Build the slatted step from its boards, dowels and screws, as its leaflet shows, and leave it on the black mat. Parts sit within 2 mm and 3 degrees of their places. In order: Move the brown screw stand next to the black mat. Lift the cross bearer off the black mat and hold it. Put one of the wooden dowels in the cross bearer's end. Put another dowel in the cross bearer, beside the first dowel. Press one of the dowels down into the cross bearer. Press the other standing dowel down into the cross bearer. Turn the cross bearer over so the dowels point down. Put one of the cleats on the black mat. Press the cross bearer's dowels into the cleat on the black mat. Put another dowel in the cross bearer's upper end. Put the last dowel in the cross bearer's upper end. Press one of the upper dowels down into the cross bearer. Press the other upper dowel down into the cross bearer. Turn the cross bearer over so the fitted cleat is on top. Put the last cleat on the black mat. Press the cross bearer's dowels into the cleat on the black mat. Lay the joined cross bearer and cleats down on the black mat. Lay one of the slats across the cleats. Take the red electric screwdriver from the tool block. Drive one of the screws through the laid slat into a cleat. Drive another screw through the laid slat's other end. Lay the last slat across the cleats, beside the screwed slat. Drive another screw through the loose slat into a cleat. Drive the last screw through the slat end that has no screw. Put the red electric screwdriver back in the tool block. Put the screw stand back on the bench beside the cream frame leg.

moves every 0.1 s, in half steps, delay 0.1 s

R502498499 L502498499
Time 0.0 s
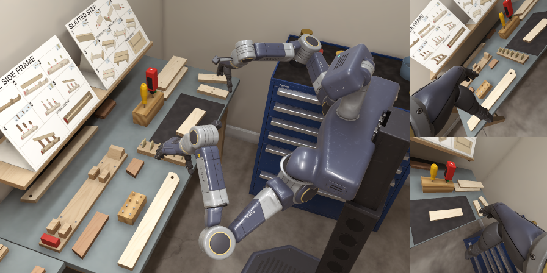C543 R540760606499600500466500594096t515488623i521606624m504606625r487607622l472604602e619724614 L496766494500600502576502435096t515512623i521394624m504394625r487393622l472396602e527761413

R502494499 L502494499
R502484499e498488499 L502484499e499486502
R502472501e498472499 L502472501e499472502
R502460501e498462499 L502460501e499460502
R504450499e498456499 L504450499e497454503
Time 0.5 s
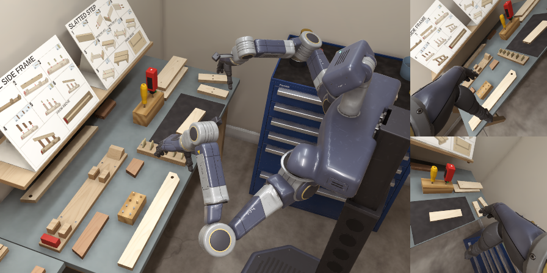C543 R539755606500600500466500594096t515488623i521606624m504606625r487607622l472604602e618720614 L496762494500600502576501435096t515512623i521394624m504394625r487393622l472396602e527758413

R502444499e499452498 L502444499e495450503
R502454499e498458499 L502454499e497456503
R502462499e498462499 L502460501e499462502
R502462501e498462499 L502460501e499462502
R502460501e498462499 L502460501e499460502
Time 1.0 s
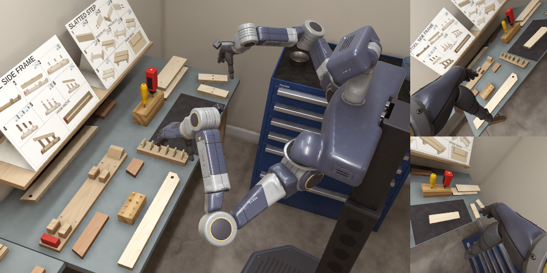C543 R539743605499600500466500594096t515488623i521606624m504606625r487607622l472604602e618708614 L496749494500600502576501435096t515512623i521394624m504394625r487393622l472396602e526745414

R502456499e498460499 L502458499e499458502
R504460499e498460499 L502460499e500460500
R504462499e498462499 L502460499e500462500
R502460501e498462499 L502458499e499460502
R502458501e498462499 L502458499e499460502
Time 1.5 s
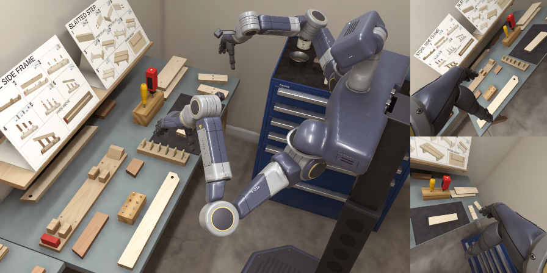C543 R540732605500600500467500594096t515488623i521606624m504606625r487607622l472604602e619697614 L496738494500600502576501435096t515512623i521394624m504394625r487393622l472396602e526734414

R502466499e498464501 L502468501e502466501
R502480499e499474502 L502480501e504478499
hold
hold
hold
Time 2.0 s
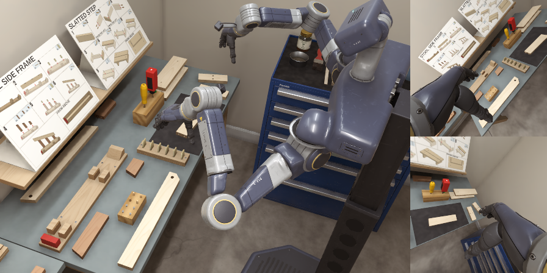C543 R540726605499600500467500594096t515488623i521606624m504606625r487607622l472604602e619689614 L496732494500600502576501435096t515512623i521394624m504394625r487393622l472396602e527727413

hold
L504498499
hold
R503500497500498500500
R502502494499494498500
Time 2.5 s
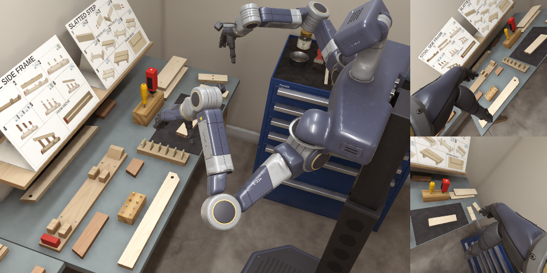C543 R539726606499600500467500594096t515488623i521606624m504606625r487607622l472604602e619689614 L496732494500600502576501435096t515512623i521394624m504394625r487393622l472396602e527727413

R501504490498490493500
R498508485498484491500e486516498
R497512481497480489500e484526500
R496514476495474486500e480520497
R497516472496470484500e480522497
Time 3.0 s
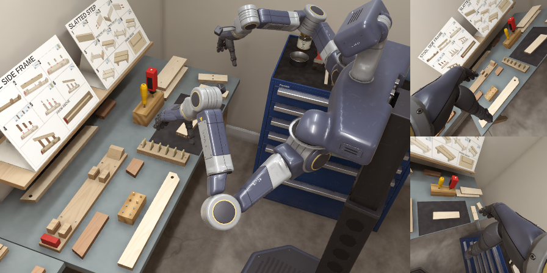C543 R539728602508600498454505588096t515488623i521606624m504606625r487607622l472604602e616693614 L496732494500600502576501435096t515512623i521394624m504394625r487393622l472396602e527727413

R496518468494466484500e478526496
R495520464495460482500e474534495
R496522462495454480500e471536492
R497524458493450479500e470536490
R497526456493446479500e473542491
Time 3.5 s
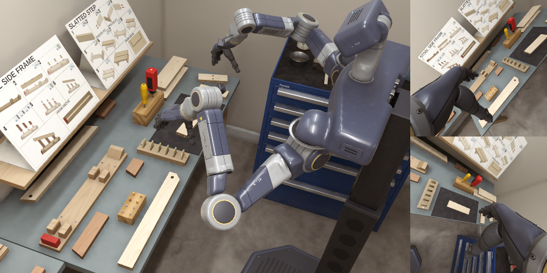C543 R538734592526597500426520565096t515488623i521606624m504606625r487607622l472604602e611700613 L496732494500600502576501435096t515512623i521394624m504394625r487393622l472396602e527727413

R499528456493442479500e472544488
R500530454491438479500e469546483
R500530452491436481500e470546481
R500530452492432483500e469548477
R501534451490428483500e468554473
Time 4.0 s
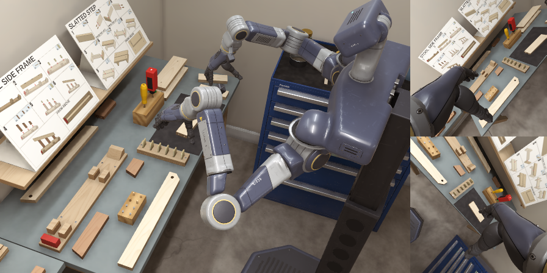C543 R537742580541590513409539513096t515488623i521606624m504606625r487607622l472604602e603712609 L496732494500600502576501435096t515512623i521394624m504394625r487393622l472396602e527727413

R501534451490426485500e470552471
R501536451489424489500e475552470
R503536451486422490500e476552467
R503538451486422492500e480552466
R503542449485422496500e481552462
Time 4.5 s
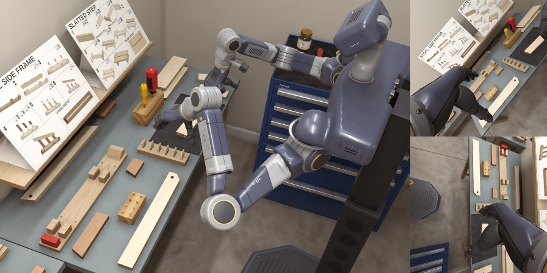C543 R537752567536588532430548447096t515488623i521606624m504606625r487607622l472604602e595726601 L496732494500600502576501435096t515512623i521394624m504394625r487393622l472396602e527727413

R503542449484422498500e484550460
R505542450482424499500e486548461
R506542448481424501500e490548460
R508542448478426504500e493546459
R508542448478430506500e496544460
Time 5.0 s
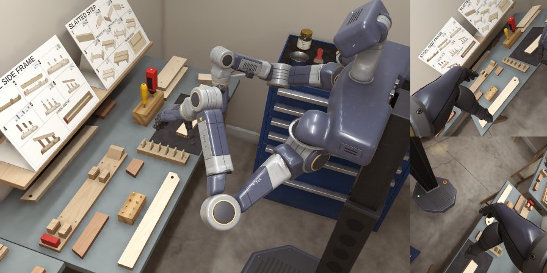C543 R536764553511593534487535407096t515488623i521606624m504606625r487607622l472604602e592740591 L496732494500600502576501435096t515512623i521394624m504394625r487393622l472396602e527727413

R510542447478434506500e498540460
R512540447477436508500e502538461
R514540450475440510500e504536464
R515538452475446510500e505534466
R517534453477450510500e507530467
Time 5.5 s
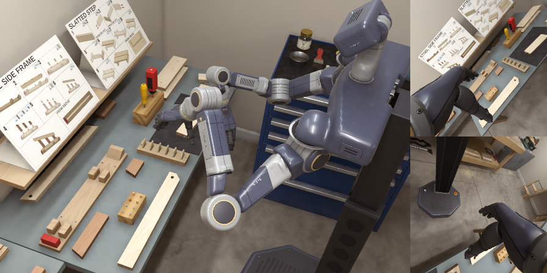C543 R538776537489599512542515411096t515488623i521606624m504606625r487607622l472604602e592752580 L496732494500600502576501435096t515512623i521394624m504394625r487393622l472396602e527727413

R518532455477452510500e506526469
R519528460477458508500e507524473
R518526463479464509500e507522475
R518522465481468509500e508518477
R516520471483472508500e507514481
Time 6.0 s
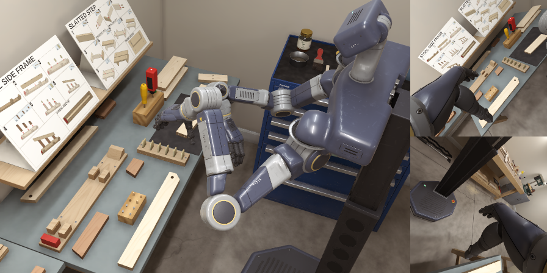C543 R542784524481597485574504433096t515488623i521606624m504606625r487607622l472604602e595760572 L496732494500600502576501435096t515512623i521394624m504394625r487393622l472396602e527727413

R515516475484476506500e504512485
R513512481486480505500e504510486
R512508485491486504500
R509506488493490502500
R506504493
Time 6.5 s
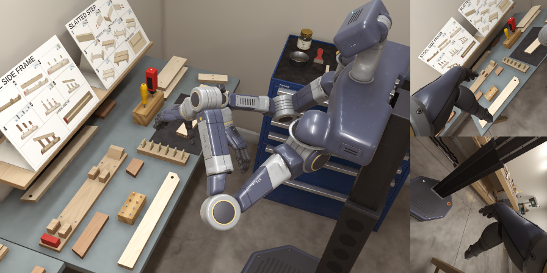C543 R545788518481593469585500448096t515488623i521606624m504606625r487607622l472604602e597763568 L496732494500600502576501435096t515512623i521394624m504394625r487393622l472396602e527727413

R504500499499498502500
hold
R504500501500500500500
R504500501
hold
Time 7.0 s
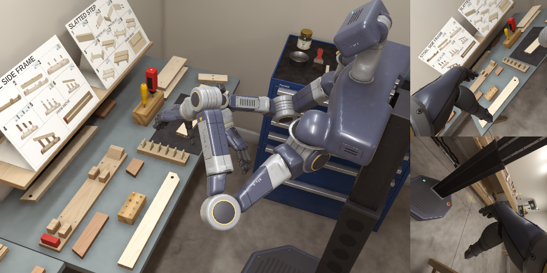C543 R545789517481593468586500449096t515488623i521606624m504606625r487607622l472604602e597763568 L496732494500600502576501435096t515512623i521394624m504394625r487393622l472396602e527727413

hold
hold
R504496501
hold
R504498501
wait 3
L505496505502502501500
L504490516507506504500e497512512
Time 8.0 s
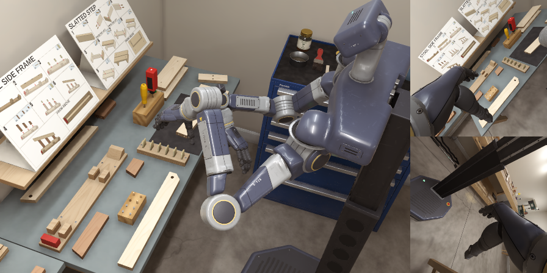C543 R545788517481593468586500449096t515488623i521606624m504606625r487607622l472604602e597763568 L496732494500600502576501435096t515512623i521394624m504394625r487393622l472396602e527727413

L505484526511510505500e494524521
L508480533517514507500e496536530
L508476539521516508500e498546539
L507472543525518509500e500554548
L505470543528518510500e504562555
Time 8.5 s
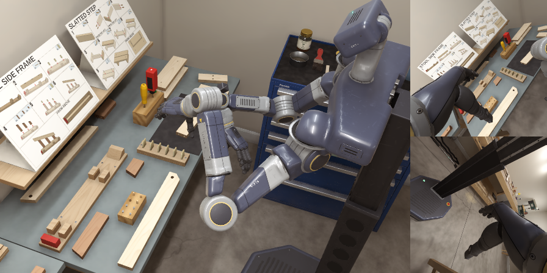C543 R545788517481593468586500449096t515488623i521606624m504606625r487607622l472604602e597763568 L496728502496599515569514429096t515512623i521394624m504394625r487393622l472396602e526734420

R504500501 L504470540532518511500e512568561
L503474536534516511500e522572566
L500480531534512511500e531574570
L494490523532508511500e540574573
L488504513531504508500e551572572
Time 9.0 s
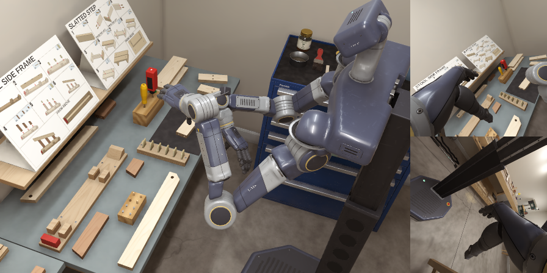C543 R545788517481593468586500449096t515488623i521606624m504606625r487607622l472604602e597764568 L496720513491589545555542427096t515512623i521394624m504394625r487393622l472396602e530753436

L484522504528498505500e565570567
L480540497522492504500e574564562
L480560488516490502500e583558554
L483578479510486501500e588552542
L487594472502484499500e591544533
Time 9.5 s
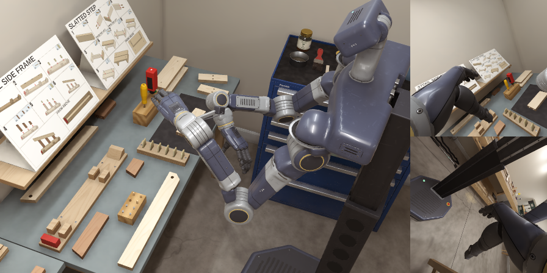C543 R545788517481593468586500449096t515488623i521606624m504606625r487607622l472604602e597763568 L490728514485576564554560441096t515512623i521394624m504394625r487393622l472396602e549771454

L495606465495484497500e591534523
L501612457489484495500e590526512
L507614450485484496500e586520503
L515612446480486497500e580516495
L520604441476488496500e572510488
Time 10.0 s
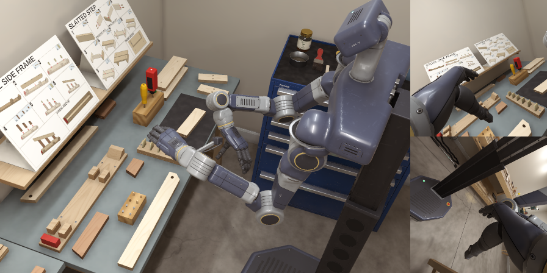C543 R545788517481593468586500449096t515488623i521606624m504606625r487607622l472604602e597763568 L488754505479578559563557447096t515512623i521394624m504394625r487393622l472396602e574780459

L523592440476490498500e562504484
L524580442476492498500e552502483
L522566448478494498500
L520550456482496499500
L516534465486496498500
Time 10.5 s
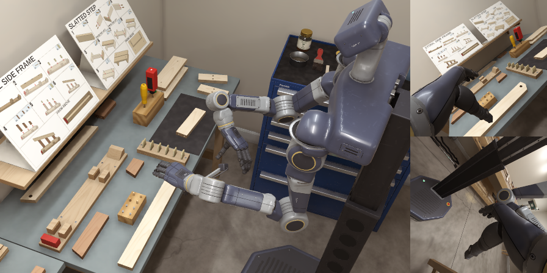C543 R545788517481593468586500449096t515488623i521606624m504606625r487607622l472604602e597764568 L494783487476590537570542442096t515512623i521394624m504394625r487393622l472396602e591782455

L510520478490498499500
L507510489
L503502497498500499500
L502498501
hold
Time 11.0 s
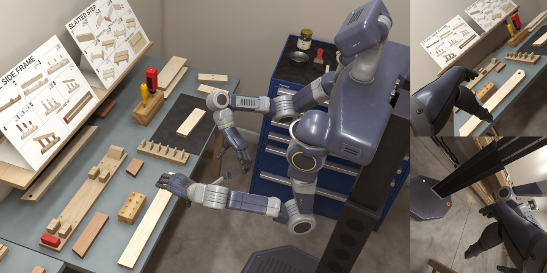C543 R545788517481593468586500449096t515488623i521606624m504606625r487607622l472604602e597763568 L496789481476593529571537440096t515512623i521394624m504394625r487393622l472396602e595781453

hold
hold
hold
L504496501
hold
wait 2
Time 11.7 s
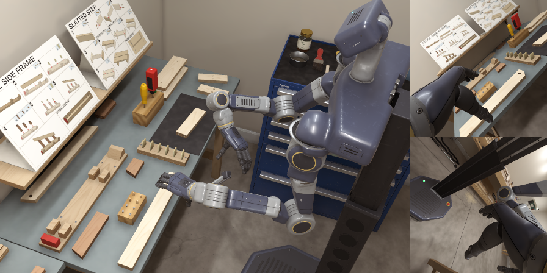C543 R545788517481593468586500449096t515488623i521606624m504606625r487607622l472604602e597763568 L496788481476593529571537440096t515512623i521394624m504394625r487393622l472396602e595781453

B502501501
B508504503
B516508506
B525512509
B533516512
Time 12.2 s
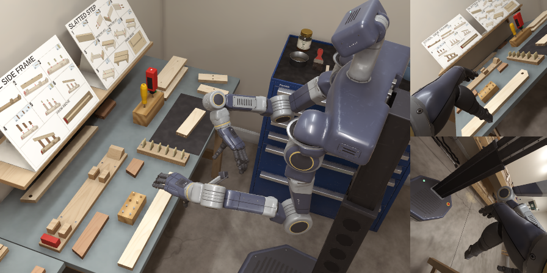C543 R541788517481593468587500450096t515488623i521606624m504606625r487607622l472604602e592763568 L492788480476593528572537441096t515512623i521394624m504394625r487393622l472396602e591781453

B540520514
B545522516
L501500498 B549524518
B553526520
B555528521
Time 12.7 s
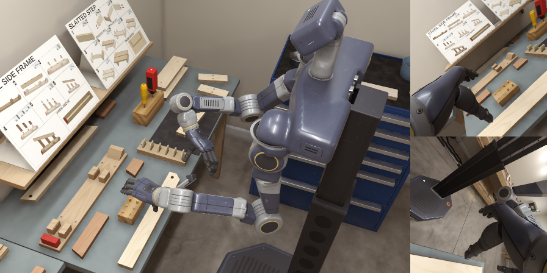C543 R512788513484593467590500456096t515488623i521606624m504606625r487607622l472604602e563763567 L465788473474593527576537446096t515512623i521394624m504394625r487393622l472396602e568781452

B555528521
B555528520
B553527519
B550525519
B545522517
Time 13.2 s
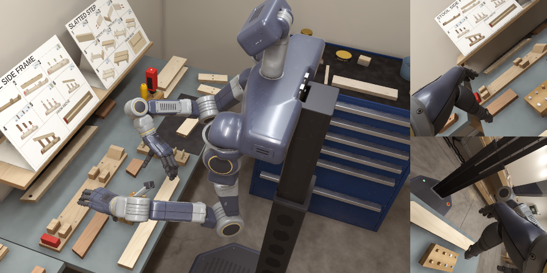C543 R476788505486593465593500463096t515488623i521606624m504606625r487607622l472604602e523763563 L433789461473593525580537452096t515512623i521394624m504394625r487393622l472396602e538781449

B540519515
B533516512
B526513510
B518509507
B510505503
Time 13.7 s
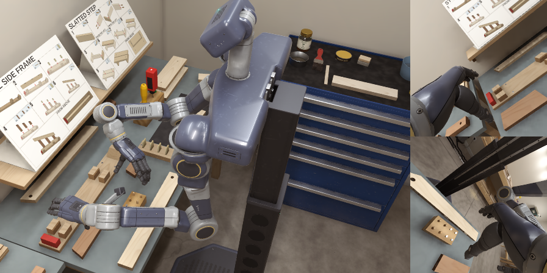C543 R456788499488593465595500467096t515488623i521606624m504606625r487607622l472604602e497764558 L414789453471593524582536456096t515512623i521394624m504394625r487393622l472396602e518781445

hold
hold
hold
hold
hold
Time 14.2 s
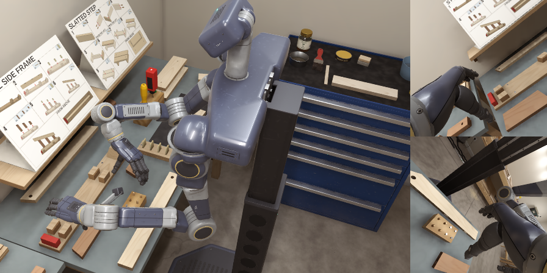C543 R454788498488593465595500468096t515488623i521606624m504606625r487607622l472604602e494764558 L413788453471593523582537456096t515512623i521394624m504394625r487393622l472396602e515781445

hold
hold
hold
hold
hold
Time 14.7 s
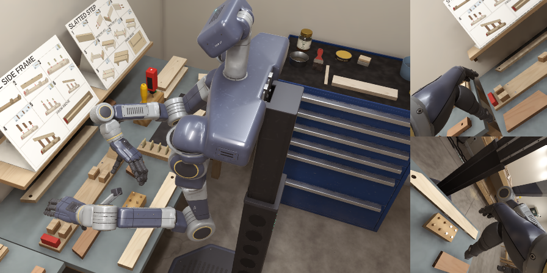C543 R453788498488593465595500468096t515488623i521606624m504606625r487607622l472604602e493763558 L412788452471593523582537456096t515512623i521394624m504394625r487393622l472396602e515781445

R504516501t500508501i500492501m500492500r500492500l500494503e502500509
R503536503t500506502i500496501m500498500r500494500l500496502e505500518
R505554503t501530504i500485503m500490500r500492500l500494503e508500523
R507568504500502500500t500505500i500495500m500495500l500499501e514504518
R507572504t500498498i500498499m500495500r500496500
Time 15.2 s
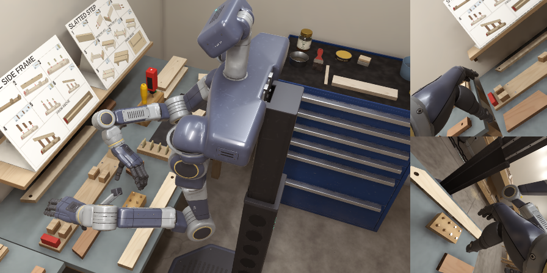C543 R454798498488593465595500468075t515506627i521594627m504598625r488598622l472599605e495764561 L412788452471593523582537456096t515512623i521394624m504394625r487393622l472396602e515781445

R507570504t500490497l500499501
R507558504t501518500i500491501m500492500l501498501
R505542503t500499500i500501500m500499500
R504522501i500502500
Ri500505499
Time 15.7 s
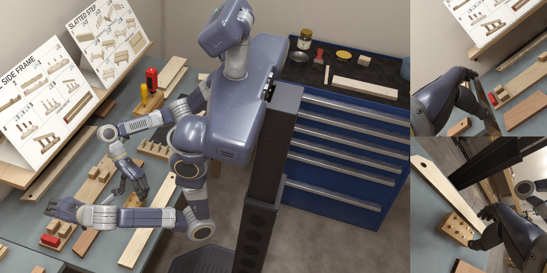C543 R455813499488593465594500467072t515506625i521592626m504593625r488596622l473597606e499767561 L412788452471593523582537456096t515512623i521394624m504394625r487393622l472396602e515781445

R502500501
hold
R502500501
R502514501
R502532501
R502548501
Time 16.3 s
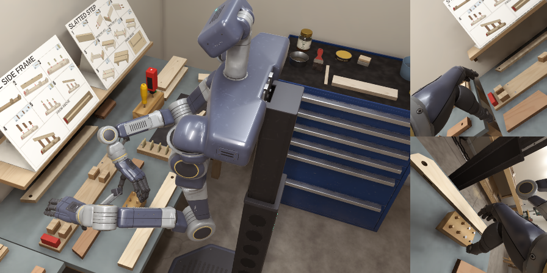C543 R455814499488593465594500467081t515499625i521595625m504595625r488596622l473597606e499767560 L412788452471593523582537456096t515512623i521394624m504394625r487393622l472396602e515781445

R499558502t500503500i500496500m500496500r500496500l500497501
R499558502t500504500i500495500r500495500l500496502
R501548502499502502500t500504500m500496500l500498501
R502534501t500510501i500495501m500497500l500498501
R502520501t500501500i500499500m500499500
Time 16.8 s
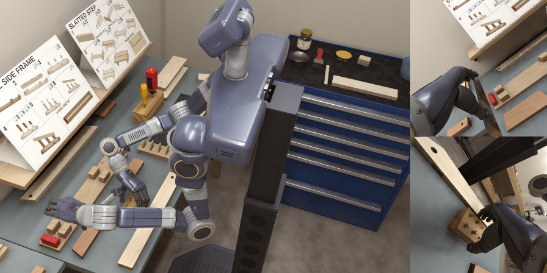C543 R454828499488593465594500467074t515502625i521591625m504591625r488592622l473594608e499768558 L412788452471593523582537456096t515512623i521394624m504394625r487393622l472396602e515781445

R502508501i500501500
hold
hold
Rt500503500i500496500m500495500r500495500l500495501
hold
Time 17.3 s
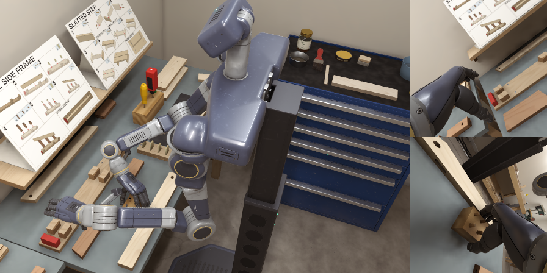C543 R454832499487593465594500466071t515504625i521590626m504590625r488591622l473592608e499768557 L412788452471593523582537456096t515512623i521394624m504394625r487393622l472396602e515781445

Rt500503500i500496500m500495500r500495500l500494500
Rt500503500i500496500m500495500r500495500l500495500
Rt500503500i500496500m500495500r500495500l500495500
Rt500503500i500496500m500495500r500495500l500495500
Rt500503500i500495500m500500499r500495500l500495500
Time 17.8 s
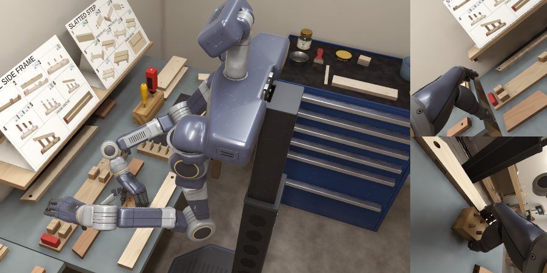C543 R454832499487593465594500466059t515508625i521583626m504582626r488582622l473582609e499768557 L412788452471593523582537456096t515512623i521394624m504394625r487393622l472396602e515781445

Rt500499500i500495500m500501500r500495500l500495500
Rt500500499i500500499m500499500r500499500l500499500
Rt501517498i500493499m500495499r500498500
Rt502535494i500486498m500490498r500497499
Rt503544489i499479496m500488497r500494499
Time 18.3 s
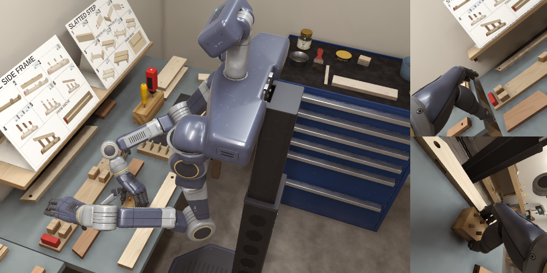C543 R454832499487593465594500466057t516509624i521580625m504580625r488580622l473578609e499768557 L412788452471593523582537456096t515512623i521394624m504394625r487393622l472396602e515781445

Ri499478496
Rt502543488i499475495m500485497l500497500
R502492501
R502480501
R502464501i500475495r501494499
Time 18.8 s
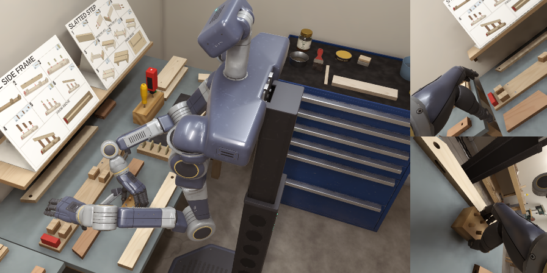C543 R454832499487593465594500466054t516511624i520580625m503580625r487579622l473575609e499768557 L412788452471593523582537456096t515512623i521394624m504394625r487393622l472396602e515781445

R502450501
R502434501e495492517
R502420501
R502420501
R502434501t501544487m501486497
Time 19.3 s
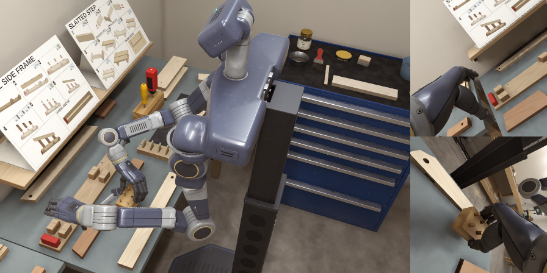C543 R454815499487593465594501466054t516511625i520580625m503579625r487579622l473575609e499767561 L412788452471593523582537456096t515512623i521394624m504394625r487393622l472396602e515781445

R502456501
R502480501
hold
hold
Rt500544487
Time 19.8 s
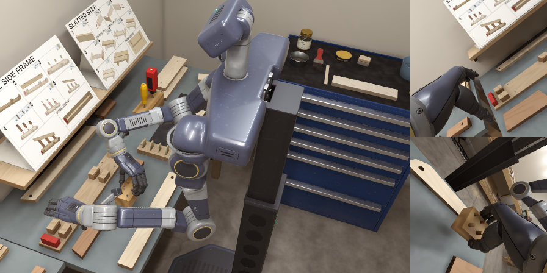C543 R454807499487593465594500466054t516511625i521580625m504580625r488579622l473575609e498766562 L412788452471593523582537456096t515512623i521394624m504394625r487393622l472396602e515781445

hold
hold
R502498499
hold
hold
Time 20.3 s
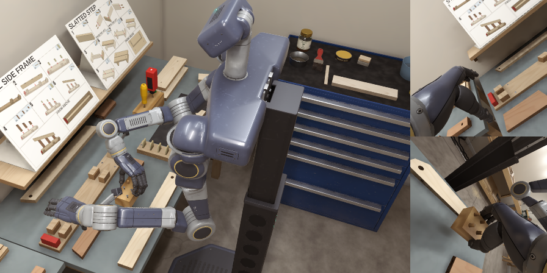C543 R454807499487593465594500466054t516511624i521580625m504580625r487579622l473575609e498766562 L412788452471593523582537456096t515512623i521394624m504394625r487393622l472396602e515781445

hold
B499498500
B497493500
B495486500
B492478499
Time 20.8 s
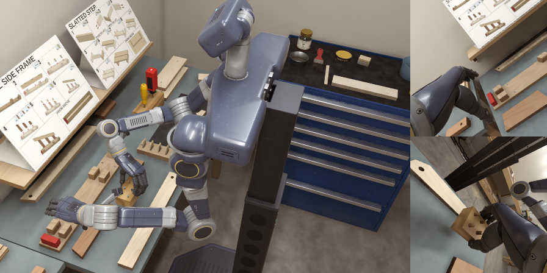C543 R455808500487593465594500466054t516511624i521580625m504580625r487579622l473575609e499766562 L413789453471593524582537456096t515512623i521394624m504394625r487393622l472396602e516781446

B489470499
Rt499544487 B486463499
R505498503 B484457499
B482452498
B480447498
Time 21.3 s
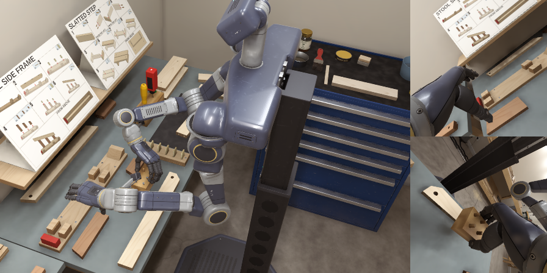C543 R469808517487593465594500466054t514511624i521580625m504580625r487580622l473575609e511766577 L426788471471593524582537456096t515512623i521394624m504394625r487393622l472396602e528781460

B479443498
B477440498
B476438498
B476436498
Rt502544487i500476495m501485496 B476434498
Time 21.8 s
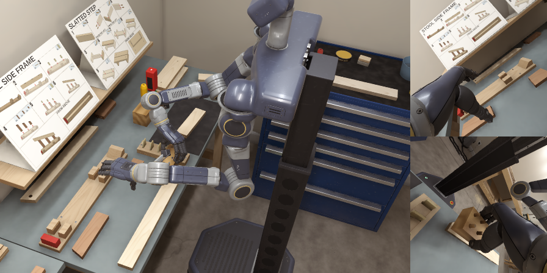C543 R489808542487593465594500465054t514511624i521580625m504580625r487580622l473575609e533766604 L446788495471593524582537455096t515512623i521394624m504394625r487393622l472396602e549781487

B475434498
B476436498
B477439498
B478441498
B479444498
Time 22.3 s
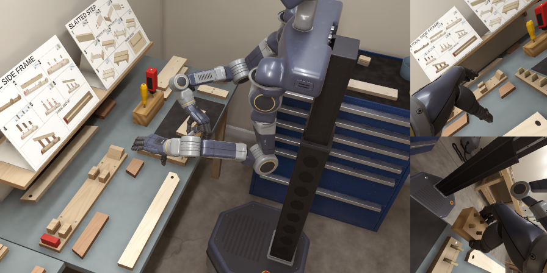C543 R516807575486593465593500464054t514511624i521580625m504580625r488580622l473575609e558766633 L473788529471593524581537454096t515512623i521394624m504394625r487393622l472396602e573781516

B480449498
Rt503544487 B482454498
B485460499
B488466499
B490473499
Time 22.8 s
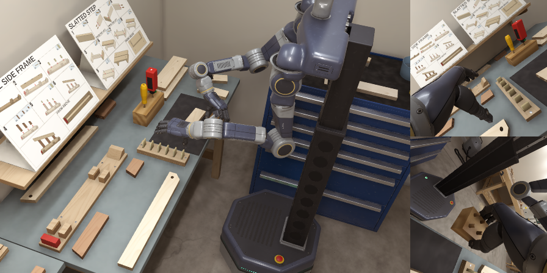C543 R534807596486593465593500464054t515511624i521580625m504580625r488580622l473575609e578766655 L491788551471593524581537454096t515512623i521394624m504394625r487393622l472396602e591781538

B493481499
B496488500
hold
hold
hold
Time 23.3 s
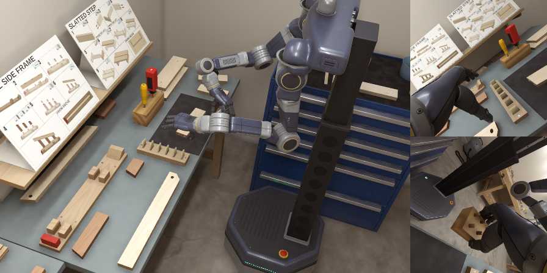C543 R539807603486593465593500464054t515511624i521580625m504580625r488580622l473575609e584766663 L496788557472593524581537454096t515512623i521394624m504394625r487393622l472396602e598781546

hold
hold
hold
Rt504544487m500485496
hold
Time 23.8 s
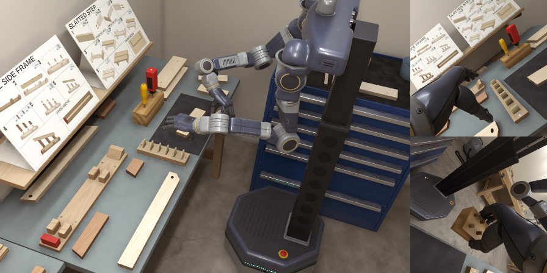C543 R539807602486593465593500464054t515511624i521580625m504580625r488580622l473575609e584766663 L495788556472593524581537454096t515512623i521394624m504394625r487393622l472396602e598781546

hold
R499502518500512500500
R497506541500528500500
R493510562499540502500
R491514578501550502500
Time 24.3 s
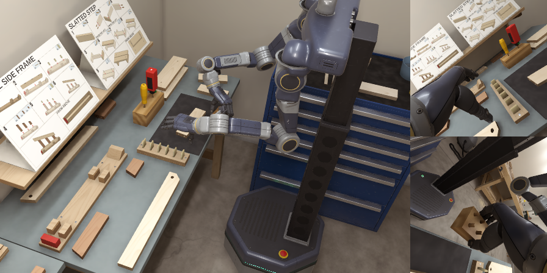C543 R538808606483593467589500455054t516511625i521580625m504580625r488579622l473575609e588768665 L495788556472593524581537454096t515512623i521394624m504394625r487393622l472396602e598781546

R490516584502554501500
R490514584500552500500
R488514584500552500500t501544487
R488516582502554501500
R486516581502554501500
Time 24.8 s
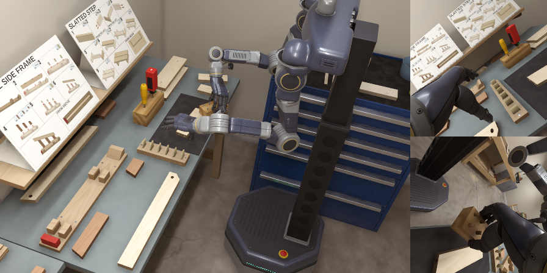C543 R533814632468593481552501415054t516511625i521580625m504580625r488579621l473575609e605775668 L495788557472593524581537454096t515512623i521394624m504394625r487393622l472396602e598781546

R486514581500554500500
R488514582500554500500
R488516582502552501500
R486516581502552501500
R485516579502552501500
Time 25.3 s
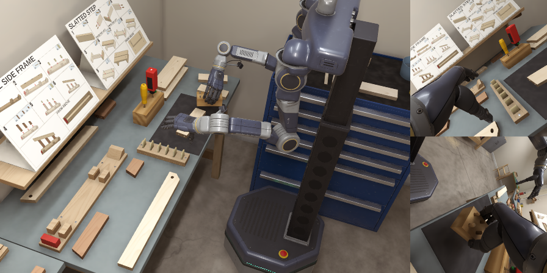C543 R529818655463593500504501400054t516511625i521580625m504580625r488579621l473575609e616778664 L495788557472593524581537454096t515512623i521394624m504394625r487393622l472396602e598781546

R486524573502548501500
R489532563500542500500
R496540536500524500500t500544487
R501542511502508501500
R501532498
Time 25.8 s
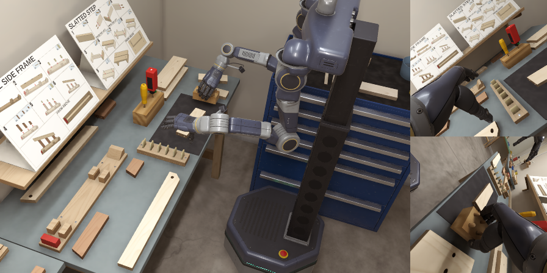C543 R526828671466593512469501405054t516511625i521580625m504580625r488579622l473575609e618779662 L495788557472593524581537454096t515512623i521394624m504394625r487393622l472396602e598781546

R501518496t500534492i499482497m500489497r500495499
R502506499t500512499i500494499m500496499r500498500
R502500499t500499500i500501500m500501500r500501500l500501500
Rt500498500i500502500m500502500r500502500l500503500
Rt500498500i500503500m500503500r500504500l500504500
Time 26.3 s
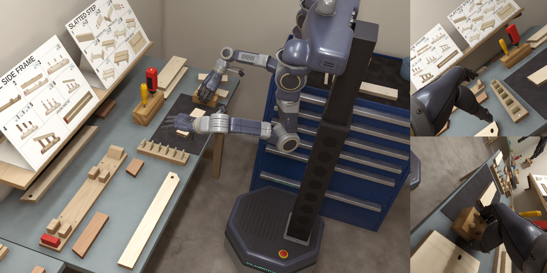C543 R526832671465593513469502405057t516509625i521581625m504581625r488580622l473575609e618779661 L495788557472593524581537454096t515512623i521394624m504394625r487393622l472396602e598781546

Rt500497499i500504500m500504500r500505500l500505500
R502500499t500490499i500511500m500511500r500511500l500514499
Rt499492500l500514498
Rt499496500i500505500m500506500
Rl500504499
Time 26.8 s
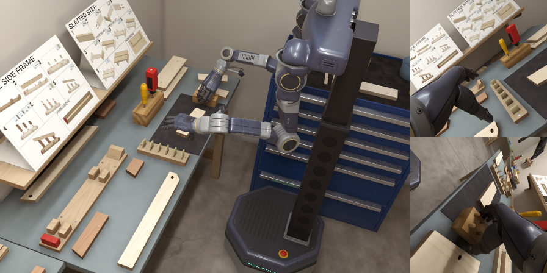C543 R526832671465593513469502405076t516500624i521592625m504591625r487591622l472590608e618779661 L495788557472593524581537454096t515512623i521394624m504394625r487393622l472396602e598781546

Rt500501500
Rt500501500
hold
hold
R502480499 L507508521499500498500t500492501i500508501m500508500r500508500l500506503
R502458499 L508518546495498495500t500489501i500512501m500512500r500512500l500509505
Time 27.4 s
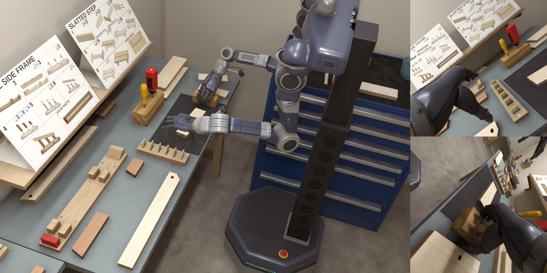C543 R526831671466593513469502405077t515501624i521592625m504592625r487593622l472594607e618779661 L495789557472593524581536454096t515512623i521395624m504394625r487393622l472396602e598781546

R502436501499502502500 L513528568494498492500t500493501i500506501m500511500r500511500
R503428503498506501500 L515536583492498492500t500495500i500504500m500505500r500505500l500501500
R511440507491520502500 L517540592491496489500t500495501i500503500m500501500l501502501
R513460512482536504500 L517538592491496489500t500482501i500510501m500503500
R517474513478544504500 L515536591492498490500t500497500i500501500m500501500
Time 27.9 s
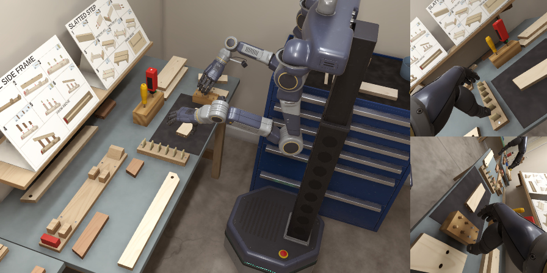C543 R527816672465593513459497409077t515501624i521592625m504592625r487593622l472594607e620780660 L499798578480597516585525454077t515499625i521407626m504406625r488406622l472404607e602781542

R517478513478546504500 L515538591492498490500t500488500i500505500m500505500
R517480515478544504500 L517540590492496490500t500509499i500496499m500499500
R517482515478544504500 L515538589492496490500
R519482515479546502500 L515538591491496489500
R519480513481546503500 L515538591491498489500
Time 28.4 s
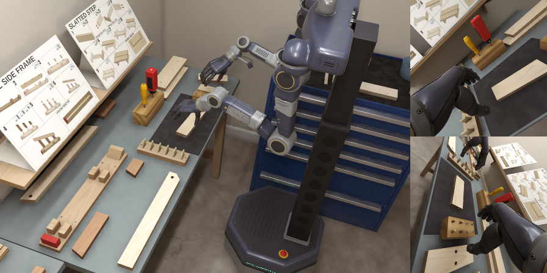C543 R532810676466594507425478437077t515501624i521592625m504592625r487593622l472594607e626781649 L503809603490599508588513454075t515498625i521408625m504407625r488406622l473406607e594781543

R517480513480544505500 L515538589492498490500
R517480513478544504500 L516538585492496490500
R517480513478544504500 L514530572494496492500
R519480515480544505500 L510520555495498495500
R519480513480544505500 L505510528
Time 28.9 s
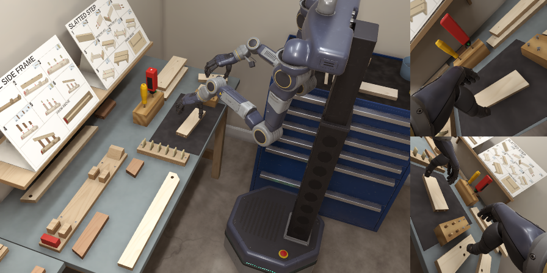C543 R536805680465593503408466480077t515501624i521592625m504592625r487593622l472594607e631781636 L507819625499600500590501457078t515500624i521407625m504407625r488406622l473406607e581781553

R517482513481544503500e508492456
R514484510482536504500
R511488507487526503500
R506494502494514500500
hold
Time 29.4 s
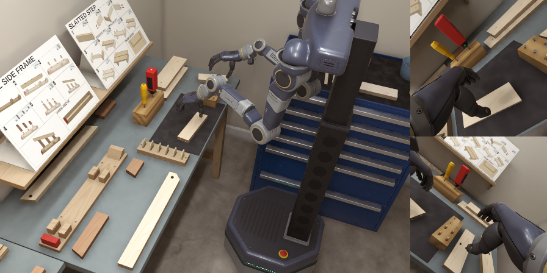C543 R540801683462593500409463517077t515501624i521592625m504592625r487593622l472594607e634779626 L507820628500600500590500456078t515500624i521407625m504407625r488406622l473406607e579780555

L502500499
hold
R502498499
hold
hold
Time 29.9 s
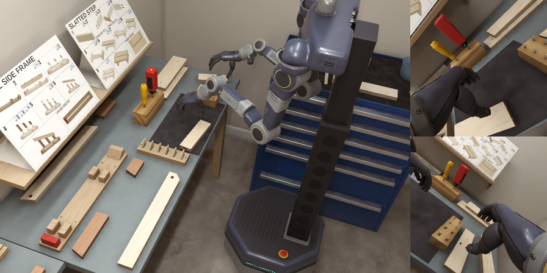C543 R540801683463593500409463517077t515501624i521592625m504592625r487593622l472594607e634779626 L507820628500600500590500456078t515500624i521407625m504407625r488406622l473406607e579780555

L501500498
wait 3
L505498483
L509500465
L512500447500502500500
L517498438
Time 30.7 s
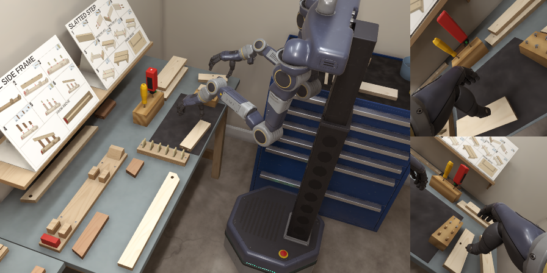C543 R540801683463593500409463517077t515501624i521592625m504592625r487593622l472594607e634779626 L508820623500600500590500456078t515500624i521407625m504407625r488406622l473406607e582781552

L516498434500502500500
L515498436500502500500
L515500446501502498500
L511500459501502498500
L506500479
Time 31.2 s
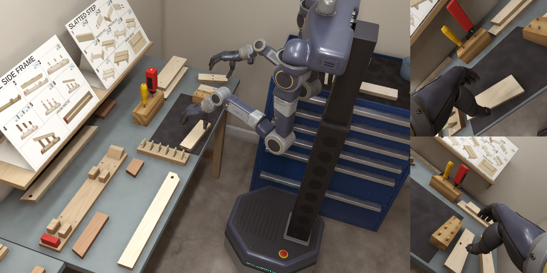C543 R540801683463593500409463517077t515501624i521592625m504592625r487593622l472594607e634779626 L512820606500600500589500454078t515500624i521407625m504407625r488406622l473406607e592782543

hold
hold
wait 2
L501512498
L501528498
L502542499
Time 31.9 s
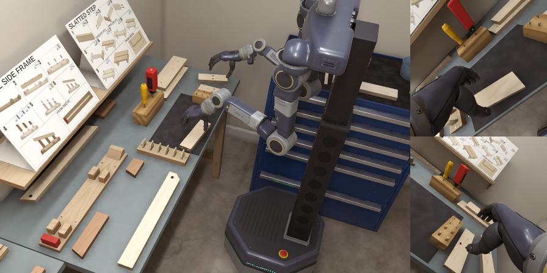C543 R540801683463593500409463517077t515501624i521592625m504592625r487593622l472594607e634779626 L512821605500600500589500454078t515500624i521407625m504407625r488406622l473406607e594781542

L502550501t500496500i500504500m500504500r500504500l500504501
L501544502t500495500m500505500r500505500
L502534501t500493500i500504500m500502500l500502501
L502524501t501477499i500512500m500506500r500502500
L502516499t500494500i500504500m500502500
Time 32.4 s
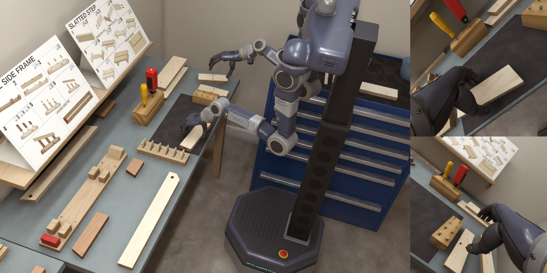C543 R540801683463593500409463517077t515501624i521592625m504592625r487593622l472594607e634779626 L512833605500600500589500454069t515495624i521411625m504411625r488410622l473409608e595781542

L502506501t500506500i500497500m499500500
Lt499512500i500494500m500498500
Lt500507500
Lt500497500i500505500m500504500r500504500l500504501
Lt500496500i500505500m500505500r500505500l500505501
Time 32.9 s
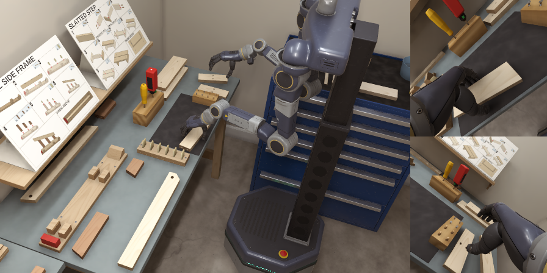C543 R540801683463593500409463517077t515501624i521592625m504592625r487593622l472594607e634779626 L513835605500600500589500454069t515495625i521411625m504412625r488411622l473409609e595781542

Lt500496500i500505500m500505500r500505500l500505500
Lt500497500i500505500m500505500r500505500l500504500
Lt500497500i500505500m500501500r500505500l500503500
Lt500496500i500505500m500499500r500505500l500504500
Lt500496500i500500499r500505500l500504500
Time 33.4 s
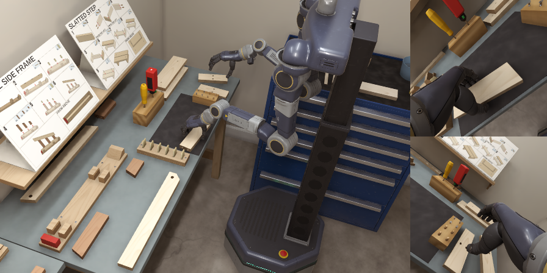C543 R540801683463593500409463517077t515501624i521592625m504592625r487593622l472594607e634779626 L513835605500600500589500454056t515489625i521419626m504418625r488419622l473417609e595781542

Lt500490499i500505499m500504499l500504500
Lt502465492i500518497m500511498r500504499
Lt505445478i499530493m501517496r500508499
Lt507441472i499534490m501517496r501509498
Lt507440470i499538488m501520495r501510498l500502500
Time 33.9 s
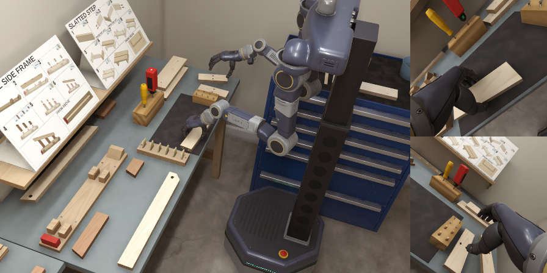C543 R540801683463593500409463517077t515501624i521592625m504592625r487593622l472594607e634779626 L513835605500600500589500454050t516485624i521421625m504420625r487421622l473422610e595781541

Lt506441470l500504500
hold
L501496498
L502478499
L502456499
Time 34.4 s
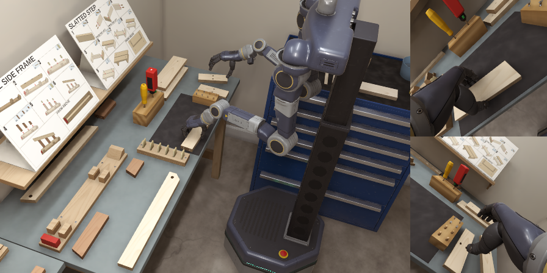C543 R540801683463593500409463517077t515501624i521592625m504592625r487593622l472594607e634779626 L513835605500600500589500454049t517484625i520420625m504421625r488422621l473425609e595781541

L502446501
L502450501
L500468500t503441469m500520494l500501500
L501488498
hold
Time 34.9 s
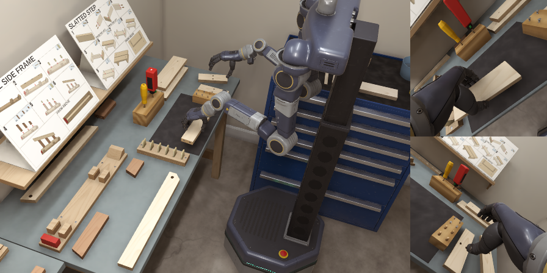C543 R540801683463593500409463517077t515501624i521592625m504592625r487593622l472594607e634779626 L513824605500600500589500454049t518484625i520420625m504421625r488422621l473426609e594781542

hold
hold
Rt500499500i499502500m500494499r500499500
Rt500495500i497507500m500474491r500483497l501492502
Rt500490500i496511499m501459473r501456480l503468500
Rt500489499i495510498m502463458r502454460l507447479
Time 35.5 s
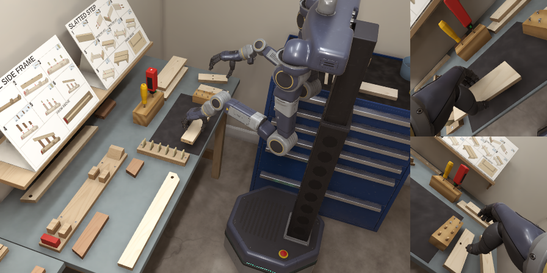C543 R540801683463593500409463517075t515499624i520596625m504582623r487587621l473592608e634779626 L513824605500600500589500454049t517484625i520420625m503421625r487422621l473426609e594781542

Rm502479462r503471451l505457456 Lt502441469
Rl503481458
Rm500499492l499500476
Rm500500497r500500496l500501494
Rl501500498
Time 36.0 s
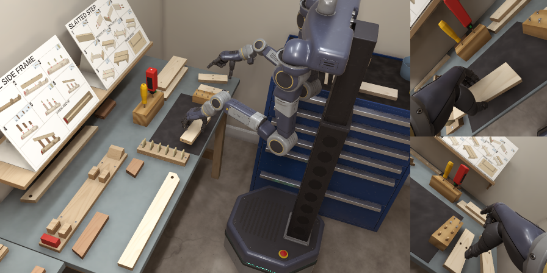C543 R540801683463593500409463517071t515488623i515605624m506544576r490541568l479538566e634779626 L513824605500600500589500454049t514485624i520421625m503421625r487421621l473426609e594781542

Rl501500498
Rt500506501i500494501l500501497 L502496501
R498508491501496496500t500515501i500484500 L500482500510496501500
R495520482503488490500t500515499i500483496l500500499 L499464502520492501500
R491532471504480485500t500512494i500485488 L499454502533486501500
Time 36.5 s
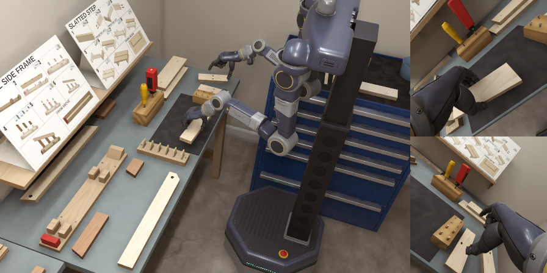C543 R539802682465594500407465515054t515499624i515593624m506544574r490541566l478539560e634779626 L512821605500600505590502456049t513485624i520421625m503421625r487421621l473426609e595781541

R487544463504476478500t500511487i501487484 L501452504544482499500
R485548463504474476500t501511485i502489489 L500460508548480500500t508440469l499500500
R484548460506472477500t501512489i501490495 L499470510549480501500
R484548460506472477500t501512494i501490499 L502480509549482501500
R484548460506472477500t501509498i501489500 L502486509549482501500
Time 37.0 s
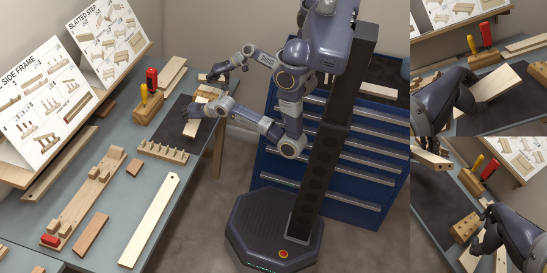C543 R536815672485599498402485490025t516518608i517572608m506544574r490541566l479539560e632781636 L512811609495589545596517476049t513485624i520421625m503421625r487421621l472426609e603780537

R487542465503476480500t501509499i500495500 L501488511549480501500
R491532473502482484500i501496500 L501486511548480500500
R496518484503490490500t500505500 L501486511548480500500
Rt500498499i501495498r500500499l500500499 L501484511549480503500
Rt500497500i500499500r500499500l501500500 L501484511549480503500
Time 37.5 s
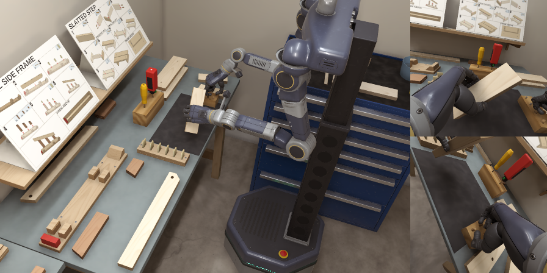C543 R533824665500600500404500473009t517530607i518563608m506544574r490541566l479539560e628782646 L511806614483560578597522504049t513485624i520421625m503421625r487421621l472426609e610778532

Rt500500499i500498499 L501486511549480501500
Rt501510497i501491496m500500498r500500498l500500498 L501492513549480501500e462502473
Rt500504500i499501500m501500500r500501500l499500500 L500500516549480501500
Rt500500501m500500501r500500501l500500501 L499512518549480501500
Ri499505502 L502526517548480500500
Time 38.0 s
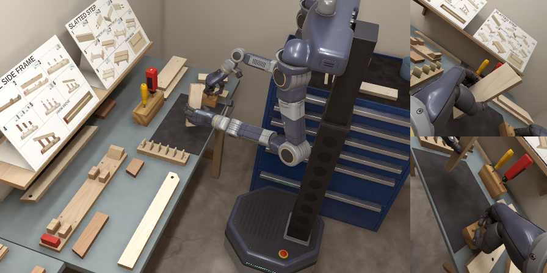C543 R533824665500600500404500473003t518533605i518559606m506543573r490540565l478539559e628782646 L510803618466519592594515532049t513485624i520421625m503421625r487421621l472426609e603778524

Rt500499501 L505540512535486501500
L504548507518494501500
L501540502
L501522498502498501500
L501508498t509440469r500510499l499500500
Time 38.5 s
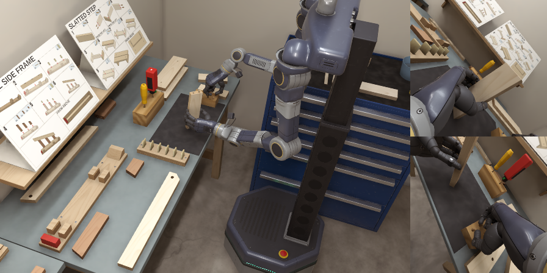C543 R533824665500600500404500473006t517532607i518562607m506544574r490540566l479539560e628782646 L510813620458498591590507542049t513485624i520421625m503421625r487421621l472426609e596780534

hold
L502502499
hold
hold
R502508501
R502520501
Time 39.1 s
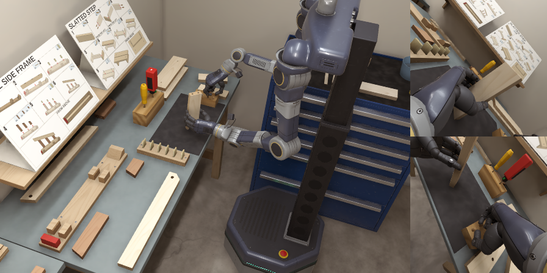C543 R533824665500600500404500473006t517532607i518562607m506544574r490540566l479539560e628782646 L510814620457498590590508543049t515485624i520421625m503421625r487421622l471426609e596781534

R502524501
R502522499
R502514499
hold
hold
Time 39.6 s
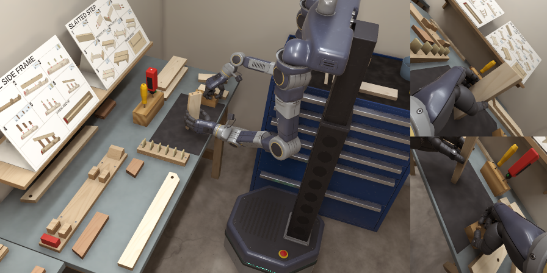C543 R534829665500600500404500473006t517532607i518562607m506544574r490540566l479539560e629782645 L510814620457498590590508543049t515485624i520421625m503421625r487421622l471426609e596781534

Rt500503500i500498500
Rt500505500i500496501
Ri500495500
Ri501495500
Ri501495500
Rt500501500i501495500
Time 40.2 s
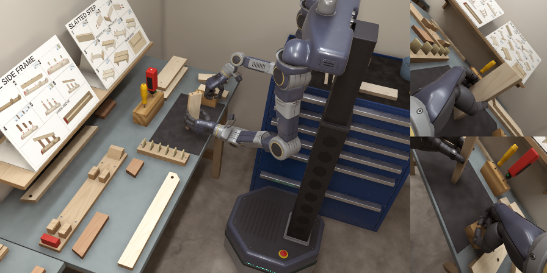C543 R534829665500600500404500473000t517536607i519557608m506543574r490540566l479539560e629782645 L510814620457498590590508543049t515485624i520421625m503421625r487421622l471426609e596781534

Rt500499499i500499499r500500499l500500499
Rt501502497i500498497m500500497r500500497l500500498 Lt506440469l501500500
Rt501503497i500497497l501500497
Rt501505498i501496498m500500497r500500497
Rt500504499m500500497r500500497l501501497
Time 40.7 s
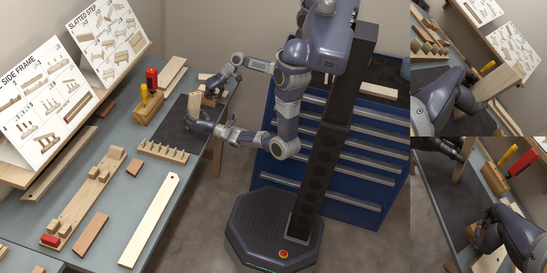C543 R534829665500600500404500473000t518536605i519555607m506544572r490540564l479539558e629782645 L510814620457498590590508543049t515485624i520421625m503421625r487421622l472426609e596781535

R500488500m500500497r500500497
R500476500m500500497r500500497l500500498
R502470501m500500497r500500497l500500498
R502470499m500500497l500500498
R502480499
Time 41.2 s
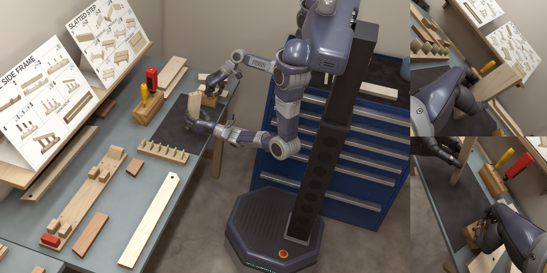C543 R533824666500600500404500474000t517537606i519555607m506544567r491540559l479540554e628782646 L510814620457498590590508543049t515485624i520421625m503421625r487421622l472426609e596781534

Rm500500497r499501498l500501498
hold
hold
R501474496500502500500t501504499m500501499r500502499l500501499
R496446491500504500500
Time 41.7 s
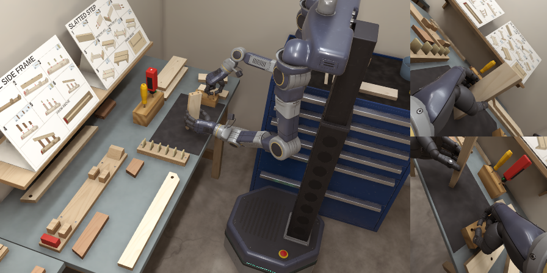C543 R534822665500600500404500474000t517537606i519555607m506544564r490541557l479541552e628782646 L510814620457498590590508543049t515485624i520421625m503421625r487421622l472426609e596781534

R486424475499508502500
R478414459499516502500
R470416444501522502500
R464422434501526504500
R461428429499528504500 Lt505440470r501510498l499500500
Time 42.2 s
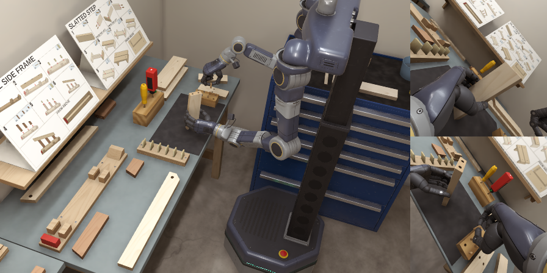C543 R529803657499600501401499485000t518537606i519555607m506545563r490542556l478542551e625781651 L510814620457498590590508543049t515485624i520421625m503421625r487421622l472426609e596781534

R460432427499528504500e435486549
R458432426499528504500
R458434426499530504500
R457442422499532504500
R457454420499532504500
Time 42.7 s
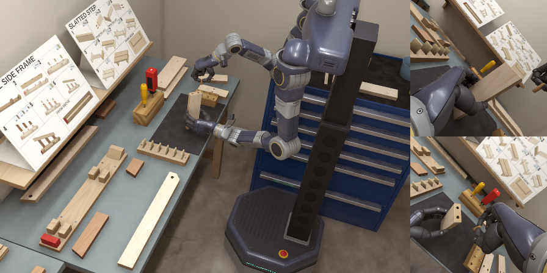C543 R516783635495600502401495514000t518537606i519555607m506545563r490542556l478542551e605777661 L510814620457498590590508543049t515485624i520421625m503421625r487421622l471426609e596781534

R461480429499528504500
R470508444499522504500
R484520469499512504500
R496520491
R502514499
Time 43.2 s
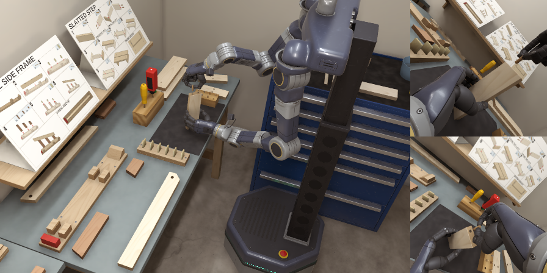C543 R507782621493600503406492534000t518537606i519555607m506545563r490542556l478542551e588770657 L510814620457498590590507543049t515485624i520421625m503421625r487421622l471426609e596781534

R504504501
hold
hold
R502500501 L506500500500500494500
L510498501501500490500
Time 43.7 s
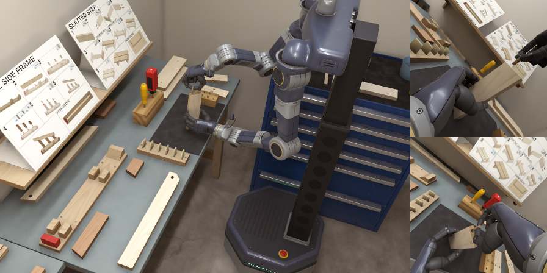C543 R507783621492600502406492533000t518537606i519555607m506545563r490542556l478542551e589771657 L510814620457498590590507543049t514485624i520421625m503421625r487421622l471426609e596781534

L510498501502500492500m501521494l501500500
hold
hold
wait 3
L502496501l499500500
hold
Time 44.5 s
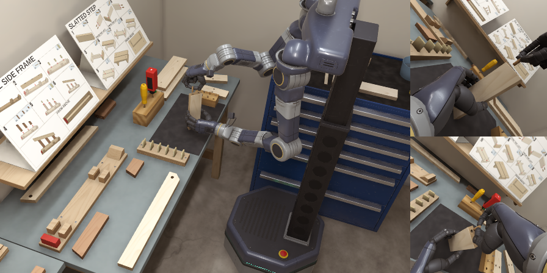C543 R507783621492600502406492533000t518537606i519555607m506545563r490542556l478542551e589771657 L511814620457499590590502543049t514485624i520421625m503421625r487421622l472426609e596780533

hold
hold
R502502501498500499500
R502504501
R504506499498500499500
R504508499499500498500
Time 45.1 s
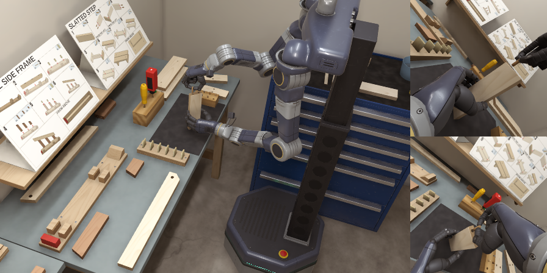C543 R507784621493600501406493533000t518537606i519555607m506545563r490542556l478542551e589771657 L511814620457499590590502543049t514485624i520421625m503421625r487421622l471426609e596780532

R504508499 Ll498500500
R502506501
R502506501
R502504501
hold
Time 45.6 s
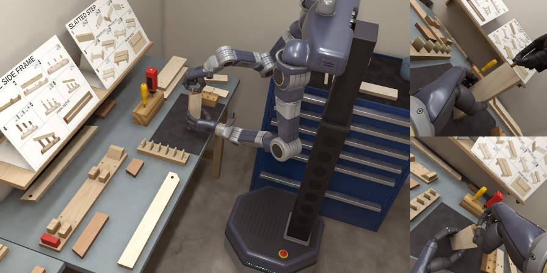C543 R507786621494600501406494533000t518537606i519555607m506545563r490542556l478542551e590771656 L511814620457499590590502543049t513485624i519421625m503421625r487421621l470426609e596780532

hold
Rt501502499i500498499
Rt500499500i500499500
Rt500498500i500502500
Rt500497500i500503500
Rt500496500i500504500
Ri500504500
Ri499504500m500499505r500500503l501498502
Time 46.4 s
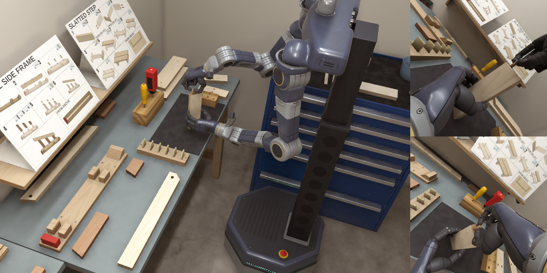C543 R507786621494600501406494533004t518533606i519559608m506545563r490542556l478542551e590771656 L511814620457499590590502543049t513485624i519421625m503421625r487421621l470426609e596780533

Rm500498507r500499504l501498505
R502492499m500499507r500498507l501498505
R502480499m500500506l500499502 Lt507440469l501500500
R502470501r500499505l500500502
R502468501r500500502l500500502
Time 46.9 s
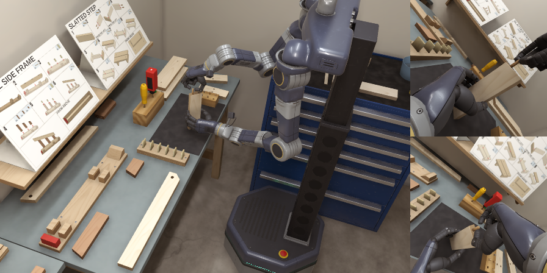C543 R507783621494600501406494533006t518531606i518562608m506543572r490540564l479539556e589771656 L511814620457499590590502543049t513485624i519421625m503421625r487421621l470426609e596780533

R502476499m500501501r500500502
Rl500500502
Rm500500501
hold
hold
R510512515500496500500e519508515
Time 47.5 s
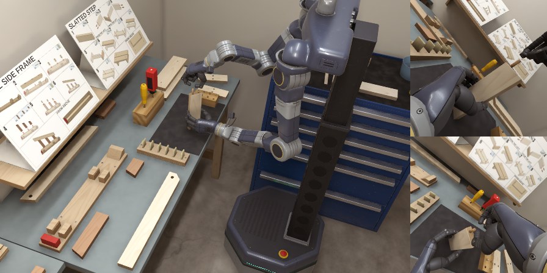C543 R507780621494600501406494533007t518531606i518563608m506543574r490540566l478539559e587769656 L511814620457499590590502543049t513485624i519421625m503421625r487421621l470426609e596780532

R520526532500490500500
R530540550501484498500
R537550562501478498500
R540556567501478498500
R538556566501478498500
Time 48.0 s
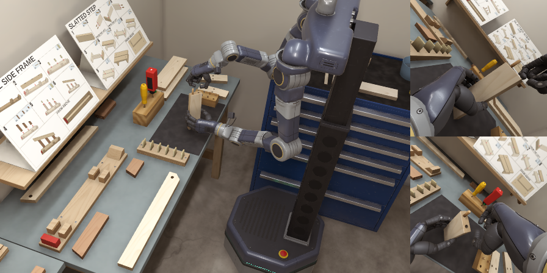C543 R514790633495600501402495520007t518531606i518563608m506543574r490540566l478539559e601775660 L511814620457499590590502543049t513485624i519421625m503421625r487421621l470426609e596780532

R537554564501478498500
R539556564501478498500
R539556564501478498500
R538556566501478498500
R538556566501476498500
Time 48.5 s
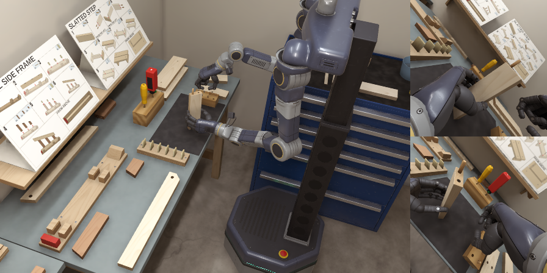C543 R523804649497600499400497502007t518531606i518563608m506543574r490540566l478539559e623781652 L511814620457499590590502543049t513485624i519421625m503421625r487421621l470426609e596780533

R538556566503476497500
R538556566503478497500 Lt508440469m502521493r500510498l499500500
R537552564501478498500
R531544552501480498500
R525532538502486499500
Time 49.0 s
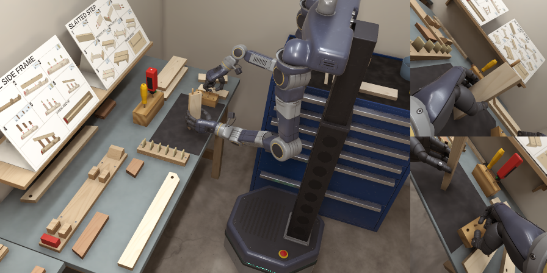C543 R533819667499600499402499481007t518531606i518563608m506543574r490540566l478539559e628782646 L511814620457499590590502543049t514485624i520421625m504421625r486421621l470426609e596780533

R513516520
R505504505500498500500
hold
hold
R502510499
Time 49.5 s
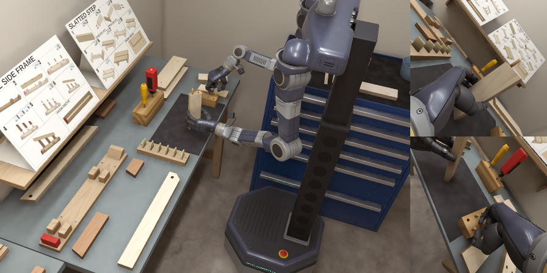C543 R536824673500600500403499474007t518531606i518563608m506543574r490540566l478539559e628782647 L511814620457499590590502543049t514485624i520421625m504421625r486421621l470426609e596780533

R502522499
R502524499 Ll501500500
R501520498
R501512498
hold
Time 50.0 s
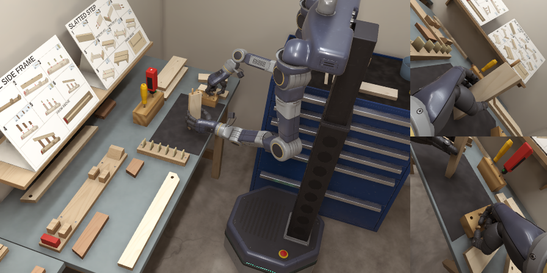C543 R536829673500600500403500474007t518531606i518563608m506543574r490540566l478539559e628782646 L511814620457499590590502543049t515485624i520421625m504421625r486421621l470426609e596780533

hold
Rt500504500i500496500
Rt500505500i500495500
Ri500495500
Ri501495500
Ri501495500
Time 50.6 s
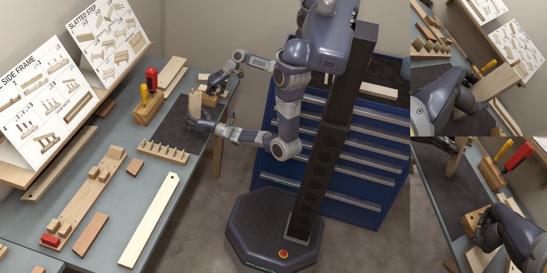C543 R536829673500600500403500474000t518536606i518558608m506543574r490540566l478539559e628782646 L511814620457499590590502543049t515485624i520421625m504421625r486421621l470426609e596780533

Rt500497500i500499500
Rt500500499i500499498m500500499r500500499
Rt500503497i500497497m500500497r500500497l501500497
Rt501503498
Rt501503499i501496499m500500497r500500497
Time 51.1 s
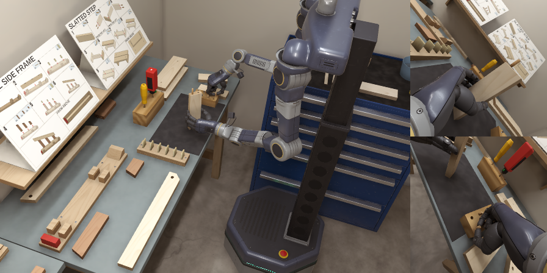C543 R536829673500600500403500474000t518535605i519555607m506543573r490540565l479539558e628782646 L511814620457499590590502543049t515485624i520421625m504421625r486421621l470426609e596780533

R502496499m500500497r500500497l501501498
R502486501t500504499m500500497r500500497l501501498
R502476501i500496498m500500497r500500497l500500498
R502470499m500500497r500500497l500500498
R502470499m500500497l500500498
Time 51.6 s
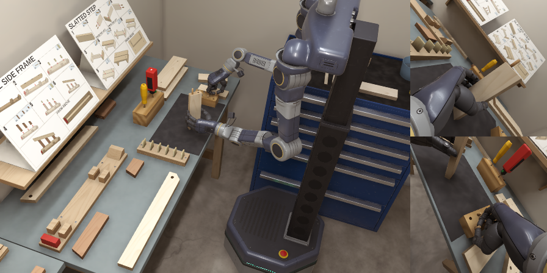C543 R536827673500600500403500474000t518536605i519555607m506543568r490540560l479540554e628782646 L511814620457499590590502543049t515485624i520421625m504421625r486421621l470426609e596780533

R501480498
Rm500500497r500501498l500501499
hold
hold
R501476498m500502499r499501499l500501499
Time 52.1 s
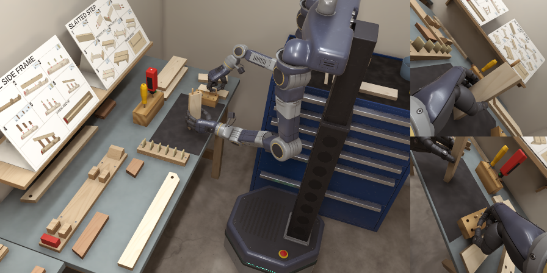C543 R536823673500600500403500474000t518536605i519554607m506544564r491540557l479541552e628782647 L511814620457499590590502543049t515485624i520421625m504421625r486421621l470426609e596780533

R500452494500502500500
R494432478500508500500 Lt506440470m500520494r501509499
R484422460499514502500r500502499
R479424449499518502500
R475430439499520502500
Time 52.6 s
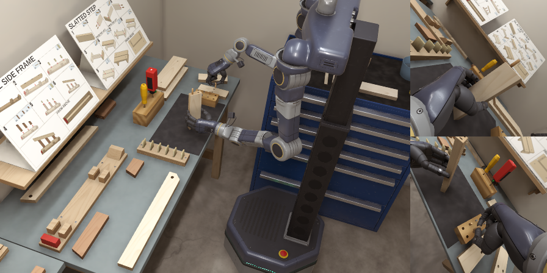C543 R534809668499600500402499480000t518536605i519554607m506545562r490542556l478542551e627782648 L511814620457499590590502543049t514485624i519421625m502421625r486421621l470426609e596780533

R472434434499522502500
R471438432499524502500
R469440430499526504500e457492542
R469442430499526504500
R469442431499526502500
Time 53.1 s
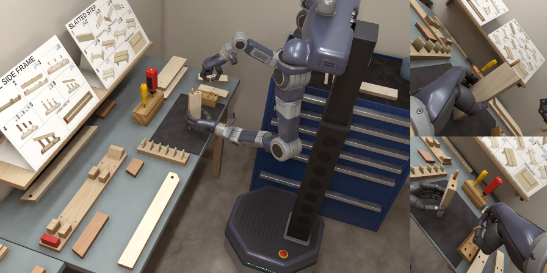C543 R527793652497600500400497499000t518536605i519554607m506545562r490543556l478542551e620781655 L511814620457499590590502543049t514485624i519421625m502421625r486421622l470426609e596780533

R470442428499524504500
R467454423497526503500
R467470423498528501500
R472494434499524502500
R481514454499518504500
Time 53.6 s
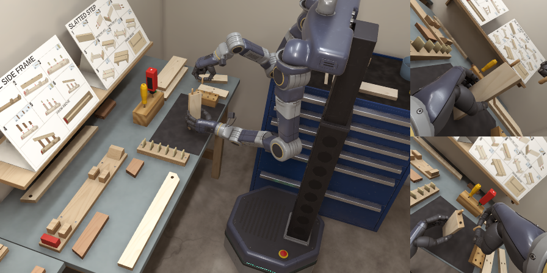C543 R517779632495600500403495523000t518536605i519554607m506545562r490543556l478542551e597774661 L511814620457499590590502543049t514485624i519421625m502421625r486421622l470426609e596780533

R492522477
R500518494
R502512501500500500500
hold
hold
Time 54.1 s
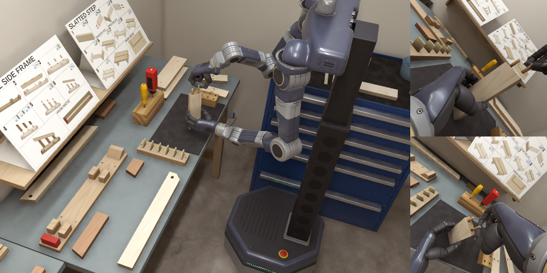C543 R514783624493600501406494533000t518536605i519554607m506545562r490543556l478542551e594773658 L511814620457499590590502543049t514485624i519421625m502421625r486421622l470426609e596780532

hold
R502500499
R502504501
R502508501
R500508500498500499500 Lt505440470r501510498l499500500
R501508498
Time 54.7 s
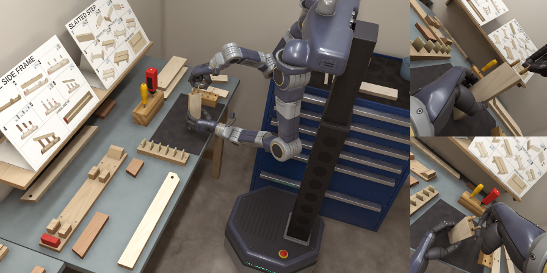C543 R513784624494600501406494533000t518536605i519554607m506545562r490543556l478542551e595774658 L511814620457499590590502543049t514485624i519421625m502421625r486421622l470426609e596780532

R502506499
R502504501
R502504501
hold
hold
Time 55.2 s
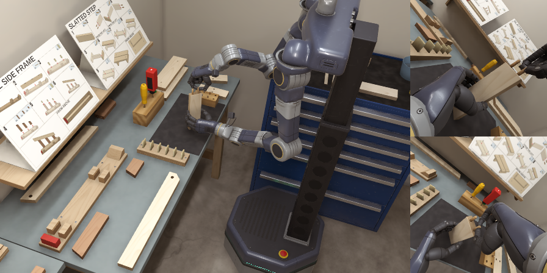C543 R513786624494600500406494533000t518536605i519554607m506545562r490543556l478542551e596774658 L511814620457499590590502543049t513485624i519421625m502421625r486421621l470426609e596780532

hold
Rt500502500i500498499
Rt499500500i500499500
Rt500498500i500502500
Rt501497500i500503500
Rt501496501i500504500
Rt500496500i499504500
Rt500499500i499505500m500499505r500498504l500498504
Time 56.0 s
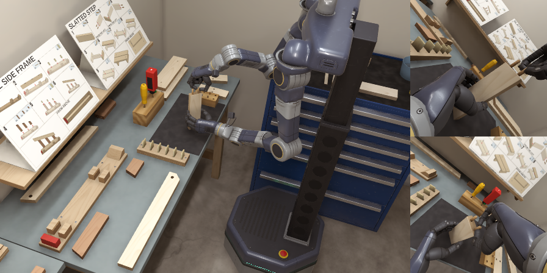C543 R513786624494600500406494533004t518532606i519558608m506545563r490543556l478542551e596774658 L511814620457499590590502543049t513485624i519421625m502421625r486421621l470426609e596780532

Rm500498507r500499504l500499503
R502492499m500498507r500498507l501498505
R502480499m500500506l500500503
R502472501m500500505r500500504l500500503
R502468501m500500502r500500502l500500502
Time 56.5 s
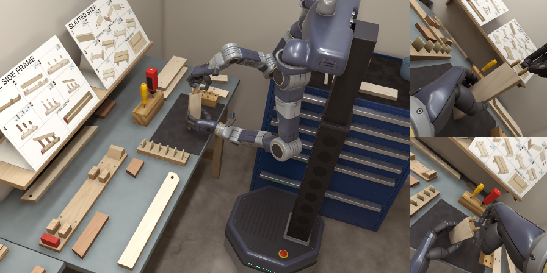C543 R513784624494600500406494533007t518531606i518563608m506543572r490540563l478540557e595773658 L511814620457499590590502543049t513485624i519421625m502421625r486421621l470426609e596780532

R502474501m500500502r500500502
Rl500500501
Rr500500501l501500501
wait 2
Rt503502501i499503502m500500501
Rt524513502i497522509m499501515r500499507l500500501
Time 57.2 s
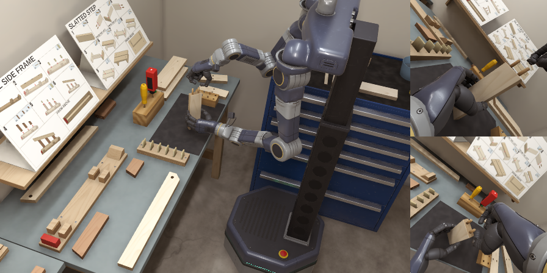C543 R513780624494600500406494533007t518531606i518563608m506543574r490540566l479540559e592772658 L511814620457499590590502543049t513485624i519421625m502421625r486421621l470426609e596780532

Rt541530495i501552507m497530546r498507532l500499514
Rt542546482i504566492m495583542r494547553l493520540
Rt521552471i510553480m499600511r490592532l481561538
Rt495545471i509527482m501572484r490593496l480581508
Ri506511490m502529483r500556476l486557487
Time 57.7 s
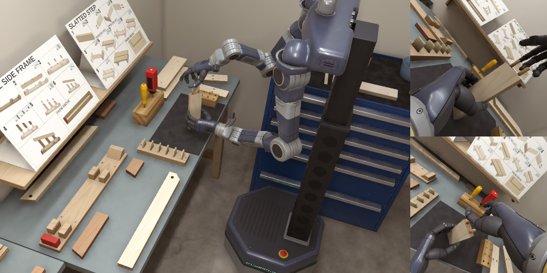C543 R513780624494600500406494533034t569577592i521633606m502620624r483588622l472562601e592772658 L511814620457499590590502543049t513485624i519421625m502421625r486421621l470426609e596780532

Rt490511493i501500501m501506495r502517486l496522486
Rt498495504i495480518m500480512r503497503l499502498
Rt497479511i491448530m500433516r503451521l502483511
Rt487465512i493420523m501405483r506410501l512441510
Rt474456503i497429507m502425456r507413461l518427482
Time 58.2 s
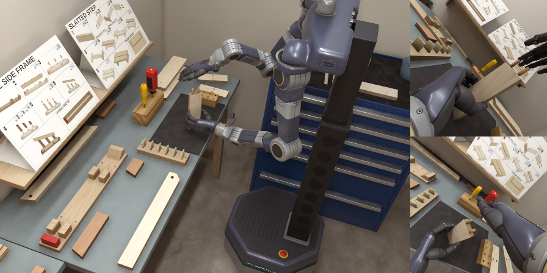C543 R513780624494600500406494533009t555595582i520620617m504618623r483627612l458613593e592772658 L511814620457499590590502543049t513485624i519421625m502421625r486421621l470426609e596780532

Rt471462494i500459497m502467458r505453447l514446458
Rt480476495i501485497r502489466l510481464
Ri500496499m500498493
Rt497496499m500500495r500500497l501500495
R504498499501498504500t498498499 Lm502521493l503501500
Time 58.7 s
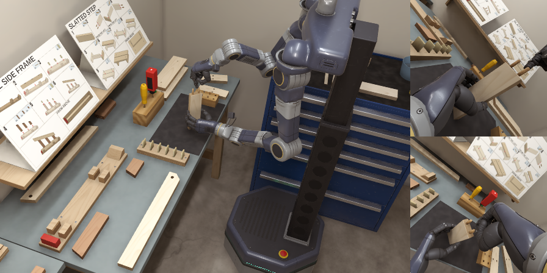C543 R513780624494600500406494533000t523546582i517550625m506543578r490540567l477539562e592772658 L511814620457499590590502543049t513485624i519421625m502421625r486421621l470426609e596780532

R506494500499492510500
R508492500500484516500
R510490501500478523500e556520509
R510490501499476527500i500499500
R510488501497476528500 Lt507440470i501537489l499500500
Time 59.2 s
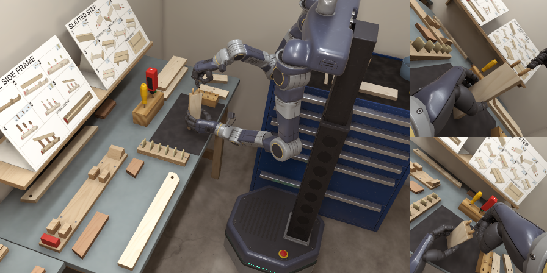C543 R514778624482598499404483523000t521544581i517549625m506544575r490541566l478539560e600775659 L511814620457499590590502543049t513485624i519421625m503421625r486421621l472426609e596780533

R510494501498480522500
R506504500500488515500
R502510499 Li498535489r501510498l499503500
hold
hold
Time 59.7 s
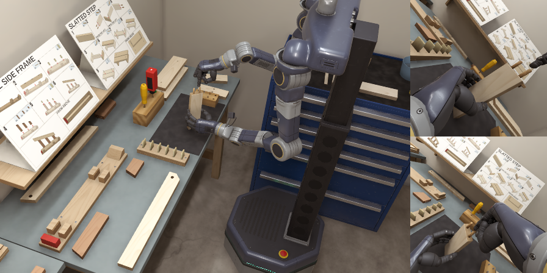C543 R515778624467594494406467509000t521544581i517548625m506544575r490541566l478539560e616780656 L511814620457499590590502543049t513486624i524422626m503421625r487421621l472426609e596780533

Lt509439470i495533490l498502500
hold
L504498499501500498500
L508496500502500492500t509439469i494534489l499500500
L508496500502500492500
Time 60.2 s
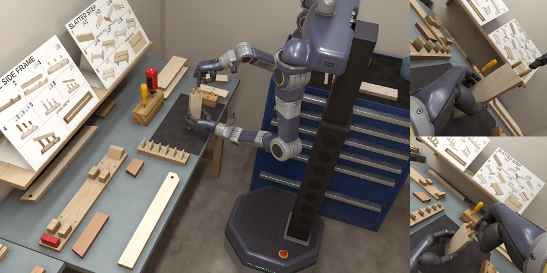C543 R515778624467594494406467509000t521544581i517548625m506544575r490541566l478539560e616780656 L511814620457499590590502543049t513486624i526422626m503421625r487421621l471426609e596780532

L506498502501500496500
L502498501i498536488l501500500
hold
hold
R502506499
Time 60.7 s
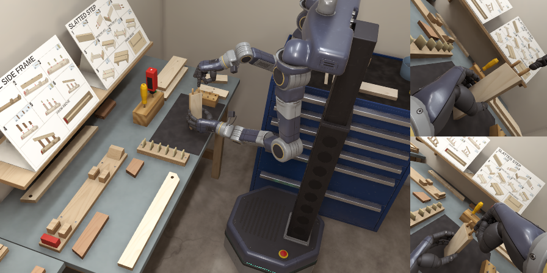C543 R515778624467594494406467509000t521544581i517548625m506544575r490541566l478539560e616780656 L512813620457500590590498543049t513486624i523422626m503422625r487421621l471426609e597780531

R502518499
R502528499
R504534499 Lt510439469l500501500
R502540501
R500548500
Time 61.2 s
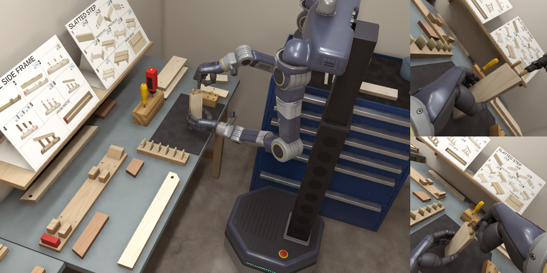C543 R515781624465594494406466509000t521544581i517547624m506544575r490541566l478539560e619781653 L512814620457500590590498543049t512486624i523422626m503421625r487421621l471426609e597780531

R501552498
R501554498i499504501
R501558498i499506502 Lt513439469i497535489
R501562498i499505502
Ri499504502
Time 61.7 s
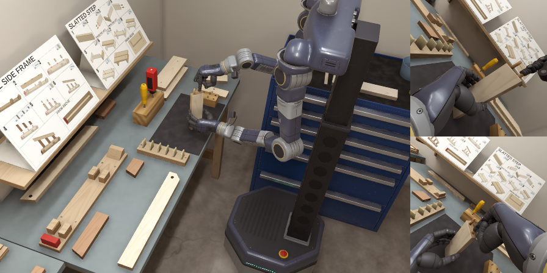C543 R515784624463593493407464509000t521544581i518544623m506544575r490541566l478539560e623781651 L513814620457500590590498543049t512486624i523422626m503421625r487421621l471426609e597780532

Ri499507502
R499556498
R499554498
hold
hold
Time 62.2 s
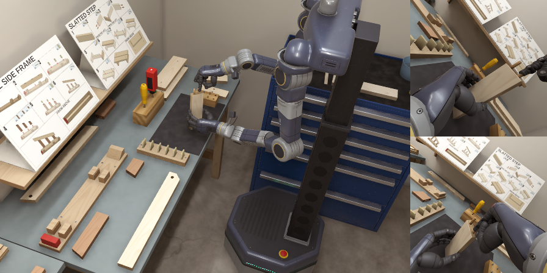C543 R515784624463592493407463509000t521544581i518545624m506544575r490541566l478539560e624781651 L513813620457500590590499543049t512486624i522422625m502421625r487421621l470426609e597780532

Ri499507502 Lt514439468i498536488l500501500
hold
R499552498i499508502
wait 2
R497512497i498509503
R495476497 Lt515439468
R485458496i498508502
R486456492501500498500i499502500 Li500537488m502518494r500507499l502499500
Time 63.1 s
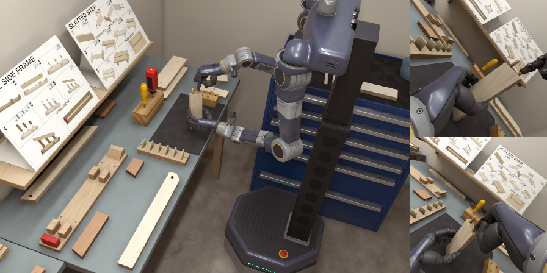C543 R515782624466594494406467509000t521544581i516552626m506544575r490541566l478539560e619781654 L512813621457500590590499543049t518486624i520422625m502423624r487424621l470427609e597780532

R481470485501498496500i500497499 Lt501440469i501539487r500505500
R474486483502498494500i501496499 Lt497441470m502517494l502500500
R480500488 Lt495442471i502540487r501505500l501503500
R493508496
R501508498 Lt495440470r501507499
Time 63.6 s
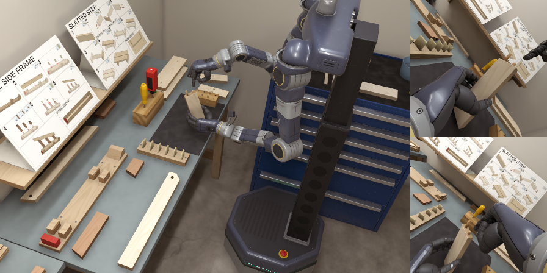C543 R509776621470595494405470508000t521544581i517548625m506544575r490541566l478539560e604777660 L512813620457500590590498543047t527484624i519420625m503424624r487428621l472427609e597780531

Li488535488l500498500
hold
Lt512435469i488531490m501517495r501511497
L502500499i494532489l500502500
L507500498500500494500
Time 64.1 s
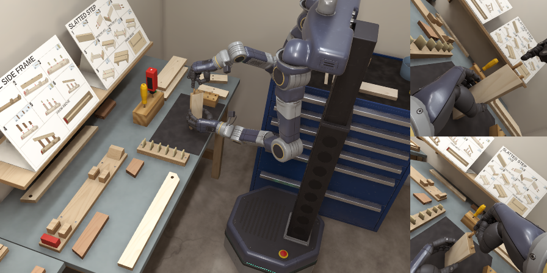C543 R508777621470595494405470508000t521544581i517548625m506544575r490541566l478539560e605777659 L512813620457500590590498543049t511488624i524424625m503423624r487423622l472427609e597780531

L513500499499500489500
L511500499498500491500t508437469i502534489r501508499l500498500
hold
hold
Lt506437469r500508498l500502500
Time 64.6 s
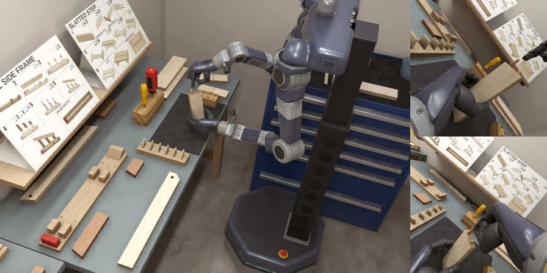C543 R508777620470595494405470508000t521544581i517548625m506544575r490541566l478539560e605777659 L514814620457503590590493543049t517488624i520423625m505424624r488425622l472427609e598779529

hold
R500500500499500504500
R500502500498502508500 Lt505437469l500499500
hold
R502502499
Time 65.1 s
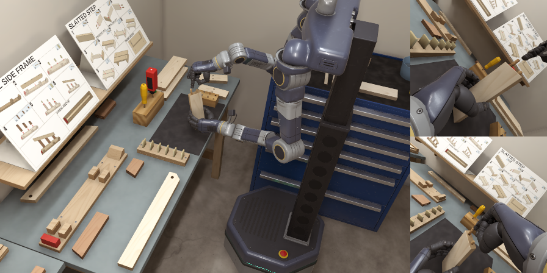C543 R508778621467594494406468509000t521544581i517548625m506544575r490541566l478539560e607778659 L514814620457503590590493543049t517488624i520424625m505424624r488425621l472428609e598779529

hold
hold
L494500500500500508500
R502498501 L488502499500500516500
L484502498499500520500
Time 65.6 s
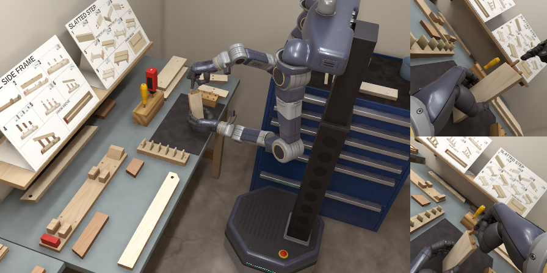C543 R508778620467594494406467510000t521544581i517548625m506544575r490541566l478539560e607778658 L513814620457502590590495543049t517488624i520424625m505424624r488425621l472427609e598780530

L486502498499500518500
L492500500501500511500
L498498499501500504500
hold
hold
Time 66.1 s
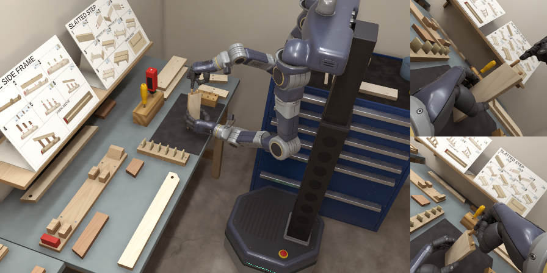C543 R508778621467594494406467510000t521544581i517548625m506544575r490541566l478539560e607778658 L510814620457497590590507543049t517488624i520424625m505424624r488425621l472427609e596781535

R502502499 Lt504437469l500501500
R502512501
R502524501
R502530501
R502536501i500499500
R502544501
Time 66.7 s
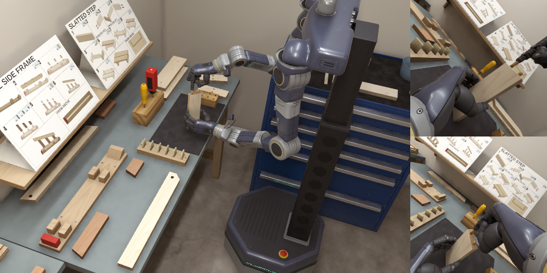C543 R508781620466594493406466509000t521544581i517549625m506544575r490541566l478539560e610779657 L510814620457497590590506543049t515487624i520423626m505424624r488424621l472428609e596781535

R504550501
R506552502
R505556503
R503560503i500497499
R503562503
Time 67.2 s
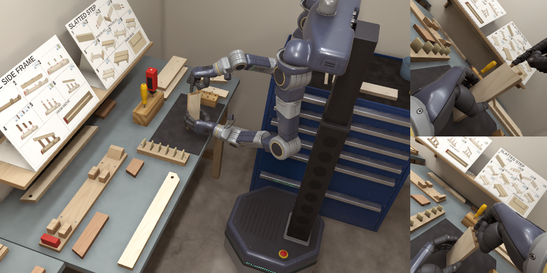C543 R507784620463593493407463509000t521544581i517550625m506544575r490541566l478539560e613779656 L509814620457497590590506543049t515487624i520423626m504423624r488424621l472428609e595781535

hold
R505556503i500496499
hold
Ri501494498
R503554503
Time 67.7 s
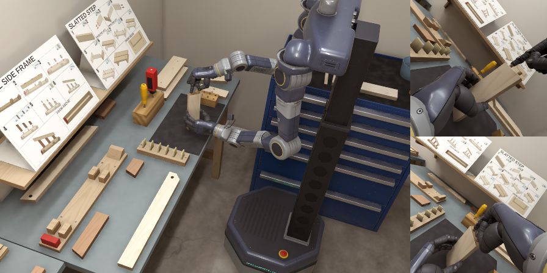C543 R507784620462592493408463509000t521544581i517551625m506544575r490541566l478539560e614780655 L510814620457497590590506543049t515487624i520423626m504423624r488424621l472428609e595781535

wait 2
R503556503i500495498
hold
Ri501494498
hold
Lt505438470i500535488l501499500
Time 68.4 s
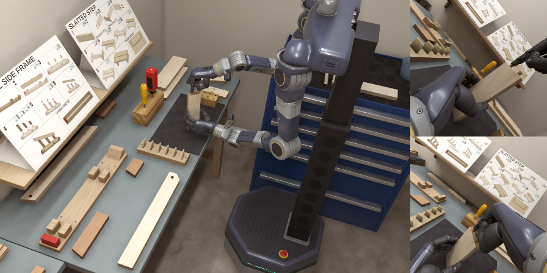C543 R507784620462592493408463509000t521544581i517548625m506544575r490541566l478539560e614780655 L510814620457497590590506543049t515487624i520423626m504423624r488424621l472428609e595781535

R505548503i500496498
R503508503
R498470506503500490500 L502498501500500500500l500503500
R486468527507492496500 L501500498
R479486554515482500500i499503501
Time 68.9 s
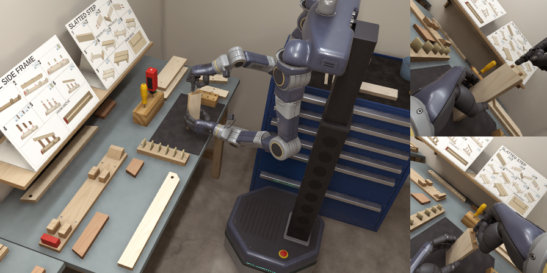C543 R507781622466594494406467508000t521544580i518544623m506544575r490541566l478539560e610779657 L509814620457497590590506543049t515487624i521423626m505423624r488424621l473428609e596781535

R483516576518474501500i499504502 Lm500517495l499497500
R492534591520468501500 L504496499
R503544596521464499500 L504482501
R516546593521462498500e531498529 L501464498498500501500l501503500
R530546589521460498500e533498525 L501452488485500508500
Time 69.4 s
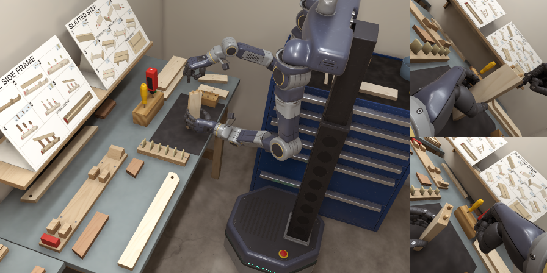C543 R504788645468595502408469476000t521544581i517548625m506544575r490541566l478539560e613778663 L510811620457498590590506543049t513487624i521423626m504423624r488423621l472426609e596780533

R543544584521460498500e533498517 L503450474471500517500
R556544577522458496500 L503460466461500523500t508437470l500499500
R564544571522458496500 L502474461456500525500
R571544567521460498500 L500480461454500525500
R576544562521460498500 L502480461452500524500e521486468
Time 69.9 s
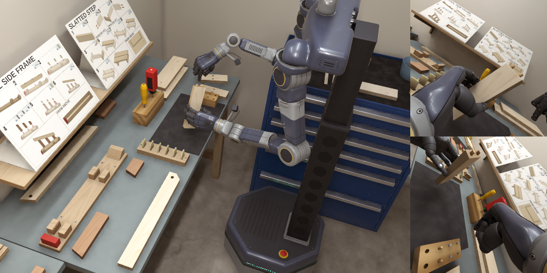C543 R518800667469595509424480439000t521544581i517548625m506544575r490541566l478539560e623778667 L510802612456520587586535536049t514487624i521423626m504423624r488423622l473428609e602778524

R582544555521460498500 L504480462452500524500
R586542550521460499500 L504480462454500525500
R589542545523460500500 L502482461454500525500r500509498l500501500
R590540541523462500500 L504482464454500525500
R577534531518470501500 L504482464453500527500
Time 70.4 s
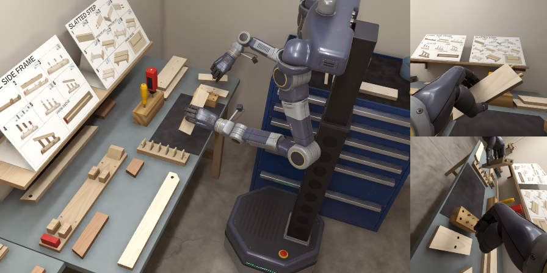C543 R540812682463592515452495413000t521544581i517548625m506544575r490541566l478539560e631780661 L510798601448546572575565512049t514487624i521423626m504423624r488423621l473428609e609773517

R558526522515476500500 L504482464453500527500l500499500
R532514511509486498500 L504482464454500525500
L503484466454500523500
R502500501 L503484466454500525500t509437470m500517495l500501500
L504484464452500524500
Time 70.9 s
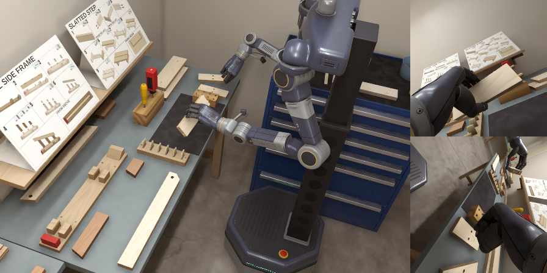C543 R550817686460590517465502406000t521544581i517548625m506544575r490541566l478539560e633781655 L510794590435559548557579479049t514487624i521423626m504423624r488423621l473428609e616769514

L506484464452500524500
L506484464454500525500l499499500
L506486464454500525500
L504486464454500525500
L503486466454502525500
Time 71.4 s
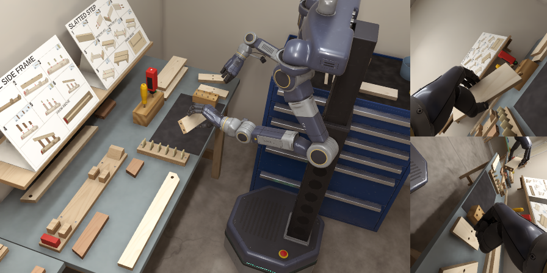C543 R550817686461590517465502406000t521544581i517548625m506544575r490541566l478539560e633781656 L510790580421558520539573443049t516487624i521423626m504423624r488424621l472428609e623765512

L504488464452500524500
L504486464452500524500
L506488464454500525500
L506488464454500525500
L504488464452500524500
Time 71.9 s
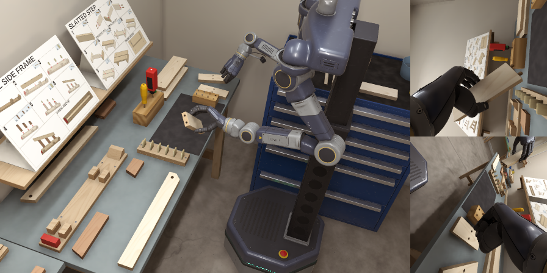C543 R550817686461590517465502407000t521544581i517548625m506544575r490541566l478539560e633781656 L510786569409542497524547415049t516487624i521423626m504423624r488424621l472427609e628761511

L502488463452500524500
L502490461454500525500
L502490461454500525500
L504490464454500523500
L502492469462500519500
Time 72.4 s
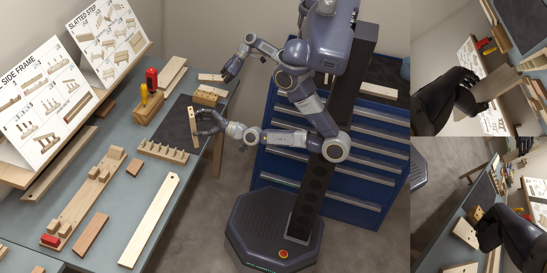C543 R550817686461590517465502407000t521544581i517548625m506544575r490541566l478539560e633781656 L510783558402515484517509402049t516487624i521423626m504423624r488424621l472427609e633757511

L502494476471500515500e507492498
L502496486485500508500e503494497
Lt505437471
hold
hold
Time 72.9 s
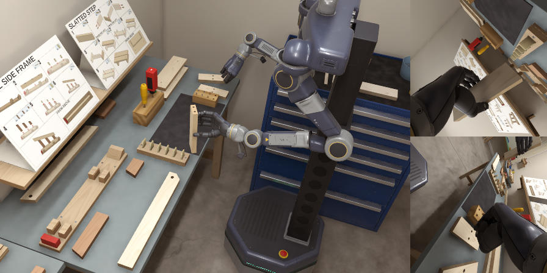C543 R550817686461590517465502406000t521544581i517548625m506544575r490541566l478539560e633780656 L510781554402503483517493402049t516487624i521423626m504423624r488424621l472427609e635756511

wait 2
Rt500500507i499508502m500500504
Rt498492529i500525505m499503520
Rt496467542i501544503m499523542
Rt495449532i504544498m500554543l501500500
Rt497456513m501551527
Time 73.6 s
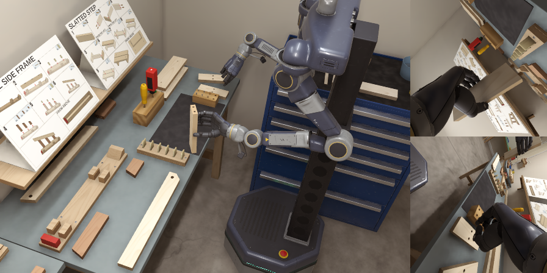C543 R550817686461590517465502407011t519535611i517574629m505548599r490541566l478539560e633780656 L510781554402503483517494402049t515487624i521423626m504423624r488424621l472427609e635756511

Rt499477501i504511498m501532507
Rt499489498i504507498m501516500
hold
Rt500497499
Rm500502500
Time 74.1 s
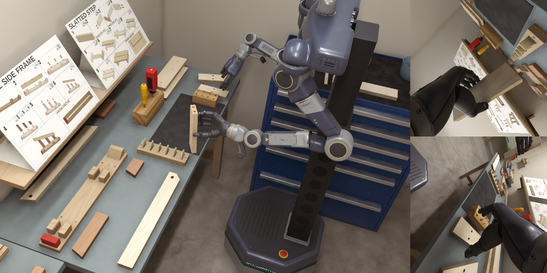C543 R550817686461590517465502407096t515489623i523605625m506604626r490540566l479539560e633780656 L510781554402503483517494402049t515487624i521423626m504423624r488424621l472427609e635756511

Rt500508501i500497501m500497500
Rt500516501i500488501m500489500
Rt500515501m500489500
Rt500506500i500489500m500489500
Rt500505500i500499500m500498500
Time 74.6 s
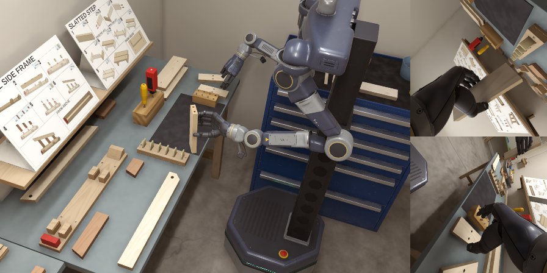C543 R550817686461590517465502407076t515503624i523594625m506595626r490540566l479539560e633780656 L510781554402503483517494402049t515487624i521423626m504423624r488424621l472427609e635756511

Rt501522499i500491501m500490500r500500498l500501498
Rt500502500i500496500m500496500r500499500l501500500
Rt500511499i500492500m500492499r500500499l501500499
Rt499490500i500501499m500501500r500500501l500500501
Rl500500501
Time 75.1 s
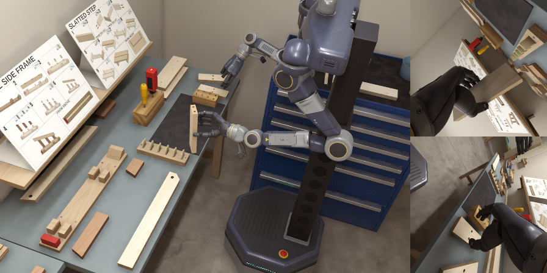C543 R550817686461590517465502407058t515514624i523586626m506586625r490540566l479539559e633780656 L510781554402503483517494402049t515487624i521423626m504423624r488424621l472427609e635756511

hold
hold
R502500501
R500514500499500502500
R499530498501500504500
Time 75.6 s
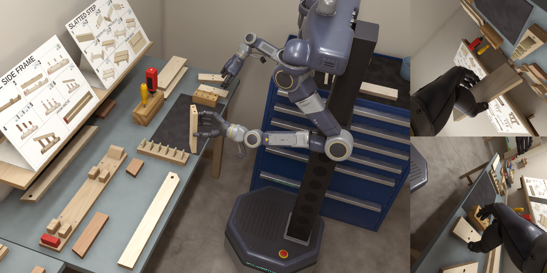C543 R550817686461590517465502406067t515506624i523588625m506588626r490540566l479539560e633780656 L510781554402503483517494402049t515487624i521423626m504423624r488424621l472427609e635756511

R495546497500500506500
R495558497498498506500
R495558497499498504500
R496550499501500504500
R499536498
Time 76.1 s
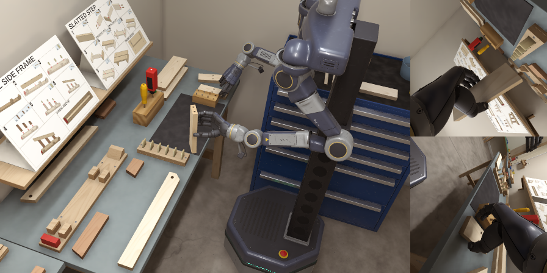C543 R548831686457589516465500406067t515506624i523588625m506588626r490540566l479539560e632781653 L510781554402503483517494402049t515487624i521423626m504423624r488424621l472427609e635756511

R501522498
Ll501501500
hold
R502500501t500504500i500496500m500497500
Rt500505500i500494500m500495500
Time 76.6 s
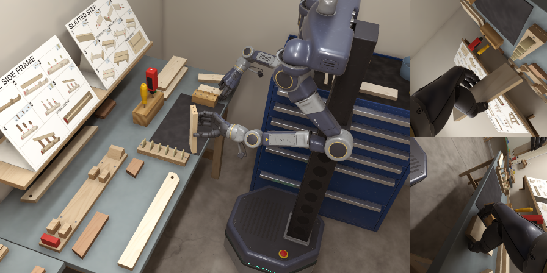C543 R548835686456588517465500406067t515506624i523588625m506588626r490540566l479539560e632781653 L510781554402503483517494402049t515487624i521423626m504423624r488424621l473428609e635756511

Rt500505500m500495500
Rt500505500i501494500m500495500
Rt500504500i501495500m500495500
Rt500504500i500495500m500495500
Rt500499500i500495500m500500499
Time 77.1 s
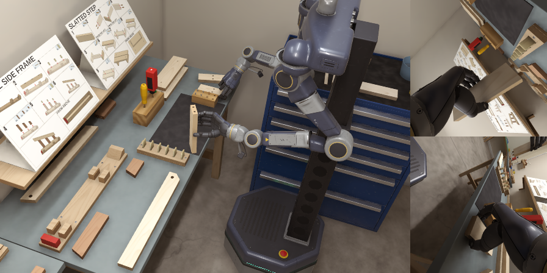C543 R548835686456588516465500406054t515512624i524581625m506581626r490540566l479539560e632781653 L510781554402503483517494402049t515487624i521423626m504423624r488424621l473428609e635756511

Rt501500500i500499500m500499499
Rt501519498i500492500m500490498r500500499l500500499
Rt503539490i499482497m499481495r500500497l501500497
Rt505552480i498473494m499474491
Rm499473491r500500497l501501497
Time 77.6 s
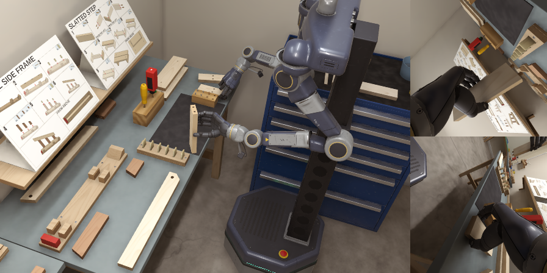C543 R548835686456588516465500406050t515515624i523580625m506580625r490540565l479539558e632781653 L510781554402503483517494402049t515487624i521423626m504423624r488424621l473428609e635756511

R500498500t505551479i498471493m499471490r500500497l501500497 Ll499500500
R500480500r500500497l500500498
R500460500r500500497l500500498
R502450499e505500503
R502448499r500501497l500501498
R502466499
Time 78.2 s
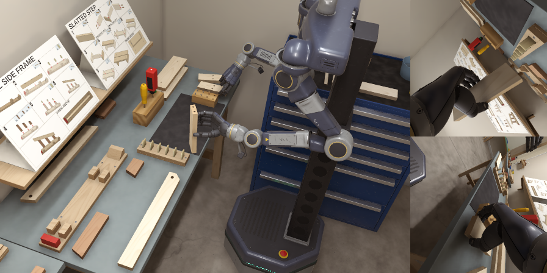C543 R548828686456588517465500406049t515515625i523580625m505579625r490540560l479540554e632781653 L510781554402503483517494402049t515487624i521423626m504423624r488424621l472428609e635756511

R502488499
Rt504551478r500501498l500501499
hold
R501496498
R494482490499500502500r499502499l500501499
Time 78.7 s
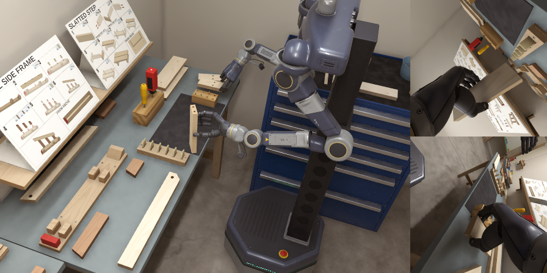C543 R548824685456588517465500406049t515515624i523580625m505579625r490542556l478541552e632781653 L510781554402503483517494402049t515487624i521423626m504423624r488424621l472428609e635756511

R485464477
R476448460499502504500
R466440443
R459450429501500502500
R459466421501498502500
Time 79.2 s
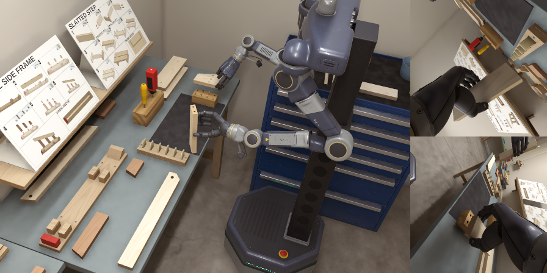C543 R541812675455588517464499407049t515515624i523580625m505579625r490543556l478542551e632781651 L510781554402503483517494402049t515487624i521423626m504423624r488424621l472428609e635756511

R461484415501496502500
R464500410502496501500
R469512409
R473520408502498501500
R479524409
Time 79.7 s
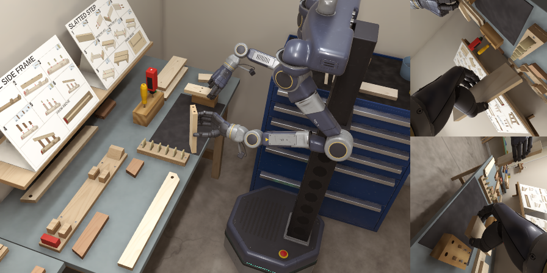C543 R531812651454587517467501406049t515515624i523580625m505579625r490543556l478542551e630781647 L510781554402503483517494402049t515487624i521423626m504423624r488424621l472428609e635756511

R485528409502500501500
R491534411501500502500
R499540413e510496441
R501546426e510494441
R501552442
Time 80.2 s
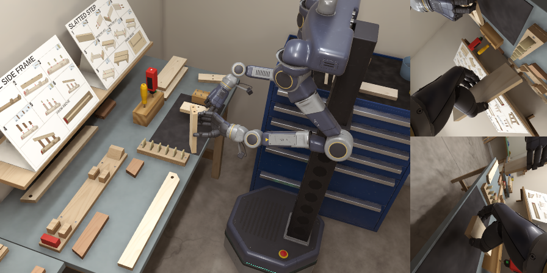C543 R528822627454587518467502406049t515515624i523580625m505579625r490543556l478542551e632781638 L510781554402503483517494402049t515487624i521423626m504423624r488424621l472428609e635756511

R501552467499498502500
R501546490t503551479
R501532502499500502500
R501518502t502543486i498477495m500477493 Lm500516496l500499500
R502508501t502517497i499491499m500491498
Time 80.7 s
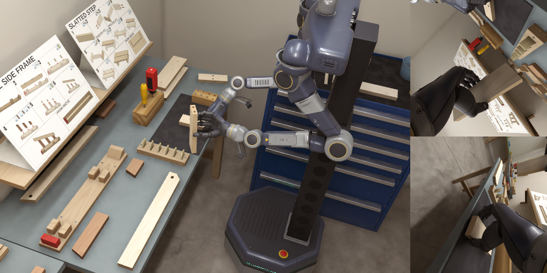C543 R528833621453587518467502405049t513515624i523579625m505580625r490543556l478542551e633781634 L510781554402503483517494402049t515487624i521423626m504423624r488424621l472428609e635756511

Rt502499500i500501500m499500500
Rt502498500i500502500m500502500
Rt501498500i500504500m500503500 Ll500501500
Rt500498500i500505500m500504500
Rt500489499i501513500m500510500r500499502l500499501
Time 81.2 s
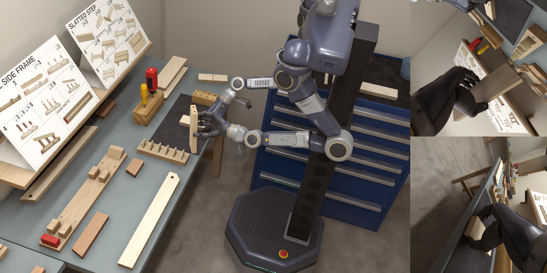C543 R528834621453587517467501405056t515511624i523581625m505582625r490543556l478542551e633781634 L510781554402503483517494402049t515487624i521423626m504423625r488424621l472427609e635756511

Rt500492500i501514500m501507500r500498506l501497503
Rt500496500i501513499m501502500r500499504l501498506
Rt500501500i501508499r501497504l501499504
Rt500502500r501498504
Rt500502500i500495501l500500502
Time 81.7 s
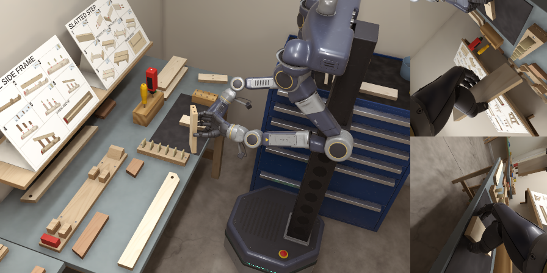C543 R528834621453587518467502405074t515504624i524598625m506588626r490540562l478540556e633781634 L510781554402503483517494402049t515487624i521423626m504423625r488424621l472428609e635756511

Ri500493501r500500502
Ri499492501r499500502l500500502
Ri500494500l500500502
Ri500495500r500501501
Rr500501501
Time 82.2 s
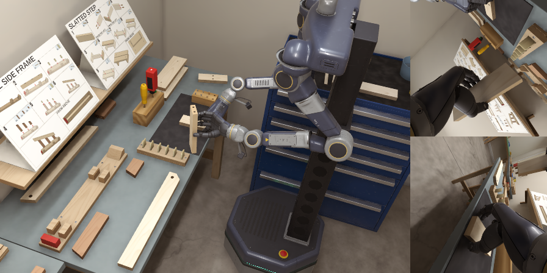C543 R528834621453587517467501405069t515505624i523591625m506588626r490539565l478539559e633781634 L510781554402503483517494402049t515487624i521423626m504423625r488424621l472428609e635756511

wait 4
R501500502
hold
hold
R501480502i500499500 L504504522500504500500
R503458505500502500500t500499500i500501500m500501500e502498484 L506510547500510500500
R503444519492510500500i500501500e501496473 L507514572500516500500
R502440540484520498500i500499500e499496475 L509518588500518500500
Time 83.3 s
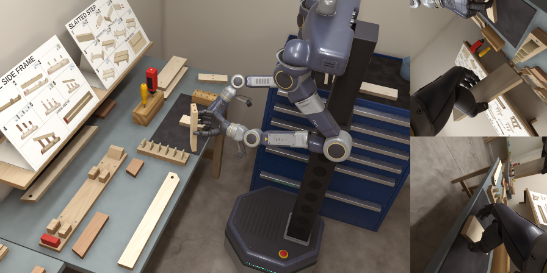C543 R528830621453587518467501406068t515505624i524589625m506588626r490540566l478540559e633781633 L511782559401503486514494401049t515487624i521423626m504423625r488424621l472428609e634757512

R501452558474530495500i500499500 L510520594502520501500
R502468571468538496500 L509520596502520501500
R500474575468540496500 L509520598500522500500
R499470572469542494500 L509520596500522500500
R500468570469542494500 L510522594500520500500
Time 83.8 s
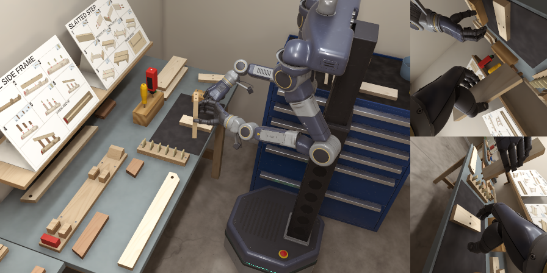C543 R528818637460591509441482421069t515505624i524589625m506589626r490540566l478540559e632780628 L512788585400503504495494400049t515487624i521423626m504423625r488424621l472428609e624766514

R501464566469542494500e489500503 L510522594500520500500
R501464565471544494500 L510520594502520501500
R500466560471544494500 L510520594502522501500
R500472554472544495500 L508520591500522500500
R501480550474544495500 L508522585500518500500
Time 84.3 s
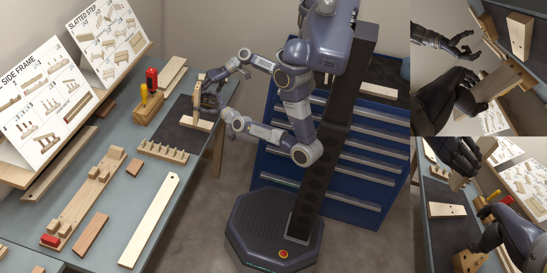C543 R528810653467594497416469455069t515505624i524589625m506589626r490540566l478540559e629780630 L514794609402502521478495402049t515487624i521423626m504423625r488424621l472428609e611774520

R500486539478536496500 L507532558502512501500
R501492527484526498500 L505540528500508500500
R502496515492516500500 L504534509
L504524501
R502498499500500500500 L502512499
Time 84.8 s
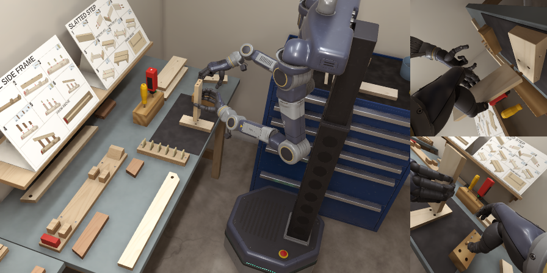C543 R527806664468594488406467492069t515505624i524589625m506589626r490540566l478540559e628780629 L515803626406502534466495406049t515487624i521423626m504423625r488424621l472428609e603778527

hold
hold
R501500498
Rt501500500i500501500
Rt517509501i501509499m500504500r500500501
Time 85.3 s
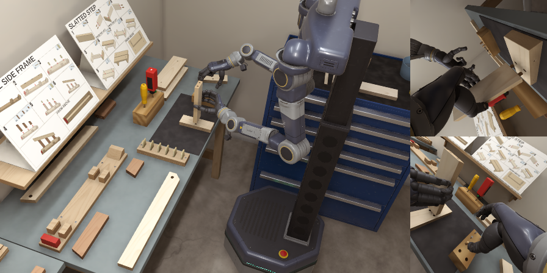C543 R527806664468594488406467493069t515505624i524589625m506589626r490540566l478540559e628780629 L515805626406502534466495406049t515487624i521423626m504423625r488424621l472428609e603778528

Rt543530495i502526493m500516500r500500517l501499506
Rt554555479i502537485m499544492r496527548l497508530
Rt536571461i502536480m498551483r493579545l487542544
Rt497571454i501527480m498538481r493597513l479575522
Rt486544470r497573482l484568497
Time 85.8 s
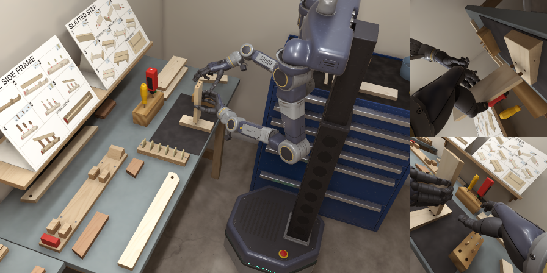C543 R527806664468594488406467492057t574558605i526628611m505632619r486570617l475550593e628780630 L515805626406502534466495406049t515487624i521423626m504423625r488424621l472428609e603778528

Ri500504496m500508493r500522488l494534487
Rt494502500i496489510m500497503r500503498l500510493
Rt496488509i491461526m499459520r501475514l501498502
Rt489473513i492428526m500411506r504432510l506462513
Rt479461508i495428514m502408467r507410475l515428494
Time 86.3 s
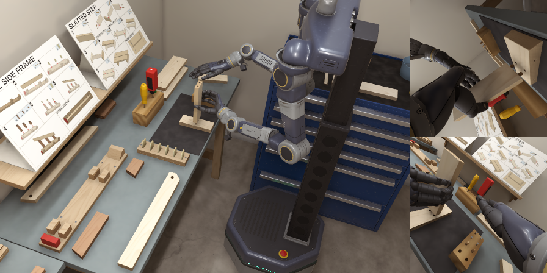C543 R527806664468594488406467492024t559601577i524634607m504646610r483636606l459616592e628780630 L515805626406502534466495406049t515487624i521423626m504423625r488424621l472428609e603778528

Rt468456496i499448500m502443449r505435450l516434466
Rr503474458l504465458
Rt486485495r501496483l505493475
Rt494495498i501495499r500499493l503500494
Rt497498499i500498500r500501495l502500497 L502500499
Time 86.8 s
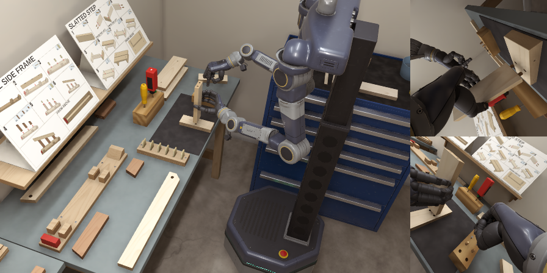C543 R527806664468594488406467492000t524547582i517551625m506543575r490540571l476538563e628780629 L515805626406502534466495406049t515487624i521423626m504423625r488424621l472428609e603778528

Ri500498499 L502504499
Rt499499499 L504508499
hold
L502500501
hold
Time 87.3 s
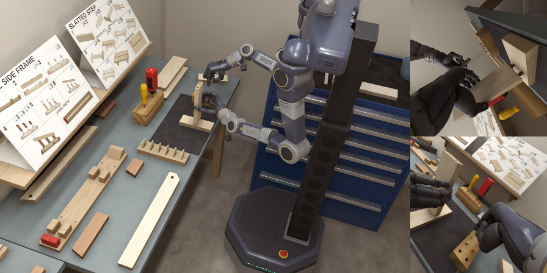C543 R527806664468594488406467492000t521545580i517548624m506543575r490541566l478538560e628780630 L516806626406502534466495406049t515487624i521423626m504423625r488424621l472428609e603778528

hold
L502504499
L502508499
L502510501
L502508501
L502508499
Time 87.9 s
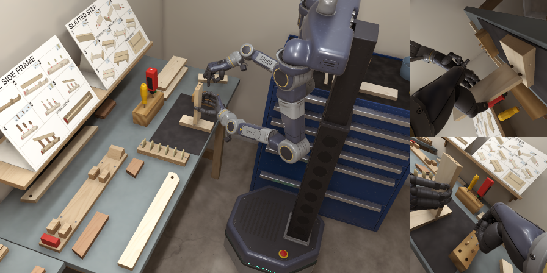C543 R527806664468594488406467492000t521545580i517548624m506543575r490541566l478538560e628780630 L516807626406502534466495406049t515487624i521423626m504423625r488424621l472428609e603779529

hold
hold
R499480489e497500495
R494456478e498500499
R489434464e504504516
R485422455
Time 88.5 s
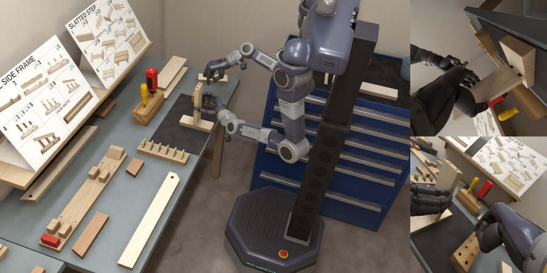C543 R527803662468594488406467492000t521544580i517548624m506543575r490541566l478538560e628780629 L516808626406502534466496406049t514487624i520424626m504423625r487424621l472428609e603779529

R484424446
R484432438e517500645
R481434433e487488648
R476434427e449478619
R471444422e429476580 L501506496
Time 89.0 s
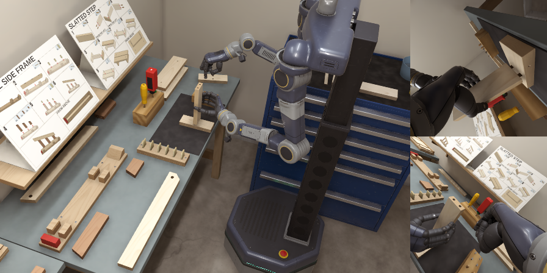C543 R522782646468594489406467492000t521544580i517548624m506543575r490541566l478538560e630780658 L516808626406502534466496406049t514488624i520424626m504423625r487424621l472428609e603779529

R472458418
R480488430
R488518451
R495526474
R500522492
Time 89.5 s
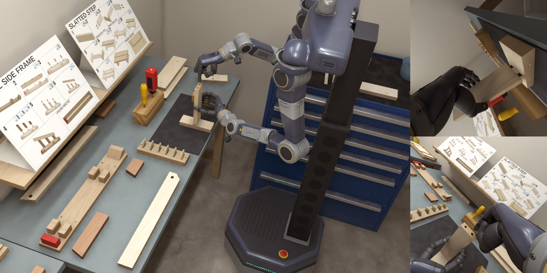C543 R515776628468594488406467492000t521544580i517548624m506543575r490541566l478538560e615776669 L515808626406502534466496406049t514487624i520423626m504423625r487424621l472428609e603779529

R502514499
hold
hold
hold
R502506501
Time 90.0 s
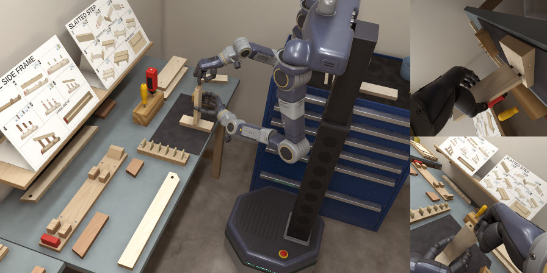C543 R515779627468594488406467492000t521544580i517548624m506543575r490541566l478538560e617778667 L516808626406502534466496406049t514487624i520423626m504423625r487424621l472428609e603779529

R502518501
R502528499
R502536499i499503501
R502544501
R499552502
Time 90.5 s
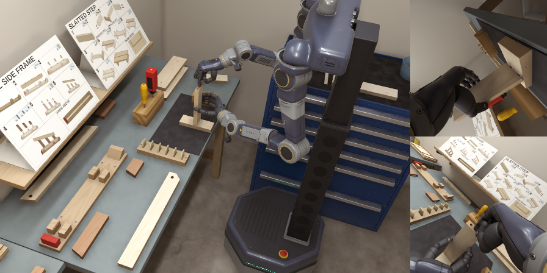C543 R515781627465593487407464492000t521544580i517549624m506543575r490541566l478538560e621779663 L516808626406502534466495406049t515487624i521423626m504423625r487424621l472428609e603779529

R498556501
R497560503
hold
R493556502
R493554502i500499500
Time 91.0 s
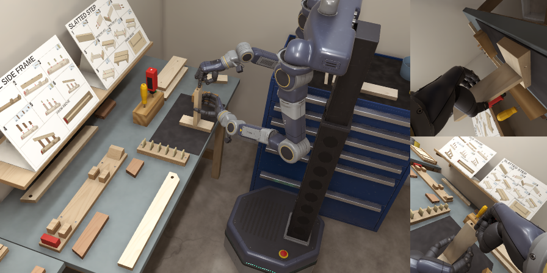C543 R516782627462592487408461492000t521544580i517551625m506543575r490541566l478538560e624780659 L516809626406502534466495406049t516487624i521423626m504423625r488424621l472428609e602779530

Ri500499500
R493552502i501497499
Ri501494498
Ri501494498
Ri501494498
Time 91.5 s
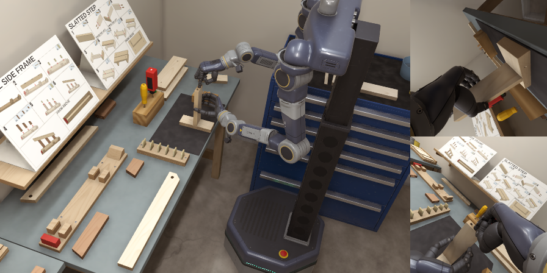C543 R516782627463592487408462492000t521544580i517549625m506543575r490541566l478538560e624780660 L516809626406503534466495406049t516487624i521423626m504423625r488424621l472428609e602779530

Ri501494498
hold
Ri501495498
hold
R498552501i500497499
Ri500497499
hold
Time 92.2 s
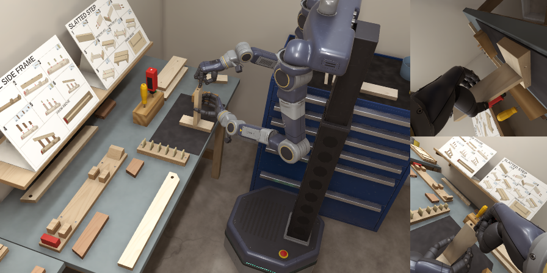C543 R515782627463592487408462492000t521544580i517548624m506543575r490541566l478538560e624780660 L516809626406503534466495406049t516487624i521423626m504423625r488424621l472428609e602779529

R496538501i500497499
R493512502
R493488502
R496466501i500497499
R501450498
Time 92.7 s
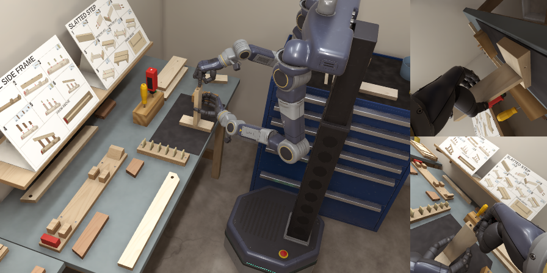C543 R514780627468594488406467492000t521544580i518545624m506543575r490541566l478538560e619779665 L515809626406503534466495406049t516487624i521423626m504423625r488424621l472428609e603779529

R503450497i500501500
R503464497i500502501
R501484498
hold
Ri499502501
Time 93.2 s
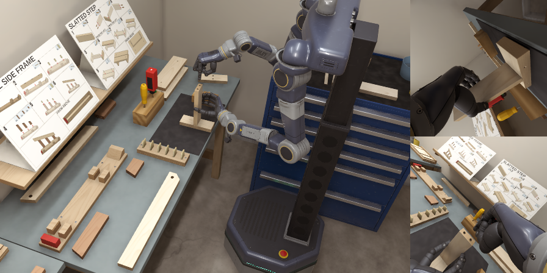C543 R514771627468594488406467492000t521544580i518546624m506543575r490541566l478538560e611775671 L516808626406502534466495406049t516487624i521423626m504423625r488424621l472428609e603779529

hold
hold
hold
R503500497
hold
hold
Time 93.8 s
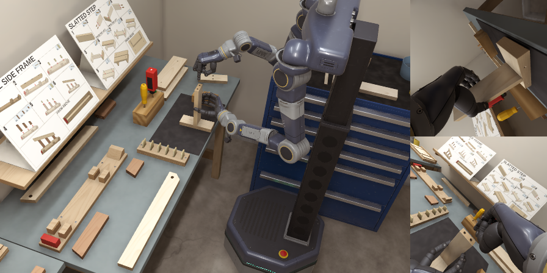C543 R514771627468594488406467492000t521544580i517548625m506543575r490541566l478538560e611775671 L516808626406502534466495406049t516487624i521423626m504423625r488424621l472428609e603779529

hold
Rt500500502i500503501
Rt499499516i498517504
Rt497482537i498533504
Rt495454540i498548499
Rt496449525i500536497
Rl501501500
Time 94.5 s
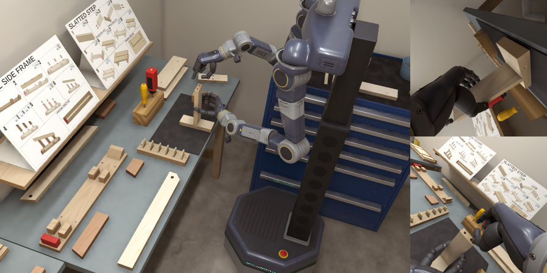C543 R514771627468594488406467492021t518526618i515582629m506543575r490541566l478538560e611775671 L516808626406502534466495406049t516487624i521423626m504423625r488424621l472428609e603779529

Rt499483498i500510497
hold
hold
hold
R507518514502498499500t500508501i500491502
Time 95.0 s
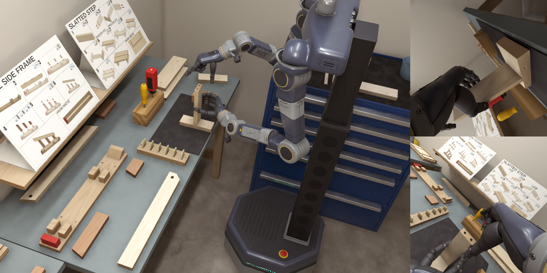C543 R514771627468594488406467492071t515488623i515606624m506543575r490541566l479539560e611775671 L516808626406502534466495406049t516487624i521423626m504423625r488424621l472428609e603779529

R511538530503496495500t500515501i500489502e532506498
R513556545505496489500t500514499i500488501 Lt504437470i499535487m500517495r501508499l500499500
R514570556506494487500t500511494i500489494
R515576558506492487500t500511486i500490489
R517576559506492487500t501511485i501488483 Li503536487r501509498l500501500
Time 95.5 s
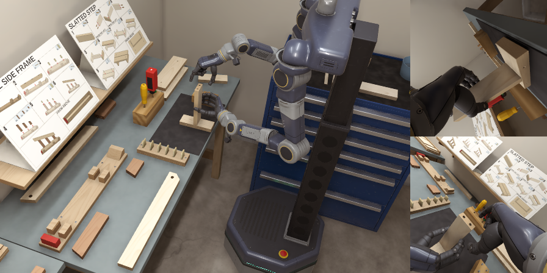C543 R517783636475596490404474488046t515505622i515589624m506543575r490541566l479539560e619777669 L516808626406502534466495406049t514487624i518423625m503423625r488424621l472427609e603779529

R517576559508494486500t501512489i501490488
R515578558508494486500t501512495i501490494e518496509
R515578558506492485500t501511498i501490499 Lt509437471i492530490r500509498
R515576560506492487500t501510499i501488500 Lt512436470m500516495r500509498l500503500
R515576560508494488500i501495500
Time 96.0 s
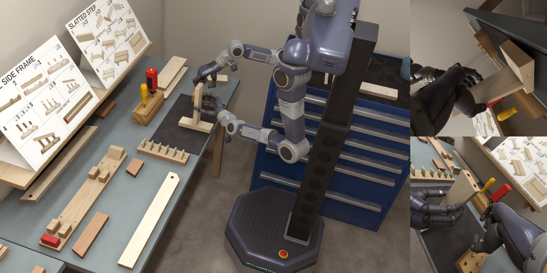C543 R521805653488599495403487480018t517524607i517571608m506543575r490541566l479539560e627777669 L516809626406502534466495406049t510488623i528425625m504423625r489422621l472426609e603779529

R515572558508494488500i501495500 Lt512437470i496533488l501500500
R514560547505494489500t500499500i501497499m500500499 Li497534488l501498500
R511544534504496493500t500504497i502487494m501500498r500500498l500500498
R505522518t500501500i500499500m500501500r500499500l500499500 Ll499500500
R503506503502500499500t501507497i501493497m500501499r500500499l500500499 Lt511436470r500508499l500503500
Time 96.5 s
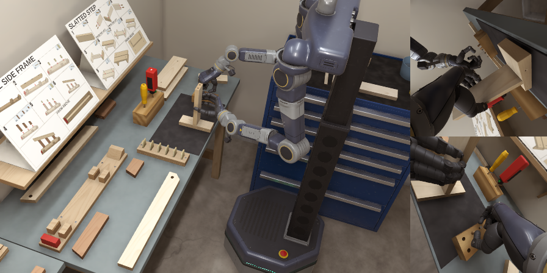C543 R525823667499600500403499474006t517531606i519560606m506543574r490541565l479539559e627776673 L516809626406502534466495406049t513488624i525424625m503423625r488423621l473427609e603779529

Rt500499501i499505502m500500501r500500501l500500501
R501498496500500500500r500500501 Ll500499500
Ri499505502m500500501
hold
Rl501500500
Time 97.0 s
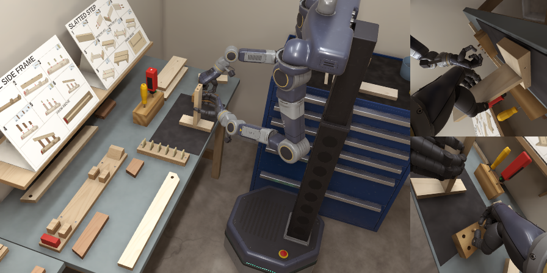C543 R525824668500600500403500474006t517532606i518562607m506543574r490540566l478539560e627775674 L516809626406502534466495406049t515488624i525424625m503424624r488424621l473428609e603779529

Lt508436469r500507499l500502500
hold
R501498498
Li495535487r501508499l500498500
hold
R502498499
Ll500502500
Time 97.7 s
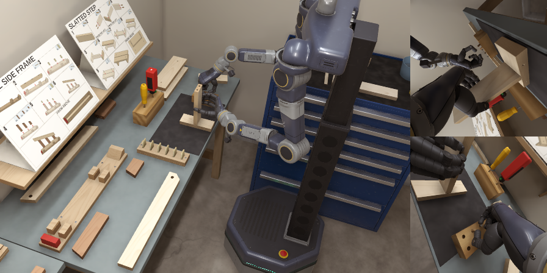C543 R525824668500600500403500474006t517532606i518562607m506544574r490540566l479539560e627775674 L516809626406502534466495406049t518488624i519423625m503424624r488426621l473427609e603779529

hold
R502506499
R504516501 Lr500507498l500498500
R506522502
R504524501 Lt504437469
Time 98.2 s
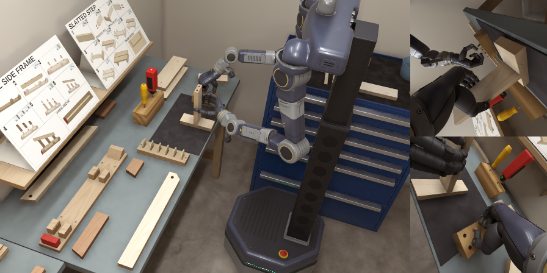C543 R525826668500600500403500474006t517532606i518562607m506544574r490540566l479539560e627776673 L516808626406502534466495406049t518488624i518423625m503424624r488426621l473428609e603779529

R502516501 Ll500502500
hold
R502500499
Rt500505500i500495500 Lt503437470m502515495l500498500
hold
hold
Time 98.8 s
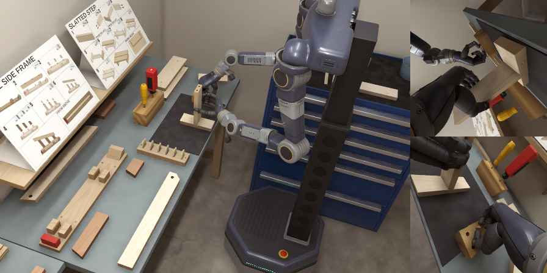C543 R525829668500600500403500474006t517532606i518562607m506544574r490540566l479539560e627776672 L516809626406502534466495406049t518487624i518423625m503424624r488426621l473429609e603779529

Ri500495500 Ll500502500
hold
Rt500497500i500500499
Rt501500498i501499498m500500499r500500499l500500499 Lt503437470l500498500
Rt501503498i501497498m500500497r500500497l500500497
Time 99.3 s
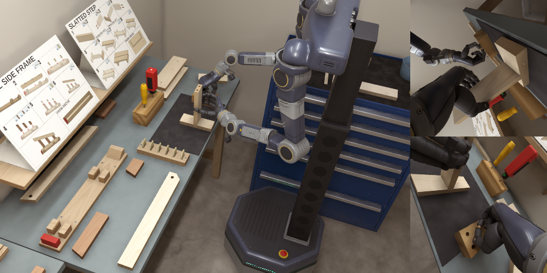C543 R525829668500600500403500474000t517535606i519556608m506544574r490540566l479539560e627776672 L516809626406502534466495406049t517488624i518423625m503424624r488426621l473429609e603779529

Ri501496498l501500497
Rt500503499i500496499m500500497r500500497 Ll500502500
R502496499t500504499m500500497r500500497l501501497e499496510
R501484498m500500497
R501474498m500500497r500500497l500500498 Lt504437470l500499500
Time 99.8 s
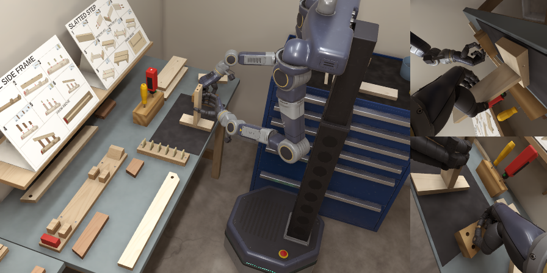C543 R525829668500600500403500474000t518536605i519555607m506544571r490540562l479539557e627776673 L516809626406502534466495406049t516487624i518423625m503424624r488425621l473428609e603779529

R502470499i501496498m500500497r500501497l500500498
R502472499m500500497l500500498
R502482499
Rm500500497r500501498l500501498 Lm501516495r500507499l500501500
hold
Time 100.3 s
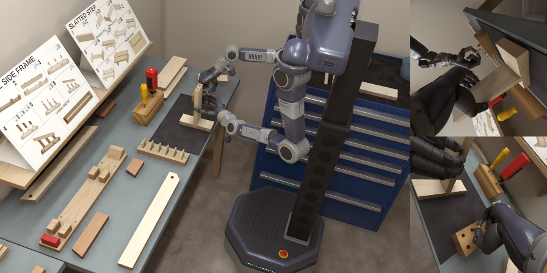C543 R525823668500600500403500474000t517536606i519555607m506544565r490541558l479540553e627775674 L516809626406502534466495406049t515487624i519423625m503424624r488425621l473427609e603779529

hold
Rm500501499r499501499l500501499
R501492498
R502472494500502500500
R502448486499506502500
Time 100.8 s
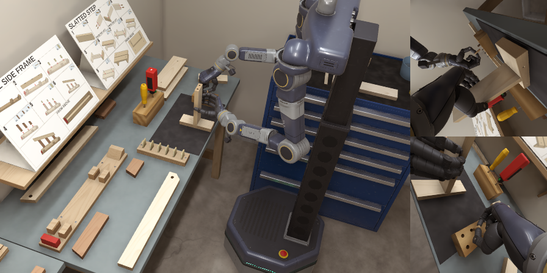C543 R525822668500600500403500474000t517536606i519555607m506545563r490542556l478542551e627775674 L516809626406502534466495406049t514487624i518423625m503424624r487424621l473428609e603779529

R503428468501514504500
R501416449501520504500
R494412438499524504500
R488412437499524502500
R484414438501524502500e439484527
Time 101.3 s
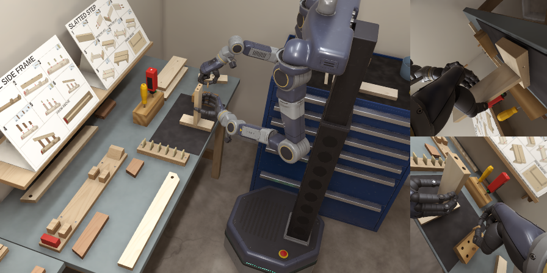C543 R525803658496600500401496488000t517536606i519555607m506545563r490542556l478542551e625777671 L516808626406502534466495406049t514487624i518423625m503424624r487424621l473428609e603779529

R481416439501526502500e421476532
R478420436501528502500e404470524
R475424431501530502500e390464510
R472436420499532502500e382460491
R471452416496530501500e390460470
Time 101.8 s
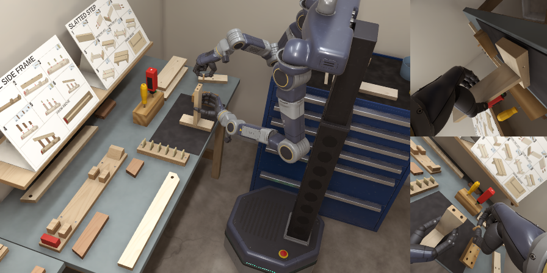C543 R518779639495600503402494517000t517536606i519555607m506545563r490542556l478542551e602770676 L516809626406502534466495406049t514487624i518423625m503424624r487424621l473428609e603779529

R473480424496524499500e417470461
R481504441496518499500e450484464
R492518467
R501518490
R502512501
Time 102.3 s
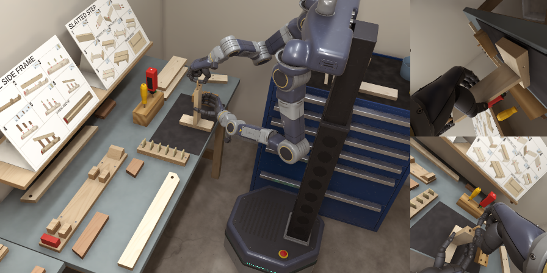C543 R512777624496600501406496533000t517536606i519555607m506545563r490542556l478542551e584764668 L515809626406502534466495406049t514487624i518423625m503424624r487424621l473428609e603779529

hold
hold
hold
R505500497
R505502497502500501500
R505504495
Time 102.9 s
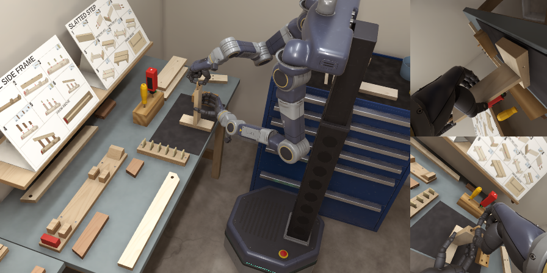C543 R512778624495600501406495533000t517536606i519555607m506545563r490542556l478542551e585764668 L515809626406502534466495406049t514487624i518423625m503424624r487424621l473428609e603779529

R505506495502500501500
R503506497
R502506499
R502504501
R502502501
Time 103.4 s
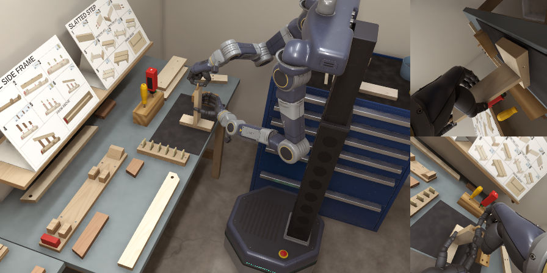C543 R513780623495600502406495533000t517536606i519555607m506545563r490542556l478542551e585765668 L515809626406502534466495406049t514487624i518423625m503424624r487424621l473428609e603779529

hold
hold
hold
Rt500502499i500498499
Rt500501500i500499500
Rt500498500i500502500
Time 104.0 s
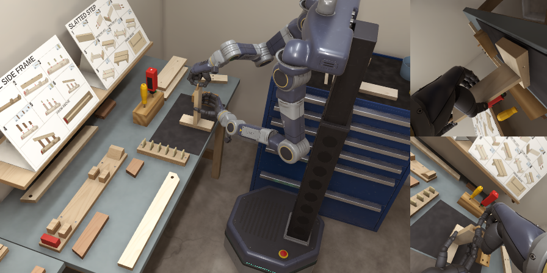C543 R513780623495600502406495533000t517536606i519555607m506545563r490542556l478542551e585765668 L515809626406502534466495406049t514487624i518423625m503424624r487424621l473428609e603779529

Rt500497500i500503500
Rt500496500i500504499 Lt504437470r500508498l500499500
hold
Rt500499500i499504500m500499503r500499502l500499501
R502500501m500499507r501497503l501498505 Lt507437471r500508498l499502500
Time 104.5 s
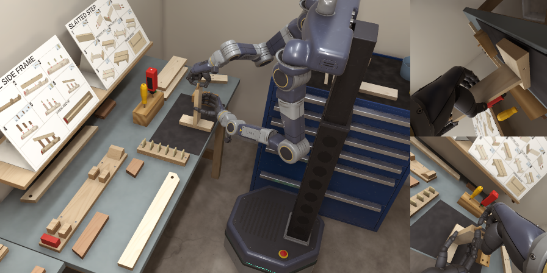C543 R513780623495600502406495533005t517532606i519559607m506545563r490542556l478542551e585765668 L515809626406502534466495406049t512487624i518423625m503423624r487423621l473427609e603779529

R502492501m500498507r500499506l500499504
R502480499t500499500i500501500m500500506r500500504l501498504
R502472499m500500505r500500503l501499504 Ll500498500
R502470499m500500502r500500502l501499504
R502476499m500500502r500500502
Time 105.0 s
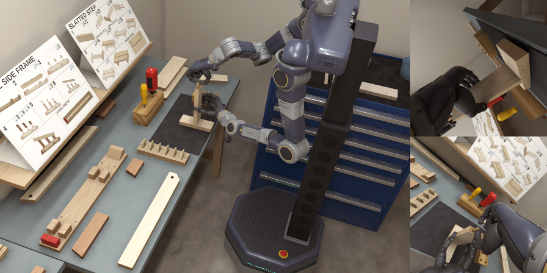C543 R513776623495600502406495533006t517531606i518562607m506543573r490540562l479539557e584764668 L515809626406502534466495406049t512487624i518423625m503423624r486423621l472427609e603779529

R502488499r500500502 Lt508437471l499501500
R502496501r500500502 Ll499503500
Rr500500502
Lt508437470l500499500
hold
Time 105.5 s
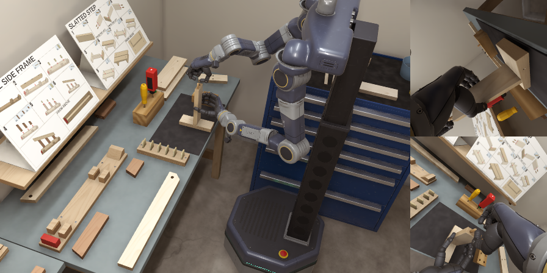C543 R513774623495600502406495533007t517531606i518562607m506543574r490540565l479539559e582763668 L515809626406502534466495406049t512487624i518423625m503423624r486423621l471428609e603779529

hold
R504500501
Lt509437471l500501500
hold
R502498501
hold
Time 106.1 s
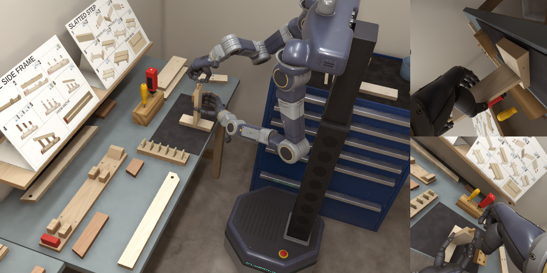C543 R513774623495600502406495533007t517531606i518562607m506543574r490540566l479539559e582763668 L516809626406502534466495406049t514487624i518423625m503423624r487424621l471427609e603779529

R503500503 Lt507437470r500507499l499499500
R509502521500494500500
R515508543500486500500e541512534
R522522564501478498500 Ll502500500
R525538575499474498500
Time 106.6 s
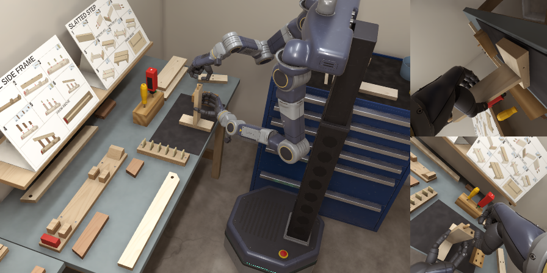C543 R514776630495600502404495526007t517531606i518562607m506543574r490540566l479539559e587764671 L515809626406502534466495406049t514487624i518423625m503423624r486424621l471427609e603779529

R526552573499476498500
R523560568501478498500 Ll500503500
R522564566501478498500
R522564566501476498500e579520492
R522564566501476498500e568514494 Ll500497500
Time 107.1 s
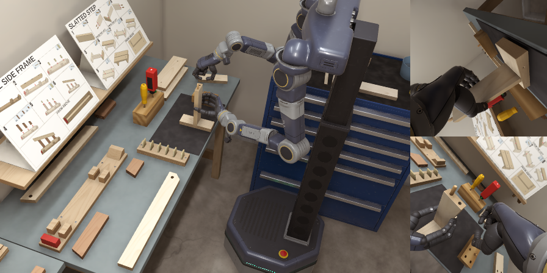C543 R520791650497600501400497503007t517531606i518562607m506543574r490540566l479539559e612773675 L516809626406502534466495406049t514487624i518423625m503423624r486424621l472429609e603779529

R523564568501478498500e556510492
R522568566501480498500
R519570561501480498500 Ll500504500
R517576552501482498500
R516576548501484498500
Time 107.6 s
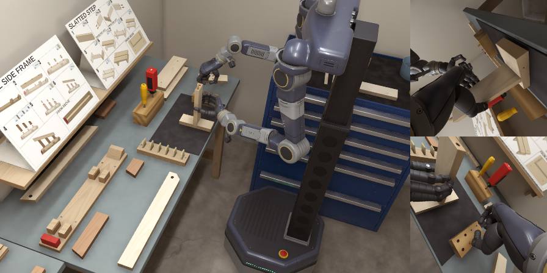C543 R525808666499600500401499485007t517531606i518562607m506543574r490540566l479539559e626776673 L516809626406502534466495406049t514487624i518423625m503423624r486424621l472427609e603779529

R515564537500486500500 Ll500497500
R511548528500490500500
R507526514
Ll500503500
hold
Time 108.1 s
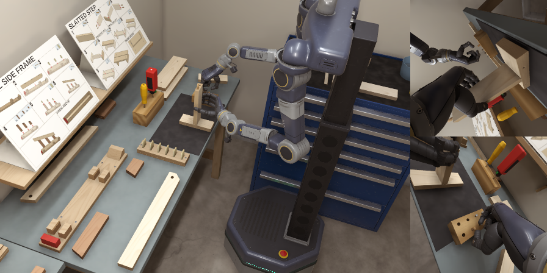C543 R528824675500600500403500475007t517531606i518562607m506543574r490540566l479539559e629776673 L516809626406502534466495406049t514487624i518423625m503423624r486424621l472426609e603779529

hold
Ll500497500
hold
R501498496
Ll500503500
R501498496
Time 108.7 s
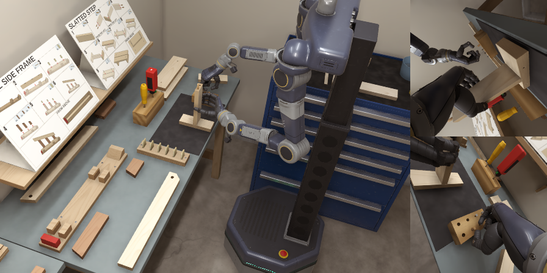C543 R528824675500600500403500475007t517531606i518562607m506543574r490540566l479539559e629776673 L516809626406502534466495406049t514487624i518423625m503423624r486424621l472426609e603779529

hold
Li502535488l500498500
hold
hold
Li498533489l500503500
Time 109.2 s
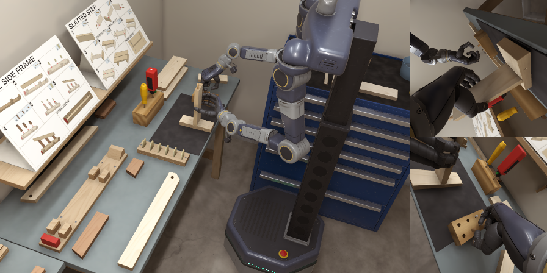C543 R528824675500600500403500475007t517531606i518562607m506543574r490540566l479539559e629776673 L516809626406502534466495406049t514487624i522424625m503423624r486423621l473427609e603779529

R502502499
R502512499
R502522499e499498504 Li494531490l500497500
R501524498
R502518501 Lt508437470i495532489r501509498l500499500
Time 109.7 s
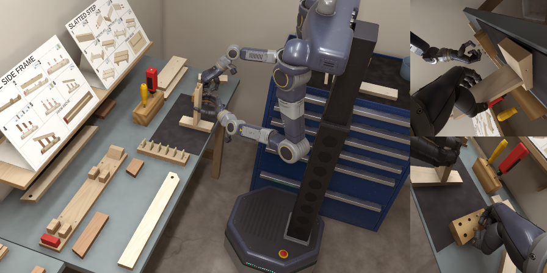C543 R528827675500600500403500475007t517531606i518562607m506543574r490540566l479539559e629776673 L516809626406502534466495406049t513487624i526424625m504423624r486423621l472428609e603779529

R502510499 Li497534488l500503500
R502502499
hold
Rt500504501i500496501 Lt509437470l500498500
hold
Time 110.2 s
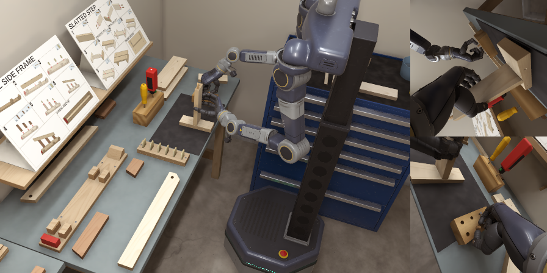C543 R528829675500600500403500475007t517531606i518562607m506543574r490540566l479539559e629776673 L516809626406502534466495406049t513487624i524424625m504423624r486423621l473428609e603779529

Rt500504500i500495500
Ri500494500 Lr501508499l500503500
Rt500502500i501495500
Rt500498500i500499500
Rt501500499i501498498r500500499 Ll500497500
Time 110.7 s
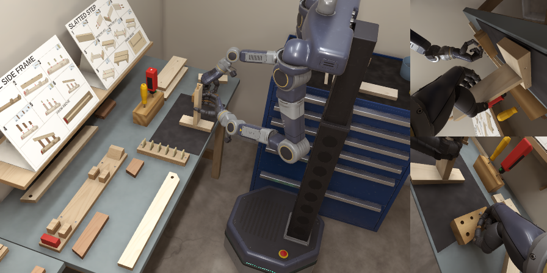C543 R528829675500600500403500475000t517535607i519556609m506543574r490540566l479539559e629776673 L516809626406502534466495406049t515487624i524423625m504423624r486424621l473429609e603779529

Rt501503497i501496497m500500497r500500497l500501498
Rl501500497
Rt500505498i500496498m500500497r500500497l501501497 Ll500503500
R501494498m500500497r500500497l501501497
R501484498m500500497r500500497
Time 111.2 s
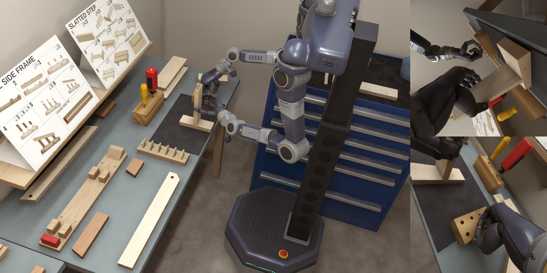C543 R528829675500600500403500475000t518535605i519554607m507543571r490540563l479539556e629776673 L516809626406502534466495406049t515487624i524423625m504423624r486424621l473427609e603779529

R502474499m500500497r500500497l500500498 Lt508437470r502509498l500498500
R502470499m500500497r500501497l500500498
R502472499
R502484499m500500497r500501498l500501498 Lr501508499l500502500
hold
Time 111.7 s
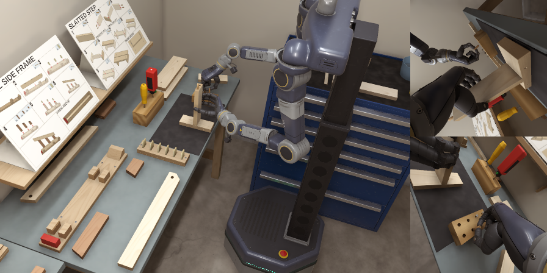C543 R528824675500600500403500475000t517536605i519554607m507543566r490541559l479540553e629776673 L516809626406502534466495406049t515487624i524423625m504423624r487424621l473427609e603779529

hold
Rm500501499r499501499l500501499 Li496535488l500498500
hold
R501490498
R501468496 Lt508437470r501508498l500503500
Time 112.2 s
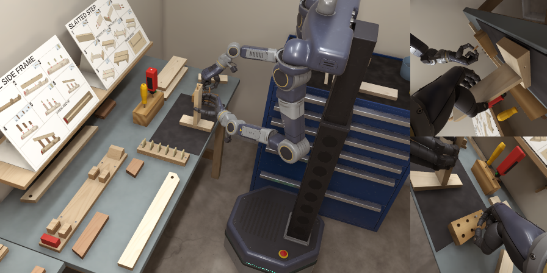C543 R528823675500600500403500475000t517536605i519554607m507544563r490542556l478542551e629775674 L516809626406502534466495406049t515487624i523423625m504423624r488424621l473427610e603779529

R499444489500504500500
R493422471499510502500
R490410454499516502500 Ll500497500
R487410441499522502500e473496507
R483416433501526504500e462494510
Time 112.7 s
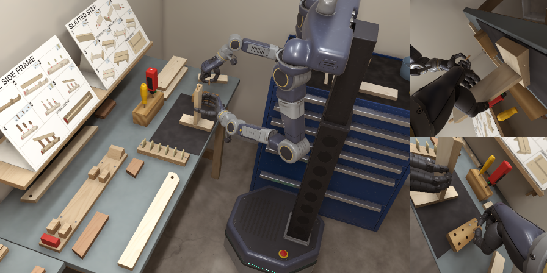C543 R526807669499600500402499482000t517536605i519554607m507544563r490542556l478542551e627775675 L516809626406502534466495406049t517488624i522423625m503424624r488425621l473428610e603779529

R480422428501526504500 Ll500503500
R481424426499528504500
R481424426499528504500
R479428424499528504500 Lt506437470m501515496l500498500
R478432420499530504500
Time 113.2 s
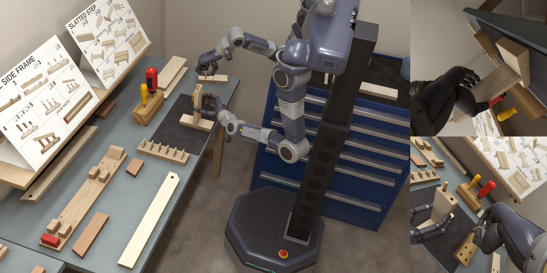C543 R521785650495600501400495507000t517536605i519554607m507544563r490542556l478542551e612772677 L516809626406502534466495406049t517488624i522423625m503424624r488425621l473429610e603779529

R478446420499530504500e398464487
R481478426499528504500e422474475 Li498535487l500503499
R487506442499522502500e454488471
R496518470 Lt505437469l500501500
R502518492 Li496535487m500516495l500497500
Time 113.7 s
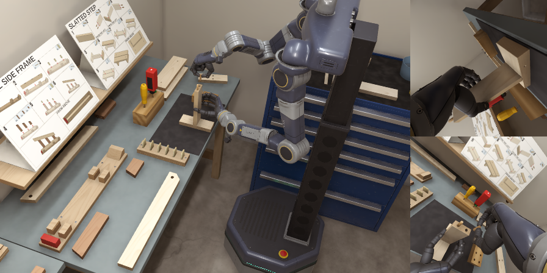C543 R515775631493600502406493532000t517536605i519554607m507544563r490542556l478542551e589765673 L515809626406502534466495406049t517488624i524423625m504424624r488425621l473429609e603779529

R504512499498500501500
hold
Lt506437470l500502500
hold
hold
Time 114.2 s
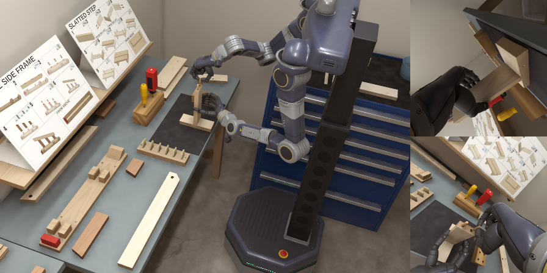C543 R515778630492600501406492533000t517536605i519554607m507544563r490542556l478542551e590766672 L516809626406502534466495406049t516487624i520423625m503424624r488425621l473427609e603779529

R502498501 Ll500498500
hold
R503498503
Lm502516495l500502500
hold
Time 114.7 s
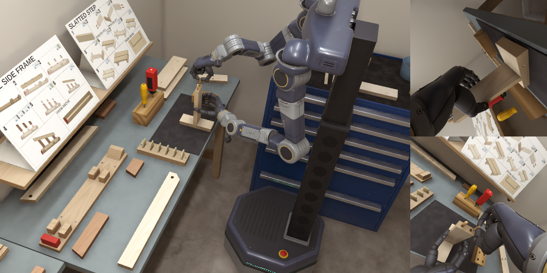C543 R515778630492600501406492533000t517536605i519554607m507544563r490542556l478542551e591766672 L516809626406502534466495406049t516487624i520423625m503424624r488425621l473427609e603779529

hold
Ll499499500
R502500499
R502502499502500501500
R501504496
R502508494
R502510494
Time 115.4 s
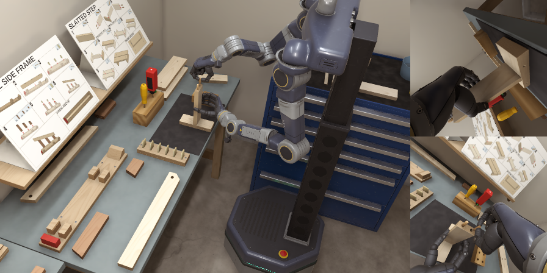C543 R515778630492600502406492533000t517536605i519554607m507544563r490542556l478542551e591767672 L516809626406502534466495406049t516487624i520423625m504424624r488425621l472427609e603779529

R501508496
R502506499
R502506501
R502504501
hold
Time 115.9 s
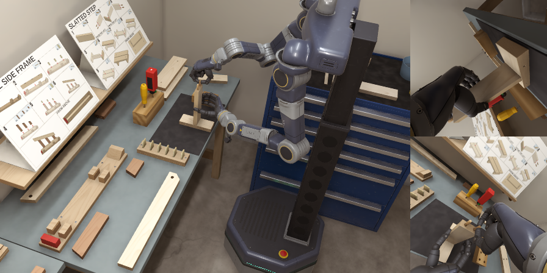C543 R515781629492600502406492533000t517536605i519554607m507544563r490542556l478542551e592767671 L516809626406502534466495406049t516487624i520423625m504424624r488425621l472427609e603779529

hold
Rt501503499m500501499r500501499
Rt500501499i500498499
Rt500499500i500501500m500499500r500499500
Rt500498500i500502500m500499501r500499501 Lt505437470r500507499
Rt500497501i500503500
Rt500496501i499504500
R502498501502500501500t500497500i499505500m500500501r500500501l500500501
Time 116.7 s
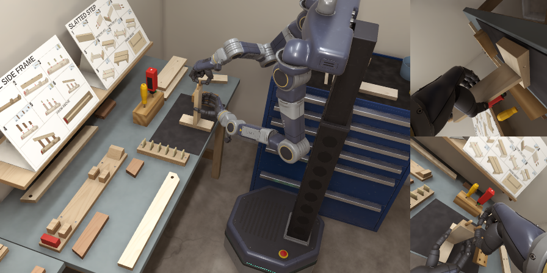C543 R515781629492600502406492533003t517533606i519557607m507544563r490542557l478542551e592768671 L515808626406502534466495406049t515487624i520423625m504424624r488424621l472427609e603779529

Rt500499500i499504500m500499505r500498503l500498504
R502498499m500500506r500499506l500499503
R502490499i500501500m500500506r500499504l501498505
R502478499i500501500m500500506r500500503l500500503
R502470499r500500502l500500503
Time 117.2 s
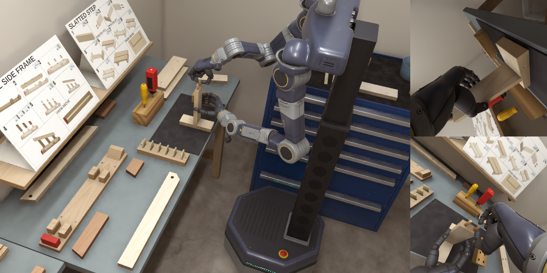C543 R515780630492600503406492533007t517531606i518562608m507543570r490540562l478540556e591767671 L515809626406502534466495406049t515487624i520423625m504424624r488424621l472427609e603779529

R502470499r500500502
R502478499r500500502
Rr500500502l501500501
Rr500500502
hold
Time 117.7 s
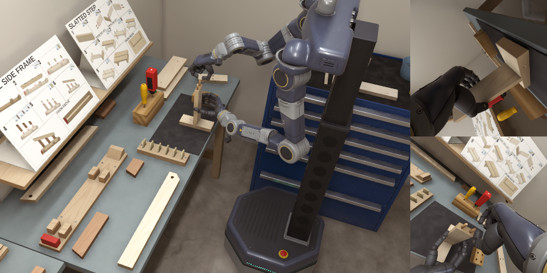C543 R515775629492600502406492533007t517531606i518563608m507543574r490540565l478540558e588765671 L515809626406502534466495406049t515487624i520423625m504424624r488424621l472427609e603779529

Rl500499501
Rt507503502i499505503m499500502
Rt529516502i498524510m499503521r500497508l500500502
Rt543534493i501551507m497538549r498516541l499503521
Rt539548479i505567489m497591537r493563552l490530543
Rt515553467i508552480m499599506r493596525l482571530
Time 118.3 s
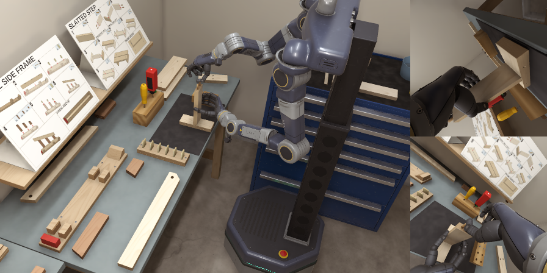C543 R515775629492600502406492533014t555554606i517603618m504563616r489544596l478539574e588765671 L516809626406502534466495406049t515487624i520423625m504424624r488424621l472427609e603779529

Rt493541472i509526483m502564482r495581493l483574505
Rt490523483i506508492l488546486
Rt492508496i501497503m500501498r500510492l498514490
Rt497491506i493472522m499469516r501488508l501500500
Rt492475513i490439530m499424511r503445515l504476512
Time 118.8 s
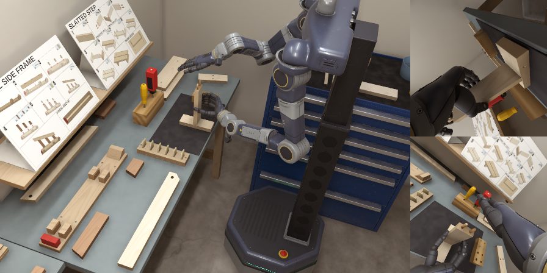C543 R515775629492600502406492533024t558603574i526639602m504644610r483637605l460617591e588765671 L515809626406502534466495406049t515487624i520423625m504424624r488424621l472427609e603779529

Rt482461511i494419519m502407472r506411488l512436504
Rt470455500i498437504m503435454r506423457l516428473
Rt474466495m502476462r505463449l511453458
Rt484483495i500489497l507487468
Rt493494498m500499494r500500491
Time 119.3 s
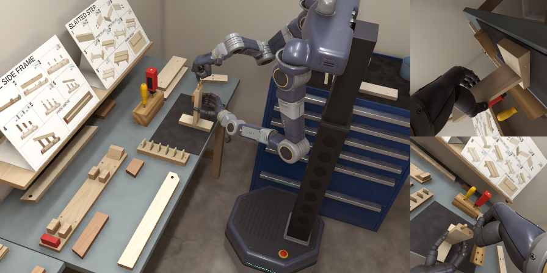C543 R515775629492600503406492533000t528548584i517551625m506544579r490540571l476538567e588765671 L516809626406502534466495406049t515487624i520423625m504424624r488424621l472427609e603779529

Rt498498499i501496499m500500496r500500498l501500496
Rt498498499r500500499
R504496499499496504500i501496499
R506494500499490510500t499499498
R508492502497482518500t499500499e541516517
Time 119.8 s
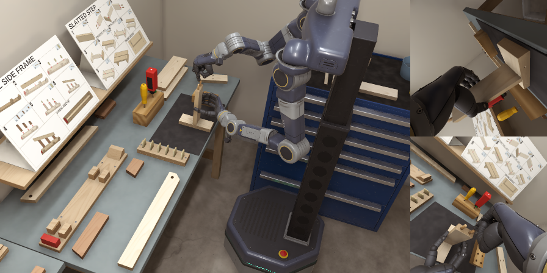C543 R515774629490599502406490531000t522544582i518548625m506544575r490540566l478538560e589765672 L516809626406502534466495406049t515487624i520423625m504424624r488424621l472427609e603778529

R510490503496478522500
R510488501498476524500
R510486501497474526500i499501500
R508494500497480520500
R504506499499490512500i499502501
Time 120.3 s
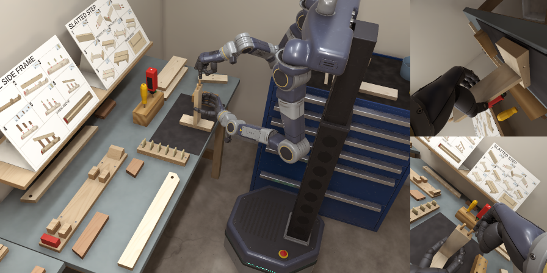C543 R516771630469595495405470511000t521544581i517546624m506544575r490540566l478538560e604772675 L516809626406502534466495406049t515487624i520423625m504424624r488424621l472427609e603779529

R502510499i500501500
hold
hold
Ri500501501
hold
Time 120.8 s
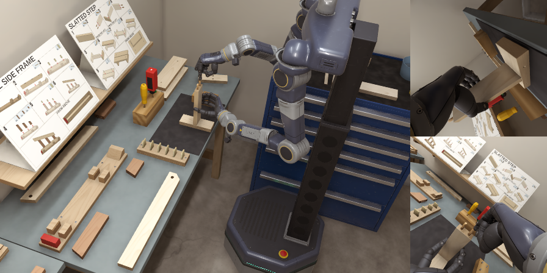C543 R516773630466594494406467509000t521544581i517547624m506544575r490540566l478538560e611774673 L515809626406502534466495406049t515487624i520423625m504424624r488424621l472427609e603779529

R502508499
R502522499
R502530501
R502534501
R502538499
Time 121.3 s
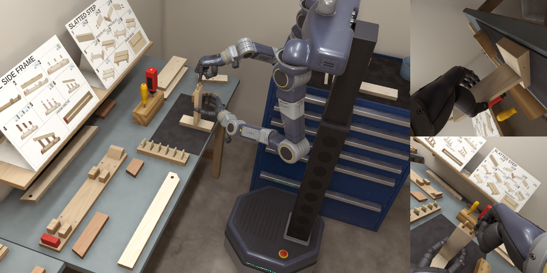C543 R516776630465594494406466509000t521544581i517548625m506544575r490540566l478538560e614776671 L516809626406503534466495406049t515487624i520423625m504424624r488424621l472427609e603779529

R501544498
R501548496
R501552496 Lt504437470
R499554498
R499556498
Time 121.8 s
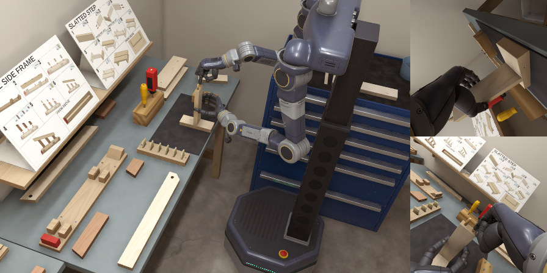C543 R516779630463593493407464509000t521544581i517549625m506544575r490540566l478538560e619778667 L516809626406503534466494406049t515487624i520423625m504423624r488424621l472427609e603779529

Ri500498499
hold
R496550499i500497499
R496548499
hold
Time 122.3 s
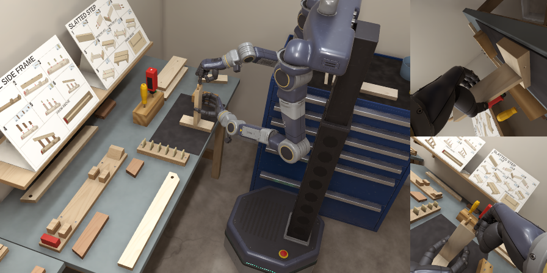C543 R516780630462592493408463509000t521544581i517550625m506544575r490540566l478538560e621778666 L516809626406503534466495406049t515487624i520423625m504423625r488424621l472427609e602779529

Ri500496499
hold
hold
hold
R496508499i500497499
R493470496
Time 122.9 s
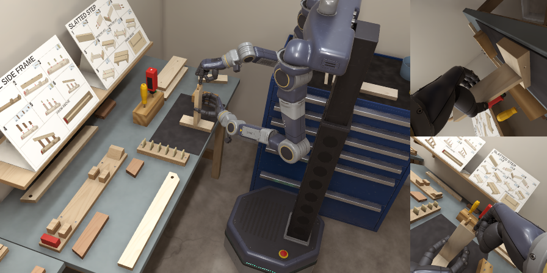C543 R516780630462592493408463509000t521544581i517548625m506544575r490540566l478538560e620778666 L516809626406503534466495406049t515487624i520423625m504423625r488424621l472427609e602779529

R489454489502500494500i500497499
R493454481501500496500i499500500
R494470469501500496500i500501500
R492484461500500494500i500502501e440474509
R493500473
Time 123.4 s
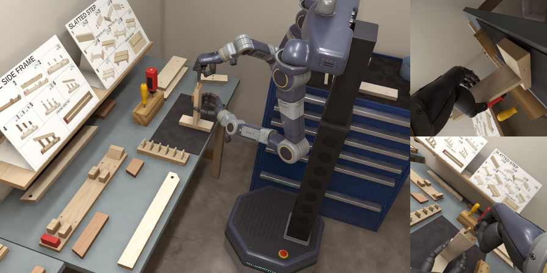C543 R514771626469595494405469509000t521544581i517546624m506544575r490540566l478538560e604772673 L515808626406502534466495406049t513487624i520423625m504423625r488423621l472427609e603779529

R496508491i500502501 Lt508437471m500517495
R502508499
hold
hold
hold
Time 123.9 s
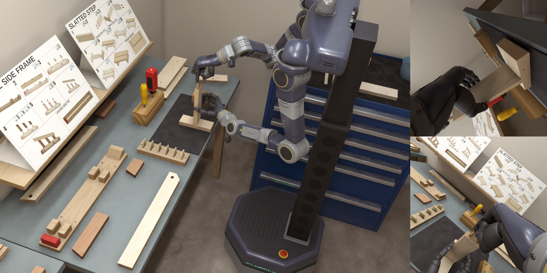C543 R513772623471595494405471509000t521544581i518548625m506544575r490540566l478538560e600771673 L515808626406502534466495406049t513487624i520423625m503423625r488423621l472427609e603779529

hold
R505502503501500504500
R511502507500500508500
R510500503500500508500
Lt509437470
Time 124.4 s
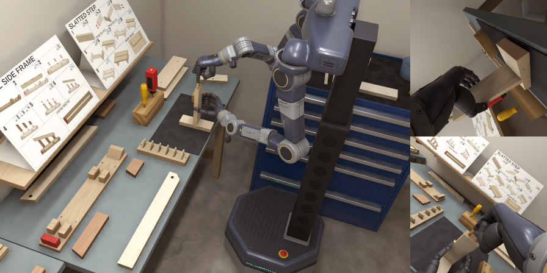C543 R514772624467594494406468509000t521544581i518548625m506544575r490540566l478538560e604772672 L515809626406502534466495406049t513487624i520423625m503423625r488423621l472427609e603779529

hold
hold
hold
hold
hold
R501500496
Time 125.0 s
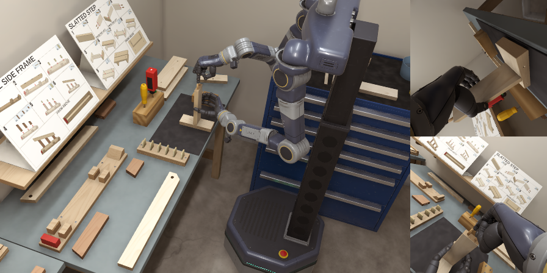C543 R514772624466594494406467509000t521544581i518548625m506544575r490540566l478538560e605773672 L515809626406502534466495406049t515487624i520423625m503424624r488424621l472427609e603779529

R500502494
hold
hold
hold
R502506499
R502520499
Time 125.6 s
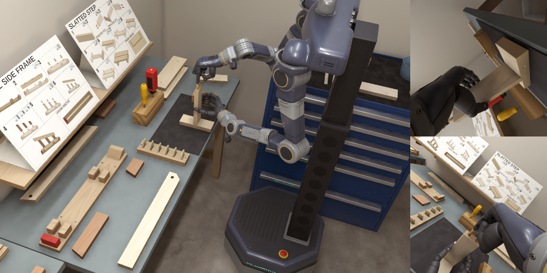C543 R513773623466594494406467509000t521544581i518548625m506544575r490540566l478538560e604773672 L515809626406502534466495406049t515487624i520423625m503424624r488424621l472427609e603779529

R502528501
R502532501
R502538501501500498500
R502544501i499501500
R502548501 Lt505437470r500508499
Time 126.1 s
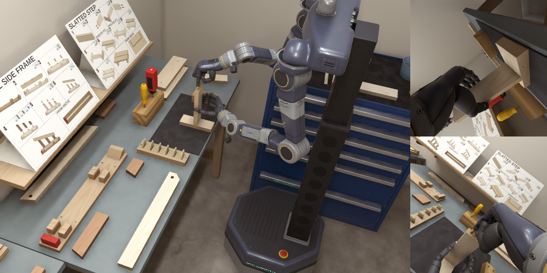C543 R513777623465593494407465509000t521544581i518547624m506544575r490540566l478538560e609775669 L516809626406503534466495406049t516487624i520423625m503424624r488424621l472427609e603779529

R500552500i499500500
R501554498i499502501
R501556498
Ri500499500
hold
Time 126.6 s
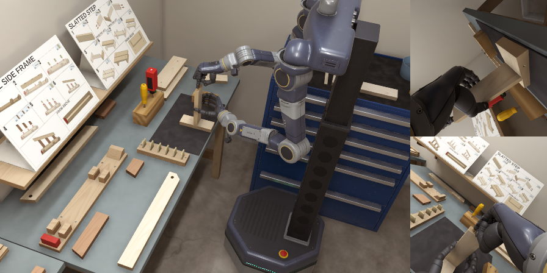C543 R514780623462592493407463509000t521544581i517549625m506544575r490540566l478538560e613777667 L516809626406503534466495406049t516487624i520423625m503424624r487424621l472427609e602779529

R496550501
hold
R498548501i500498499
Ri500497499
Ri500499500
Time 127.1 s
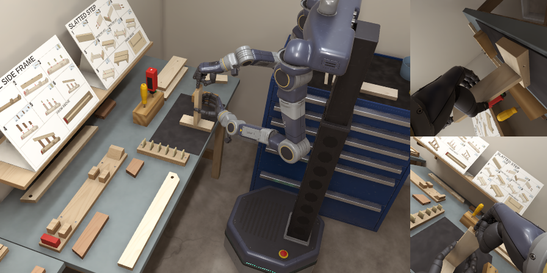C543 R514780623462592493407463509000t521544581i517549625m506544575r490540566l478538560e613777667 L516809626406502534466495406049t516487624i520423625m503424624r487424621l472427609e602779529

hold
Ri500497499 Lt504437470r500508498
hold
hold
R496504501
R495466503501504490500
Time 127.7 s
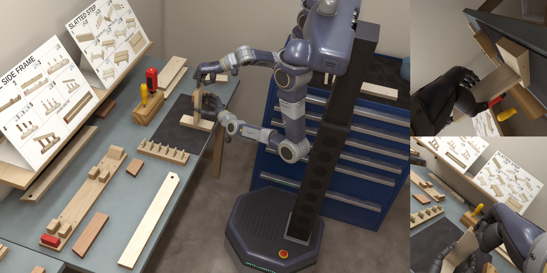C543 R514780623463592493407463509000t521544581i517548625m506544575r490540566l478538560e613777667 L516809626406503534466495406049t516487624i520423625m503424624r487424621l472427609e603779529

R499464527497512495500
R514486556495524497500i500501500e517502498
R527516578495534497500e551516481
R528534588493540496500e566524464 L506494500
R524542594491542495500e564522453 L502482499
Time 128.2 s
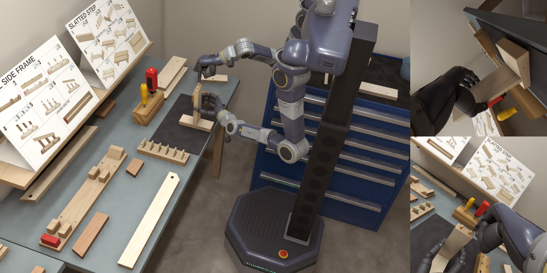C543 R515777634468595496408470525000t521544581i518546624m506544575r490540566l478538560e613776668 L515808626406502534466495406049t514487624i520423625m503423624r487424621l472427609e603779529

R522544595491542495500e555516449 L499466496502500499500
R522544593493542496500i500502501e545512450 L498456485515500490500
R524544594493542496500 L500454471528500481500
R526544594491542494500 L500466461536500473500
R524544594491542494500 L497478456541500470500
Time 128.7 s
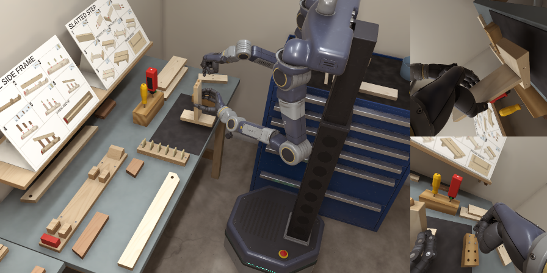C543 R521788658471596499422477559000t521544581i518546624m506544575r490540566l478538560e627781654 L515801624406505534466504406049t514487624i520423625m503423624r487424621l472427609e604777525

R524542596493544496500 L496484455544500468500
R524542596493542496500 L496488455544500468500
R524544594491542495500 L498488454543500470500e504492478
R524544594491542495500 L498486454541500470500
R524542594493542494500 L496486453542500468500
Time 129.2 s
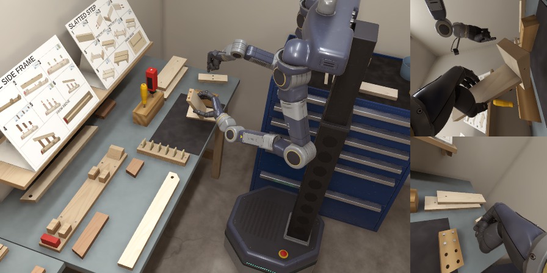C543 R527800684476597502451486586000t521544581i518547624m506544575r490540566l478538560e627781654 L514796612410518539474549417049t513487624i520423625m503423624r487424621l472427609e606775518

R524540596493542494500e482488551 L496486453544500468500
R524542596491542495500e479484554 L498488454544500468500
R522540593491540495500e476484550 L496488455544500468500
R519534576493534496500e476486541 L496488455541500470500
R516524554497526497500e481488530 L496486453541498470500
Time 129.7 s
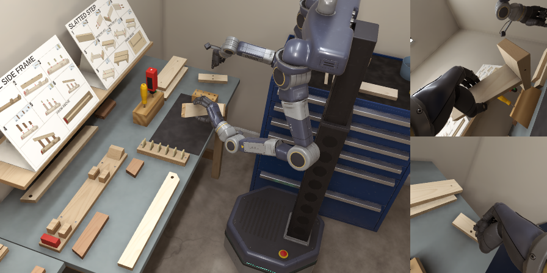C543 R534813713482598502492497600000t521544581i518547624m506544575r490540566l478538560e622778667 L513793599418527550497585448049t512487624i520424625m503423624r487423621l472427609e608772513

R509512527499514498500 L499486452544498468500t509437471r500508498
R504502507 L498488454544500468500
L496490453544500468500
L496490453544500468500t510437470l499500500
L496488453542500468500
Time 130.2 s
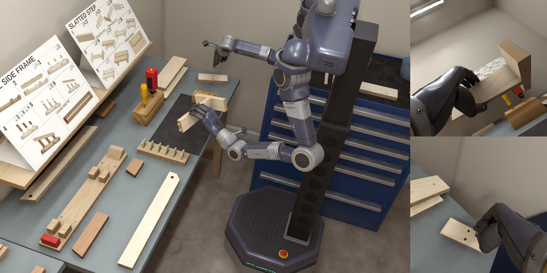C543 R536817721484599502504499600000t521544581i518547624m506544575r490540566l478538560e619776671 L512790586426528562525596486049t512488624i520424625m503423624r486423621l472427609e611769510

L496488453542500468500
L498490454544500468500
L498490454544500468500
L496488453544500468500
L496488455544500468500t511437470l499500500
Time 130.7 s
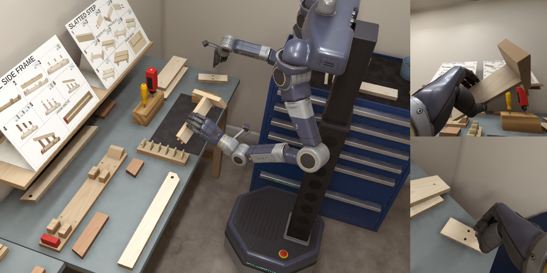C543 R536817721484599502504499600000t521544581i518547624m506544575r490540566l478538560e619776671 L511787575434523571550584519049t512488624i520424625m503423624r486423621l471427609e614765505

L497490456542500468500
L497490456542500468500e507476473
L498490454544500468500
L498490454544500468500l502499500
L497490456542500468500
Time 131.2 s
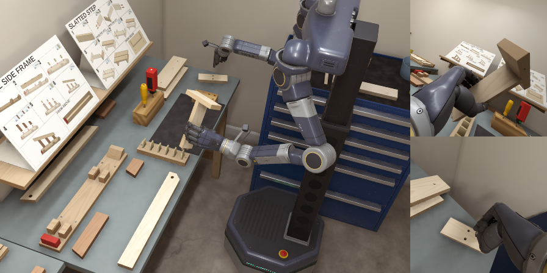C543 R536817721484599502504499600000t521544581i518547624m506544575r490540566l478538560e619776671 L510784562440510579573547550049t513488624i519424625m503424624r486424621l470427609e616759499

L499490458541500470500
L499492465535500476500l501503500
L501494473526500482500
L502496486513500489500
Lr501507499l499499500
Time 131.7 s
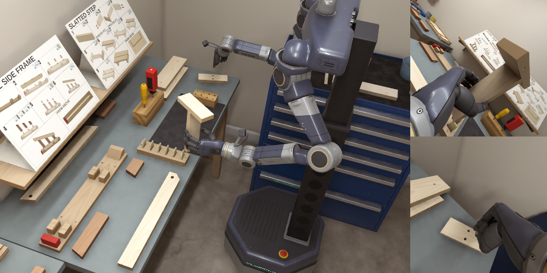C543 R536817721484599502504499600000t521544581i518547624m506544575r490540566l478538560e619776671 L509782552441498581580510559049t514488624i519423625m503424624r486424621l473427609e618752492

hold
hold
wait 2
L502500499
hold
hold
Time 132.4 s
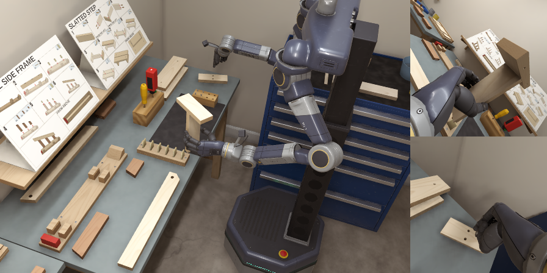C543 R536817721484599502504499600000t521544581i518547624m506544575r490540566l478538560e619776671 L509782551441497580580506559049t514488624i519423625m503424624r487424621l472427609e618751492

hold
Rt500500502i499504501
Rt499498517i499517504m500501511
Rt497481538i499536504m499511532
Rt495458540i505549500m499539546
Rt496449523i506540497m501558536l501501500
Rt498467506i506523496m502549516
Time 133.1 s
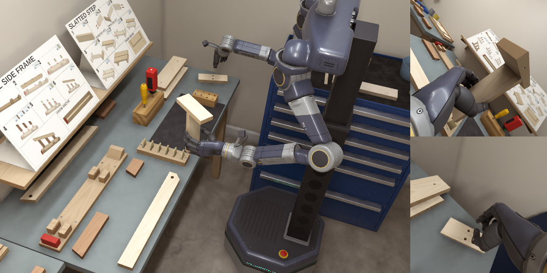C543 R536817721484599502504499600028t518526619i518581629m505556610r490540566l478538560e619776671 L509782551441497580580506559049t514488624i519423625m503424624r487424621l472427609e618751492

Rt499483498i503510497m501523502
Rt499493498m500509499
hold
hold
R501514498499500502500t500509501i500492501m500491500
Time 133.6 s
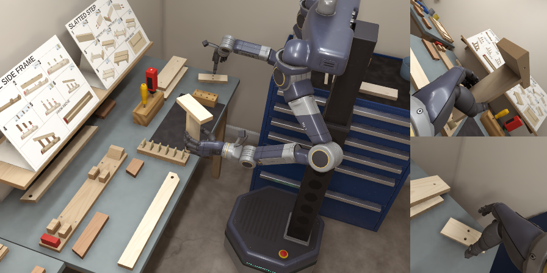C543 R536817721484599502504499600096t515489623i524606624m506606625r490540566l479539560e619776671 L509782551441497580580506559049t514488624i519423625m503424624r487424621l472427609e618751492

R501532498499500504500t500509501m500488500
R499550498498498506500t500507501i500493501m500489500
R499560498498498506500t500505500i500492500
R498556499500500506500t500505500i500495500m500495500
R500546500i500496500m500495500
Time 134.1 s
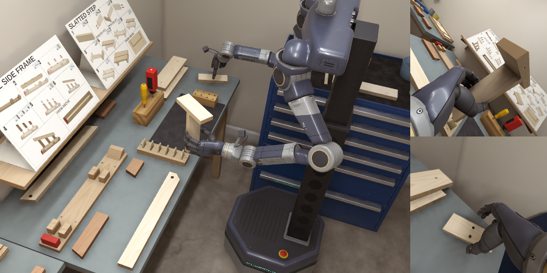C543 R535827720481598500503500600081t515498625i523595626m506594625r490540566l479539560e620777669 L509782551441497580580506559049t514488624i519423625m503424624r487424621l472427609e618751492

R501532498499500502500t500505500i500496500
R502520499t500505500i500497500l500500499
Rt501519500i500490500m500492499r500500497l500500498
Rt500505500i500498500m500497500r500500499l501500500
R502498501t500496500i500501500m500502500r500500501l500500501
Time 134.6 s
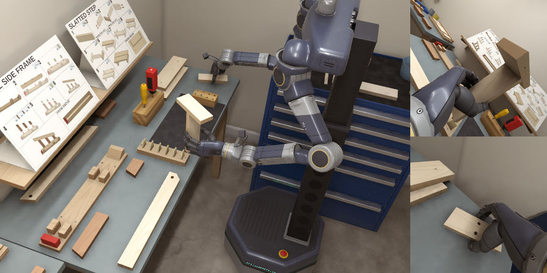C543 R535835720479598500503500600063t515509625i523587626m506587625r490540565l478539559e620778668 L509782551441497580580506559049t514488624i519423625m503424624r487424621l472427609e618751492

Rt499495500i500496500m500495501l500500501
Ri500496500m500495500
Rt500499500i500496500
Ri500495500m500501500
hold
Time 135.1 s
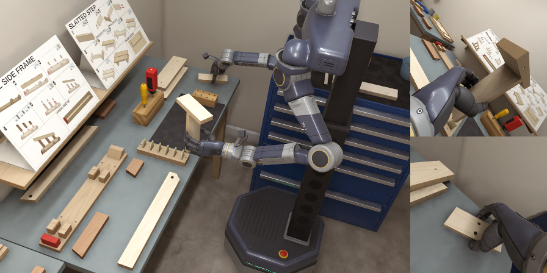C543 R535835720479598501503500600059t515508625i523582626m506582625r490540566l478539560e620778668 L509782551441497580580506559049t514488624i519423625m503424624r487424621l472427609e618751492

Ri500495500
Rt501514499i500494499m500492498r500500499l500500499
Rt502531495i499487498m500484496r500500497l501500497
Rt503543489i498481496m500479494
Rt503539489i498479495m500482495r500500497l501501497
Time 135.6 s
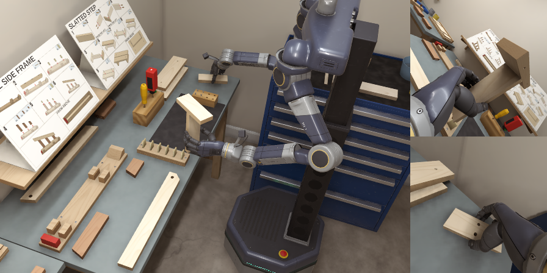C543 R535835720479598500503500600051t515512625i524578625m506578624r490540565l479539558e620778668 L509782551441497580580506559049t514488624i519423625m503424624r487424621l472427609e618751492

Rt504542488i498475494m499478494r500500497
Rr500500497l500500498
R502486501t504542487r500500497l500500498
R502466499
R502452501r500501497l500501498
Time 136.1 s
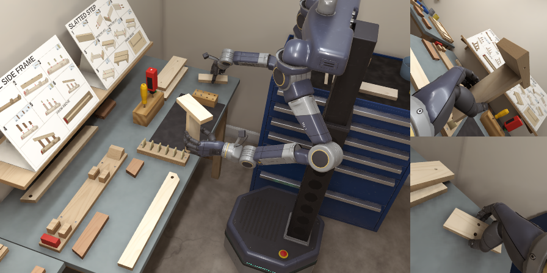C543 R535835720479598500503500600049t515512625i523577625m506577625r490540561l479540555e620778668 L509782551441497580580506559049t514488624i519423625m503424624r487424621l472427609e618751492

R502446501e504496509
R502458501
R502480499r499501499l500501498
hold
L502498501
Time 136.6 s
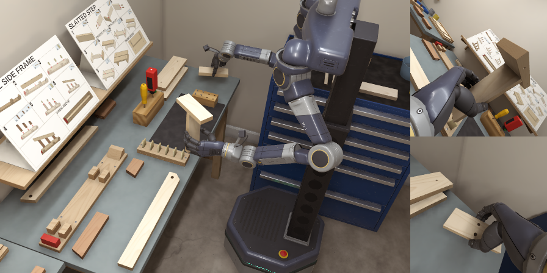C543 R535824720479598501503500600049t515512625i523577625m505577625r490541557l478541552e621777668 L509782551441497580580506559049t514488624i519423625m503424624r487424621l472427609e618751492

Rr500501499
R494494490502502501500
R483484472501508502500
R467472452503512505500
R456464432503516503500
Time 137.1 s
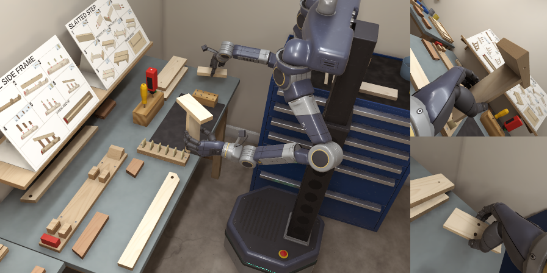C543 R532822716478597502507499600049t515512625i523577625m505577625r490542556l478542551e619777669 L509782551441497580580506559049t514488624i519423625m503424624r487424621l472427609e618751492

R454460419501518502500
R458462412501518502500
R462466409500516500500e438482506
R467472408498514499500e435480501
R469480407498514499500e437480489
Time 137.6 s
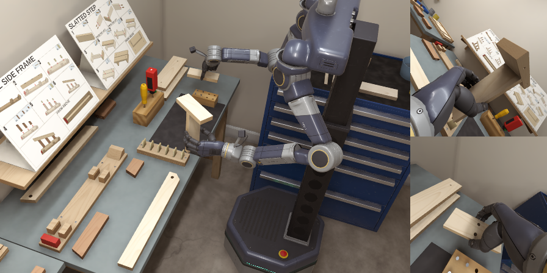C543 R521813696477597507522498598049t515512625i523577625m505577625r490542556l478542551e605774670 L509782551441497580580506559049t514488624i519423625m503424624r487424621l472427609e618751492

R472488403496514499500e436480476
R477498401496514499500e438482469
R482508400496516499500e442482462
R487518401496518499500
R493526403496518499500
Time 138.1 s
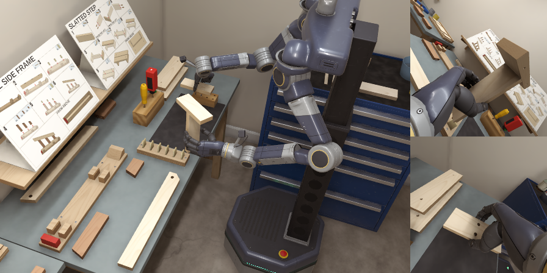C543 R513812666479597509538500593049t515512625i523577625m505577625r490542556l478542551e588769663 L509782551441497580580506559049t514488624i519423625m503424624r487424621l472427609e618751492

R505532406496518499500
R516536409498520499500
R522544417498522499500
R524550428498520499500
R519552451498514499500
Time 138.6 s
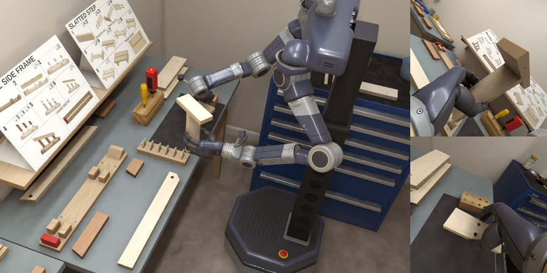C543 R516823641482598511555501584049t515512625i523577625m505577625r490542556l478542551e579765647 L509782551441497580580506559049t514488624i519423625m503424624r487424621l472427609e618751492

R512550480
R505540497
R501526502
R501512502t501523496i499488498m500489497
Rt501500500i500499500m500499500
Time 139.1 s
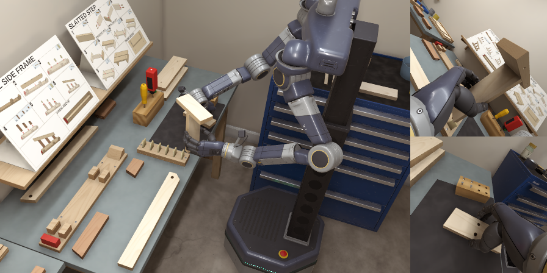C543 R518834636483598511558501581049t515512625i523577625m505577625r490542556l478542551e577764640 L509782551441497580580506559049t514488624i519423625m503424624r487424621l472427609e618751492

Rt500499500i500502500m500501500
Rt500498500i500503500m500503500
Rt500498500i500504500m500504500
Rt500494499i500507500m500508500r500499502l500499501
Rt500492499i500511500m500511500r500497503l501497503
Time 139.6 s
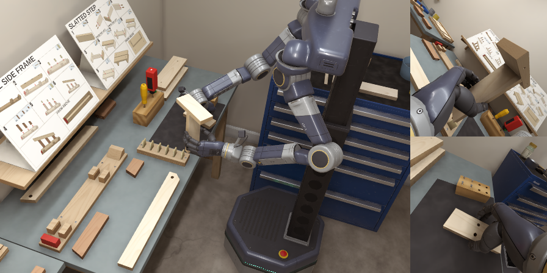C543 R518834636483598511558501581058t515508625i524581625m506581625r490542556l478542551e577764640 L509782551441497580580506559049t514488624i519423625m503424624r487424621l472427609e618751492

Rt500495500i500508500m500508500r500499506l501498505
Rt500499500r500500504 Lm501517494r499507499
Rm501501500r500500503l500500502
Rt500501500r500500502l500500502
Rr500500502
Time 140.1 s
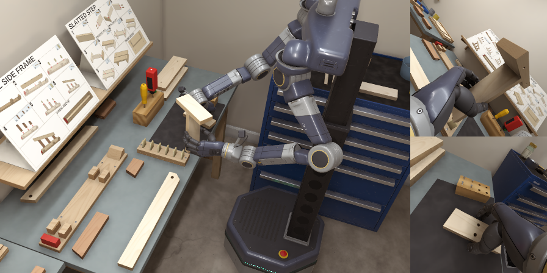C543 R518834636483598511558501581072t515503624i524590626m506590625r490540562l479539556e577764640 L509782551441497580580506559049t514488624i519423625m502424624r485424621l472427609e618751492

Rr500500502l500500502
Rr500500502l500500502
Rr500500502
R502488501l501500501 L502498501
R502468501 L501500498
R498450506502494501500t500502500i500499500m500499500 L501500498502500501500
R488436515508484502500
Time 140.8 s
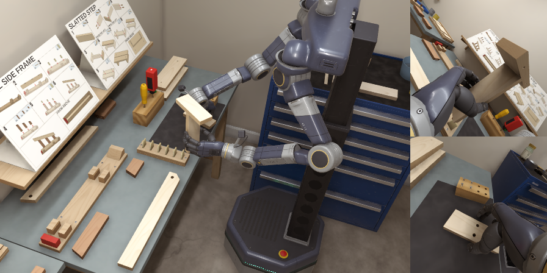C543 R518832636483598511558501581072t515503624i524590626m507590625r490540566l479539559e578764641 L509782551441497580580506559049t514488624i519423625m502424624r485424621l472427609e618751492

R478440529512470503500e503502536 L504500516500498500500
R472454542514458504500 L507504537500496500500
R475464553514450502500 L510508563500494500500
R479468556512448501500 L514510587500492500500e514548564
R485468556510448501500 L515512599500490500500t507436470r501506499e509552573
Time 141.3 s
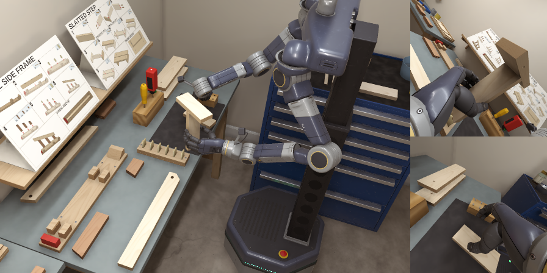C543 R511817645477596514530493595070t515504624i524589626m507589625r490540566l479539559e581766651 L509784557438496579579505562049t514488624i519423625m502424624r485425621l472427609e620757498

R491468556511446499500 L514514601498490499500e501550573
R496470553509446498500 L515514599498490501500
R501472550506448500500 L515514599499490502500
R504474547504448499500e576518541 L515514599500490500500
R507476543502446499500e578516534 L515514599500490500500
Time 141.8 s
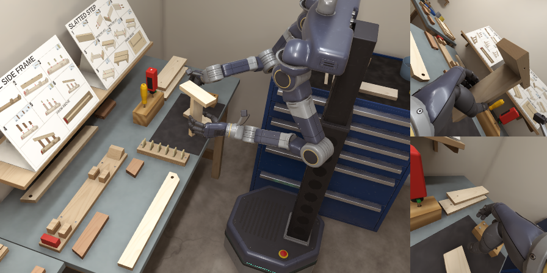C543 R508809660472595508480485597070t515504624i524589626m507589625r490540566l479539559e597772666 L512788585431496572572506570049t513488624i519424625m502424624r486424621l472427609e619770518

R510480538502446499500e579516521 L514516601500490500500
R513482535504446501500e578514511 L514516601498492499500
R517484529504446501500e575510506 L513514599498492499500
R518486526503446503500e567506506 L513514599500490500500
R521490522505446505500e563500513 L515516599500490500500
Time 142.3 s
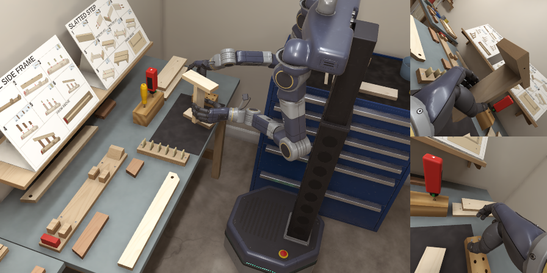C543 R510804669471596497439484577070t515504624i524589626m507589625r490540566l479539559e618776672 L515792609424497565565506576049t513488624i519424625m502424624r486424621l472427609e602780533

R526492519507448506500e559490526 L513518599500490500500
R531496515509448506500e555474548 L510522579500492500500
R537500510511446507500 L508530548
R546506506512448508500 L505534518
R558514501514450508500 L502526501500500500500
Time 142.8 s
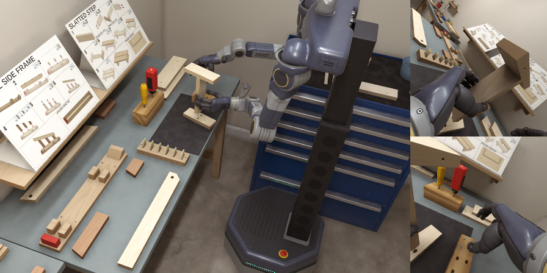C543 R517802673470594487408475531070t515504624i524589626m507589625r490540566l479539559e634771682 L518800634419497558558506581049t513488624i519424625m502424624r486424621l472427609e577780556

R560518500514456508500 L501516496
R551516501514466508500
R534512503509478505500
R515504500504490501500 L499498498
hold
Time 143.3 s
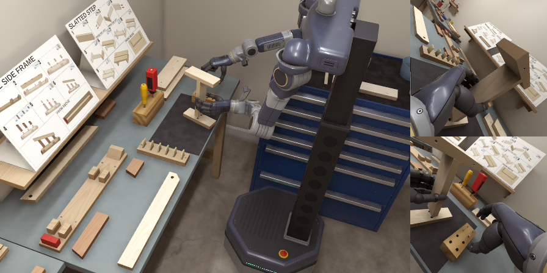C543 R530806674467594488406467494070t515504624i524589626m507589625r490540566l479539559e645751701 L518804635419497558558507581049t513488624i519424625m502424624r486424621l472427609e576779559

hold
hold
hold
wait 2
R501500496
hold
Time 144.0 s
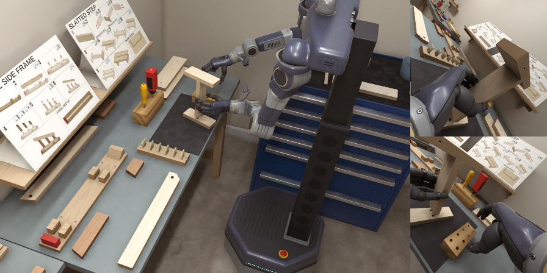C543 R531806674468594488406467493070t515504624i524589626m507589625r490540566l479539559e645750702 L518804635419497558558506581049t513488624i519424625m502424624r486424621l472427609e576779559

hold
hold
Rt505502501i500504499m500501500
Rt531520500i501515497m500511501r500499505l500500502
Rt552545487i502533488m499531498r498509535l500499513
Rt548567468i502541479m498546490r494551553l492520539
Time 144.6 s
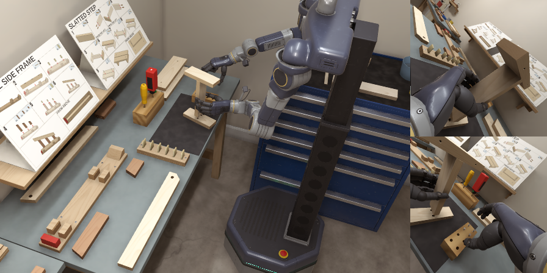C543 R531806674468594488406467493068t536515625i524600624m507597626r490539570l479539561e645750702 L518804635419497558558506581049t513488624i519424625m502424624r486424621l472427609e576779559

Rt516574455i502532480m498544481r493595530l483562537
Rt488557461m499530480r495587499l478577512
Rt480530480i500508492r499547482l488556489
Rt490508497i499501500m500504496l498517491
Rt497494506i493478517m499483512r500497502l500503497
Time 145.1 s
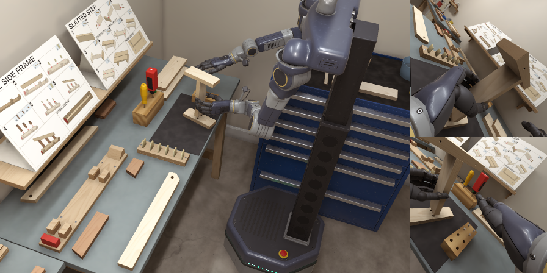C543 R530806674468594488406467493029t559602575i526640600m505651604r483637605l459615592e645750702 L518804635419497558558506581049t513488624i519424625m502424624r486424621l472427609e576779559

Rt494479512i490446528m499429519r502451516l503481510
Rt484466511i493420520m501401486r505411494l510445506
Rt472457501i498431505m502421458r506418460l517429478
Rt472463493i501461497m503466458r506458447l513449461
Rt481477494i501488497r502490468l510482467
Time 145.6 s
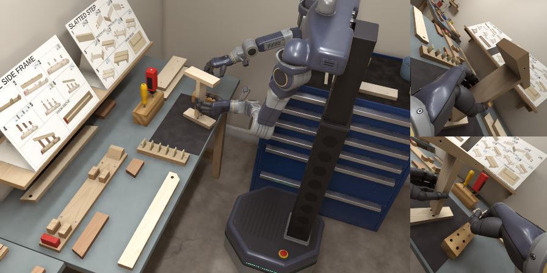C543 R531806674468594488406467493000t536561586i516555626m506546588r489543586l472545586e645750702 L518804635419497558558506581049t513488624i519424625m502424624r486424621l472427609e576779559

Rt492491497i500497499m500498493
Rt496499497m500500495r500500497l501500494
Rt498499499i500499500r500500499l500500496 L501500496
Rt499499499 L502502499502500499500
Rt499499499 L502504499502498499500
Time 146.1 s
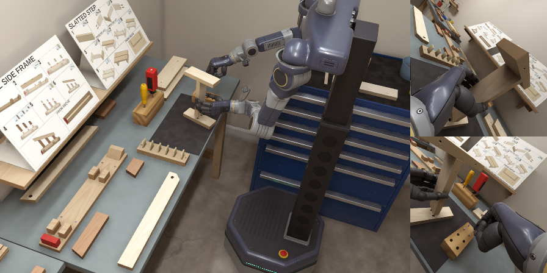C543 R531806674468594488406467493000t523544582i517548625m506543575r490540566l478538561e645750702 L518804635419497558558506581049t513488624i519424625m502424624r486424621l472427609e576779559

Rt499500499 L503504497502498499500
L503504497
Rt499500499
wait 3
L501498496
L499498496
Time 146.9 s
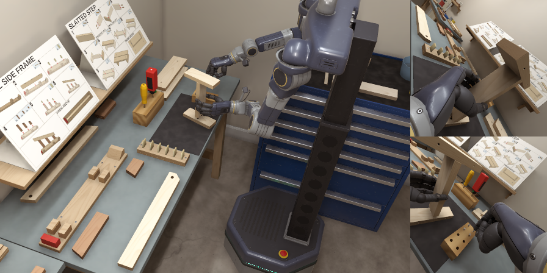C543 R531806674468594488406467493000t521544580i517548625m506543575r490540566l478538560e645750702 L518805635418497557557505582049t513488624i519424625m502424624r486424621l472427609e576779560

hold
hold
hold
hold
L501500498
L501504498
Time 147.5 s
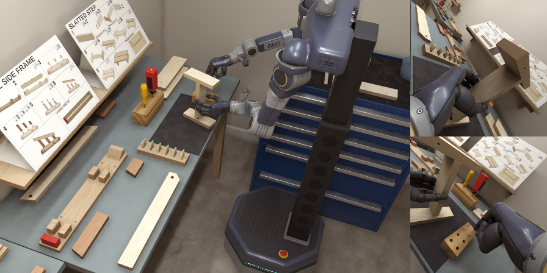C543 R531806674468594488406467493000t521544580i517548625m506543575r490540566l478538560e645750702 L518805634418497557557505582049t513488624i519424625m502424624r486424621l472427609e576779560

L501504498
L501504496
L501506496
L501506498
hold
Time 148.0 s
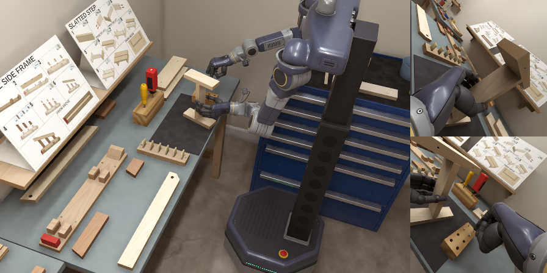C543 R531806674468594488406467493000t521544580i517548625m506543575r490540566l478538560e645750702 L518807634418497558557505582049t513488624i519424625m502424624r486424621l472427609e576779561

R501498498 L501504498
hold
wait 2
R497478487
R492454475
R490430462
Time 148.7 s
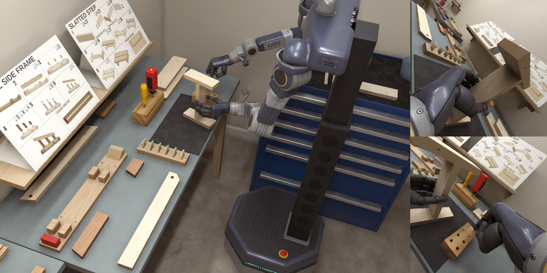C543 R531806674468594488406467493000t521544580i517548625m506543575r490540566l478538560e645750702 L518807634418496557557505582049t514488624i520424625m503424624r486424621l472427609e576778561

R486418453
R480416443
R478422434e448524492 Lt509437470r501507499l499501500
R478426430
R476428429 Ll499500500
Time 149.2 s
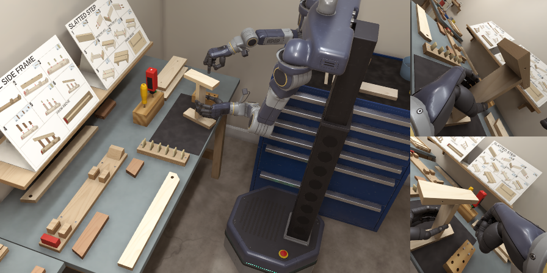C543 R526786661468594488406467493000t521544580i517548625m506543575r490540566l478538560e638757698 L518807634418496557557505582049t514488624i520424625m503424624r486424621l472427609e576778561

R475434425
R475448423
R477480432
R482510445e458510480 Ll501499500
R492522469e487510486
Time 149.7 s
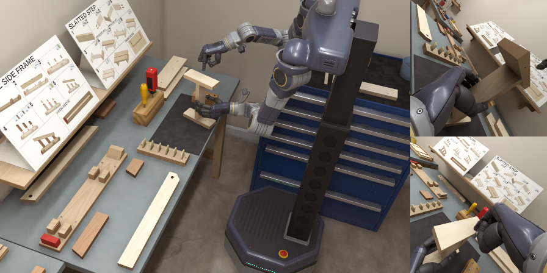C543 R519770640468594488406467493000t521544580i517548625m506543575r490540566l478538560e616761694 L518807634418497557557505582049t515488624i520424625m503424624r486424621l471427609e576779561

R499522489
Ll501502500
R502504499
R502500499 L501502498
hold
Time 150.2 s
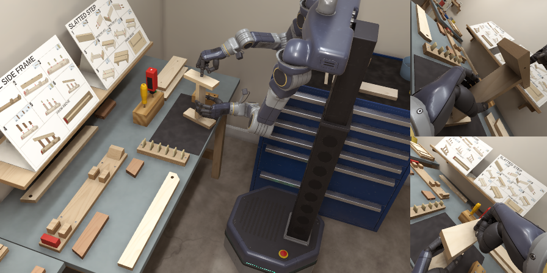C543 R518774637468594488406467493000t521544580i517548625m506543575r490540566l478538560e615763692 L518807634418497557557505582049t515488624i520424625m503424624r486424621l473428609e576778561

R501500498 Lt507437470m501516495l499499500
R502512499
R503524497
R503528497
R502538499 Ll501501500
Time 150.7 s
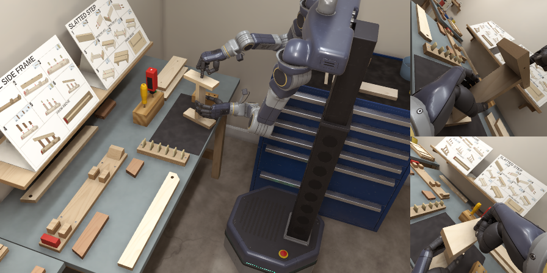C543 R518776636466593487406465493000t521544580i517548625m506543575r490540566l478538560e617764691 L518808634418497557557505582049t514488624i519424625m502424624r486424621l472427609e576778561

R500548500
R498552499 L501496498502500501500
R496556499
R496560499i500498499
R496556499
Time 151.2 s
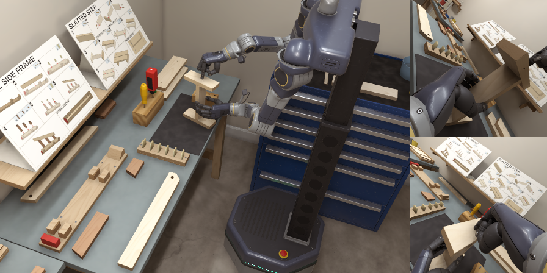C543 R518777636463592487408462493000t521544580i517549625m506543575r490540566l478538560e620766690 L518809634418497557557504582049t512487624i519423625m502424624r486424621l473428609e575778562

R494554498
R492552498i500499500
hold
Ri500498499
R496550501i501495498
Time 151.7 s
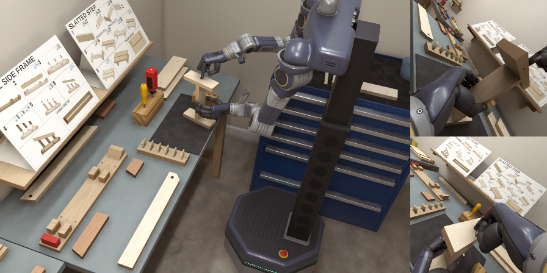C543 R518777636463592487408462493000t521544580i517550625m506543574r490540566l478538560e621766689 L518808634418497557557504582049t513487624i519423625m502424624r486424621l473428609e575778562

hold
Ri501492497
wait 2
Ri501494498
hold
R496546499i501495498 Lt507448482i501528492m501513497r501506499
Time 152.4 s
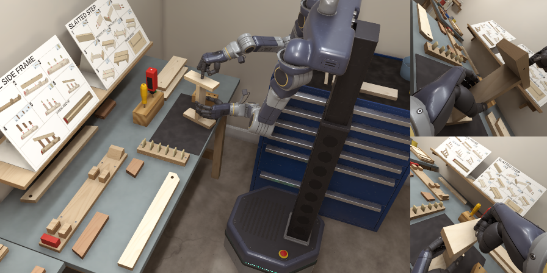C543 R518777636463592487408462493000t521544580i517548625m506543574r490540566l478538560e620766689 L518809634418497557557504582049t512488624i519424625m502424624r486424621l473428609e576778562

R494524498i501496498 Lt502481498i501510499m500504499r500502500
R492498498i501495498 Lt500501500i500499500m500499500r500499500l500499500
R493476496 L498494499t500502500i500498500m500498500r500498500l500497500
R497456495i500499500 Lt501502499i500497500m500497500r500496500l500496500
R503450497i499503501 Lt501503499i500496500m500496500r500496500l500495500
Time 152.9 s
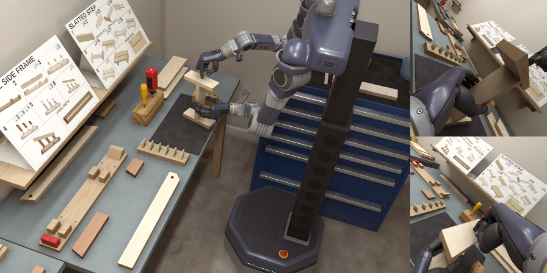C543 R517776637467594488406466493000t521544580i518545623m506543574r490540566l478538560e616764691 L517808634418497557557504582053t511490624i519422625m502422624r486423621l473427609e576779561

R503456497i499503501e472478517 Lt502510499i501488500m501488500r501489500l500486500
R501474496 Lt502510500i501486500m502486500r501486500l500483499
Lt502505501i501491500m502491501r501491500
Lt501500501i501498500m501498500l500496499
R502500499 Lt501498501i501501500m501501500l499499500
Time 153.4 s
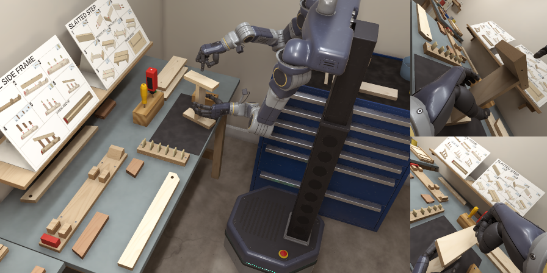C543 R517766636468594488406467493000t521544580i518546624m506543574r490540566l478538560e610760694 L518808634418497557557504582079t514501623i520407625m503407625r487408622l473407608e576779561

hold
hold
Lt500499500
hold
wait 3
Rt500502505i499510503m500500504r500500501
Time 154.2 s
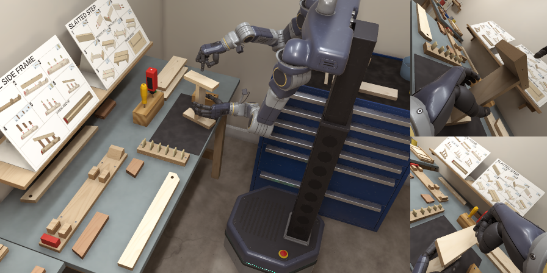C543 R517766636468594488406467493000t521544580i518546624m506543574r490540566l478538560e610760694 L517808634418497557557504582075t515498624i521408625m504408625r487408622l472406608e576779561

Rt498492529i498524505m499504521r500498513l500499505
Rt495468543i500545503m498527543r499510539l500501526
Rt495450534i502548498m498552543r497547552l497526545
Rt496453514i501535496m499550526r498564538l493555538
Rt499475501i503517497m500531507r499553513l494562513
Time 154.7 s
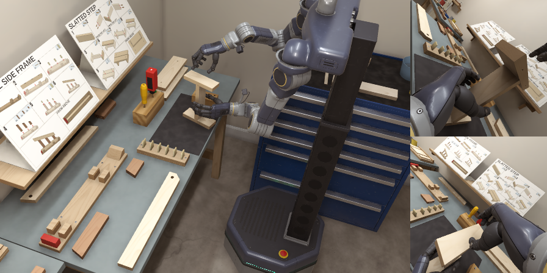C543 R517766636468594488406467493048t516515623i517587628m504569619r489553609l477541590e610760694 L518808634418497557557504582075t515498624i521408625m504408625r487408622l472406608e576779561

Rt500490498i503507498m500516500r500520500l498536497
Rt500496499i503503499m500509499r500509498l501513495
Rl501506497
R502500499499500502500t500504501i501496501m500496500r500497499l500501500 L505500495
R509504506494508509500t500512501i500489500m500488500r500488500l500494503 L521500485
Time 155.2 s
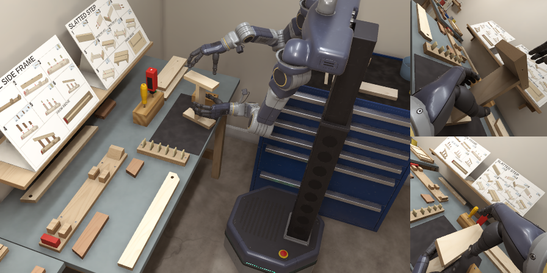C543 R517766636468594488406467493096t515488623i521603625m504605625r487606622l472602604e610760694 L518808634418497557557504582075t515498624i521408625m504408625r487408622l472406608e576779561

R517510515484514514500t500513501m500488500r500488500l500492504 L539500471
R522522525474516518500t500512500i500493499m500488500r500488500l500492504e602534469 L556500455498500499500
R527530530468518520500t500511500i500491499m500488500r500488500l500492503e615516481 L564500447496502499500
R528542535462516517500t500512500i500488500m500488500r500488500l501490502e616500486 L538496438484510500500
R526552540455512515500t500502500i501500500m500499500r500496500l500494501e605482495 L495486428467518499500
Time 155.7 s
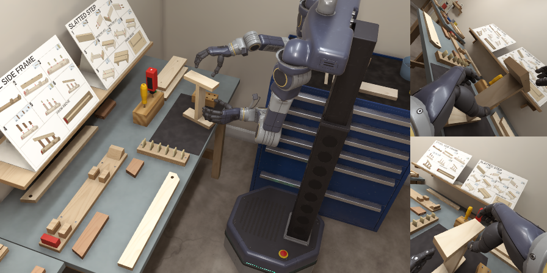C543 R521771641453585476411455511068t515506625i521589626m504588625r488588621l472591608e631768688 L529808626419498558558505581075t515498624i521408625m504408625r487408622l472406608e582781551

R523558539448508509500t500513499i500496500m500497500r500496500l500495499e583468508 L470476421459524499500e631480384
R519558536445506504500t500502500i500496500m500497500r500498500l499504498e552462522 L461470421454526500500
R514554533446504502500t500502500i500496500l499503498 L459472423451526499500
R509550527446504502500t500508499i500495500m500497500l500499499 L458474424451524499500
R503546519446504500500t500499500i500499500m500499500 L458474424452526500500
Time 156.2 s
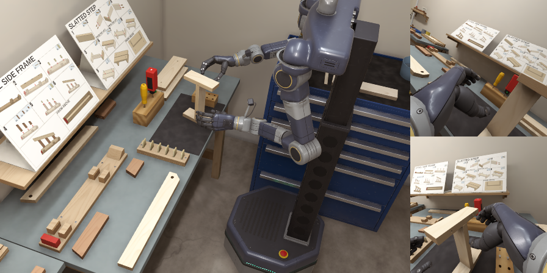C543 R526786651445559441417463542050t515515624i521580626m504580625r488580622l472585609e650760691 L522803604435529570575534556075t515498624i521408625m504408625r487408622l472406608e611775524

R500544508447504498500l500498500 L460474425452526500500
R499550498447504498500 L460472427453524498500
R501562488447504498500 L461472429453524498500
R502562484453504498500 L463474430453526498500
R500552484464502496500 L463476430453526498500
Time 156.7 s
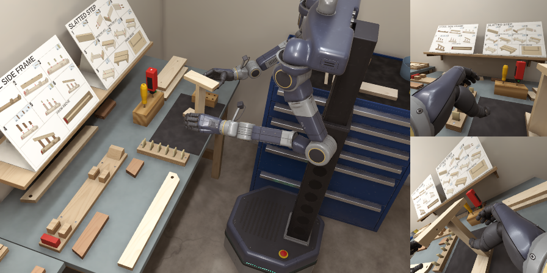C543 R526800651443524422418491557050t515515624i521579626m504579625r488580622l472582609e642756698 L511797584452561563585550517075t515498624i521408625m504408625r487408622l472406608e623767517

R501532488478500498500 L463476430453526498500e477516502
R502512492 L463476430453526498500e463522507
L461474431452524500500e449528513
L463474432452524500500
L469480438459522497500
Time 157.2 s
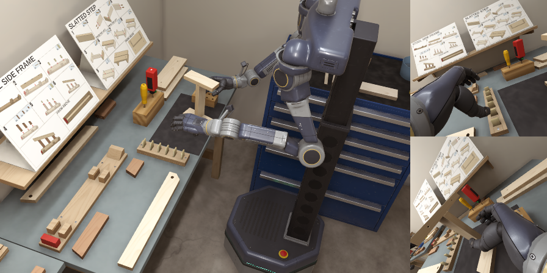C543 R526805649442514419419500558050t515514624i521579626m504579625r488580622l472582609e636759697 L500791565466585539584546473075t515498624i521408625m504408625r487408622l472406608e615771518

L474484451468516497500
L486490469480510499500
hold
L502498494
hold
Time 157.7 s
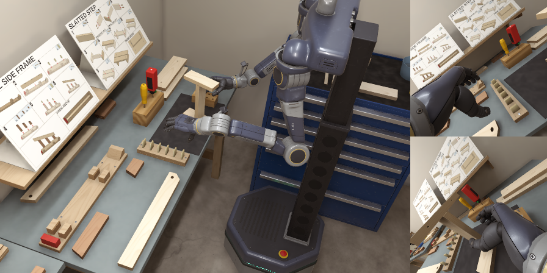C543 R526806649442514419419499558050t515514624i521579626m504579625r488580622l472582609e636759697 L496788556472593525581537454075t515498624i521408625m504408625r487408622l472406608e603777524

hold
R495502495
R488504484
R483504472
R479506463t500501500i500499500m500499500r500499500l500499500
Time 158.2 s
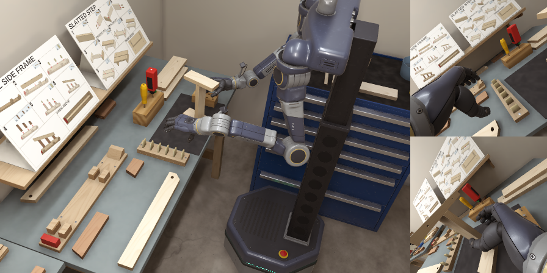C543 R524806647443514419418499558050t515514624i521579626m504579625r488580622l472582609e635760696 L496788555471593525581537455075t515498624i521408625m504408625r487408622l472406608e603777524

R479508463501502498500t500505500i500495500m500495500r500491500l500494500
R480504468r500490500
R484502475500500500500t500505500i500495500m500495500r500495500l500495500
R490502483t500504500i500494500m500495500r500497500l500495500
R494502490t500504500m500495500
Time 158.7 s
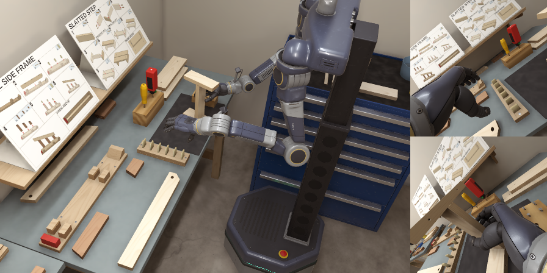C543 R519807639442514420419500558040t515519625i521574626m504574625r488571622l472576609e632766690 L496788555471593525581537455075t515498624i521408625m504408625r487408622l472406608e603777524

Rt500501500i500499500m500499500l500497500
Rt500511498i500494499m500497499
Rt500504500i500495500m500496500r500496500l500496500
Rt500504500i500495500m500495500r500495500l500495500
Rt500502500i500496500m500496500r500495500l500495500
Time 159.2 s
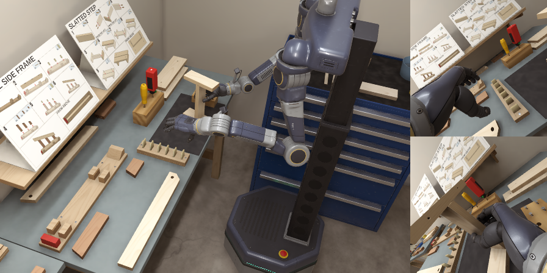C543 R518808638442514420419500558024t515528624i521566625m504568625r488569622l472571609e631767689 L496788555471593525581537455075t515498624i521408625m504408625r487408622l472406608e603777524

Rt500503500i500495500m500495500r500495500l500495500
Rt500503500i500495500m500495500r500495500l500495500
Rt500503500i500499500m500495500r500495500l500495500
Rt500499500m500498500r500495500l500495500
Rt501519494i499488496m500495498r500497499l500495500
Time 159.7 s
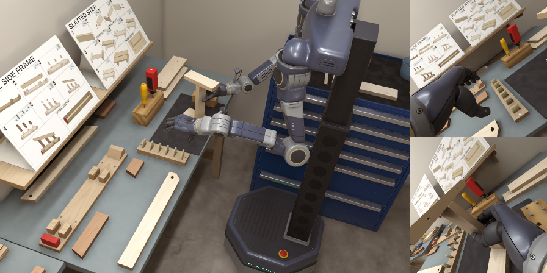C543 R518808638442514420419500558017t515530624i521561626m504561626r488561622l472563609e631767689 L496788555471593525581537455075t515498624i521408625m504408625r487408622l472406608e603777524

Rt504537483i499478491m500491495r500494498
Rt507547472i499473487m501487493r501492497l501497499
Rl502496499
Rt507546473i498473487m501486494
Rr501492497l501496499
hold
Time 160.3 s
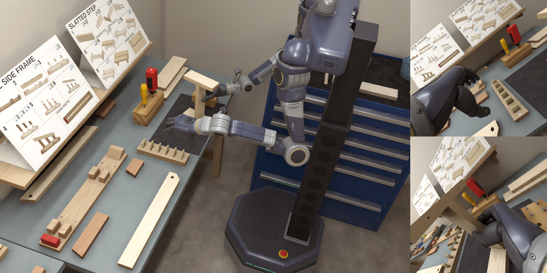C543 R518808638442514420419499558013t516532624i521559625m505560625r488560622l472559609e631767689 L496788555471593525581537455075t515498624i521408625m504408625r487408622l472406608e603777524

Rt506546472
R502496499
R502486499
R501474498501500498500
R491460495510498494500
R482454489521494491500i498471486
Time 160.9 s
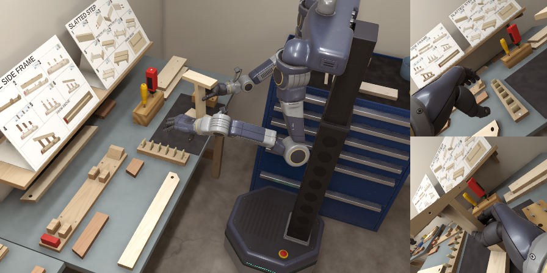C543 R518806637442515420419500558012t517533624i521560626m505559625r488558621l472557609e632766689 L496788555471593525581537455075t515498624i521408625m504408625r487408622l472406608e603777524

R476468483533492486500
R470486480542490482500
R473494478546490481500
R477498479546492481500e478538436
R482504483547494480500e469532440
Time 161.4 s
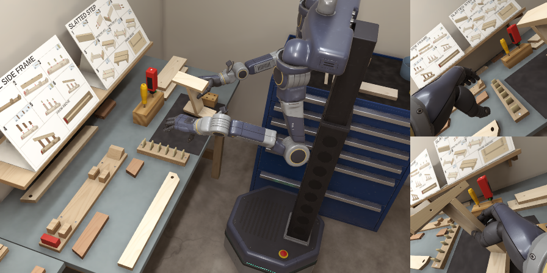C543 R511801633453548426414494550012t518533623i521560626m505559625r488558621l473557609e631771682 L496788555471593525581537455075t515498624i521408625m504408625r487408622l472406608e603777524

R486510484547496480500e458522456
R488514482547496480500e447512473
R491518481546496477500t503545473i498470485e434500492
R489522478546496477500e422488506
R488528476545496479500e410478511
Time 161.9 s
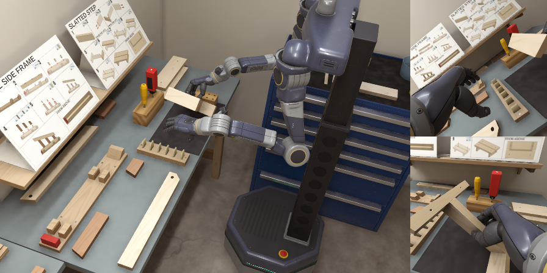C543 R507805629468581450410491543012t518533623i521561626m505559625r488558621l473557609e619776672 L496788555471593525581537455075t515498624i521408625m504408625r487408622l472406608e603778524

R489532472546494477500e399470504
R487536470546494477500e393464490
R486540467544496477500e392460471
R486542467542498476500e397460453
R487534472535498478500
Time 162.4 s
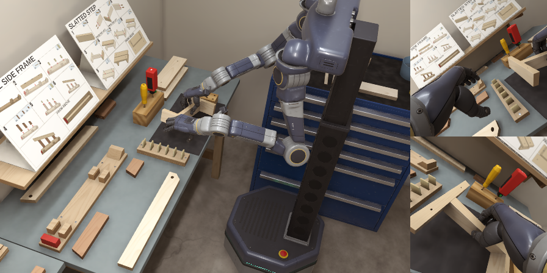C543 R504817623493600493407496535012t518533623i521561626m505559625r488558621l473556608e592768671 L496788555471593525581537455075t515498624i521408625m504408625r487408622l472406608e603777524

R491524479525498484500t502545474
R499510489512498493500
hold
hold
hold
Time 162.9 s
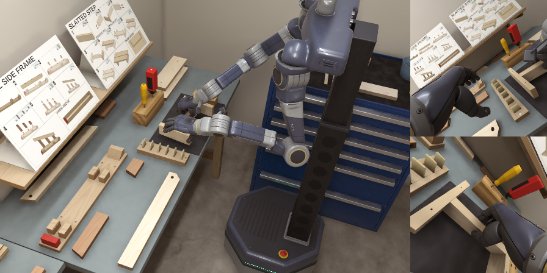C543 R502823619505599513406500534012t518533624i521561626m505559625r488558621l473556608e579762661 L496788555471593525581537455075t515498624i521408625m504408625r487408622l472406608e603777524

R502498501
Rt501544473
R502506501498492499500
R503520503496478501500
R503526503495478503500
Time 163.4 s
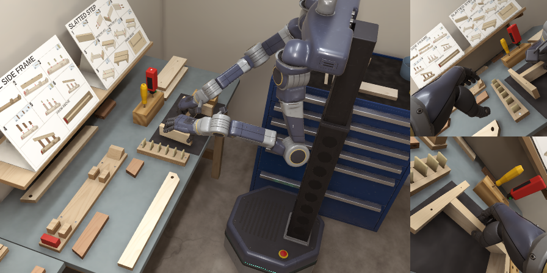C543 R502824619505599512405500531012t517533623i521561626m505559625r488558621l473556608e579762662 L496788555471593525581537455075t515498624i521408625m504408625r487408622l472406608e603777524

R503522503497488503500t501543476i499471486m500488494
R504516501t499523491i500485494m500494497r500497499
R502506501500500500500t500499500i501500500m501500500r500501500l500501500
R501498498t500499500i500502500m500502500r500502500l500502500
Rt500498500i499503500m500503500r500503500l500503500
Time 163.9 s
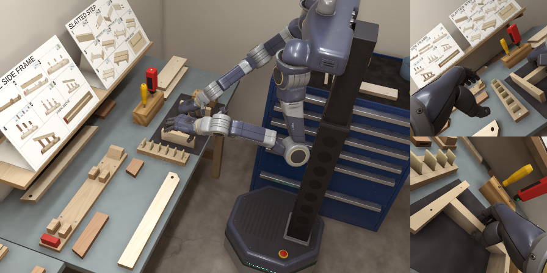C543 R502830620502599511402500521015t517531624i521562626m505560625r488558621l473557608e583764664 L496788555471593525581537455075t515498624i521408625m504408625r487408622l472406608e603777524

Rt500498500i499503500m500504500r500504500l500504500
Rt499493500i500507500m500508500r500510500l499512501
Rt499488500i500511499m500511500r500513500l498516501
Rt499491500r500511500l500513500
Rt499496500i500505500m499505500l501507500
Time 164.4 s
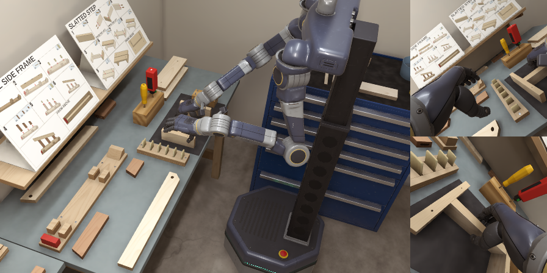C543 R502830619502599511402500521036t516521624i521572625m505571625r488571621l471572610e582764664 L496788555471593525581537455075t515498624i521408625m504408625r487408622l472406608e603777524

hold
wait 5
R503498503
hold
hold
R502496501
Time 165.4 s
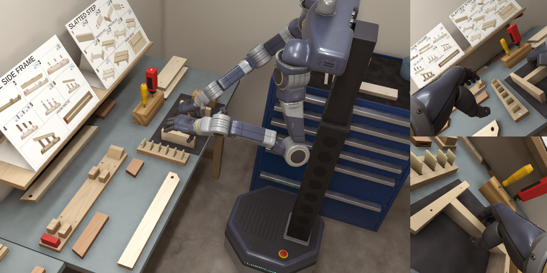C543 R502830620502599511402500521040t516519624i521575626m504574625r488575621l472576609e582764664 L496788555471593525581537455075t515498624i521408625m504408625r487408622l472406608e603777524

R502478501 L502498499
R501454502 L501498502
R506432510e496488524 L506504522502498501500
R512420518498498501500t499496500i500504500m500505500r500504500l500505500e505490536 L513510545506496502500
R528424543496494507500t499490500i500509500m500510500r500510500l500508500e540504552 L517512569508494500500
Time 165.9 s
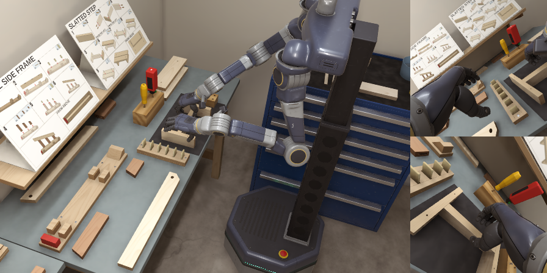C543 R502818621502599510402500521041t516519624i521575626m504574625r488575621l472577610e582763667 L496789558471592526582538456075t515498624i521408625m504408625r487408622l472406608e603777525

R543436570493492511500e576518564 L520516588509492496500
R550444582492492512500t500494500l500505500e597520563 L521516597510490494500
R549448586492490512500e601516556 L521516599510490494500
R547450585493490511500e600506552 L517518598508490492500
R547452587493490511500e597496547 L516518595509490490500
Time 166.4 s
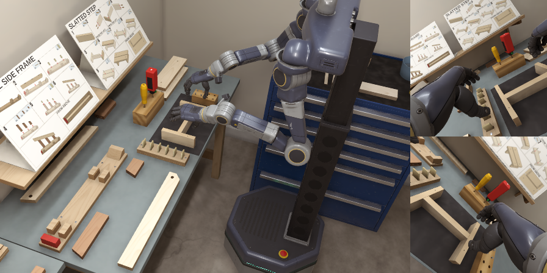C543 R513802640490599503401490513060t515509624i521584626m504584625r488584621l472586610e602767682 L501794583472591531586538466075t515498624i521408625m504408625r487408622l472406608e606777525

R546452589493490511500e597484547 L514514595509488488500
R548454590493490511500e597474547 L514516595510488486500
R550458592493490511500e600462546 L511514596508488486500
R552464593491490512500e604450545 L507512597508488486500
R554468593490492514500e607438539 L503512596508488486500
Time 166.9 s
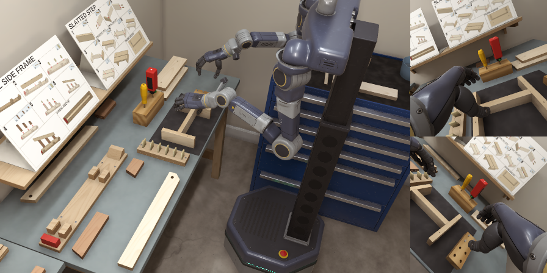C543 R524790662481598496402481505060t515509624i521584626m504584625r488585621l472586610e630761695 L504798607479591536593530478075t515498624i521408625m504408625r487408622l472406608e598780535

R555474589492494514500e601428532 L501512596508488486500
R547480573494496513500 L497512595508488486500
R535486553495498511500 L493512594508490486500
R517492528 L487512594508490486500
L483510593508490486500
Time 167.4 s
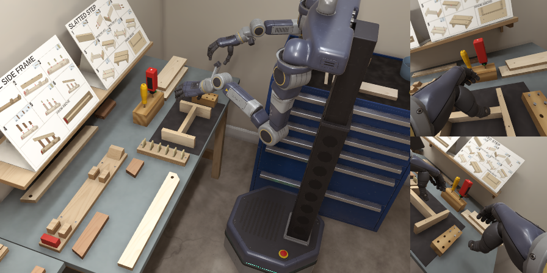C543 R537783684468594488405468501060t515509624i521584626m504584625r488585621l472586610e654744702 L503802637489590541598516491075t515498624i521408625m504408625r487408622l472406608e587781554

R501500496 L477510591507492483500
L474510588507492483500
R501498496 L478508573506494485500
L484504552503496488500
L491500525
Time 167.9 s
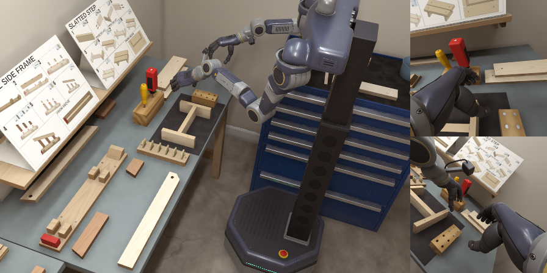C543 R537784684468594488405468501060t515509624i521584626m504584625r488585621l472586610e655743703 L498805660499589545600502498075t515498624i521408625m504408625r487408622l472406608e576774576

hold
hold
hold
hold
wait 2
R501498496
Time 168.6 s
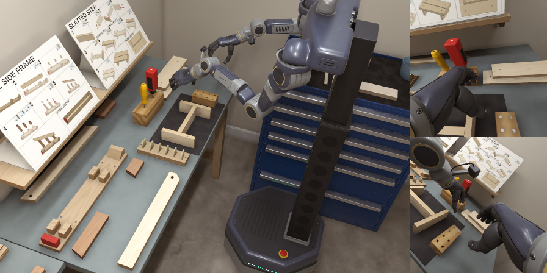C543 R537784684468594488405468501060t515509624i521584626m504584625r488585621l472586610e655743703 L497805663500589546600500499075t515498624i521408625m504408625r487408622l472406608e574772580

hold
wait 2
B502501498
B510502491
B520503481
B531505472
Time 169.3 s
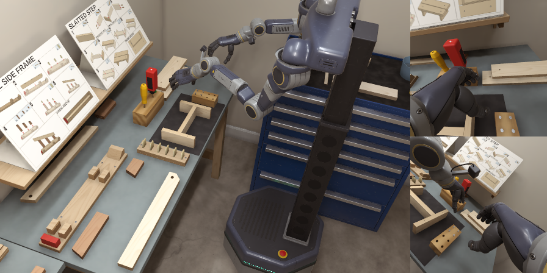C543 R537783685468594488405468502060t515509624i521584626m504584625r488585621l472586610e655743703 L496805665500589546600500498075t515498624i521408625m504408625r487408622l472406608e573772580

B540506465
B546507459
B550507455
B553507453
B553507452
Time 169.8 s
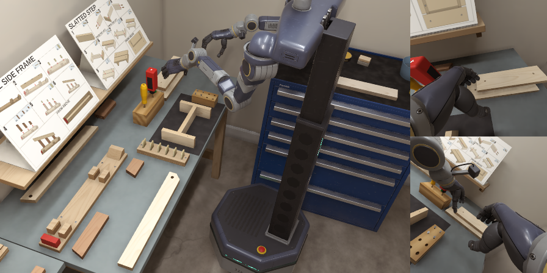C543 R529784702467594493406468516060t515509624i521584626m504584625r488585621l472586610e648743703 L486805687507589545599500484075t515498624i521408625m504408625r487408622l472406608e550771593

B550507454
B546506458
B540506464
R503498495 B532505471
B522504480
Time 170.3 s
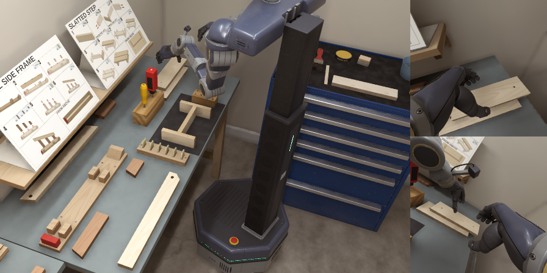C543 R524784722466594498410468530060t515509624i521584626m504584625r488585621l472586610e642743704 L479805715514589543595500469075t515498624i521408625m504408625r487408622l472406608e527772613

B511502489
L503496495
hold
hold
hold
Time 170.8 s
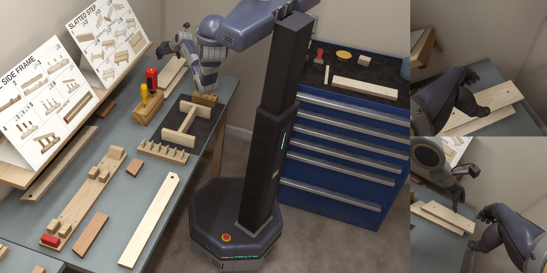C543 R523783729466594500412468534060t515509624i521584626m504584625r488585621l472586610e641743704 L478805723516589543593500464075t515498624i521408625m504408625r487408622l472406608e522772618

hold
hold
hold
hold
hold
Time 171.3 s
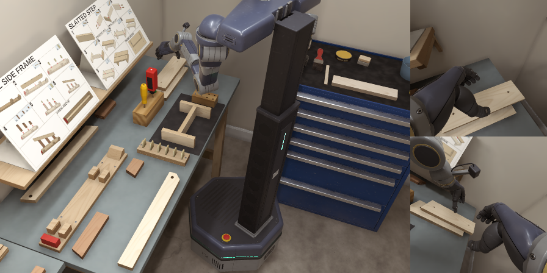C543 R523784729466594500412468535060t515509624i521584626m504584625r488585621l472586610e640743705 L478805724516589543593500464075t515498624i521408625m504408625r487408622l472406608e522771618

hold
Li500499500
Lt500504500i501496500m500497500r500507500l501501500
Lt500508500i502491500m501493501r501532490l503520503
Lt500512499i502490500m502488501r502549467l506545491
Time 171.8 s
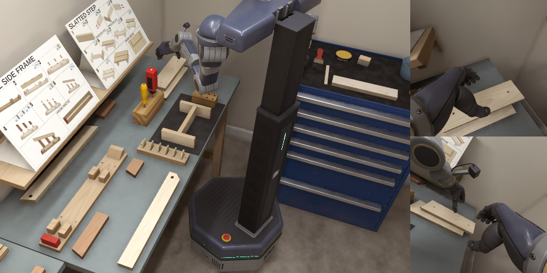C543 R523784729466594500412468535060t515509624i521584626m504584625r488585621l472586610e640743705 L478805723516589543593500464075t515498624i521407625m504408625r487408622l472407608e522771618

Lt500510499i502491499m502489500r503539451l506551464
Ll503529452
Lr501503482l501507467
Lr500500496l499497487
Lr500500498l500499496
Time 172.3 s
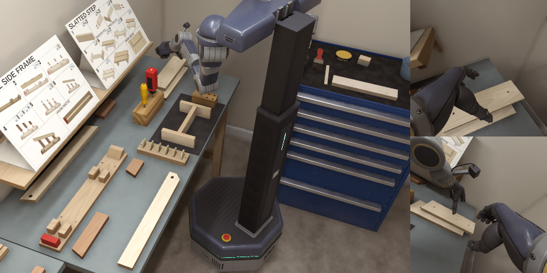C543 R523784729466594500412468535060t515509624i521584626m504584625r488585621l472586610e640743705 L478805723516589543593500464096t515512623i524394624m506394625r490460571l479462565e522771618

L495520495r500500496l500500497
L489556489500498500500r500500496
L487562486r500500498
L494532492r500500499
hold
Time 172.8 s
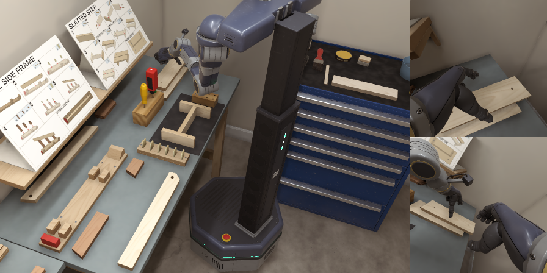C543 R523784729466594500412468535060t515509624i521584626m504584625r488585621l472586610e640743705 L476814722516589543594500465096t515512623i524394624m506394625r490460567l478461560e521772616

hold
hold
hold
L499512498
L501526498
L503540497
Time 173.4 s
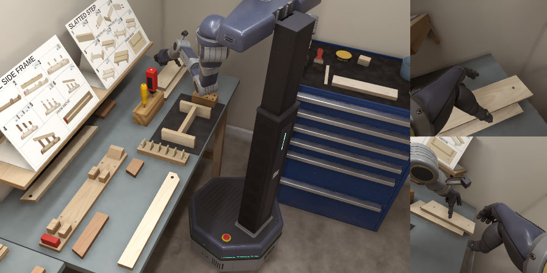C543 R523784729466594500412468535060t515509624i521584626m504584625r488585621l472586610e640743705 L476816722516589543594500465096t515512623i524394624m506394625r490460566l478461560e521772616

L502548499t500496501i500504501m500504500
L502546499t500491503i500502501m500502501l500500499
L502536499t500481504i500507502m500508501r500500498l501499498
L501524496t500499500i500502500m500502499r500499500l501500500
L501514496t500505499m500501499
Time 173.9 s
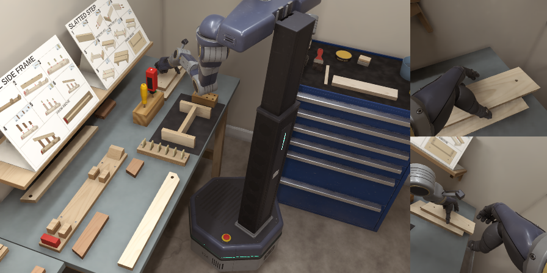C543 R523784729466594500412468535060t515509624i521584626m504584625r488585621l472586610e640743705 L476828722516589543594500465090t515502626i524398625m506398626r490460566l479461559e520772617

Lt500509498r500500501l500500501
Lt500504499m500499500
hold
L501498498t500495500i500506500m500505500
hold
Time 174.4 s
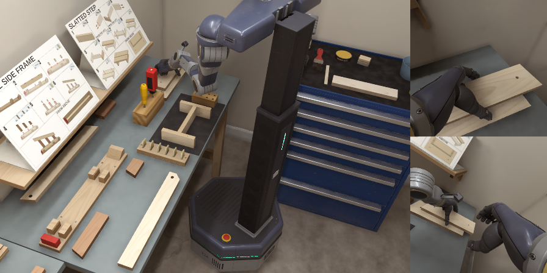C543 R523784729466594500412468534060t515509624i521584626m504584625r488585621l472586610e640743705 L476830722516589543594500465094t515508624i524399625m506399625r490460566l479461560e520772617

Lt500495500i500505500m500505500
Lt500495500i500501500m500505500
Lt500495500m500505500
Lt500495500m500501500
Lt500492501i500505501m500504500r500500499
Lt501476500i499513501m500512499r500500497l500500498
Lt502460496i499521501m500521498
Lt503455493i499523500m500523497r500500497l501500497
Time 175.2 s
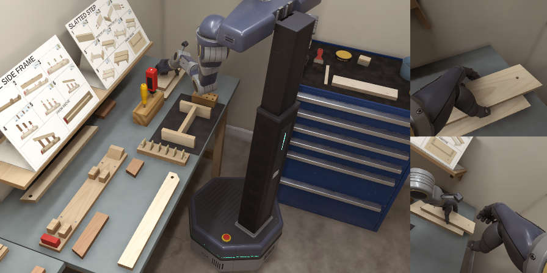C543 R523784729466594500412468535060t515509624i521584626m504584625r488585621l472586610e640743705 L476830722516589543594500465078t515499624i524406625m506406625r490460566l479461560e520772617

Lt503455492i499523499m499523496r500500497
Lr500500497l501499497
L499492498r500500497
L499480498m500523497r500500497l500500498
L501462498r500499497l500500498
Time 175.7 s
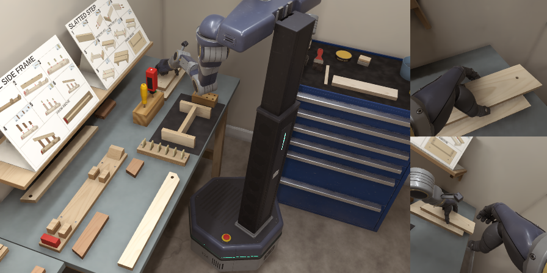C543 R523784729466594500412468535060t515509624i521584626m504584625r488585621l472586610e640743705 L476830722516589543594500465076t515498625i524407625m506407625r490460560l479460555e520772617

L503448497
L514438487r500499498l500499498
L531436471
L544438458
L553442450r499499499l500499499
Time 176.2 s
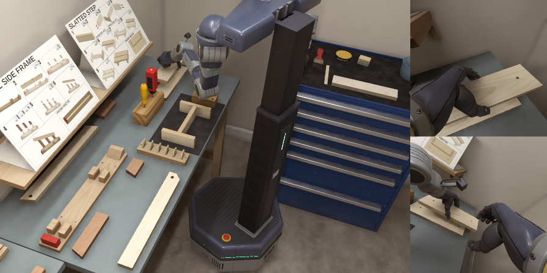C543 R523784729466594500412468535060t515509624i521584626m504584625r488585621l472586610e640743705 L481815718516589543594500465076t515497625i524407625m507407625r491459557l479459552e522774613

L552450454
L541462462
L526474474r500498499
L511488489
hold
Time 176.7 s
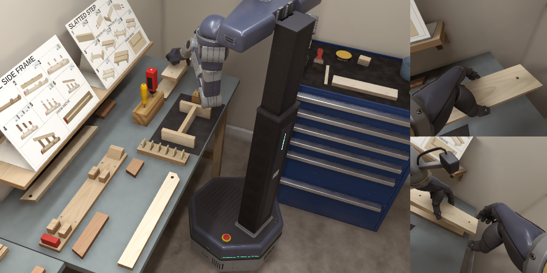C543 R523784729466594500412468534060t515509624i521584626m504584625r488585621l472586610e640743705 L491805709516589543594500465076t515498625i524407625m507407625r490457556l478458551e526778602

hold
hold
B497499503
B487497513
B474494526
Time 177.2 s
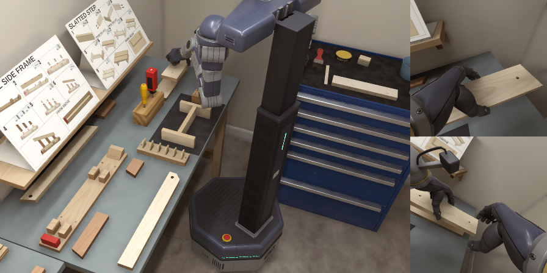C543 R523784728466594499411468534060t515509624i521584626m504584625r488585621l472586610e640743705 L491805708516589543594500466076t515498625i524407625m507407625r490457556l478458551e526778602

B461491539
B451488548
Lt504455493 B444486555
B442485558
B443485559
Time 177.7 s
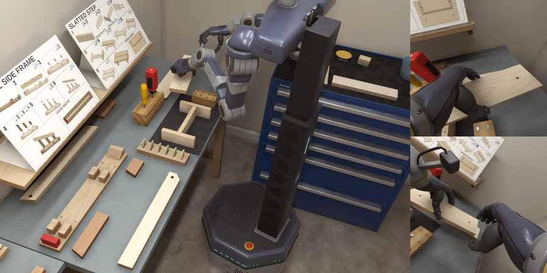C543 R527783706466594494407468518060t515509624i521584626m504584625r488585621l472586610e646743704 L499805681508589545598500482075t515497625i524407625m507407625r490457556l478458551e548778585

L496500501 B446486555
B453488548
B463491538
B474494526
B487498513
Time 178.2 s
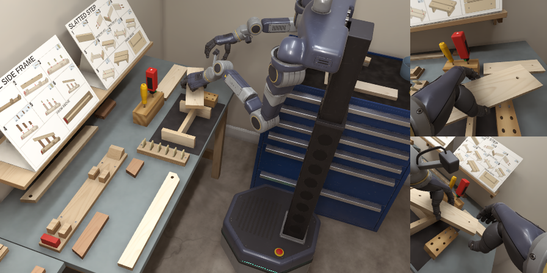C543 R534783686468594488405468501060t515509624i521584626m504584625r488585621l472586610e651743705 L511805656499589546600500501075t515497625i524407625m507407625r490457556l478458551e579778569

hold
hold
hold
hold
Lt505455492i498523499
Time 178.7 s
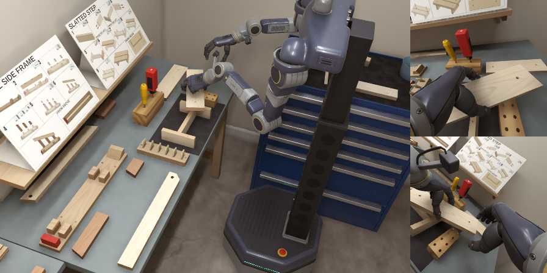C543 R533784684469594487405468500060t515509624i521584626m504584625r488585621l472586610e651743705 L511806654499589546600500502075t515497625i524407625m507407625r490457556l478458551e582778568

hold
hold
hold
hold
L488500476500508500500
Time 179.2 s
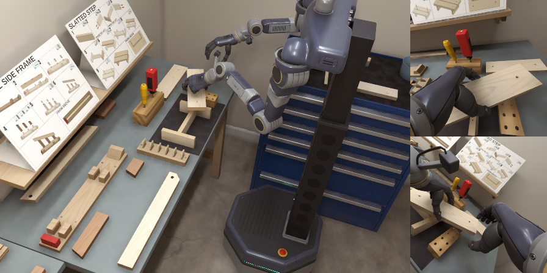C543 R534784684468594487405468500060t515509624i521584626m504584625r488585621l472586610e652743705 L512805654499589546600500502075t516498625i523407625m506408625r490457556l478458551e583778567

L474502451500516500500
L458508426500522500500
L444510415500528500500
L440512407500530500500t502455492
L442514410500530500500
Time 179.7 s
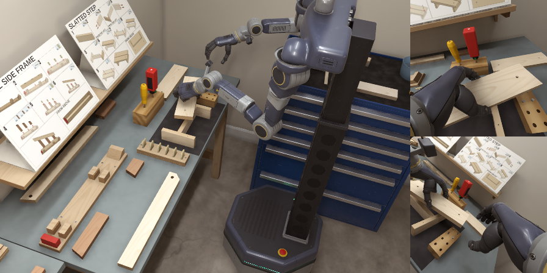C543 R534784684468594487405468500060t515509624i521584626m504584625r488585621l472586610e652743705 L501808638508589544599500483075t517498625i523407625m506408625r490457556l478458551e582780561

L453524427500526500500
L467532447502518501500
L485534471499510502500
L497528489
L503514497500500500500
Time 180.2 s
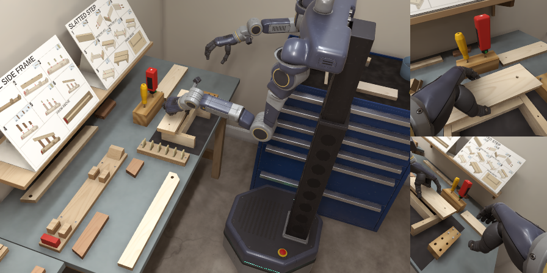C543 R534784684468594487405468500060t515509624i521584626m504584625r488585621l472586610e652743705 L492816623516589542594500466075t516498625i523407625m506408625r490457556l478458551e578780559

L502502499
hold
Lt501455493
hold
L501502496499502502500
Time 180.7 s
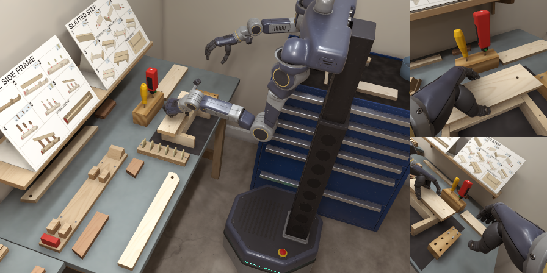C543 R534784684468594487405468500060t515509624i521584626m504584625r488585621l472586610e652743705 L492817624516589543594500466075t516498625i523407625m506408625r490457556l478458551e579780559

L501506496499504502500
L501508496499502502500
L501506498
L501504498
hold
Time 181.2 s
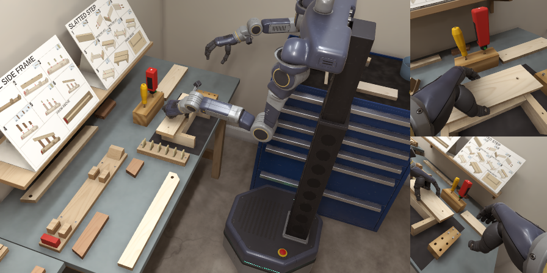C543 R534784684468594487405468500060t515509624i521584626m504584625r488585621l472586610e652743705 L492820623515590542594501465075t514498625i523408625m506408625r490457556l478458551e579780559

Lt505455493m499523497
hold
hold
L502496499500498500500
L502498499501496498500
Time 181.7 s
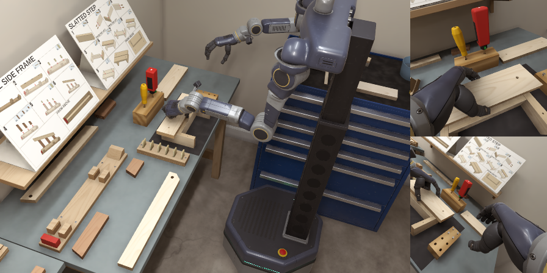C543 R534784684468594487405468500060t515509624i521584626m504584625r488585621l472586610e652743705 L492820623515590542594501465075t515498625i523408625m506408625r490457556l478458551e579780559

hold
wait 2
L502500499t502465496i500517500m500517498
Lt500488501i500506501m500506500
Lt500501500i500499500m500499500
Lt500502500i500498500m500498500
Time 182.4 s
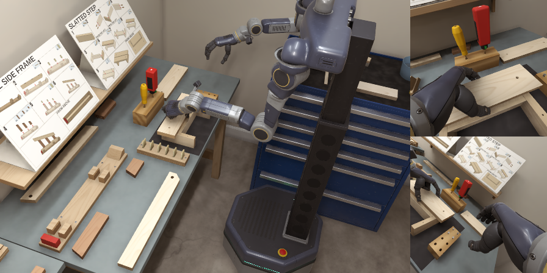C543 R534784684468594487405468500060t515509624i521584626m504584625r488585621l472586610e652743705 L492820624515589542594500467075t515498625i523408625m506408625r490457556l478458551e579780559

Lt500502500i500497500m500497500
Lt500503500i500496500m500496500
Lt500507500i500493500m500493500r500502504l500502504
Li500495500m500495500l500501503
Lt500503500i500498500r500502506l501502506
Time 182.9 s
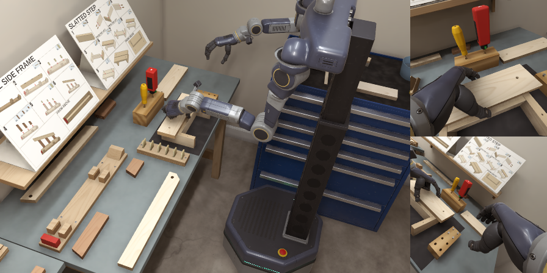C543 R534784684468594487405468500060t515509624i521584626m504584625r488585621l472586610e652743705 L492820624515589542594500467089t515505625i523400626m506401625r490457557l478459552e579780559

L501498498
Lr500500504l501501504
Lr500500502
Lr500500502l500500502
Lr500500502
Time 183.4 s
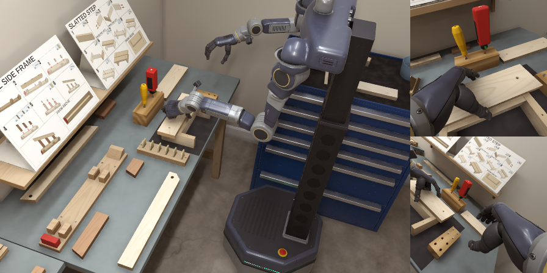C543 R534784684468594487405468500060t515509624i521584626m504584625r488585621l472586610e652743705 L492820624515589542594500467094t515508624i523398625m506399625r490459564l479461559e579780559

hold
R499498496 L501496498r500501501
R478496490501504496500 L501482498
R453494481502508494500 L503462495
R429492470503510490500 L514446487499500504500
R413490462503512488500 L527440476497500510500
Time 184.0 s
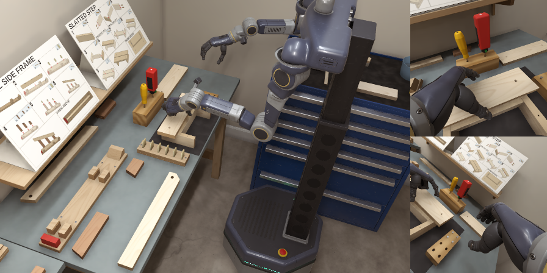C543 R529783683470595488405470502060t515509624i521584626m504584625r488585621l472586610e645748705 L492816624515589542594500467094t515508624i523398625m506399625r490460566l479461560e579780559

R406490458503516488500 L547454455497500518500
R406490458503516488500e361500500 L563472434498500524500
R406488456503514488500e362482496 L567482423501502527500
R406486456503514488500e365472486 L560486417503506526500
R404488457503514488500e368464475 L549490410502508521500
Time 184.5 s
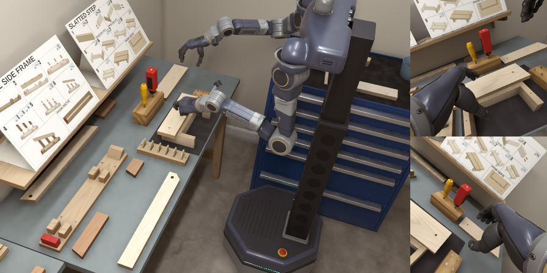C543 R504781672481598493403482514060t515509624i521584626m504584625r488585621l472586610e609751705 L504805610498591540593516467094t515508624i523398625m506399625r490460566l479461560e595781542

R401488459505514489500e373458464 L540494407501512519500
R403488459505516489500e381454451 L528496406500516515500e552470439
R405488460503516490500e388450441 L518498401499518512500e535474447
R405488462503514490500 L508498401499520510500
R407488462503514488500 L500498401497522510500
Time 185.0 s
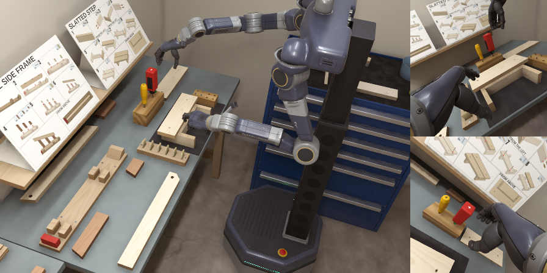C543 R475779660494600498404494529060t515509624i521584626m504584625r488585621l472586610e575739693 L513804582488590542583532454094t515508624i523398625m506399625r490460566l479461560e613774523

R423488469503512490500 L493494405495522509500
R444490477502508494500 L486492405494522507500
R472494490 L479488407494520509500e454520517
R492496500 L475484410495516511500e446514500
L472478414499512512500e449502474
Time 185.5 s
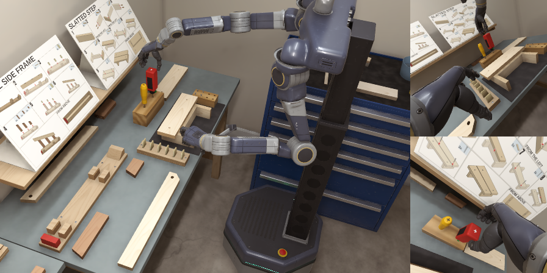C543 R459777653501600500407501536060t515509624i521584626m504584625r488585621l472586610e557729674 L509802555488591540569536438094t515508624i523398625m506399625r490460566l479461560e608775523

L467472416502508515500
L467474429502504515500
L475480448501502513500
L489488472
hold
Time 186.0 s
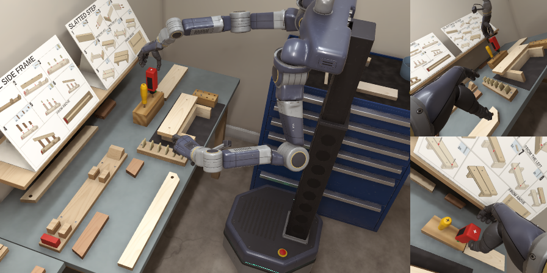C543 R459777653500600500407500536060t515509624i521584626m504584625r488585621l472586610e557728674 L501796538481589542561544434094t515508624i523398625m506399625r490460566l479461560e598773513

L502498501499500502500
hold
R504498501
hold
L504498501
R505498503
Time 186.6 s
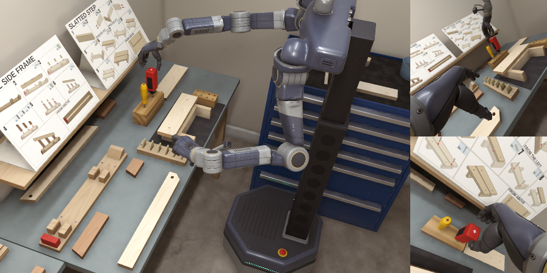C543 R459777654500600500407500536060t515509624i521584626m504584625r488585621l472586610e558729674 L501796536480588542560545434094t515508624i523398625m506399625r490460566l479461560e598773512

hold
R505498503
hold
hold
hold
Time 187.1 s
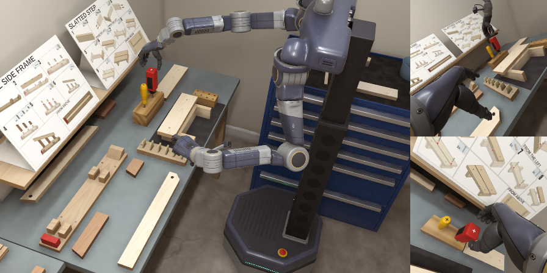C543 R459777654500600500407500536060t515509624i521584626m504584625r488585621l472586610e558729675 L501796537480588542560545434094t515508624i523398625m506399625r490460566l479461560e598773512

R503514503
R503532503500502500500
R501548502
R502558501
R504566501
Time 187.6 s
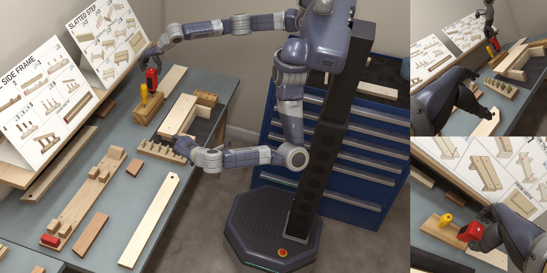C543 R459785654501600500407501537060t515509624i521584626m504584625r488585621l472586610e558731673 L501796537480588542560545434094t515508624i523398625m506399625r490460566l479461560e598773512

R504564501t500503500i500498500m500497500r500497500l500497500
R504550501t500507500m500499500e500512485
R504534501t500503500m500498500l500499499e499506489
R504522501t500505500i500498500e498504491
R504514501t500498500i500499500
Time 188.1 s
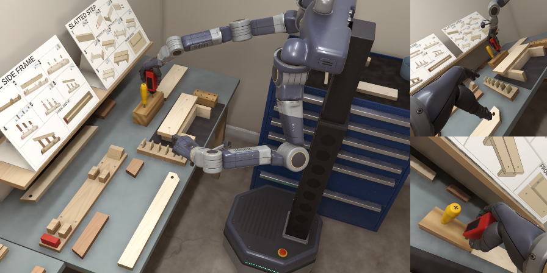C543 R459798654501600500407500537053t515514624i521582626m504582625r488582621l472583609e559736670 L501796537480588542560545434094t515508624i523398625m506399625r490460566l479461560e598773512

Rt500498500
R502500501
Rt500500501i500496500m500496500r500496500l500494500
Rt500501500i500495500m500495500r500495500l500493500
Rt500501500i500495500m500495500r500495500l500493500
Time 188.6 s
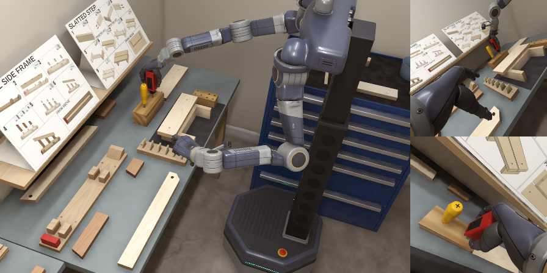C543 R459800654500600500407500537053t515512624i521580626m504581625r488581621l472583609e559737669 L501796537480588542560545434094t515508624i523398625m506399625r490460566l479461560e598773512

Rt500500499i500494500m500495500r500495500l500493500
Rt500499500i501494500m500495500r500495500l500494500
Ri501494500m500495500r500495500l500494500
Ri500499499m500495500r500495500l500495500
Rt500506500i500497499m500500499r500495500l500498500
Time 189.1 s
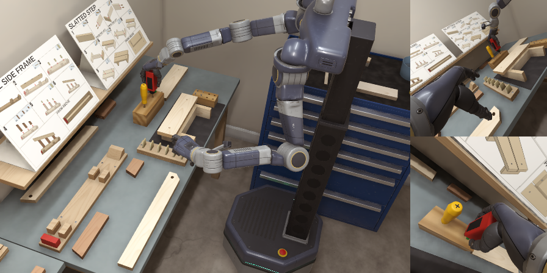C543 R459800654500600500407500537046t515512624i521573626m504573625r488572621l472571609e559737669 L501796537480588542560545434094t515508624i523398625m506399625r490460566l479461560e598773512

Rt501512499i500494499m500499499
R504498501500500500500t501515498i500491499m500498499r500499500
R504496501i499491498m500496499r500497499
R504482499i499489498m500494499l500497500
R504466501t500508499
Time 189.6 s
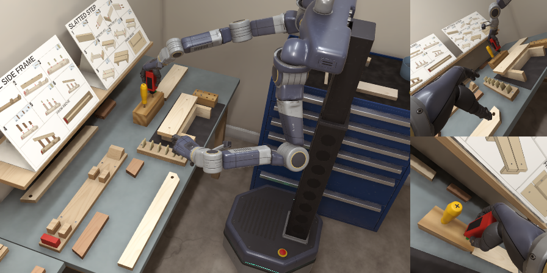C543 R459800654500600501407500537038t516519624i521572626m504572625r487569622l472569609e559737669 L501796537480588542560545434094t515508624i523398625m506399625r490460566l479461560e598773512

R504444501t500510499i500488498m501494499
R504430499
R504426499
R504430499t500512498
R504442501
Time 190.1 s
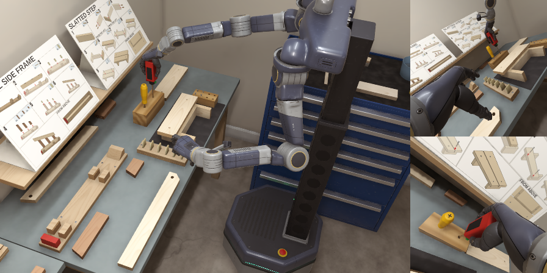C543 R459785654500600501407499537038t515518624i521571626m504571625r487568621l472566609e559733673 L501796537480588542560545434094t515508624i523398625m506399625r490460566l479461560e598773512

R503456503
R504476501
hold
hold
hold
R525496509500498500500e512504524
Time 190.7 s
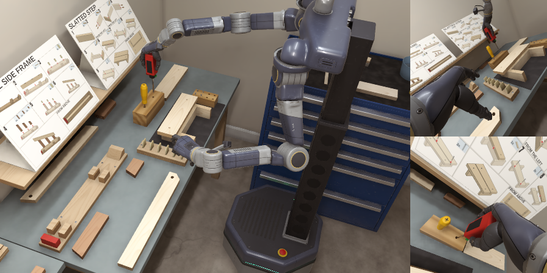C543 R459778654500600500407500537037t515518624i521570626m504571625r487568621l472566609e558729674 L501796537480588542560545434094t515508624i523398625m506399625r490460566l479461560e598773512

R549496517502496501500e530514550
R572496526501494502500e550526567
R587494530499492502500e562532571
R595496532500490500500e570532569
R595496530500490500500e574530562
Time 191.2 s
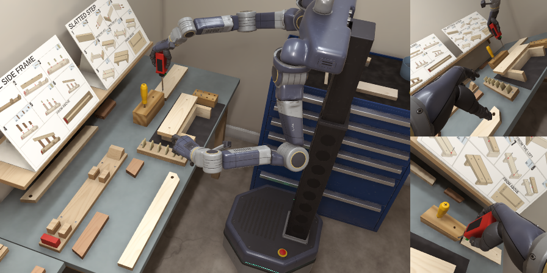C543 R473777659499600501406498533037t515518624i521570626m504571625r487568621l472566609e568735688 L501796537480588542560545434094t515508624i523398625m506399625r490460566l479461560e598773512

R594496529500490500500e577528554
R592496529502490501500e581526547
R594496529502490501500e584524541
R592498529499490502500e586522534
R580508526500492500500e581522524
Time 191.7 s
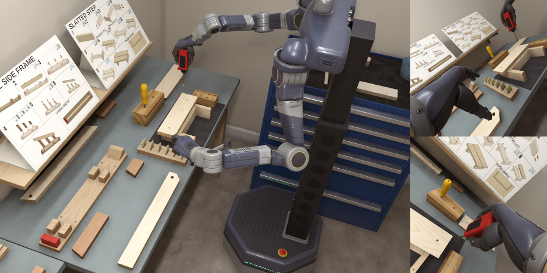C543 R496777666497600502403497525037t515518624i521570626m504571625r487568621l472566609e591743703 L501796537480588542560545434094t515508624i523398625m506399625r490460566l479461560e598773512

R563520521500494500500e567522512
R534530511500496500500e543520501
R512534503t499512498i499490498r501498500e520516495
R502530499
R502522499
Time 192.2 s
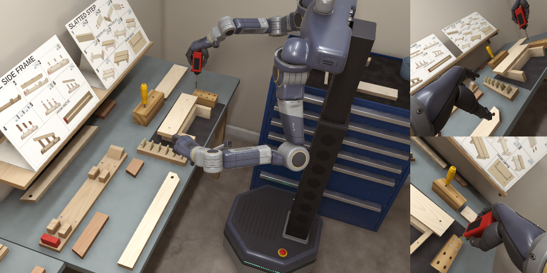C543 R511782672495600502402495519037t515518624i521570626m504571625r487568621l472566609e606749705 L501795537480588542560545434094t515508624i523398625m506399625r490460566l479461560e598772512

R504510501
R504500501
hold
hold
hold
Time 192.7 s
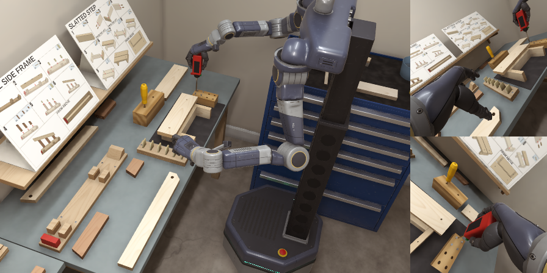C543 R511787672496600502402496519037t515518624i521570626m504571625r488568622l472566609e607750704 L501796537480588542560545434094t515508624i523398625m506399625r490460566l479461560e598772512

hold
hold
R501496498
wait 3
R502500501
R500504500
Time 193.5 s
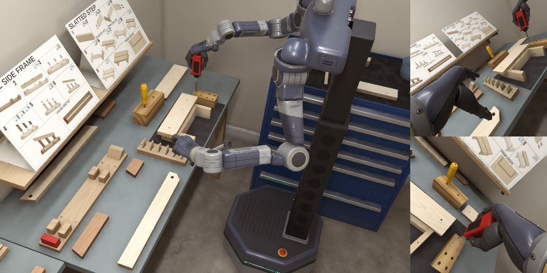C543 R511787671496600502402496519037t515518624i521570626m504571625r488568622l472566609e607750704 L501796537480588542560545434094t515508624i523398625m506399625r490460566l479461560e598772512

R500506500
R500506500498500499500
R500506500
R502506499
R502504499
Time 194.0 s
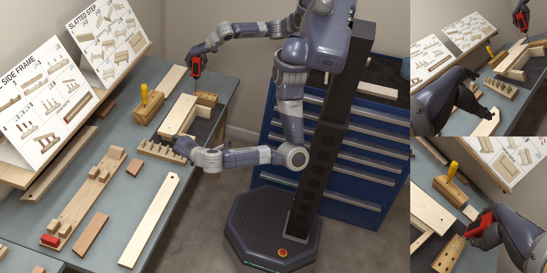C543 R511789671496600501402496519037t515518624i521570626m504571625r488568622l472566609e607751704 L501796537480588542560545434094t515508624i523398625m506399625r490460566l479461560e598772512

R502502501
R502502501
hold
hold
hold
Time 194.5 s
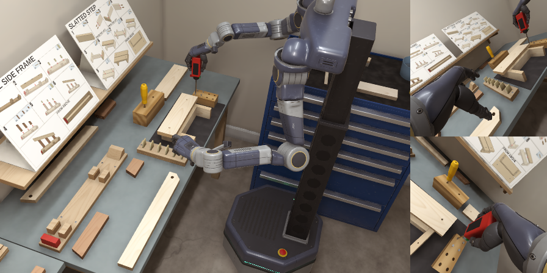C543 R511789671496600501402496519037t515518624i521570626m504571625r488568622l472566609e607752703 L501796537480588542560545434094t515508624i523398625m506399625r490460566l479461560e598772512

hold
hold
R502496501
R502492501
R502484501
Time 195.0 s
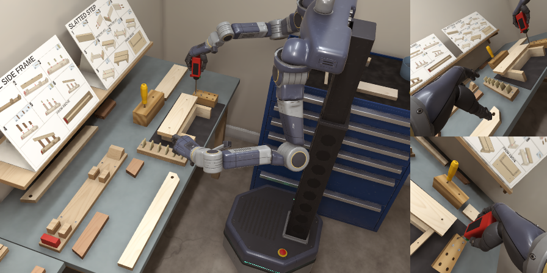C543 R511789671497600501402497519038t515518624i521570626m504571625r488568622l472566609e607751703 L501796537480588542560545434094t515508624i523398625m506399625r490460566l479461560e598772512

R502476499
R502472499t501513498m499496498
R504468499e491482510
R504460501e488478513
R502456501e487480511
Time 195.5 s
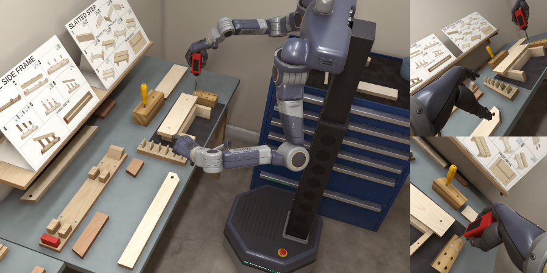C543 R511783671496600501402496519038t515518624i521570626m503571625r488568622l472566609e606749705 L501796537480588542560545434094t515508624i523398625m506399625r490460566l479461560e598772512

R502464499e488484507
R502472499
R502482499
hold
hold
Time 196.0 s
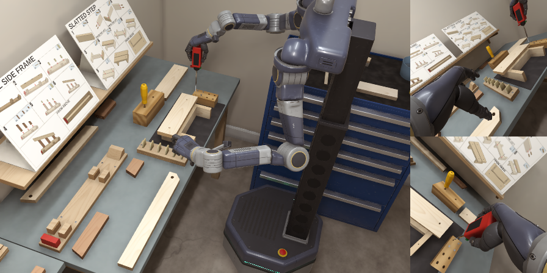C543 R511776671496600501402496519038t515518624i521570626m503570625r488568622l472566609e604745707 L501796537480588542560545434094t515508624i523398625m506399625r490460566l479461560e598773512

R502498501
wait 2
R501474496
R497454489
R486454461
R474464429499502502500e430476483
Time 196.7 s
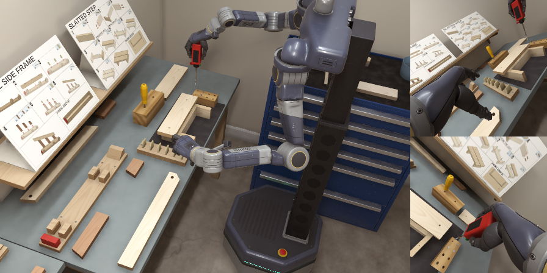C543 R510771670496600501402496519038t515518624i521570626m503570625r488568622l472566609e601743707 L501796537480588542560545434094t515508624i523398625m506399625r490460566l479461560e598773512

R468472413e419476472
R466476410e419480463
R468480411e421480456
R468484411e425480449
R468488411e428482443
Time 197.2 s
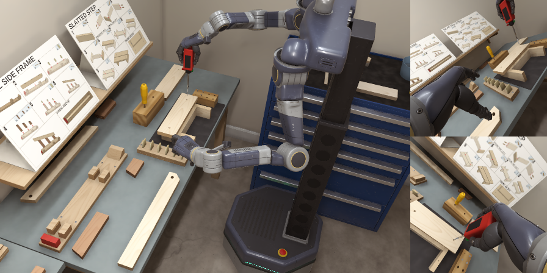C543 R500764645496600501402496520038t515518624i521570626m503570625r488568622l472566609e580738699 L501796537480588542560545434094t515508624i523398625m506399625r490460566l479461560e598773512

R468494411t499512498i500490497m501496499e434482439
R468496411501500502500e439482434
R468500411e447486430 L502498501
R468502411e451486427
R470504411e456484424
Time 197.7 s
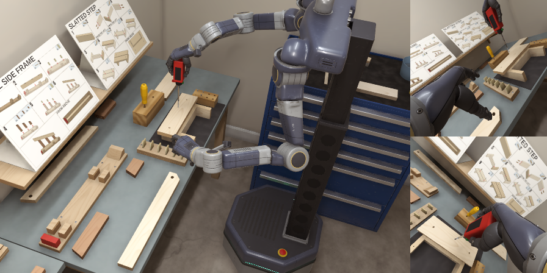C543 R490764620495600502402495520038t515518624i521570626m504571625r488568622l472566609e563733681 L501796537480588542560545434094t515508624i523398625m506399625r490460566l479461560e598773512

R470504413e462484419
R471504416498500499500e468484419
R480512435e480490437
R488520460500500500500
R496522484
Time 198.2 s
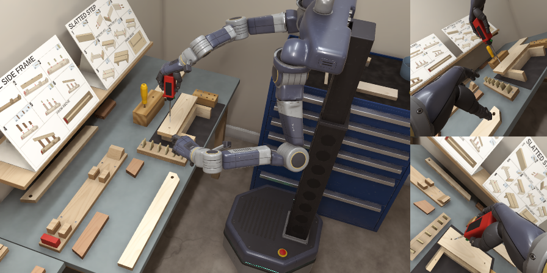C543 R483767599496600501402496520038t515518624i521570626m504571625r488568622l472566609e553729660 L501796536480588542560545434094t515508624i523398625m506399625r490460566l479461560e598773512

R502516499
R503506503
hold
hold
hold
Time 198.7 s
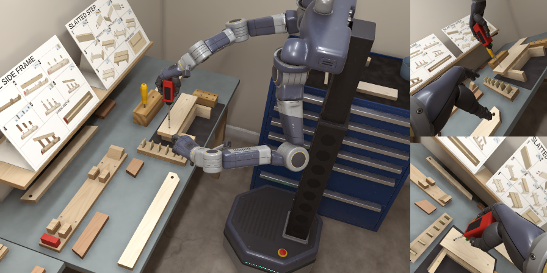C543 R482771597496600501402496520038t515518624i521570626m504571625r488568622l472566609e553731658 L501796537480588542560545434094t515508624i523398625m506399625r490460566l479461560e598773512

hold
hold
R505496503
hold
hold
hold
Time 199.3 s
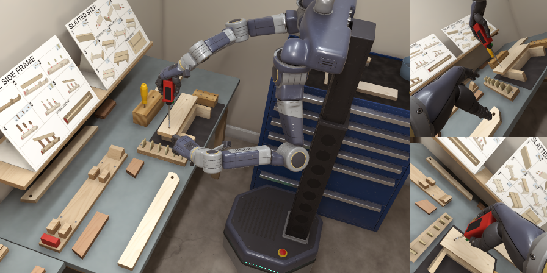C543 R482771597496600501402496520038t515518624i521570626m504571625r488568622l472566609e553731658 L501796537480588542560545434094t515508624i523398625m506399625r490460566l479461560e598773512

R503500503
R503504505t501513498i500491498r500497499
R503506505
R503508503
R504510501
R504512501
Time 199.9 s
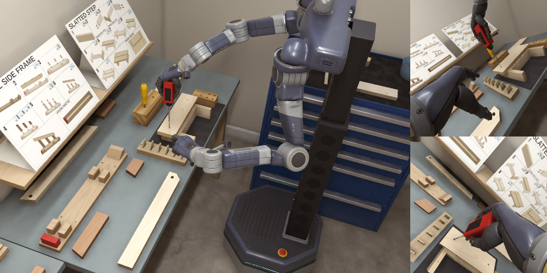C543 R482773598496600501402496520038t515518624i522570626m504571625r488568621l472566609e554732658 L501796537480588542560545434094t515508624i523398625m506399625r490460566l479461560e598773512

R502512501
R502510501
R504508501
R504504501
R504504501
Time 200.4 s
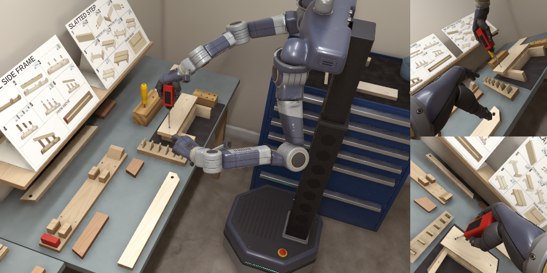C543 R482777598496600501402496520038t515518624i522570626m504570625r488568621l472566609e555734658 L501796537480588542560545434094t515508624i523398625m506399625r490460566l479461560e598772512

R504506501
R504506501
R503508503
hold
hold
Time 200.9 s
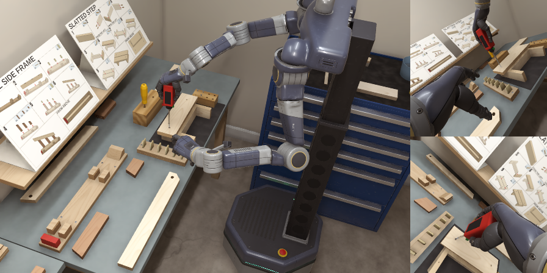C543 R482777598496600501402496520037t515518624i522570626m504571625r488568621l472566609e555734658 L501796537480588542560545434094t515508624i523398625m506399625r490460566l479461560e598772512

hold
hold
hold
hold
R504510501t500522495i499486496m500494498
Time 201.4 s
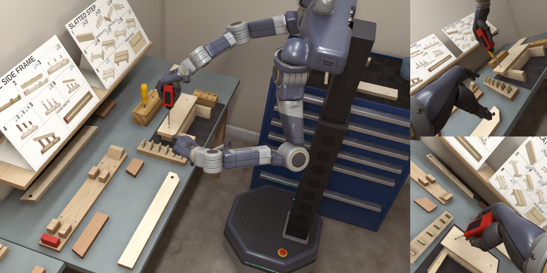C543 R482777598496600501402495520037t515518624i522570626m504570625r488567621l472566609e555734658 L501796537480588542560545434094t515508624i523398625m506399625r490460566l479461560e598772512

R503516503t502534490i499479494m500491498r500496499
R503522503t502535489i499478493m500490497
R505528503r501495499
R505532503t503535489i499479494r500496499
R505530503
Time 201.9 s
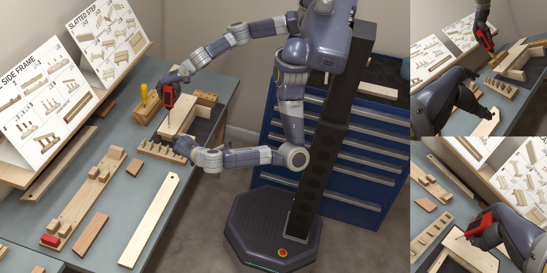C543 R482778598495600501402495520036t515519624i522570626m504570625r487567621l472566609e555735658 L501796537480588542560545434094t515508624i523398625m506399625r490460566l479461560e598772512

R505534505
R505536505
hold
hold
R504536507
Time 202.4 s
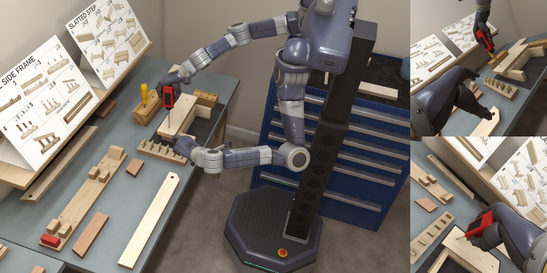C543 R482778597495600501402495519036t514519624i522570626m504571625r487568621l472566609e555735657 L501796536480588542560545434094t515508624i523398625m506399625r490460566l479461560e598772512

hold
hold
hold
hold
R504534507
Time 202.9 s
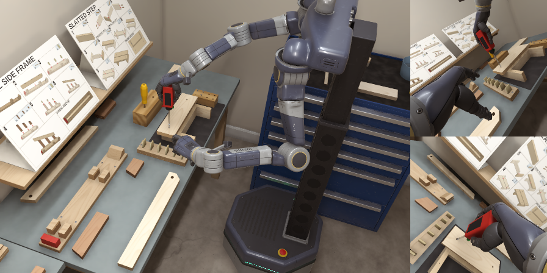C543 R482779597495600501402495519036t513519624i522570626m504571625r487568621l472566609e555735657 L501796536480588542560545434094t515508624i523398625m506399625r490460566l479461560e598772512

hold
R505534505
R505534505
hold
R506534508
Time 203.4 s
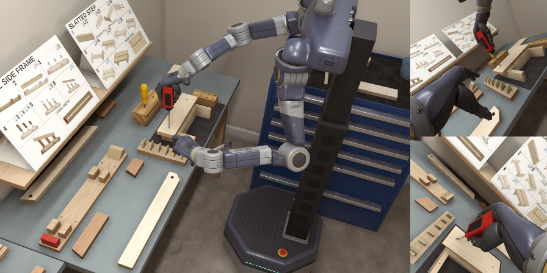C543 R482779597495600501402495519036t512520624i522569626m504571625r487568621l472566609e555735657 L501795536480588542560545434094t515508624i523398625m506399625r490460566l479461560e598772512

R506534508
R506534508
hold
R504534507
R504534507
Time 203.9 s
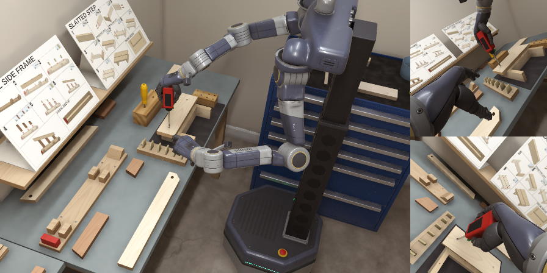C543 R482780597495600500402495519036t511520624i522569626m504572625r487569621l472566609e555736657 L501795536480588542560545434094t515508624i523398625m506399625r490460566l479461560e598772512

R506534508
R506534508
hold
R506534508
R506534508
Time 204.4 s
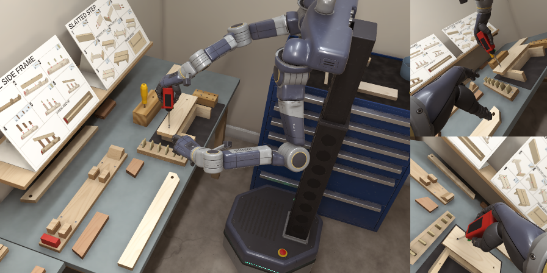C543 R482780597495600500402495519036t510520623i523569626m504572625r487569621l472566609e555736657 L501795536480588542560545434094t515508624i523398625m506399625r490460566l479461560e598772512

R506534508
R504534507
R504534507
R506534508
R506534508
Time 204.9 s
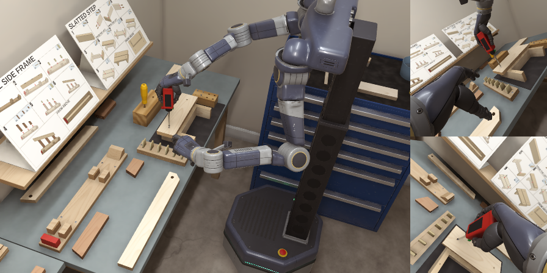C543 R482781597495600500402495519036t509520623i523569626m505572625r486569622l472566609e556736657 L501795536480588542560545434094t515508624i523398625m506399625r490460566l479461560e598772512

hold
hold
R506534508
hold
R506534508
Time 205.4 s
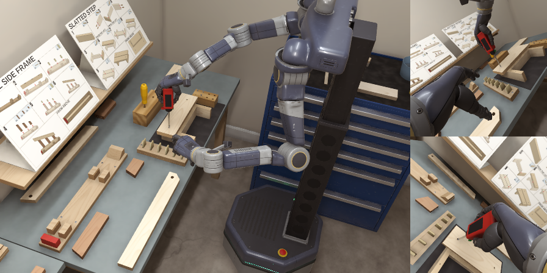C543 R482781597495600500402495518035t507520623i523569626m505573625r486569621l472566609e556736657 L501795536480588542560545434094t515508624i523398625m506399625r490460566l479461560e598772512

hold
hold
R506534508
hold
hold
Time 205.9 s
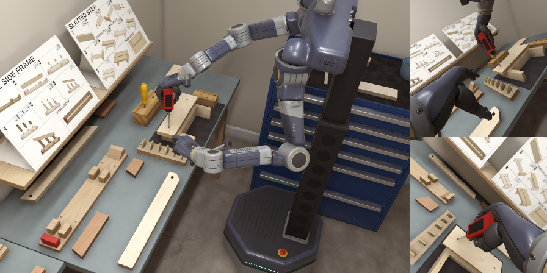C543 R482782597494600500402494518035t505521623i523568625m505573625r486569621l472566609e556737657 L501795536480588542560545434094t515508624i523398625m506399625r490460566l479461560e598772512

R506534508
hold
hold
hold
R506532508
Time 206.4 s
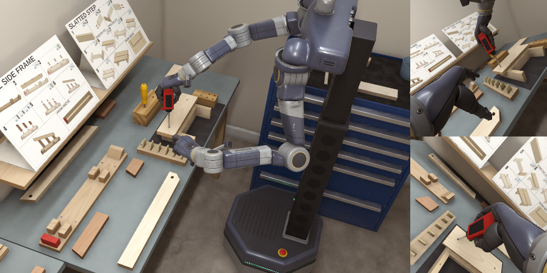C543 R482782597494600500402494518035t504521622i523568625m505573625r486569622l472566609e556737657 L501795536480588542560545434094t515508624i523398625m506399625r490460566l479461560e598772512

R506532508
R506534508
hold
hold
R506534508
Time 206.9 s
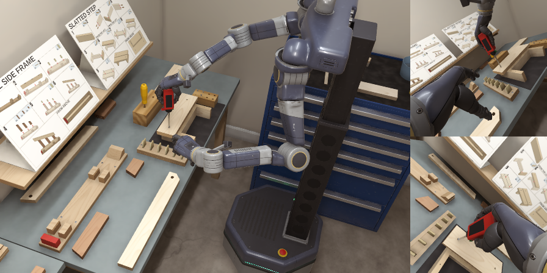C543 R482782597494600500402494518035t503521622i523567625m505573625r486569622l472566609e556737657 L501795536480588542560545434094t515508624i523398625m506399625r490460566l479461560e598772512

R506534508
Rt515533491
R506536508
hold
hold
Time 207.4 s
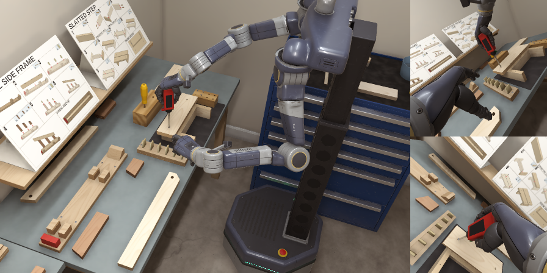C543 R482783597494600500402494518034t501521622i523566625m505573625r486569622l472566609e556737657 L501795536480588542560545434094t515508624i523398625m506399625r490460566l479461560e598772512

hold
hold
R508536508
hold
hold
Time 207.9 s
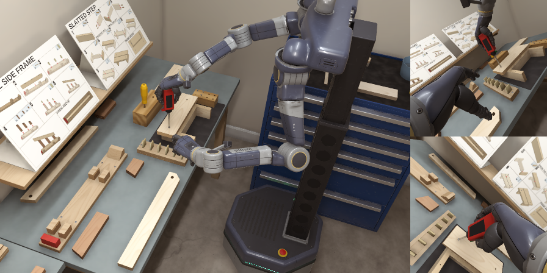C543 R482783597494600500402494518034t500521622i523566625m506573625r486569622l472566609e556737657 L501795536480588542560545434094t515508624i523398625m506399625r490460566l479461560e598772512

hold
hold
R506536508
hold
R508536508
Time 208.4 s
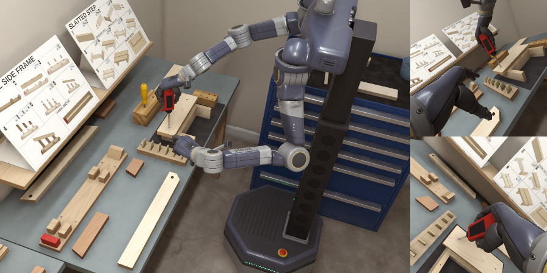C543 R482783597494600500402494518034t499521622i523565625m506573625r486569622l472566609e556737657 L501795536480588542560545434094t515508624i523398625m506399625r490460566l479461560e598772512

hold
hold
hold
R506536508
hold
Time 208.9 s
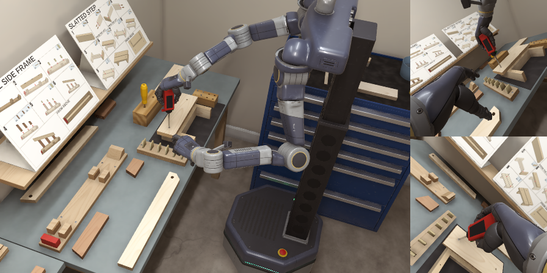C543 R482784597494600500402494518034t499521622i523565625m506573625r486569622l472566609e556737657 L501795536480588542560545434094t515508624i523398625m506399625r490460566l479461560e598772512

R508536508
hold
R508536510
hold
Rt521534492i498487495r501495499
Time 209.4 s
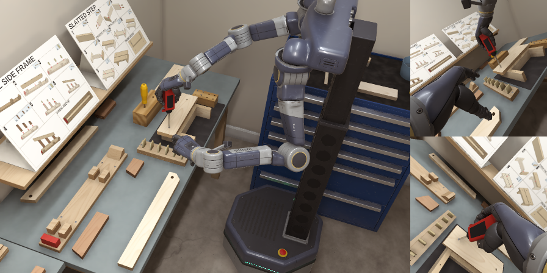C543 R482784597494600501402494518032t495521621i523563624m506573625r486569621l472566609e556738657 L501795536480588542560545434094t515508624i523398625m506399625r490460566l479461560e598772512

hold
hold
hold
R508536508
hold
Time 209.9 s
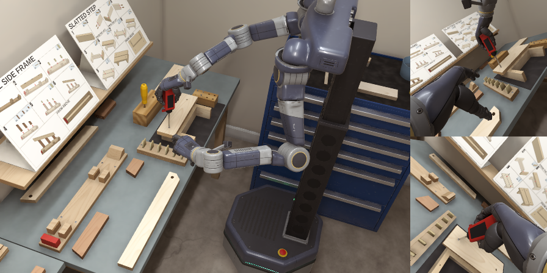C543 R482784597494600500402494517032t494521621i523562624m506573625r487569622l472566609e556738658 L501795536480588542560545434094t515508624i523398625m506399625r490460566l479461560e598772512

hold
hold
hold
hold
hold
hold
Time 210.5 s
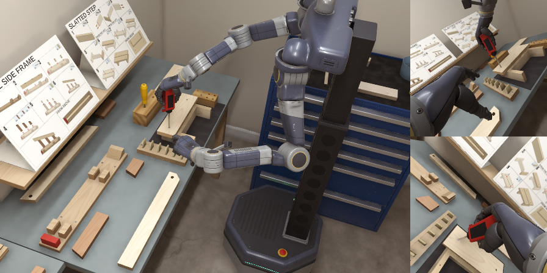C543 R482784597494600500402494517032t494521620i523562624m506573625r487569622l472566609e556738658 L501795536480588542560545434094t515508624i523398625m506399625r490460566l479461560e598772512

hold
hold
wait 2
R506510508
R506488508
R504486507
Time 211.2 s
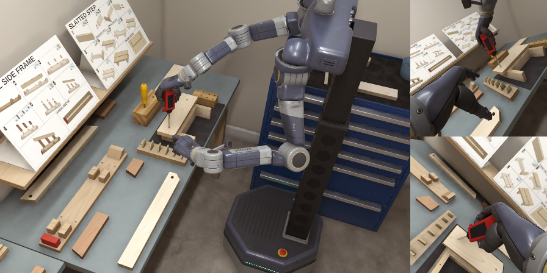C543 R482783597494600500402495518033t496521621i523564624m506573625r487569622l472566609e556738658 L501796536480588542560545434094t515508624i523398625m506399625r490460566l479461560e598772512

Rt513534490i497482494
Rt509533490i497480493
Rt507533490m500487496
hold
R502496501t507533490r502496499
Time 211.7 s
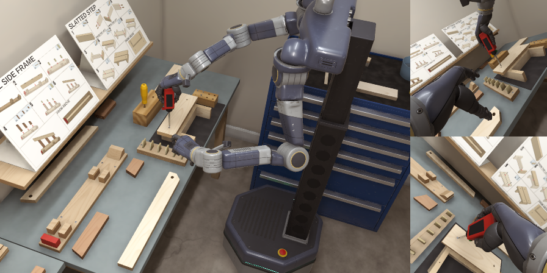C543 R482782598496600501402496520035t502521623i522567625m505574626r486567622l472566609e556737658 L501795537480588542560545434094t515508624i523398625m506399625r490460566l479461560e598773512

R500496500
R500498500t506532490
hold
Rt506532490
R504496501
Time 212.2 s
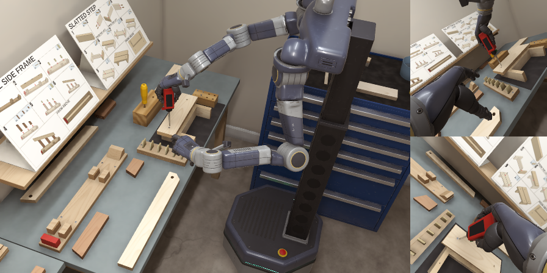C543 R482782598496600501402496520034t499521622i522566625m505574626r486568622l472566609e556737657 L501796537480588542560545434094t515508624i523398625m506399625r490460566l479461560e598772512

Rt506531491
R504494501t505525494i499487496m500489497
R504490501t506520496i499490497m500490497r502496499
R502484501499498502500t508517498i500491498m500491498
R502478501t508515499i499492498m499492498
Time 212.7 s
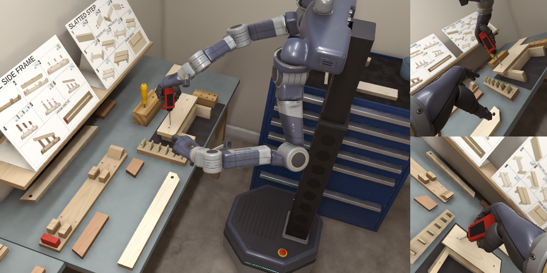C543 R482781598496600501402496520034t497521621i522565625m506574626r486569622l472566609e556737657 L501796537480588542560545434094t515508624i523398625m506399625r490460566l479461560e598772512

R502476501499498502500t508514499m499493498r502497499
R504476501t508514499i499493498
R504476499499498502500t508513499
R502476499t508512499i499493498m499494498r501498500
R502480501501498502500r501499500
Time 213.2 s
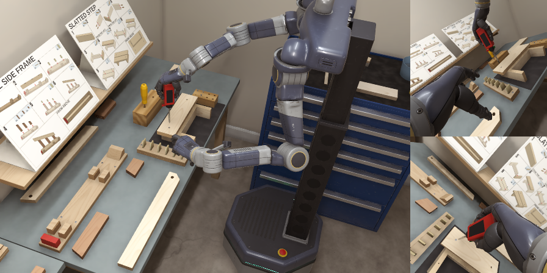C543 R482776597494600500402494518036t500519622i523566625m506573626r487568622l472566609e555735658 L501796537480588542560545434094t515508624i523398625m506399625r490460566l479461560e598772512

R504482501i499493498r501498500
R504486501500498500500
Rt506511499
Rr501498499
hold
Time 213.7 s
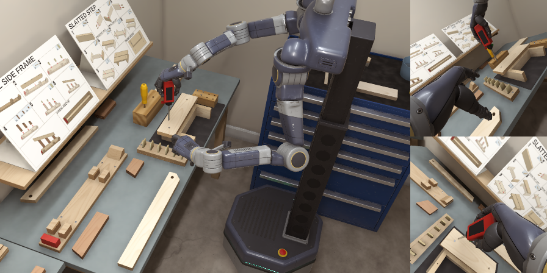C543 R482773597494600501402494517036t502519623i523567625m505574626r487568622l472566609e555734658 L501796537480588542560545434094t515508624i523398625m506399625r490460566l479461560e598772512

Rt506511499i498493498
hold
hold
R504498501e498494501
hold
hold
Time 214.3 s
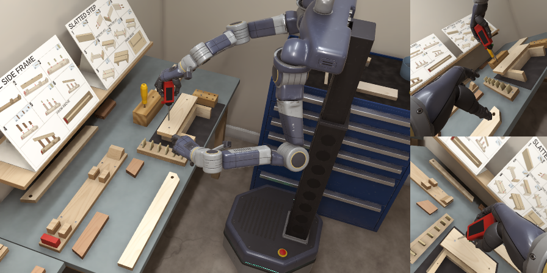C543 R482773597494600501402494517036t502519623i522567625m505574626r487567622l472566609e555733659 L501796537480588542560545434094t515508624i523398625m506399625r490460566l479461560e598773512

hold
R514498525
R525500552
R532502579502502501500e527518567
R539502593502504501500e537518578
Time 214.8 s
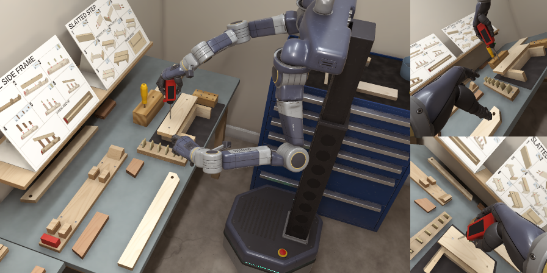C543 R484773602494600501402494517037t503519623i522567625m505574626r487567622l472566609e557735664 L501796536480588542560545434094t515508624i523398625m506399625r490460566l479461560e598773512

R542504598e545520578
R542504598501504498500e552522576
R542502598e557518571
R542502598502502501500e562516569
R542502598502504501500e568514564
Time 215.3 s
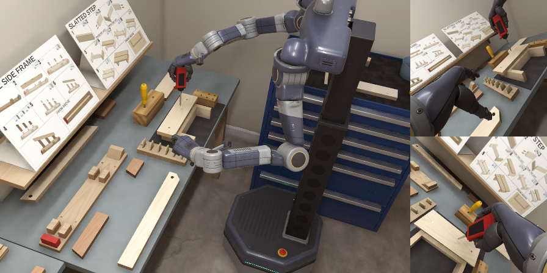C543 R494775629494600502402494520037t503519623i522567625m505574626r487567622l472566609e570741685 L501796537480588542560545434094t515508624i523398625m506399625r490460566l479461560e598773512

R542504598e572514557
R540502598502502499500e575510553
R542504598502502499500e576508548
R542504598502504501500e580506542
R540504596502504501500e582506535
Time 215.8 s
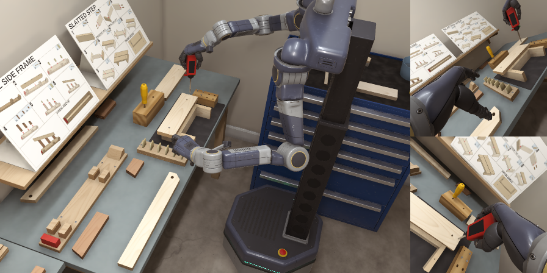C543 R504776653493600503403493522037t503519623i522567625m505574626r487567622l472566609e591745701 L501796537480588542560545434094t515508624i523398625m506399625r490460566l479461560e598773512

R536510589e576506525
R532520575501502498500e566508516
R521530545e542512505
R510538515e522516496
R502534501e510514492
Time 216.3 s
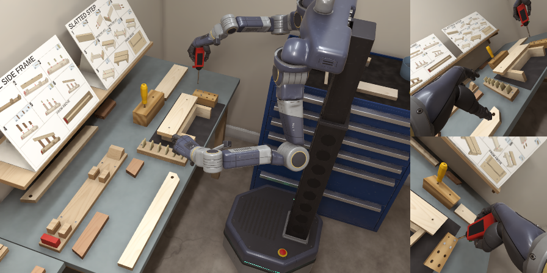C543 R513780677494600504403493525037t503519623i522567625m505574626r487567622l472566609e610748707 L501796537480588542560545434094t515508624i523398625m506399625r490460566l479461560e598773512

R501524498e504510493
R502510499e501504496
hold
hold
R502498501
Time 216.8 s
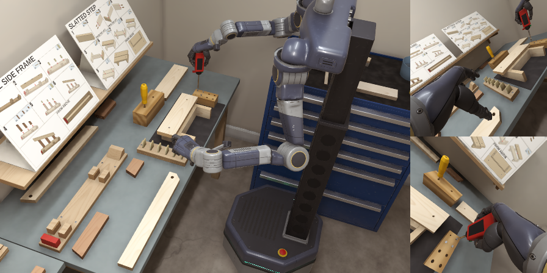C543 R514788677494600504403493524037t503519623i522567625m505574626r487567622l472566609e612750706 L501796537480588542560545434094t515508624i523398625m506399625r490460566l479461560e598772512

hold
R502500499
R502502499
R502504501
R502506501
R500506500
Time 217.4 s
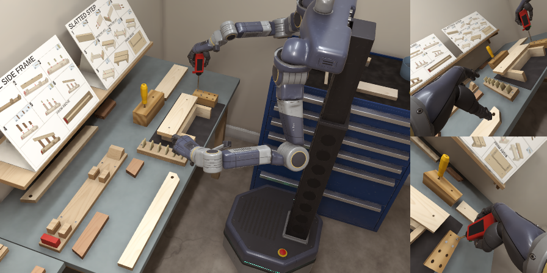C543 R514789678494600504403493524037t503519623i522567625m505574626r487567622l472566609e612751705 L501796537480588542560545434094t515508624i523398625m506399625r490460566l479461560e598772512

R501504498
R502506499
R502506501
hold
hold
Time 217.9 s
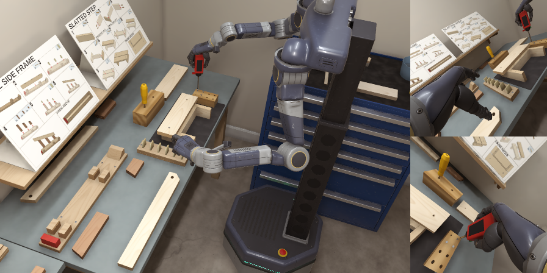C543 R513790678494600504403493525036t503519623i522567625m505573626r487567622l472566609e612751705 L501796537480588542560545434094t515508624i523398625m506399625r490460566l479461560e598772512

hold
hold
hold
hold
R504498501
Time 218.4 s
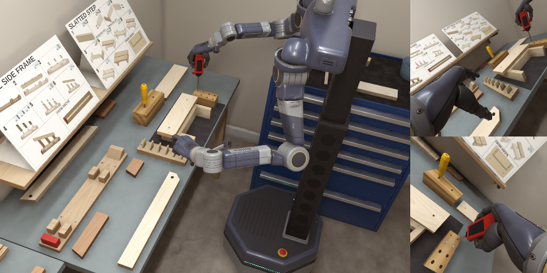C543 R513790678494600504403493524036t503519623i522567625m505573626r487567622l472566609e612751705 L501796537480588542560545434094t515508624i523398625m506399625r490460566l479461560e598772512

R504492501
R502486501
R502478499
R502470499
R502466499e489482511
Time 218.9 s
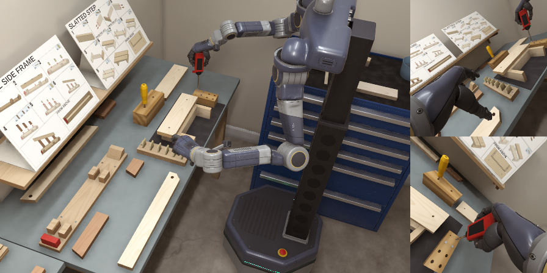C543 R513787678494600504403493525037t503519623i522567625m505573626r487567622l472566609e612751705 L501796537480588542560545434094t515508624i523398625m506399625r490460566l479461560e598772512

R502460499e488480513
R502458499e487480511
R502464501e490484508
R502472501e492488506
R502484499e495492505
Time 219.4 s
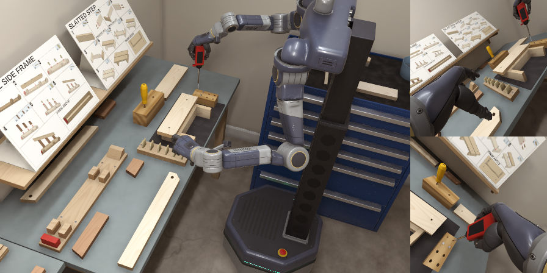C543 R513778678494600504403493525037t503519623i522567625m505573626r487567622l472566609e609746708 L501796537480588542560545434094t515508624i523398625m506399625r490460566l479461560e598773512

R502492499
hold
hold
hold
R502476499
R500458492
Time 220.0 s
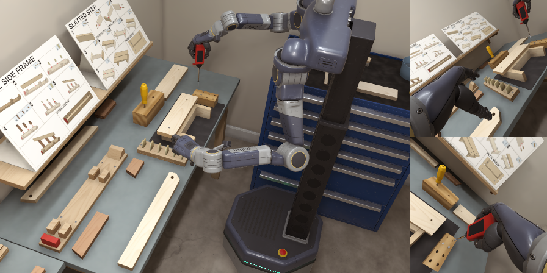C543 R513776678494600504403493525037t503519623i522567625m505573626r487567622l472566609e609745708 L501796537480588542560545434094t515508624i523398625m506399625r490460566l479461560e598773512

R487460465500498500500
R474472437500496500500e435482489
R468480421500496500500e424482482
R466484418e424484473
R466486418500496500500e426486468
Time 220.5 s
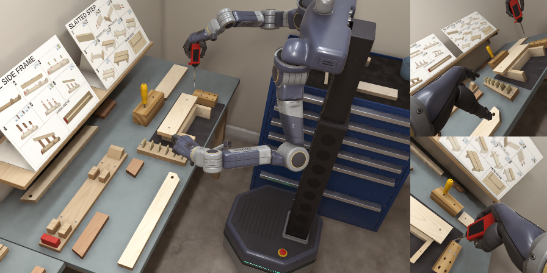C543 R507769664494600504403494522037t503519623i522567625m505573626r487567622l472566609e596741707 L501796537480588542560545434094t515508624i523398625m506399625r490460566l479461560e598773512

R469488423e431486465
R478500444e452494470
R486514467501498502500
R495518486
R503514497
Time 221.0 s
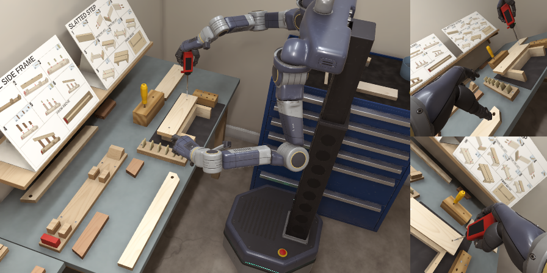C543 R500770648494600504402493520037t503519623i522567625m505573626r487567622l472566609e581739699 L501796537480588542560545434094t515508624i523398625m506399625r490460566l479461560e598772512

R504506501
R504500501
hold
hold
R504500501
R505502503
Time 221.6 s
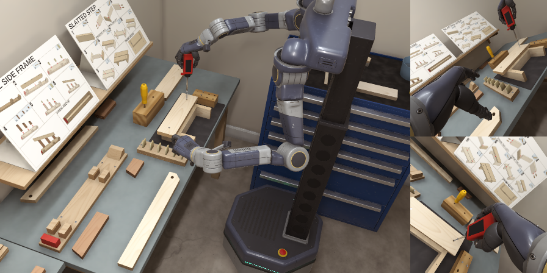C543 R500771648494600504402493520037t503519623i522567625m505573626r487567622l472566609e582740698 L501796537480588542560545434094t515508624i523398625m506399625r490460566l479461560e598772512

R503506503
R504508501
R504512501
R502514501
R502512501
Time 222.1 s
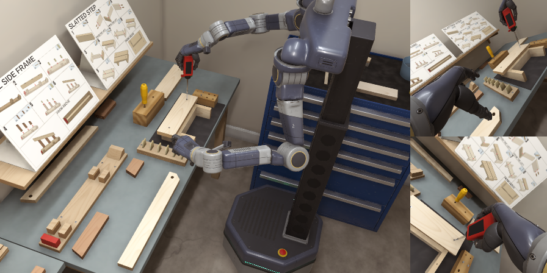C543 R501775648494600504402493520037t503519623i522567625m505573626r487567622l472566609e583742698 L501796537480588542560545434094t515508624i523398625m506399625r490460566l479461560e598772512

R502510501
R504506501
R504504499
R502502499
R502504501
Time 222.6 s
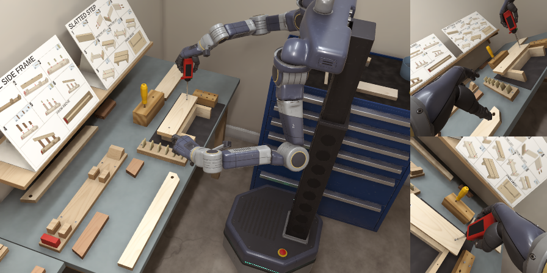C543 R500777648493600504402493520037t503519623i522567625m505573626r487567622l472566609e584743697 L501796537480588542560545434094t515508624i523398625m506399625r490460566l479461560e598772512

hold
R504504501
hold
hold
hold
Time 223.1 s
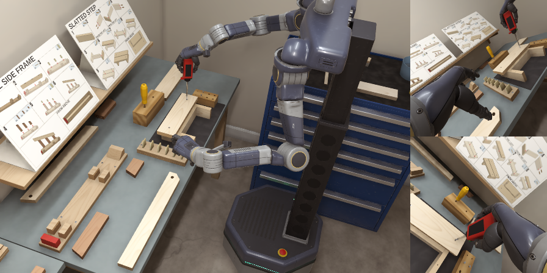C543 R500778648493600504402492520037t503519623i522567625m505573626r487567622l472566609e584744697 L501796537480588542560545434094t515508624i523398625m506399625r490460566l479461560e598772512

hold
hold
hold
R502506501t502522495i499488496m500492498r501498500
R504514501t502533490i498482494m500488497r502496499
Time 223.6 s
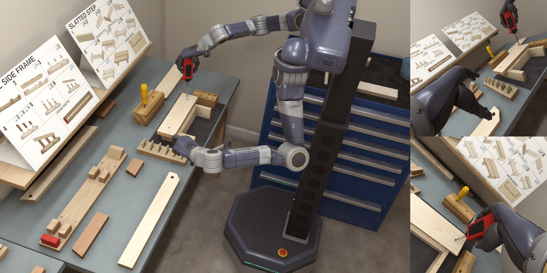C543 R500778648493600504402493520036t502519623i522567625m505573626r487567622l472566609e584744697 L501796537480588542560545434094t515508624i523398625m506399625r490460566l479461560e598772512

R504520501t503533490i498482494
R503526503t506534490i498481493m499486496r502495499l500498500
R503530503i499484494
R505532503t523536491i498486495m498486496r500494498
R505534503
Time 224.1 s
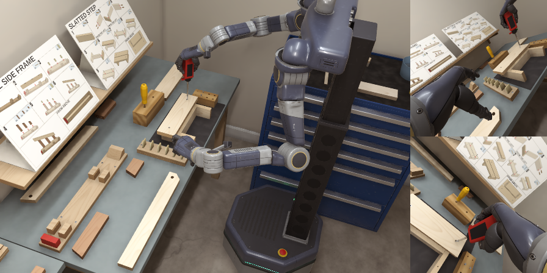C543 R500779648492600504402491519031t492520620i522561623m506571625r487568622l472565609e584745697 L501796536480588542560545434094t515508624i523398625m506399625r490460566l479461560e598772512

R505536505
R505536505
hold
hold
hold
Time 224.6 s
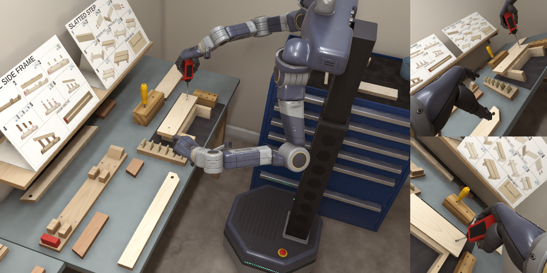C543 R500779648492600504402491519033t496519621i521563624m505572625r486567621l472564609e584745697 L501796536480588542560545434094t515508624i523398625m506399625r490460566l479461560e598772512

hold
hold
hold
R505532505
R505534505
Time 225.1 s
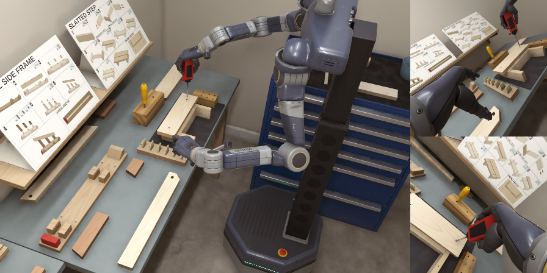C543 R500779648492600504402491519033t496519621i521563624m505572625r486567621l472564609e585745697 L501796536480588542560545434094t515508624i523398625m506399625r490460566l479461560e598772512

hold
hold
hold
R504532507
R504532507
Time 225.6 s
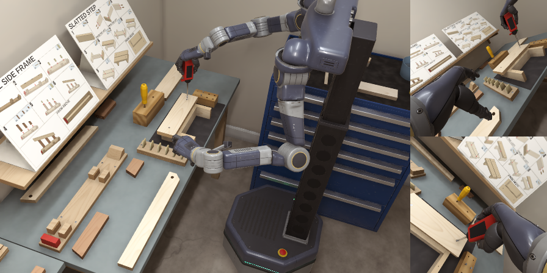C543 R500780648492600504402491519033t496519621i521563624m505572625r486567621l472564609e585745697 L501796536480588542560545434094t515508624i523398625m506399625r490460566l479461560e598772512

R505532505
R505532505
R505534505
hold
hold
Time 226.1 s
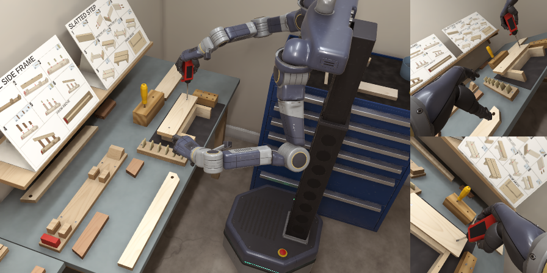C543 R500780648492600504402491519033t496520621i521563624m505572625r486567621l472564609e585746697 L501795536480588542560545434094t515508624i523398625m506399625r490460566l479461560e598772512

R504532507
R504532507
hold
R505532505
R505532505
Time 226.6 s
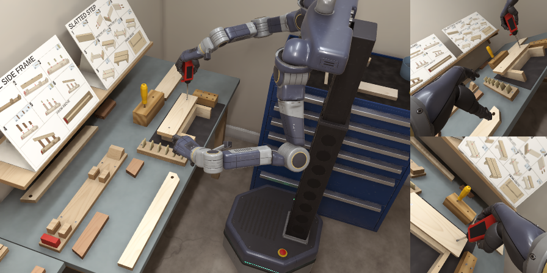C543 R500781648492600504402491519033t496520621i521563624m505572625r486567621l472564609e585746697 L501796536480588542560545434094t515508624i523398625m506399625r490460566l479461560e598772512

R505532505
R504532507
R504532507
R504534507
hold
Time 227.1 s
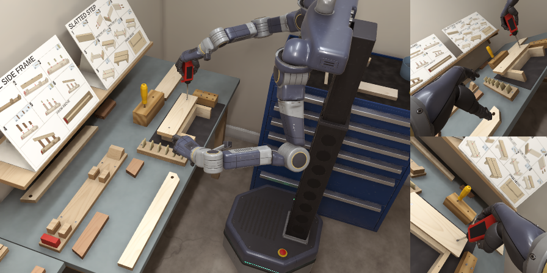C543 R500781648492600504402491518033t495520621i521563624m505572625r486567621l472564609e585746697 L501795536480588542560545434094t515508624i523398625m506399625r490460566l479461560e598772512

hold
hold
R505532505
R505532505
R505534505
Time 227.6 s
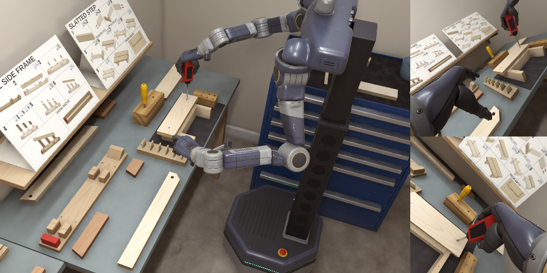C543 R500782648492600504402491518033t495520621i521563624m505572625r486567621l472564609e585746697 L501796536480588542560545434094t515508624i523398625m506399625r490460566l479461560e598772512

hold
hold
hold
R504534507
hold
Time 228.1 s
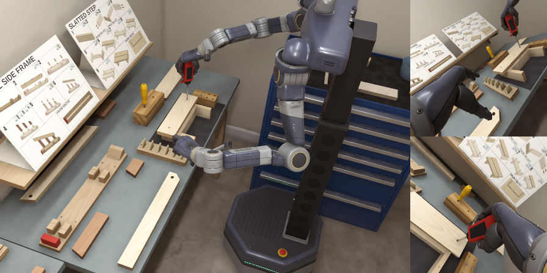C543 R500782648492600504402491518033t495520621i521562624m505572625r486567621l472564609e585746696 L501795536480588542560545434094t515508624i523398625m506399625r490460566l479461560e598772512

hold
hold
hold
hold
hold
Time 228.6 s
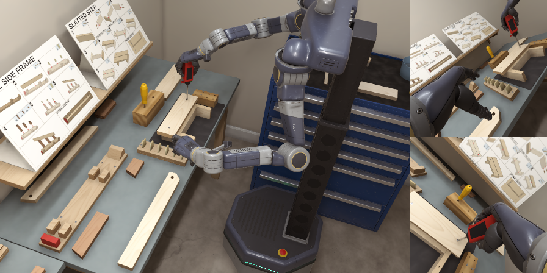C543 R500783648492600504402491518033t495520621i521562624m505572625r486567621l472564609e585747696 L501796536480588542560545434094t515508624i523398625m506399625r490460566l479461560e598772512

hold
R506532508
hold
R505532505
R505534505
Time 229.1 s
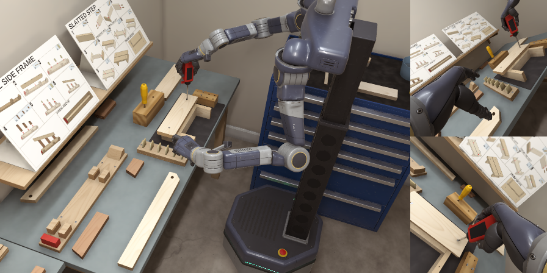C543 R500783648492600504402491518033t495520621i521562624m506572625r486568621l472564609e586747696 L501795536480588542560545434094t515508624i523398625m506399625r490460566l479461560e598772512

hold
hold
R504534507
hold
R506534508
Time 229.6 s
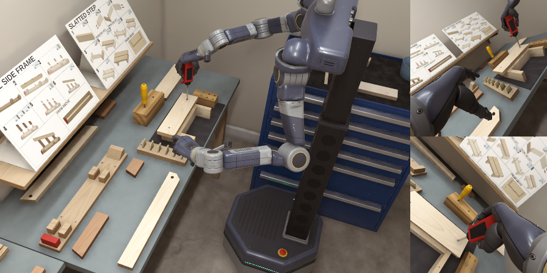C543 R500783648491600504402491518032t494520621i521562624m506572625r486568621l472564609e586747696 L501795536480588542560545434094t515508624i523398625m506399625r490460566l479461560e598772512

hold
hold
R504534507
hold
R506534508
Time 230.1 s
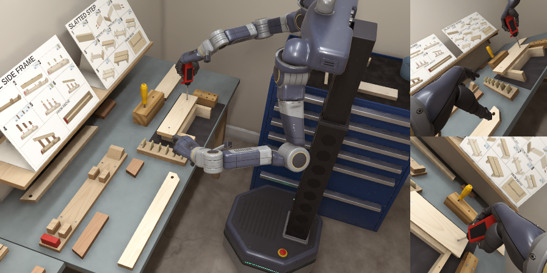C543 R500784648491600504402491518032t494520621i521562624m506572625r486568621l472564609e586747696 L501795536480588542560545434094t515508624i523398625m506399625r490460566l479461560e598772512

hold
hold
R504534507
hold
R506534508
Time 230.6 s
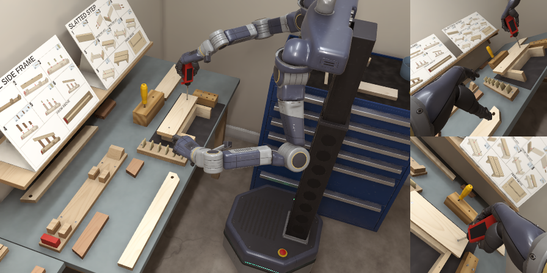C543 R500784648491600504402491517032t494520621i521562624m506572625r486568621l472564609e586747696 L501795536480588542560545434094t515508624i523398625m506399625r490460566l479461560e598772512

R506534508
hold
R504534507
hold
R506534508
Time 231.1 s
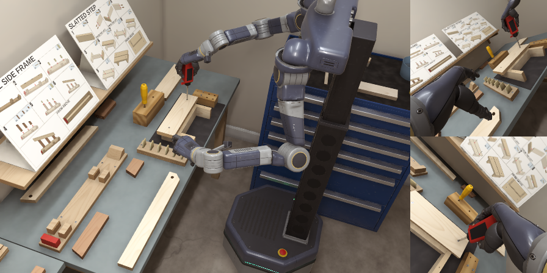C543 R500784647491600504402491517032t492520620i521561624m506572625r486568622l472564609e586748696 L501795536480588542560545434094t515508624i523398625m506399625r490460566l479461560e598772512

hold
R506536508
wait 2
R506508510
R504486509
R502484507
R503488503t514536490i499481493r501497499
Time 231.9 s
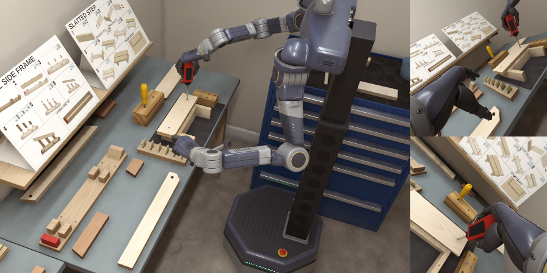C543 R500783648494600504402493519035t501519622i521566625m505572626r486566621l472564609e586747696 L500796537480588542560545434094t515508624i523398625m506399625r490460566l479461560e598773512

Rt511536490i499479493
Rt510536490r502497499
Rt509536490
hold
R500500500t508536490
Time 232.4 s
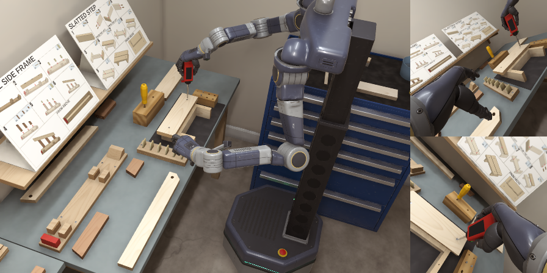C543 R501782648494600504402493520034t500520622i522565625m505573626r487567622l472564609e585747696 L501795537480588542560545434094t515508624i523398625m506399625r490460566l479461560e598772512

R500500500
R500498500t508535490
hold
Rt508535490i498481493
hold
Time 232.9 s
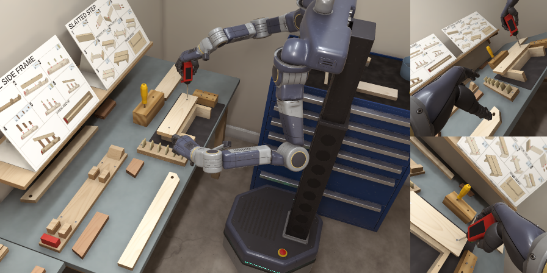C543 R500782648494600504402493520034t498520622i522564625m505573626r487567622l472564609e585747696 L501796537480588542560545434094t515508624i523398625m506399625r490460566l479461560e598772512

R504496501t506528493i499486495m500487496
R504490501t507523496i499488496m500489497r502497499
R502484499499498502500t508520497i499490497m500490497
R503480497t509518498i499491497
R504478499499498502500t510517498i499492497m500491497r501498500
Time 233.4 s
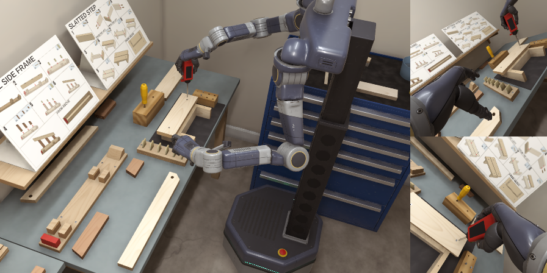C543 R500780648493600504402492519034t497519622i522564625m505573626r487568622l472564609e585746696 L501796537480588542560545434094t515508624i523398625m506399625r490460566l479461560e598772512

R504478499t509516499m500492498e494486507
R502478499501498502500t509516499
R503478497t508515499i499492498m499493498
R503478497t508515499
R502482499500498500500
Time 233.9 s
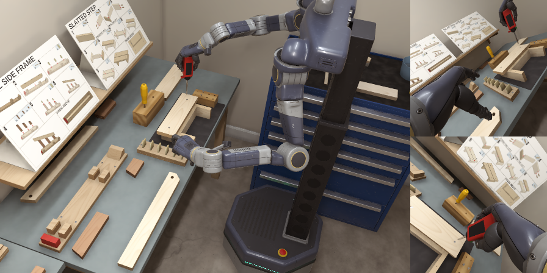C543 R500775648491600504402491518036t500518622i522565625m506573626r487567622l472564609e584744697 L501796537480588542560545434094t515508624i523398625m506399625r490460566l479461560e598773512

R504488499t508514499
R504494501
hold
hold
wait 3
R504496499499500502500
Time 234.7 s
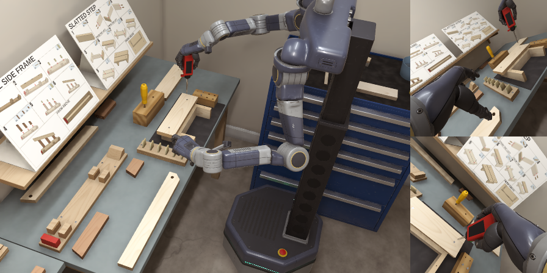C543 R500773647491600504402491517036t501518623i522566625m506573626r487567622l472564609e583743698 L501796537480588542560545434094t515508624i523398625m506399625r490460566l479461560e598773512

hold
hold
hold
R518496517 L502500523501496496500
R535492539500502500500 L501500550502490492500
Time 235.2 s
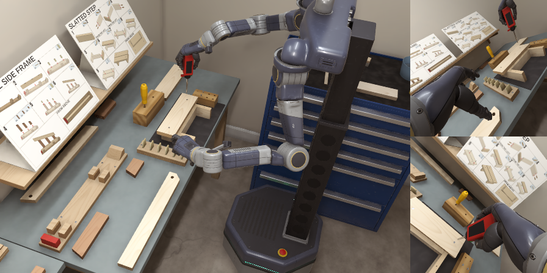C543 R501773647491599504402490517036t501518623i522566625m506573626r487567622l472564609e584743698 L501796537480589542560545434094t515508624i523398625m506399625r490460566l479461560e598773512

R550490559500504500500e557504534 L502500577501486490500
R561488573501506498500e571502538 L505500597501482488500
R564488577501506498500e580504534 L505502605502480486500
R565490575501506498500e583502529 L501500602502480486500
R563490575e586500525 L500502599504482486500
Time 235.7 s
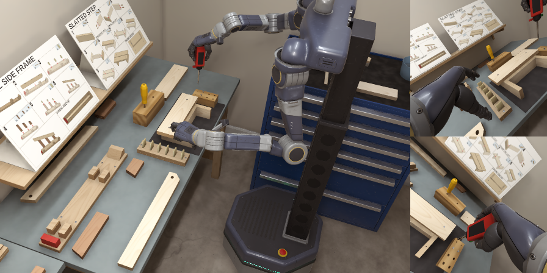C543 R513771663491600504403491521036t501518623i522566625m506573626r487567622l472564609e601745706 L501797558484590541573539444094t515508624i523398625m506399625r490460566l479461560e601778527

R560488570501504498500e584498519 L502502600504482486500
R549490557501504498500e568498510 L503502602504482485500
R537492541502504499500e550496507 L501502602504480485500
R521496522 L501504602502480486500
L502504600502480486500
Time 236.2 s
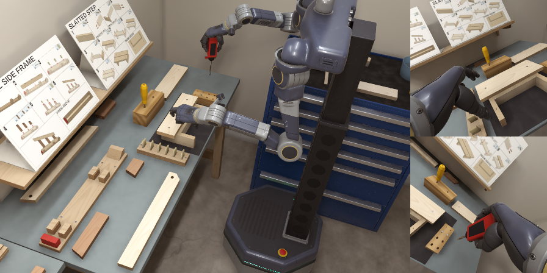C543 R527769681492600505403491524036t501518623i522566625m506573626r487567622l472564609e621745710 L501797586489590541587529459094t515508624i523398625m506399625r490460566l479461560e600779532

R501496498 L501506598504480485500
L501506598504480485500
L502504598502480486500
L502502598502480486500
L502502600504480486500
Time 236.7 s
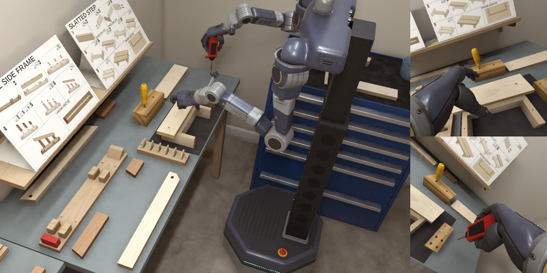C543 R528769682493600506403491525036t501518623i522566625m506573626r487567622l472564609e622745710 L501799617495591542596516479094t515508624i523398625m506399625r490460566l479461560e592781547

L500502599504480486500e482488590
L501504598504480486500e487480596
L501504596504482486500
L502502577501484488500
L501500556502488492500
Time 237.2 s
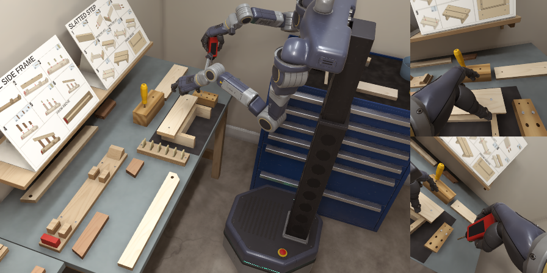C543 R528769682493600506404491525036t501518623i522566625m506573626r487567622l472564609e622745710 L501800643499590544600504495094t515508624i523398625m506399625r490460566l479461560e587777571

L501498527501494496500
hold
R501496496500500500500 L501498496
hold
hold
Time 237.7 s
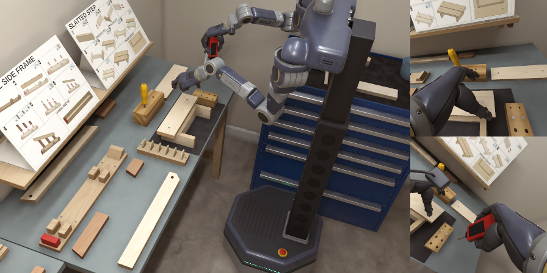C543 R528769682493600505404491525036t501518623i522566625m506573626r487567622l472564609e622745710 L501800651500590544600500501094t515508624i523398625m506399625r490460566l479461560e586774578

B505501495
B515503485
B526504474
B536505466
B543507459
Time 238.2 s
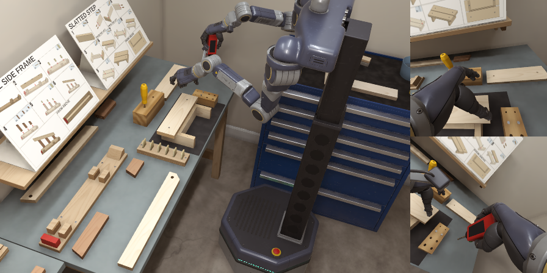C543 R526768688493600506405491530036t501518623i522566625m506573626r487567622l472564609e621745711 L497800659502590545600500495094t515508624i523398625m506399625r490460566l479461560e579774581

B549508454
B552507450
B552507449
B550507450
B547507454
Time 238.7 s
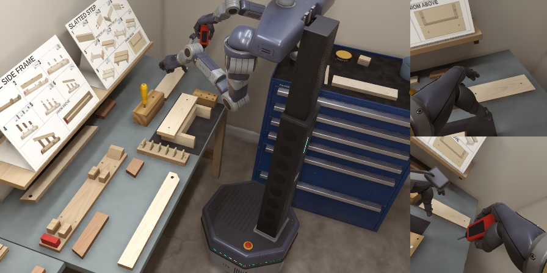C543 R518769712494600507412492547036t501518623i522566625m506573626r487567622l472564609e617745716 L484800688511590543597500477094t515508624i523398625m506399625r490460566l479461560e552774595

B541506460
R503496495 B533505468
B524503477
B514502486
hold
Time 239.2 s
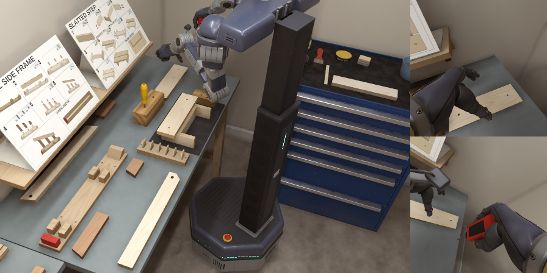C543 R516769729495600507419492558036t501518623i522566625m506573626r487567622l472564609e615745721 L479800710516590541594500465094t515508624i523398625m506399625r490460566l479461560e533775610

hold
hold
hold
hold
hold
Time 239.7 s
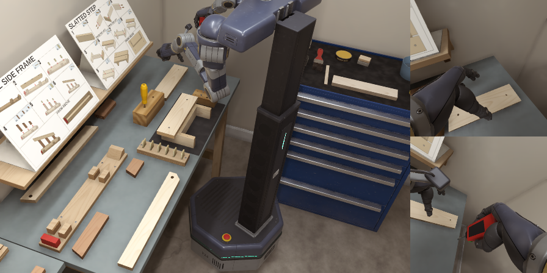C543 R517769728495600508419491558036t501518623i522566625m506573626r487567622l472564609e615745721 L480800709516590542593500464094t515508624i523398625m506399625r490460566l479461560e533775611

hold
hold
hold
hold
L496538493t500504499i500496499m500495500
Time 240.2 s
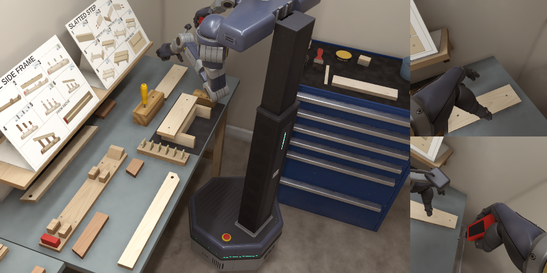C543 R517769729495600508419491558036t501518623i522566625m506573626r487567622l472564609e615745721 L480800710516590541593500464094t515508624i523398625m506399625r490460566l479461560e532775611

L492576490500498500500
L491590487500496500500
L493582488
L496552491
hold
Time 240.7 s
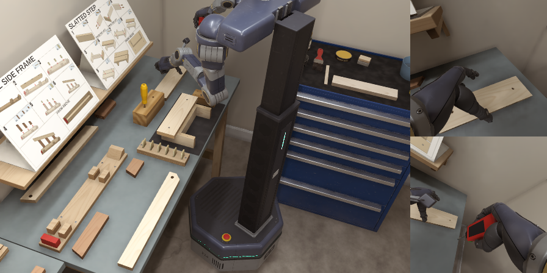C543 R516769729495600508419492558036t501518623i522566625m506573626r487567622l472564609e615745721 L478820708515590541594500466096t515512623i523394624m506394625r490460566l479461560e531776607

L501498496
hold
L501500496
L501512498
L501526498
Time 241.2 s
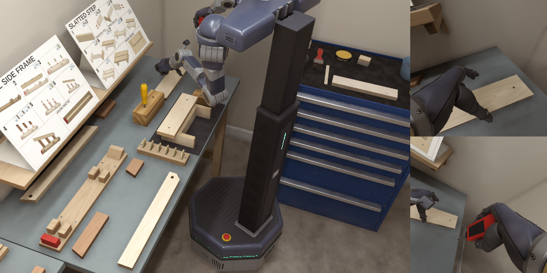C543 R517769729495600508419491558036t501518623i522566625m506573626r487567622l472564609e615745721 L478821708515590542594500466096t515512623i523394624m506394625r490460566l479461560e531777606

L501538498
L502548499t500497501i500504501m500504500
L502546499t500495501i500503501m500503500
L501536496t501481504i500509503m500510501r500499498l500499498
L501524496t500494502i500503501m500502500r500499500l501500500
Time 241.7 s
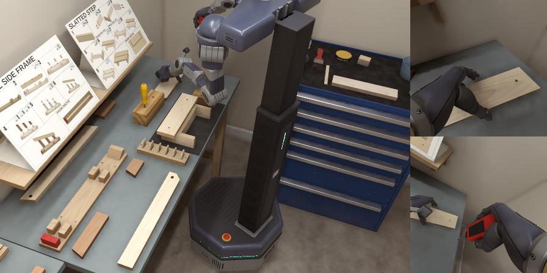C543 R516769729495600508419492558036t501518623i522566625m506573626r487567622l472564609e615745721 L478832708515590541594500466095t515507624i523398625m506397625r490460566l479461560e530776607

L501514496t500504499i500500499r500500501
Lt500509498i500497499l500500501
L501500498t500505499
Lt500497500i500504500m500504500
Lm500505500
Lt500496500
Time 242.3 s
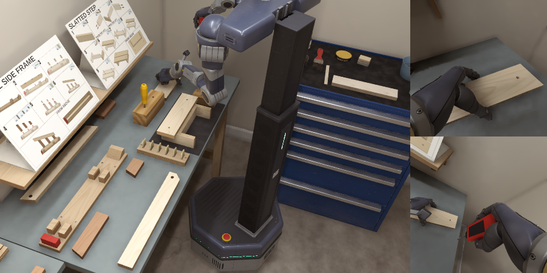C543 R517769729495600508419491558036t501518623i522566625m506573626r487567622l472564609e615745721 L478835708515590542594500466092t515507625i523401626m506400625r490460566l479461560e530776607

Lt500497500i500503500m500505500
Lt500497500i500504500m500505500
Lt500497500m500505500
Lt500497500i500498500m500505500
Lt500494500i500502500m500504500r500500499
Lt501476501i500512501m500511500r500500497l500500498
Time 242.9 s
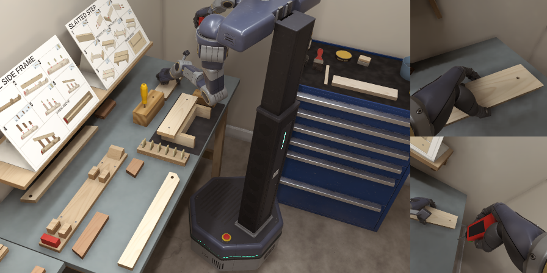C543 R516769729495600508419492558036t501518623i522566625m506573626r487567622l472564609e615745721 L478835708515590542594500466080t515501625i523405626m506406625r490460566l479461560e530776607

Lt502461497i499520500m499520498l501500497
Lt502456495i499522500m499523497r500500497
Lt502456493i499523499m499524496r500500497l501499497
Lr500500497
L501486496r500500497l500500498
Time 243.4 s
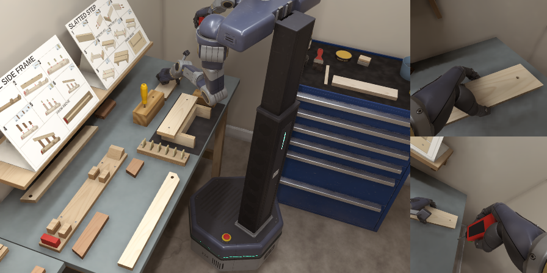C543 R516769729495600508419492558036t501518623i522566625m506573626r487567622l472564609e615745721 L478835708515590542594500466076t515498625i524407626m506407625r490460562l479460556e530776607

L501470496r500500497l500500498
L500448500
L500434500t504457493r500499498l500499498
L504420501
L505408503502500501500
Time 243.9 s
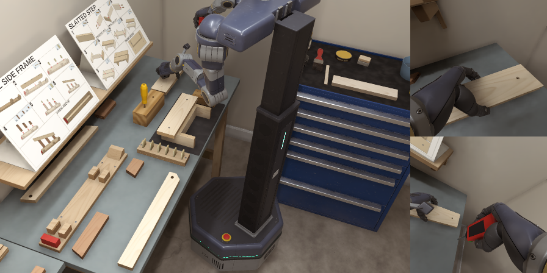C543 R516769729495600508419492558036t501518623i522566625m506573626r487567622l472564609e615745721 L478824708515590541594500466075t514498625i524408626m506407625r491459558l479459553e531777606

L502400501r499499499l500499498e510492515
L500402494500498500500e511490520
L500418494
L497440495500502500500r500499499
L497466497
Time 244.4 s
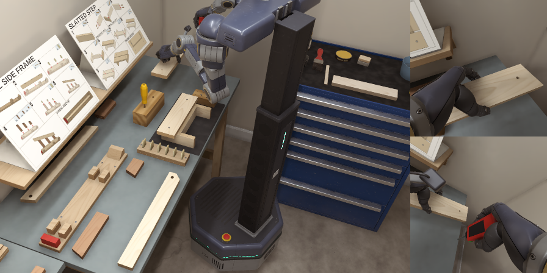C543 R517769729495600508419492558036t501518623i522566625m506573626r487567622l472564609e615745721 L479800708515590542594500467075t515498625i524408626m506408625r490458557l478458551e533775609

hold
L499496496
hold
B499500501
B493499507
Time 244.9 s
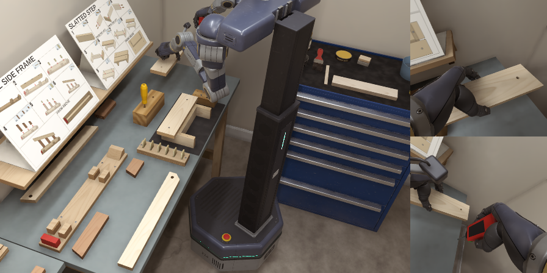C543 R516769729495600508419492558036t501518623i522566625m506573626r487567622l472564609e615745721 L478798708515590542594500466075t515498625i524408626m506408625r490458556l478458551e532775611

B481496519
B467493533
B456491544
B447489552
B442488557
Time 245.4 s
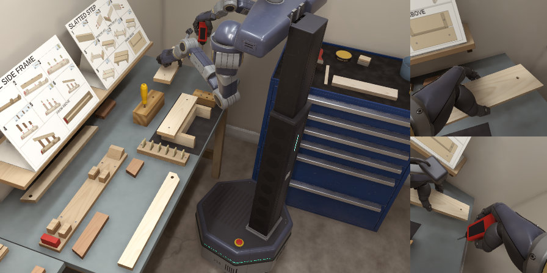C543 R517769714494600507413492549036t501518623i522566625m506573626r487567622l472564609e616745718 L482798689510590543597500476075t515498625i524408626m506408625r490458556l478458551e544775600

B441487559
B444487558
B449488552
B458491543
B469494532
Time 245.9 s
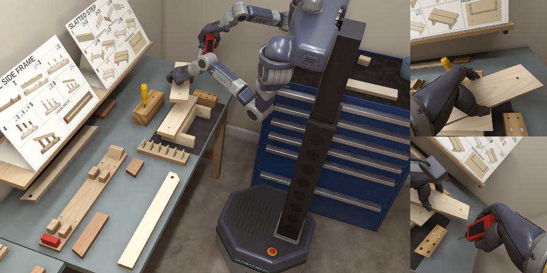C543 R525769687493600506405491529036t501518623i522566625m506573626r487567622l472564609e620745711 L496797655501590544600500498075t515498625i524408626m506408625r490458556l478458551e575775581

B481496520
hold
hold
hold
hold
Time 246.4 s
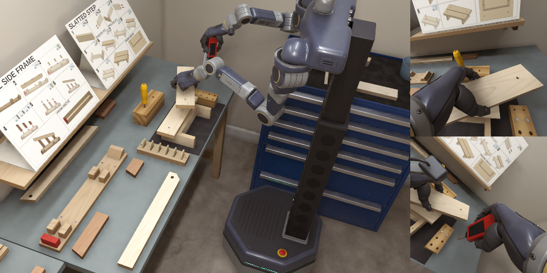C543 R527769681492600505403491524036t501518623i522566625m506573626r487567622l472564609e621745710 L499798648498590544600500503075t515498625i524408626m506408625r490458556l478458551e585775577

hold
hold
hold
L501498498
hold
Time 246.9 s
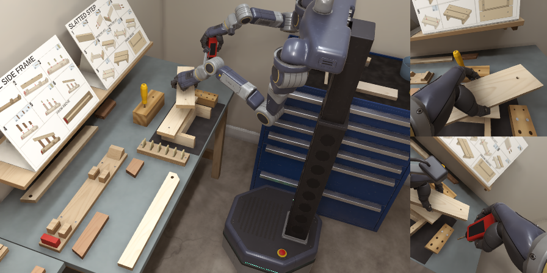C543 R527769681492600505403491524036t501518623i522566625m506573626r487567622l472564609e621745710 L499797648498590544600500502075t515498625i524408626m506408625r490458556l478458551e585775576

hold
L512502478500506500500t505457494i498523500r500499499
L524510459500512500500
L531520438500518500500
L535526425500524500500
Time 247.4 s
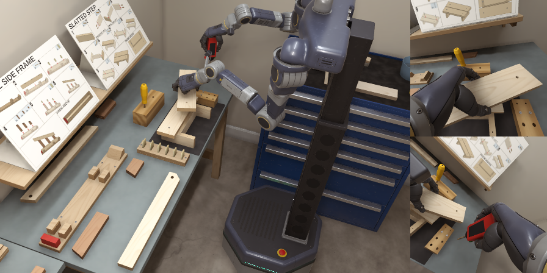C543 R527769681493600505403492524036t501518623i522566625m506573626r487567622l472564609e621745710 L502800642501590544600500496075t517498625i523408626m506408625r490457556l478458550e586777572

L537528419500526500500t501456493i499523499m500522497
L538528421502524501500
L540528422502524499500
L539528426501524498500
L528534443500518500500
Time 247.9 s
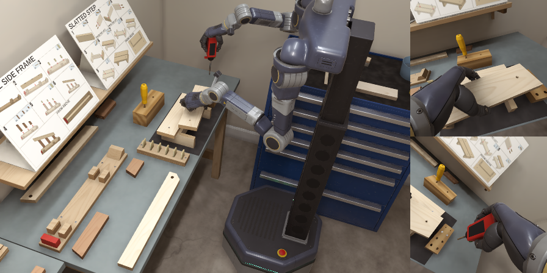C543 R527769681493600505403492524036t501518623i522566625m506573626r487567622l472564609e621745710 L512807623511590543597500475075t516498625i523408626m506408625r490457556l478458550e591781546

L518540465500510500500
L509538482
L503526495500502500500
L502512499t501457493
hold
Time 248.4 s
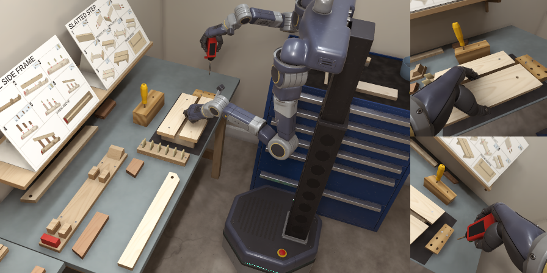C543 R527769681493600505403492524036t501518623i522566625m506573626r487567622l472564609e621745710 L516818615515590542594500466075t516498625i523408626m506408625r490457555l478458550e594780535

hold
hold
L501502498
L501506498502500501500
L501508498
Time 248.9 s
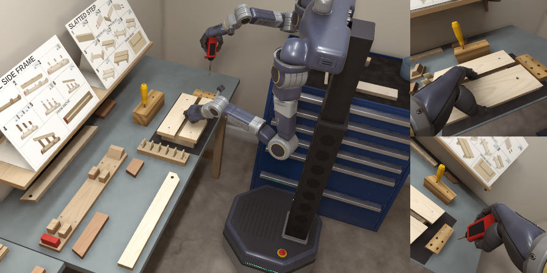C543 R527769681493600505403492524036t501518623i522566625m506573626r487567622l472564609e621745710 L516818615515590542594500466075t515498625i523408626m506408625r490457555l478458550e594780535

L503506497
hold
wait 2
L502498499
L502500499
hold
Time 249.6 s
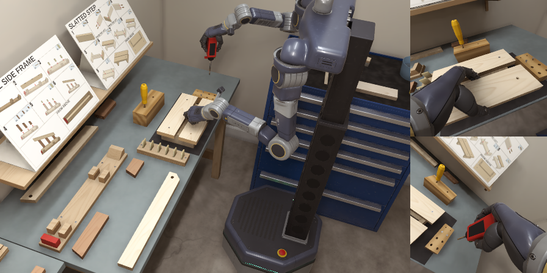C543 R527769681493600505403492524036t501518623i522566625m506573626r487567622l472564609e621745710 L516820615515589542594501466075t514498625i523408626m506408625r490457556l478458550e594780534

L501500498
hold
L501500498t502466497i499517500m500517498
Lt500489501i500505501m500506500
Lt500501500i500499500m500499500
Lt500502500i500498500m500498500
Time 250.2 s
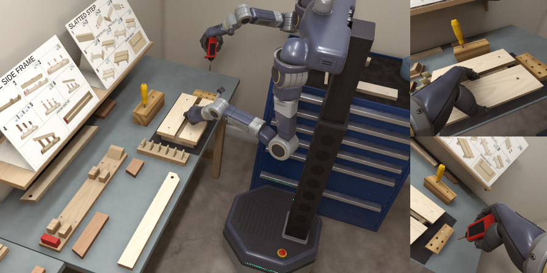C543 R527769681493600505403491524036t501518623i522566625m506573626r487567622l472564609e621745710 L516820615514589542594501466077t514499625i523408626m506408625r490457555l478458550e594780534

Lt500502500i500496500m500496500
Lt500502500i500496500m500495500
Lt500502500i500498500m500495500
Lm500494499
Lm500494499
Lm500493499
hold
Lm499493499
hold
Lm499493499
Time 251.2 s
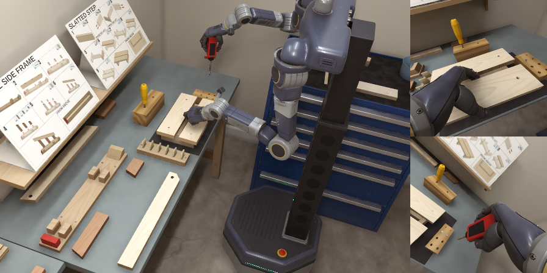C543 R527769681493600505403491524036t501518623i522566625m506573626r487567622l472564609e621745710 L517820615515589542594501466086t514504624i523403626m506404625r490457555l478458550e594780534

L501496498503500505500
L504494501505500512500m500493500
L506490502505500518500
L508488502506500522500m500500501r500500501
L505490503507500521500m500504500r500501502l500501501
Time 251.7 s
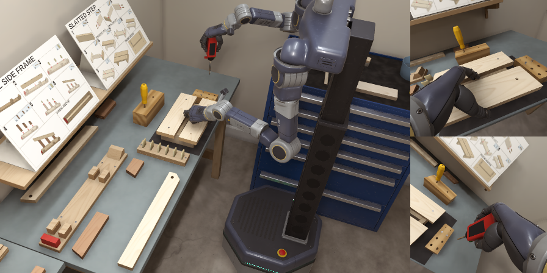C543 R527769681493600505403492524036t501518623i522566625m506573626r487567622l472564609e621745710 L517819615506589545593511466090t514504624i523403626m506396625r490457556l478458550e595779530

L500492506507500514500i500499500m500505500r500502506l501502505
L495496505504500507500r500501504l500502504
L489498503l500501506
L486498505r500500502
L489500503l501501502
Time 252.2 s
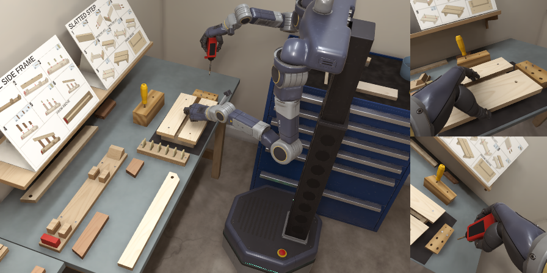C543 R527769681493600505403491524036t501518623i522566625m506573626r487567622l472564609e621745710 L515818617498588548592521467089t515506624i523402626m506401625r490458561l478460556e596779527

L493498502t501498501r500500502l501500501
Lr500500502
L501500498
L501500498t500498500r500501501
Lt500498500r500501501
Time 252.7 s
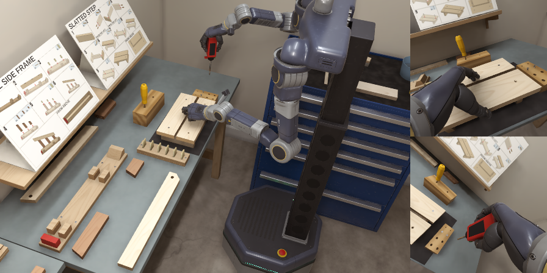C543 R527769681493600505403492524036t501518623i522566625m506573626r487567622l472564609e621745710 L513818618498588548592521467088t515505625i523402626m506401625r490459564l479461558e595779529

hold
hold
L501498498
L498498499
L496498501
L496498501t499499500
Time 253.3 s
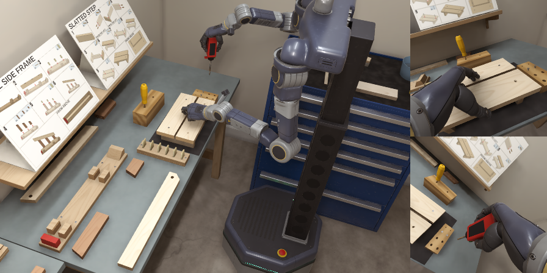C543 R527769681493600505403492524036t501518623i522566625m506573626r487567622l472564609e621745710 L513818618498588548592521467088t515504624i523402626m506401625r490460564l479461558e595779530

hold
hold
hold
L505492495
L510482494t500499500
L508456494
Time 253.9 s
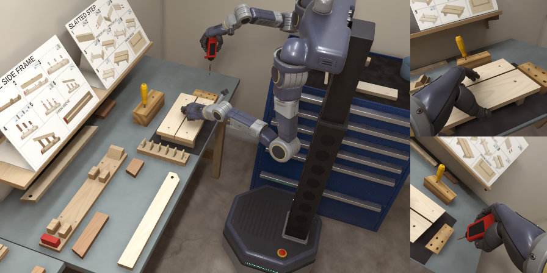C543 R527769681493600505403492524036t501518623i522566625m506573626r487567622l472564609e621745710 L512817618497588548592521467088t515504624i523402626m506401625r490460564l479461558e595779530

L503436490499502502500t500501500r500500501l500500501e497500497
L495440464497506503500e500496485
L487456432496510507500e506492471
L482470412495512509500r500500501e510486457
L482478404495514511500e510482449
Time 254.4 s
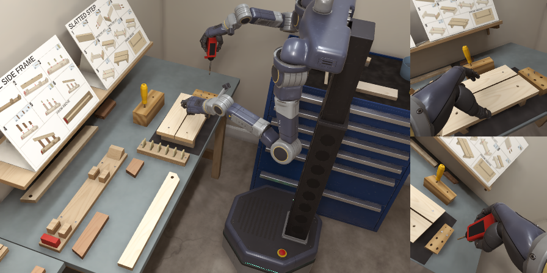C543 R527769681493600505403491524036t501518623i522566625m506573626r487567622l472564609e621745710 L511804610497588547590523463088t515505624i523402626m506402625r490460565l479461559e596778526

L483482400497514512500i501500500e508476440
L486488399497512512500e506470431
L487488401499512512500
L487490401499512512500
L490494400498512514500
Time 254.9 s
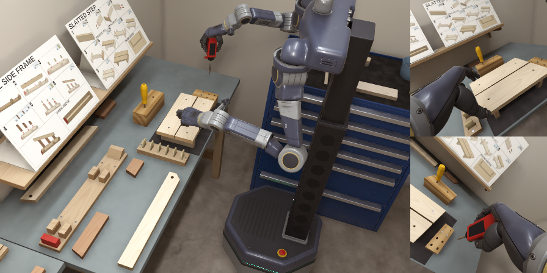C543 R527769681493600505403492524036t501518623i522566625m506573626r487567622l472564609e621745710 L507800583493590544582531451088t515505624i524402626m506402625r490460566l479461559e598770508

L492496400498512514500
L492496400498512514500
L492496400498512516500
L492492400497514518500
L493488405496514515500
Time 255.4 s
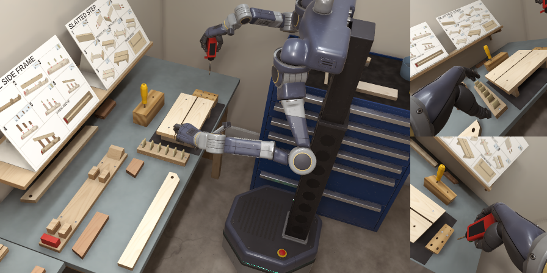C543 R527769681493600505403492524036t501518623i522566625m506573626r487567622l472564609e621745710 L503799558486589543572539443088t515505624i524402626m506402625r490460566l479461559e602762498

L492488421496512514500
L495490443497510510500
L498494470498506506500
L501498490
hold
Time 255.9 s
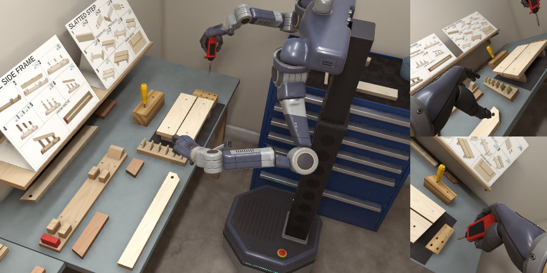C543 R527769681493600505403492524036t501518623i522566625m506573626r487567622l472564609e621745710 L501796537480588543560546434088t515505624i524402626m506402625r490460566l479461559e601761496

hold
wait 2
L502500501
L503500503
hold
hold
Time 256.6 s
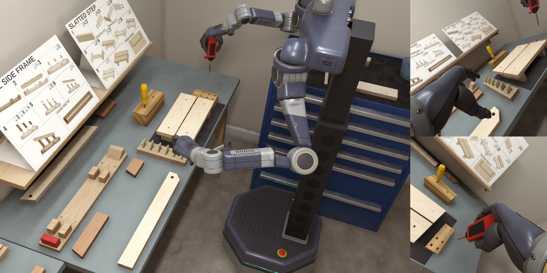C543 R527769681493600505403492524036t501518623i522566625m506573626r487567622l472564609e621745710 L501796537480588542560546434088t515505624i524402626m506402625r490460566l479461559e601761496

hold
R492506483500498500500
R480518466500496500500
R469530448500492500500
R464536443502490501500
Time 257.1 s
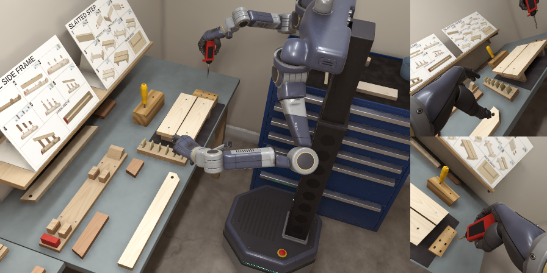C543 R524772676493600505403492522036t501518623i522566625m506573626r487567622l472564609e618746709 L501796537480588542560545434088t515505624i524402626m506402625r490460566l479461559e601761496

R473540455e464514486
R486540474500498500500e485512488
R497536489e501514490
R502534499
R504528501
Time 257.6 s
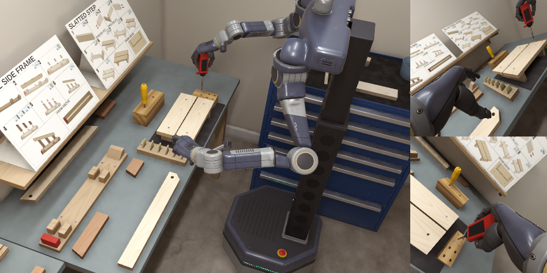C543 R518783667493600505402492518036t501518623i522566625m506573626r487567622l472564609e611750705 L501796537480588542560545434088t515505624i524402626m506402625r490460566l479461559e601761496

R502518501
R502508501
hold
hold
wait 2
R502500499
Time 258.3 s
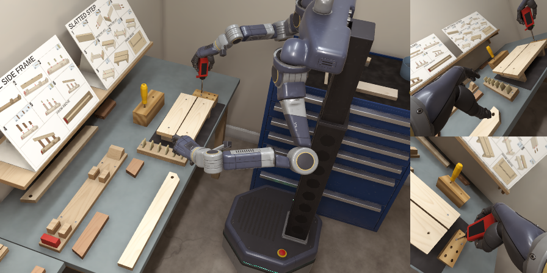C543 R518787667493600505402492518036t501518623i522566625m506573626r487567622l472564609e613753703 L501796537480588542560545434088t515505624i524402626m506402625r490460566l479461559e601761496

R501504498
R500506500
R502504501
R502504501
R502504501
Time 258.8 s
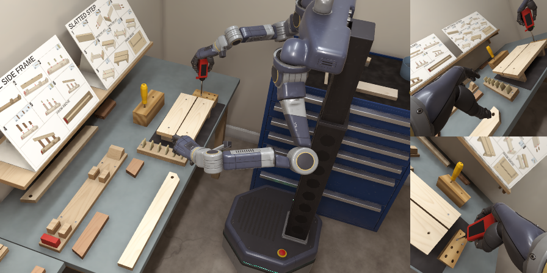C543 R518789667493600505402492518036t501518623i522566625m506573626r487567622l472564609e613753703 L501796537480588542560545434088t515505624i524402626m506402625r490460566l479461559e601761496

R502504501
R502504499
hold
R502504501
hold
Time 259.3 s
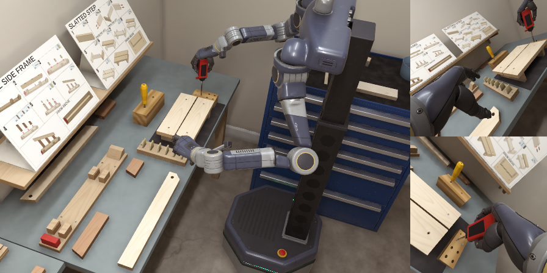C543 R518790667492600505402492518036t501518623i522566625m506573626r487567622l472564609e613754703 L501796537480588542560546434088t515505624i524402626m506402625r490460566l479461559e601761496

hold
hold
L502498499
R504496499
R502492499
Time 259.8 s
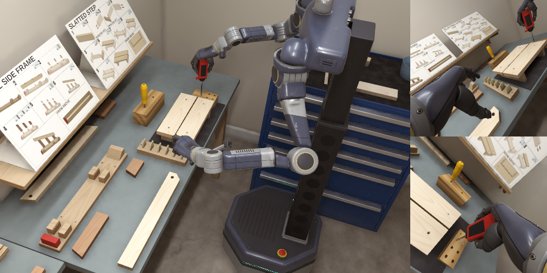C543 R518790667493600505402492518036t501518623i522566625m506573626r487567622l472564609e613754703 L501796537480588542560546434088t515505624i524402626m506402625r490460566l479461559e601761496

R502484501
R502476501
R502470501
R502466499
R502462499e486480513
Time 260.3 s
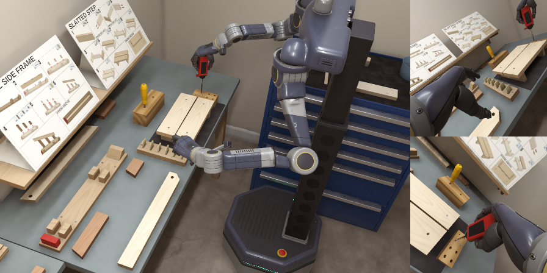C543 R518785667493600505402492518036t501518623i522566625m506573626r487567622l472564609e612753703 L501796537480588542560546434088t515505624i524402626m506402625r490460566l479461559e601761496

R502458501500498500500e486476515
R502464501e487482511
R502472499e488488507
R502482499
hold
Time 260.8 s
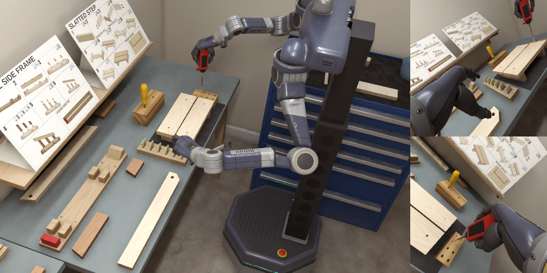C543 R518777667493600505402492518036t501518623i522566625m506573626r487567622l472564609e609748706 L501796537480588542560545434088t515505624i524402626m506402625r490460566l479461559e601761496

hold
hold
R503476497
R499454487
R493452457499500502500
R487462424499502504500e429488485
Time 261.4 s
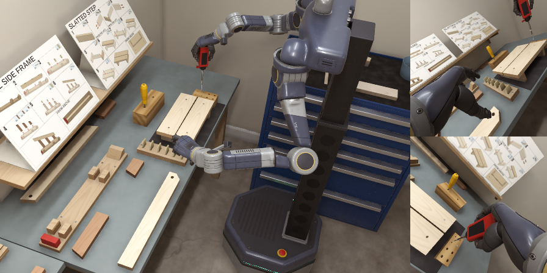C543 R518773667493600505402492518036t501518623i522566625m506573626r487567622l472564609e606746707 L501796537480588542560545434088t515505624i524402626m506402625r490460566l479461559e601761496

R483470408499502504500e418488474
R484476407499502504500e414488464
R484482407e414488456
R484488405e415488448
R484492405502500501500e419486441
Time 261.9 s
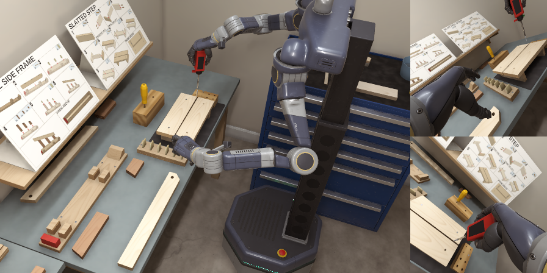C543 R512765643490599504402489519036t501518623i522566625m506573626r487567622l472564609e584743698 L501796537480588542560545434088t515505624i524402626m506402625r490460566l479461559e601761496

R484494407e427488435
R486498405e434488428
R486504405500500500500e441490426
R484504407500502500500e447488421
R484504407499502498500e454486419
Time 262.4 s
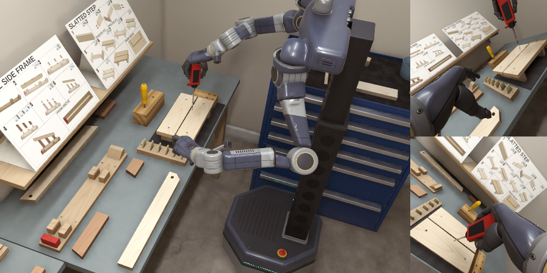C543 R508765616490599505402489519036t501518623i522566625m506573626r487567622l472564609e565740679 L501796537480588542560546434088t515505624i524402626m506402625r490460566l479461559e601761496

R484502407e459484414
R485502411501498498500e466482418
R487510432e480490437
R493520457500500500500e491498458
R499520481500500500500
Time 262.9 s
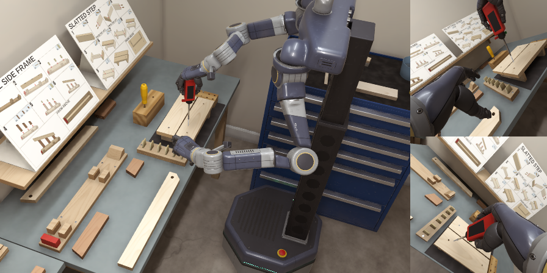C543 R502767592492600505402492520036t501518623i522566625m506573626r487567622l472564609e555736658 L501796536480588542560546434088t515505624i524402626m506402625r490460566l479461559e601761496

R503514497
R503506503
hold
hold
hold
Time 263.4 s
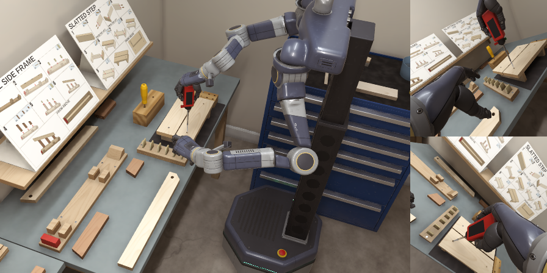C543 R502771589493600505402492520036t501518623i522566625m506573626r487567622l472564609e555737656 L501796537480588542560546434088t515505624i524402626m506402625r490460566l479461559e601761496

R502500501
R501504502
R503508503
R503510503
R503510503
R503512503
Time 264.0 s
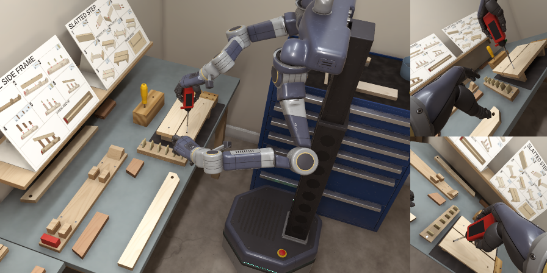C543 R502773589493600505402492520036t501518623i522566625m506573626r487567622l472564609e555738656 L501796537480588542560546434088t515505624i524402626m506402625r490460566l479461559e601761496

R504514501
R502512501
R502508501
R504504501
R504504501
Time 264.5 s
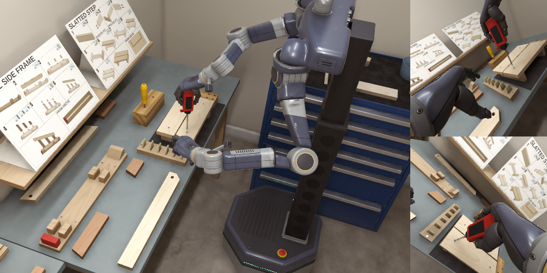C543 R502777589493600505402492520036t501518623i522566625m506573626r487567622l472564609e556740656 L501796537480588542560546434088t515505624i524402626m506402625r490460566l479461559e601761496

R504506501
R504508501
hold
R503508503
hold
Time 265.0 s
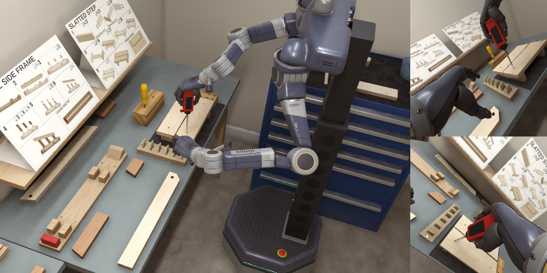C543 R502777589492600505402491520036t501518623i522566625m506573626r487567622l472564609e556740656 L501796537480588542560546434088t515505624i524402626m506402625r490460566l479461559e601761496

hold
hold
hold
hold
R504512501t505522496i499488496m499491497r501497499
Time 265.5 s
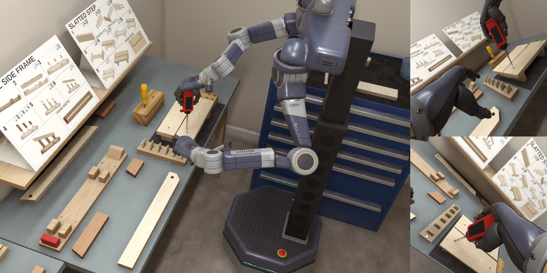C543 R502777589492600506402491519036t501518623i522566625m506573626r487567622l472564609e556740656 L501796537480588542560546434088t515505624i524402626m506402625r490460566l479461559e601761496

R504516501t505533491i499482494m499487497r501496499
R504522501t505536489i498481493m500487496
R506528502t507536489i498481493m500485496r501495499l500498500
R506530502t521537490i498483494m499485495r501494498
R506532502
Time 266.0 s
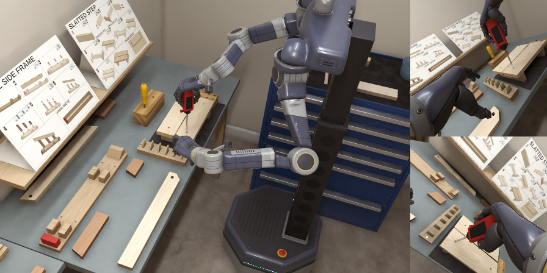C543 R501778589491599505402490519032t493520620i522562624m506572626r487568622l472564609e556741656 L501796537479588542560546434088t515505624i524402626m506402625r490460566l479461559e601761496

R508536502
hold
hold
R505536503
hold
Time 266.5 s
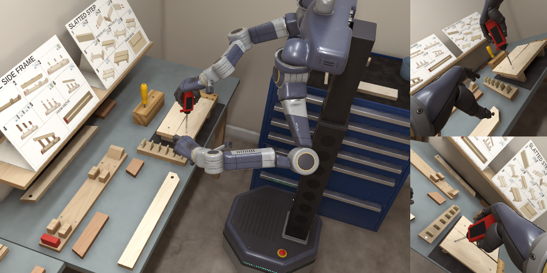C543 R501778589490599506402489519033t496520621i522563625m506572626r487567621l472562609e556741655 L501796537479588542560546434088t515505624i524402626m506402625r490460566l479461559e601761496

R505534503
hold
hold
hold
R507532504
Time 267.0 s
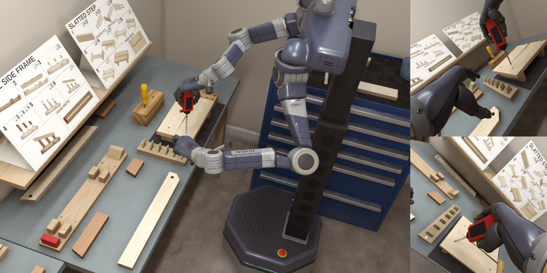C543 R501778589490599507402489519033t497520621i522563625m506572626r487567621l472562609e556741655 L501796537479588542560546434088t515505624i524402626m506402625r490460566l479461559e601761496

hold
hold
R507534504
hold
hold
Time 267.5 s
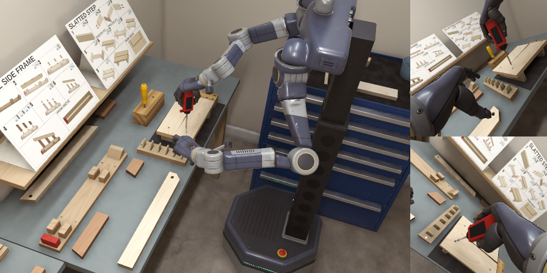C543 R501778589490599507402489519033t497520622i522563625m506572626r487567621l472562609e556741655 L501796537479588542560546434088t515505624i524402626m506402625r490460566l479461559e601761496

hold
hold
hold
hold
hold
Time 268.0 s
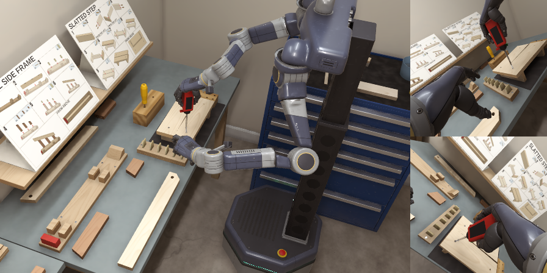C543 R501778589490599507402489519033t497520622i522563625m506572626r487567621l472562609e556741655 L501796537479588542560546434088t515505624i524402626m506402625r490460566l479461559e601761496

hold
hold
hold
hold
R505536503
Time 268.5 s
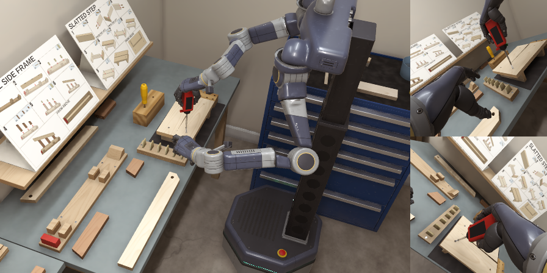C543 R501778589490599506402489519033t497520622i522563625m506572626r487567621l472562609e556741655 L501796537479588542560546434088t515505624i524402626m506402625r490460566l479461559e601761496

hold
R507534504
hold
hold
hold
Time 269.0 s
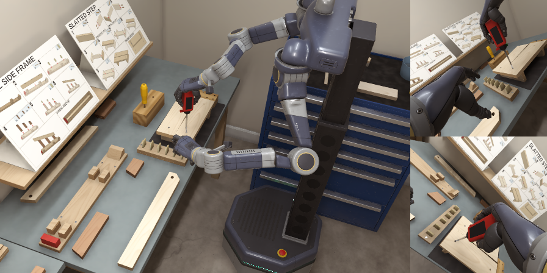C543 R501778589490599506402489519033t497520622i522563625m506572626r487567621l472562609e556741655 L501796537479588542560546434088t515505624i524402626m506402625r490460566l479461559e601761496

hold
hold
R505536503
hold
hold
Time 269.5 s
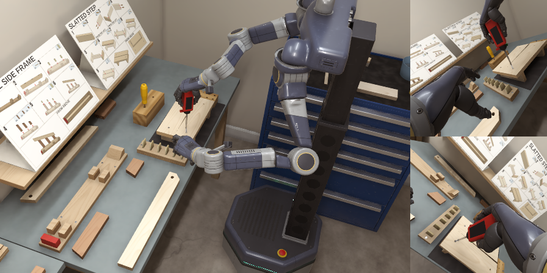C543 R501778589490599506402489519033t497520622i522563625m506572626r487567621l472562609e556741655 L501796537479588542560546434088t515505624i524402626m506402625r490460566l479461559e601761496

R507534504
hold
hold
R507536504
hold
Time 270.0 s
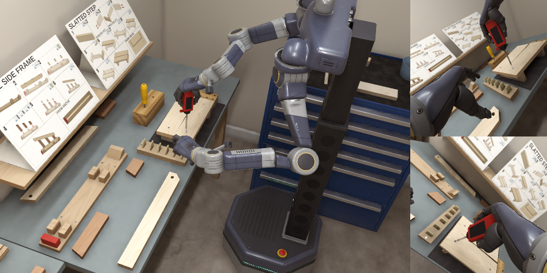C543 R501778589490599506402489519033t497520622i522563625m506572626r487567621l472562609e556741655 L501796537479588542560546434088t515505624i524402626m506402625r490460566l479461559e601761496

hold
hold
hold
hold
hold
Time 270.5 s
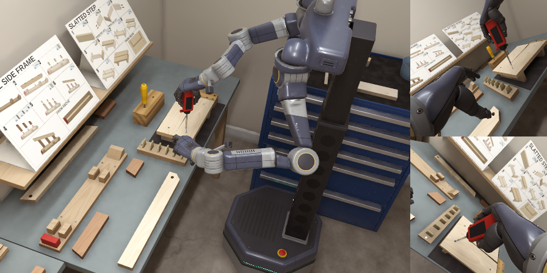C543 R501778589490599506402489519033t497520622i522563625m506572626r487567621l472562609e556741655 L501796537479588542560546434088t515505624i524402626m506402625r490460566l479461559e601761496

hold
R505534503
hold
hold
R507536504
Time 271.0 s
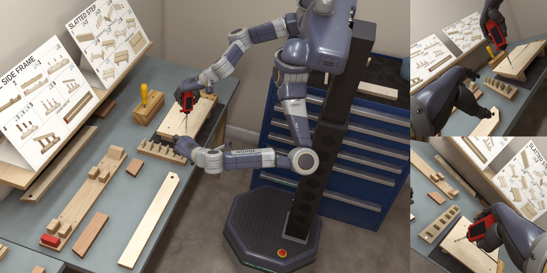C543 R501778589490599506402489519033t497520622i522563625m506572626r487567621l472562609e556741655 L501796537479588542560546434088t515505624i524402626m506402625r490460566l479461559e601761496

hold
hold
hold
hold
hold
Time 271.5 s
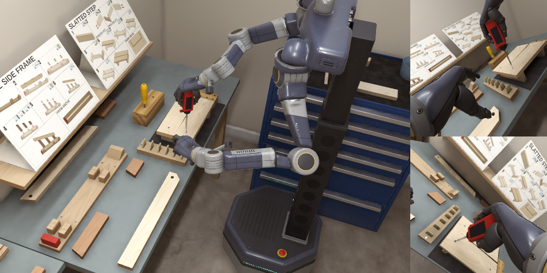C543 R501778589490599506402489519033t497520622i522563625m506572626r487567621l472562609e556741655 L501796537479588542560546434088t515505624i524402626m506402625r490460566l479461559e601761496

hold
R507534504
hold
hold
R505536503
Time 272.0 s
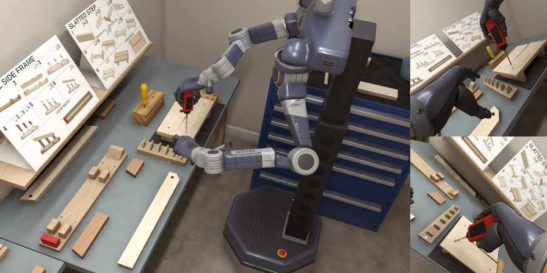C543 R501778589490599506402489519033t497520622i522563625m506572626r487567621l472562609e556741655 L501796537479588542560546434088t515505624i524402626m506402625r490460566l479461559e601761496

hold
hold
R507534504
hold
R505536503
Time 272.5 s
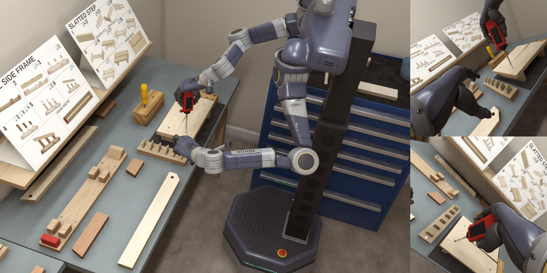C543 R501778589490599506402489519033t497520622i522563625m506572626r487567621l472562609e556741655 L501796537479588542560546434088t515505624i524402626m506402625r490460566l479461559e601761496

hold
R507536504
hold
hold
hold
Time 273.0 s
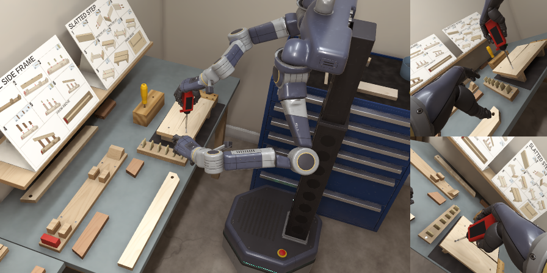C543 R501778589490599506402489519033t497520622i522563625m506572626r487567621l472562609e556741655 L501796537479588542560546434088t515505624i524402626m506402625r490460566l479461559e601761496

hold
hold
hold
hold
R507534504
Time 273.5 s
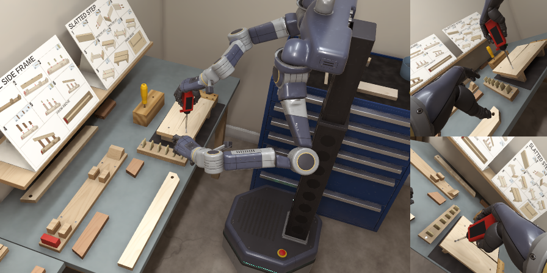C543 R501778589490599506402489519033t497520622i522563625m506572626r487567621l472562609e556741655 L501796537479588542560546434088t515505624i524402626m506402625r490460566l479461559e601761496

hold
R505536503
hold
hold
hold
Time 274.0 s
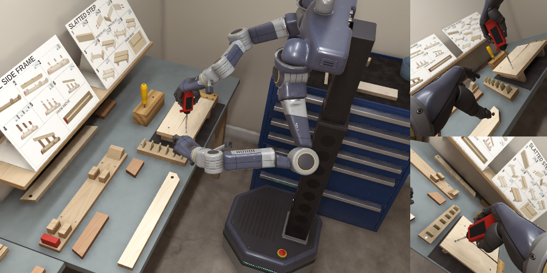C543 R501778589490599506402489519033t497520622i522563625m506572626r487567621l472562609e556741655 L501796537479588542560546434088t515505624i524402626m506402625r490460566l479461559e601761496

hold
hold
hold
hold
hold
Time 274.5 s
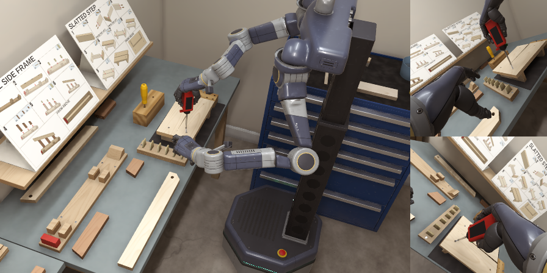C543 R501778589490599506402489519033t497520622i522563625m506572626r487567621l472562609e556741655 L501796537479588542560546434088t515505624i524402626m506402625r490460566l479461559e601761496

hold
hold
hold
hold
hold
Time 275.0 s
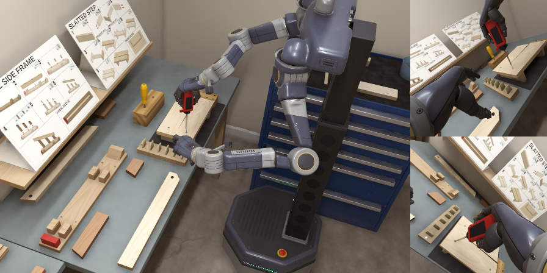C543 R501778589490599507402489519033t497520622i522563625m506572626r487567621l472562609e556741655 L501796537479588542560546434088t515505624i524402626m506402625r490460566l479461559e601761496

hold
hold
hold
hold
hold
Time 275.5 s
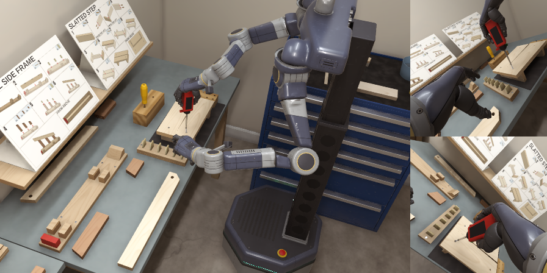C543 R501778589490599507402489519033t497520622i522563625m506572626r487567621l472562609e556741655 L501796537479588542560546434088t515505624i524402626m506402625r490460566l479461559e601761496

hold
R507508504
R507486504
R501482504
hold
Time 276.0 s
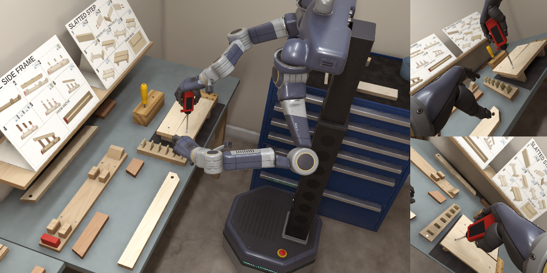C543 R502777589493600506402492519034t501519622i522565625m506572626r487566621l472562609e556741655 L501796537480588543560546434088t515505624i524402626m506402625r490460566l479461559e601761496

Rt514538489i498481493r501496499
hold
hold
R502498501
R502496501t512532492i498484495m499487496
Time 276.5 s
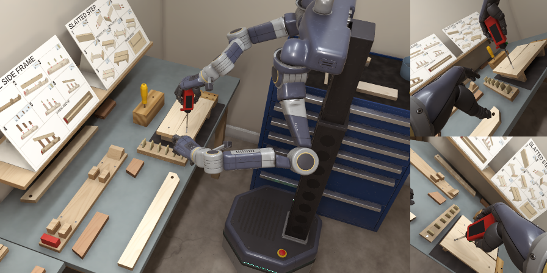C543 R502776589492600505402492520034t501519623i523565625m506572626r487566622l472562609e556740655 L501796537479588542560546434088t515505624i524402626m506402625r490460566l479461559e601761496

R502490501t511527495i498487496m499488497r501497499
R502484501501500502500t510524496i498488496m499489497
R504480501t509521497i498489497
R504478501t508520497i498490497m499490497r501498499
R502478501t508519497i499491497m499491497
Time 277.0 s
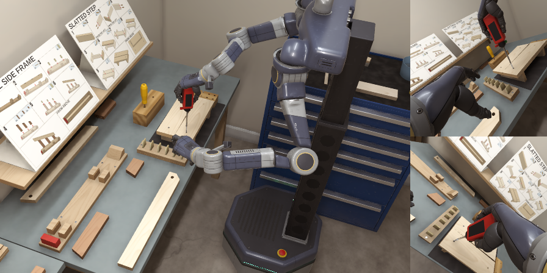C543 R501773589492599506402491520035t501518623i522565625m505572627r487566622l472562609e556739655 L501796537480588542560546434088t515505624i524402626m506402625r490460566l479461559e601761496

R501478498501498502500t507518498
R502478501t507517498
R502480501i499492498e494486500
R502484501t507516498
R502488501
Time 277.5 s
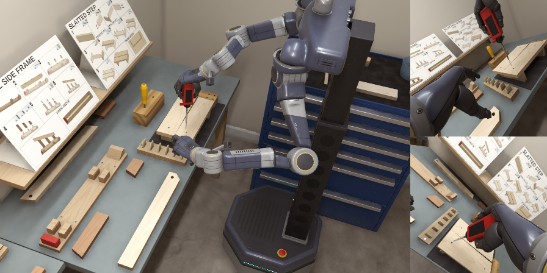C543 R501768589491599506402490519036t501518623i522565625m505572626r487566622l472562609e554737655 L501796537480588542560546434088t515505624i524402626m506402625r490460566l479461559e601761496

hold
Rm500492498r501499500
hold
hold
R503506503
R503514505498502499500t507515499r501497499
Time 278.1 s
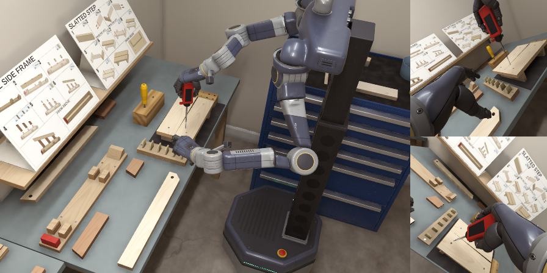C543 R501767589491599506402489519036t501518623i522565625m505572627r487567622l472562609e554736654 L501796537480588542560546434088t515505624i524402626m506402625r490460566l479461559e601761496

R502516507499502498500
R503514505
R503508503
hold
hold
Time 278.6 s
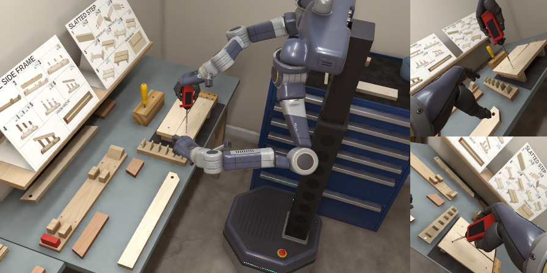C543 R501771589492600506402491520036t501518623i522565625m505572627r487566622l472562609e555738655 L501796537480588542560546434088t515505624i524402626m506402625r490460566l479461559e601761496

hold
R503500503
R503504503
R503506503498500499500
R504508501
R504510501
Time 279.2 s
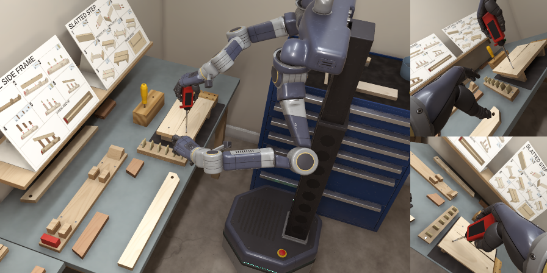C543 R501773590492600505402491520036t501518623i522565625m505572627r487566622l472562609e556739656 L501796537480588542560546434088t515505624i524402626m506402625r490460566l479461559e601761496

R504512501
R504512501
R504510501
R506504500
hold
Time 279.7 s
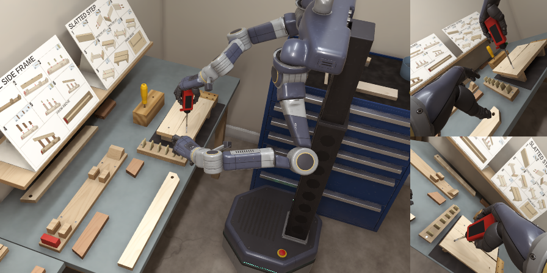C543 R501776590492600505402491520036t501518623i522565625m505572627r487566622l472562609e557741656 L501796537480588542560546434088t515505624i524402626m506402625r490460566l479461559e601761496

R508496500
hold
hold
hold
hold
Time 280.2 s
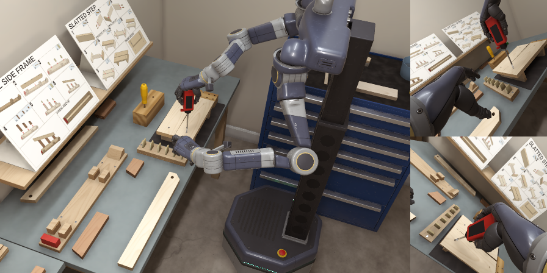C543 R502777589492600505402491520036t501518623i522565625m505572627r487566622l472562609e557741656 L501796537480588542560546434088t515505624i524402626m506402625r490460566l479461559e601761496

hold
hold
R506496500
R508496500
R508496500
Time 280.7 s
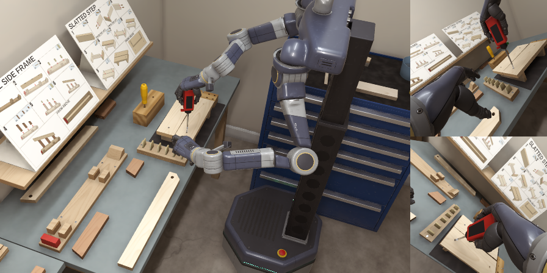C543 R502776589492600505402491520036t501518623i522565625m505572627r487566622l472562609e557741656 L501796537480588542560546434088t515505624i524402626m506402625r490460566l479461559e601761496

hold
R506498500
hold
R506496502501500498500
R504496501e496492499
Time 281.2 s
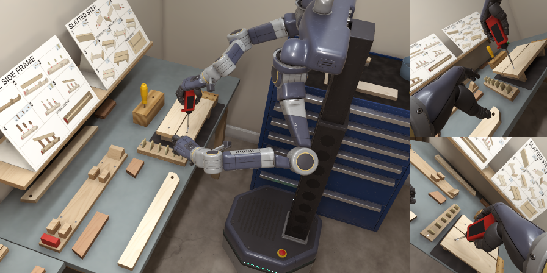C543 R503777589492600505402491520036t501518623i522565626m505572627r487566622l472562609e557742656 L501796537480588542560546434088t515505624i524402626m506402625r490460566l479461559e601761496

Re496492499
hold
hold
hold
hold
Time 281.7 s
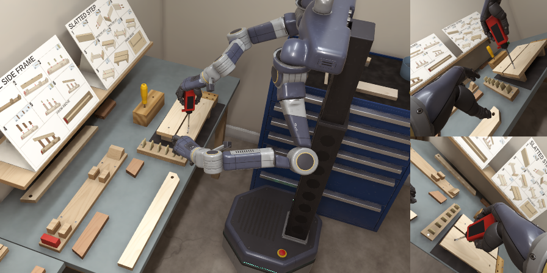C543 R503776589493600505402492520036t501518623i522565625m505572627r487566622l472562609e557741656 L501796537480588542560546434088t515505624i524402626m506402625r490460566l479461559e601761496

R503496503
hold
hold
hold
hold
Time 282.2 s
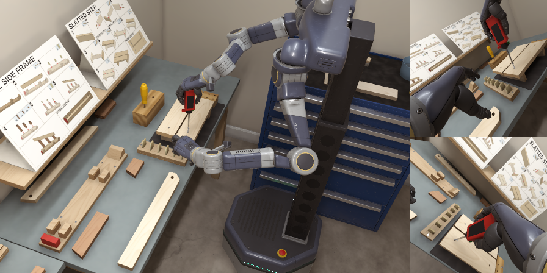C543 R503776589493600505402492520036t501518623i522565625m505572627r487566622l472562609e557741656 L501796537480588542560546434088t515505624i524402626m506402625r490460566l479461559e601761496

R501500502
R501502502
R501502502
R502502501
R501502502
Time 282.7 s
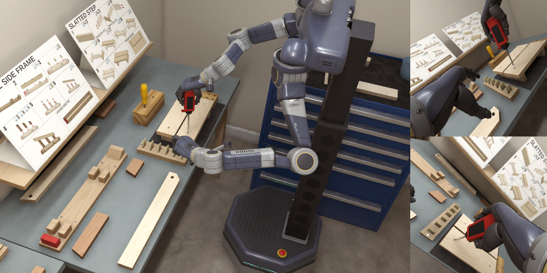C543 R503777589493600505402492520036t501518623i522565625m505572627r487566622l472562609e557741656 L501796537480588542560546434088t515505624i524402626m506402625r490460566l479461559e601761496

R501502502
R501502502
R501504502
hold
R501502502
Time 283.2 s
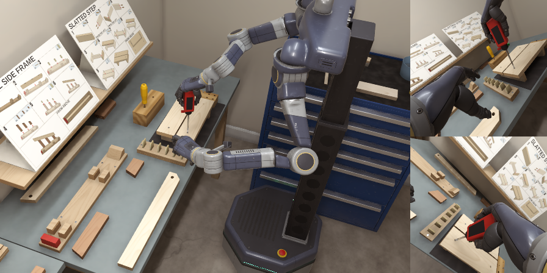C543 R502778589493600505402492520036t501518623i522565625m505572627r487566622l472562609e557742656 L501796537480588542560546434088t515505624i524402626m506402625r490460566l479461559e601761496

hold
hold
hold
hold
hold
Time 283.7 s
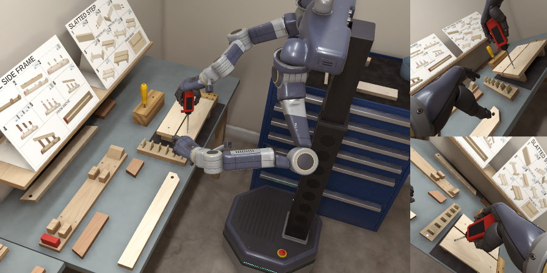C543 R502778590493600505402492520036t501518623i522565625m505572627r487566622l472562609e557742656 L501796537480588542560546434088t515505624i524402626m506402625r490460566l479461559e601761496

hold
hold
hold
hold
hold
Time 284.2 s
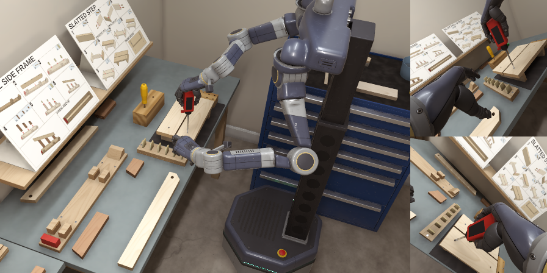C543 R502778590493600505402492519036t501518623i522565625m505572627r487566622l472562609e557742656 L501796537480588542560546434088t515505624i524402626m506402625r490460566l479461559e601761496

hold
hold
hold
hold
R504504501t505522496i499490497m499490497r501497499
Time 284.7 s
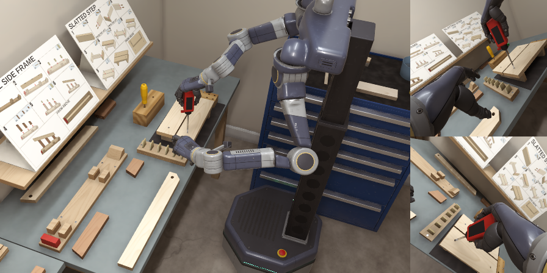C543 R502778590493600505402492519036t501518623i522565625m505572627r487566622l472562609e557742656 L501796537480588542560546434088t515505624i524402626m506402625r490460566l479461559e601761496

R504510501t507534491i498484495m500486496r501495499
R503518503t508538489i498482494m500485495r501495498
R503524503r501494498
R505528503
R505532503t521538490i498484494m498486496r501495498
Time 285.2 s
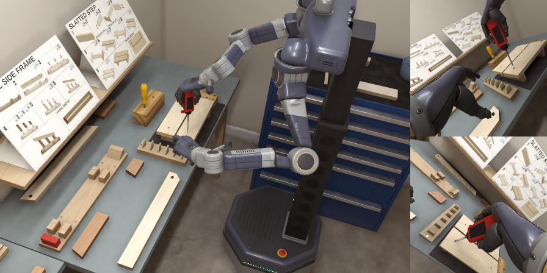C543 R502779589491600505402491519032t495519621i522562625m506571626r487566622l472562609e557742656 L501796537479588542560546434088t515505624i524402626m506402625r490460566l479461559e601761496

R505534503
R505534503
hold
R505534505
hold
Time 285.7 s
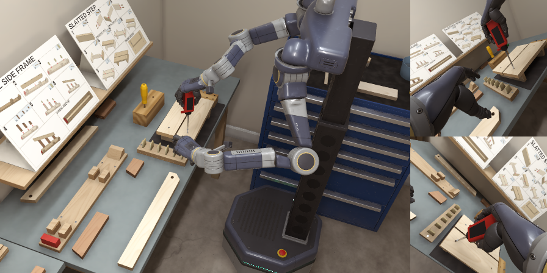C543 R502779589491599505402490519033t497519622i522563625m505571626r487566621l472562609e557742656 L501796537479588543560546434088t515505624i524402626m506402625r490460566l479461559e601761496

R505532505
hold
hold
hold
R505530505
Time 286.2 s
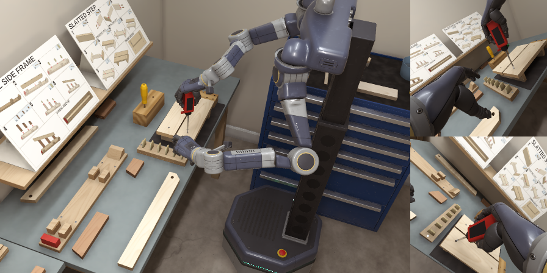C543 R502780589492600505402491519033t497519622i522563625m505571626r487566621l472562609e558743656 L501796537479588542560546434088t515505624i524402626m506402625r490460566l479461559e601761496

R505530505
R505530505
R505530505
R507532506
hold
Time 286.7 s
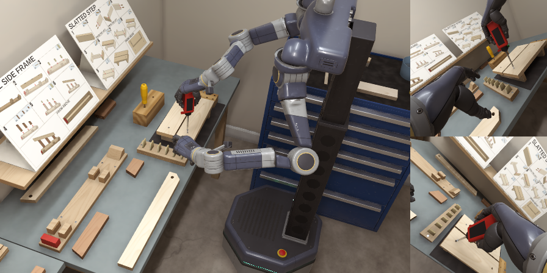C543 R502780589492600505402491519033t497519622i522563625m505571626r487566621l472562609e558743656 L501796537479588542560546434088t515505624i524402626m506402625r490460566l479461559e601761496

hold
R505532505
hold
hold
R505532505
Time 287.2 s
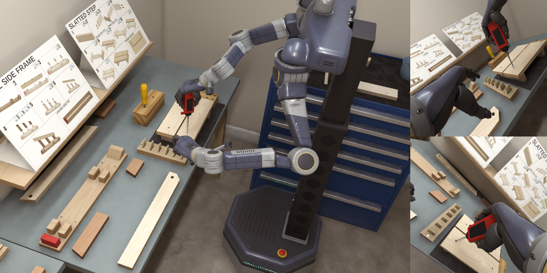C543 R502781589491600505402491519033t497519622i522563625m505572626r487566621l472562609e558743656 L501796537479588542560546434088t515505624i524402626m506402625r490460566l479461559e601761496

hold
hold
R505532505
hold
hold
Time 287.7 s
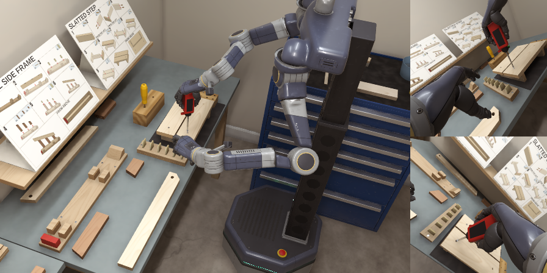C543 R502781589491600505402491518033t496519622i522563625m505572626r487566621l472562609e558743656 L501796537479588542560546434088t515505624i524402626m506402625r490460566l479461559e601761496

R505532505
hold
R505532505
R505532505
hold
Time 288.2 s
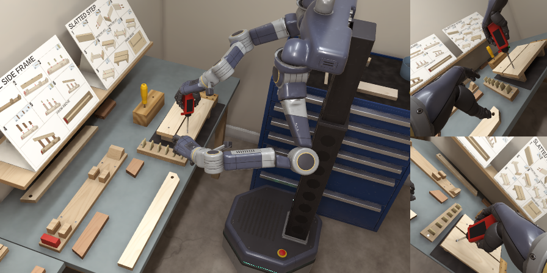C543 R502781589492600505402491518033t496519622i522562625m505572626r487567621l472562609e558743656 L501796537479588542560546434088t515505624i524402626m506402625r490460566l479461559e601761496

R505532505
hold
R507532506
hold
R505532505
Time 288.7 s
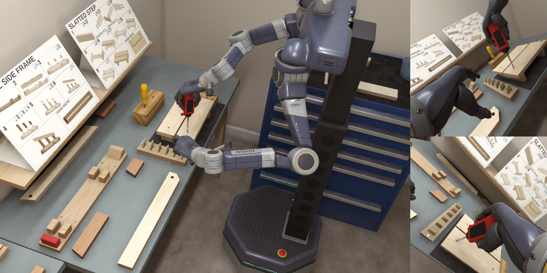C543 R502782589491599505402491518033t496519622i522562625m505572626r487567621l472562609e558744656 L501796537479588542560546434088t515505624i524402626m506402625r490460566l479461559e601761496

hold
R505532505
hold
hold
hold
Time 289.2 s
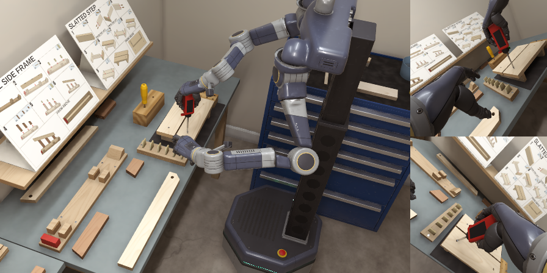C543 R502782589491599505402491518033t496519622i522562625m505572626r487567621l472562609e558744656 L501796537479588542560546434088t515505624i524402626m506402625r490460566l479461559e601761496

R504532507
hold
R507532506
hold
hold
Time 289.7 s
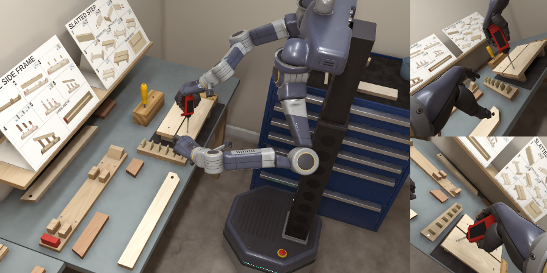C543 R502783589491599505402490518033t495519622i522562625m506572626r487567621l472562609e558744656 L501796537479588542560546434088t515505624i524402626m506402625r490460566l479461559e601761496

hold
hold
R504530507
R504530507
R504532507
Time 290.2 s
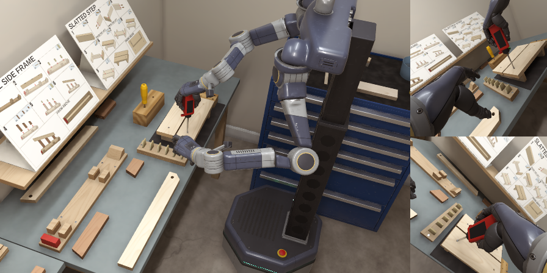C543 R502783589491599505402490518033t495519622i522562625m506572626r487567621l472562609e559744656 L501796537479588542560546434088t515505624i524402626m506402625r490460566l479461559e601761496

hold
hold
R505532505
hold
R506532508
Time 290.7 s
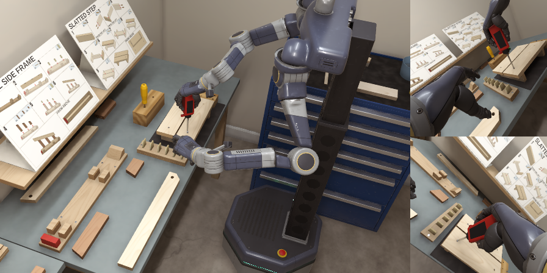C543 R502783589491599505402491518033t495519621i522562625m506572626r487567621l472562609e559744656 L501796537479588542560546434088t515505624i524402626m506402625r490460566l479461559e601761496

R506532508
hold
hold
R504532507
hold
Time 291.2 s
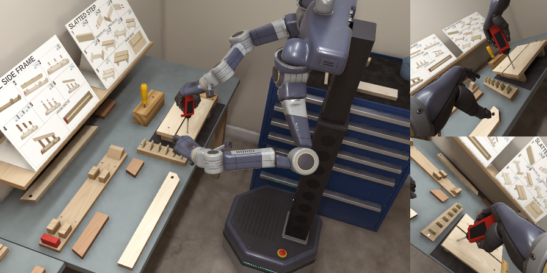C543 R502784589491599505402490517033t495519621i522562625m506572626r487567621l472562609e559744656 L501796537479588542560546434088t515505624i524402626m506402625r490460566l479461559e601761496

R507532506
hold
hold
R504532507
hold
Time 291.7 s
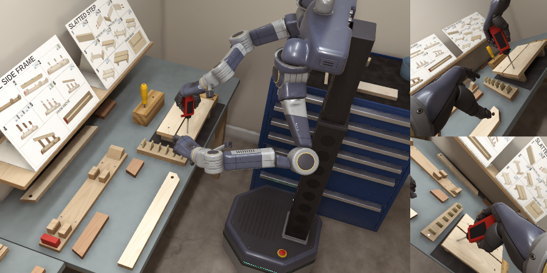C543 R502784589491599505402490517032t495519621i522562625m506572626r487567621l472562609e559745656 L501796537479588542560546434088t515505624i524402626m506402625r490460566l479461559e601761496

R506532508
hold
hold
R507534506
hold
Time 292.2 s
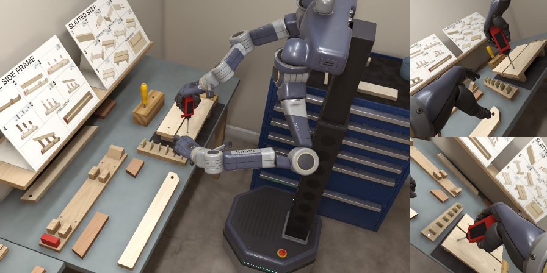C543 R502784589491599505402490517032t494519621i522562625m506572626r487567621l472562609e559745656 L501796537479588542560546434088t515505624i524402626m506402625r490460566l479461559e601761496

R506532508m499485495r501496499
hold
hold
R506534508
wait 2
R504506507
R504484507
R503482505
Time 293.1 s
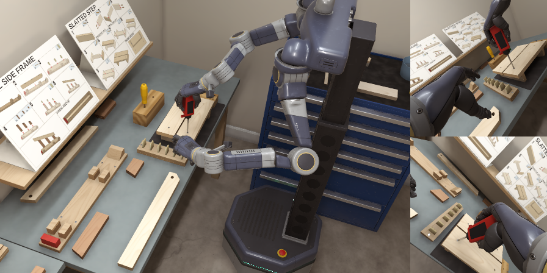C543 R502784589492600505402491517033t496519622i522563625m506572626r487567622l472562609e559745656 L501796537479588542560546434088t515505624i524402626m506402625r490460566l479461559e601761496

Rt514538489i498480493
hold
hold
Rt512538489i499480492m499485495
hold
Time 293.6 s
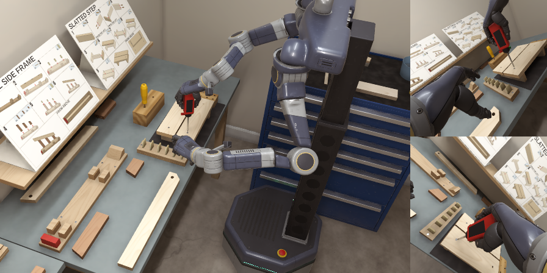C543 R502782590493600505402492520034t500519623i521564626m506572627r487567622l472562609e558744656 L501796537480588542560546434088t515505624i524402626m506402625r490460566l479461559e601761496

hold
R500498500t511537489
hold
hold
hold
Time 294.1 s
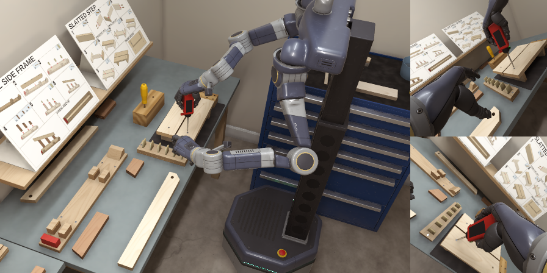C543 R502782589493600505402492520033t498519622i523563625m506572627r487567622l472562609e558744655 L501796537480588542560546434088t515505624i524402626m506402625r490460566l479461559e601761496

R503492503t509531493i497486495m499487496
R504488501t508526494i498488496m499488496r501498500
R502482501499498502500t507523496i498490497m499489497
R502478499t508520497i499491497m500490497
R504476501t509519498m500491497
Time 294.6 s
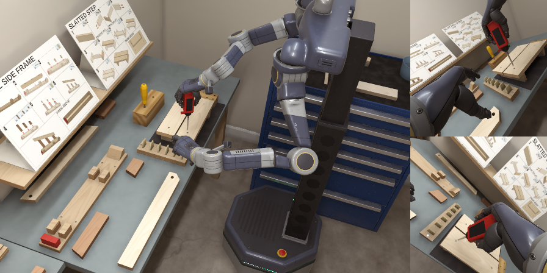C543 R502780589492600505402492519034t498519622i522564625m505572627r487567622l472562609e558743656 L501796537480588542560546434088t515505624i524402626m506402625r490460566l479461559e601761496

R504478501499498502500t509518498
R504478501t509517498i499491497
R502478501i499492498m499492498
R502480499499498502500e492486500
R504486499t508516499
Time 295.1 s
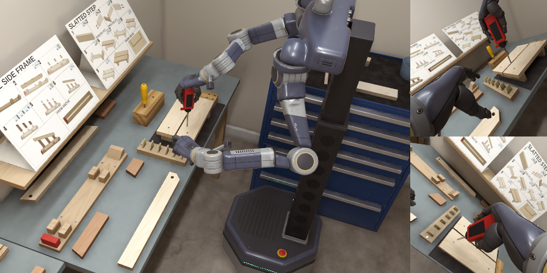C543 R502774589491599505402490518035t500518622i522564625m506572627r487567622l472562609e557742656 L501796537480588542560546434088t515505624i524402626m506402625r490460566l479461559e601761496

R504492501
hold
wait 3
R503496503
R505496503
hold
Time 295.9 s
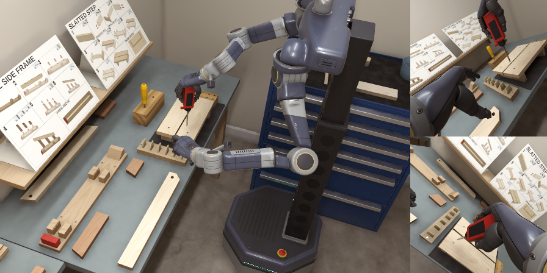C543 R502773589490599504402490517036t500518623i522565626m505572627r487566622l472562609e556740656 L501796537480588542560546434088t515505624i524402626m506402625r490460566l479461559e601761496

hold
hold
R510498525
R516500554500502500500
R521502582e529516568
R525504600500502500500e540518581
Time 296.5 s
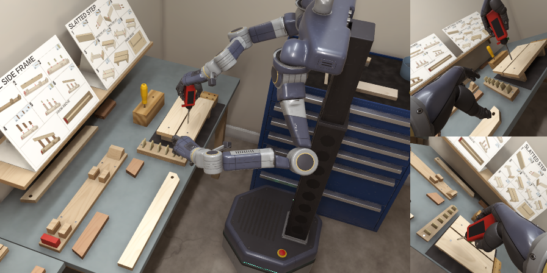C543 R503773593490599504402490517036t500518623i522565626m505572627r487566622l472562609e558742661 L501796536480588543560546434088t515505624i524402626m506402625r490460566l479461559e601761496

R525504606e548518583
R525504606502504499500e555518579
R526504604e563514575
R524504604e569512573
R524504604501502498500e575510568
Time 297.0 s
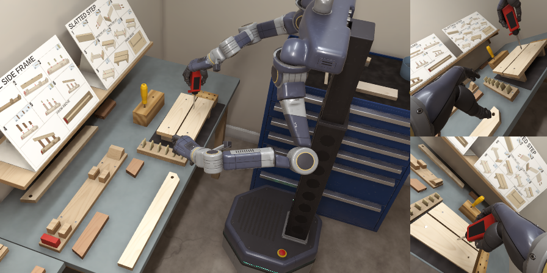C543 R509775620491599505403490520036t500518623i522565626m505572627r487566622l472562609e573747684 L501796537480588542560546434088t515505624i524402626m506402625r490460566l479461559e601761496

R525504606501504498500e578506563
R525504606502504501500e582504555
R525504606502504501500e586502550
R526504604e588496542
R524504604502502499500e586494536
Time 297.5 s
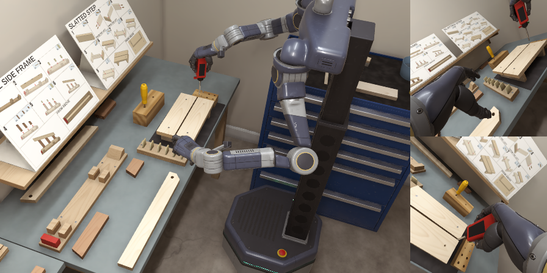C543 R515777652491599506403490523036t500518623i522565626m505572627r487566622l472562609e596750701 L501796537480588542560546434088t515505624i524402626m506402625r490460566l479461559e601761496

R521510597502504499500e578494527
R519520582e568498516
R512530549e546506504
R505538518e526514495
R503534503e513514491
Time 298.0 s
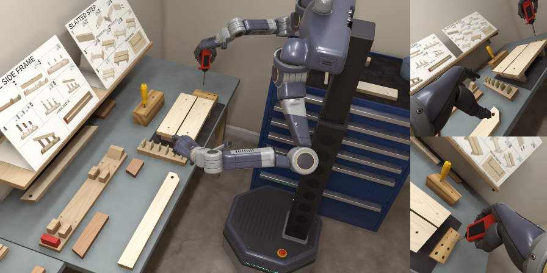C543 R520782675492599507404490524036t500518623i522565626m505572627r487566622l472562609e616749706 L501796537480588542560546434088t515505624i524402626m506402625r490460566l479461559e601761496

R502524499e506510493
R502512499
hold
hold
hold
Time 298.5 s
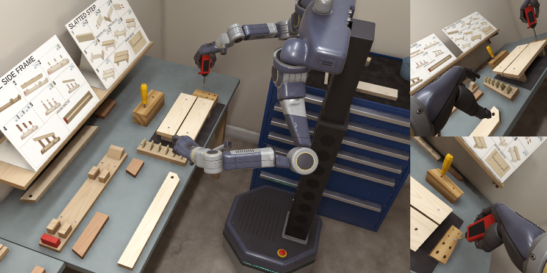C543 R520788675492599507404490525036t500518623i522565626m505572627r487566622l472562609e618752705 L501796537480588542560546434088t515505624i524402626m506402625r490460566l479461559e601761496

hold
hold
R501496498
hold
R502496499
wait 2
R502498499
R502500499
R503504497
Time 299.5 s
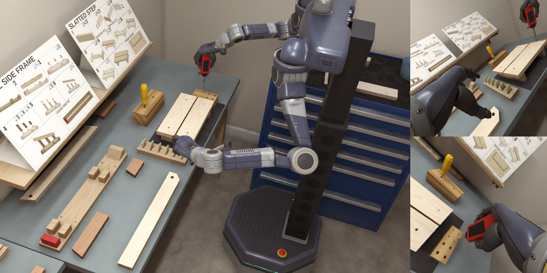C543 R520788675492599507404490525036t500518623i522565626m505572627r487566622l472562609e618752705 L501796537480588542560545434088t515505624i524402626m506402625r490460566l479461559e601761496

R502504499
R502504499
R502504501
R502504501
R502506501
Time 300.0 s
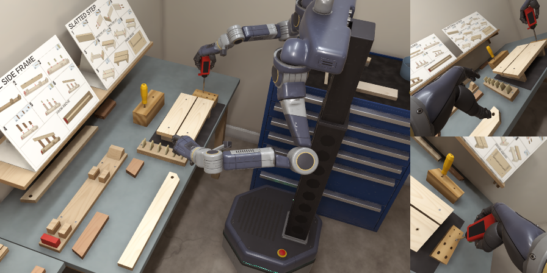C543 R520790675492599507404490525036t500518623i522565626m505572627r487566622l472562609e618753704 L501796537480588542560546434088t515505624i524402626m506402625r490460566l479461559e601761496

hold
hold
hold
hold
hold
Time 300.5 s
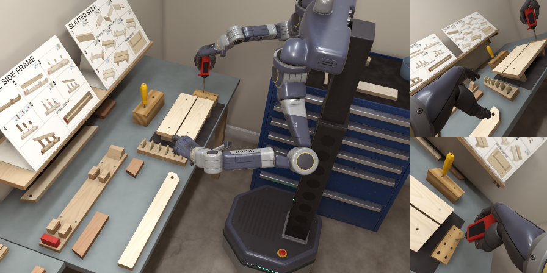C543 R520790675492599507404490524036t500518623i522564625m505572627r487566622l472562609e618753704 L501796537480588542560546434088t515505624i524402626m506402625r490460566l479461559e601761496

hold
R502496501
R502492501
R502484501
R502476499499500502500
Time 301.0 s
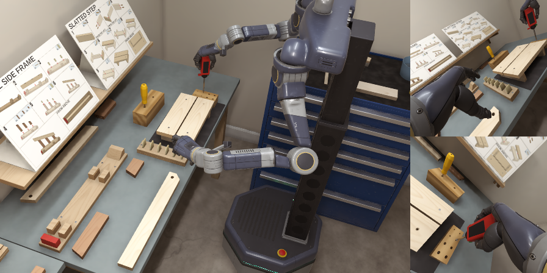C543 R520790675492599507404491525036t500518623i522565626m505572627r487566622l472562609e618753704 L501796537480588542560545434088t515505624i524402626m506402625r490460566l479461559e601761496

R502470499
R504466499
R502462499e488480513
R502458501
R502462501
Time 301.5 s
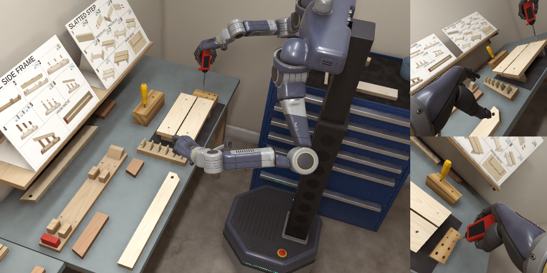C543 R520781675492599507404490525036t500518623i522565626m505572627r487566622l472562609e616750706 L501796537480588542560546434088t515505624i524402626m506402625r490460566l479461559e601761496

R502472501
R502484499
hold
hold
hold
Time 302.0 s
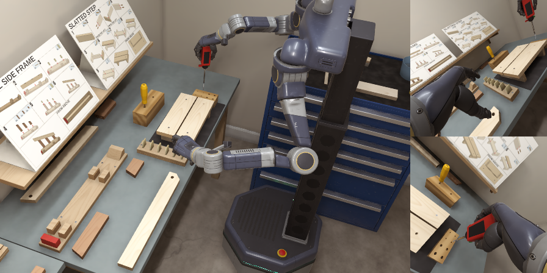C543 R520777675492599507404490525036t500518623i522565626m505572627r487566622l472562609e614748707 L501796537480588542560546434088t515505624i524402626m506402625r490460566l479461559e601761496

hold
hold
R504498501
hold
hold
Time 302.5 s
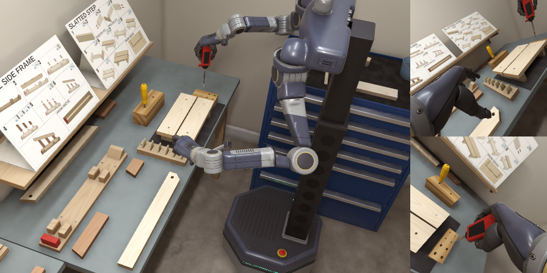C543 R520777675492599507404490525036t500518623i522565626m505572627r487566622l472562609e614748707 L501796537480588542560545434088t515505624i524402626m506402625r490460566l479461559e601761496

hold
R502476499
R505458491
R503458459500498500500e462486504
R501472426500496500500e441490494
R499480411e428496485
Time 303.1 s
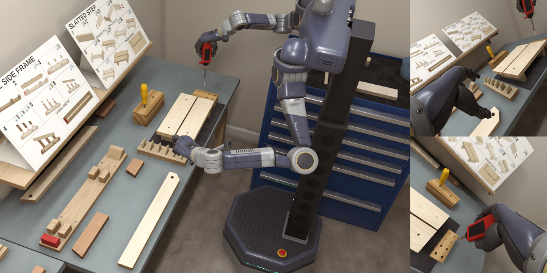C543 R521772673492599507404490525036t500518623i522565626m505572627r487566622l472562609e610745708 L501796537480588542560545434088t515505624i524402626m506402625r490460566l479461559e601761496

R500484409500496500500e423496477
R500484409500496500500e422494473
R500488415500496500500e425494465
R501500434e448502469
R503514459500498500500e475508479
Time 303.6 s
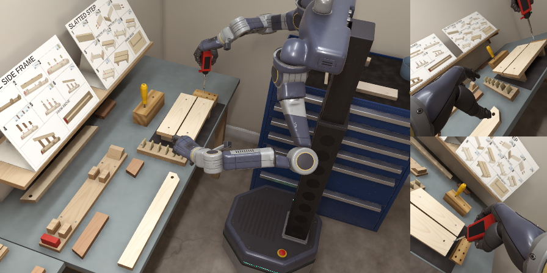C543 R520767647491599507403490521036t500518623i522565626m505572627r487566622l472562609e590744701 L501796537480588542560545434088t515505624i524402626m506402625r490460566l479461559e601761496

R503518482e492508490
R503516497e502506499
hold
hold
R504498501
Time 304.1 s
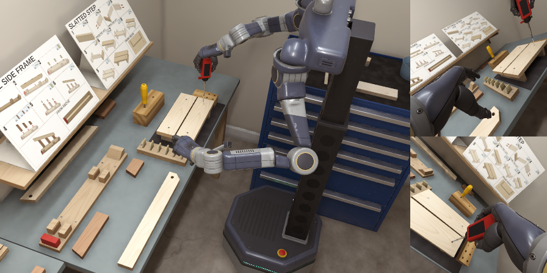C543 R520771641491599507402490520036t500518623i522565626m505572627r487566622l472562609e587746698 L501796537480588542560546434088t515505624i524402626m506402625r490460566l479461559e601761496

hold
hold
R504498501
R503502503498500499500
R501506502499500498500
R501510502
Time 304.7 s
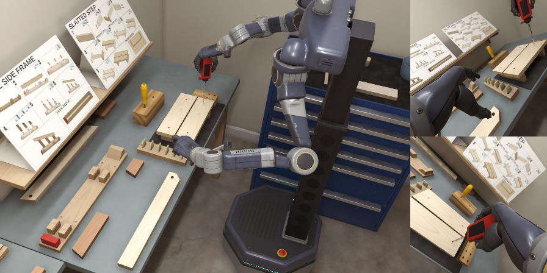C543 R520772641492599506402491520036t500518623i522565626m505572627r487566622l472562609e588746699 L501796537480588542560546434088t515505624i524402626m506402625r490460566l479461559e601761496

R502512501
R504514501
R504514499
R502514501
R502510501
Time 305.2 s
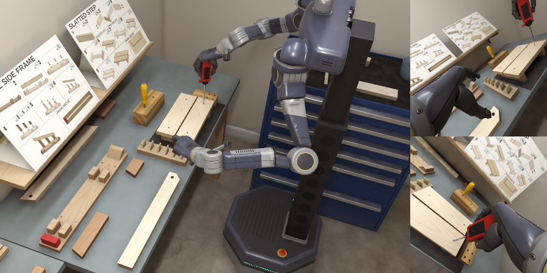C543 R520776641492600506402491520036t500518623i522565626m505572627r487566622l472562609e590748698 L501796537480588542560546434088t515505624i524402626m506402625r490460566l479461559e601761496

R504506501
R504502501
R502502501
R502504501
hold
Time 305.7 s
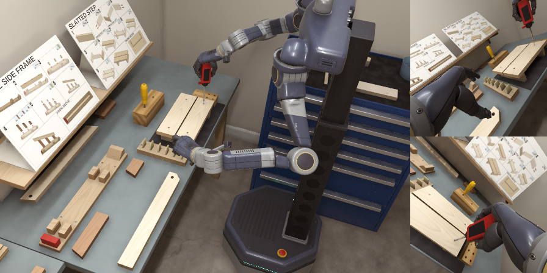C543 R520778641492600506402491520036t500518623i522565626m505572627r487566622l472562609e591749698 L501796537480588542560546434088t515505624i524402626m506402625r490460566l479461559e601761496

hold
hold
hold
hold
hold
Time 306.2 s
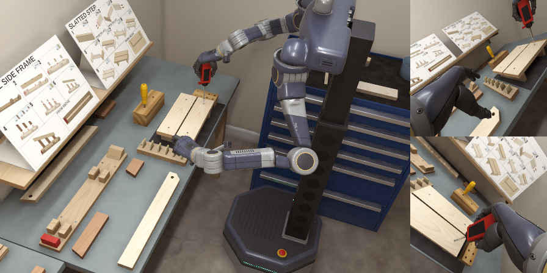C543 R520778641492600506402491520036t500518623i522565626m505572627r487566622l472562609e591749698 L501796537480588542560546434088t515505624i524402626m506402625r490460566l479461559e601761496

hold
R504508501t505526495i499487496m500489497r501497499
R504514501t506537489i498482493m500486495r501496499
R504520501t507538489i498482493
R503526503t510539489i498482493m499485495r501495499l500499500
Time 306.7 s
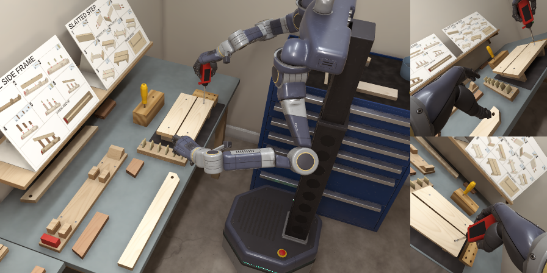C543 R520779641491599506402490519032t495519621i522562625m506571626r488567622l472562609e591750698 L501796537479588542560546434088t515505624i524402626m506402625r490460566l479461559e601761496

R503528503t523539490m498484495r500494498
R505530503
R505532503
R505534503
hold
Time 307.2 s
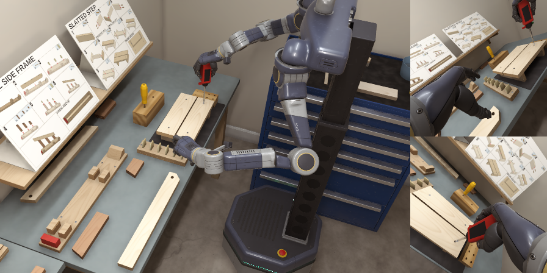C543 R520779641490599506402489519033t496519622i522562625m506571626r487566621l472561609e592750698 L501796536479588543560546434088t515505624i524402626m506402625r490460566l479461559e601761496

R503530505
hold
hold
hold
R505530505
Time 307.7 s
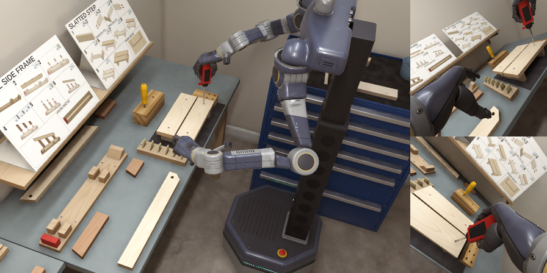C543 R520779641491599506402490519033t496519622i522562625m506571626r487566621l472561609e592750698 L501796536479588543560546434088t515505624i524402626m506402625r490460566l479461559e601761496

hold
hold
hold
R503528505
R503530505
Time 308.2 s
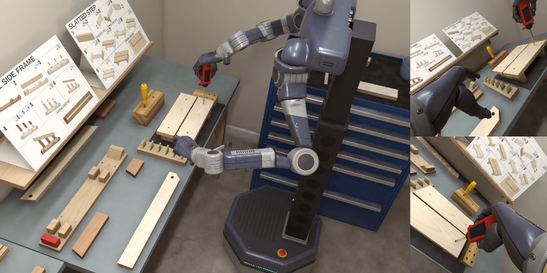C543 R520780641491599506402490519033t496519622i522562625m506571626r487566621l472561609e592751698 L501796536479588543560546434088t515505624i524402626m506402625r490460566l479461559e601761496

hold
hold
hold
R505530505
hold
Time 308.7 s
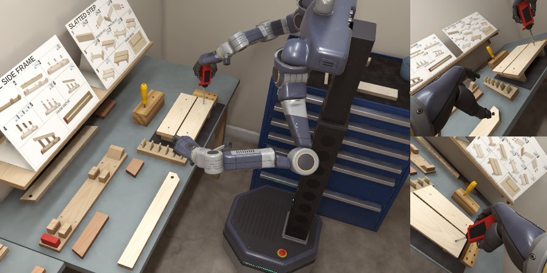C543 R520780641491599506402490519033t496519622i522562625m506571626r487566621l472561609e592751698 L501796536479588543560546434088t515505624i524402626m506402625r490460566l479461559e601761496

hold
R503530505
hold
hold
R505530505
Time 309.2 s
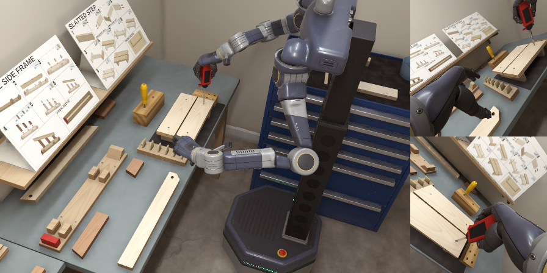C543 R520781641491599506402490519033t496519622i522562625m506571626r487566621l472561609e593751698 L501796536479588543560546434088t515505624i524402626m506402625r490460566l479461559e601761496

hold
R505530505
hold
R503530505
hold
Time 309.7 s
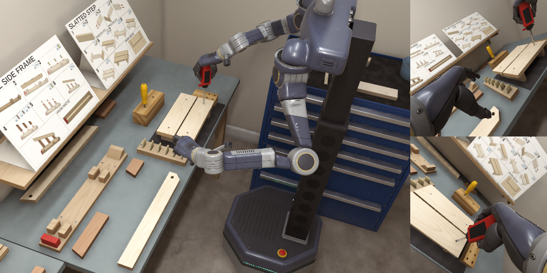C543 R520781641491599506402490518033t495519622i522562625m506571626r487566621l472561609e593751698 L501796536479588543560546434088t515505624i524402626m506402625r490460566l479461559e601761496

R505530505
hold
R505530505
hold
R505530505
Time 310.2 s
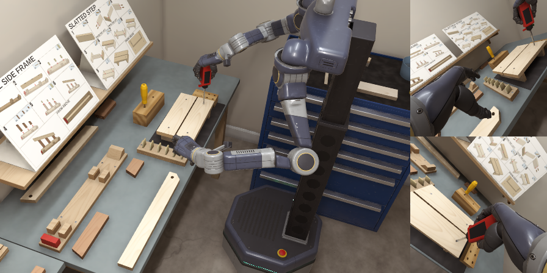C543 R520782641491599506402490518033t495519622i522562625m506571626r487566621l472561609e593751698 L501796536479588543560546434088t515505624i524402626m506402625r490460566l479461559e601761496

hold
R502530507
R502530507
R505530505
R505530505
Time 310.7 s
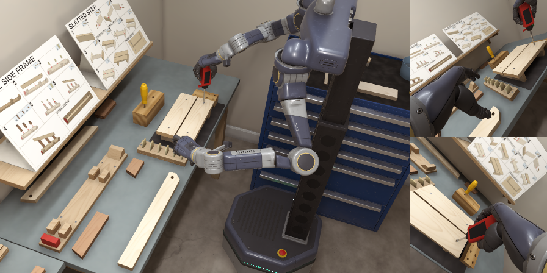C543 R520782641491599506402490518033t495519622i522562625m506571626r487566621l472561609e593751698 L501796536479588543560546434088t515505624i524402626m506402625r490460566l479461559e601761496

hold
hold
R503530505
hold
R505530505
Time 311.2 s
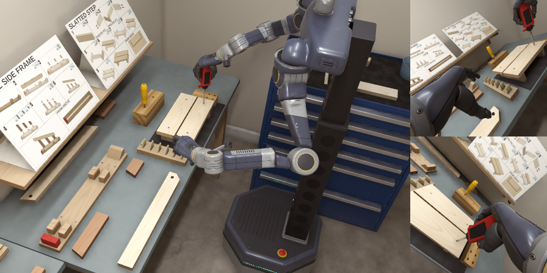C543 R520783641491599506402490518032t495519621i522561625m506571626r487566621l472561609e593752697 L501796536479588543560546434088t515505624i524402626m506402625r490460566l479461559e601761496

hold
hold
hold
hold
hold
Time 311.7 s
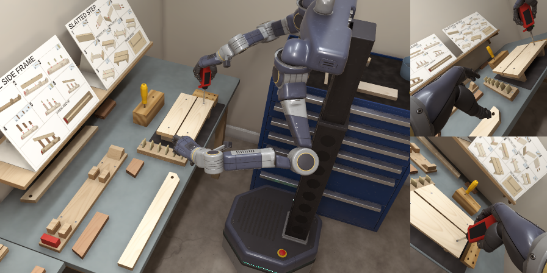C543 R520783641491599506402490518032t495519621i522561625m506571626r487566621l472561609e594752697 L501796536479588543560546434088t515505624i524402626m506402625r490460566l479461559e601761496

R504530507
hold
R505530505
hold
R505530505
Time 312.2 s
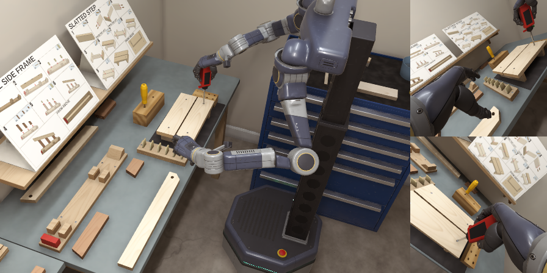C543 R520783641491599506402490518032t494519621i522561625m506571626r487566621l472561609e594752697 L501796536479588543560546434088t515505624i524402626m506402625r490460566l479461559e601761496

hold
R505530505
hold
R505532505
hold
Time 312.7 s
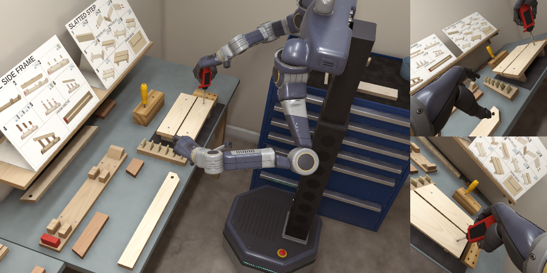C543 R520784641491599506402490518032t494519621i522561625m506571626r487566621l472561609e594752697 L501796536479588543560546434088t515505624i524402626m506402625r490460566l479461559e601761496

hold
hold
hold
hold
R504530507
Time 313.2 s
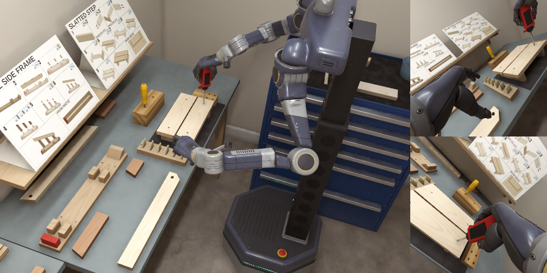C543 R520784641490599506402490518032t494519621i522561624m506571626r487566621l472561609e594752697 L501796536479588543560546434088t515505624i524402626m506402625r490460566l479461559e601761496

hold
R505532505
hold
hold
hold
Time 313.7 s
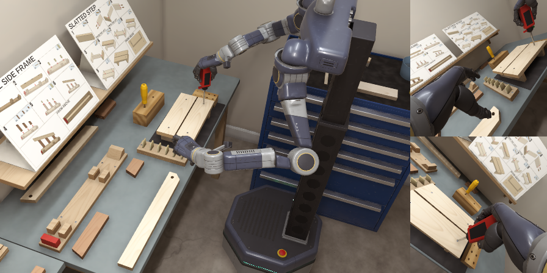C543 R520784641490599506402490518032t494519621i522561624m506571626r487566621l472561609e594752697 L501796536479588543560546434088t515505624i524402626m506402625r490460566l479461559e601761496

hold
hold
hold
R504532507
hold
hold
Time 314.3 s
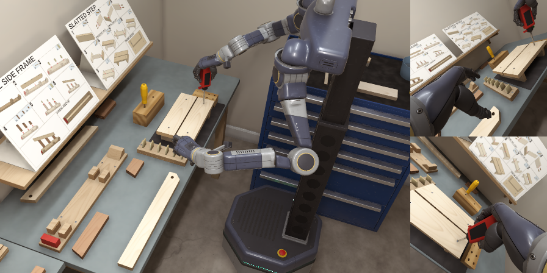C543 R520784641490599506402489517031t493519621i522560624m506571626r487566621l472561609e594752697 L501796536479588543560546434088t515505624i524402626m506402625r490460566l479461559e601761496

hold
hold
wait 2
R505504505
R505482505
R503482505
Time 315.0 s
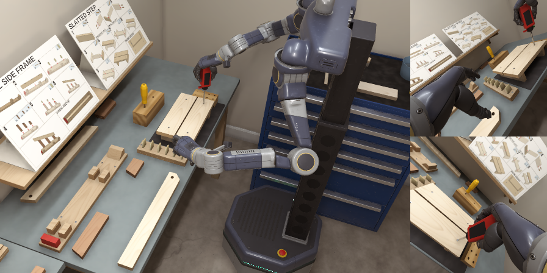C543 R520784641491599506402491518033t496519622i522562625m506571627r487565621l472561609e594752697 L501796536479588543560546434088t515505624i524402626m506402625r490460566l479461559e601761496

Rt515540488i498480492r501497499
hold
hold
R502496501t513540488
hold
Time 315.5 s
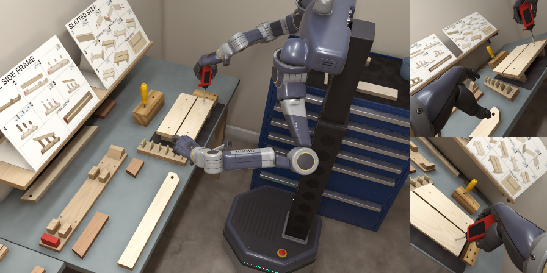C543 R520782641492600506402491520034t499519622i521564625m505571627r487565621l472561609e593752697 L501796537479588542560546434088t515505624i524402626m506402625r490460566l479461559e601761496

R501496502t512533492i499484495m500486496
R502492501t511529494i500486496m500487496r501498500
R502486499499498502500t510525495i500488496m499488496
R502482499t508523496i499489496m499489496
R502480499t508521497i498490497m499489497
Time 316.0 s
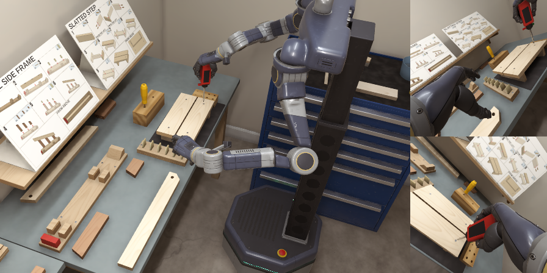C543 R520780641492600505402491519034t498518622i522564625m505572627r487565622l472561609e592751697 L501796537480588542560546434088t515505624i524402626m506402625r490460566l479461559e601761496

R501478498501498502500t509520498
R501478498t509520498m500490497e490486506
R502478501499498502500t509519498i499491497m500491497e492486506
R502480501
R502484501
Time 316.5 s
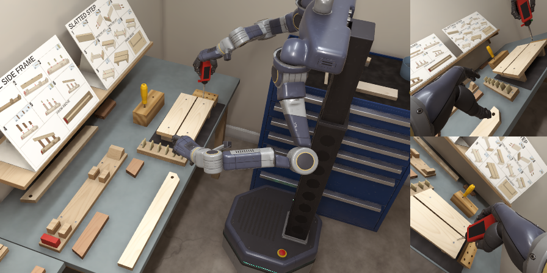C543 R519775641490599506402490517035t499517623i521564625m506571627r487565622l472561609e590749698 L501796537480588542560546434088t515505624i524402626m506402625r490460566l479461559e601761496

R502490499t509518498
hold
hold
hold
R480498505500504500500
R453498512500510500500
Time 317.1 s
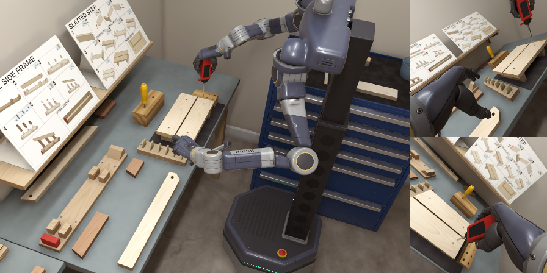C543 R519773641490599506402489517035t499517623i521564625m506571627r487565622l472561609e589748698 L501796537480588542560546434088t515505624i524402626m506402625r490460566l479461559e601761496

R427500518500516500500e457484482
R412502520500520500500e446478477
R405500520500520500500e444476470
R405500520500520500500e445474466
R407500522502520501500e444472462
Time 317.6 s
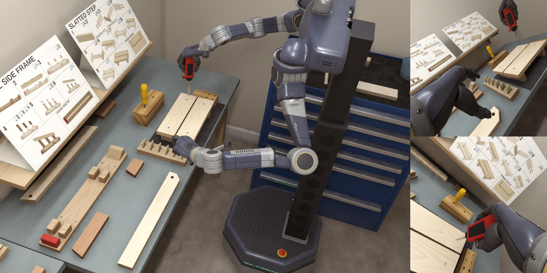C543 R499774645492599507406491532035t499517623i521564625m506571627r487565622l472561609e578744692 L501796537480588542560545434088t515505624i524402626m506402625r490460566l479461559e601761496

R407500522501522502500e445472458
R405498522499522502500e443466451
R405498522500520500500e443464443
R407500521502520501500e445462433
R414504518501520502500e450462426
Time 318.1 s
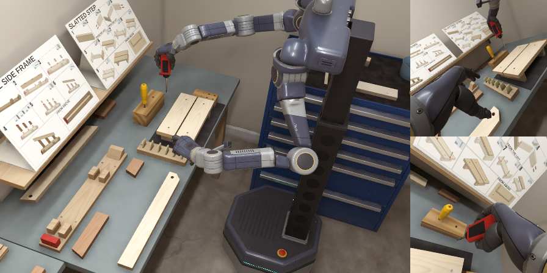C543 R472775651495600508413492549035t499517623i521564625m506571627r487565622l472561609e562736679 L501796537480588542560546434088t515505624i524402626m506402625r490460566l479461559e601761496

R440514515501514502500
R470528511501506502500
R492530506501502502500
R501522504
R503512503
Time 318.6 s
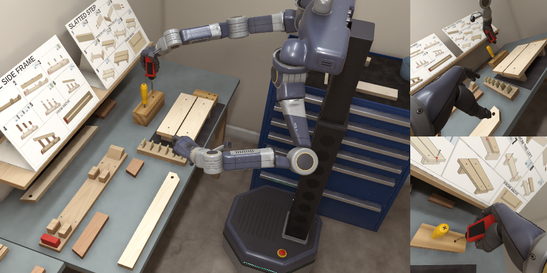C543 R458781654496599509419491558035t499517623i521564625m506571627r487565622l472561609e555731666 L501796537480588542560546434088t515505624i524402626m506402625r490460566l479461559e602761496

R504502501
hold
hold
hold
hold
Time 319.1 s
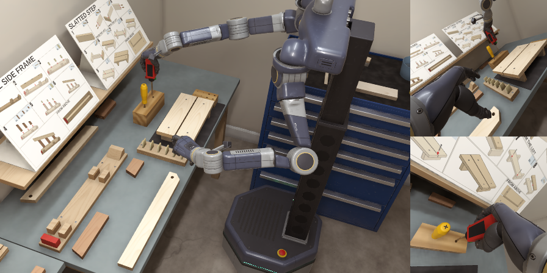C543 R458783653495599509419491558035t499517623i521564625m506571627r487565622l472561609e555732666 L501796537480588542560546434088t515505624i524402626m506402625r490460566l479461559e601761496

hold
R503494503
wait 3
R506498502
R506502502
R506508502502500501500
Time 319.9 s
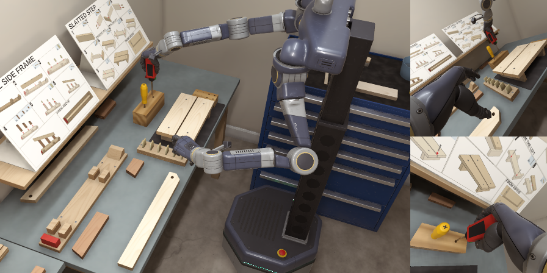C543 R458783654495599509419491558035t499517623i521564625m506571627r487565622l472561609e555732666 L501796537480588542560546434088t515505624i524402626m506402625r490460566l479461559e601761496

R506512502
R506516502
R506520502
R504528501
R503538503
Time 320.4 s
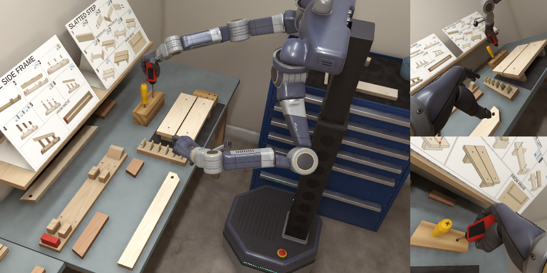C543 R458787654495599510419490558035t499517623i521564625m506571627r487565622l472561609e556734666 L501796537480588542560546434088t515505624i524402626m506402625r490460566l479461559e601761496

R504542501
R504540501
R504530501
R504518501
R504512501
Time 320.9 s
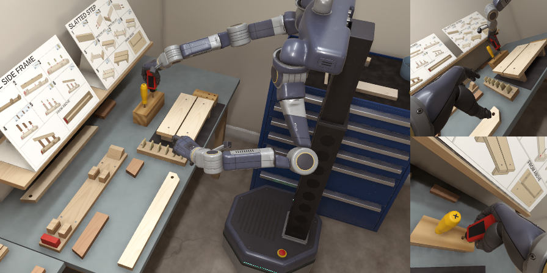C543 R458799654495599510419490558035t500517623i522564625m506571627r487565622l472561609e556738662 L501796537480588542560546434088t515505624i524402626m506402625r490460566l479461559e601761496

R504508501
hold
R503498503t507514499i500494498m499494498
Rt502505500i500498499m500498499r500499500
Rt500499500i500501500m500501500r500501500l500501500
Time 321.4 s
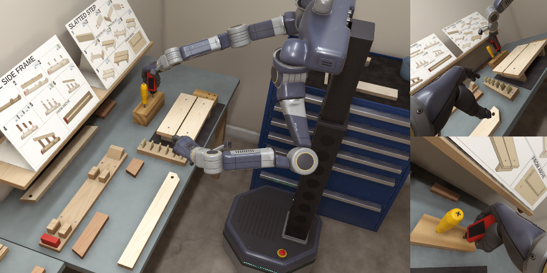C543 R458801654495599510419490558036t499517623i522564625m505571627r487565622l472561609e556738661 L501796537480588542560546434088t515505624i524402626m506402625r490460566l479461559e601761496

Rt500498500i499502500m500502500r500502500l500502500
Rt500497500i499503500m500503500r500504500l500504500
R502498501t501496500i500504500m500504500r500505500l500505500
Rt509491501i500516500m499510499r500517499l498518501
Rt514490501i500516500r501517499l499520501
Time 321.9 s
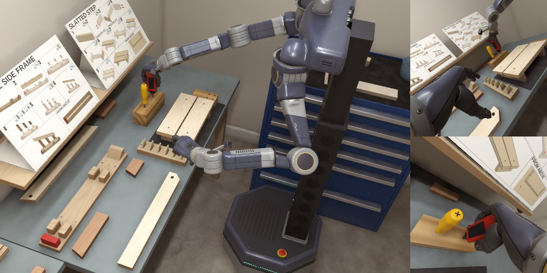C543 R458801654495599510419490558046t500512623i521569625m506576627r487570622l472567609e556738661 L501796537480588542560546434088t515505624i524402626m506402625r490460566l479461559e601761496

Rt513495501m499506499r501514499l501515500
Rt507503501r501504500
Rm499500499r500499500
Rt501504500
hold
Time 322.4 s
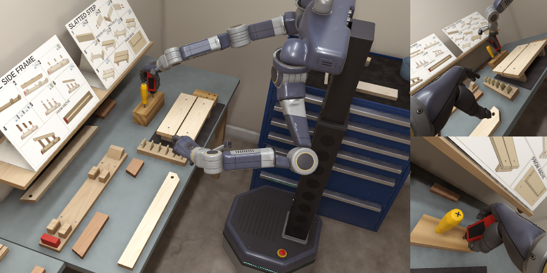C543 R458801654495599510419490558060t514508624i521583625m504584625r488585621l473585610e556738661 L501796537480588542560546434088t515505624i524402626m506402625r490460566l479461559e601761496

Rt501502500
Rt501502500
R504494501
R504476499t501503500
R505456497e496482515
R507432496t500501500
R508416494
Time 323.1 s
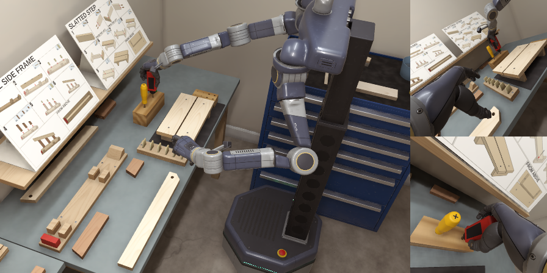C543 R458796653495599510419490558058t516511624i521583625m504583625r487584621l473585610e556737663 L501796537480588542560546434088t515505624i524402626m506402625r490460566l479461559e601761496

R508410492t499499500
R514418495499504502500t499495500i500504500m500504500r500504500l500504499
R542460513496520507500t500492500i500507500m500507500r500507500
R574506532490536514500e537536556
R591536539489546518500e550554553
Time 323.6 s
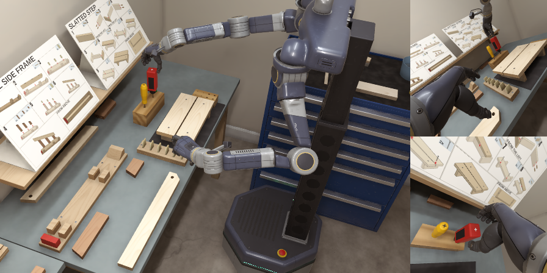C543 R461777652493599510421488561062t515508624i521586625m504586625r487586621l473588609e557733670 L501796537480588543560546434088t515505624i524402626m506402625r490460566l479461559e601761496

R595548538489550518500e554560537
R595554530488550515500e556562523
R595556526488550515500e557564513
R595558524490552516500e558562507
R595560524490552514500
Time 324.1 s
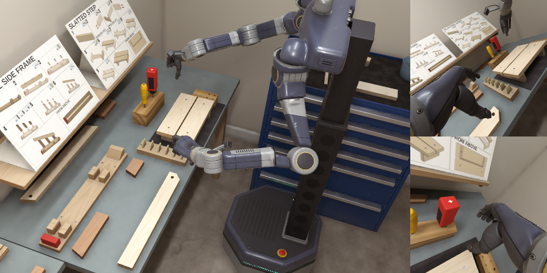C543 R487789662479598505461487591072t515504624i521590625m504590625r487591621l473589609e572749681 L501796537480588542560546434088t515505624i524402626m506402625r490460566l479461559e601761496

R595560524488552513500
R595560524490552514500
R593558525490552514500
R588556526492550514500e568544485
R575546522495542511500
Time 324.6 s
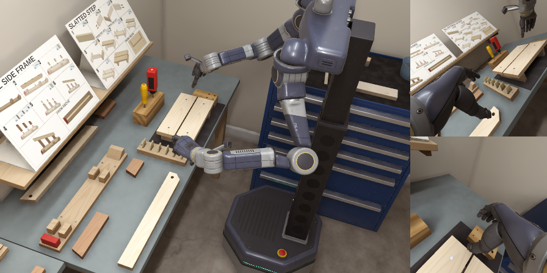C543 R512804668468595508511495599072t515503624i521590625m504590625r487591621l473589609e591766678 L501796537480588542560546434088t515505624i524402626m506402625r490460566l479461559e601761496

R555534517496532507500
R529518508497518503500
hold
R502500501
hold
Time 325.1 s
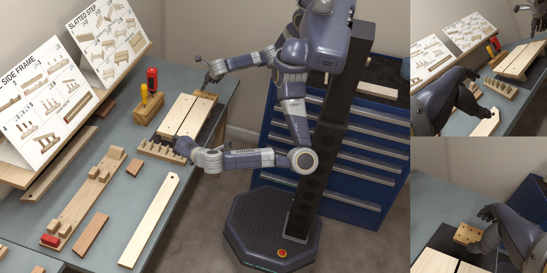C543 R523812672465593513535500594072t515503624i521590625m504590625r487591621l473589609e600771675 L501796537480588542560546434088t515505624i524402626m506402625r490460566l479461559e601761496

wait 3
R502500501
hold
hold
R502516501
R502534501
R502550501
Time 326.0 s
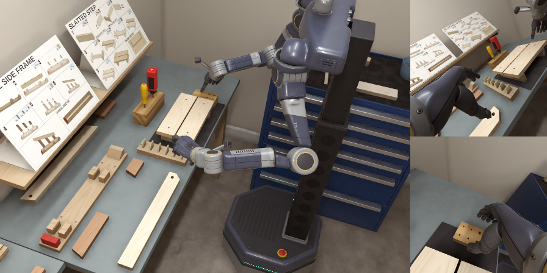C543 R523813672465593513535500594072t515503624i521590625m504590625r487591621l473589609e600771675 L501796537480588542560546434088t515505624i524402626m506402625r490460566l479461559e601761496

R502560501e504506493
R502558501e502504494
R502548501e502502494
R502534501
R502520501
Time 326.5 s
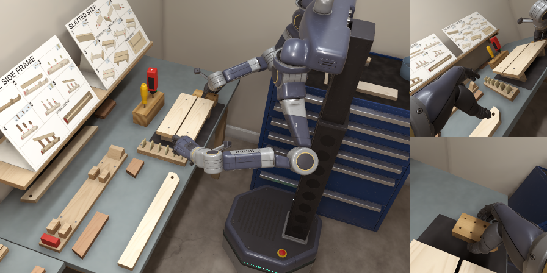C543 R523829672465593513535500594072t515503624i521590625m504590625r487591621l473589609e601773673 L501796537480588542560546434088t515505624i524402626m506402625r490460566l479461559e601761496

hold
hold
Rt500506500i500495500m500496500r500495500l500496501
Rm500495500r500494500l500493501
Rt500506500i500495500m500495500r500494500l500494500
Rt500505500i500495500m500495500r500495500l500496500
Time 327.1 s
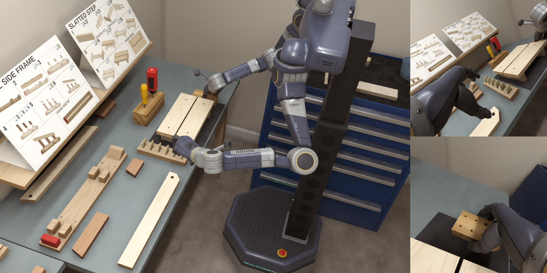C543 R523831672465593513535500594064t515508624i521586625m504587625r487587621l473585610e601773672 L501796537480588542560546434088t515505624i524402626m506402625r490460566l479461559e601761496

Rt500505500i500495500m500495500r500495500l500496500
Rt499500500i500495500m500495500r500495500l500495500
R504500501t500501500i500499500m501500500r500495500l500501500
Rt500518498i499493499m500497499r500499500l500501500
R502500501t502536493i499485498m500493498r500497500l500499500
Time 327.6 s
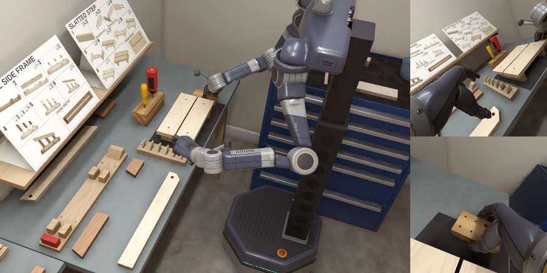C543 R523831672465593513535500594058t515509624i521582625m504581625r487580621l472580609e601773672 L501796537480588542560546434088t515505624i524402626m506402625r490460566l479461559e601761496

Rt503545488i499479497m500489498r500495500l500498500
Ri500478496
Rt502543487i500475496m500487498l500498500
R501498502i500475495r501494499
R502488501
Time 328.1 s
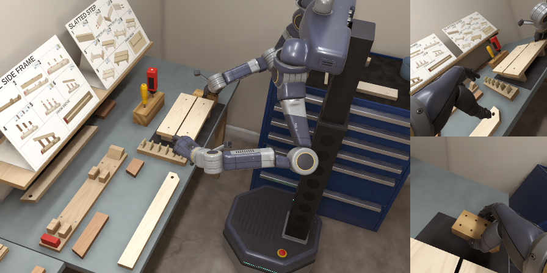C543 R523831672465593513535500594054t516513625i521582625m504581625r487581622l472580609e601773672 L501796537480588542560546434088t515505624i524402626m506402625r490460566l479461559e601761496

R502474501m501487497l500498500
R502458501
R503446503
R508436515e505494518
R513430528e512492526
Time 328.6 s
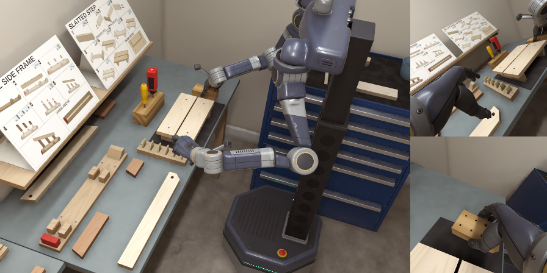C543 R523823672465593513534500594054t516513625i521581625m504581625r487580622l472579609e602773673 L501796537480588542560546434088t515505624i524402626m506402625r490460566l479461559e601761496

R514428539e515492527
R517426544e515492527
R519426546t500544486l501497500e515490527
R519428545e511488528
R515440537e508488525
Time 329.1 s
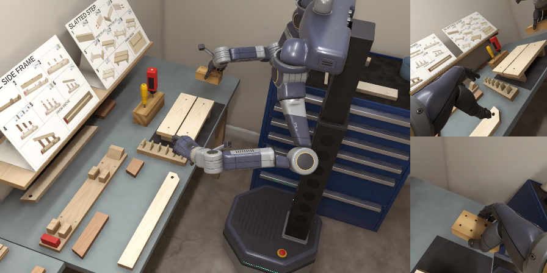C543 R527803683465593513534500594054t516513625i521581625m504581625r487580621l472579609e605770680 L501796537480588542560546434088t515505624i524402626m506402625r490460566l479461559e601761496

R511456528e504490518
R506474516e501494511
Re501498504
hold
hold
hold
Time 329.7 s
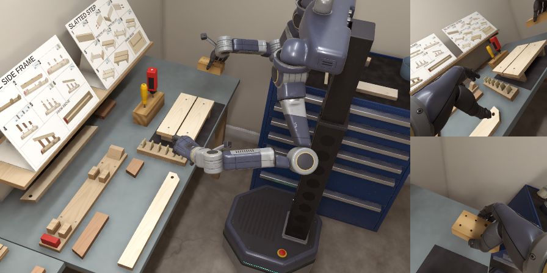C543 R529793689465593513534500594054t516513625i521581625m504581625r487580621l473579609e606768684 L501796537480588542560546434088t515505624i524402626m506402625r490460566l479461559e601761496

hold
B501504500
B504511500
B507519500
B509526500
B511533500
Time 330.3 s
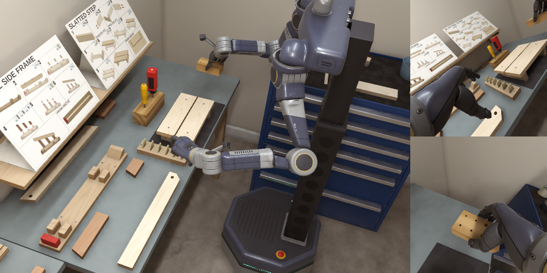C543 R528794687465593513535500594054t516513625i521581625m504581625r487580621l473579609e604768681 L500795535479588542560545434088t515505624i524402626m506402625r490460566l479461559e598761493

B513540499
Rt499544486l500497500 B516545499
B518550500
B519555500
B520559500
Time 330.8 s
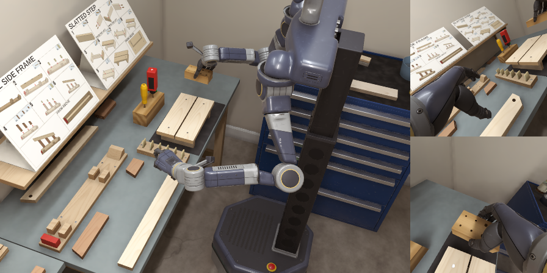C543 R512793667465593513535500594054t515513625i521581625m504581625r487581621l472579609e589768662 L483796515479588542560546434088t515505624i524402626m506402625r490460566l479461559e583761474

B521561499
B522563500
B522565500
B522565500
B522564499
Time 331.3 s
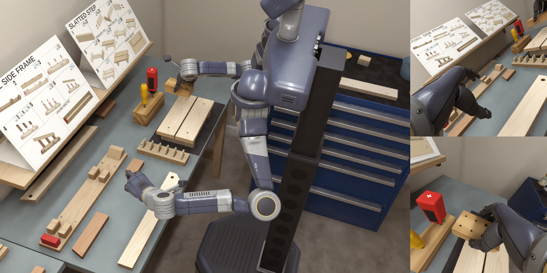C543 R489793638465593513535500594054t515513625i521581625m504581625r487581621l472579609e567768633 L461796486480588542560545434088t515505624i524402626m506402625r490460566l479461559e561761445

B522562499
R504498501 B521559499
B519556500
B517552500
B516547500
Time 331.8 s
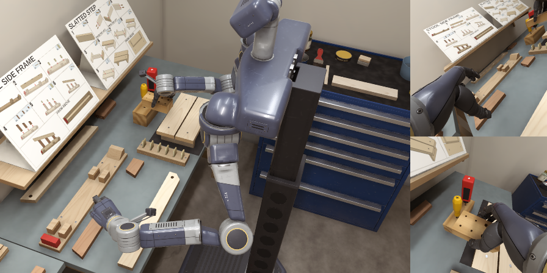C543 R467793610465593513535500594054t515513625i521581625m504581625r487581621l472579609e545768605 L438796458480588543560546434088t515505624i524402626m506402625r490460566l479461559e539761417

B515541500
B512535500
B510528499
B507521499
B505514500
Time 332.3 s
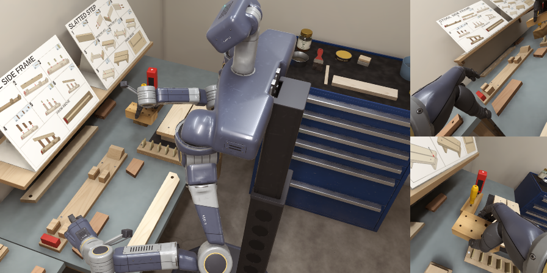C543 R454793593465593513535500594054t515513625i521581625m504581625r487581621l472579609e531768587 L425796441480588543560546434088t515505624i524402626m506402625r490460566l479461559e525761400

hold
hold
hold
hold
hold
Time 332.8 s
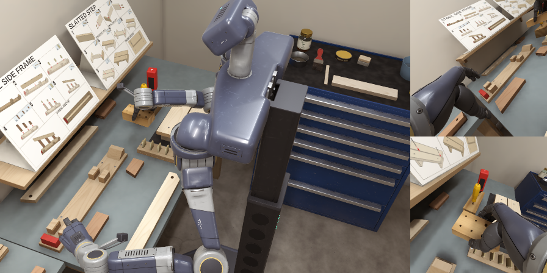C543 R451793590465593513535500594054t515513625i521581625m504581625r487581621l472579609e529768585 L422796438480588542560546434088t515505624i524402626m506402625r490460566l479461559e522761397

hold
R508506479495488503500
R517518459490476506500
R527528437487462509500e573526474
R530532421486452513500e587520476
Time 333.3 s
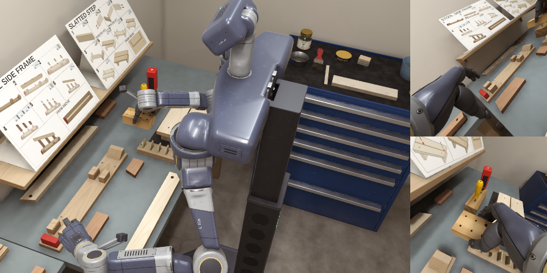C543 R452795587463593509529503596054t515513625i521581625m504581625r487581621l472579609e534771583 L422796438480588543560545434088t515505624i524402626m506402625r490460566l479461559e522761397

R523532409489450511500e575504491
R516530403495450509500e547488517
R513530400500450506500
R511530399505450503500
R506528400510450503500
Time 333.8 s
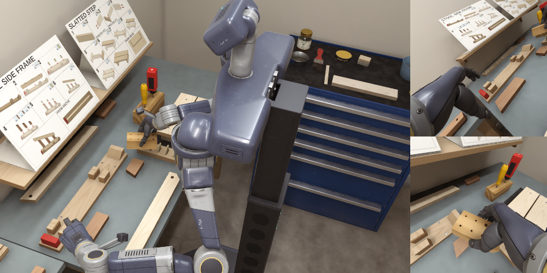C543 R457804559457589481480511597054t515513625i521581625m504581625r487581621l472579609e550771583 L422796438480588543560546434088t515505624i524402626m506402625r490460566l479461559e522761397

R502528399510448501500
R501526399513448499500
R499524398513450499500
R494524399511450499500
R490524400509450498500
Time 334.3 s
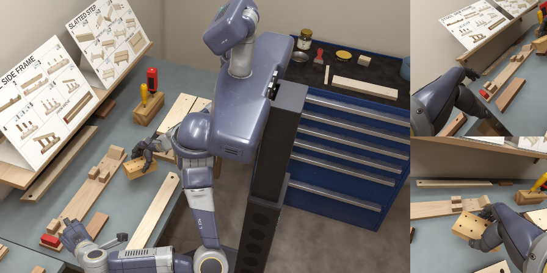C543 R458813531469591473436501577054t515513625i521581625m504581625r487581621l472579609e542771584 L422796438480588543560546434088t515505624i524402626m506402625r490460566l479461559e522761397

R488526399507448498500
R485528401502448499500t501544486i500476496r500494499l499496501
R483532410499452498500
R483538425497460497500
R491546456496476499500l500498500e479502484
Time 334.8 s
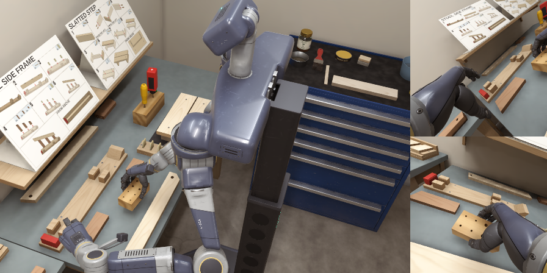C543 R454821503486593466408500538054t515513625i521581625m504581625r487581621l472579610e533775574 L422796438480588543560546434088t515505624i524402626m506402625r490460566l479461559e522761397

R497548487e493500494
R501534502
R503518503t500534491i500482497m500490498r500496499l500498500
R501508502t500512499i500494500m500497500r500498500l500499500
Rt500499500i500501500m500501500r500501500l500501500
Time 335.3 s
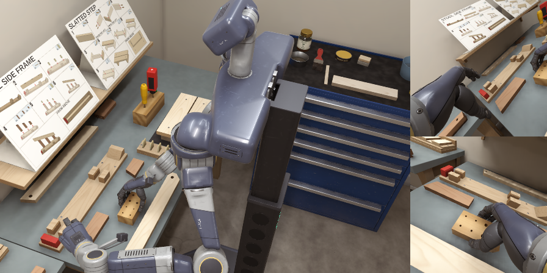C543 R453831497490593464404501528054t515512625i521581625m504581625r487581621l472580609e531775571 L422796438480588543560546434088t515505624i524402626m506402625r490460566l479461559e522761397

Rt500499500i500502500m500502500r500502500l500502500
Rt500498500i500504500m500504500r500504500l499504500
Rt500497500i500504500m500504500r500505500l500504500
Rt500489499i500510500m500510500r500510500l500508500
Rt500492499i500506500m500507500r500506500l501506500
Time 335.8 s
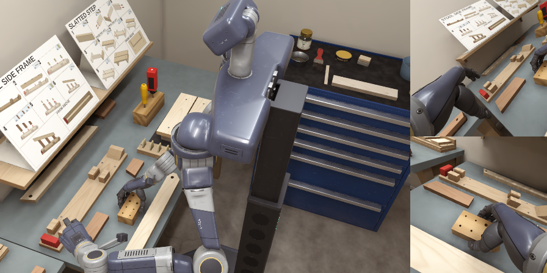C543 R453832497490593464404501528062t515508625i521585625m504585625r487585621l472584609e531776571 L422796438480588543560546434088t515505624i524402626m506402625r490460566l479461559e522761397

Rt500497500i500502500m500502500r501503500l501503499
Rm500499500l500503499
Rt500502500l500503499
hold
Rt500501500
hold
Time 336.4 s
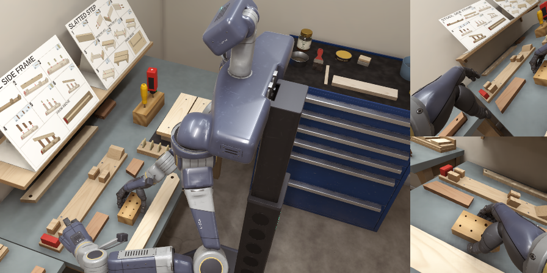C543 R453832497490593464404501528073t515503624i521591626m504591625r488591621l472592608e531776571 L422796438480588543560546434088t515505624i524402626m506402625r490460566l479461559e522761397

hold
R500482500
R501464498
R501448498
R504436499
R520436495e496496507
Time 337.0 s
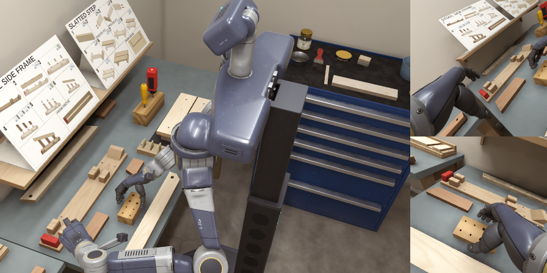C543 R453823496490593464404501529072t515503624i521590626m504591625r488591621l473592608e530775571 L422796438480588543560546434088t515505624i524402626m506402625r490460566l479461559e522761397

R539442488e500498506
R557450482e507500504
R563458480e508502500
R557466482
R543476485
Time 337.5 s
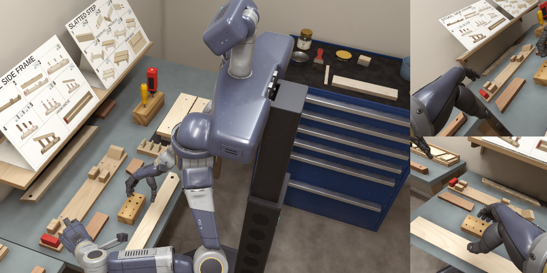C543 R463810493490593464404501529072t515503624i521590626m504591625r488591621l473592608e531775573 L422796438480588543560546434088t515505624i524402626m506402625r490460566l479461559e522761397

R525486492
hold
hold
hold
hold
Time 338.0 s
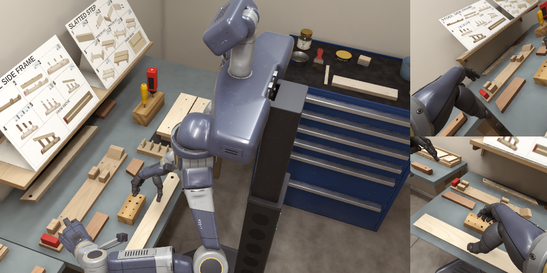C543 R469807491490593464404501529072t515503624i521590626m504591625r488591621l473592608e532775573 L422796438480588543560546434088t515505624i524402626m506402625r490460566l479461559e522761397

hold
hold
hold
hold
hold
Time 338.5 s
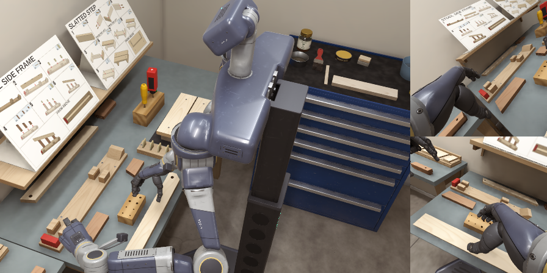C543 R469807491490593464404501528072t515503624i521590626m504591625r488591621l473592608e532775573 L422796438480588543560546434088t515505624i524402626m506402625r490460566l479461559e522761397

hold
hold
hold
hold
hold
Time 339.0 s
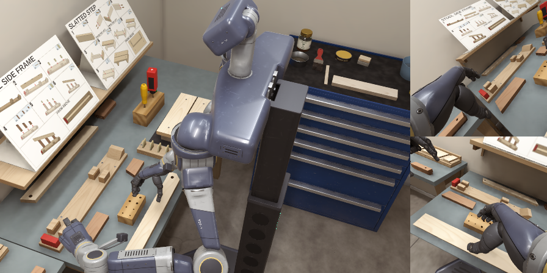C543 R469807491490593464404501528072t515503624i521590626m504591625r488591621l473592608e532775573 L422796438480588543560546434088t515505624i524402626m506402625r490460566l479461559e522761397

done
